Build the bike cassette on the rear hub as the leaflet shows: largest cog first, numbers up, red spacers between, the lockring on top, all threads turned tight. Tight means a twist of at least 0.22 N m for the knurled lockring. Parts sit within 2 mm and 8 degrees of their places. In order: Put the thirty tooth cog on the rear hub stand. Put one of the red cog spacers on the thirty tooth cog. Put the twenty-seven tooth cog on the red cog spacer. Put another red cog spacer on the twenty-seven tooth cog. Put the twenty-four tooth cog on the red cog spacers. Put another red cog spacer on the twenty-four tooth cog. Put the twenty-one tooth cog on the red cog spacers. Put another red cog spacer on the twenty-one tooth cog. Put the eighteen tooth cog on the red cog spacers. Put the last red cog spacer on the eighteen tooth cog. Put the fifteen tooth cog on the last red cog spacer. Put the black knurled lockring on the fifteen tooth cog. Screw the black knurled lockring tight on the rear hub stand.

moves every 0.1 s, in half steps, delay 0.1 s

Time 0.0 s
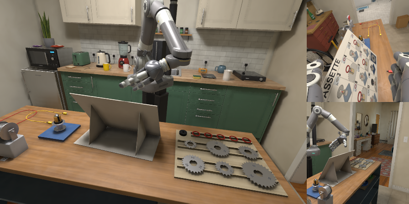C524 R471556423414550495510527596152t500408676i530590678m500590678r470590678e496464499

hold
B496500503
B486500512
B474499523
B462499534
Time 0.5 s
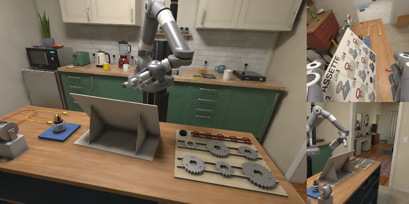C524 R480556426414551492507527596152t500408676i530590678m500590678r470590678e502464504

R506498504 B451498542
B444498549
B441497552
B440497553
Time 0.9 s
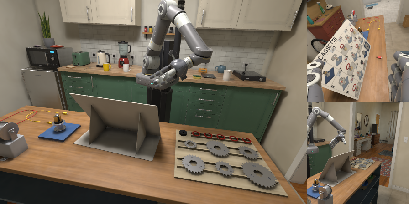C524 R514556446416550479492527596152t500408676i530590678m500590678r470590678e524465525

B441497550
B446498545
B455498539
B465499531
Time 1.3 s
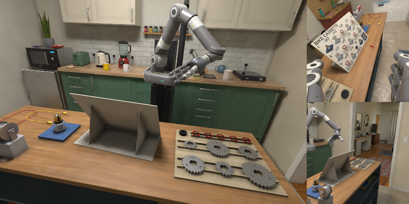C524 R544556469420550467479527594152t500408676i530590678m500590678r470590678e542465549

B477499519
B490500509
R496502495 B502500507
B511500516
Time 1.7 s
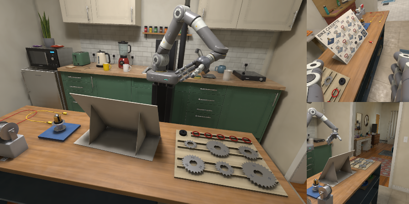C524 R551556475421550464475527593152t500408676i530590678m500590678r470590678e546464555

B518500529
B525501541
R502500499 B532501552
R502500499 B538502560
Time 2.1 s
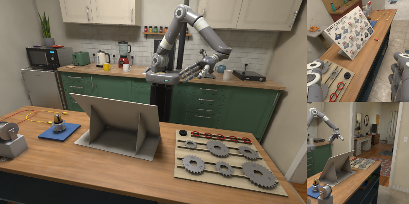C524 R562556470426550455464527589152t500408676i530590678m500590678r470590678e548464549

B542502567
B544503571
B546503575
B547503574
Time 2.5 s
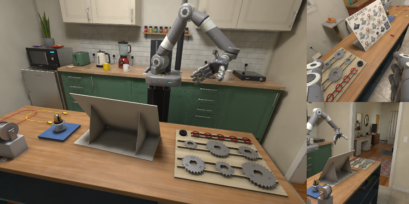C524 R582556464436550442448527581152t500408676i530590678m500590678r470590678e553464540

B547503573
B545503571
B541503566
B536502557
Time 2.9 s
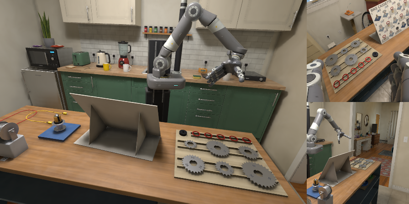C524 R610556461452550428430527566152t500408676i530590678m500590678r470590678e563465527

B530502547
B524501538
B517501526
R497500499 B510501514
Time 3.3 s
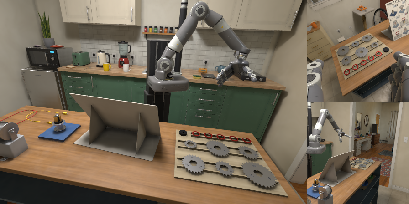C524 R623556463461550423422527557152t500408676i530590678m500590678r470590678e569465522

hold
R497498499
hold
R500500500
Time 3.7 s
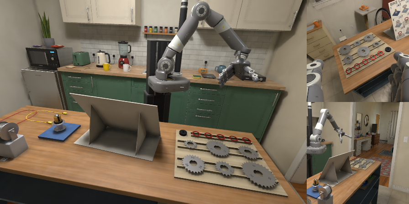C524 R623556463462550422422527556152t500408676i530590678m500590678r470590678e569464522

hold
hold
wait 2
R500498500e496504502
Re490512502
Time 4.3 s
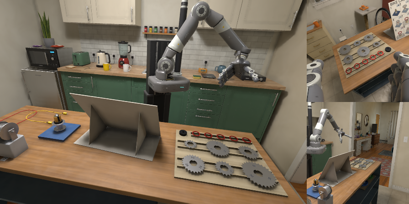C524 R623556462462550423422527556152t500408676i530590678m500590678r470590678e569465522

Re486518504
Re485522505
Re484526503
Re484528503
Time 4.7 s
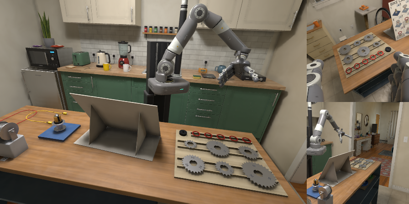C524 R623556463462550423422527556152t500408676i530590678m500590678r470590678e566470523

Re485530505
Re485528505
Re488526503
R499500498e490522502
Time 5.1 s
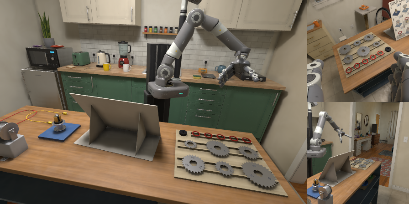C524 R623556463462551423422527556152t500408676i530590678m500590678r470590678e562476524

Re495516502
hold
hold
hold
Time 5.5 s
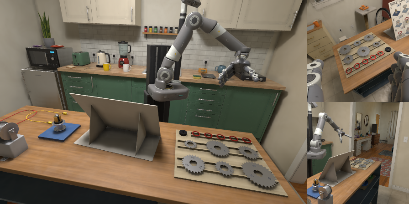C524 R623556462462550423422527556152t500408676i530590678m500590678r470590678e561478524

hold
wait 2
Ri500505498r500505498
Ri500516492r500516492
Ri500517491r500517491
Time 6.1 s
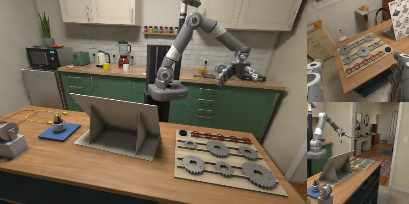C524 R623556462462550422422527556152t500408676i530591678m500590678r470591678e562478524

Ri500526483r500526483
Ri500519487r500519487
Ri500515489r500515489
hold
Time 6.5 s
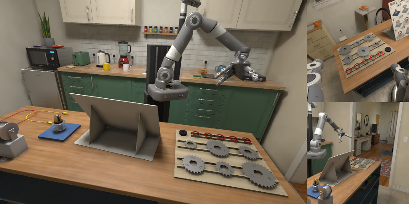C524 R623556462462550423422527556152t500407676i530618662m500590678r470618662e562478524

hold
R499502487498510490500t500504500m500497500
R497504475496522477500t500512500m500489500
R497504464494532468500t500511500m500489500
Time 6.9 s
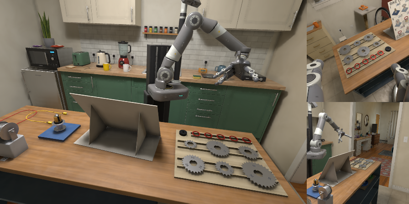C524 R623556461460551424427532560152t500410676i530625657m500588678r470625657e562478523

R496504456491540460500t500510499m500491499
R495504450489546457500t500502501i500499501m500495502r500499501
R495506445487550456500t500498500i500499500m500498500r500499500
R497506444487552456500t500500499
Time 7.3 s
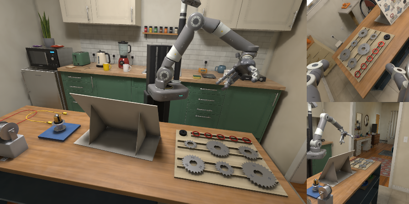C524 R622558451454560434463555575134t500420677i530625657m500576679r470625657e566480518

R495508445487552456500t500503499i500501499r500501499
R492508444485552456500t500504501i500503497m500495501r500503497
R493510446484554459500t500511502i500501499m500482502r500501499
R495510445483556462500t500502500i500503497m500497500r500503497
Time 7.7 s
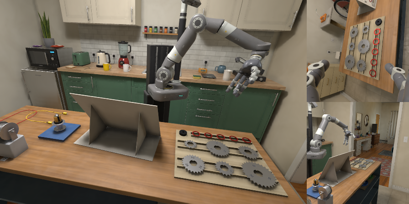C524 R621560439451569447516567572128t500422677i530621661m500573679r470621661e569483511

R495512445484556464500t500499499i500505496m500507498r500505496
R493514446484556464500i500505496r500505496
R493516446482558464500i500504496m500506499r500504496
R493518446481558467500
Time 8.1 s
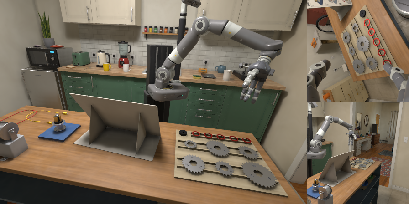C524 R620563427450577460563564544128t500423676i530623658m500574678r470623658e573487503

R493520446482558469500i500502498r500502498
R493520446483560468500i500503497r500505496
R494522448483560468500
R494524448483560472500i500505496r500502498
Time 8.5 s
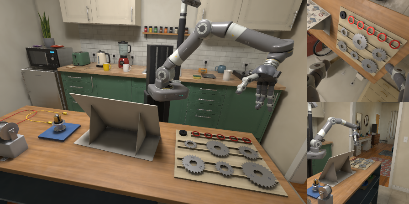C524 R619568415453584472587549500130t500423676i530621660m500576678r470624658e575492495

R492526449484562474500i500503497
R493528446484562474500i500503497
R491528447482562475500
R492530449484562474500
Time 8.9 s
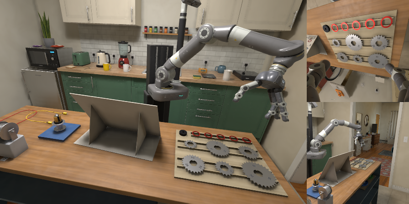C524 R618573405458589481585531457130t500423676i530624658m500576678r470625657e577498487

R492532449485562476500
R491534447486564478500
R494536448486564480500
R493538450488564479500
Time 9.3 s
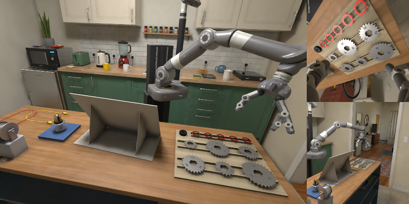C524 R616581392468594490551509415130t500423676i530625657m500576678r470625657e578507476

R493540450488564479500
R492540449489564481500
R492540449489564481500
R492542449490566483500
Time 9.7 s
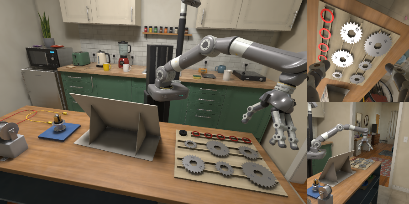C524 R615590381478597496504497400130t500423676i530625657m500576678r470625657e577516466

R493542450492566482500
R493544450494564481500
R493542450494564483500
R494538457495558485500
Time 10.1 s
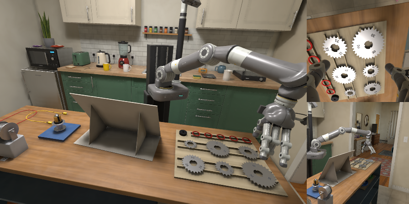C524 R614600370489599499453494412130t500423676i530625657m500576678r470625657e575526457

R496534462496550486500
R495526469495540489500
R496518477497528493500
R499508487498514496500
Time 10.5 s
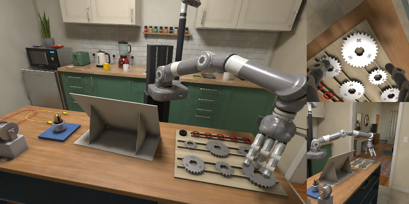C524 R613607363497600499424498434130t500423676i530625657m500576678r470625657e572533452

hold
hold
R501498502
R500504500
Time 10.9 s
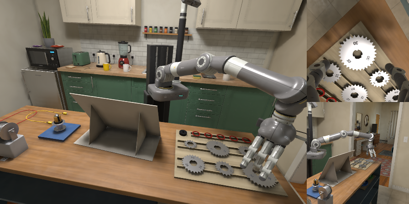C524 R613607362498600499422498437130t500423676i530625657m500576678r470625657e572533452

R502524499
R502548499
R503562497
R503564497
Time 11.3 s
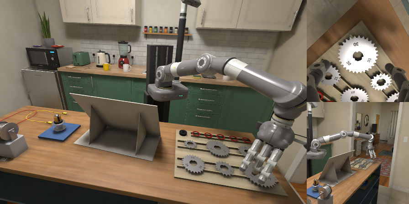C524 R613613362498600499422498437130t500423676i530625657m500576678r470625657e573535451

R501554497
R502538499
R500518500
hold
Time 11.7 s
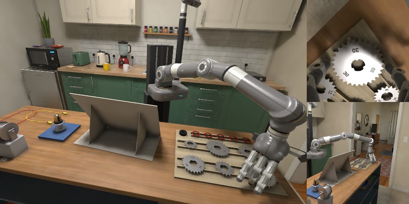C524 R614625361498600499422498437130t500423676i530625657m500576678r470625657e574540450

hold
R500500500
Rt500501500m500493501
Rt500505500m500488502
Rm500488502
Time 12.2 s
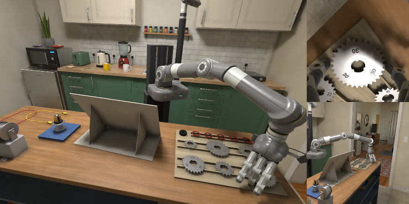C524 R614625361499600499422498437126t500423676i530625657m500572679r470625657e574540450

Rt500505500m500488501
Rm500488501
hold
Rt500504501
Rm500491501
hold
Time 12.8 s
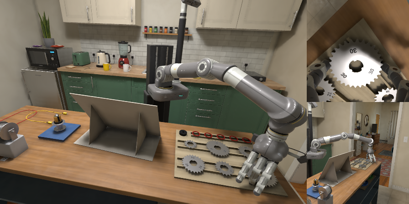C524 R614625361498600499422498437118t500424676i530625657m500565680r470625657e574540450

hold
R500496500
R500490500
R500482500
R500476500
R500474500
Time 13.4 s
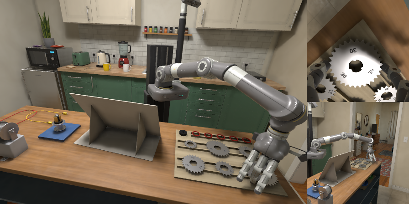C524 R614622361499600499422498437117t500424676i530625657m500565680r470625657e573538450

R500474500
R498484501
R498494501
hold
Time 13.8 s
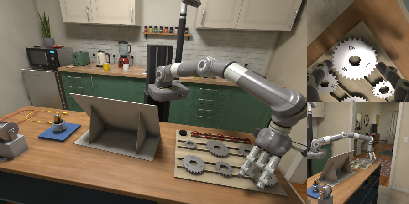C524 R614618361499600499422498437106t500428676i530625657m500557681r470625657e573537451

hold
R500500500t500494499m500519497
Rt500492499m500520497
Rm500516498
Rt500496500
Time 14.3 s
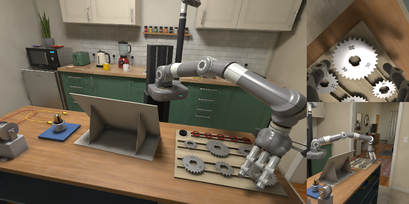C524 R614618361498600499422498437130t500422676i530625657m500575678r470625657e573537451

hold
Rt500499500
hold
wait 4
R498498501
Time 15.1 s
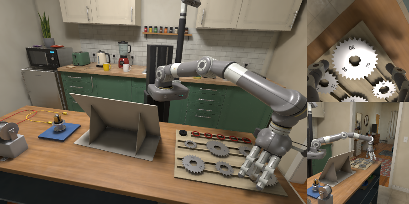C524 R614618361498600499422498437134t500420676i530625657m500577678r470625657e573537451

R497496499
hold
R500500500
hold
hold
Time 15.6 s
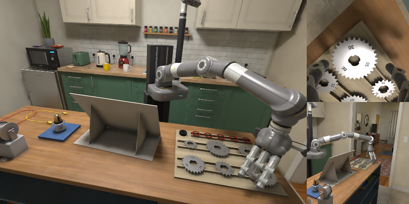C524 R614618361498600499422498437134t500420676i530625657m500577678r470625657e573537451

R507516506
R513532509
R510536508
R503528503
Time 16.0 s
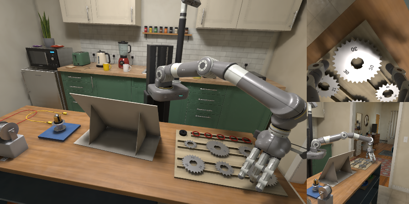C524 R616624362498600499422498437134t500420676i530625657m500577678r470625657e574538451

R500516500
hold
hold
Rt500501500m500495500
Rt500505500m500488502
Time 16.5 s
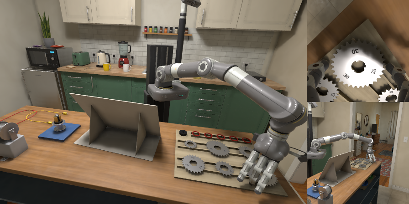C524 R616625362499600499422498437132t500420676i530625657m500576678r470625657e575539451

Rm500488502
Rm500488502
Rm500488501
Rt500502501m500488501
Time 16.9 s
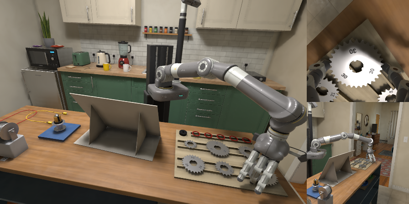C524 R615625362498600499422498437119t500424676i530625657m500566680r470625657e575539451

Rm500488501
Rm500488501
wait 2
R501498502
R501492502t500505500
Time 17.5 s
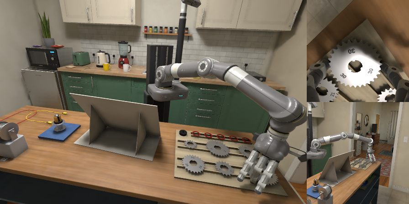C524 R615625362498600499422498437118t500422676i530625657m500563680r470625657e575539451

R500484500
R499476498
R499472498
R500470500
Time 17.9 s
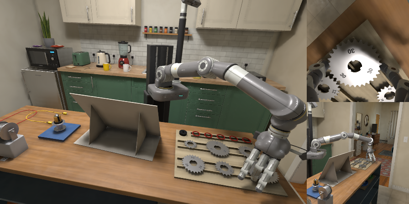C524 R616622362498600499422498437118t500421675i530625657m500562681r470625657e574538451

R498480501
R498492501
hold
hold
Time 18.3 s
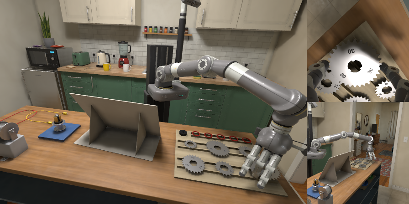C524 R616619362498600499422498437118t500421675i530625657m500562681r470625657e574537452

R486478498497500499500
R471456493494500496500
R455440494490500493500
R445436494486500493500
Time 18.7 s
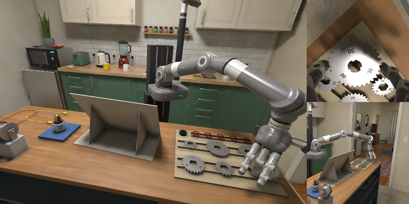C524 R611613361500600496422497437118t500421675i530625657m500562681r470625657e571526455

R438432495481502491500
R436430498475506489500
R428428502473508488500
R424428506470512487500
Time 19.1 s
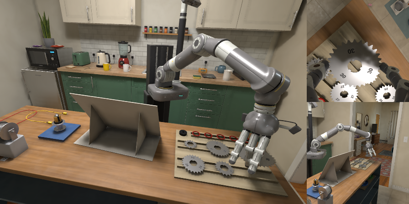C524 R597598360508598479420494440118t500421675i530625657m500562681r470625657e561502467

R416426509469514485500
R411426512470516487500
R405424514475518487500
R403426518482520489500
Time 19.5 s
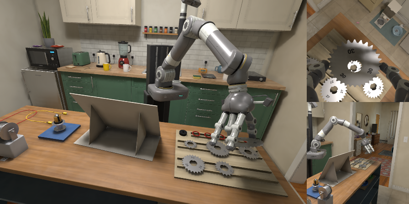C524 R579581361514589456413490451118t500421675i530625657m500562681r470625657e548484484

R397426520490524493500
R397428524500526496500
R396432527505526496500
R393436531505526496500
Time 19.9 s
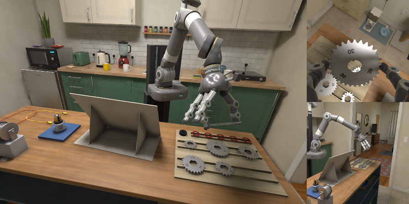C524 R559567365511585448406492467118t500421675i530625657m500562681r470625657e540478495

R392438533504528494500
R392442538506530493500
R390446539506532493500
R391450540504532494500
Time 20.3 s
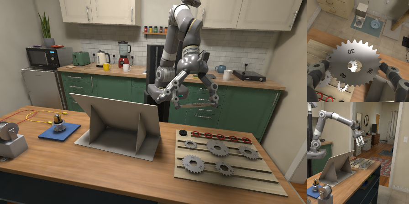C524 R535553373505586449401498487118t500421675i530625657m500562681r470625657e532473505

R392452542504532494500
R389456546504532494500
R387460546502534495500
R388464548502534495500
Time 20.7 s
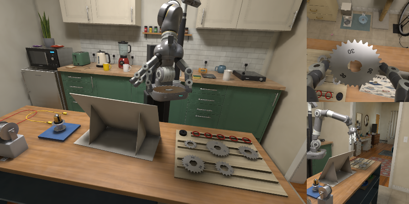C524 R510543383498587450401504512118t500421675i530625657m500562681r470625657e525471515

R389468550502534495500
R387472551502536495500
R388476553502536495500
R386480554502534495500
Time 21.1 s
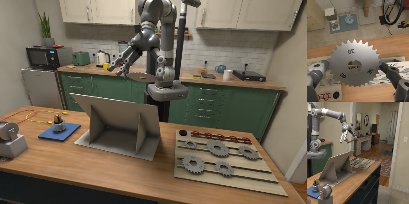C524 R482536396488587452409510541118t500421675i530625657m500562681r470625657e519470524

R386484554500534496500
R386490554498534496500
R389496555498534496500
R389500555498534496500
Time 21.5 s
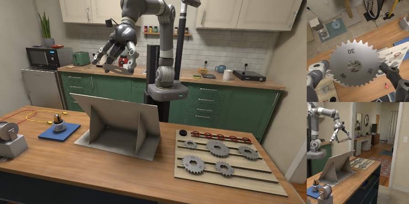C524 R456533408480587455423514562118t500421675i530625657m500562681r470625657e517470525

R386506554499532498500
R385512552499532498500
R386520549497532499500
R388528548497530499500
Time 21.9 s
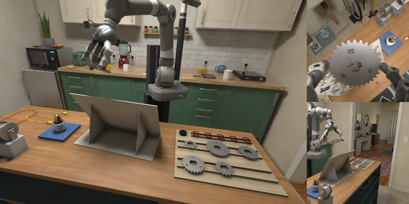C524 R434535418473588460439517577118t500421675i530625657m500562681r470625657e517470521

R387536546497528499500
R387546542496528500500
R393558535497526499500
R398566531499524498500
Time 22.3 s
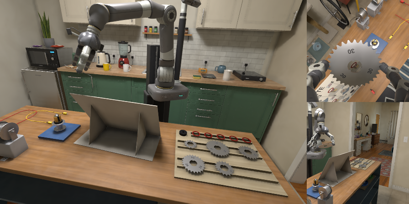C524 R405545429466587465460520590118t500421675i530625657m500562681r470625657e513475501

R405574519506522493500
R415580510511520486500
R426588496514516483500
R434592490517516479500
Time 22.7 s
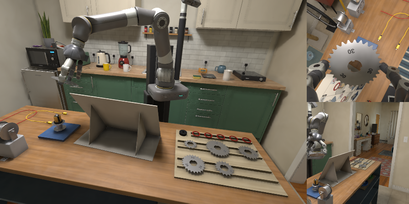C524 R385562433469592476477517596118t500421675i530625657m500562681r470625657e497488479

R444594483519512478500
R453598473518508481500
R465594470515506484500
R476586471512502488500
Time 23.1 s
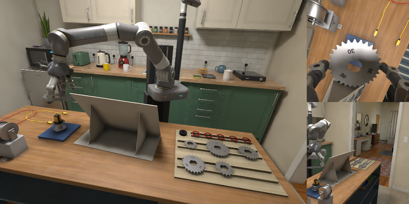C524 R373584429483598492487506599118t500421675i530625657m500562681r470625657e476510466

R486568478506500493500
R492554486501500497500
R497530493500500500500
hold
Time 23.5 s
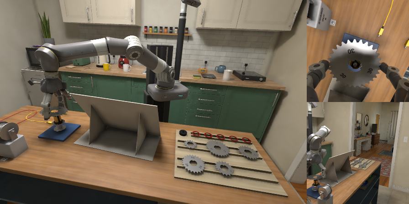C524 R371597425489599497488502599118t500421675i530625657m500562681r470625657e470519463

R502500499
R501498502
hold
R505504502
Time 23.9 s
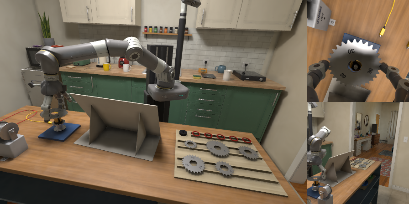C524 R370599425488599497488502599118t500421675i530625657m500562681r470625657e470520463

R514512507499500498500
R514514507
R506512504
R503510501
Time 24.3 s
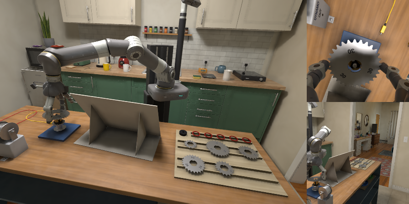C524 R373602426489599496488502599118t500421675i530625657m500562681r470625657e472519462

R500506500
R500502500501500497500
R497500499502500495500
R495500498503500492500
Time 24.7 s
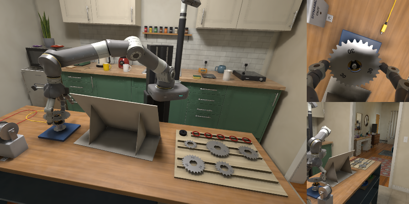C524 R373603426490599497488502599118t500421675i530625657m500562681r470625657e470520462

R496500500505500491500
R497500499505500491500
R500500500503500492500
R500502500502500490500
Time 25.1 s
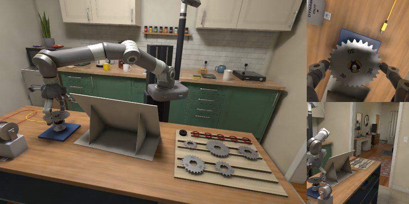C524 R372603425496600500488499599118t500421675i530625657m500562681r470625657e466525463

R500502500502500490500
R498504501
R500504500501500497500
hold
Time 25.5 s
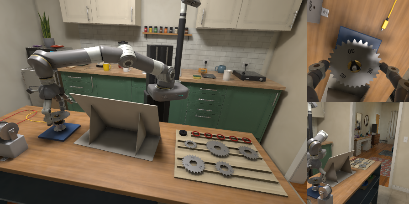C524 R372604425502600502488498599118t500421675i530625657m500562681r470625657e461530464

hold
hold
hold
R501512502499500498500
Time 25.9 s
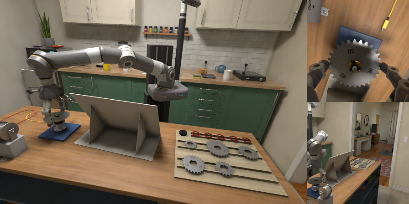C524 R372604425502600502488498599118t500421675i530625657m500562681r470625657e460531465

R500524500
R500528500499500498500
R500522500501500497500
R501512502
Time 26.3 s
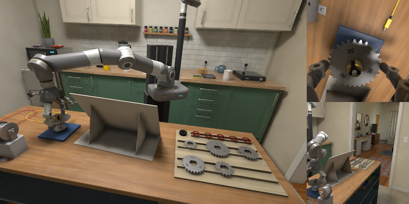C524 R372609425504600502488498599118t500421675i530625657m500562681r470625657e459534464

hold
hold
R500498500
hold
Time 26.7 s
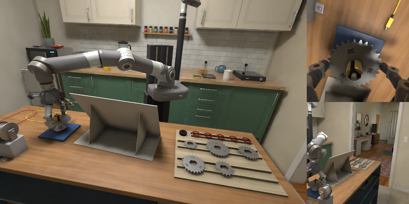C524 R372610426504600503488498599118t500421675i530625657m500562681r470625657e459534464

Rt500504501m500493501
Rt500501500m500498500
Rt500499500m500501500
Rt500498500m500502500
Rt500497500m500503500
Rt500496500m500504501
Rt500494500m500513499
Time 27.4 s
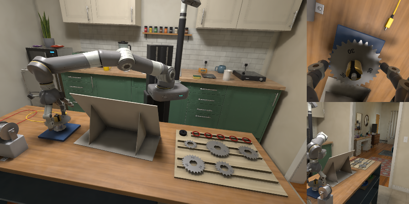C524 R372610425504600503488498599124t500418675i530625657m500565681r470625657e459534464

Rt500497501m500513498
Rm500511497
Rt500501501
hold
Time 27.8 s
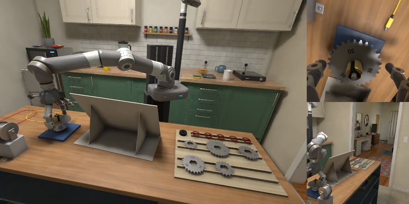C524 R372610425504600503488498599141t500414675i530625657m500579679r470625657e459534464

Rt500501501m500502500
Rm500501500
Rt500501500
hold
R500496500
R500494500
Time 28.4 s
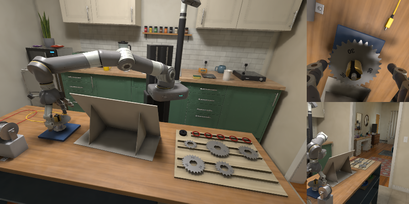C524 R372610425504600503488498599142t500416676i530625657m500582678r470625657e459534464

R500488500
R500478500498500501500
R503462501497500503500
R503448501498500505500
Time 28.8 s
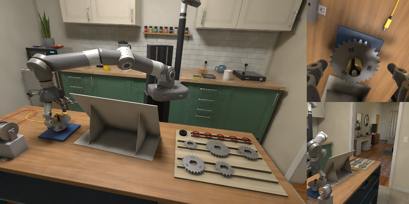C524 R372607426504600502488499599142t500416676i530625657m500582678r470625657e459533465

R503444501498500505500
R500452500497500503500
R500472500
hold
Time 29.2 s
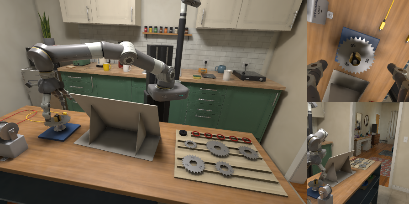C524 R372595426500600500488500599142t500416676i530625657m500582678r470625657e462526466

hold
hold
hold
hold
Re505510491
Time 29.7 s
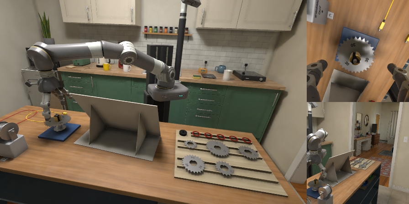C524 R372595426500600500488500599142t500416676i530625657m500582678r470625657e462526466

hold
Re507510490
R503484501499500503500t500509500m500492500
R505462498t500512500m500489500
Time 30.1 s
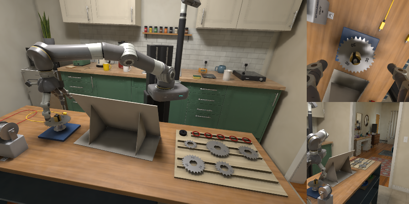C524 R372594426500600500488500599138t500418676i530625657m500579678r470625657e464527464

R515434493496500506500t500511500m500489500
R523418492492500510500t500507500m500489500
R536406488487500515500t500505500m500489500e577424496
R547404483482500519500t500505500m500489500
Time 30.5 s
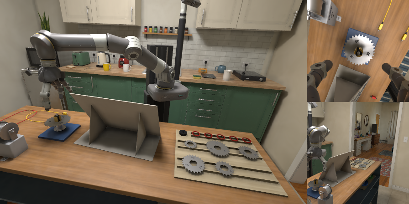C524 R377577423492599493488506599111t500430676i530625657m500564678r470625657e474514464

R557406481479500522500t500507500m500489500
R564410482478500523500t500508500m500489500
R571420483477500521500t500509500m500488499
R576430483478500519500t500509499m500488493
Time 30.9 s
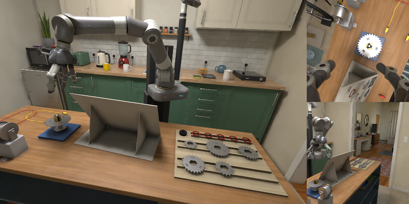C524 R390558419475594475485521597090t500438676i530625657m500550678r470625657e500494470

R578438483481500515500t500509500m500488488
R580446482484500509500t500509500
R581454481486498504500t500509500m500496493
R587458478489498500500t500511492m500497494
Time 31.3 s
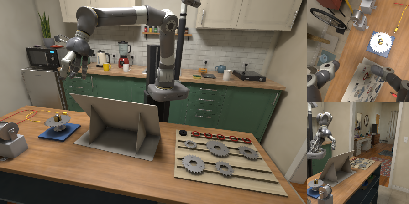C524 R408545414468587462482534593067t500448676i530625657m500538666r470625657e519481484

R596462479494498496500t500512488
R600468479497498493500t500511486m500501500
R593478482499498492500t500506498i500498502m500497499r500498502
R587484485499498492500t500496504i500501500m500500499r500500499
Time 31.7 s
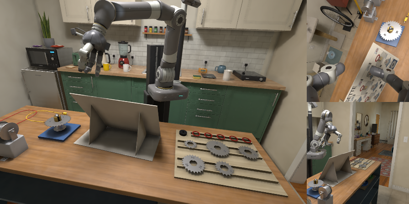C524 R429538410471586458483538591051t500462664i530624657m500536663r470624657e529476497

R583488485500498491500t500499501r500500499
R582494487500498491500t500502495m500501500r500501499e532498523
R578498489499498492500t500502498i500498502m500497499r500499502e550506504
R583500489499498492500t500500497i500500499m500501500r500501500e565512493
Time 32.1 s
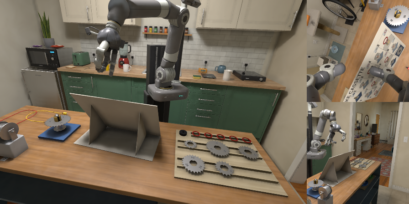C524 R445537407476587457484540590050t500462663i530624657m500535662r470625656e534474503

R594502489499498492500m500501500e565512499
R602508487498496490500t500501496i500502498
R610516490500496489500i500505496
R617524491500498489500
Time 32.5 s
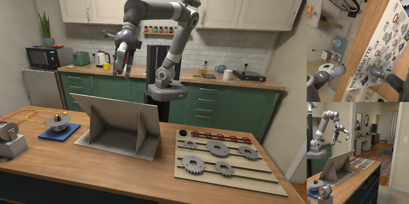C524 R470539405483587454485544589050t500463660i530622659m500535661r470625656e553478505

R622532493499496487500i500502498
R622538498499496487500e559520528
R616544500499496487500e555520530
R615550503501496487500e554522528
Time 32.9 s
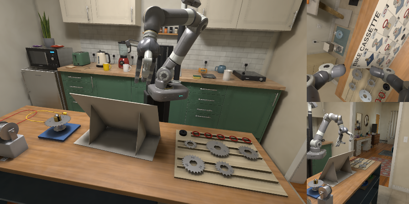C524 R497547404492588453487546588050t500463659i530624657m500535661r470625656e568483511

R613556506501498488500e553524529
R607562509501498488500e549526531
R604568512501496488500e543524531
R601572516501496488500
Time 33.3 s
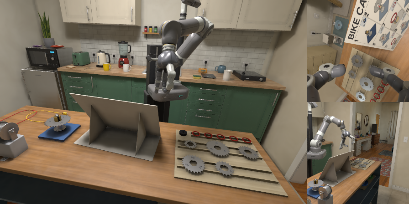C524 R521561406500588453490547588050t500463659i530624657m500535661r470625656e580489517

R597578520501496488500
R592582524502496490500
R585586528502498490500e528522529
R580588532505498491500
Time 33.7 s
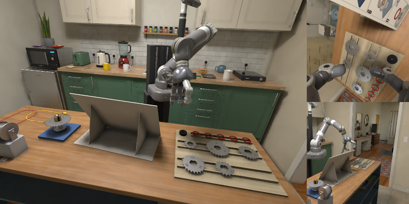C524 R542579411507588454492547588050t500463659i530624657m500535661r470625657e588495524

R573590535515498493500
R568592533526498499500
R560588530539498504500
R551582530548498509500
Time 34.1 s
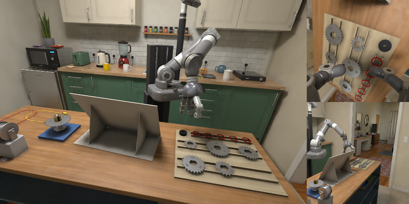C524 R558600419508595471491529595050t500463659i530624657m500535661r470625657e595502522

R539576528545498513500
R531572525535500510500
R522562521523500507500
R513548514512500503500
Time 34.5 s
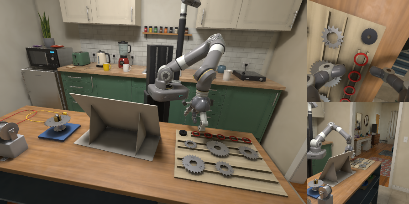C524 R565616425500600498490502599050t500463659i530624657m500535661r470625657e601511512

R505528506
hold
R500500500
hold
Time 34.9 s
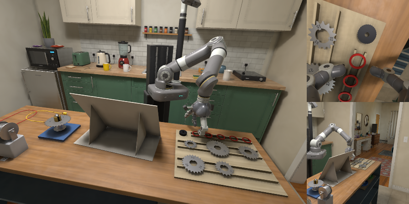C524 R565620426500600500490500600050t500463659i530624657m500535661r470625657e602513510

hold
hold
R498518501
R498534501
R497536499
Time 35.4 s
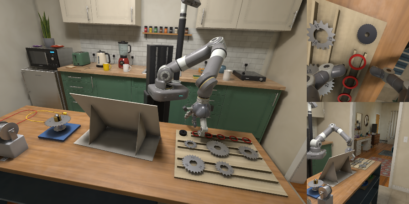C524 R565622426500600500490500600050t500463659i530624657m500535661r470625657e603514510

R497526499
R496514502
R498504501
hold
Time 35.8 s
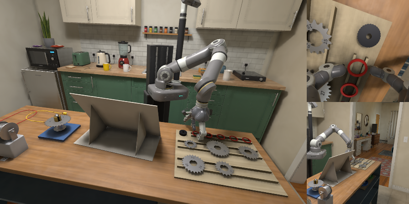C524 R565627426500600500490500599050t500463659i530624657m500535661r470625657e604517507

hold
Rt500505499m500495499
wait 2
Rm500494499
Rt500503499m500499499
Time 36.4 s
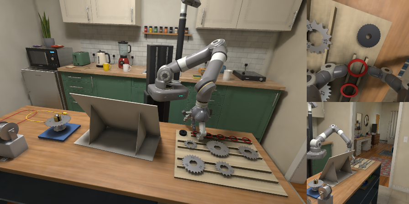C524 R565627426500600500490500599041t500467658i530624657m500531660r470625657e604517507

Rt500504499i500498502m500497499r500498502
Rt500504500i500501499m500497500r500499500
Rt500501500i500499500m500498500r500499500
Rt500502499i500497503m500495498r500497502
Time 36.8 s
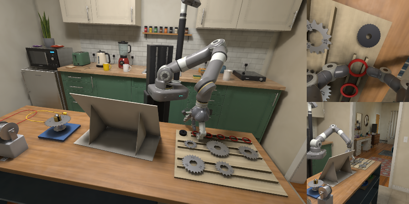C524 R565627426500600500490500599035t500470658i530624658m500528660r470622659e604517508

Ri500492506r500496504
R500498500t500503499m500495498r500496503
R500494500i500492507r500496503
R500486500i500498502r500495503
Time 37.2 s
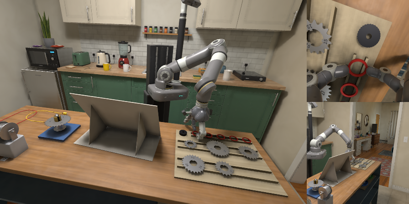C524 R565627426500600500490500599035t500469658i530613667m500528660r470615665e604517508

R500480500i500499500r500494504
R500476500
R500474500r500494504
R500478500
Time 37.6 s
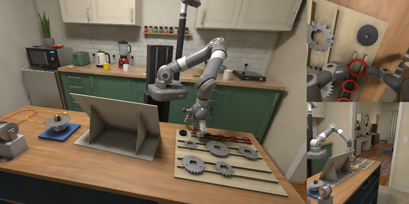C524 R565622426500600500490500600035t500469658i530607671m500528660r470609669e602514510

hold
hold
hold
hold
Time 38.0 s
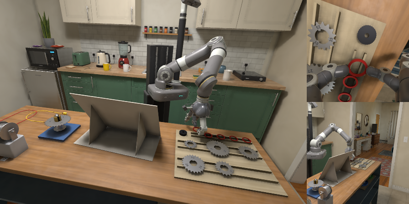C524 R565620426500600500490500599035t500469658i530605672m500528660r470605672e602513510

R498474490495500498500
R494448476489500496500
R488430468476500491500
R480418461464500488500
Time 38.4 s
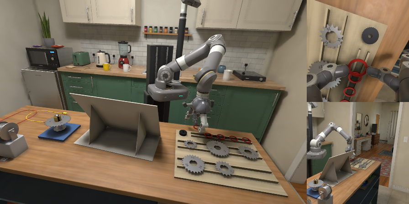C524 R564610421504599490490511599035t500469658i530605672m500528660r470605672e599508513

R468410462455500487500
R455406463451500489500
R442404463463500495500
R431402463477500502500
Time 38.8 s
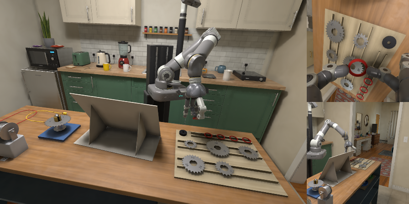C524 R554589412511591459492542590035t500469658i530605672m500528660r470605672e592498524

R421404465486498508500e463466495
R411408472494496511500e458466484
R402414478497496512500e459470477
R397422481498496514500e458470475
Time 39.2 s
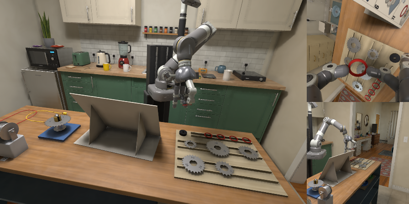C524 R535568406506588453486547587035t500469658i530605672m500528660r470605672e582491520

R393430487498496516500e455470474
R388434491499496518500e452472476
R386440494501494517500
R383444498501494517500
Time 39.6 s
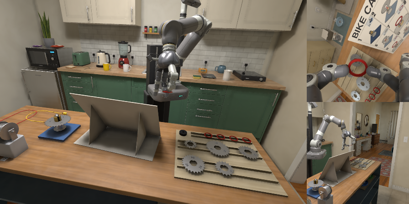C524 R510554404497588453476545586035t500469658i530605672m500528660r470605672e571484515

R380450501501494517500
R379456504501494517500e436474480
R377462505501494517500e430474486
R374468508502494519500e428476486
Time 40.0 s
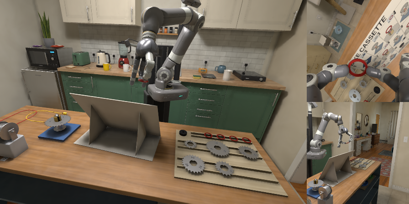C524 R482543404489588454466540585035t500469658i530605672m500528660r470605672e556478510

R375474510504494518500
R380478510503496516500
R399488510502498514500e433488497
R424494508502498510500e440490507
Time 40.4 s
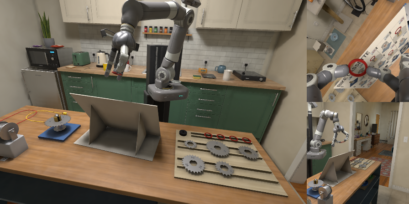C524 R458539407481588456459534585035t500469658i530605672m500528660r470605672e543474508

R437496506501498508500e453494499
R437498506501498508500
R435500507502498510500e487506466
R433502508501500508500e500514447
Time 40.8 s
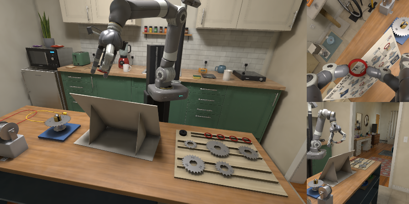C524 R441538409476587458455529585035t500469658i530605672m500528660r470605672e531473505

R433504508503500507500e501518438
R427508509503500507500e496524432
R412514513502500510500e488532420
R398518517502500510500e471532425
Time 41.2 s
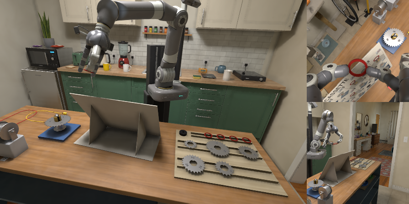C524 R424540411471587460453524585035t500469658i530605672m500528660r470605672e529479489

R392528518502502510500
R389536521502502510500
R392548522503502507500
R393560522506504504500
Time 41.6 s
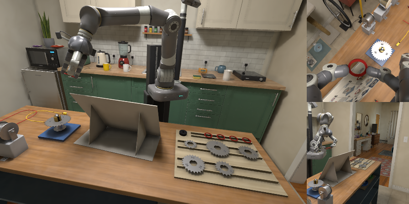C524 R400548416466586463453518586035t500469658i530605672m500528660r470605672e516486477

R401570518513502499500
R415574516517502490500
R428578515522502481500
R440584512524500476500
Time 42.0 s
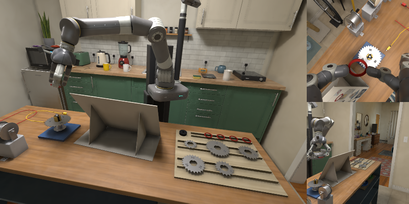C524 R381565420473593476455510589035t500469658i530605672m500528660r470605672e494500465

R449588510523500474500
R460588509521500473500
R470588507520500476500
R478590505515500480500
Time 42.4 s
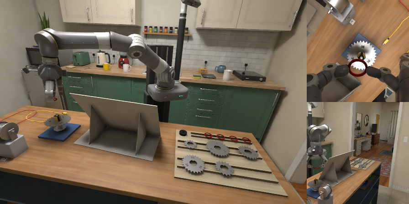C524 R372585422493600493456503590035t500469658i530605672m500528660r470605672e469522463

R488584503509500485500
R495566504505500491500
R499542503
R500520500500500500500
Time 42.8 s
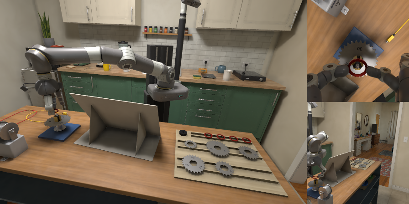C524 R370599423501600499456502590035t500469658i530605672m500528660r470605672e461532464

hold
hold
hold
hold
R509508505
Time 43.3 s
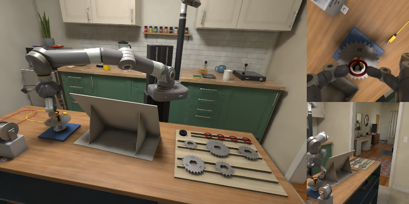C524 R370601423500600498456502590035t500469658i530605672m500528660r470605672e461533463

R517516508
R512514503
R504510500
R498510501
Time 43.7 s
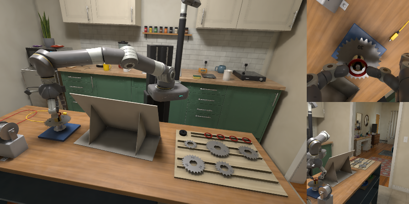C524 R372603424500600498456502590035t500469658i530605672m500528660r470605672e464531461

R500508500
R502506499
R502506499
R500512500
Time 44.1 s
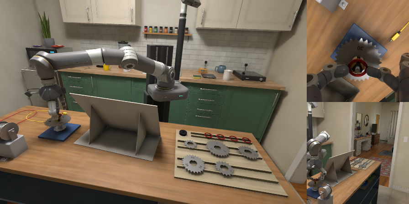C524 R372605424500600498457502590035t500469658i530605672m500528660r470605672e464531461

R500516500
R500518500
R500518500e503512492
R500520500
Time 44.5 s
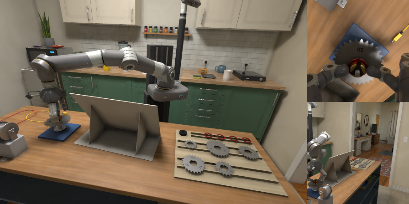C524 R372609424500600498456502590035t500469658i530605672m500528660r470605672e464533460

R501518502
R501508502
hold
R500500500
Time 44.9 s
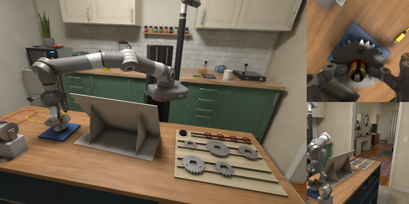C524 R372612424501600498456502590035t500469658i530605672m500528660r470605672e464534459

hold
Ri500505497m500497500
R500498500t500501500i500502499m500499500
R500496500t500499500i500499500m500501500
R500494500t500497500i500498501m500502500
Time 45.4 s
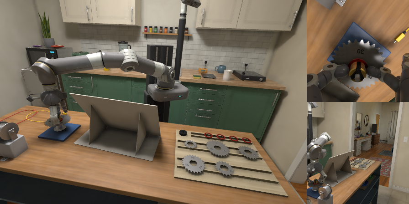C524 R372612424500600498456502590035t500469658i530606672m500528660r470605672e464534459

R500492500t500496500m500504500
R500490500t500492504i500509494m500511508r500509494
R500486500t500489512i500514490m500516517r500513491
R501480502t500476517i500513491m500523516r500513491
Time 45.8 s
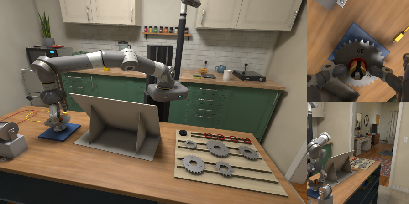C524 R372609424500600498456502590055t500462663i530612667m500540669r470612667e464534460

R501474502502500499500t500472513i500511491m500520508r500511491
R500464500t500474506i500507494m500528502r500507494
R500452500m500518500r500505495
R503450501501500502500i500505496m500509500
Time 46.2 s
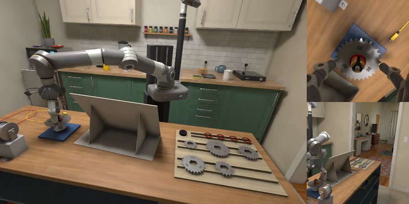C524 R372601424500600499457501590115t500431676i530622659m500570678r470623659e464531461

R504454498t500497499m500501500
R506452493t500499500m500499500r500501499
R510442489497500503500
R526424480493500510500
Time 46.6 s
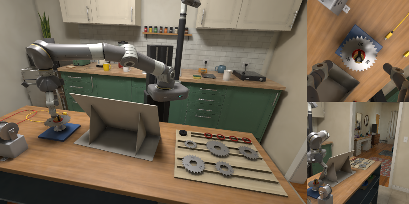C524 R373590423498600499457501590119t500428676i530625657m500570678r470624657e465527462

R543412470487498515500
R552410465482500519500
R560412467479500521500e617412498
R569414469475500522500e628412511
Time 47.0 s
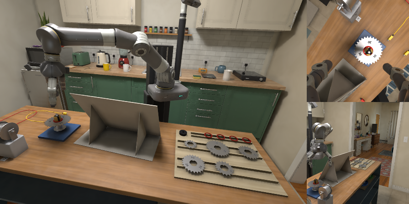C524 R384570415485598485456507589119t500428676i530625657m500570678r470624657e486508461

R577420472473500523500
R583430476476500520500
R584440477479498516500
R589450478483496510500
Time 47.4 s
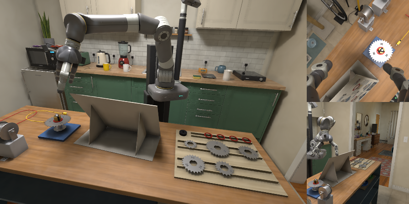C524 R402554409470589466453517587119t500428676i530625657m500570678r470624657e513491470

R600454479486496504500
R612460480490496498500e556444591
R621468481495496494500e527440617
R625476485499494492500e505448623
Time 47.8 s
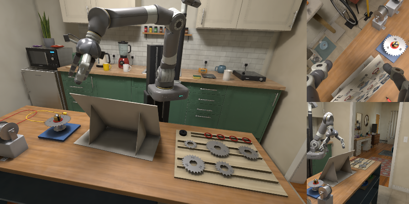C524 R426545404471586458451525583119t500428676i530625657m500570678r470624657e526478491

R630488487500492489500e485460623
R633498488500492489500e472472613
R631504494499494492500
R630512496500494489500
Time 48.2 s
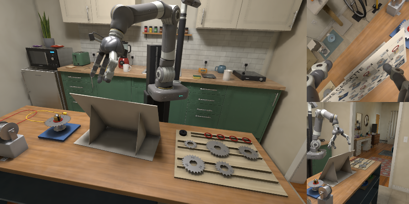C524 R455545402479587455448529580119t500428676i530625657m500570678r470624657e520471517

R632522495500492489500
R628530497500492489500
R627534500500494489500
R626538502500494489500
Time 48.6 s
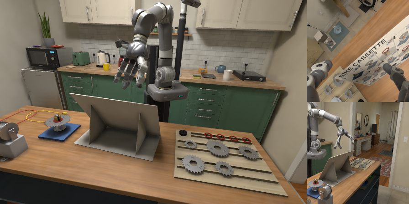C524 R484551401488587453446534577119t500428676i530625657m500570678r470624657e514471528

R623544501500492489500
R621548500501492488500
R621552500501494488500
R619556501500494489500
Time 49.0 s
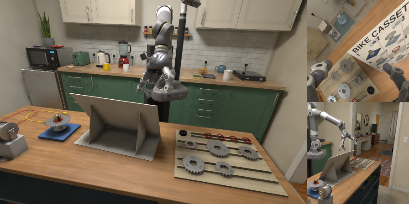C524 R512562401497588453445538575119t500428676i530625657m500570678r470624657e516471528

R617558502499494487500
R615562503500494489500
R613568502500494489500
R612570500506494489500
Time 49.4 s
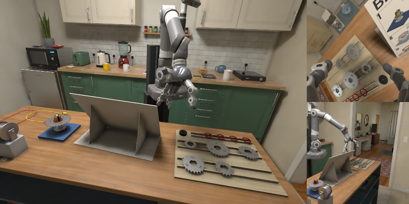C524 R538576402505588453446542573119t500428676i530625657m500570678r470624657e522470522

R608570495516496493500
R604572493527498497500e600520420
R601574490534498502500e614534411
R596572490537498505500
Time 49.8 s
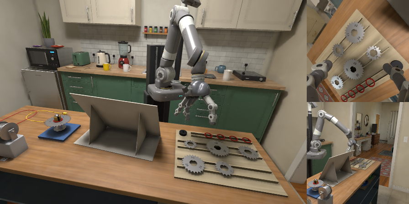C524 R562592401507595470445529579119t500428676i530625657m500570678r470624657e543475505

R586572487538498507500
R579572486535498509500
R572572485527500507500
R560570486518500505500
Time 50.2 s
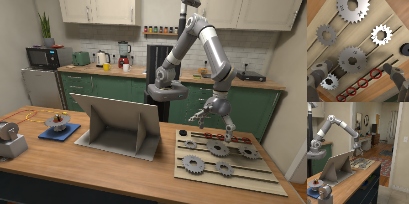C524 R580608399501600496444503583119t500428676i530625657m500570678r470624657e563490486

R538560492511500504500
R520544495
R510522498
hold
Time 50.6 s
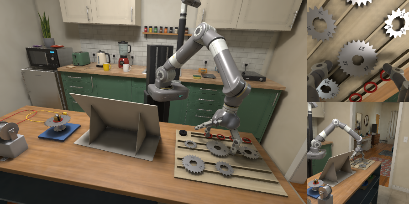C524 R586618398499600502444498583119t500428676i530625657m500570678r470624657e570498479

hold
hold
R497502499
R497518499
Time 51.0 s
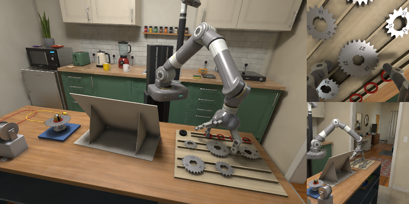C524 R586618398499600501444499583119t500428676i530625657m500570678r470624657e569497479

R498532501502500499500
R498534501
R497524499
R498514501
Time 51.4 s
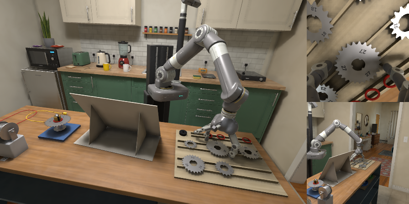C524 R585625398499600502444498583119t500428676i530625657m500570678r470624657e571500477

hold
hold
Rt500499500m500491501
Rt500506500m500488501
Rt500509501m500488501
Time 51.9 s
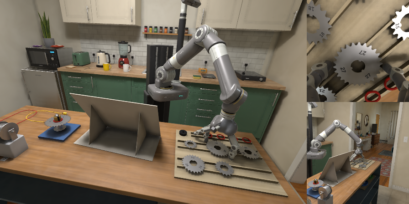C524 R585625398499600501444499583114t500428676i530625657m500566678r470624657e570500477

Rm500488501
Rm500489500
Rm500489500
hold
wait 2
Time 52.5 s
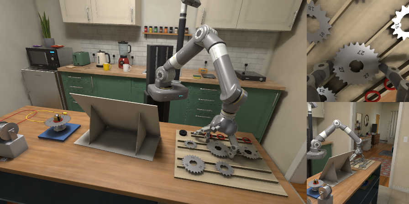C524 R585625398499600502444498583106t500431676i530625657m500560679r470624657e571500477

R500496500
R500490500
R500484500
R500478500
R500472500
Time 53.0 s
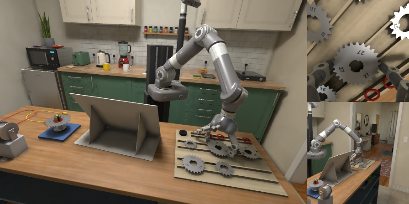C524 R585623398499600502444498583106t500431676i530625657m500560679r470624657e570499478

R499472498
R497482499
R498494501
hold
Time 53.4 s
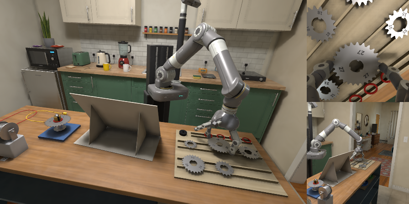C524 R585618398499600502444498583106t500431676i530625657m500560679r470624657e569497479

hold
R486478502496500500500
R469454503490500498500
R452434506483500492500
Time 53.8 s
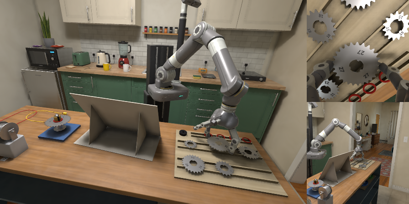C524 R583615398499600499444500583106t500431676i530625657m500560679r470624657e568496480

R437428506476500491500
R430424510467500491500
R426424511463500490500
R422422511464500492500
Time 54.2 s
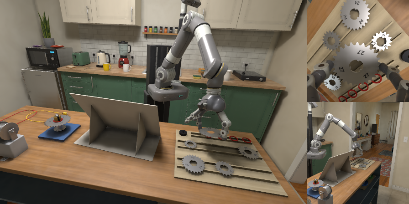C524 R569599399507597478445522580106t500431676i530625657m500560679r470624657e554482494

R416422509464502494500
R413422511471502500500
R406420511482502504500
R402420507493502508500
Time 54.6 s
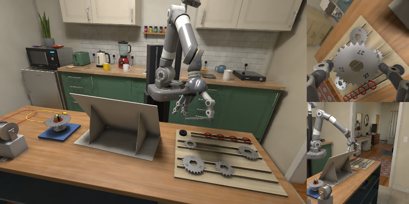C524 R548579401510588454446544572106t500431676i530625657m500560679r470624657e526471518

R398420507498504510500
R398422507500504511500
R396424507501504513500
R391428507501504513500
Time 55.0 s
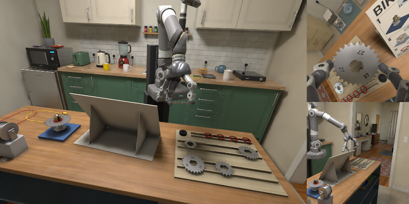C524 R525562403503588452444541572106t500431676i530625657m500560679r470624657e512471529

R390430508501504513500e467506530
R388432509501504513500e473506523
R388436509504504514500e483504516
R386442510504504514500e495502509
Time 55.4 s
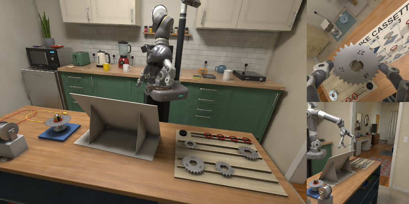C524 R500548405494588453443536574106t500431676i530625657m500560679r470624657e506472535

R384444511503504512500e512498503
R380448512503504512500e525494493
R380454512504504514500
R380460512504504514500
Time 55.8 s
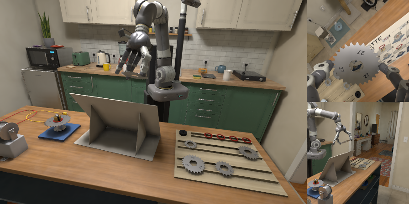C524 R477538408487588455441530575106t500431676i530625657m500560679r470624657e508472536

R379466513503504512500
R383472513503504512500
R391480512503504512500
R398486511502504510500
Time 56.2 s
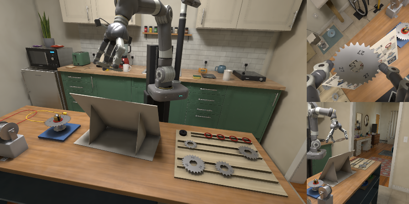C524 R447531411477588458441522578106t500431676i530625657m500560679r470624657e516471524

R404492510502504510500
R408496511502502510500e540518399
R408502511501502508500e525526394
R406508511501502508500e504532397
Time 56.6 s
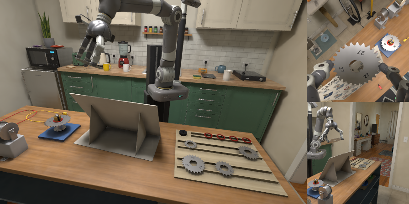C524 R426530413472587460441517579106t500431676i530625657m500560679r470624657e525475501

R399516515502504510500e483534409
R397526514502504510500e463530427
R396538516501502508500e448528442
R396554518501502508500e441530452
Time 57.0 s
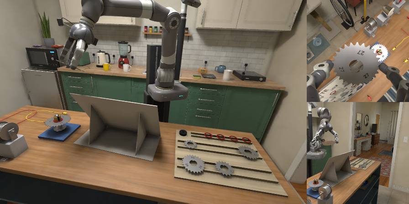C524 R403536417466586463442512580106t500431676i530625657m500560679r470624657e517482483

R398568517502502510500
R408582515506504504500
R419592515512504497500
R432602511519502489500
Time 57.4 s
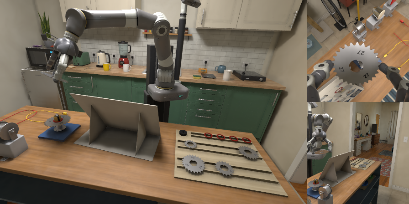C524 R382554420465588469443506582106t500431676i530625657m500560679r470624657e501492472

R446608507523502483500
R459610505526502480500
R468614506526502480500
R476608506520500482500
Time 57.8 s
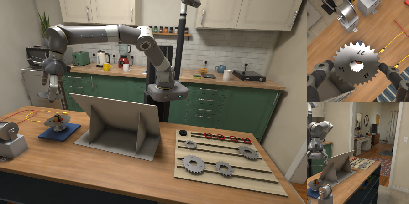C524 R372579422479597487444499583106t500431676i530625657m500560679r470624657e481511462

R487598506513500485500
R494576505507500492500
R498556501503500497500
R502532499502500499500
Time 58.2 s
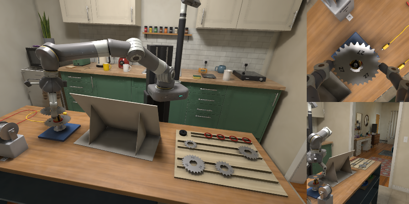C524 R370597423487599495444497583106t500431676i530625657m500560679r470624657e473522460

hold
R500498500
hold
hold
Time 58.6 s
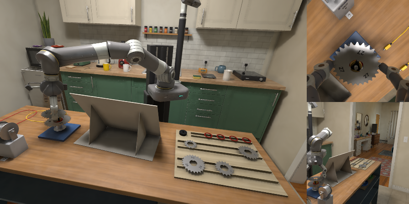C524 R370599423486599495444496583106t500431676i530625657m500560679r470624657e473523459

R507504506
R516512510
R515514509
R506512504
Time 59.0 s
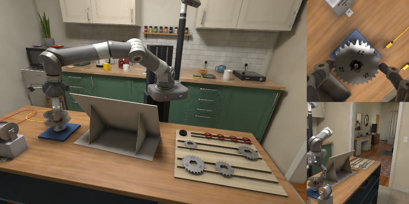C524 R372601425486599495444496583106t500431676i530625657m500560679r470624657e475521458

R500510500
R500506500
R500502500501500497500
R499500498502500495500
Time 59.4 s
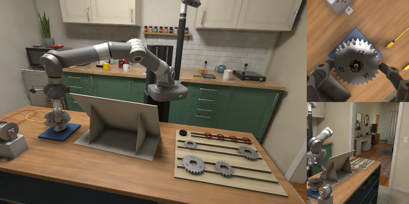C524 R372603425487599496444496583106t500431676i530625657m500560679r470624657e475522458

R497502499503500492500
R496500500502500490500
R497500499502500490500
R498502501505500491500
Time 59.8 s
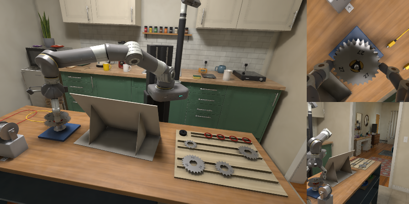C524 R372603424493600497444498583106t500431676i530625657m500560679r470624657e470525459

R499502498503500492500
R498502501502500490500
R501502502
R500504500501500497500
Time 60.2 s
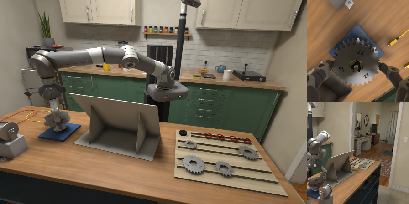C524 R372604425499600500444500583106t500431676i530625657m500560679r470624657e464531461

hold
hold
hold
hold
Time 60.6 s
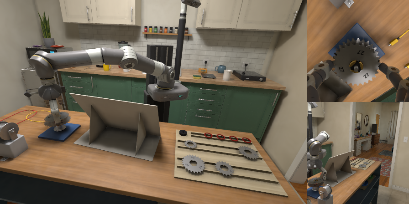C524 R372604424500600500444500583106t500431676i530625657m500560679r470624657e463531462

hold
R500506500
R501514502
R501518502
R500514500
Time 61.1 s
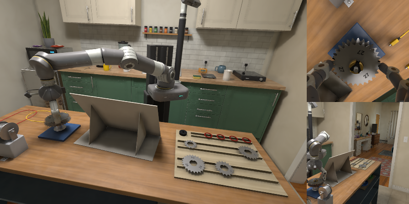C524 R372607425500600500444500583106t500431676i530625657m500560679r470624657e463532461

hold
hold
hold
hold
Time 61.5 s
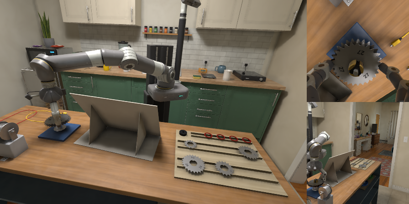C524 R372608425500600500444500583106t500431676i530625657m500560679r470624657e463532461

Rt500504500m500494500
Rt500501500m500498500
Rt500499500m500501500
Rt500498500m500502500
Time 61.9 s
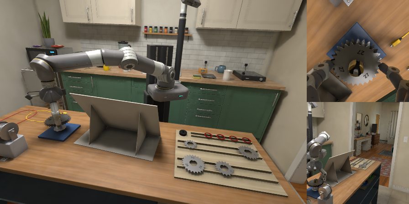C524 R372608425500600500444500583108t500430676i530625657m500561679r470624657e463532461

Rt500496500m500503500
Rt500495500m500507500
Rm500510500
Rt500498500
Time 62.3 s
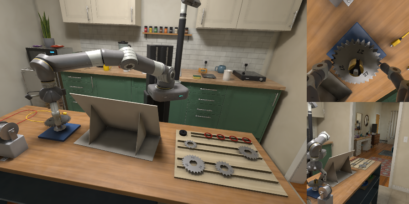C524 R372608425500600500444500583119t500425676i530625657m500568679r470624657e463532461

hold
Rm500502499
Rt500500499
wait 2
R500498500
R500492500
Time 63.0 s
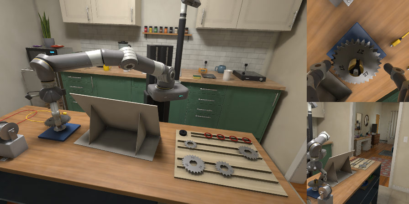C524 R372608425500600500444500583124t500425675i530625657m500572678r470624657e463532461

R500486500
R501476502
R501460502
R502450499
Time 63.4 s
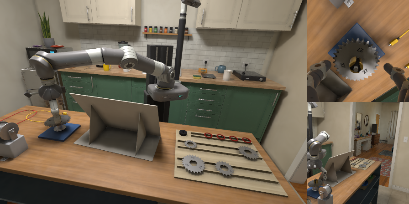C524 R372602425500600500444500583124t500425675i530625657m500572678r470624657e463530462

R500458500
R500474500
R500488500
hold
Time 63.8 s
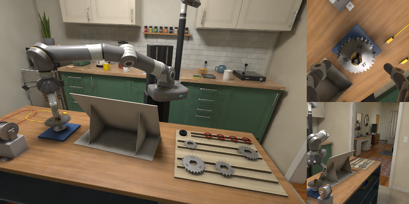C524 R372596425500600500444499583124t500425675i530625657m500572678r470624657e463529464

hold
R504476509498498501500t500503500m500498500
R508450518497496503500t500511500m500489500
R519436529494492507500t500512500m500487500e547438501
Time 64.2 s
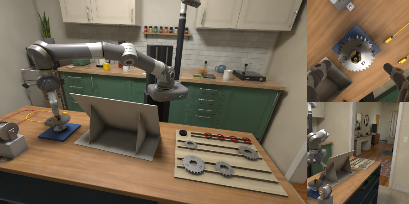C524 R372590426499600499443500582117t500429675i530625657m500569678r470624657e465524464

R528436533492488510500m500488500
R540432530491484515500t500506500m500487500
R553428529489480520500t500505500m500487500
R565428519488478523500t500506500m500488496
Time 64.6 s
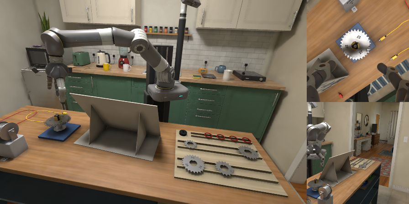C524 R381576433488599490433499574091t500438675i530625657m500552678r470624657e484503467

R573432511487476524500t500508501m500488490
R580440501488472523500t500510501m500488485
R582448496488472523500t500509500m500495492
R581456490492472521500t500511494m500497494
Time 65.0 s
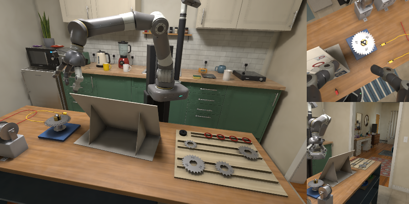C524 R397562433473593475420492559066t500447676i530625657m500537664r470624657e508483483

R577462485495472518500t500511488
R573466482496472515500t500512485
R575472482499470513500t500507495i500498501m500497498r500499501
R578474478502470510500t500499500i500499500m500500499r500501500
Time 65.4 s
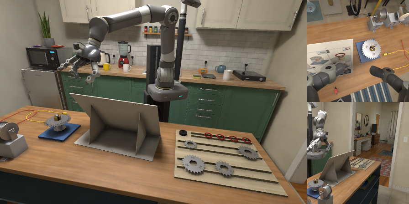C524 R415554430468588465410482540050t500462663i530624657m500535662r470624657e519473505

R583474476503468507500t500500497i500501500m500501500
R592476472508462507500t500500499i500501500m500499500r500499501
R601476470510458508500t500499500i500501500m500501501r500499500
R607480465509454509500t500500499m500499500
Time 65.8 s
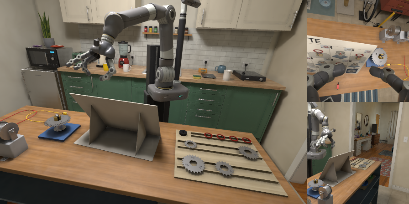C524 R435549423472587461404474512050t500461662i530625657m500535661r470624658e514471527

R611486463509452509500t500501498m500501500r500501499
R613492464509452509500t500501497
R613496464509452509500e481502522
R614502466507452510500
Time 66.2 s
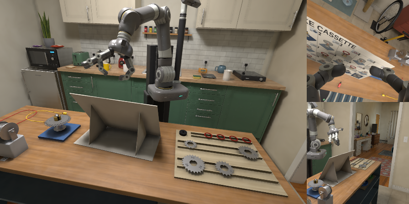C524 R460546415479588457409466475050t500462660i530625657m500535661r470625657e509472536

R612506467504454509500
R613510469504454509500
R615516472504454509500
R614522475504456509500
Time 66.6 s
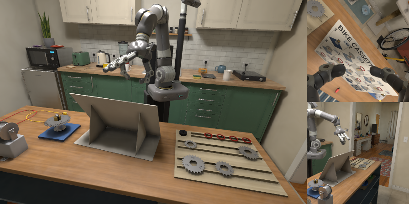C524 R486549408488588454427461444050t500462659i530625657m500535661r470625657e508472536

R615528477501456508500
R615534479501458506500
R614540486501460506500e504500480
R614546490500462504500e508498479
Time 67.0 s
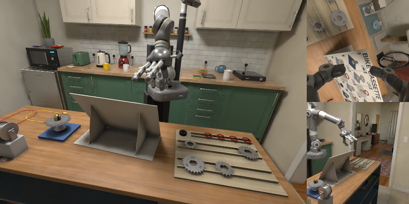C524 R508555404496588453449458425050t500462659i530625657m500535661r470625657e510471533

R611552494500466504500e517498475
R609558499499470503500e525496473
R607564504498472501500
R602568511499478498500
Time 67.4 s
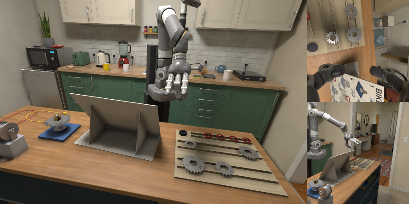C524 R537569403505588453474456414050t500462659i530625657m500535661r470625657e516470525

R600572517505486496500
R596578523515492495500
R590582525527498497500
R585582528533500500500
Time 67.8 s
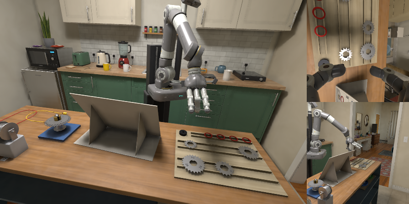C524 R558586408509593464480467408050t500462659i530625657m500535661r470625657e532471515

R581584534537500505500
R575586539536500508500
R568586539533500509500
R557580540526500508500
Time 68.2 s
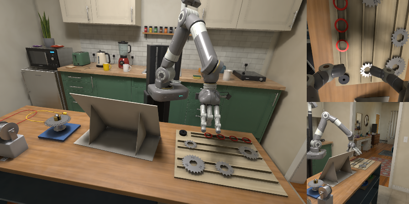C524 R575605417503600491481491402050t500462659i530625657m500535661r470625657e554479502

R544572535518500505500
R527558525510500502500
R515542513504500500500e529520487
R505522506
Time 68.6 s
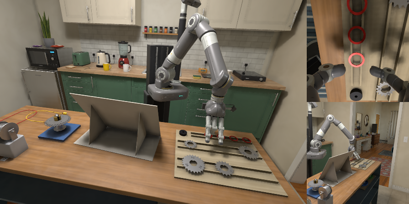C524 R582619423500600500481500402050t500462659i530625657m500535661r470625657e564486496

hold
hold
hold
hold
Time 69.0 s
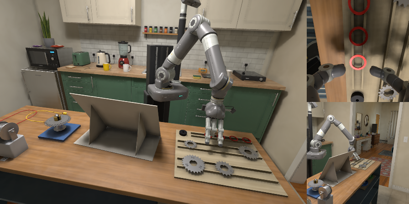C524 R582620423500600500481500402050t500462659i530625657m500535661r470625657e564486496

R500504500
R499518498
R497532499
R497532499
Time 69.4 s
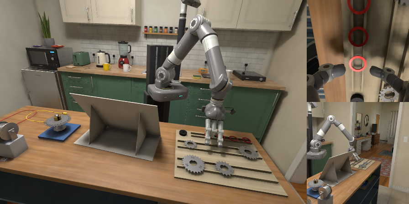C524 R582624423500600500481500402050t500462659i530625657m500535661r470625657e566487494

R497524499
R499514503
hold
hold
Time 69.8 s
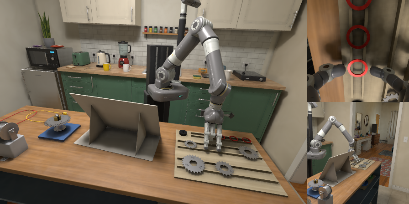C524 R582627423500600500481500402050t500462659i530625657m500535661r470625657e567489492

hold
Rt500504499m500496499
Rt500510499m500495499
hold
Rt500501499m500494499
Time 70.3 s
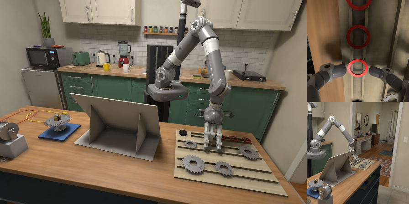C524 R582627423500600500481500402041t500468658i530625657m500532661r470625657e567489492

Rt500503500m500494500
Rt500502499m500498499r500499501
Rt500505499i500496503m500497498r500495505
Ri500492507r500493506
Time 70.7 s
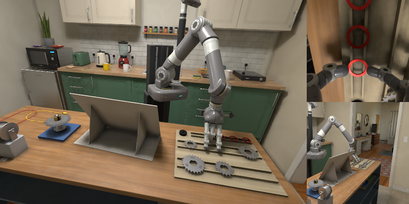C524 R582627423500600500481500402037t500470658i530624657m500529660r470624657e567489492

Ri500493506m500496498r500493506
R500496500i500492506m500495498r500492506
R500490500i500493505r500492506
R500484500i500494504r500492506
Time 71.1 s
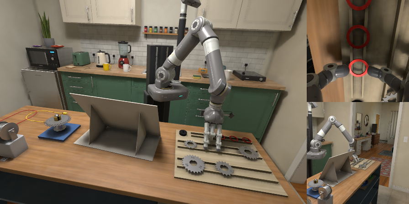C524 R582626423500600500481500402036t500470658i530615665m500530660r470615665e567488493

R500478500i500493505r500492505
R500474500i500493505
R500474500
R499484498i500499501r500496502
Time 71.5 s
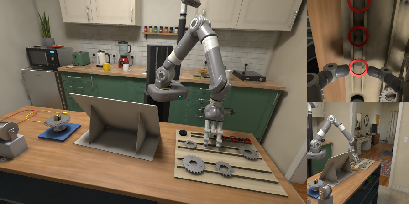C524 R582622423500600500481500402036t500470658i530608670m500530660r470606671e565486495

Rr500495502
Ri500502498r500495502
R500500500i500503498
R497496499
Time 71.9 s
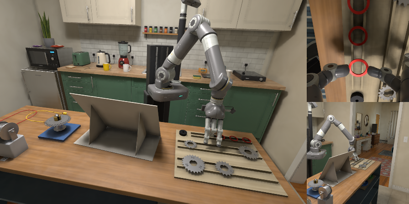C524 R582620423500600500481500402036t500470658i530606671m500530660r470600673e564486496

R486478493497500499500
R471458485492500497500
R455440479484500494500
R440430474476500491500
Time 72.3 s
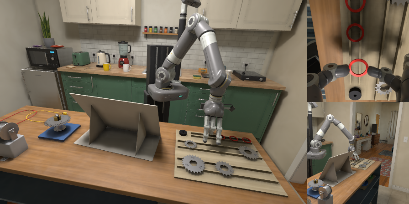C524 R579615421501600497481497402036t500470658i530610669m500530660r470600673e560483498

R429422473469500490500
R420418473463500490500
R414418475462500493500
R412420476463502497500
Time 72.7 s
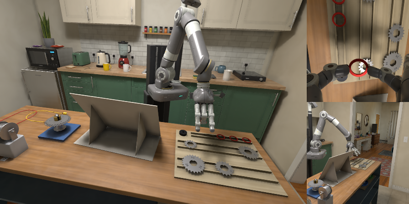C524 R561596414510595471480473406036t500470658i530610669m500530660r470600673e533472515

R409422478472502502500
R405424479484502507500
R400426482493504510500
R397428485499504512500
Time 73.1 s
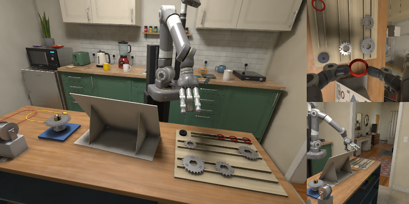C524 R540578409508588454480456413036t500470658i530610669m500530660r470600673e514471527

R394432489499504513500
R391436492500508511500
R389440497501512508500e473504523
R386444501501516508500e479504521
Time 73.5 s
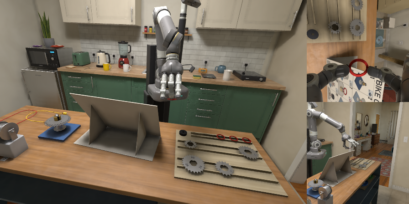C524 R516563407500588453479454414036t500470658i530610669m500530660r470600673e506472534

R383452504501520506500e489504518
R381458510502524504500
R381462514501526502500
R380468517501528502500
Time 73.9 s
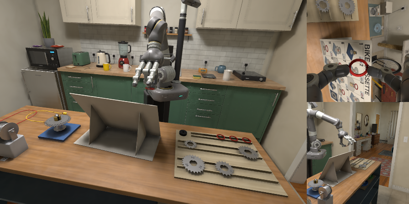C524 R490553409491588454467453418036t500470658i530610669m500530660r470600673e503473538

R379476519500530500500
R378482522500530500500e523494487
R379488524499532498500e537490475
R380496526497532499500e538492463
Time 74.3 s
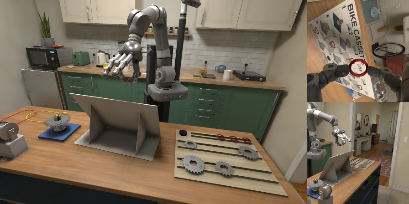C524 R463548414482588457449454428036t500470658i530610669m500530660r470600673e508472535

R379504528497532499500
R382510529497532499500
R393514526496530500500
R409516521496526500500
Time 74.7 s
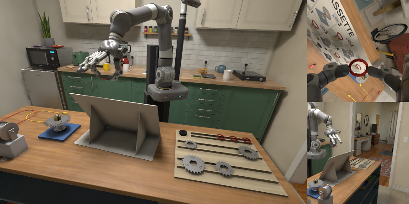C524 R436549420474588460432454443036t500470658i530610669m500530660r470600673e517471521

R414520519497522499500t500504498m500496499
R416524518497522497500
R419530519498522496500
R422530517500520496500
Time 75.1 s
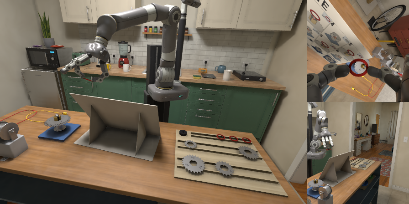C524 R417554425469588464422455457036t500471658i530610669m500530661r470600673e520475499

R424536512505520491500
R425540510509520487500
R423546509512520483500
R420554508512520479500
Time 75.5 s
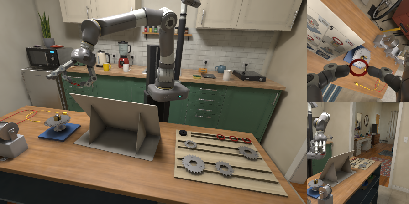C524 R400563428472592473412464468036t500471658i530610669m500530661r470600673e508486479

R420564503514518478500
R425572494516516477500
R435574488516516477500
R443574482515514480500
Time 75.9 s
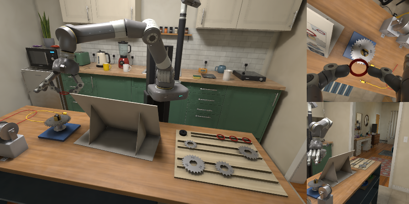C524 R384578428487598489404485478036t500471658i530610669m500530661r470600673e483506465

R453574479512510483500
R465570476508506488500
R477562478503504492500
R486552484501502497500
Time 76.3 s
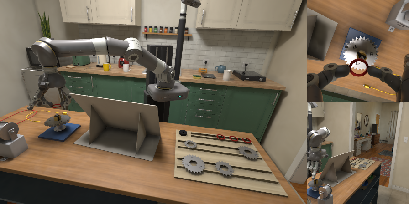C524 R374594423499600499401499484036t500471658i530610669m500530661r470600673e465527463

R493536490500500500500
R498514495
hold
hold
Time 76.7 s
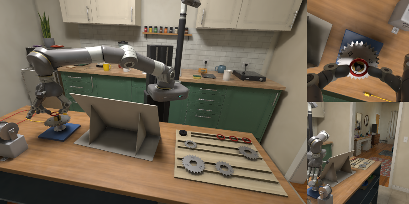C524 R373600421500600499401500485036t500471658i530610669m500530661r470600673e463530462

R502500499
R502504504
R500512515500500504500
R499516518499500507500
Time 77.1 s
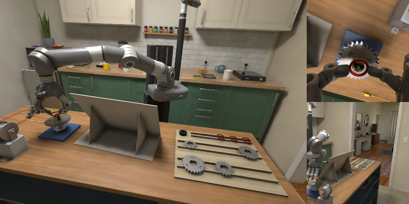C524 R373601422499600499401499484036t500471658i530610669m500530661r470600673e465528462

R500514509
R499512503
R498508501
R502506499
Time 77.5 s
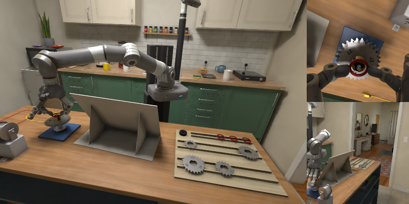C524 R373604424497600498401497484036t500471658i530610669m500530661r470600673e467527461

R502506499
R500508500
R498512501e501510493
R501514502
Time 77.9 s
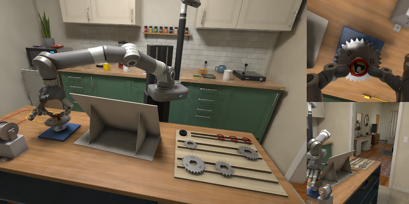C524 R373606424497600498401497484036t500471658i530610669m500530661r470600673e467529460

R500516500
R500514500
R500514500
R500512500
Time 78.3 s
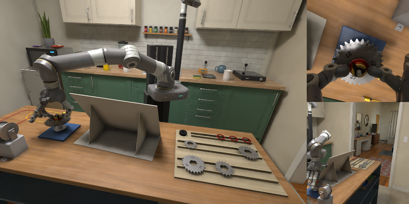C524 R373609424497600498401497484036t500471658i530610669m500530661r470600673e467530459

hold
hold
hold
Rt500502499m500497499
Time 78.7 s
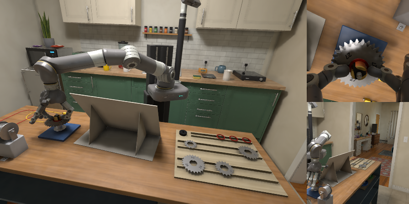C524 R373611424497600498401497484036t500471658i530610669m500530661r470600673e467530459

R502496499t500501500m500499500
R500494500t500498500m500501500
R501492502t500497500m500503500
R501490502t500495500m500505500
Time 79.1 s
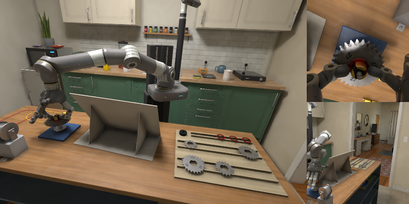C524 R373610424497600498401497484037t500471658i530610669m500531661r470600673e467530459

R502486499t500492505i500507495m500511511r500512493
R500480500501500497500t500486515m500512515r500515491
R500474500t500473517m500520513r500515491
R500462500501500497500t500474512i500505496m500521507r500511492
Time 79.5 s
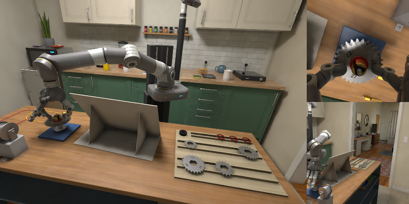C524 R373606424498600499401498484063t500458668i530615665m500545673r470612666e466529460

R500448500501500497500i500505496r500510493
R499456503503500497500i500505496
R501466502i500505496r500504496
R505462506500498500500t500499499i500505495r500502498
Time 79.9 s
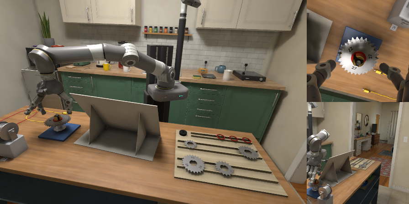C524 R373597424499600500401499484104t500435677i530620661m500563678r470623658e464528463

R513448518497496503500
R526440528494496507500i500505496
R539438528492494510500
R552436523489490514500e594408508
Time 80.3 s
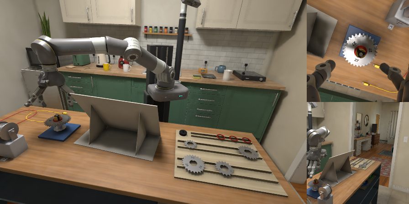C524 R375587428497600497402496482105t500435676i530620661m500563678r470624657e470518464

R562436520488488517500i500503497
R574440513488486521500
R583442504486484522500
R586448496485484520500i500503497
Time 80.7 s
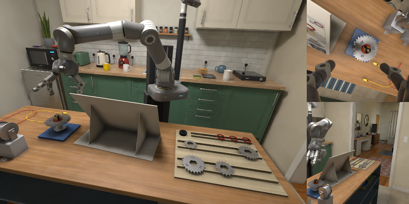C524 R391572431482597484406478473105t500435676i530623659m500563678r470625657e501491473

R580458492487484519500
R577464490488484517500
R573468487491484513500
R570472486492484510500
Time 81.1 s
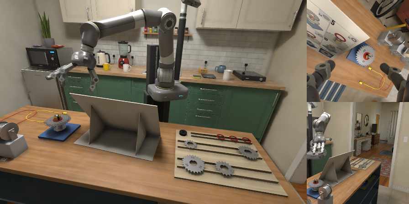C524 R409562429471591470415461465105t500435676i530622659m500563678r470625657e518477492

R571474483493484510500e519466601
R584474477496480506500e496472618
R598470469499476503500e479480615
R608472462503474501500
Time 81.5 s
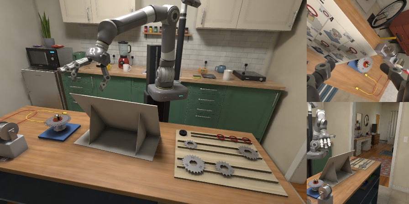C524 R426556425470587462423454456105t500435676i530622659m500563678r470625657e518471518

R617476458504472500500
R620480455503470501500
R622484454503470501500
R621492452502472499500
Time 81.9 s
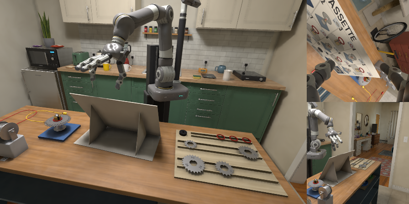C524 R449551416476587458434453441105t500435676i530622659m500563678r470625657e514471529

R621498448501474497500
R621504448501474497500
R619510447499476498500
R617518447498480496500
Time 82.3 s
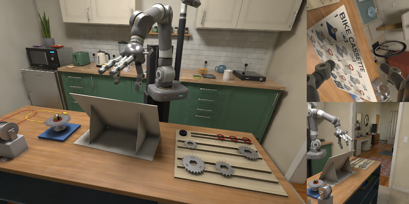C524 R479551403486588454449454427105t500435676i530622659m500563678r470625657e515471528

R617526447498482495500
R616534446497486493500
R611542445496490491500
R608552447496494491500
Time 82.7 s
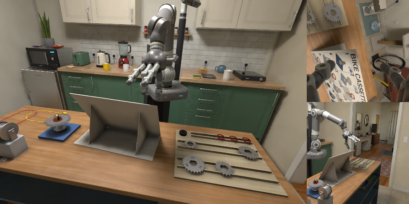C524 R506557392495588452457455422105t500435676i530622659m500563678r470625657e523471518

R602562450495496489500
R597572452504498489500
R590582455515498493500
R580592458524498496500
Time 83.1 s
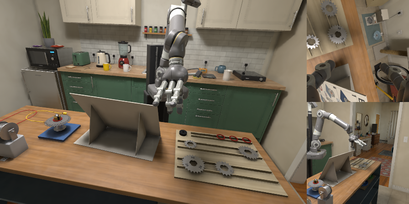C524 R528572381502589454456460420105t500435676i530622659m500563678r470625657e537475501

R569598462534500498500e545554385
R556602468538500501500e529564379
R542606472538500502500e524574384
R535604480535500504500e518576398
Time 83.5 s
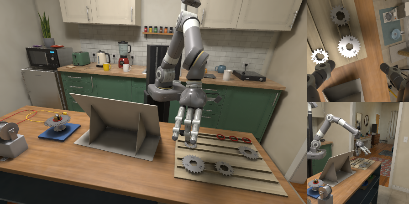C524 R543594374502598480456482412105t500435676i530622659m500563678r470625657e546489475

R525598487526500504500
R515584493516500502500
R508564499507500501500
R504540498
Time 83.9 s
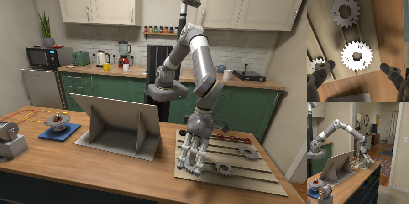C524 R548615371499600498456498410105t500435676i530622659m500563678r470625657e549502461

R502516499500500500500
hold
hold
hold
hold
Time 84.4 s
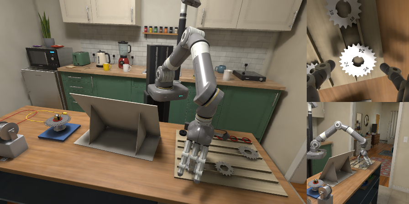C524 R549618371499600498456498410105t500435676i530622659m500563678r470625657e549504460

R498516501
R498534501
R498536501
R498526501
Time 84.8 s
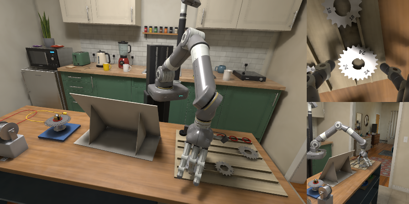C524 R548624371499600499456498410105t500435676i530622659m500563678r470625657e549506458

R498512501
hold
hold
Rt500501500m500489501
Rt500512500
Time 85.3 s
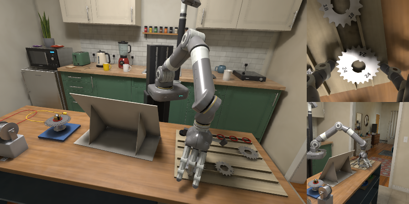C524 R548625371499600499456498410105t500435676i530622659m500563678r470625657e549506458

Rt500513500m500489500
Rm500489500
hold
Rm500488500
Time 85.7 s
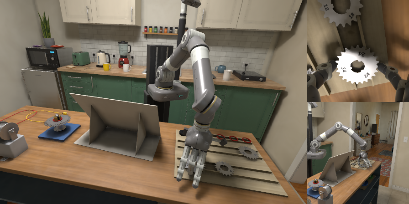C524 R548625372499600499456498410094t500439676i530622659m500556679r470625657e549506458

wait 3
R500496500
R500490500
R500482500
R500478500
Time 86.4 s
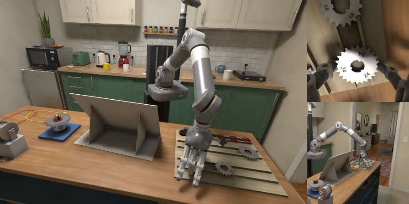C524 R548624372499600498456498410094t500439676i530622659m500556679r470625657e549505459

R500474500
R500472500
R500482500
hold
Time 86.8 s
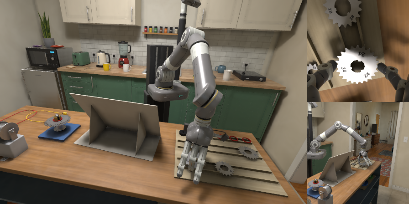C524 R548618372499600498456498410094t500439676i530622659m500556679r470625657e549503460

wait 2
R500498500
hold
R500498500
R500498500
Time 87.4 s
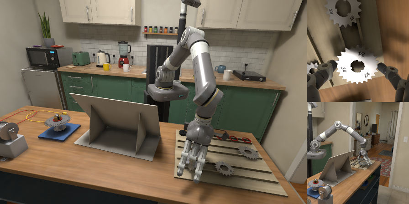C524 R548618371499600498456498410094t500439676i530622659m500556679r470625657e549503460

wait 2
R500476509497500499500
R500448520492500497500
R497426532483500497500
R494416540479500496500
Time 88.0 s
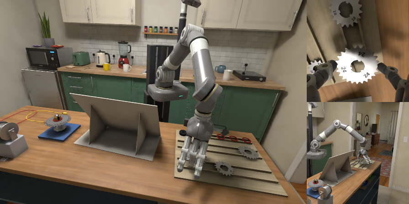C524 R548611374500600494456494410094t500439676i530622659m500556679r470625657e547494469

R487408543472500497500e478422607
R480406544469500494500e468426618
R474406545468504492500
R465404544468512492500
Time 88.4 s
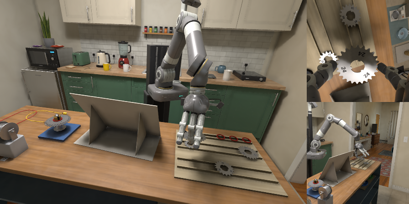C524 R545590383504596471455476414094t500439676i530622659m500556679r470625657e539478495

R455404542473516493500
R446400542479518492500
R436402538490522492500
R424404532498524495500
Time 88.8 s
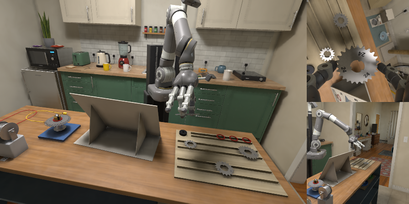C524 R536571391505588453445463425094t500439676i530622659m500556679r470625657e527471514

R418410528503526497500
R410414525505530496500
R403420524504532494500
R398428522502532495500
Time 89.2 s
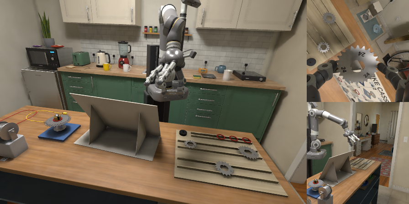C524 R518551398500587451429466438094t500439676i530622659m500556679r470625657e517471528

R394434517502534495500
R390440514502536495500
R386448514501538493500
R383454513499538494500
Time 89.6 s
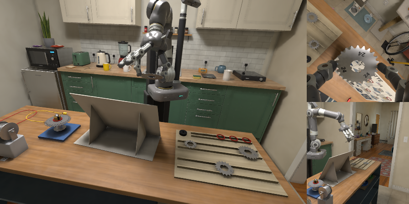C524 R492535403492588453412471462094t500439676i530622659m500556679r470625657e515471533

R382462511498538495500
R380468510498540495500
R379476509498540495500
R378482507496538495500
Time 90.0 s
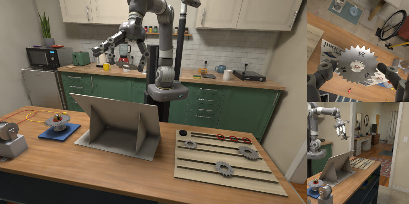C524 R465527406483588455403476490094t500439676i530622659m500556679r470625657e517471525

R378490507493538494500
R377498509493540494500
R375506510493538494500
R376514508493538494500
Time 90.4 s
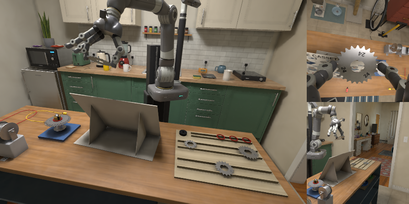C524 R438526408475587458404482520094t500439676i530622659m500556679r470625657e518472509

R378524507491538495500
R381532508489536496500
R382542511489534496500
R387554512489534496500e460534430
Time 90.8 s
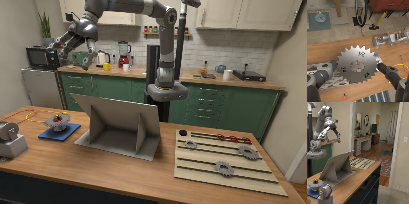C524 R410531409468586461412489547094t500439676i530622659m500556679r470625657e512479491

R394566513489532496500
R403576513489530496500
R412586518495528494500
R423596519502526490500
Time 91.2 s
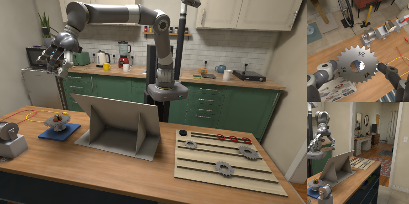C524 R390545412464586463424496565094t500439676i530622659m500556679r470625657e503485481

R437602515510524484500
R450604516518522477500
R460608518523520474500
R470612520523516474500
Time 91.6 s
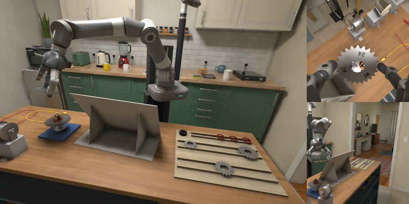C524 R374570417472594479439499579094t500439676i530622659m500556679r470625657e483505466

R482604519521510479500
R491594519516504486500
R498576514509502491500
R500556511505500496500
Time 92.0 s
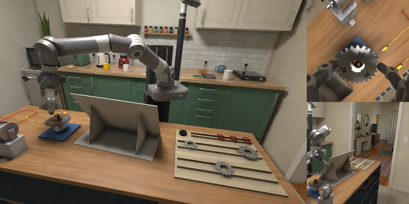C524 R370590421484599494444496583094t500439676i530622659m500556679r470625657e473518462

R502532504
R501510502500500500500
hold
hold
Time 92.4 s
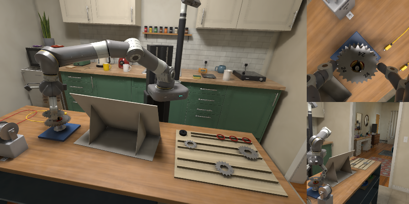C524 R370599422487599496444495583094t500439676i530622659m500556679r470625657e471521461

R510508507
R518516511
R514514507
R503510503
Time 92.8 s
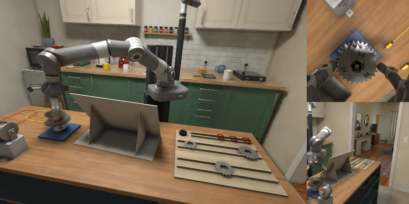C524 R373601424487599496444496583094t500439676i530622659m500556679r470625657e474519460

R500510500
R500508500501502497500
R500502500503500497500
R498500501502500495500
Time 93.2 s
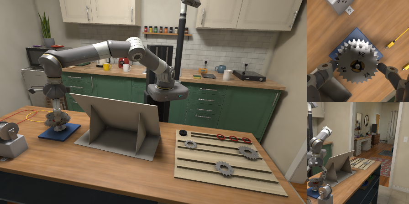C524 R373603424488599497444496583094t500439676i530622659m500556679r470625657e473521460

R496500500503500492500
R496500500504500489500
R497502497502500490500
R497500499503500492500
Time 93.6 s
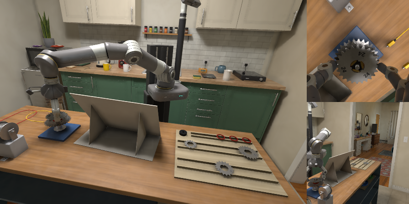C524 R372603424494600500444497583094t500439676i530622659m500556679r470625657e467526462

R500502500503500492500
R500504500503500492500
R501504502502500495500
R500502500
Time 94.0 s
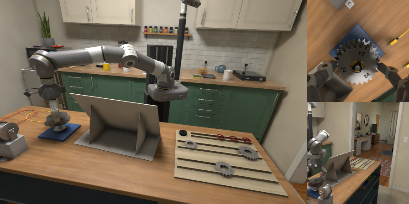C524 R372604424499600502444498583094t500439676i530622659m500556679r470625657e462530463

hold
hold
hold
R501508502
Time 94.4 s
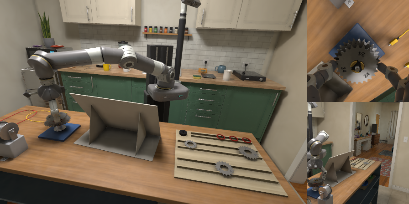C524 R372604424500600502444498583094t500439676i530622659m500556679r470625657e462531463

R500516500499500498500
R500514500
hold
hold
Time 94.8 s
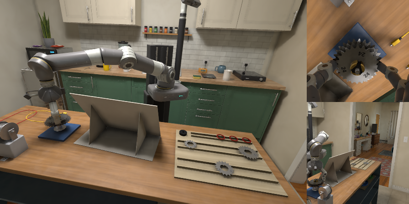C524 R372607424501600502444499583094t500439676i530622659m500556679r470625657e462532463

hold
hold
hold
Rt500504500i500501499m500494500
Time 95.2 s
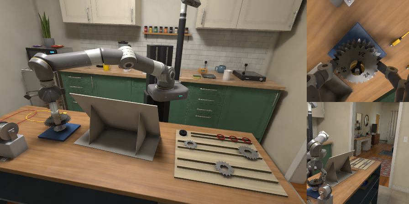C524 R372607424501600502444499583094t500439676i530622659m500556679r470625657e462532463

Rt500499500i500501500m500499500
Rt500498500m500501500
Rt500497500i500501499m500503500
Rt500497500i500500501m500504500
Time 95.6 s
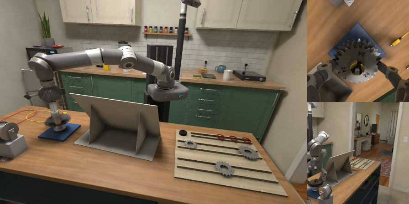C524 R372607424501600502444499583097t500437676i530622659m500558679r470625657e462532463

Rt500495500i500501500m500506500
Ri500501499m500505500
Ri500502498m500504499
hold
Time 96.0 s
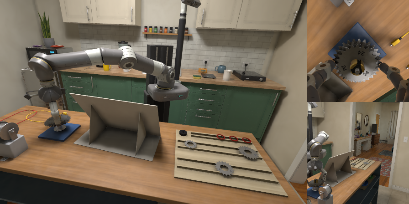C524 R372607424501600502444499583108t500433676i530624658m500564679r470625657e462532463

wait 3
R500498500
R500494500
R500490500
R500484500
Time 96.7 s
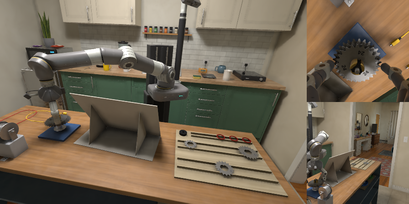C524 R372606424500600502444499583109t500433676i530624657m500565678r470625657e462531463

R502472499
R502454499498500501500
R501456502496500502500
hold
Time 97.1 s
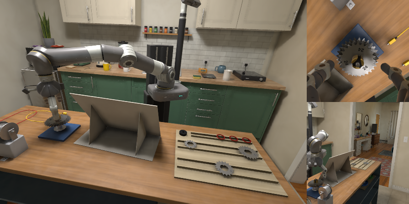C524 R372597424500600500444500583109t500433676i530624657m500565678r470625657e462528465

R500498500
hold
hold
R505474511498498501500t500511500m500492500
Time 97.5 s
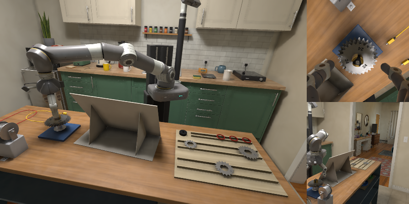C524 R372597424500600500444500583109t500433676i530624657m500565678r470625657e462528465

R509448520497496503500t500514500m500488500
R518432529495494509500m500488500
R528430533492492512500t500506500m500488500
R541428532488488517500t500503500m500488494e591400516
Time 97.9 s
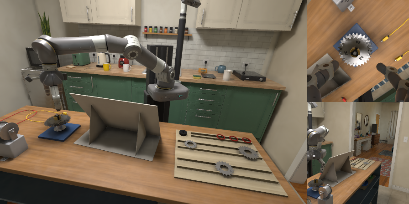C524 R375584429494600495440500580083t500445676i530624657m500551678r470625657e472513467

R551426530487484519500t500504500m500488489
R561428523488482523500t500507499m500490488
R566432514487482524500t500511490m500496492
R574438504487480524500t500512487m500497494
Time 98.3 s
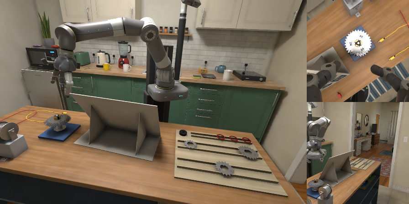C524 R388568434479596482430498571061t500452674i530624657m500537665r470625657e496490477

R580442497488478523500t500510489m500500499
R582448492489476520500t500504500i500497502m500495497r500497503
R586456487490476518500t500499500i500501500m500499498r500500501
R590458481494474516500t500500496
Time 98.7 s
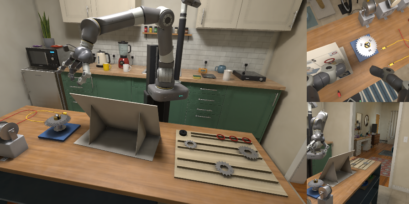C524 R406557432467589468419491558049t500461666i530623658m500534662r470624658e514475499

R600460475500468511500t500501497i500502499m500500499
R611462468505464506500t500501500i500496504m500496499r500497502
R617468463509462505500t500499499i500500501m500501500r500502498
R621472463509460505500t500500498i500501499m500502501r500505496
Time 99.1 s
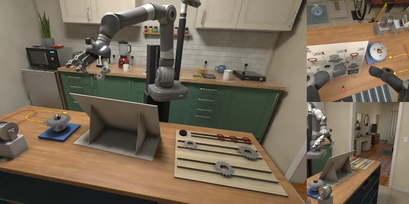C524 R427549426469587461409484538047t500462662i530623659m500533661r470620661e517471519

R621480463509458505500t500500497r500505496
R621486461507458506500r500503497
R621494461507458506500
R621498463507456506500r500501499
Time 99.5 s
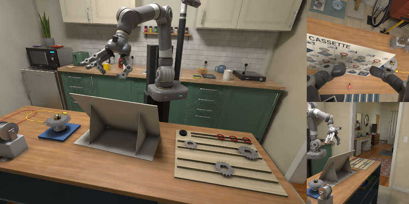C524 R457545417478588457403477502049t500462659i530623659m500535662r470622659e513471535

R622506465505456506500r500503497
R620510465503456507500
R622516469503456507500
R621522472503458507500
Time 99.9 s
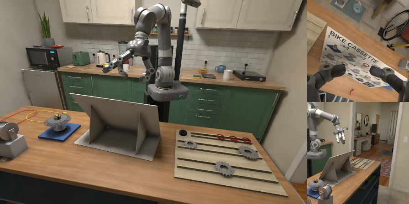C524 R485547409487588454410471469049t500462659i530623659m500535662r470622659e513471536

R620526474502458505500
R621532476501458506500
R619538482499458507500
R619542486501460506500
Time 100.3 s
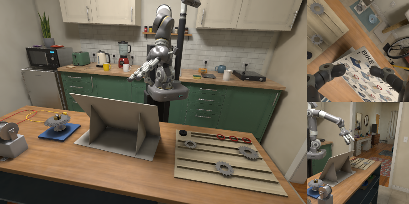C524 R512554404497588453427466441049t500462659i530623659m500535662r470622659e514471533

R619546490500462504500
R618554493498462505500
R614558499498464505500
R614562504497466503500
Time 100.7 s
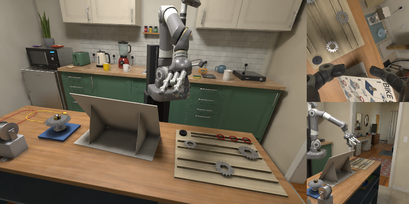C524 R538566403506588453449462423050t500462659i530623659m500535662r470622659e519470526

R612568509499468503500
R609572512499472503500
R604576517503474501500
R602576522507476501500
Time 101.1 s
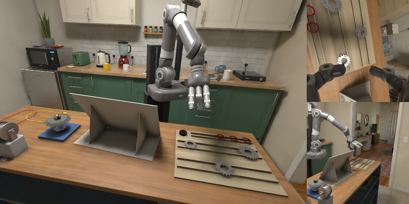C524 R563582405513589456468462413050t500462659i530623659m500535662r470622659e528471518

R597578524520482504500
R592580529533488509500e589526434
R590580530539494513500
R585580532541498514500
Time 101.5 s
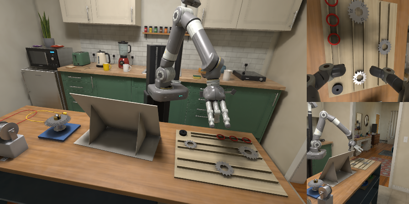C524 R584600412510597477480480404050t500462659i530623659m500535662r470622659e547477504

R572576533537500514500r500504496
R560572530527500512500
R544562524517500508500
R527550516508500503500
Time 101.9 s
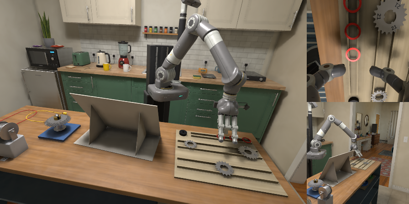C524 R598616419500600499481499402050t500462659i530623659m500535662r470622659e563487491

R510530508
hold
hold
R499498498500500500500
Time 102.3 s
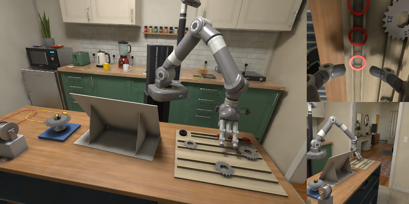C524 R599619420500600500481500402050t500462659i530623659m500535662r470622659e565489490

hold
R500502500
R498514501
R498530501
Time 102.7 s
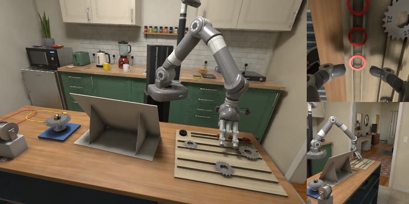C524 R599620420500600500481500402050t500462659i530623659m500535662r470622659e566489490

R498534501
R498528501
R498516501
hold
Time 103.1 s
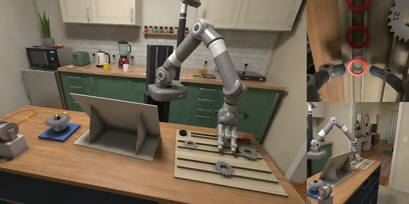C524 R599627420500600500481500402050t500462659i530623659m500535662r470622659e568491487

hold
hold
Rt500505499m500495499r500503498
hold
Rt500504499
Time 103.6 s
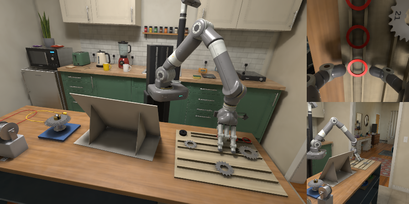C524 R599627420500600500481500402045t500464659i530623659m500533661r470623658e568492487

Rm500494499
Rt500506499
Rt500504499i500501499m500497498r500499501
Rt500505499i500497502m500496498r500493506
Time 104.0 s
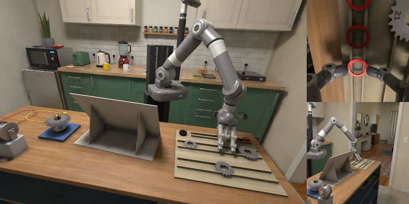C524 R599627420500600500481500402037t500469658i530622659m500528660r470624657e568492487

Ri500494505
R500498500i500494505r500492506
R500494500i500495504r500492506
R500490500i500496503r500492506
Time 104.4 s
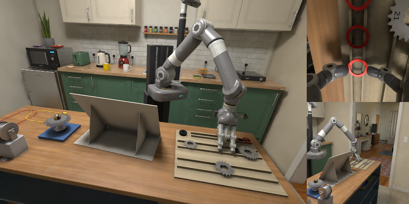C524 R599626420500600500480500402036t500469658i530615665m500529660r470615665e567491488

R500484500i500496502r500492505
R500476500r500492505
R500472500i500497502r500493504
R500476500i500493504r500493504
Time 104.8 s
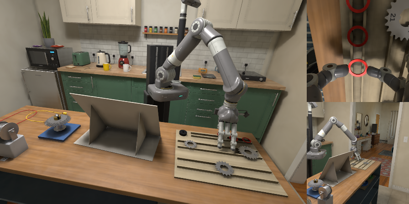C524 R599621420500600500481500402036t500469658i530610668m500529660r470605671e566489489

hold
hold
R500500500i500495502
hold
R495490498
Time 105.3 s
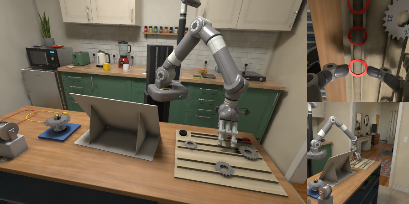C524 R599620420500600500481500402036t500469658i530603672m500529660r470601673e565489490

R482472489497500497500
R466452478490500493500
R447438471482500490500
R432428467475500489500
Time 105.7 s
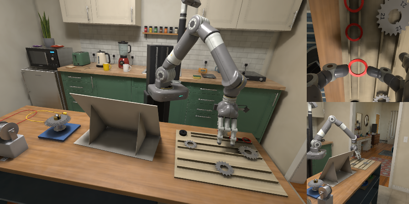C524 R594612417503600495481495402036t500469658i530600673m500529660r470601674e557483494

R422422467467500486500
R416420470463504486500
R410420475462508489500
R406422477468510492500
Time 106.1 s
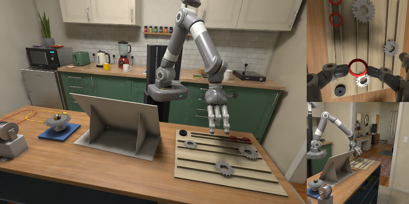C524 R576595409513594469477473406036t500469658i530600673m500529660r470601674e537473510

R403426480479512496500
R397428481487516499500
R395430486495518502500
R392434489499518503500
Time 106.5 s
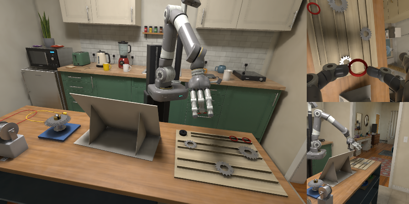C524 R554578405512588454467460415036t500469658i530600673m500529660r470601674e523471522

R389438493500518504500
R385442499502520504500
R385444503502522504500
R382450505502522504500
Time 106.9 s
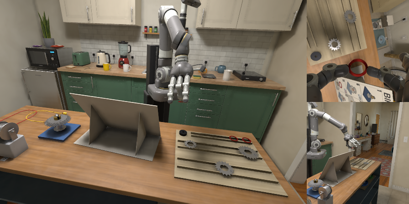C524 R528564404504588452456459420036t500469658i530600673m500529660r470601674e515471531

R381454508502524504500
R380460512502524504500e482502519
R380464517502524504500
R378468517501524502500
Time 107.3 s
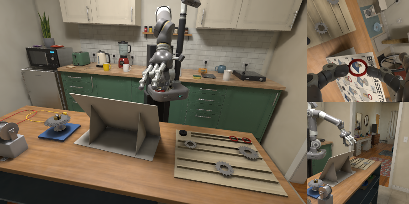C524 R502555407495588453443459429036t500469658i530600673m500529660r470601674e511471536

R377472518501526502500
R378478522502526504500
R377484525502526504500
R377486525501524502500
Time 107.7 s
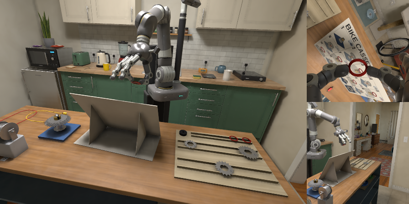C524 R477549411486588455432458439036t500469658i530600673m500529660r470601674e512471536

R377492525501524502500
R376500527499526503500
R376504527499524503500
R374510528499524503500
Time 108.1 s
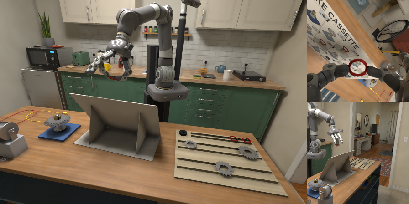C524 R446548417477588459421458455036t500469658i530600673m500529660r470601674e515471526

R376518527499524503500
R382524525499522503500
R392528522501518502500
R401532518502516499500
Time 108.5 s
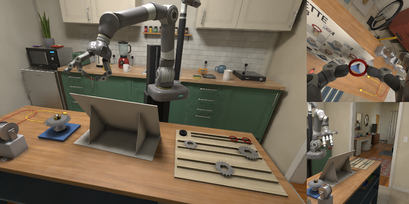C524 R419552423470588463415458469036t500469658i530600673m500529660r470601674e518474503

R408536515505516496500
R415540512509514491500
R420546508513512485500
R418554504516512482500
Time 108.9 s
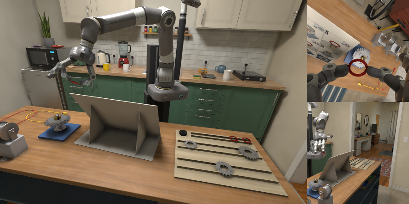C524 R399560427472592472410465476036t500469658i530600673m500529660r470601674e506484482

R419562499519512478500
R426570496518510477500
R435576492516510477500
R446576487515508480500
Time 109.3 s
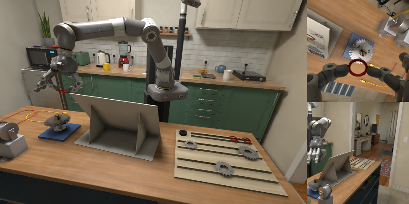C524 R384573427485598486404482480036t500469658i530600673m500529660r470601674e488499470

R457574482514506483500
R469574479509504487500
R476570480507502490500
R486558484504500494500
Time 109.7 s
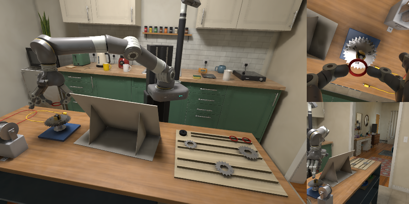C524 R374592423500600499401499484036t500469658i530600673m500529660r470601674e463526465

R492546488501500497500
R497526493
hold
hold
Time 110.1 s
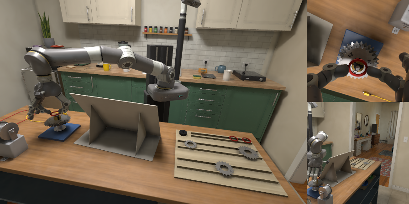C524 R372600421502600500401502484036t500469658i530600673m500529660r470601674e460532465

hold
R500508511
R497516519
R499516513
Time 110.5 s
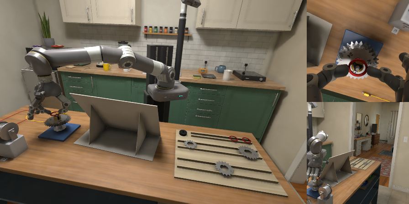C524 R372601422502600500401502484036t500469658i530600673m500529660r470601674e461531464

R500512504
R502508499
R500506500
R500506500
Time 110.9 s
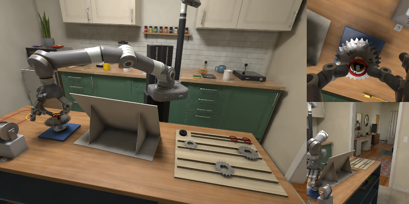C524 R372604424502600500401502484036t500469658i530600673m500529660r470601674e461530464

R500508500
R500512500e501510493
R500514500
R500516500
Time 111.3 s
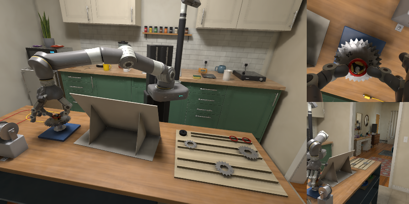C524 R372606424502600500401502484036t500469658i530600673m500529660r470601674e461532463

R500516500
hold
R500502500
hold
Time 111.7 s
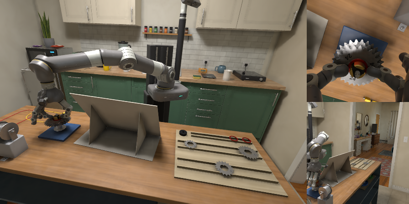C524 R372609423502600500401502484036t500469658i530600673m500529660r470601674e461533463

hold
R500498500t500502499m500498500
R500496500t500501500m500499500
R500494500t500498500m500502500
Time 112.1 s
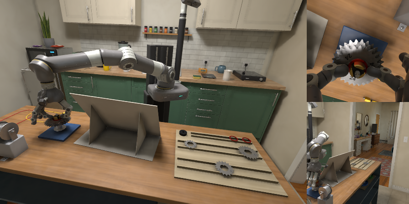C524 R372609424502600500401502484036t500469658i530600673m500529660r470601674e461532463

R500492500t500497500m500503500
R501490502t500495500m500505500
R501486502t500493505i500512493m500511510r500512493
R500480500t500487514i500515491m500517517r500516490
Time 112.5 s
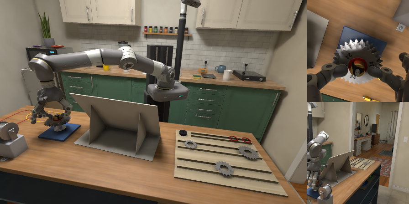C524 R372607424502600500401502484044t500466659i530600673m500533661r470601673e462531463

R500474500t500476516i500515491m500517513r500516489
R502462499501500502500i500511492m500516507r500513490
R503448501t500487505i500510493r500509493
R507440506499500503500i500507494m500505501
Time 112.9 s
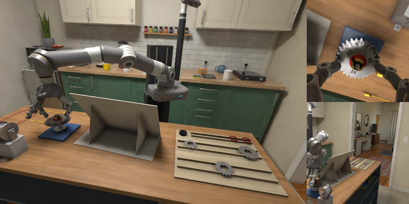C524 R372600424501600500401501484089t500442676i530618662m500555677r470621660e462529464

R509440516497498503500r500502498
R522436521494496507500
R537432523492494512500i500501499
R551430521490492516500r500501499
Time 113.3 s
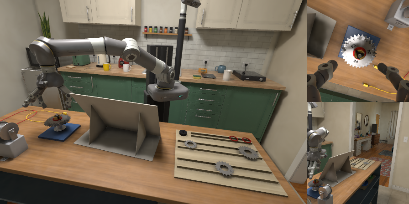C524 R375586427496600496402495482094t500440676i530624657m500557678r470624658e473513466

R558432518488490517500e603404519
R568436511485488520500
R578438502484488523500
R587444498483488521500
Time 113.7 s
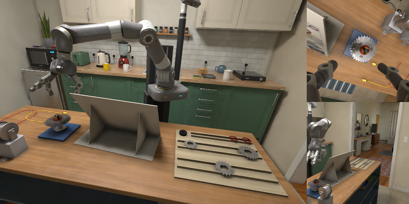C524 R389571430482597484406478476094t500440676i530624657m500557678r470624657e498491474

R587452494484486518500
R585460488488484517500
R580466484489486514500
R580470482490486511500
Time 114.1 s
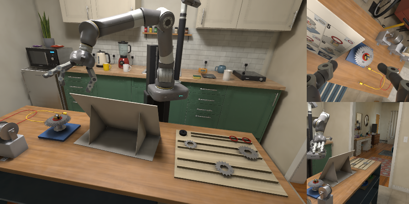C524 R408561427470590469413461469094t500440676i530624657m500557678r470624657e516476495

R588472480494482507500
R599472475499480503500
R607474469500478500500
R613478464502476499500
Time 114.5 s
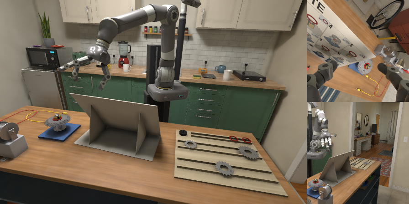C524 R429554422470587461420455460094t500440676i530624657m500557678r470624657e518471518

R618480464504476498500
R621484463504476498500
R623490462502474499500
R623496462501474497500
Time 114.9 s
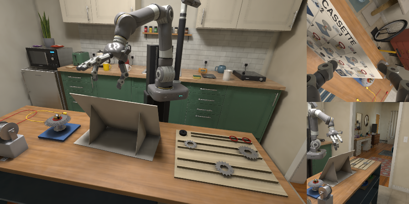C524 R455550414478588457430455445094t500440676i530624657m500557678r470624657e513471531

R623498462501476497500
R623504462501476497500
R621508463498476496500
R621510463498478496500
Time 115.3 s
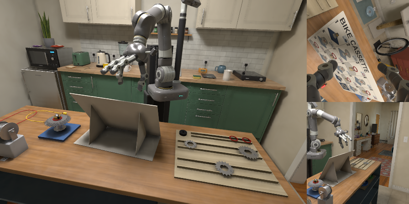C524 R483551405487588454441456432094t500440676i530624657m500557678r470624657e514471531

R622514465498478496500
R622520465498480495500
R621522467499482494500
R620526470499484494500
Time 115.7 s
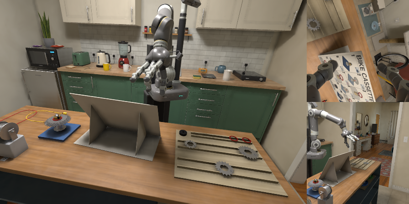C524 R510554397496588452451457424094t500440676i530624657m500557678r470624657e518470525

R623530471499488492500
R622534474498492490500
R618538475497494488500
R619542477499496487500
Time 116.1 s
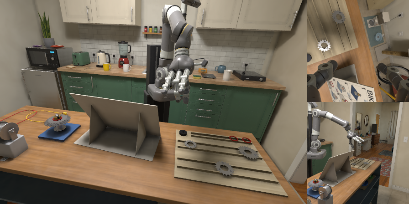C524 R538562391505588452455459421094t500440676i530624657m500557678r470624657e526471517

R618548480499496487500
R618552484500496489500
R613554488502498490500e561516459
R614558490507498492500
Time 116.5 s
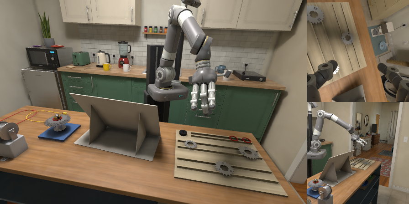C524 R564572387513587453454463419094t500440676i530624657m500557678r470624657e538474507

R613562493515498495500
R608566495524498500500
R605568499529498507500
R600570503531500510500
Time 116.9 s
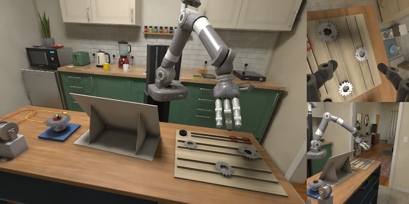C524 R589587386514593467455476414094t500440676i530624657m500557678r470624657e556483494

R597572507532500512500
R593574511530500513500
R583576513525500513500
R573574515518500510500
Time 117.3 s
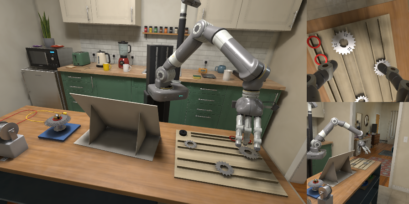C524 R610603389504599490456493411094t500440676i530624657m500557678r470624657e574501480

R555564515511500506500
R534552511506498504500
R518536505
R508516503500500500500
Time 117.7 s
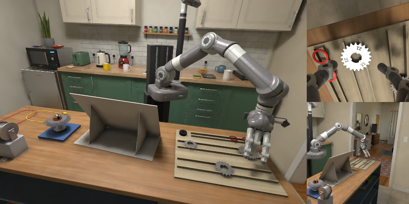C524 R621617392499600498456498410094t500440676i530624657m500557678r470624657e582511475

R501502502
hold
hold
R499518498
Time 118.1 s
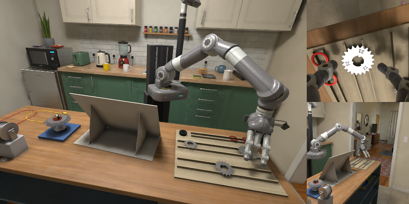C524 R621618392499600498456498410094t500440676i530624657m500557678r470624657e582511475

R498534501
R498536501
R498524501
R498512501
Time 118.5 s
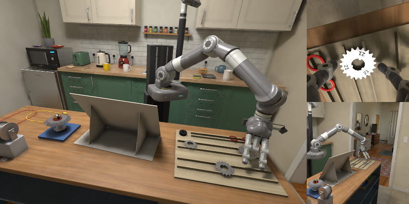C524 R621624392499600498456498410094t500440676i530624657m500557678r470624657e583513474

hold
hold
Rt500507500m500490500
Rt500509500m500489500
Rt500519499m500490500
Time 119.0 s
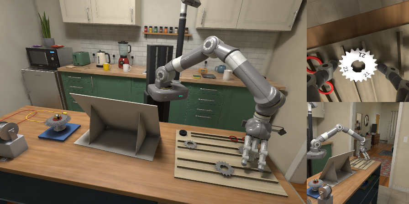C524 R621625392499600498456498410087t500443676i530624657m500552678r470624657e583513474

Rt500519499m500490500
Rt500519498m500489499
Rt500519498
Rt500518497
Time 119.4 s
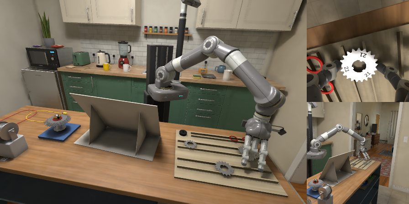C524 R621625392499600498456498410082t500451676i530624657m500555678r470624657e583513474

hold
hold
hold
hold
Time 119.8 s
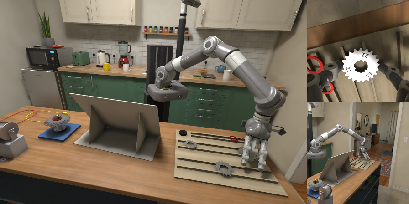C524 R621625392499600498456498410081t500454675i530624657m500559678r470624657e583513474

R498502501
hold
hold
R499502498
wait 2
R500498500
R500492500
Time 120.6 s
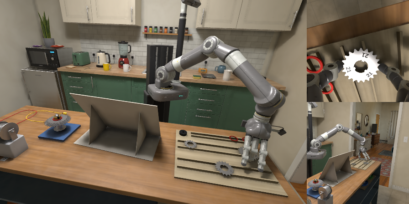C524 R621625392499600498456498410081t500454675i530624657m500559678r470624657e583513474

R500484500
R500476500
R500474500t500490501
R500474500t500486502
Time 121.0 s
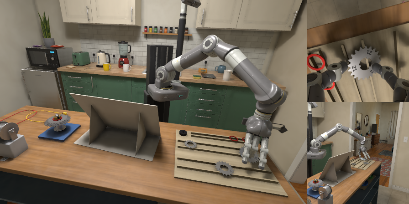C524 R621621392499600498456498410055t500463674i530624657m500542677r470624657e582511475

R500484500
R500494500
hold
hold
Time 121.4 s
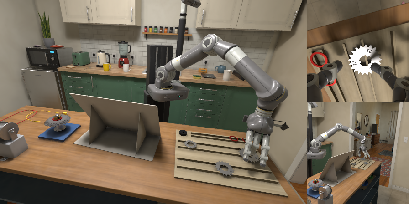C524 R621619392499600498456498410066t500451676i530624657m500541677r470624657e582511475

Rt500492500m500514501
Rt500487500m500518501
hold
hold
hold
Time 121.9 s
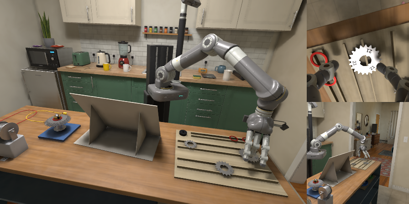C524 R621619392499600498456498410094t500441676i530624657m500557678r470624657e582511475

hold
Rm500501500
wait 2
R502498499
hold
R500498500
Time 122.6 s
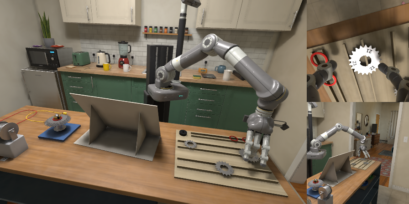C524 R621618392499600498456498410097t500439676i530624657m500559678r470624657e582511475

hold
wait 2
R498498496499488498500
R498496495499474498500
R495496494497460499500
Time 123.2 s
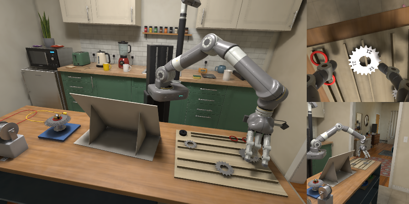C524 R621618392500600498462498407097t500439676i530624657m500559678r470624657e581510475

R498496495497452499500
R498496496497448499500
R496496495497444499500
R496498495498442501500
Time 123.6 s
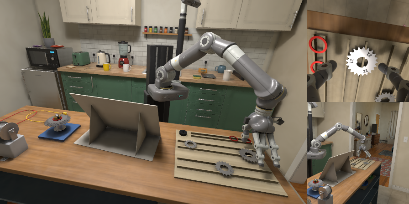C524 R620617390502600496505496400097t500439676i530624657m500559678r470624657e576508473

R498498495498442501500
R500500496498444501500
R498500495501444502500
R496500495501444502500
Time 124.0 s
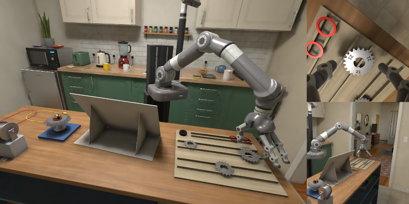C524 R620617389503600496549495413097t500439676i530624657m500559678r470624657e572507470

R498502495501444502500
R498502495502448504500
R498504495502454504500
R497504493503464501500
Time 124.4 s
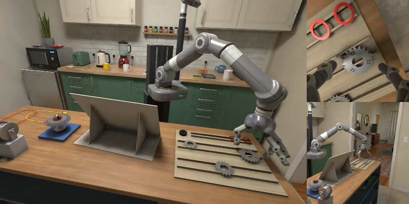C524 R619618388502600498579497439097t500439676i530624657m500559678r470624657e570509466

R496502495502476499500
R497502497500488500500
hold
R502500499
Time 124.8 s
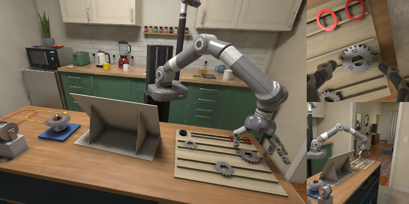C524 R619618387502600499586498449097t500439676i530624657m500559678r470624657e568510465

hold
R500502500
R500518500
R500534500e512514497
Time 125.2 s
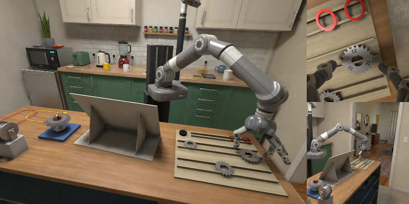C524 R619619387502600499586498449097t500439676i530624657m500559678r470624657e569511464

R500536500
R500526500
R498514501
hold
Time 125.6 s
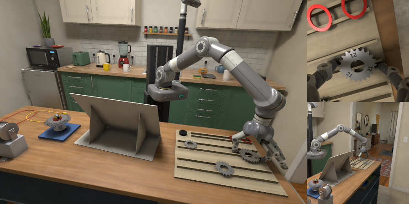C524 R619625387502600499586498449097t500439676i530624657m500559678r470624657e571513463

hold
Rt500501500m500490500
Rt500507500m500489500
Rt500517500m500489500
Rm500489500
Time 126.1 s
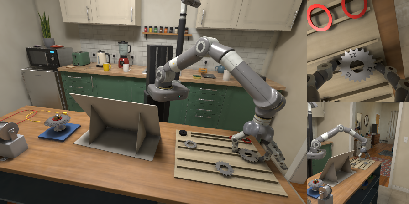C524 R619625387501600499586498449087t500441676i530624657m500551678r470624657e571513463

Rm500489500
Rm500488499
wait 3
R502498499
R502492499
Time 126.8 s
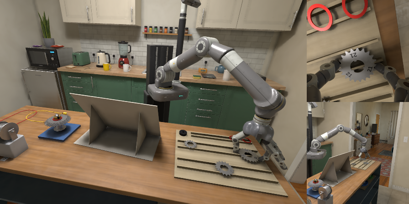C524 R619625387501600499586498449082t500446676i530624657m500551679r470624657e571513463

R502484499
R500476500
R498472501
R500472500
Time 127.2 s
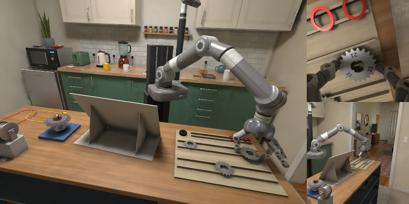C524 R619622387502600499586498449082t500446676i530624657m500552678r470624657e570512464

R500482500
hold
hold
hold
R482480499497504499500
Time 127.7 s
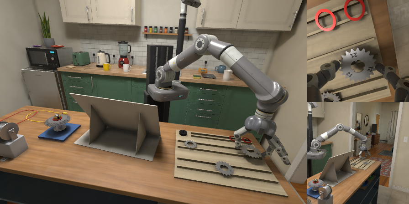C524 R619619387502600499586498449082t500446676i530624657m500552678r470624657e569510465

R464458499494510496500
R444442501490514492500
R431438503484518490500
R418434504479524488500
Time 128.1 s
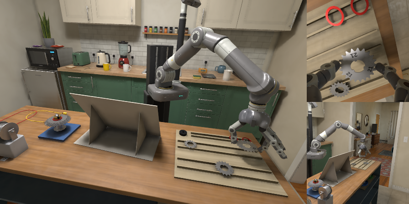C524 R608608387507599490580488441082t500446676i530624657m500552678r470624657e561497473

R414434508476528485500
R408434511473530484500
R406436511474534481500
R405436512477536482500
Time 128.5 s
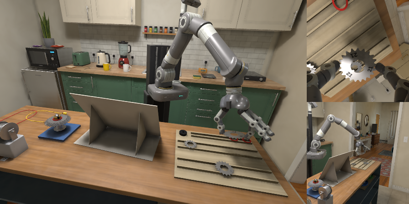C524 R588593388515593467560465428082t500446676i530624657m500552678r470624657e545480491

R401438514481538482500
R399438515488542483500
R397438516495544485500
R397442516502546486500
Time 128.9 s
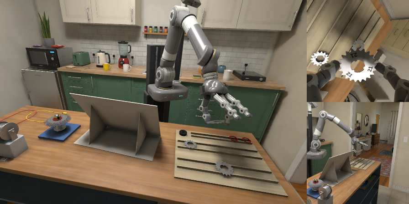C524 R568580391515587453534451420082t500446676i530624657m500552678r470624657e535474505

R397444514507546486500
R397446514507548486500
R396448516506550484500
R396450518506552484500
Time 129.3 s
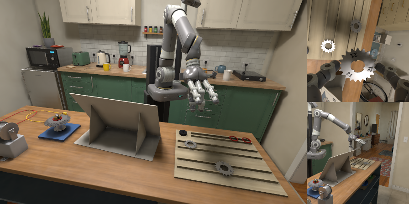C524 R545568394509587452496452413082t500446676i530624657m500552678r470624657e526471517

R394452519506552484500
R394454519504552485500
R396456518502554486500
R396458518502556484500
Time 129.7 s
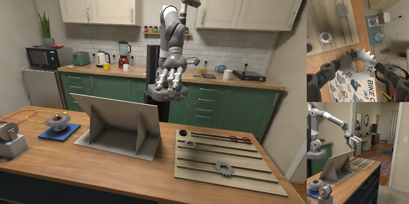C524 R519557400500588452451458424082t500446676i530624657m500552678r470624657e519470528

R394460519502554484500
R393464520502554484500
R394466519500556485500
R394468519498556486500
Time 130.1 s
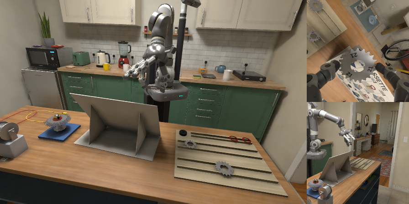C524 R498549404493588453422466448082t500446676i530624657m500552678r470624657e518470532

R393470522497554484500
R392474522495554485500
R391478521495554485500
R393480520493554485500
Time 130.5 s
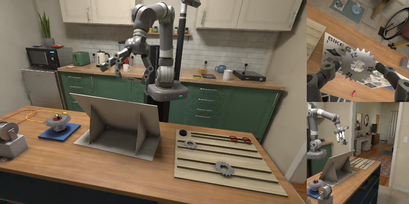C524 R471543409485588455403479492082t500446676i530624657m500552678r470624657e518470531

R392482522494554487500
R388486524492554488500
R389490521490552487500
R387496522490552487500
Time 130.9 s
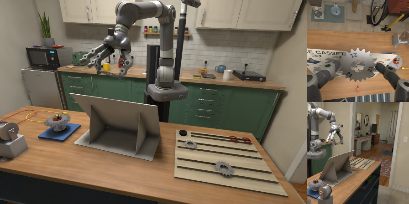C524 R446540414477588458406491533082t500446676i530624657m500552678r470624657e518470525

R386502525491552489500
R385508523489550490500
R385514523487548491500
R387524522487548491500
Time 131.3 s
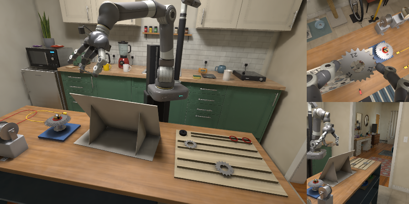C524 R420541420469587462426503567082t500446676i530624657m500552678r470624657e515472511

R388532520487546491500
R390544519488544492500e467528418
R392556518490542492500e459536418
R400568512496540486500
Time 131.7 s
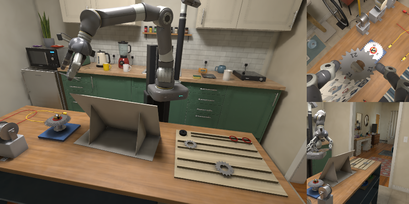C524 R395551424464587466454515587082t500446676i530624657m500552678r470624657e507479493

R409576508504538480500
R424584501510532478500
R436590500513530476500
R448596497516528477500e408590441
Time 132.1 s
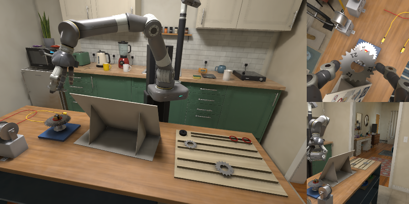C524 R378569425473594481482515597082t500446676i530624657m500552678r470624657e489496474

R457602493518524477500e407594459
R466598493516518482500e421586470
R478590495510510489500e445570476
R489572496506504493500
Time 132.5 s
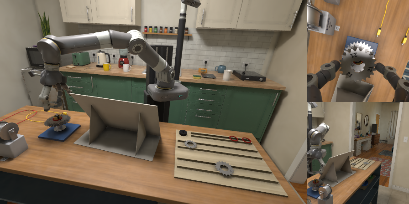C524 R371592424486599496497504600082t500446676i530624657m500552678r470624657e471515466

R497552497503502497500
R499526498
R502508499
hold
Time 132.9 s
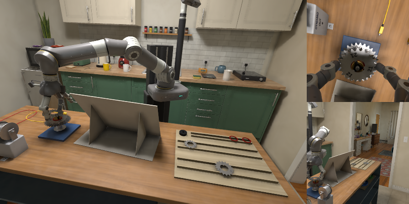C524 R370599424488599497498503600082t500446676i530624657m500552678r470624657e469519464

R500498500
hold
R509506500
R521514502
R518514501
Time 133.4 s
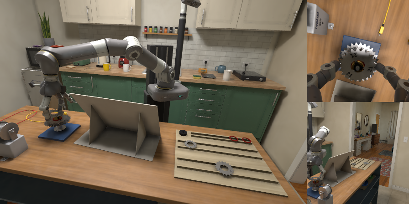C524 R371600424488599497498503600082t500446676i530624657m500552678r470624657e471518464

R507512501
R500510500
R500506500
R500502500501502497500
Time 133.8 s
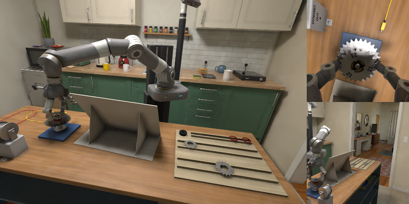C524 R373603424487599497498503600082t500446676i530624657m500552678r470624657e472518463

R497502499501502493500
R495502498503500492500
R496500500503500492500
R498500501502500490500
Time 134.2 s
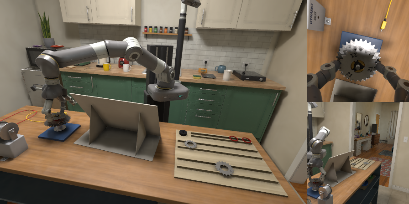C524 R372603424492600499499501600082t500446676i530624657m500552678r470624657e467522464

R500500500502500490500
R499504498502500490500
R499504498503500492500
R500504500502500495500
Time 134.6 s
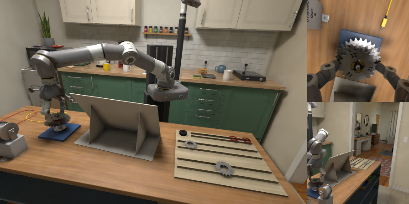C524 R372604423499600501499499600082t500446676i530624657m500552678r470624657e461528465

R500502500
R501502502
hold
hold
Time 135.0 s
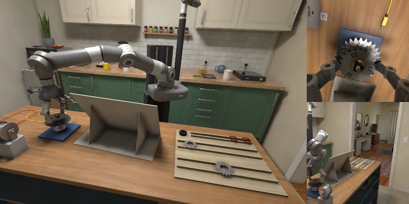C524 R372605424501600502499498600082t500446676i530624657m500552678r470624657e461529465

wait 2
R500504500
R500506500
R500506500
hold
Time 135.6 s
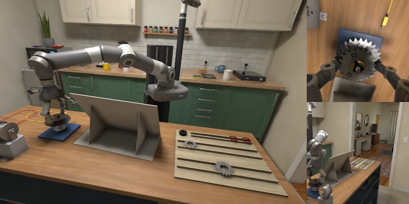C524 R372605424501600502499498600082t500446676i530624657m500552678r470624657e461529465

hold
Rt500507500m500490500
Rt500502500m500497500
Rt500499500m500501500
Rt500498500m500502500
Rt500496500m500503500
Rt500495500m500504500
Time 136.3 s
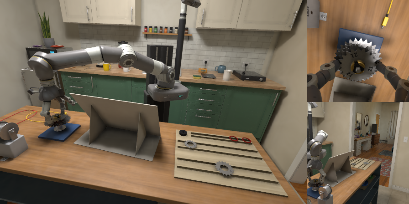C524 R372606424501600501499499600086t500445676i530624657m500554679r470624657e461529465

Rt500491500m500507500
Rt500491500
Rt500496500
hold
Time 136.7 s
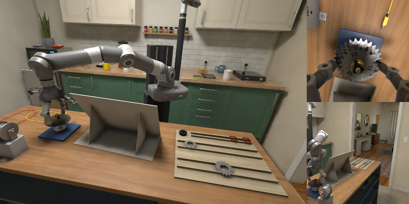C524 R372606424501600502499498600100t500437676i530624657m500560679r470624657e461530465

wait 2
R502498499
R502496499
R500494500
R500488500
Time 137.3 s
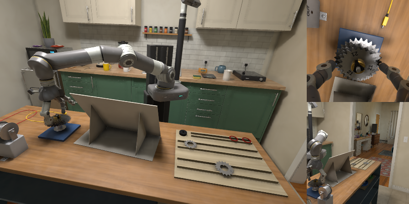C524 R372605423501600502499498600102t500436676i530624657m500561679r470624657e461529465

R501478502
R501462502498498501500
R500452500496498502500
R500466500
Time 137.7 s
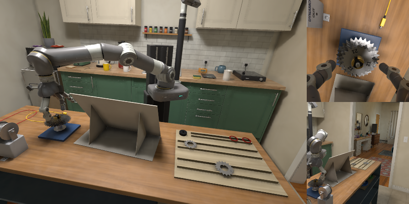C524 R372597423500600500498500600102t500436676i530624657m500561679r470624657e461526466

hold
hold
hold
hold
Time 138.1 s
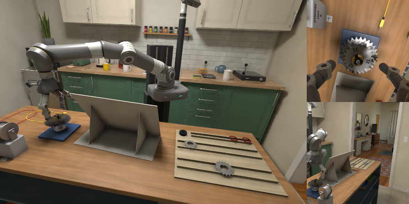C524 R372596424500600500498500600102t500436676i530624657m500561679r470624657e461526467

hold
R503500501
hold
hold
hold
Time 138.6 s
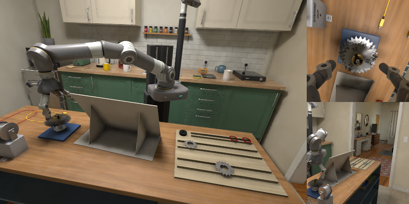C524 R373596424500600500498500600102t500436676i530624657m500561679r470624657e462526467

R503472497498500501500t500507500m500497500
R508442490497500503500t500514500m500490500
R522418481493496510500m500489500
R534408474487490515500t500507500m500489500
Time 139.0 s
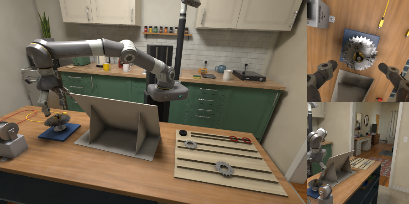C524 R374588422498600498498502600087t500445676i530624657m500555679r470624657e466519467

R546404471483486521500t500503499m500489492
R552408474482482523500t500505496m500488487
R561414475481480526500t500510490m500490485
R567418474479478527500t500512484m500496492
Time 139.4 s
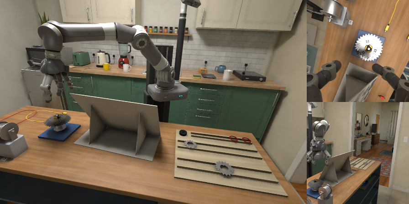C524 R384567415483597484484514598064t500452674i530624657m500539668r470624657e487497473

R579422475481474526500t500508492m500499500
R588428476484472527500t500502501i500496504m500496499r500496504
R600436475488468523500t500497502i500501500m500499498r500501500
R610442477495464518500t500500496
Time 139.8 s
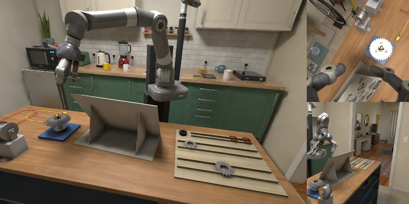C524 R399552410470589467464522591051t500462664i530624657m500536664r470624657e504483485

R615450479503462512500t500501497i500501499m500501500r500501499
R621460481509462509500t500501500i500498502m500496498r500498502
R623472482510460508500t500500499i500501499m500500499r500501499
R625480485510458508500t500500499m500499499
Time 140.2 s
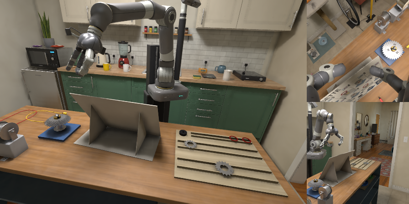C524 R428540405471586457434515574048t500462662i530622659m500533661r470623659e517473507

R624488488510456508500t500500498m500502500
R627496489510454508500t500500498i500503497r500502498
R626502492509454509500
R625508494507454510500
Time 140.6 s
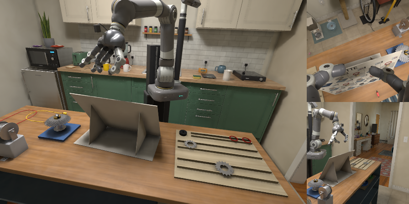C524 R456538402479587455412504548049t500462660i530623659m500535661r470623659e519471521

R624514497507452510500r500503497
R624518497507452510500
R623522500507454510500
R622526502505454511500
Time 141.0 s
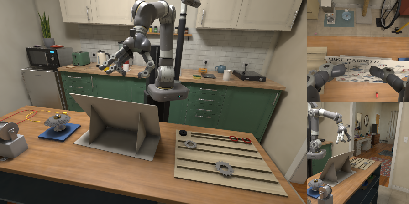C524 R481541401487587453402495518049t500462659i530623659m500535661r470622659e519470528

R620532503503452512500
R620536503503452512500
R618538504502452510500
R617540507502454510500
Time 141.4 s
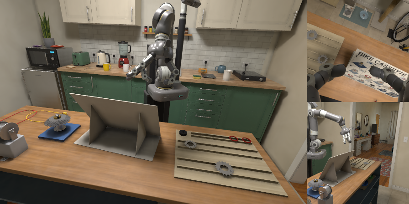C524 R512549402497588453404484476049t500462659i530623659m500535661r470622659e518470532

R615544507500454509500
R616550509500456509500
R614552510500458509500
R614554510497458508500
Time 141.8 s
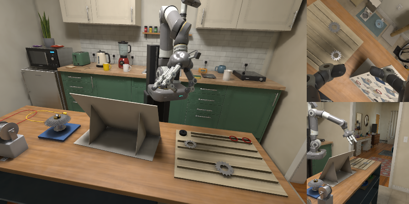C524 R538560404505588453420476445049t500462659i530623659m500535661r470622659e520470529

R613558513497458508500
R611562513497460508500
R611566513498462505500
R610568514497464503500
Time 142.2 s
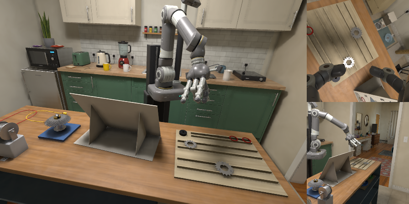C524 R563573407514588455443470424049t500462659i530623659m500535661r470622659e526471522

R606572516500468504500
R604574517508470507500
R601574516518472511500
R597574516530476517500
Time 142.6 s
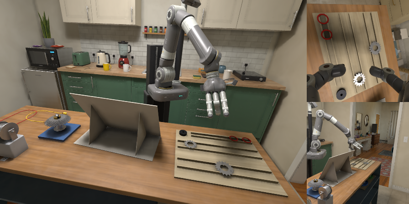C524 R587589411519591463465471411049t500462659i530623659m500535661r470622659e537474508

R591574516535482519500
R585574514536488521500
R575572516531492519500e589562425
R566572516524498515500e579560442
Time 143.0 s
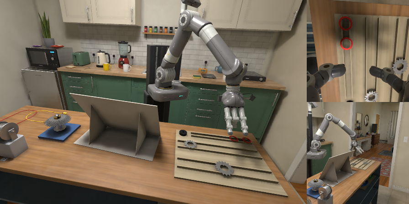C524 R607606415506599490480491402049t500462659i530622659m500535661r470622659e557485489

R548564514515500509500e557550457
R527552507508500503500
R511530504
R503510503
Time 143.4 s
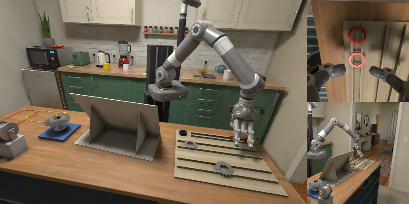C524 R616619418500600500481500402049t500462659i530622659m500535661r470622659e566494482

hold
hold
hold
hold
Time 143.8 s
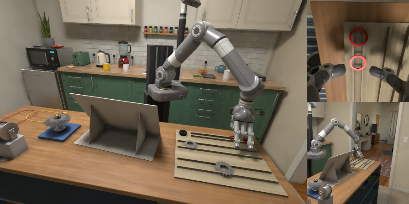C524 R616620418500600500481500402049t500462659i530622659m500535661r470622659e566494482

R499500498
R497500497
hold
hold
hold
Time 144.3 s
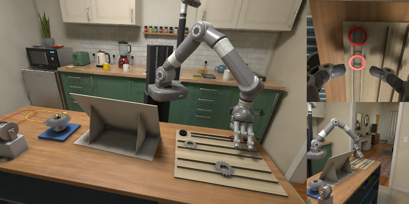C524 R616620418500600500481500402049t500462659i530622659m500535661r470622659e566494482

R500518500
R498534501
R496536502
R498526501
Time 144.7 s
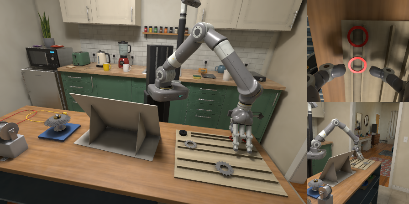C524 R615624418500600500481500402049t500462659i530622659m500535661r470622659e567495480

R498514501
hold
hold
R500498500
Rt500504499i500502498m500496499r500502498
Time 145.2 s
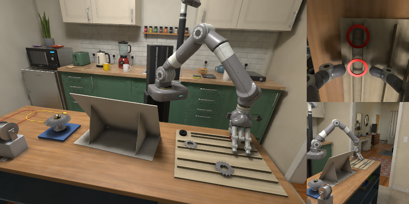C524 R615627418500600500481500402049t500462659i530622659m500535661r470622659e568496479

Rt500505499m500495499
hold
Rm500495500r500503497
Rt500506500m500495500
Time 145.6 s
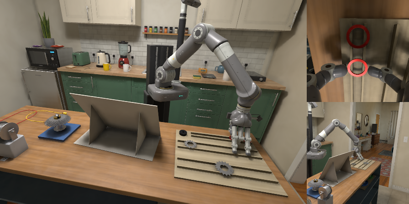C524 R615627418500600500481500402041t500467658i530621660m500530660r470621660e568496479

Rt500504499i500502498m500498499r500503497
Rt500501500i500503497m500499500
Rt500501499i500502498m500496499r500503497
Rt500502499i500499501m500493498r500499501
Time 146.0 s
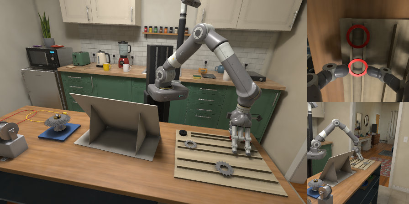C524 R615627418500600500481500402037t500469658i530621661m500529660r470620661e568496479

R500496500i500496504r500496503
R500490500t500504498i500494504r500494504
R500484500i500494504r500494504
R500478500i500492505r500492505
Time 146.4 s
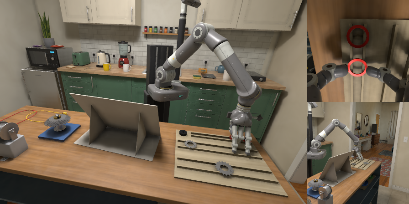C524 R615625418500600500481500402036t500468658i530614666m500528660r470614666e567496480

R500474500i500492505r500492505
R500474500i500492505r500492505
R500484500501500502500i500492504r500492505
R499494498
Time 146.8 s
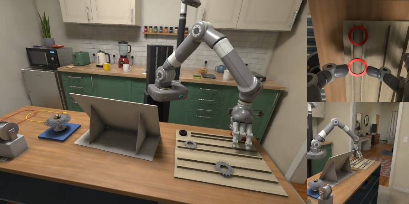C524 R615620418500600500481500402036t500468658i530604672m500528661r470604672e566494482

hold
hold
R484480494497500497500
R466460487493500494500
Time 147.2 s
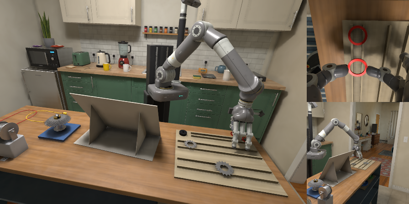C524 R614619417500600499481499402036t500468658i530601673m500528661r470601674e565493482

R443444480487500491500
R428438476479500488500
R419432475474502486500
R412428476468504484500
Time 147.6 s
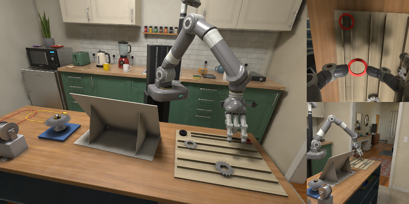C524 R599605412510598484480486403036t500468658i530601673m500528661r470601674e550481493

R406428477465508485500i500499501r500499500
R401430479466512487500
R400432482474514490500
R396434483480514496500
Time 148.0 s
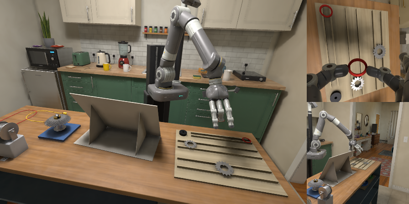C524 R578589406517590459470466411036t500468658i530600674m500528661r470600674e533473510

R394434484489516500500
R392436485497518503500
R389438488502518504500
R388442491502518504500
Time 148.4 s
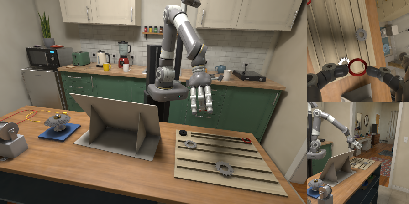C524 R553574403512588453459461417036t500468658i530600674m500528661r470600674e524471522

R388444495502520504500
R386448501502522504500
R384452502501522502500
R382454505503522501500
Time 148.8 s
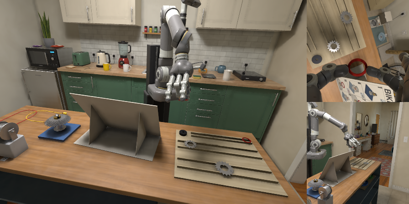C524 R531564403504588452449461424036t500468658i530600674m500528661r470600674e520470528

R381458508503524503500
R380462510502524504500
R379468515502524504500
R380472517501524502500
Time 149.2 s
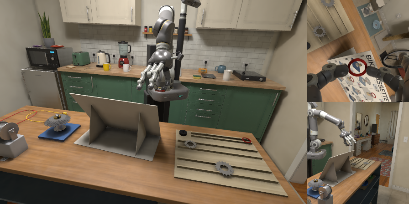C524 R501554406494588453435461435036t500468658i530600674m500528661r470600674e518471533

R379476519501524502500
R378478522502524504500
R379484524502524504500
R377490525500524504500
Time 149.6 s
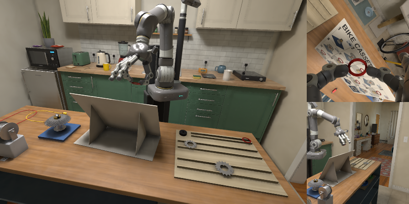C524 R477550410486588455426461446036t500468658i530600674m500528661r470600674e518471533

R379496528499524503500
R380500530499524503500
R378504531499522503500
R378510531500522504500
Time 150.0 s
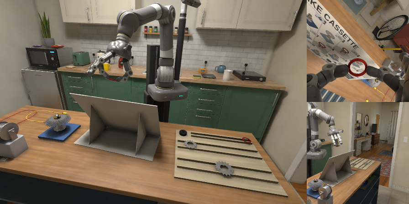C524 R446549417477588458417460461036t500468658i530600674m500528661r470600674e517470526

R378516531500522504500
R380524530499520503500
R382532529501520502500
R383536528504518500500
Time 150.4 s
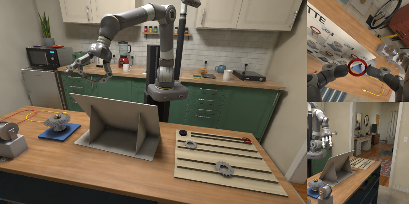C524 R419555424470588463412459475036t500468658i530600674m500528661r470600674e515472511

R392542522510516493500
R398546517515514489500
R406552510516512486500
R415556506516512482500
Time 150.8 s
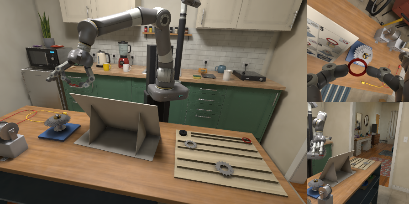C524 R396565429474593476407469481036t500468658i530600674m500528661r470600674e502482487

R422560502518510481500
R428568495518508481500
R435572488515506480500
R444576479513504481500
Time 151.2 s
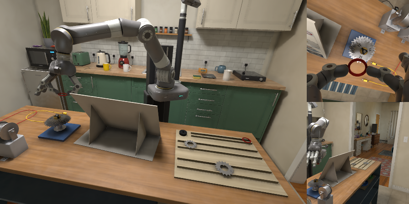C524 R380580428489599491402487484036t500468658i530600674m500528661r470600674e479502472

R456576476513502485500e410598479
R468572473508500490500e428588486
R479560477504500494500e453570488
R490552483503500497500
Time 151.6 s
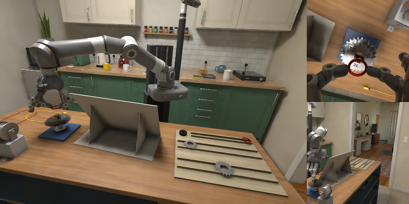C524 R373596423499600499401498484036t500468658i530600674m500528661r470600674e462523468

R495534489
hold
R500500500
hold
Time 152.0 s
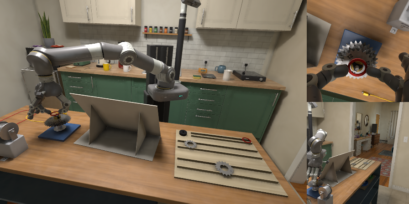C524 R372600421499600499401499484036t500468658i530600674m500528661r470600674e461526467

hold
R500508509
R498516516
R499518512
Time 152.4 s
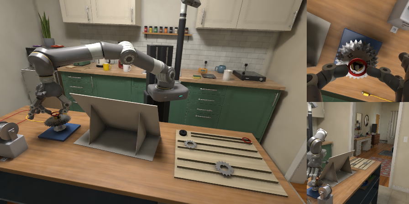C524 R372602423499600499401499484036t500468658i530600674m500528661r470600674e461525467

R500512504
R501510502
R500506500
R500506500
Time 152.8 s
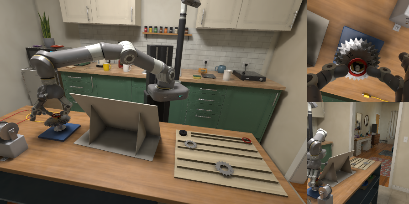C524 R372605424499600499401499484036t500468658i530600674m500528661r470600674e461525467

R500506500
R500508500
R500510500
R500512500
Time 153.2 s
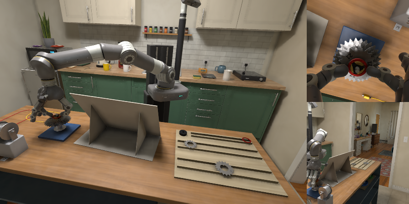C524 R372606424499600499401499484036t500468658i530600674m500528661r470600674e461526467

R500510500
R500506500
hold
hold
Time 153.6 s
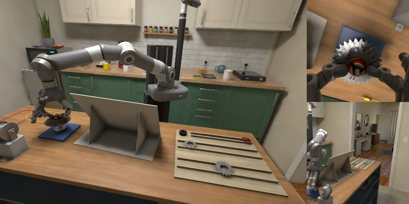C524 R372608424499600499401499484036t500468658i530600674m500528661r470600674e461526467

Rt500502499m500495498
R500498500t500501500m500498500
R500494500t500499500m500501500
R500492500t500498500m500503500
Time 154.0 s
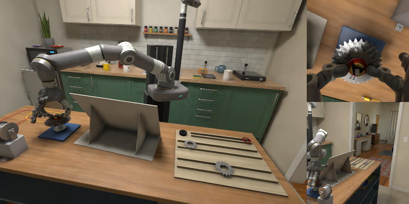C524 R372607424499600499401499484036t500468658i530600674m500528661r470600674e461526467

R501488502t500496500m500504500
R501486502t500494502i500508495m500509503r500508496
R502480499t500491510i500515491m500516516r500515491
R502474499t500481517i500516490m500514514r500516490
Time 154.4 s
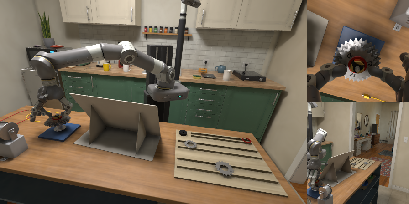C524 R372604424499600499401499484053t500462662i530607670m500539667r470607670e461525467

R500460500502500499500i500513491m500510509r500515489
R500446500i500510492m500507504r500510492
R506442504i500508494r500507494
R515440509498498501500
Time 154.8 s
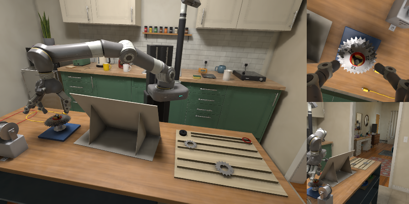C524 R372594424499600500401499484084t500444677i530622659m500551678r470622659e462523469

R526432514494496507500t500502499
R536426517490494511500
R547422516488492517500e590400521
R553422516487490519500e604400530
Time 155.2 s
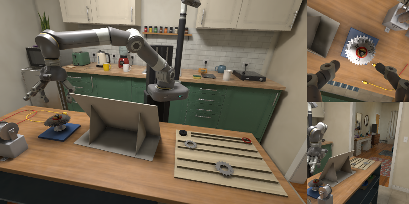C524 R380578427491599492403489480083t500446676i530624657m500552678r470624657e476504472

R562426511485488520500
R565430508484488523500
R571436503484486523500
R580440497485484520500
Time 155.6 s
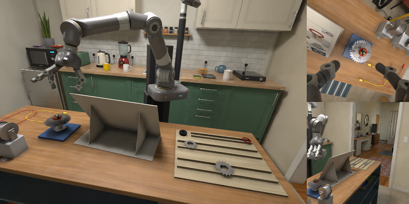C524 R392564428477595479408472474083t500446676i530624657m500552678r470624657e494488482

R588440491487482519500
R599442486488478517500
R611448479491476513500
R617456472496476506500
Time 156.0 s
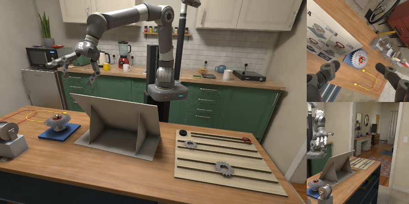C524 R412551426468588464418455465083t500446676i530624657m500552678r470624657e512474505

R618464464503474501500
R617474458506472499500
R621484457505472498500
R623490456504474498500
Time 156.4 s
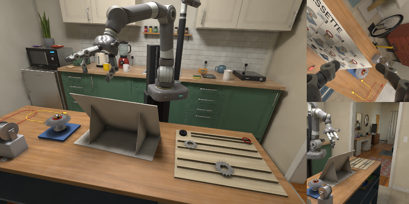C524 R442543416475587458429454447083t500446676i530624657m500552678r470624657e518470525

R620498455502474499500
R618506451502474499500
R618512451501474497500
R618518451499474498500
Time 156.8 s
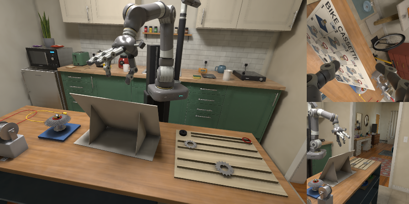C524 R470544406483588455441455433083t500446676i530624657m500552678r470624657e519470527

R617522452499476498500
R617528452498480496500
R614536451498482495500
R614540451498482495500
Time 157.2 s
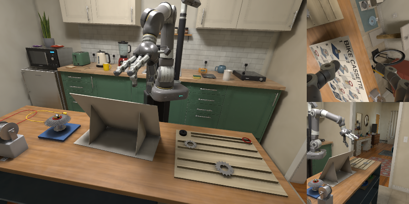C524 R496550395492588452452455425083t500446676i530624657m500552678r470624657e521470523

R612544452498486495500
R611548454497490493500
R609554455496494491500
R607558456497496488500
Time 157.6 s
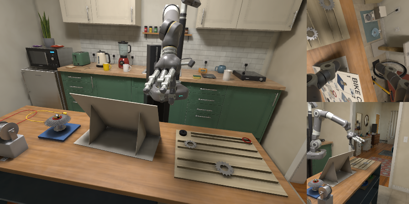C524 R518559386499587451456456422083t500446676i530624657m500552678r470624657e524471515

R606564457500498489500
R602566458505498491500
R601570461512498492500
R597574463520498495500
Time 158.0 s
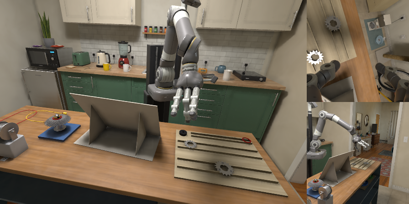C524 R542574376506589454455461420083t500446676i530624657m500552678r470624657e530474502

R594578464529498500500
R588580467532500503500
R582582472533500505500
R578582478531500506500
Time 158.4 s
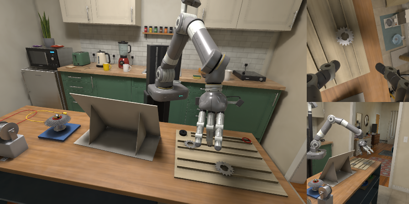C524 R564594369504598479456483412083t500446676i530624657m500552678r470624657e546490474

R572582481527500507500
R561582485520500506500
R549576491515500504500
R531560495508500503500
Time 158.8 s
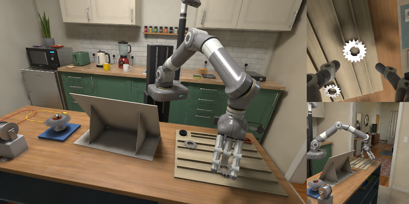C524 R577610366499600495456495410083t500446676i530624657m500552678r470624657e554505461

R517544499
R507522501
R501504502499500498500
hold
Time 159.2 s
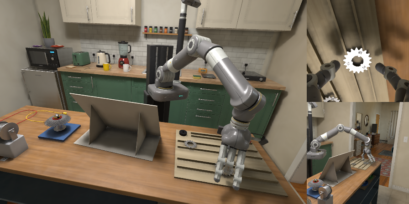C524 R580618366499600498456497410083t500446676i530624657m500552678r470624657e558512456

hold
R500518500
R498534501
R498534501
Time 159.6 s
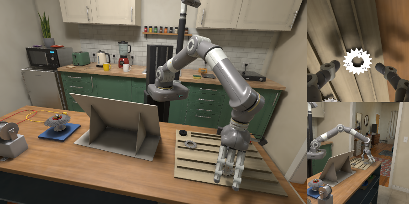C524 R580622366499600498456498410083t500446676i530624657m500552678r470624657e558514456

R498522501
R498512501
hold
hold
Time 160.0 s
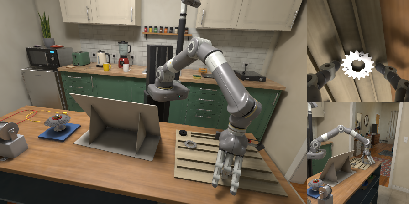C524 R580625366499600498456497410083t500446676i530624657m500552678r470624657e558515455

hold
Rt500509500m500490500
Rm500491500
Rm500492500
Rt500507500m500492501
Rt500510499
Rt500513499m500492500
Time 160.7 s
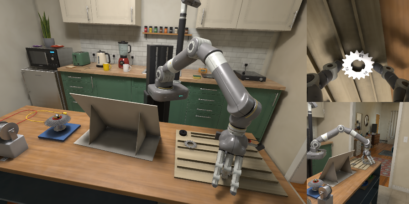C524 R580625366499600497456497410071t500453676i530624657m500547679r470624657e558515455

Rt500515498
Rt500515498
Rt500514497
hold
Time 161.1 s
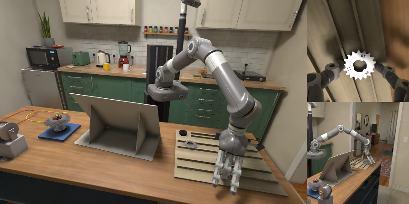C524 R580625366499600497456497410070t500457676i530624657m500551679r470624657e558515455

hold
R500502500
hold
hold
R500496500
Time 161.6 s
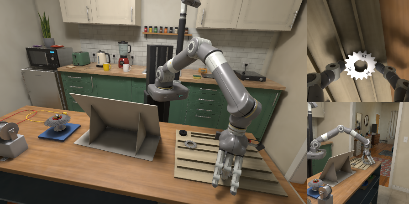C524 R580625366499600497456497410070t500459675i530624657m500552679r470624657e558515455

R500490500
R500484500
R500480500
R500476500t500489502
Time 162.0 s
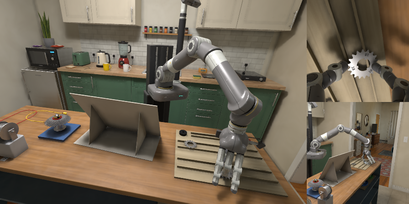C524 R580622366499600497456497410049t500468674i530624657m500540679r470624657e558513456

R500472500t500487502m500497500
R500482500t500489502
R500494500
hold
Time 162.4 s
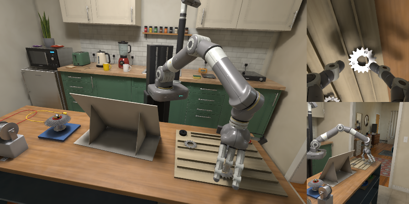C524 R580618366499600497456497410059t500456676i530624657m500538679r470624657e557512457

R500500500
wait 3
R501502502
hold
R500500500
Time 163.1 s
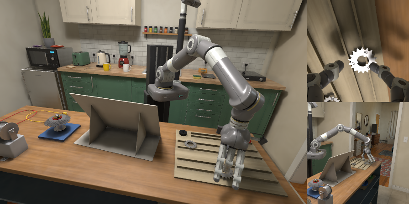C524 R580618366499600498456497410059t500455676i530624657m500537679r470624657e557512457

hold
hold
Rt500489500m500516500
hold
hold
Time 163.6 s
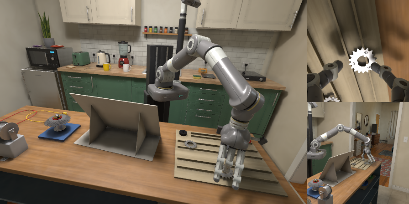C524 R580618366499600498456497410077t500448676i530624657m500549679r470624657e557512457

Rm500505499
hold
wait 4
R500498500
hold
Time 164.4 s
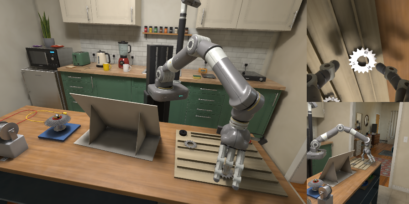C524 R580618366499600498456497410085t500445676i530624657m500553678r470624657e557512457

hold
hold
R499504498t500493500m500506500
R498508495502498499500
R497512493t500495500
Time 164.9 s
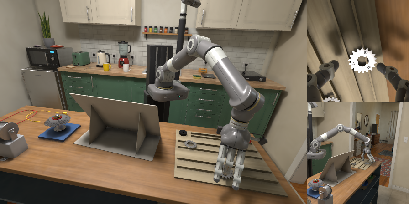C524 R580619366499600498456497410091t500442676i530624657m500556678r470624657e557512456

R495514494
R498514495
R498514496
R499516498
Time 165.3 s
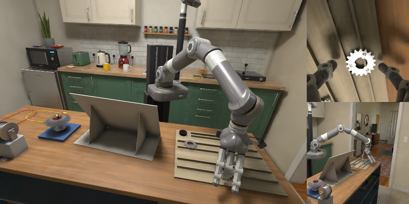C524 R579622365499600498457498410097t500439676i530624657m500559678r470624657e557515454

R498514501
R498510501500498500500
R500508500
R502508499
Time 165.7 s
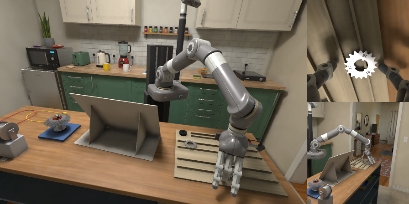C524 R579625365499600499457498410097t500439676i530624657m500559678r470624657e557516453

R500506500502500499500
hold
hold
R501502502
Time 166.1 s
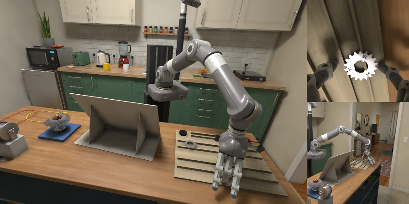C524 R579625365500600499457499409097t500439676i530624657m500559678r470624657e557517453

hold
Rm500491500
hold
Rm500493500
Rt500499500m500500501
Rm500503500
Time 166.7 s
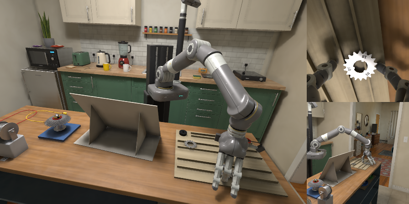C524 R579625365500600499457499410091t500439676i530624657m500553678r470624657e557517453

Rm500497500
Rm500497500
hold
hold
hold
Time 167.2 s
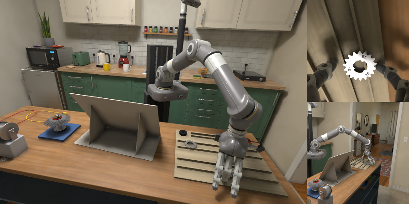C524 R579625365500600499457499410091t500438676i530624657m500552678r470624657e557517453

R500500500
hold
hold
R500498500
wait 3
Rm500499500
hold
hold
Rm500491500
Rm500492500
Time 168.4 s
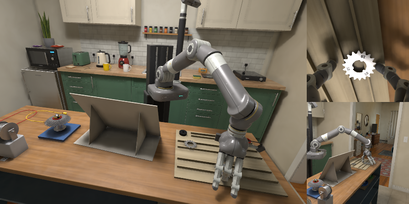C524 R579625365500600499457499410088t500438676i530624657m500549678r470624657e557517453

Rm500492500
Rm500495500
hold
hold
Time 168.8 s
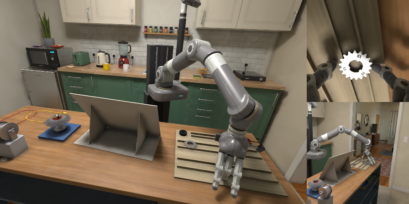C524 R579625365500600499457499410081t500438676i530624657m500542678r470624657e557517453

hold
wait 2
Rt500515500m500494500
hold
Rt500515500m500494500
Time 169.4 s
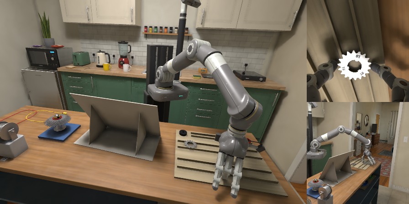C524 R579625365500600499457499410071t500445676i530624657m500540679r470624657e557517453

Rt500515499m500493500
Rt500515498
Rt500515498
Rt500515498
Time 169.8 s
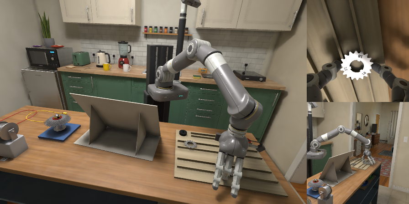C524 R579625365500600499457499410070t500450676i530624657m500543680r470624657e557517453

Rt500515498
Rt500515498
hold
hold
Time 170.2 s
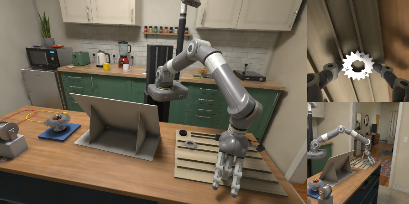C524 R579625365499600499457499410070t500454676i530624657m500546680r470624657e557517453

R500498500
R500492500
R500484500
R500478500
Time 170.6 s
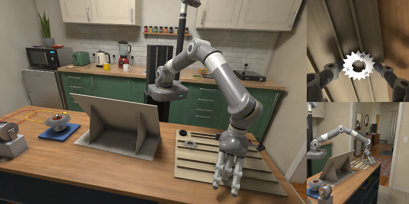C524 R579624365500600499457499410070t500455676i530624657m500548680r470624657e557516453

R500472500
R500472500
R500482500
R500494500
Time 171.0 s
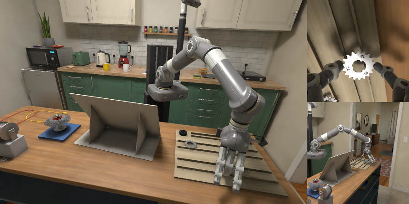C524 R579618365500600499457499410070t500455676i530624657m500548680r470624657e557514455

hold
hold
R484476498496500500500
R467452495490500498500
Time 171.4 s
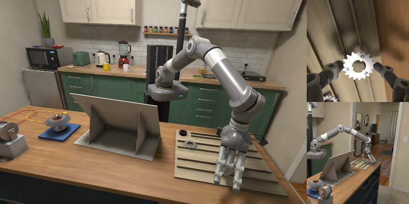C524 R578616364499600498458498409070t500455676i530624657m500548680r470624657e556512456

R447432493482504495500
R432426491477508493500
R422422491470512492500
R413422493463516490500
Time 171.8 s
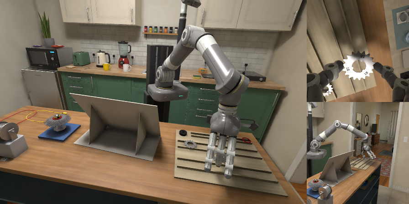C524 R564601362504598480452484414070t500455676i530624657m500548680r470624657e547497467

R407424498462520489500
R403428500465522490500
R398432498469524490500
R394432497476528491500
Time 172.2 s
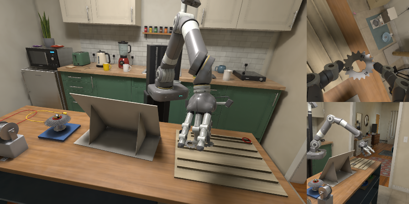C524 R543584361506588453437467430070t500455676i530624657m500548680r470624657e536483483

R388434500488530492500
R386438501497532493500
R382446501500534491500
R381448503500534491500
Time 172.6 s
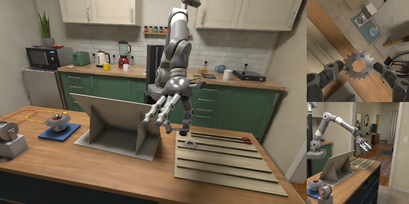C524 R517570361500585448420469450070t500455676i530624657m500548680r470624657e530479489

R378454507500534491500
R377458509499536492500
R378464511498538490500
R377466514498538490500
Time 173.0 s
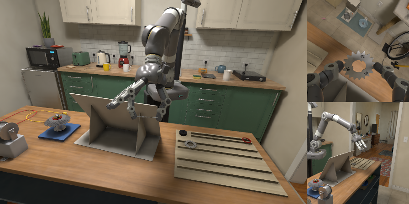C524 R490561363492585448407475474070t500455676i530624657m500548680r470624657e525478490

R374470517498538490500
R375476519498538490500
R374482522496538491500
R375486524496538491500
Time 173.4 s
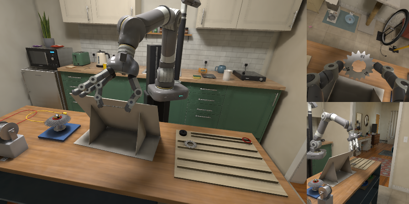C524 R461555367484585450401483503070t500455676i530624657m500548680r470624657e520480486

R374492528496538491500
R375498530494538492500
R375504534494538492500
R378506540494536492500
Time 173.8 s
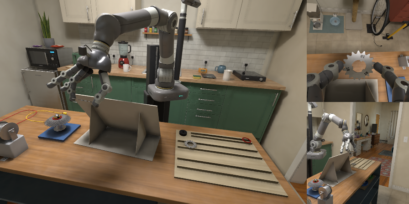C524 R436555373477585452405490529070t500455676i530624657m500548680r470624657e515482482

R379514543494534492500
R381522547495534494500
R384530550495534494500
R389536556498532495500
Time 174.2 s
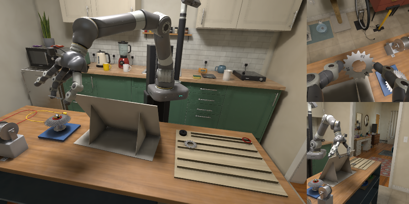C524 R406560384470585457417499556070t500455676i530624657m500548680r470624657e503489475

R395544563506530493500
R403550563515528489500
R412558564522526486500
R423566568528524483500
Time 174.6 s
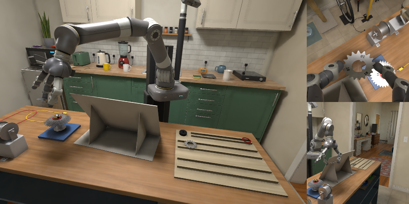C524 R384571398470591473432499573070t500455676i530624657m500548680r470624657e490500468

R434574573528522483500
R446578575526520484500
R463578569522512486500
R477572561517504490500
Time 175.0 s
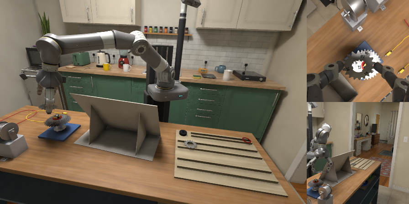C524 R373586413479597493442493581070t500455676i530624657m500548680r470624657e477512463

R488560543511502495500
R496546526
R500526511502500499500
R502508504
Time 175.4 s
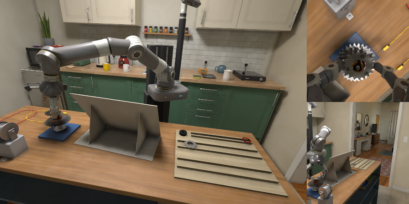C524 R371599422483599500442490581070t500455676i530624657m500548680r470624657e472518462

hold
hold
hold
hold
R509508505
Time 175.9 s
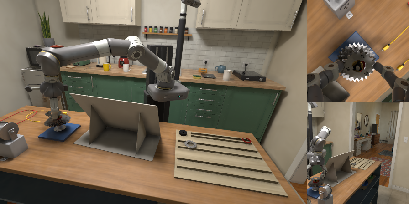C524 R371599422483598501442489581070t500455676i530624657m500548680r470624657e472518462

R518516510
R514516507
R505510502
R501508502
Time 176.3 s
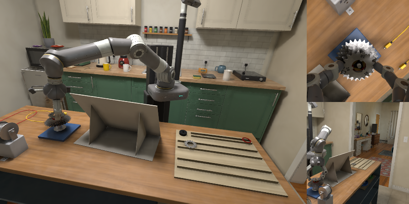C524 R373602423483598500442489581070t500455676i530624657m500548680r470624657e474517462

R500506500
R499504498501500497500
R497502499502500495500
R496500500503500492500
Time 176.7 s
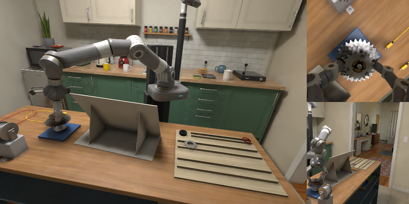C524 R373603423485599501442490581070t500455676i530624657m500548680r470624657e473518462

R497498499502500490500
R497500499502500490500
R498502501505500491500
R498502501503500492500
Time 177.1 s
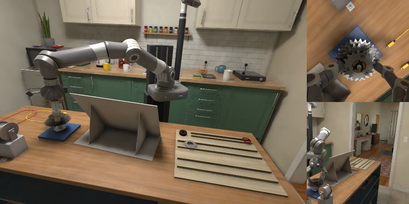C524 R373603423492600504442492581070t500455676i530624657m500548680r470624657e467524462

R500504500503500492500
R500504500502500495500
hold
hold
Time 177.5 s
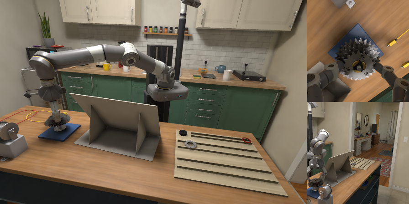C524 R373604423495600505441493581070t500455676i530624657m500548680r470624657e464527463

hold
R500502500
hold
Rt500500501m500488499
Rt500500501m500496500
Rt500499500m500501500
Rt500499500m500503500
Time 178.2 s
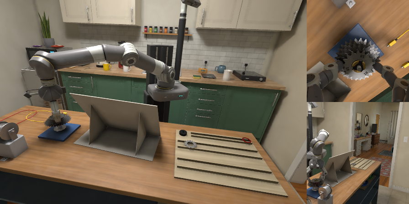C524 R373604423495600505441493581072t500453676i530624657m500548680r470624657e464527463

Rt500498500m500504500
Rt500497500m500504500
Rt500492500m500504499
Rt500491499m500502498
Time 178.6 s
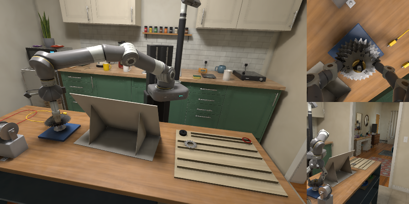C524 R373604423495600505441493581078t500451676i530624657m500552680r470624657e464527463

Rm500501498
Rt500497500
hold
R500496500
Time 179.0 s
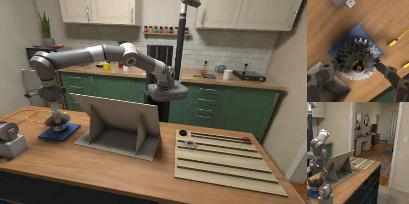C524 R373604423495600505441493581087t500443676i530624657m500554678r470624657e464527463

R500492500
R501486502
R501480502497500499500
R500466500493500494500
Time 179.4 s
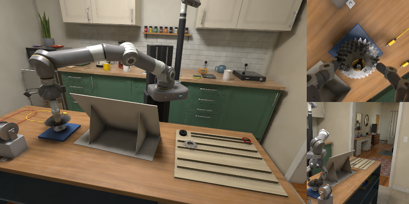C524 R373601423495600505441494581087t500443676i530624657m500554678r470624657e464526464

R498458501491500491500
R499472503493500494500
R501492502497500497500
R502500499
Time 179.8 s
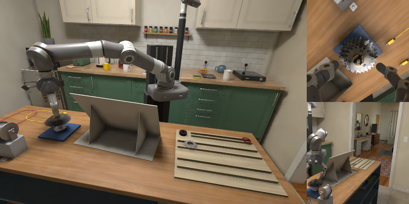C524 R373595423500600500441500581087t500443676i530624657m500554678r470624657e462525467

hold
R500496500t500504500m500496500
R504474494498500501500t500512494m500488493
R507448486497500503500t500512493m500488492
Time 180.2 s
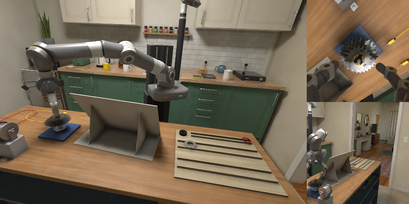C524 R373595423500600500441500581083t500445676i530624657m500551678r470624657e461525467

R513426476493500510500t500511489m500487485
R523414468487500515500m500495493
R536406462480500520500t500504493m500497493
R546406462478500523500t500502496m500499497
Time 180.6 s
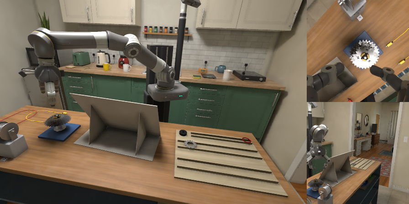C524 R376578417491599492441502581055t500459665i530624657m500537665r470624657e468516468

R558412463476500524500t500501497
R566420466474500525500t500501497
R576428470472500521500t500500503m500497499r500499501
R589434473475498518500t500499503m500500499r500501499
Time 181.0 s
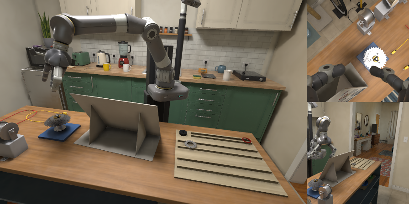C524 R392557407472591470440508580050t500462660i530624657m500535662r470624657e497490477

R601444476481496511500t500500501m500500499
R611454479487494506500t500501497m500501500r500501499
R617466482494490501500
R623476486498488496500
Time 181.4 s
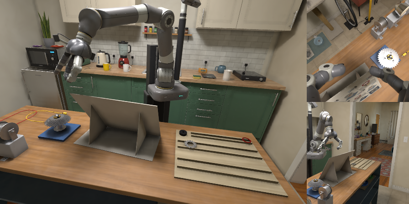C524 R416546402469585458435513575049t500462660i530624657m500535661r470625657e514478493

R625486490502488495500
R626494492502486495500
R625504496502486495500
R627510500504484494500
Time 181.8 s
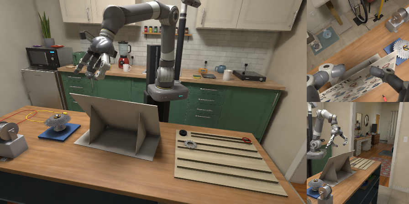C524 R440545400475586455430515569049t500462659i530624657m500535661r470625657e519473505

R626514502504484494500
R626520502502484495500
R625524505502482495500
R623526506502482495500
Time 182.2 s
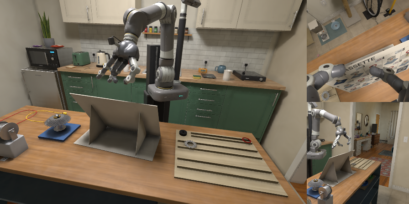C524 R469549401483587454422517560049t500462659i530624657m500535661r470625657e519471521

R621530507502482495500
R622534509502480495500
R621536511500480496500
R620538509500482496500
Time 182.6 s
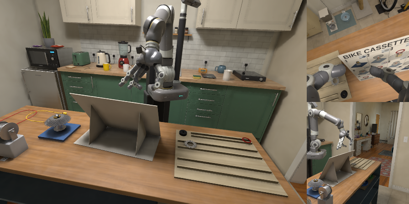C524 R497556403492588453415519549049t500462659i530624657m500535661r470625657e517470529

R619538510502482495500
R619542510502482495500
R617544511500482496500
R618546513500482496500
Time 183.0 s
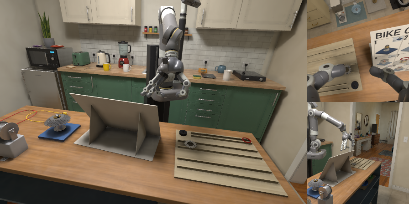C524 R527566405502588453409521536049t500462659i530624657m500535661r470625657e518470530

R616546514500482496500
R615546512501482493500
R615548512501484493500
R615550512499486494500
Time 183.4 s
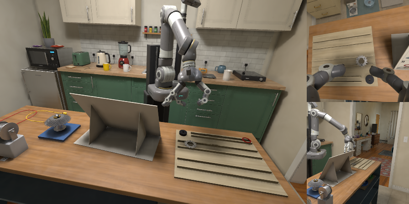C524 R553577408511588454406524524049t500462659i530624657m500535661r470625657e522470525

R616552514499486494500
R615552512501486493500
R614552510506488493500
R614554510512490497500
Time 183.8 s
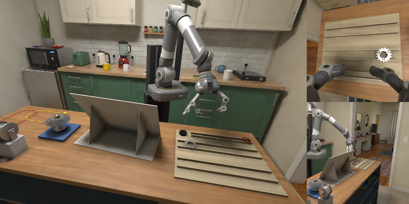C524 R575587411518588457405527516049t500462659i530624657m500535661r470625657e529471518

R612554509519492503500e578522439
R611552507527496506500
R611552507531498510500
R605552505531498515500
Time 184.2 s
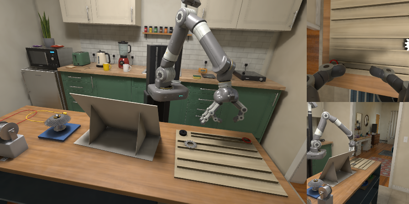C524 R600599413516595473404521517049t500462659i530624657m500535661r470625657e545476504

R603552504529498515500
R596550505526500514500
R585548503521500512500
R573546502515500509500
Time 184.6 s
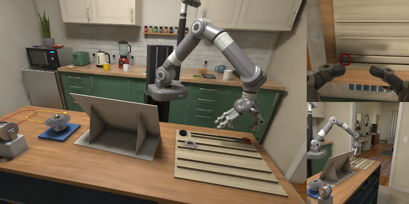C524 R624612415503600496402503519049t500462659i530624657m500535661r470625657e571494487

R551544501507498506500
R531538501503498501500
R513520501
hold
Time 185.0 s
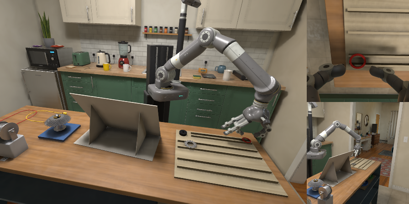C524 R632620416500600500402499519049t500462659i530624657m500535661r470625657e578502483

hold
hold
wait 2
R499498498
hold
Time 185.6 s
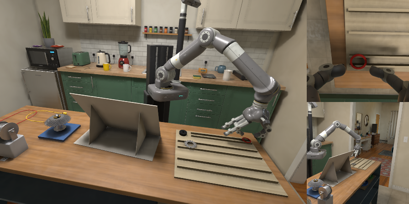C524 R632620415500600500402500519049t500462659i530624657m500535661r470625657e578502482

hold
hold
R498518501
R497534499
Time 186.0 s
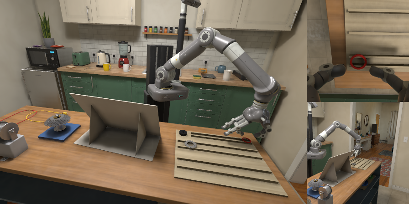C524 R632621415500600500402500519049t500462659i530624657m500535661r470625657e578502482

R497536499
R498526501
R498514501
hold
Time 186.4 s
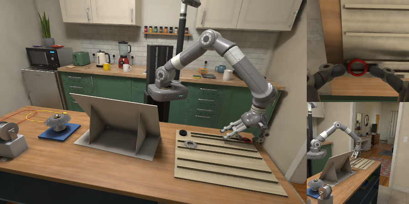C524 R632627415500600500402500519049t500462659i530624657m500535661r470625657e580505480

hold
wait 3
Rt500508499m500495499
Rt500510499
hold
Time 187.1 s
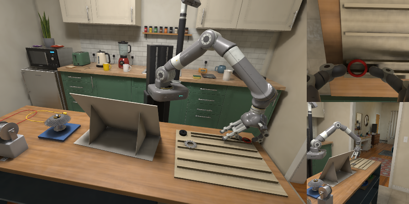C524 R632627415500600500402500519041t500468658i530624657m500532660r470625657e580505480

Rt500503500m500495500
Rt500501499m500498499r500499501
Rt500503498i500497502m500495498r500495505
R500498500i500493506r500493506
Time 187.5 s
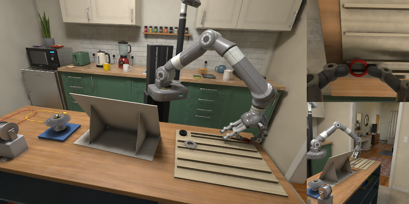C524 R632627415500600500402500519037t500470658i530623658m500530660r470624658e580505480

R500494500i500493506r500493506
R500486500i500492506r500492506
R500480500i500492506r500492506
R500476500i500492506r500492506
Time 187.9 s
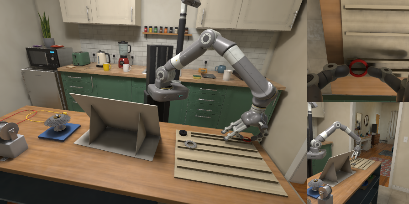C524 R632624415500600500402500519037t500470658i530614666m500530660r470614666e579503481

R500472500i500492505r500493505
R500478500i500495503r500496503
R498490501501500502500
Ri500497502r500501499
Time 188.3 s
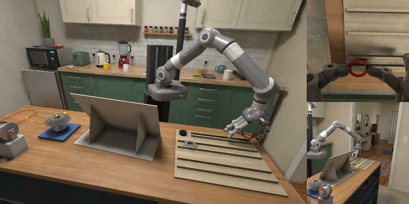C524 R632620415500600500402500519037t500470658i530606671m500530660r470608670e578502482

Ri500496502r500503498
Rr500502499
R491490495499500498500
R474472490496500495500i500497501r500500499
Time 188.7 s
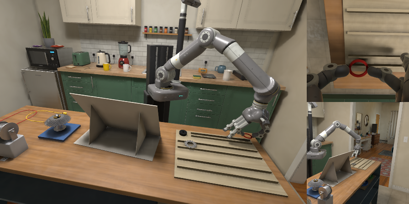C524 R631619415500600500402500519037t500470658i530602673m500530660r470610669e578501482

R451452483490502493500
R431442478484502490500r500499501
R418436478478500486500r500493504
R408432476472500482500r500494503
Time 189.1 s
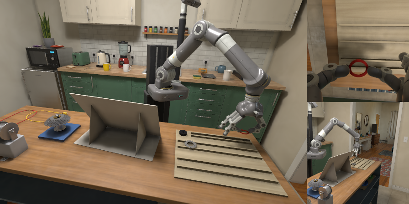C524 R617607410508599488402511518036t500470658i530600674m500530660r470608670e565489489

R402430476468500484500r500499500
R399432480467500486500r500497501
R398434482468502488500
R391434483471502493500
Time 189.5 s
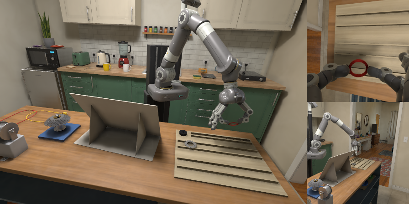C524 R595592405520591464405527514036t500470658i530600674m500530660r470602672e544476504

R390434484480502500500
R390434486490504507500
R389436487496504511500
R384438491499504512500
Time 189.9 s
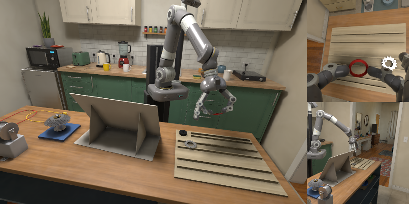C524 R570577401517587454404526512036t500470658i530600674m500530660r470601673e530471516

R383442493499504513500
R383444498499504513500
R382448501501504513500
R379450504501504513500
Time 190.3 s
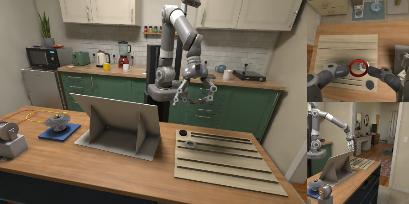C524 R544565401509588453403518514036t500470658i530600674m500530660r470601673e521470525

R378452507501504513500
R378456511501504513500
R377462514502504514500
R376464516502504514500
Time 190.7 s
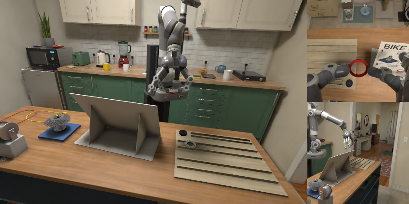C524 R520556403501588452402510516036t500470658i530600674m500530660r470601673e517470531

R377468520502504514500
R375472524504504514500
R375476525504504514500
R376482527504504514500
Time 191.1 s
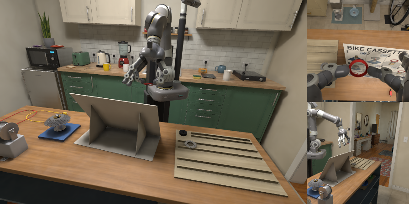C524 R488549409490588454402499519036t500470658i530600674m500530660r470601673e514471537

R376486532504504514500
R375490534505504515500
R376496536507506515500
R376500536506506513500
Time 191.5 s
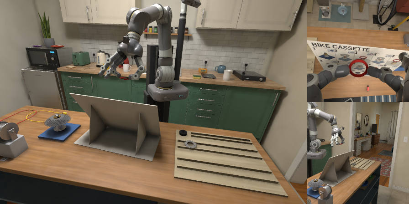C524 R460547417480588457403489521036t500470658i530600674m500530660r470601673e514471535

R377506538506504513500
R379512539506504513500
R379518539505504511500
R379524539505504511500
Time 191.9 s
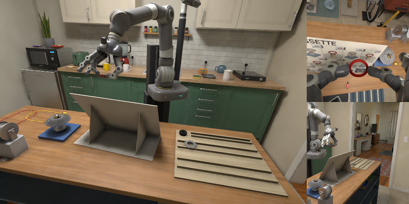C524 R433549425472588461405480523036t500470658i530600674m500530660r470601673e516470526

R381530538507504510500
R389534532506504508500
R398538526507504506500
R407542522512502501500
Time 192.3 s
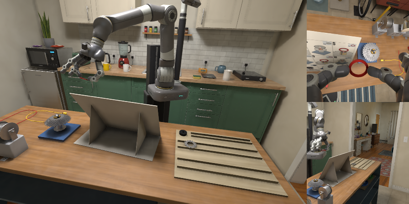C524 R408556433467588467406474524036t500470658i530600674m500530660r470601673e515474503

R415544516515502495500
R418550508517502490500
R419558501518500485500
R421566496518500481500
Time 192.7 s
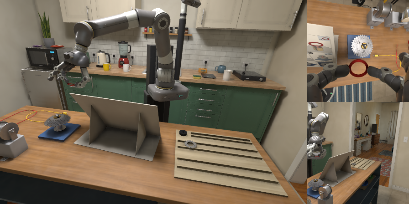C524 R392566436473594478405477521036t500470658i530600674m500530660r470601673e505482486

R428570486520502480500
R438574475518502481500
R452572462514500483500
R461570458512500483500
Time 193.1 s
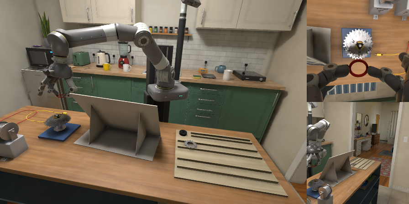C524 R377582432488599492402490520036t500470658i530600674m500530660r470601673e482502470

R474564457509500487500
R483560457507500490500
R492550467
R496542477499500498500
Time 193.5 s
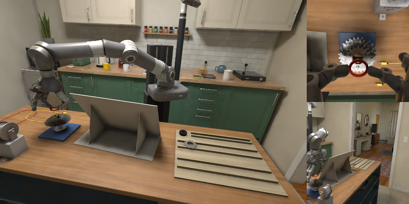C524 R372598422498600500402498519036t500470658i530600674m500530660r470601673e463527465

R500520489500500500500
R499504498
hold
hold
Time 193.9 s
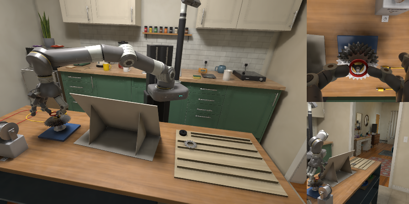C524 R372600421498600500402498519036t500470658i530600674m500530660r470601673e462529464

R500500500
hold
hold
R501500502
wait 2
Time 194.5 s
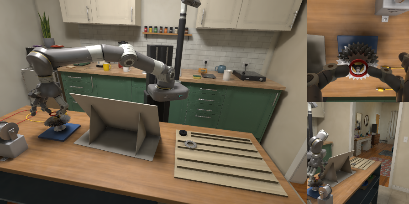C524 R372600421498600500402498519036t500470658i530600674m500530660r470601673e462529464

R501502502
R502510510
R503516516
R503514512
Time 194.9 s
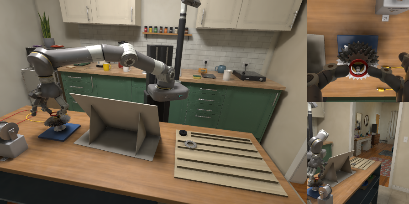C524 R372601422498600500402498519036t500470658i530600674m500530660r470601673e463528464

R502512504
R500510500
R500508500
R500506500
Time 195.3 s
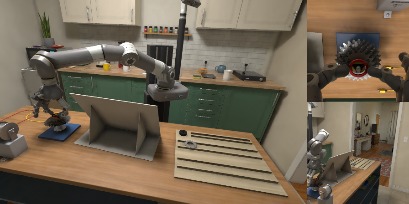C524 R372605423498600500402498519036t500470658i530600674m500530660r470601673e464527463

R502506499
R502508499
R500508500
R500506500
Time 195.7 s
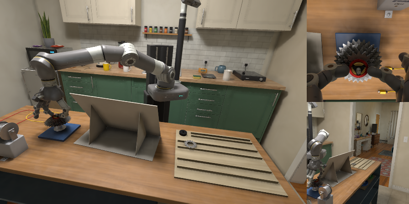C524 R373606423498600500402498519036t500470658i530600674m500530660r470601673e464528463

hold
hold
R500498500t500502499m500496498r500499501
Rt500501500m500499500r500499500
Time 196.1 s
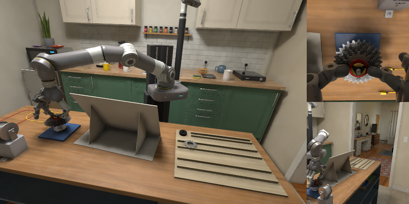C524 R373607423498600500402498519037t500470658i530600674m500530660r470601673e464528463

R501494502t500499500m500501500r500500499
R501492502t500498500m500502500r500501499
R500488500t500496500m500504500r500501500
R500486500t500492504i500511494m500510510r500511494
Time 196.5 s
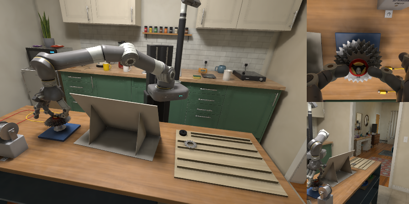C524 R373606423498600500402498519038t500470658i530600674m500531660r470600673e464527463

R500482500t500488513i500518489m500514517r500517490
R500474500t500487516i500518488r500517488
R500462500501500497500i500513490r500512491
R501452502500500496500i500508493r500507494
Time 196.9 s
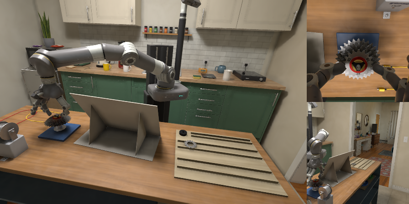C524 R373600423498600500402498519067t500456672i530617663m500546676r470618662e463526465

R502448510499500498500t500497502i500505496r500505496
R508442514496498502500t500500499e520466504
R518432520494496507500t500500499e546440504
R528426527492492512500
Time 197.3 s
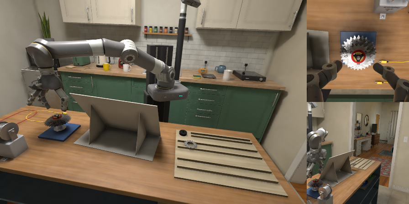C524 R374588425498600498402498518071t500452675i530624657m500546677r470624657e467518466

R541422528488488517500
R554422522487486519500i500501499
R564426515486486522500
R571432507486484522500
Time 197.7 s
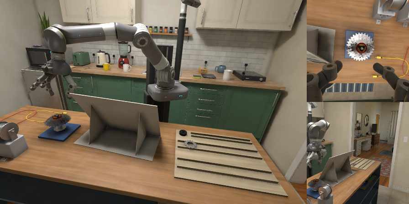C524 R383571430485598487401486510071t500452675i530624657m500546677r470625657e489494474

R579438504486482522500
R581444499486480522500
R584450493488478521500
R589454488490478518500
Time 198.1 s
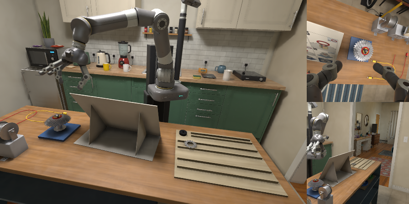C524 R400558430471592472405469498071t500452675i530625656m500546677r470625657e510477495

R596458483493476514500
R605460479500472509500
R613462473504468505500
R618466469506466504500
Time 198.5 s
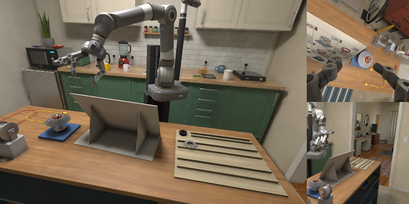C524 R423548426468587462411459480071t500452675i530625656m500546677r470625657e517471520

R619472468508466503500
R619480468507466501500
R620486465505464502500
R620492464505464502500
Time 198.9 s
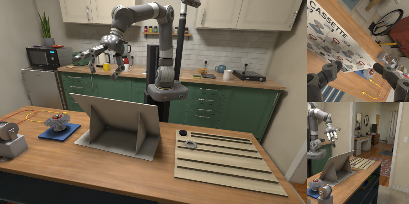C524 R449543419476588458421457456071t500452675i530625656m500546677r470625657e515471534

R621500463505466502500
R621506463503466501500
R620512465501468502500
R619520466501468502500
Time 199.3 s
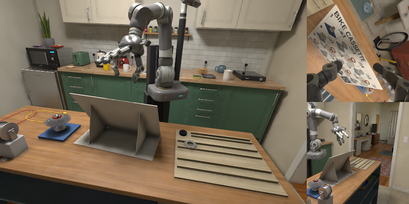C524 R473543411484588455435457438071t500452675i530625656m500546677r470625657e515471536

R619526466500470500500
R617536467500472500500
R617544472499474498500
R613552473499478498500
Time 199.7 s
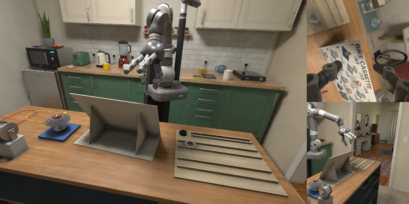C524 R503550403494588453453456423071t500452675i530625656m500546677r470625657e517471532

R608562478498480496500
R604574482499484494500
R596582485499490494500
R586592492501496493500
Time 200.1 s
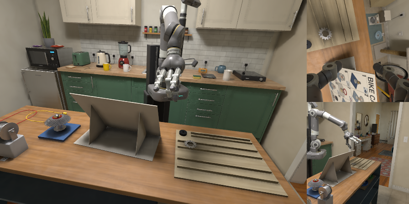C524 R527565399502588453463457418071t500452675i530625656m500546677r470625657e522470523

R580598497510498493500
R566602501524498496500
R556604503538500501500
R546606505546500504500e575538389
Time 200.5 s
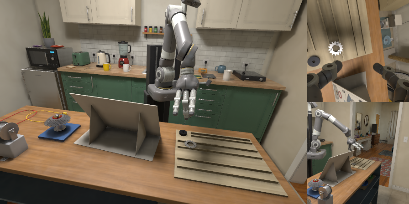C524 R544587398505594465463469412071t500452675i530625656m500546677r470625657e533474505

R538604511545500506500
R526596514536500506500
R516584515524500505500
R507566510512500503500
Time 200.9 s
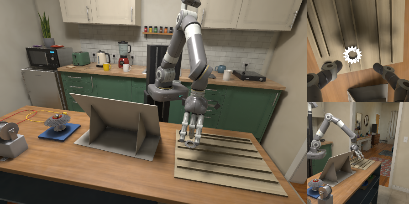C524 R552609402501600495464496407071t500452675i530625656m500546677r470625657e546484484

R503546507504500500500
R500522504502500499500
hold
hold
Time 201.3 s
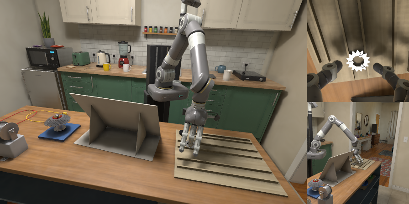C524 R552618403500600500464500407071t500452675i530625656m500546677r470625657e548487480

hold
R500518500
R497536499
R497536499
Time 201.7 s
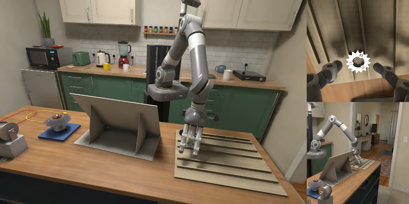C524 R552622403500600500464500407071t500452675i530625656m500546677r470625657e549488478

R498526501
R499514503
hold
hold
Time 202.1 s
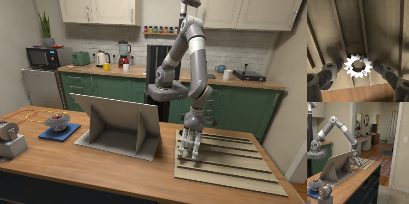C524 R552625403500600499464499407071t500452675i530625656m500546677r470625657e549490477

hold
R499498498
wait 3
Rt500507500m500497501
hold
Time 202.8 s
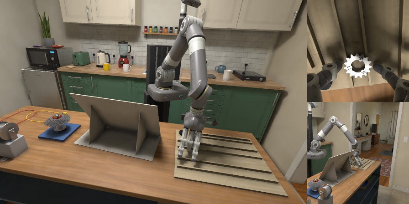C524 R552625403500600499464499407069t500453675i530625656m500546677r470625657e549490477

Rm500496501
Rm500495501
Rm500495500
Rt500503501m500495500
Rt500505501m500494500
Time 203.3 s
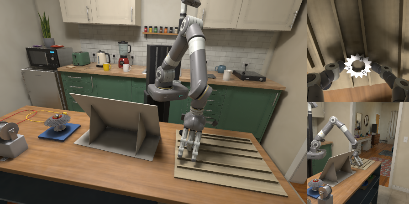C524 R552625403500600499464499407060t500458676i530625656m500541679r470625657e549490477

Rt500506501
Rt500507501
R500500500t500507499
Rt500507498
hold
R500500500
R500496500
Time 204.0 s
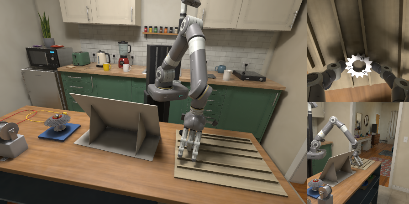C524 R552625403500600499464499407059t500460676i530625656m500543679r470625657e549489477

R500492500
R500486500
R500478500
R500472500
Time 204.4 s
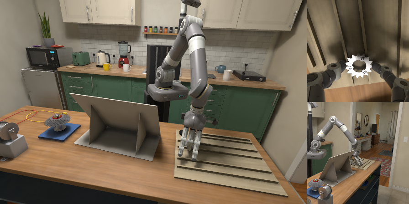C524 R552623403500600499464499407059t500461676i530625656m500543680r470625657e549488478

R500472500
R500482500
hold
hold
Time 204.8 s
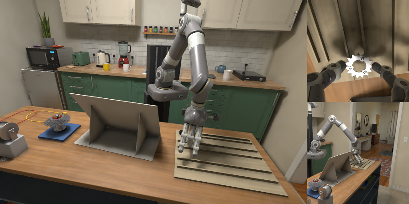C524 R552618403500600499464499407059t500461676i530625656m500543680r470625657e548487480

hold
R497474499497500499500
R492446497491500500500
R484422498483500497500
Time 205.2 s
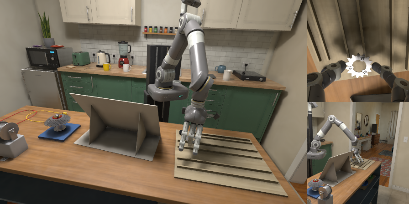C524 R551612402500600496464496407059t500461676i530625656m500543680r470625657e546484484

R479410496473500494500
R470400496466500493500
R459394497460500494500
R451394494459500497500
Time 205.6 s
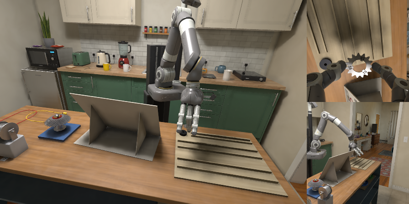C524 R545590401505596471464475410059t500461676i530625656m500543680r470625657e533473506

R442394493464502499500
R434398490476504500500
R424404488487510501500
R417408487496518500500
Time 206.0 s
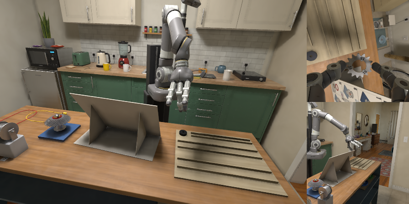C524 R532570399505588453461458418059t500461676i530625656m500543680r470625657e523471521

R411414487501524497500
R403420489501528497500
R398428489500530496500
R395436490499534494500
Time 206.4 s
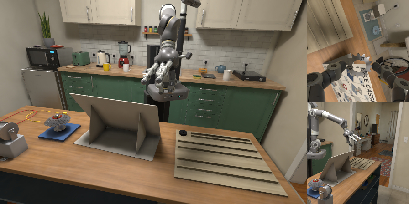C524 R508549396497587452443459429059t500461676i530625656m500543680r470625657e519470527

R392444489499536494500
R388452491499538492500
R385458493498540490500
R384464495496542491500
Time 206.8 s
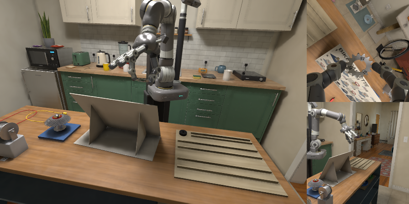C524 R483538395490588453422463449059t500461676i530625656m500543680r470625657e520471521

R385472497496542491500
R381480499493544490500
R379486500493544490500
R380494501493544490500
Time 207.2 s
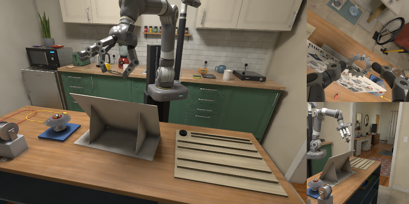C524 R457533394482587454407469479059t500461676i530625656m500543680r470625657e520472511

R381500503491544489500
R382508505489544490500
R380514510490544492500e486522434
R382522511490544492500
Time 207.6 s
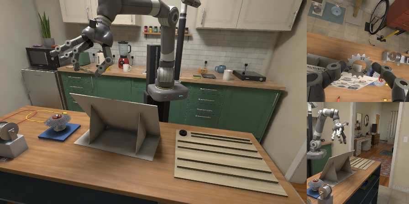C524 R430534396474586457403478514059t500461676i530625656m500543680r470625657e518476496

R387530512489542490500
R387540518489542490500
R389548521490540492500
R395558525493538490500
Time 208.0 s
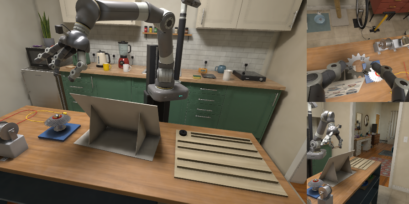C524 R405543399468586460412489545059t500461676i530625656m500543680r470625657e509484482

R402566526499536487500
R410576529506534484500
R417582531511532480500
R428588535512528479500
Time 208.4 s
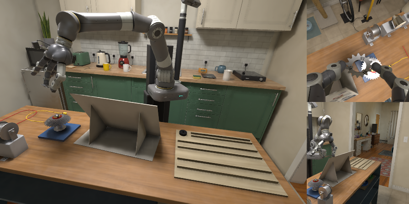C524 R384559406471591472426497567059t500461676i530625656m500543680r470625657e493497469

R437596541515526480500
R452602544518520481500
R462604543517514484500
R476598539512506488500
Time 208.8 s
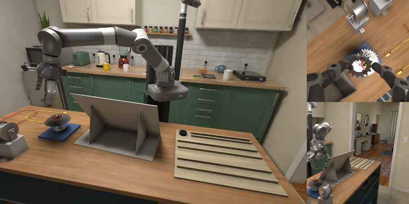C524 R373582416482598488438498578059t500461676i530625656m500543680r470625657e476513463

R488584536508502490500
R496564526
R498548514502500499500
R502526504
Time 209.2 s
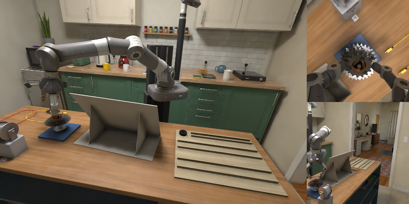C524 R371597421487599492438498579059t500461676i530625656m500543680r470625657e472518462

hold
R500498500
hold
R500498500502500499500
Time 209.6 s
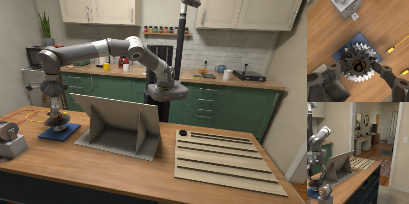C524 R371599422487599492438498578059t500461676i530625656m500543680r470625657e472519462

hold
R504504505
R514514511
R516516510
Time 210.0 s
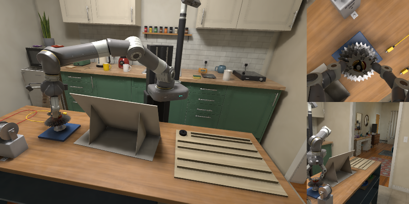C524 R372599422487599493438498578059t500461676i530625656m500543680r470625657e472519462

R507512506
R501510502
R500508500
R500504500501500497500
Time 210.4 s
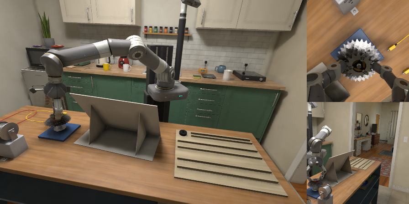C524 R373602423487599493438498578059t500461676i530625656m500543680r470625657e474518461

R499502498504500494500
R497502497504500494500
R497502497504500494500
R497500499506500493500
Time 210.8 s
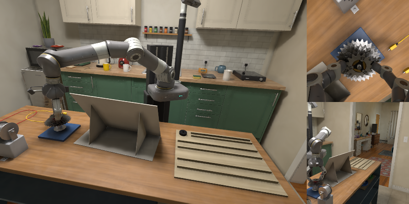C524 R373603423491599495438498578059t500461676i530625656m500543679r470625657e471521461

R497502499506500493500
R498504501505500496500
R500502500503500497500
R500502500
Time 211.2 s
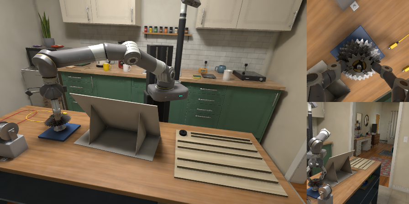C524 R373603423495600499438497578059t500461676i530625656m500543679r470625657e467525462

hold
hold
Rt500499500m500496500
Rt500499500m500499500
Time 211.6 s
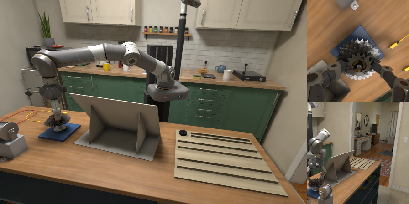C524 R373603423495600499438498578060t500461676i530625656m500544680r470625657e466526462

Rt500499500m500502500
Rt500499500
Rm500502500
hold
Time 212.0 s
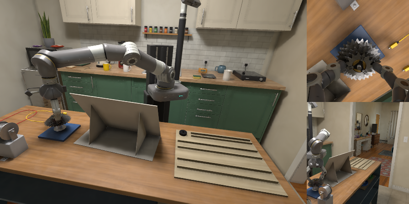C524 R373603423495600499438498578063t500459676i530625656m500545679r470625657e466526462

hold
hold
Rt500499500
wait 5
Rt500500501
hold
hold
hold
hold
Rm500501501
hold
Rt500500499
hold
hold
Rm500499500
Rm500499499
hold
Rt500501500m500499499
hold
Rm500499500
Rm500499500
hold
hold
hold
Rm500498500
hold
Rt500501501
hold
hold
hold
Rt500501500m500499501
hold
hold
hold
Rt500501499
hold
Rm500500499
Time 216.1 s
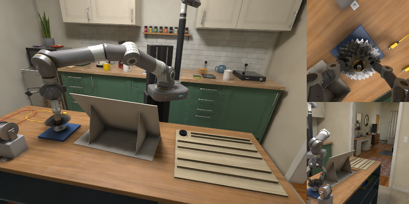C524 R373603423495600499438498578064t500459676i530625656m500546679r470625657e467526462

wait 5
R500498500
R500496500
R500490500
R500484500t500497500m500501500
R500476500500500496500t500493500m500502499
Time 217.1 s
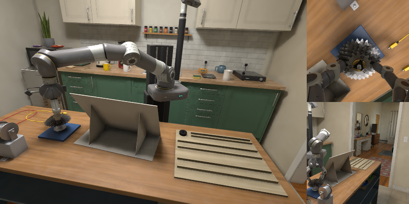C524 R373602423495600499438498578064t500459676i530625656m500546679r470625657e466526462

R500466500500500491500t500492500
R498470501501500493500t500493500m500502499
Rt500495500
R502498499m500501500
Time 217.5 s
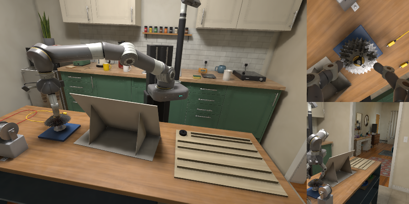C524 R372596423499600500438500578072t500452676i530625656m500548678r470625657e463527464

Rt500498500
hold
Rt500497501m500503501
Rt500488503m500513502
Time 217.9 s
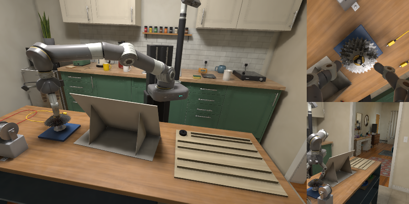C524 R373596423500600500438500578076t500449676i530625656m500549678r470625657e462527465

Rt500477504m500526503
Rt500467500m500529500
Rt500472498m500528497
hold
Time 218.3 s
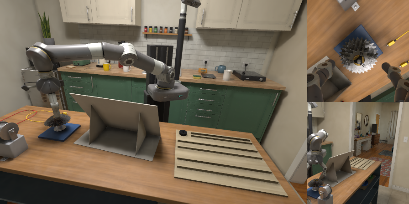C524 R373596423500600500438500578132t500422679i530625656m500578681r470625657e462527465

Rt500491498
Rt500493498
Rt500496499
R503486497t500507499m500492500
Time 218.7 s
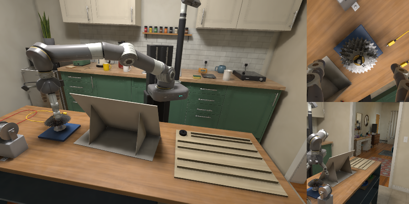C524 R373596423500600500438500578152t500408676i530625656m500590678r470625657e462527465

R506460489498500501500t500512500m500488500
R515436476494500507500t500510499m500489499
R527420462488500512500t500509499m500490499
R539412450484496518500t500508500m500489500
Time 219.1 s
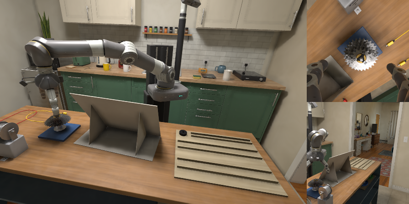C524 R374588420498600498438500578137t500418677i530625656m500578678r470625657e464524465

R547408448479492522500t500507500m500488500
R557410450477488526500t500506499m500488500e611406507
R563412454476482529500t500507499m500488500e615408521
R571418457477478528500t500507499m500488500
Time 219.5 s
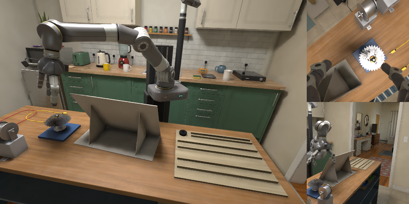C524 R385566407480596479432502573111t500428676i530625656m500562678r470625657e491500467

R579420460479474527500t500508500m500488500
R588422462485470524500t500509500m500488500
R596426465494466520500t500510500m500488500
R600434468501462517500t500510500m500489500
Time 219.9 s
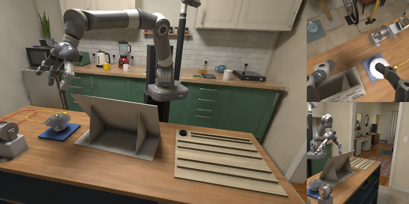C524 R404548398469586460418496557087t500437676i530625656m500548678r470625657e510484480

R604440473508460512500t500510500m500495500
R611446479509460511500t500509500m500496500
R615454483511458510500t500511500
R620462488511456510500t500512500
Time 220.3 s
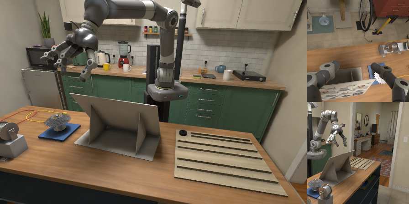C524 R428535392472585455405484529069t500448676i530625656m500540678r470625657e519477493

R621472491511456510500t500501500i500499501m500497500
R621480496509456511500t500503500i500496503m500492499r500497503
R623488501509454511500t500501500i500500501m500499500r500500499
R624496508509454511500t500506499i500499501m500496499r500499501
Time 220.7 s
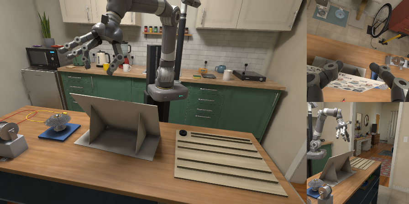C524 R455529391480586453404474494057t500454676i530623659m500535678r470624658e522472509

R623504510509456511500t500503500i500502498m500504500r500501499
R623514515509456509500t500504500r500504496
R623524519507458510500r500503497
R620534523506460508500r500503497
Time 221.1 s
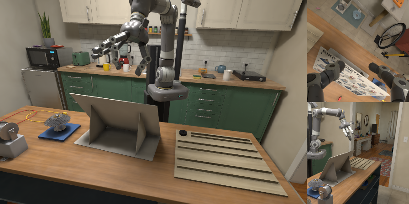C524 R483531393488587452415466460055t500459676i530624657m500537678r470622659e519471523

R617542526505460506500r500504496
R612550529503462507500
R607560533502466505500
R602568535503470503500
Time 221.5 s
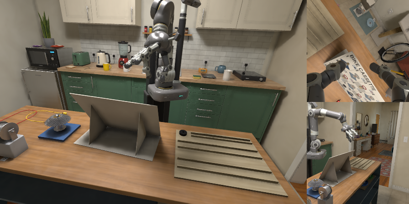C524 R508541399496587452433462437055t500460676i530624657m500538678r470622659e516471532

R593578537503474503500
R586586540503478501500
R579592543503486497500
R568598544502492495500
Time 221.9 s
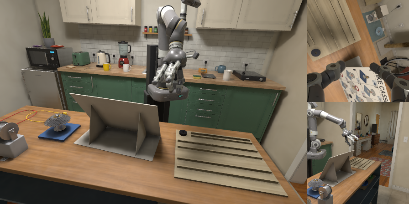C524 R529559408503588453447462425055t500460676i530624657m500538678r470622659e515471535

R559606544503496492500
R550610543507498492500
R540612541514500498500
R532608538528500503500
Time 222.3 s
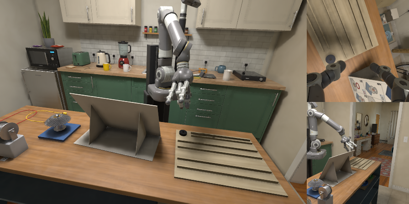C524 R542583418507590457447467422055t500460676i530624657m500538678r470622659e519470528

R526598532540500506500
R519590527544500509500
R511586524540500511500e576522402
R505578522530500508500
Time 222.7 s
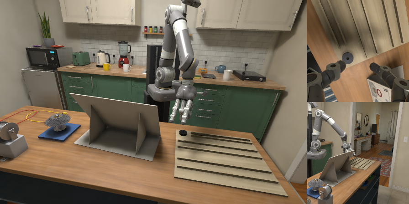C524 R547605426501599485448488415055t500460676i530624657m500538678r470622659e535473507

R504564514518500505500
R500544509
R500520504
R499504503500500500500
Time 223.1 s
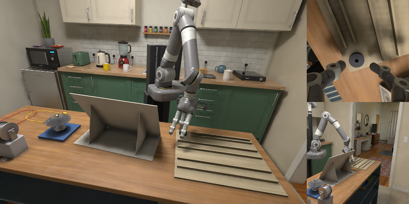C524 R547618429498600497449496414055t500460676i530624657m500538678r470622659e541477498

hold
hold
R497516499
R498532501
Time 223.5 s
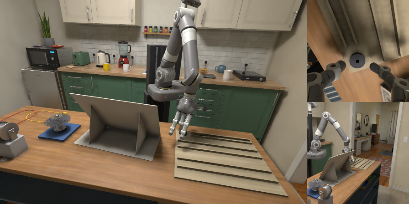C524 R547618429498600497449496414055t500460676i530624657m500538678r470622659e542477497

R498534501
R498526501
R498514501
hold
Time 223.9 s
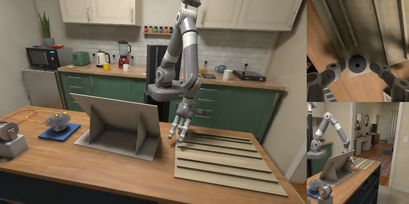C524 R547625429498600497449496414055t500460676i530624657m500538678r470622659e544479493

hold
hold
Rm500492500r500503497
Rm500489500
Rm500489500
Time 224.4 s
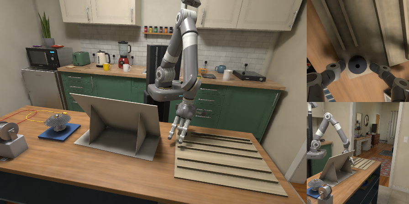C524 R547625429498600497449496414051t500460676i530624657m500534678r470622660e544479493

Rt500503500i500499501m500500499r500503498
Rt500507499i500497503m500498498r500499500
Rt500510498i500494505m500494497r500495504
Rt500510498i500492506m500492498r500492506
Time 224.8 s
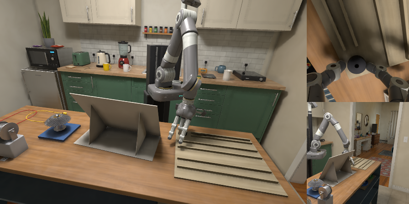C524 R547625429498600497449496414044t500461676i530623658m500528676r470621660e544479493

Ri500492506r500492506
Rt500511498i500492506m500492498r500492506
Ri500492505r500492505
R500496500i500492505m500491498r500492505
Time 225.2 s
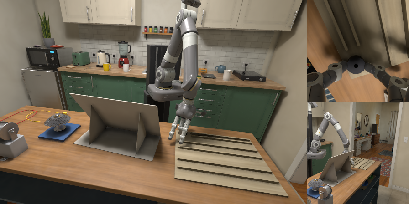C524 R547625429498600497449496414036t500465675i530613666m500525676r470611667e544479493

R500492500i500492505r500492505
R500488500i500493504m500489497r500492505
R500482500t500509498i500493504m500488497r500492504
R500476500i500493504r500495502
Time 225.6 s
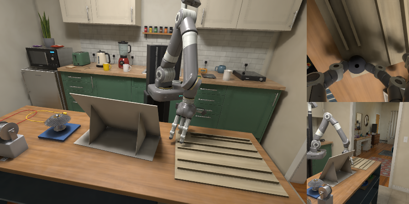C524 R547624429498600496449496414036t500467675i530604671m500526676r470603673e543479494

R500472500
R500478500t500507499i500494503m500489497r500497501
R500490500t500503500m500493499
Ri500501500m500495499r500501500
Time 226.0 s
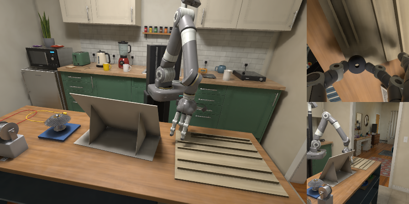C524 R547618429498600496449496414036t500468675i530597675m500526677r470597675e541477498

Ri500504498r500504498
Ri500505498r500505498
R500486496497498499500i500504498r500504498
R498462486495496498500
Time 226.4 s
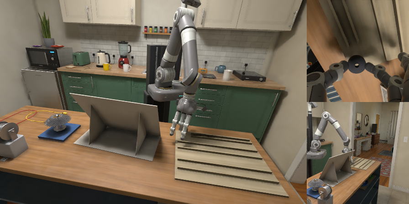C524 R547618429498600497449496414037t500467676i530599674m500527677r470599674e541477498

R495436474488494497500
R492416462478490495500
R487404456469484494500
R479398453461480496500m500493498
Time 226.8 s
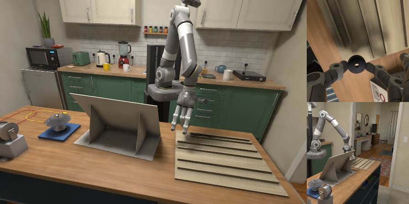C524 R546602422502599483454486412037t500467676i530601673m500527677r470601673e531472512

R471396450458478499500
R464394448462476504500t500505499i500498501m500492497r500498501
R456396445472476511500t500506499i500496502m500491497r500496502
R449400444486474517500t500507498i500495502m500489496r500495502
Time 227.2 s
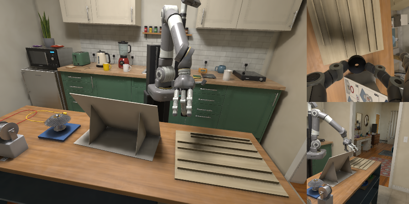C524 R539579410507590456471460413036t500467676i530601673m500526677r470601674e519470527

R440406444494474520500t500508498i500496502m500488496r500496502
R431410445495474524500t500509498i500497501m500487496r500497501
R421416450497474523500i500498501
R413424454498474525500t500510498m500486496
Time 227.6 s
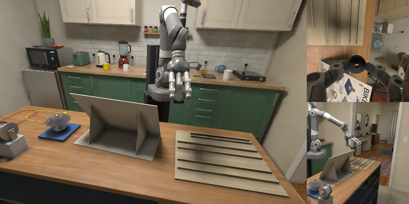C524 R526560399503588452493453412035t500467676i530596675m500526677r470596676e519470526

R406434457498474525500
R400440459498474525500
R392448465499474527500
R388456470501476526500
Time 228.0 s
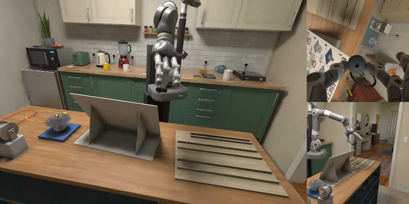C524 R506544389496587451520453414035t500468676i530595676m500526677r470595676e522471520

R383466474503478525500
R378474478503480525500
R374482482503482525500
R370490488504484523500
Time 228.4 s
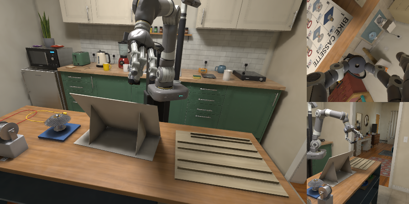C524 R479536383489587452543461419035t500468676i530595676m500526677r470595676e524472508

R370500495503486521500e491518441
R371510501502490519500
R372516507503496516500
R370524513504502514500
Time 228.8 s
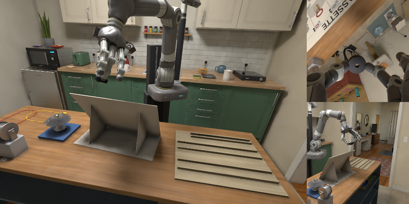C524 R447537382479586453558472423035t500468676i530595676m500526677r470595676e520478492

R372532518503502512500m500485495
R378540522500502511500
R382546529502504510500
R385554537504504509500
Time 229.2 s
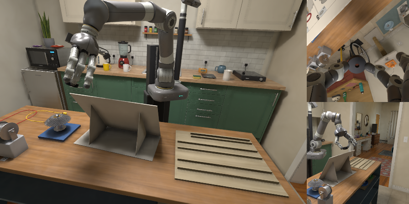C524 R418544386472585456559479422035t500468676i530595676m500526677r470595676e509483482

R392560538508502503500
R397564544515502493500
R405566547522502486500t500507498m500487495r500499501
R415568549524500480500t500508498m500485495
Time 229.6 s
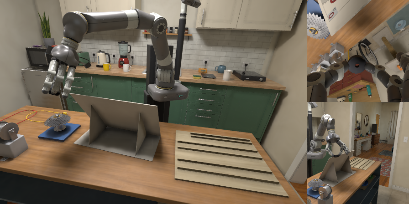C524 R397556394472588463558485420035t500468676i530595676m500526677r470595676e498490476

R427568548522500477500t500507499m500487496
R438564548520500476500t500508498m500486495
R450560545518500477500t500509498m500485495
R458556543515500480500
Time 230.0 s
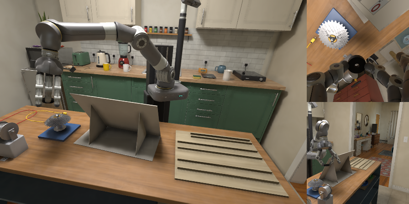C524 R379573407490598482556490418035t500467676i530595676m500525677r470594677e469513469

R464554542511498482500
R468556545510498482500t500508498m500487496
R470560546509500485500t500509498m500486495
R481558535507500490500m500485495
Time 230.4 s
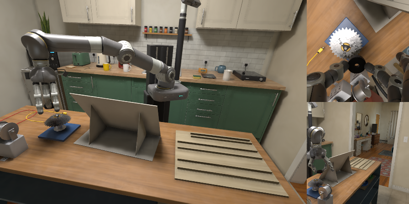C524 R371586417504600491555490417035t500467676i530595676m500525677r470594677e452532473

R490550522504500494500t500506499i500499500m500489497
R496528511t500504499i500501500m500494498r500501499
R498510505i500504499r500504498
Ri500505498r500505497
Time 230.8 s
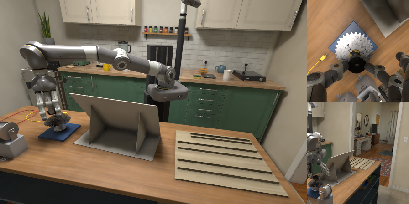C524 R369595421508599493555490417036t500467676i530595676m500526677r470594676e450536474

Ri500504498r500506497
Ri500503498
R503502503502500499500i500503498r500503499
R512502508503500501500
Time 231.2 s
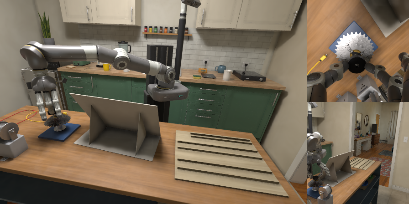C524 R369595421508599493555490417036t500467676i530600674m500526677r470601673e450535473

R515504509
R514504507t500505499m500492498
R506508504i500497501m500493498r500497501e515492489
R503508501t500504499i500499501m500494498r500499500e507502490
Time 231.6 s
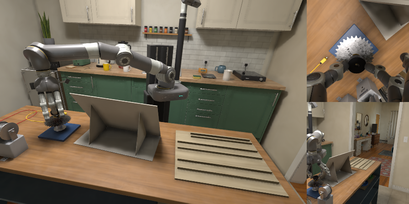C524 R372596423507600494555491417036t500467676i530602673m500526677r470602673e456529471

R502508499
R501506502i500501499r500502499
R500506500
R501506497
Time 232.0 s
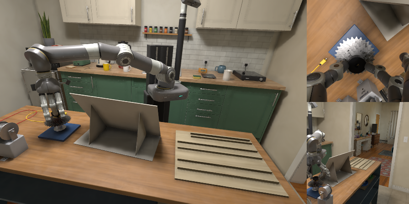C524 R372598423507600494555491417036t500467676i530601673m500526677r470601673e456529470

R500506500
R501506502
hold
Rt500505499i500501500m500494499r500501500
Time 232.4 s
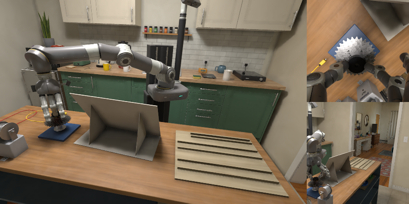C524 R372599423507600494555491417035t500467676i530601672m500525676r470601673e456529470

Rt500506498i500499501m500492498r500499501
Rt500507498i500496502m500491498r500496502
R502502499502502499500t500509498i500495503m500489497
R500502500502528499500t500513496i500497502m500482494r500497501
R500504500500564500500t500515496i500498501m500480493r500497501
R501502502501586502500i500498501r500497501
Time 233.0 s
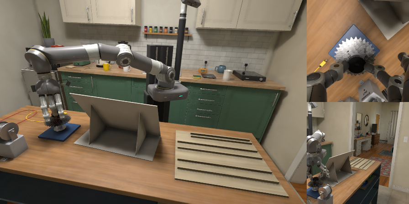C524 R372599423507600493541491409034t500467676i530598675m500524676r470598675e457528469

R501502502501598502500i500498501r500498501
R500504500500602500500i500498501
R501502502500600500500e530496469
R501502502502600499500
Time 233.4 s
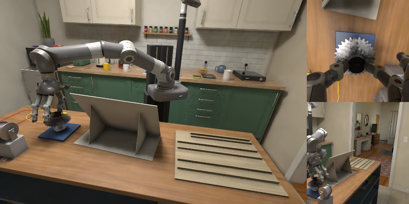C524 R372599423500600490469491405033t500468676i530595676m500524676r470595676e464524465

R503504501502602499500
R503504501500602500500
R503504501500600500500
R502504499502602499500e519528469
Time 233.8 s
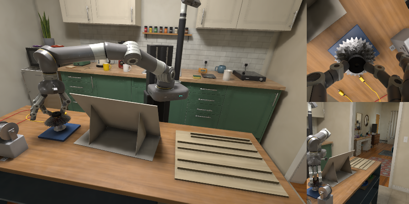C524 R372599424495600492416491446033t500468676i530595676m500524676r470595676e469525460

R502502499502602499500
R502504499502600499500
R502504499500600500500
R502502499500602500500e495542485
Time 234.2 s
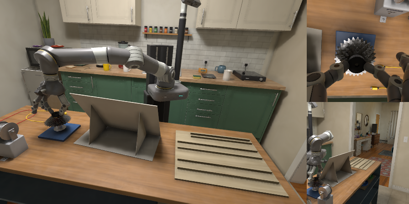C524 R372599424491600500405491529033t500468676i530595676m500524676r470595676e473532453

R502502499499604498500
R501504497499604498500
R501504497499606498500
R501504497500606500500
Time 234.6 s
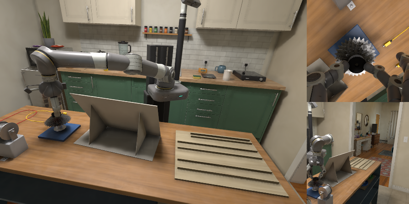C524 R373599424493600506454491589033t500468676i530595676m500524676r470595676e469541453

R501504497498606501500e469534509
R499502498497606499500
R499504498497602499500
R500504500497600499500
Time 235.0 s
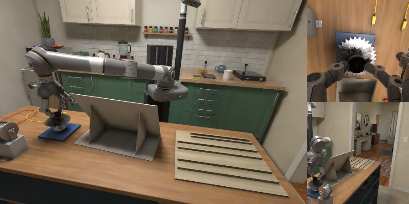C524 R373599424499600510533491594033t500468676i530595676m500524676r470595676e462547457

R499504498497594499500
R499504498497580499500
R500504500500546500500
R500504500500514500500
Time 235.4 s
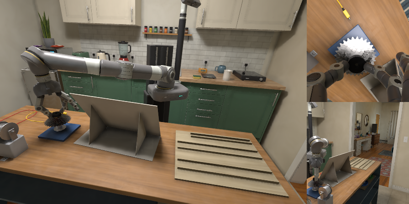C524 R373599423505600507583492556033t500468676i530595676m500524676r470595676e456548461

hold
hold
Rt500511497m500487496
R500504500500496500500t500503499m500496499
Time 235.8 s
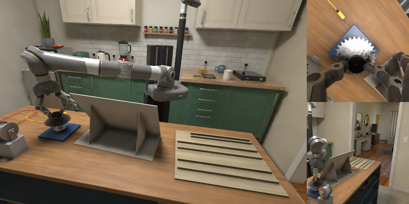C524 R373599423506600507584491554033t500467676i530595676m500524676r470595676e456548462

R500504500500490500500t500499500m500501500
R500504500498480501500t500498500m500502500
R500502500498452501500t500497500m500503500
R500502500498422501500t500496500m500503501e526500475
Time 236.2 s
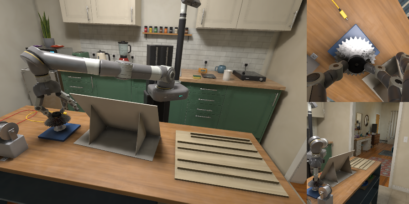C524 R373599423505600507576492565037t500465676i530595676m500526676r470595676e458548460

R500502500498406501500m500503500
R499500503501400502500t500499500
R499500503500398500500
R500498500500398500500i500507497m500501501r500507497
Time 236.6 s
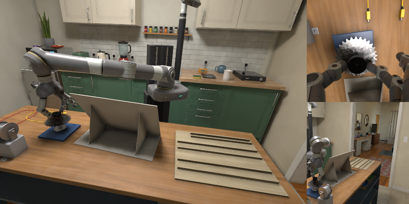C524 R373600424499600508513492599044t500462676i530595676m500529676r470595676e465545455

R500498500500398500500t500501500i500517491m500503502r500518490
R502498499500398500500i500517490m500503502r500519489
R500500500500398500500i500515490m500502501r500516490e520472495
R500500500499398498500i500512491m500502500r500511492
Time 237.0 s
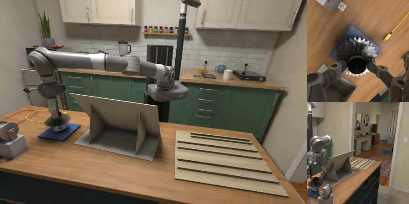C524 R372600424494600504439493579046t500463676i530611668m500533678r470613666e470538453

R498500501499398498500i500510492r500508494
R499498503500398500500i500507494r500505495e502472510
R501498502500398500500r500503497
R502500499502398499500i500502498r500504496
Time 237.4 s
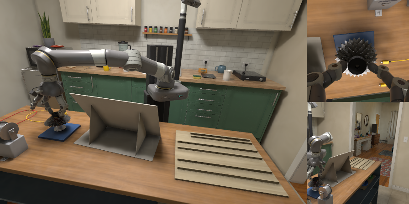C524 R372600424494600499401494511048t500463676i530623658m500534678r470621660e470531456

R500500500502398499500r500505496
R500500500500398500500i500501499
R500500500500400500500e485486520
R498498501502400499500r500501499
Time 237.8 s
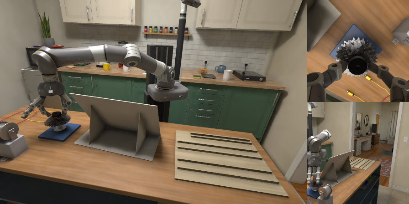C524 R372600424496600495423494436048t500463676i530624657m500534678r470624658e467527461

R500500500502398499500
R498500501501398502500
R500500500501398502500
R500500500502400499500e483506516
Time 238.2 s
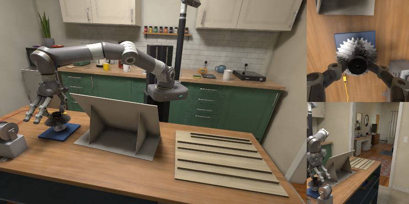C524 R372600424500600495492495400048t500463676i530624657m500534678r470625657e463525466

R500500500502406499500
R500500500500422500500
R500500500500458500500
R501500502500488500500
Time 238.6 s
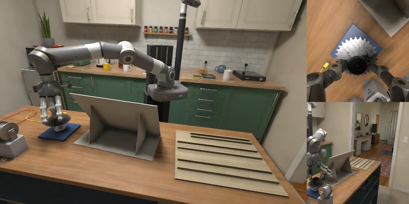C524 R372600424502600496551496414048t500463676i530624657m500534678r470625657e460526468

hold
hold
hold
R500500500500502500500t500502500m500499501
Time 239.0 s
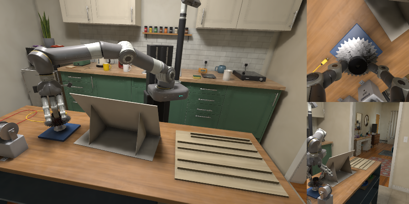C524 R372600424502600497556496417048t500463676i530624657m500534678r470625657e460526469

R500500500500504500500t500506500m500496501
R500500500500510500500m500495500
R500500500500520500500t500505500m500495500
R501500502500548500500t500504499i500499501m500494498r500499501
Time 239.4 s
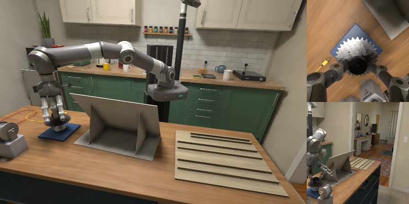C524 R372600424502600496548496412039t500468676i530624657m500530678r470625657e460526468

R503500501500578500500t500509497i500496504m500486496r500495504
R502500499500594500500t500513496i500493506m500480493r500493506
R502500499500600500500t500511497i500492506m500482495r500493506e522506475
R503498501500602500500t500511497i500492506r500492506
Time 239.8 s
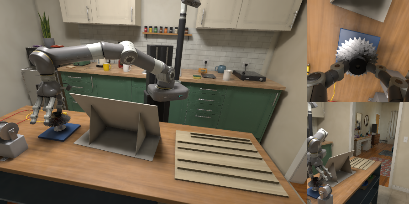C524 R372600424500600496482496402036t500469676i530618662m500529678r470619662e464526464

R502498499500602500500i500492506m500484495r500492506
R502498499500602500500t500510497i500492505r500492506
R502498499500602500500i500492505m500485496r500492505
R502500499500602500500t500509498i500492505m500486496e514522478
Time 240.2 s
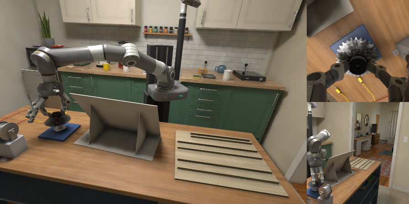C524 R372600424497600498423496436036t500469676i530609668m500529678r470610669e466528461

R502500499500602500500i500492505r500497502
R502500499500602500500i500492505r500495503
R500498500500602500500i500493504
R499498498500602500500t500508498m500487497r500498501
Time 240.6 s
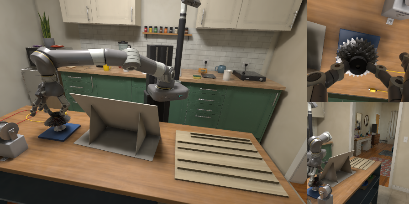C524 R372600424496600501402496521036t500469676i530599675m500529678r470602673e468534456

R499500498500602500500i500498501r500499500e496534491
R500500500500602500500i500499500m500488497r500499500
R500500500500602500500t500507498m500489497r500498501
R500500500500602500500i500499500r500496502
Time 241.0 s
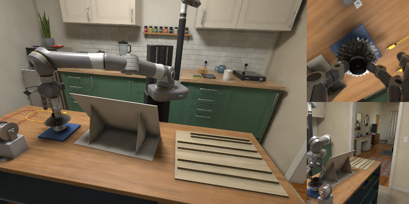C524 R372600424498600503447496584036t500469676i530596676m500529678r470601674e466540455

R500500500500602500500t500506498i500498500m500490497
R500500500500602500500
R500500500500602500500m500491497r500498500e483526506
R500500500500602500500m500490497
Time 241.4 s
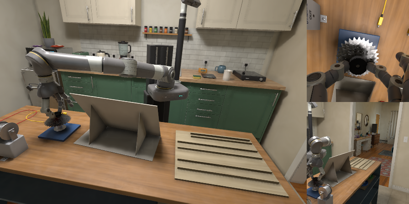C524 R372600424501600504523496597037t500469676i530594676m500529678r470597676e463545456

R498500501500600500500t500507498m500489497r500498501
R498500501500596500500t500508498m500486496
R500500500500580500500t500509498
R500500500498542501500
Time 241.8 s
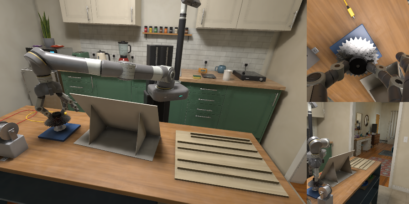C524 R372600423503600503581496558036t500469676i530594676m500529678r470595676e460548457

hold
R500498500500500500500
hold
Rt500507498m500488496
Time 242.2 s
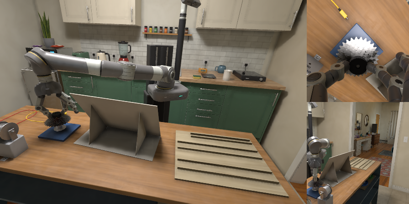C524 R372600423503600502584496554036t500470676i530594676m500529678r470595677e461548457

Rt500505499m500492498
R500500500500498500500t500501500m500498500
R500500500500496500500t500499500m500501500
R500500500500490500500t500498500m500502500
R500500500500476500500t500496500m500503500
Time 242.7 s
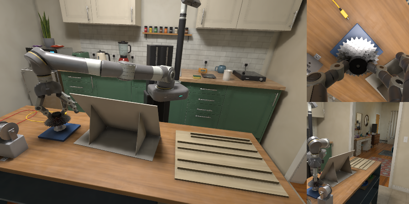C524 R372600423503600502582496558040t500468676i530594676m500531678r470595677e461548457

R500500500500446500500t500496500m500504500e504496498
R503498501500418500500i500509496m500503500r500509496
R503500501500404500500t500498500i500519490r500517491
R502498499500400500500i500517490r500521487e513486494
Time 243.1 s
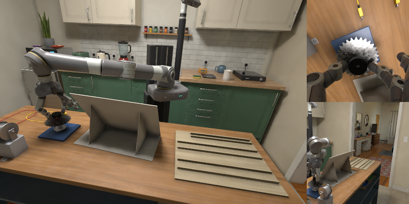C524 R372600424502600503547496588047t500465676i530599674m500535678r470600674e462547457

R502498499500398500500t500499500i500516490r500517488
R502500499500398500500i500512492r500512490
R502498499500398500500i500510493r500508493
R501498502501398502500e515478493
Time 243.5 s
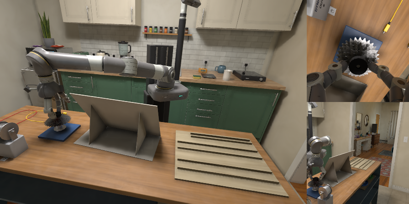C524 R372600423499600503460496592048t500464676i530621660m500535678r470622660e465541456

R501498502501398502500i500503497
R502500499500398500500i500502498
R501498502500398500500r500501499
R499498503500400500500e506474508
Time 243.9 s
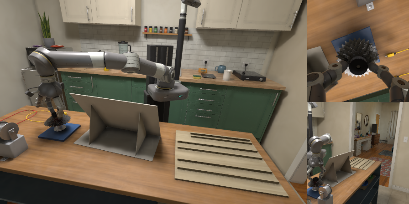C524 R372600424496600501406496535048t500464676i530624657m500535678r470624657e468535456

R501498502500400500500
R501500502501398502500
R501498502501398502500
R502498499500398500500e491484515
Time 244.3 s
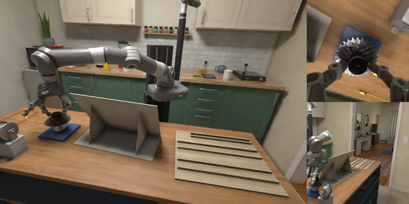C524 R372600424496600498409496458048t500464676i530624657m500535678r470625657e468529459

R500500500500398500500
R498500501500398500500
R499498503500400500500
R499498503500400500500
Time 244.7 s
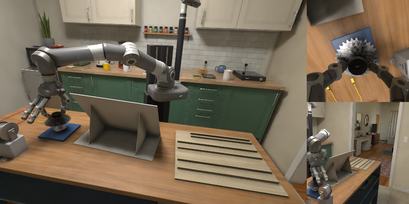C524 R372600424498600496457496410048t500464676i530624657m500535678r470625657e466526462

R500498500500398500500
R499500498500400500500e482504515
R498500501500406500500
R500500500500428500500
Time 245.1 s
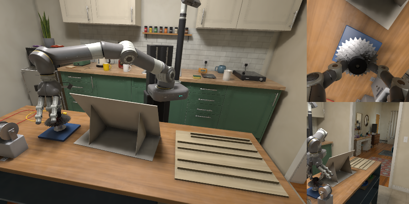C524 R372600424502600496542496409048t500464676i530624657m500535678r470625657e461525468

R500498500500464500500
hold
hold
R500500500500504500500t500504500m500496500
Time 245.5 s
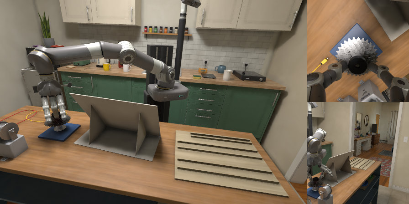C524 R372600424502600496556496417048t500464676i530624657m500535678r470625657e460525468

R500500500500506500500t500505500m500494500
R500500500500510500500t500505500
R501500502500520500500t500503499m500496499
R503500501500548500500t500507498i500496503m500490497r500496504
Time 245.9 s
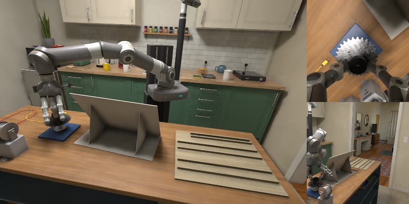C524 R372600424502600496548496412039t500468676i530624657m500530678r470625657e460525468

R502500499500576500500t500511497i500493506m500482495r500493506
R502500499500594500500t500513497i500492506m500480494r500493506
R503498501500600500500i500492506r500492506e520504476
R503498501500602500500t500512497i500492506m500483495r500492506
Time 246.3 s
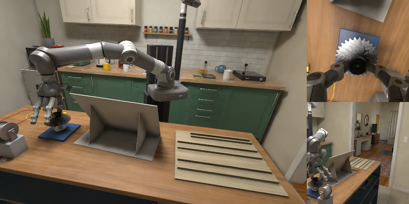C524 R372600424500600496492496400036t500469676i530617663m500528678r470618663e463525466

R502500499500602500500t500510497i500492505m500484495r500492506
R502498499500602500500t500509498i500492505m500486496r500492505
R502498499500602500500t500508498i500492505m500487496r500492505
R502500499500602500500i500492505m500488497r500493504e512524477
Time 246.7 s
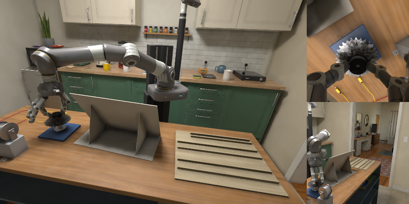C524 R372600424497600498417496444037t500469676i530606670m500529678r470607670e467528460

R502500499500602500500t500508498i500492504r500493504
R502500499500602500500t500507498i500491504m500489497r500494503
R500500500500602500500r500495502
R500500500500602500500r500496502
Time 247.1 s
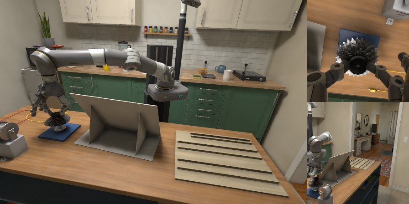C524 R372600424496600501402496520037t500469676i530596675m500529678r470599675e468534456

R500500500500602500500r500496502e496530491
R500500500500602500500
R500500500500602500500
R500500500500602500500
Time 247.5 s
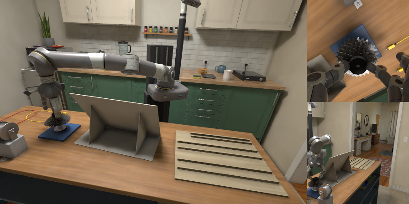C524 R372600424498600504446496584037t500469676i530595676m500529678r470595676e466540455

R500500500500602500500e484530503
R500500500500602500500
R500500500498602501500
R500500500498602501500
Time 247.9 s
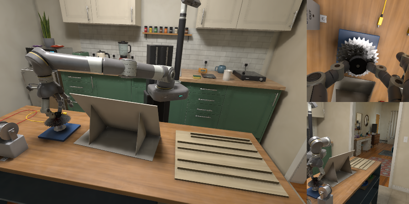C524 R372600423501600504523496597037t500469676i530595676m500529678r470595676e463545456

R500500500500600500500
R500500500500596500500
R500500500500580500500e493516503
R500500500499544498500
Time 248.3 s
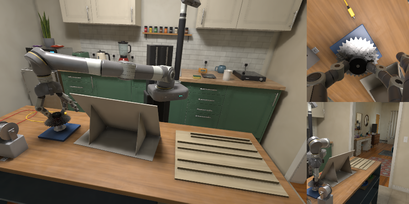C524 R372600423503600503577496564037t500469676i530595676m500529678r470595676e461548457

Rt500508498m500488497r500499500
hold
hold
R500498500500498500500t500505499m500492498
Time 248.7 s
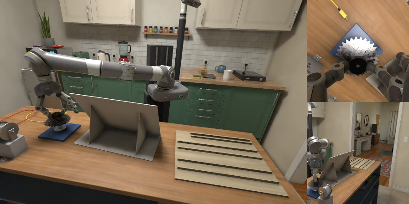C524 R372600424504600502584496554037t500469676i530595676m500529678r470594677e460549457

R500498500500496500500t500501500m500498500
R502500499501490502500t500499500m500501500
R502500499501480502500t500497500m500502500
R500500500500452500500t500496500m500503500
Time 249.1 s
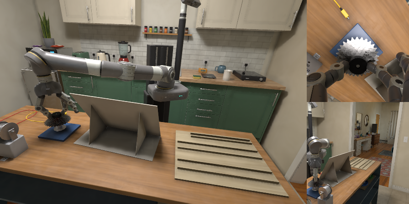C524 R372600423503600503579496561040t500467676i530595676m500531678r470594676e461549457

R498498501500422500500t500496500m500504500
R501498502500406500500i500512494r500513494
R504500498500400500500i500520489r500517491e514488492
R502500499500398500500r500520487
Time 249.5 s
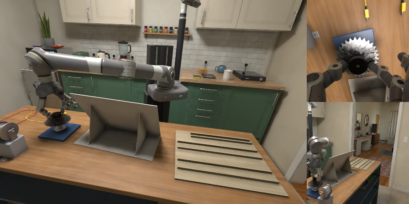C524 R372600423501600504532496595047t500464676i530602673m500534679r470602673e462546457

R500500500500398500500i500514490r500515490
R502498499500398500500i500511491r500513490
R503498501500400500500i500509493e517478494
R503498501500398500500r500505496
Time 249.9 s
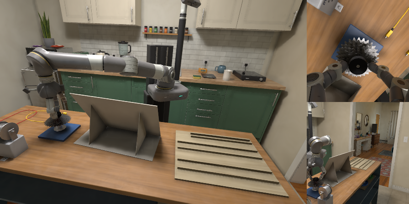C524 R372600423498600503446496584048t500464676i530622659m500535679r470622659e466540455

R501500502500398500500
R501498502501398502500i500501499
R501498502501400502500e508476503
R502498499500398500500
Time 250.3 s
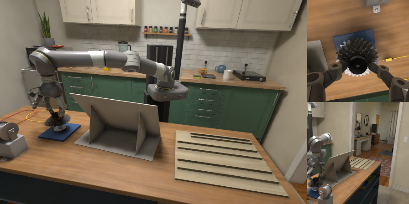C524 R373600423496600501402496521048t500464676i530624657m500535679r470625657e468534456

R501500502500398500500
R499498503500400500500
R500498500500398500500
R500498500500398500500e491484515
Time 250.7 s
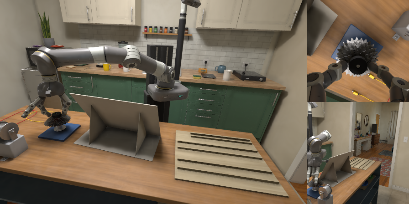C524 R373600424497600498412496453048t500464676i530625657m500535679r470625657e468529459

R499498503500400500500
R501500502500400500500
R498500501500398500500
R497498499500398500500
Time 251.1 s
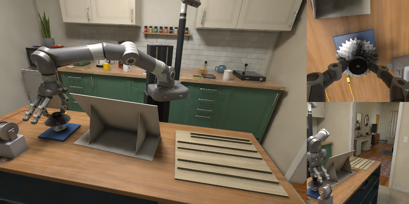C524 R373600424499600496472496404048t500464676i530625657m500535679r470625657e465526463

R500500500500400500500
R500500500500404500500e486504513
R500498500500420500500
R500500500500458500500
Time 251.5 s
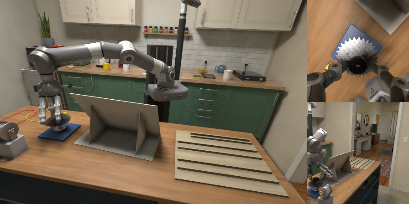C524 R372600424502600496551496414048t500464676i530625657m500535679r470625657e460525468

hold
R500500500500500500500
hold
hold
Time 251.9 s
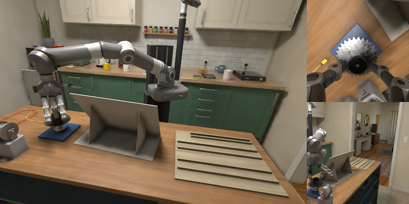C524 R372600424502600497556496417048t500464676i530625657m500535679r470625657e460526468

R501500502500502500500t500505500m500494500
R503500501500504500500
R502498499500510500500t500505500m500494500
R500498500500520500500t500503499i500499501m500495498
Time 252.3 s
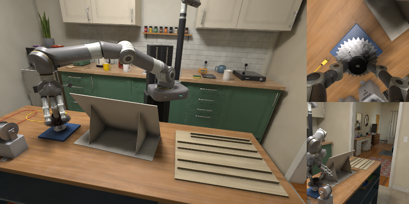C524 R372600424502600497553496416040t500467676i530625657m500530679r470625657e460525468

R500500500500548500500t500507498i500495504m500488496r500497503
R500500500500578500500t500512496i500493506m500482494r500493506
R502498499500594500500i500492506r500492507
R503498501500600500500t500512497i500492506m500482495r500492506
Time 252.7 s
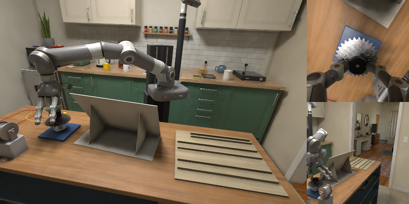C524 R372600424500600496501496400037t500469675i530618662m500528678r470619662e463525466

R503498501500602500500i500492506r500492506e521508478
R503498501500602500500i500492505m500483495r500492506
R502498499500602500500t500510497i500492505r500492505
R502498499500602500500i500492505m500484495
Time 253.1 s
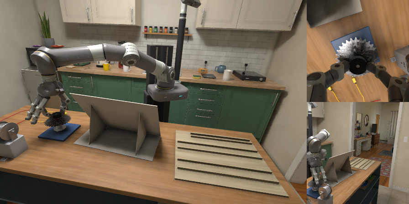C524 R372600424497600497430496429036t500469676i530608669m500529678r470609669e467528461

R502498499500602500500t500509498i500492505m500485496
R502498499500602500500i500492504m500486496r500495503e510526478
R502498499500602500500t500508498i500491504r500494503
R502498499500602500500
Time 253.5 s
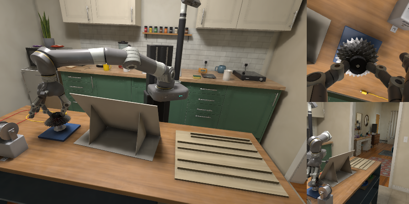C524 R372600424496600500400496501037t500469676i530598674m500529678r470602673e468533457

R500498500500602500500m500487496r500496502
R500500500500602500500t500507498r500496502
R500498500500602500500i500499501e496530495
R500498500500602500500m500488497r500497501
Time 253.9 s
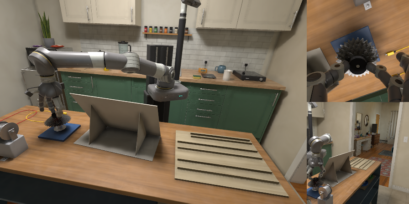C524 R372600424497600503424496565037t500469676i530595676m500529678r470598675e468537455

R500500500500602500500
R500498500498602501500
R500498500500602500500
R500498500499602498500e482526508
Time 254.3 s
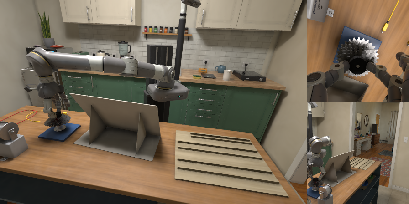C524 R372600423500600504503496600037t500469676i530594676m500529678r470595676e464544456

R500500500500602500500
R500500500500600500500
R500498500498596501500r500499500
R500500500498580501500
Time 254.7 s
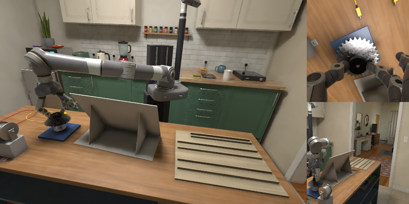C524 R372600424503600503572496569037t500469676i530594676m500529678r470595676e461548457

R502498499500542500500
R500498500500512500500
hold
R502498499
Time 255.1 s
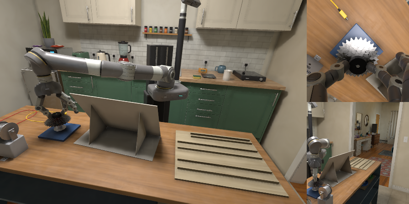C524 R372600424503600502584496554037t500469676i530594676m500529678r470594676e461549457

Rt500504499m500492498
R502498499500498500500t500501500m500498500
R502498499500494500500t500499500m500501500
R500500500500490500500t500498500m500503500
R500500500500476500500t500497500m500504500
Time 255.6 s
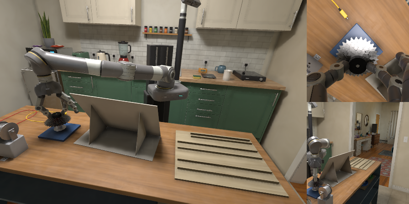C524 R372600423503600502583496556039t500468676i530594676m500530679r470594676e461548457

R500500500500446500500t500496500m500504500e502498499
R500500500500418500500i500511494r500511494
R500500500500404500500i500519489r500517491
R502498499500400500500i500520488r500522487
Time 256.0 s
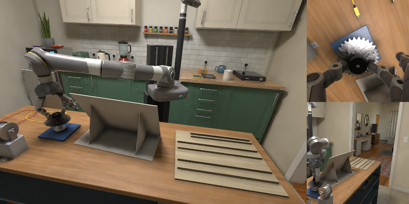C524 R372601423502600504547496588047t500464676i530600673m500534679r470600673e462546457

R503498501500398500500i500518488r500517489e518482492
R503500501500398500500i500512491r500512491
R500500500500398500500i500507494r500507494
R502498499500398500500i500504497
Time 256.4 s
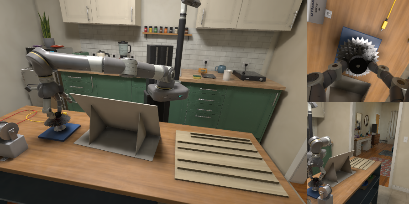C524 R372601423499600504470496595048t500463676i530621660m500535679r470621660e465541455

R503498501501398502500r500503498e517476494
R503498501501398502500i500501499
R501500502500400500500
R499498503500400500500
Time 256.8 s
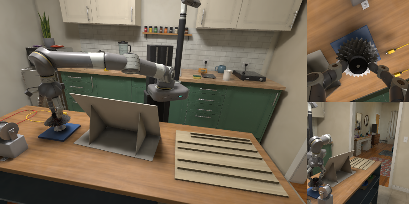C524 R373600423496600502411496545048t500463676i530624657m500535679r470625657e468535456

R501498502500398500500e503476507
R502498499500398500500
R500500500500398500500
R499500503500398500500
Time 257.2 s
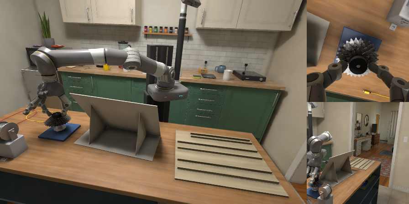C524 R373600423496600499403496477048t500463676i530624657m500535679r470625657e468531458

R499498503500398500500
R501498502501400502500
R500500500500400500500e488492517
R500500500500398500500
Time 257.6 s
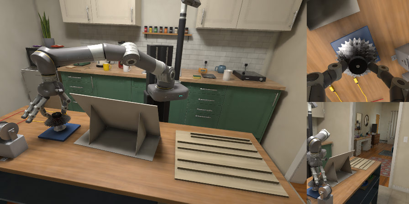C524 R373600424498600496457496410048t500463676i530624657m500535679r470625657e465526463

R498500501500398500500
R498498501500402500500
R498500501500406500500
R499500498500426500500
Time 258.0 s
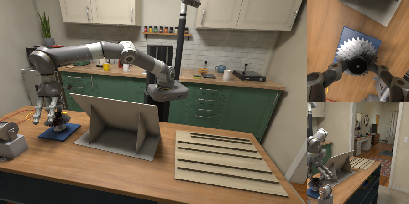C524 R372600424501600496533496406048t500463676i530624657m500535679r470625657e461525468

R500498500500466500500
hold
R502500499500500500500
hold
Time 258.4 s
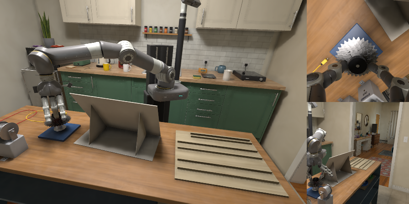C524 R372600424502600496555496417048t500463676i530624657m500535679r470625657e460525469

hold
R501500502500502500500t500506500m500494500
R501500502500504500500
R500498500500510500500m500494500
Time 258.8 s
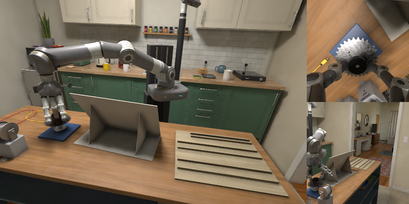C524 R372601424502600497555496416043t500466676i530624657m500532679r470625657e460525469

R500498500500520500500t500503499i500499501m500496498
R500500500500548500500t500507498i500495505m500489497r500497503e511504486
R500500500500578500500t500511497i500493506m500484495r500492506
R502498499500594500500i500493506m500484495r500492507
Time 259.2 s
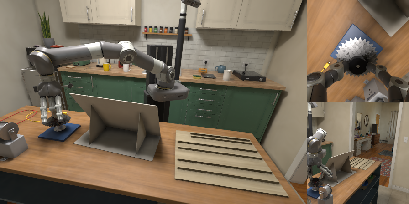C524 R372601424501600496529496404038t500468676i530622659m500529678r470623658e462525466

R503498501500600500500t500510497i500492506m500486495r500492506
R503498501500602500500t500509497i500492506m500487496r500492506
R503498501500602500500t500508497i500492506m500488496r500492506
R502498499500602500500t500508498i500492505m500487496r500492505e517518475
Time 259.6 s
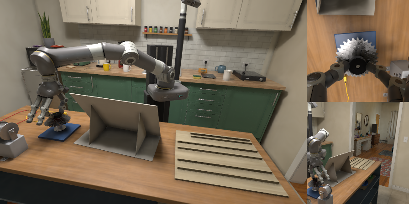C524 R372601424498600496454496411037t500469676i530612667m500529678r470612667e466526462

R502498499500602500500i500493504m500486496r500493504
R502498499500602500500t500509497i500495503m500484495
R502498499500602500500i500494503r500494503
R502498499500602500500r500494503
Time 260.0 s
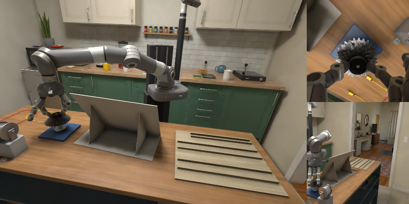C524 R372601424496600499404496471037t500469675i530604672m500529678r470604672e468531458

R502498499500602500500i500496502r500494503e502530486
R502498499500602500500t500510497i500495502m500483495r500495502
R502498499500602500500r500496502
R500498500500602500500i500496502r500497501
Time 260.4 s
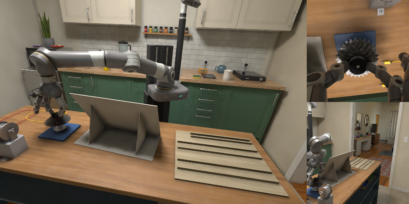C524 R372601423496600502408496539037t500469675i530599675m500529678r470598675e468536455

R500498500500602500500
R502498499498602501500e489528496
R502498499498602501500
R502498499500602500500
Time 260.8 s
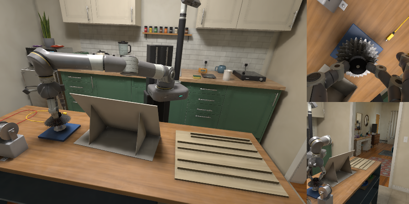C524 R372601423498600504473496596037t500469675i530595676m500529678r470595676e465543455

R500498500499602498500
R500498500497602499500
R502498499498600501500
R502498499500596500500e488522503
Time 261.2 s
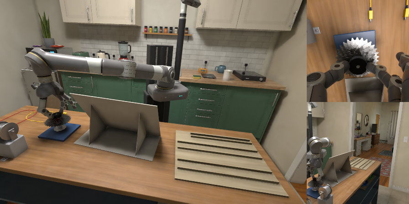C524 R372601424502600503550496587036t500469675i530595676m500529678r470595676e462547456

R502498499500580500500
R502498499500544500500
hold
hold
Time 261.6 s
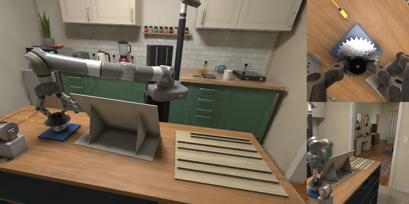C524 R372601424503600503584496554036t500469675i530595676m500528678r470595676e461550457

Rt500509498m500486496
R502498499498494501500t500504499m500494498
R502498499498488501500t500499500m500501500
R502498499500480500500t500498500m500502500
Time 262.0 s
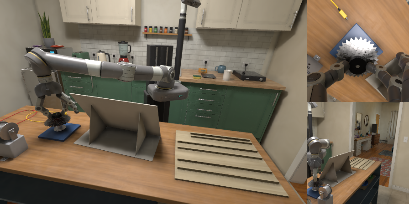C524 R372601424503600502583496556037t500468676i530595676m500529678r470595676e461549456

R500498500500452500500t500497500m500503500
R498500501500422500500t500496500m500503500
R501500502500404500500t500498500i500502499m500503500r500502499
R501500502502400499500t500498500i500515491r500515492
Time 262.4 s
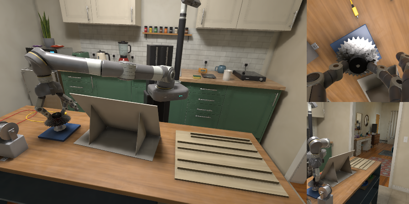C524 R372601423502600503550496586044t500465676i530595676m500532678r470595676e462546456

R502498499501398502500i500519489m500502500r500517491e514486492
R500498500501398502500i500519488m500501500r500516490
R502498499500398500500i500515489r500515490
R501498502500398500500i500510492r500512491
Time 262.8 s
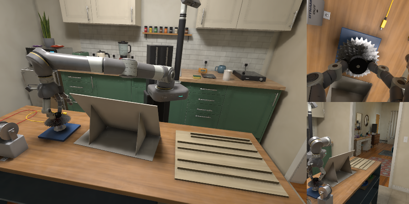C524 R372601423499600504484496599047t500464676i530613666m500534678r470611667e465544455

R501500502501398502500i500507494r500508493
R502500499501398502500e515476495
R501498502500398500500r500505496
R499498503500398500500i500501499r500505496
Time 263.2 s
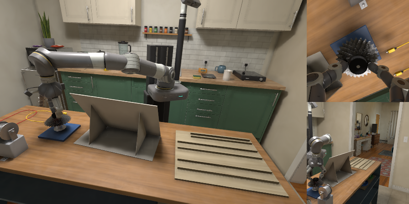C524 R372601423496600502412496548047t500464676i530624657m500534678r470620662e468536455

R501500502501400502500
R501500502501400502500e502474510
R500498500500398500500
R499498503500398500500
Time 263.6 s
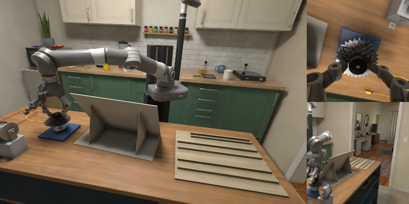C524 R372601423495600499402495481047t500464676i530624657m500534678r470624658e469531457

R501498502500398500500
R501500502500398500500e488490517
R500500500500398500500
R500500500500398500500
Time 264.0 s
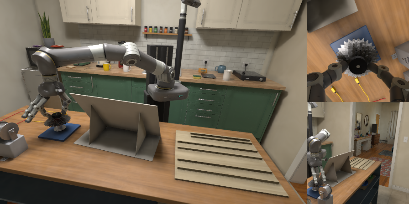C524 R372601424498600496454495411047t500464676i530624657m500534678r470624657e465526463

R498498501500398500500
R498498501500400500500
R498500501500406500500
R500500500500422500500
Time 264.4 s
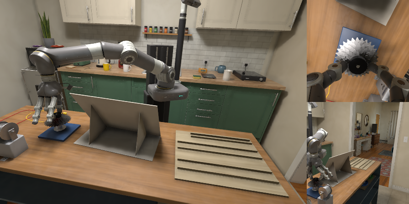C524 R372601424501600495521495402047t500464676i530624657m500534678r470624657e462525467

R500498500500458500500
R500498500500488500500
hold
hold
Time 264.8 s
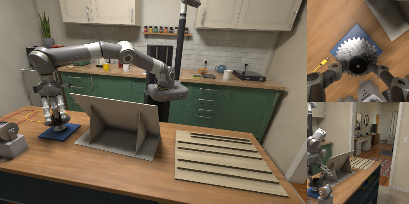C524 R372601424503600496556495417047t500464676i530624657m500534678r470624657e459525469

R500500500500502500500t500504500m500495500
R500500500500504500500
R500500500500510500500t500504500m500495500
R502500499500520500500t500504500m500499500
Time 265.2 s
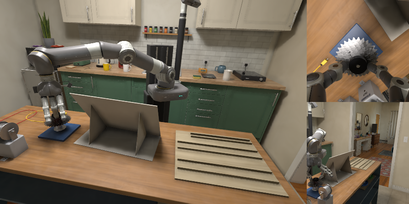C524 R372601424503600496554495416041t500467676i530624657m500531678r470624657e459526469

R500500500500546500500t500500501m500498499
R500500500500572500500t500508498i500497503m500485496r500498502e519500483
R503500501500590500500t500516495i500494505m500473491r500495505
R503500501500598500500t500521493i500493506m500467487r500492507
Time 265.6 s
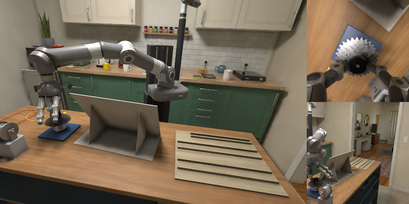C524 R372601424501600495514495401037t500468676i530623658m500529678r470624658e463525466

R501500502500600500500t500519493i500492506m500470488r500492506
R503500501500602500500t500518494i500492506m500472490r500492506
R503500501501602502500t500517495i500492506m500473491r500492506e523514472
R502500499500600500500t500516495i500492505m500474491r500492505
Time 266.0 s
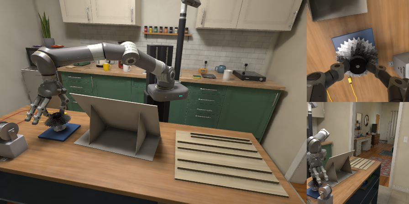C524 R372601424498600496448495415036t500469675i530615665m500528678r470614666e466526462

R502500499500600500500i500492505m500475491r500493505
R502500499500600500500t500515496i500492505
R502500499500602500500i500492505m500476492r500496502e506528480
R502500499500602500500i500492504r500501499
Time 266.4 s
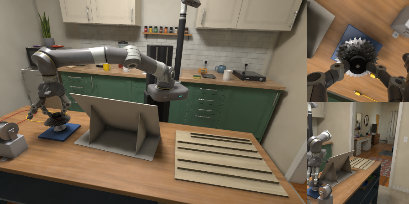C524 R372601424495600499403495476036t500469675i530605671m500529678r470607671e469530458

R500500500500600500500t500514496r500501499
R500500500500600500500i500496502m500477492r500498501
R500500500500600500500i500497501r500496502
R500500500500594500500m500478493r500496502e488532497
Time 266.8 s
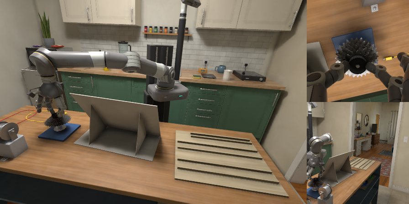C524 R372601424496600503414495551036t500469676i530597675m500529678r470605672e468537455

R500500500500584500500r500496502
R500500500500574500500t500514496r500496502
R500500500500564500500
R500500500500556500500
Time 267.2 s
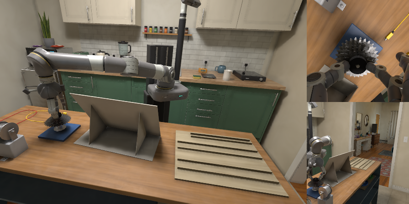C524 R372601424498600505468495595037t500469676i530594676m500529678r470599675e465543455

R500500500498550501500t500513496r500498501
R500500500498542501500
R500500500500530500500
hold
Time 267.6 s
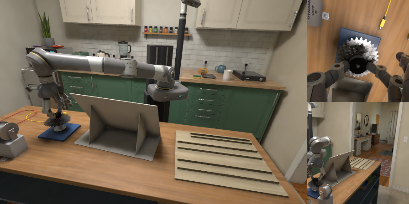C524 R372601423500600505501495600037t500469676i530594676m500529678r470598675e464544456

hold
hold
R500500500500522500500
R500500500500540500500
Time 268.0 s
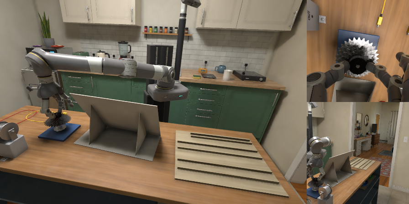C524 R372601423500600505507495600036t500469675i530594676m500529678r470597676e463545456

R500500500499540498500m500480493r500499500
R502500499500532500500t500512497
R502500499500518500500m500481494r500498500
hold
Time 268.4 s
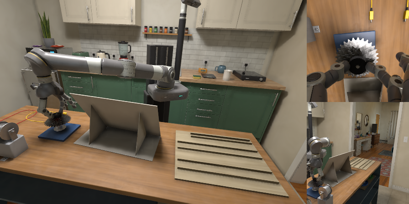C524 R372601424501600505533495594035t500470675i530594676m500528678r470596676e462546457

Rt500511497m500482494
hold
R500500500500506500500
R500500500500522500500e498510501
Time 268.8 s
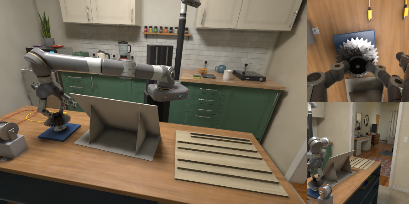C524 R372601424502600505534495594035t500470675i530594676m500528678r470595676e461546457

R500500500500540500500
R500500500500542500500
R500500500500532500500
R500500500500520500500t500513496m500478493
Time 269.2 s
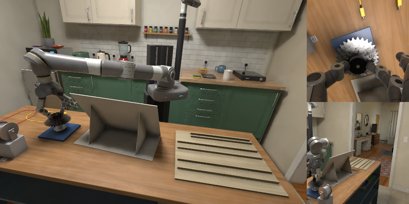C524 R372601423503600504555495583037t500469675i530594676m500529678r470595676e460548458

Rt500514496m500476492
Rt500515495m500474491
hold
R500500500500506500500
R501500502500522500500
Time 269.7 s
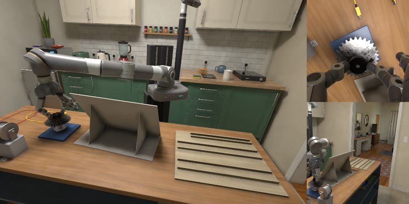C524 R372601423503600504559495581037t500469675i530594676m500530678r470595676e460548458

R501500502500536500500
R497500503500536500500
R494500507500530500500
R494500507501518502500
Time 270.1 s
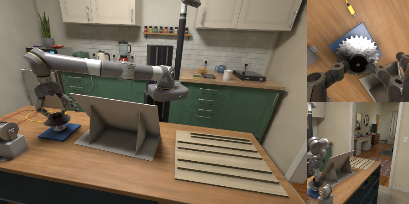C524 R373601423504600503575495566036t500469675i530594676m500528678r470595676e460548458

hold
hold
Rt500511497m500482495
Rt500504499m500494498
Rt500499500m500501500
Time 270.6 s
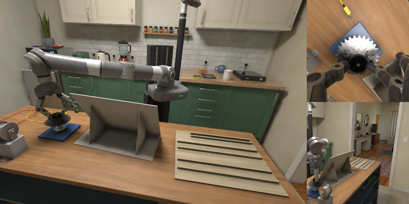C524 R373601423504600503578495563036t500469675i530594676m500528678r470595676e460549458

R496498506t500498500m500502500
R498498505500502500500t500497500m500502500
Rt500496500m500503500
Rt500490500i500514493m500510500r500514493
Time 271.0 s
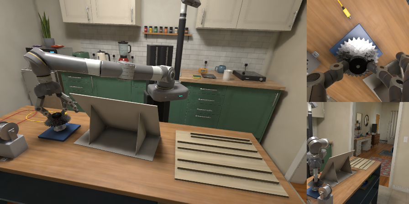C524 R372601424504600503579495561042t500467675i530594676m500531678r470595676e460548458

Rt500492500i500517491m500509500r500520489
Ri500517490m500506500
Rt500497500i500516489r500515490
Ri500513490r500511491
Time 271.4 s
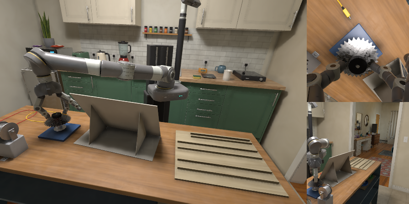C524 R372601424504600503579495561058t500459675i530613666m500540678r470614666e460548458

Ri500509493r500508493
R500498500r500504496
R500492500i500502498r500503497
R500484500
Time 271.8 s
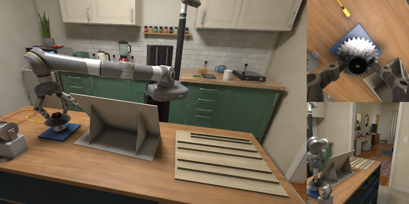C524 R372600423504600503579495562059t500458675i530624657m500540678r470620661e460548458

R500476500i500501499
R501468502i500504496r500503497
R503458507499500503500i500504496r500503497
R506446513498500505500r500503497e521478488
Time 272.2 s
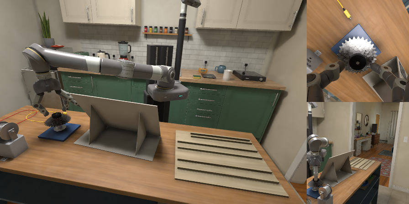C524 R372594424504600503579496561059t500458675i530622659m500540678r470617663e460544459

R509432516493500508500
R509420520490500511500i500504496r500505496
R512414526489500518500r500506495
R515418528486500522500r500506495e584438471
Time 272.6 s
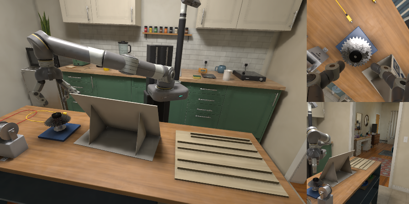C524 R373581427497600497579504561059t500458675i530622660m500540678r470616664e467538456

R518452529484500523500r500505496
R516492530484500523500r500505496
R513512529486500522500r500504496
R515510528489502518500
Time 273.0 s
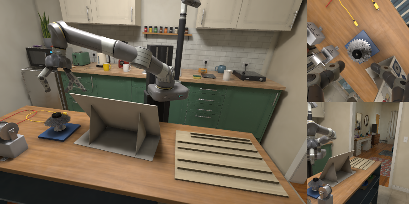C524 R377571434478596483576528559059t500458675i530622660m500540678r470623659e489529446

R512506526491502515500r500503497
R506504513r500503497
hold
hold
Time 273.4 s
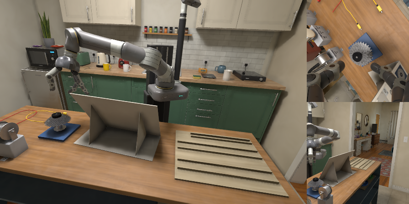C524 R378572438470593477573538557059t500458675i530622660m500540678r470621661e495529444

Rr500503497
hold
Rr500503497
Rr500503497
Rr500503497
Rr500503497
Rr500503497
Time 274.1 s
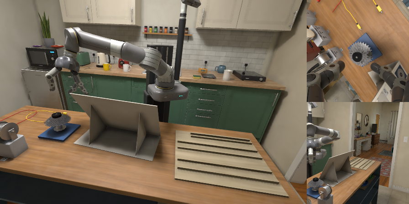C524 R378572438470593478573537557059t500458675i530622660m500540678r470616664e495530444

hold
Rr500505496
Rr500506495
Rr500506495
Rr500505496
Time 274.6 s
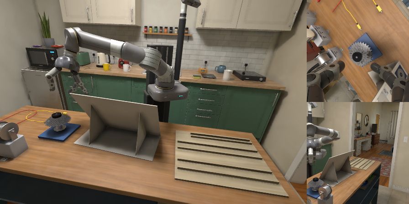C524 R378572438470593478573537557059t500458675i530622660m500540678r470619662e495530444

Rr500505496
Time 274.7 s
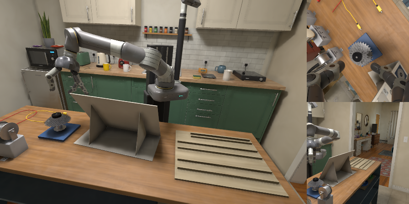C524 R378572438470593478573537557059t500458675i530622660m500540678r470619662e495530444

Rr500504496
hold
Rr500503497
Rr500503497
hold
hold
Rr500503497
hold
Rr500503497
Rr500503497
Rr500503497
Rr500506494
done
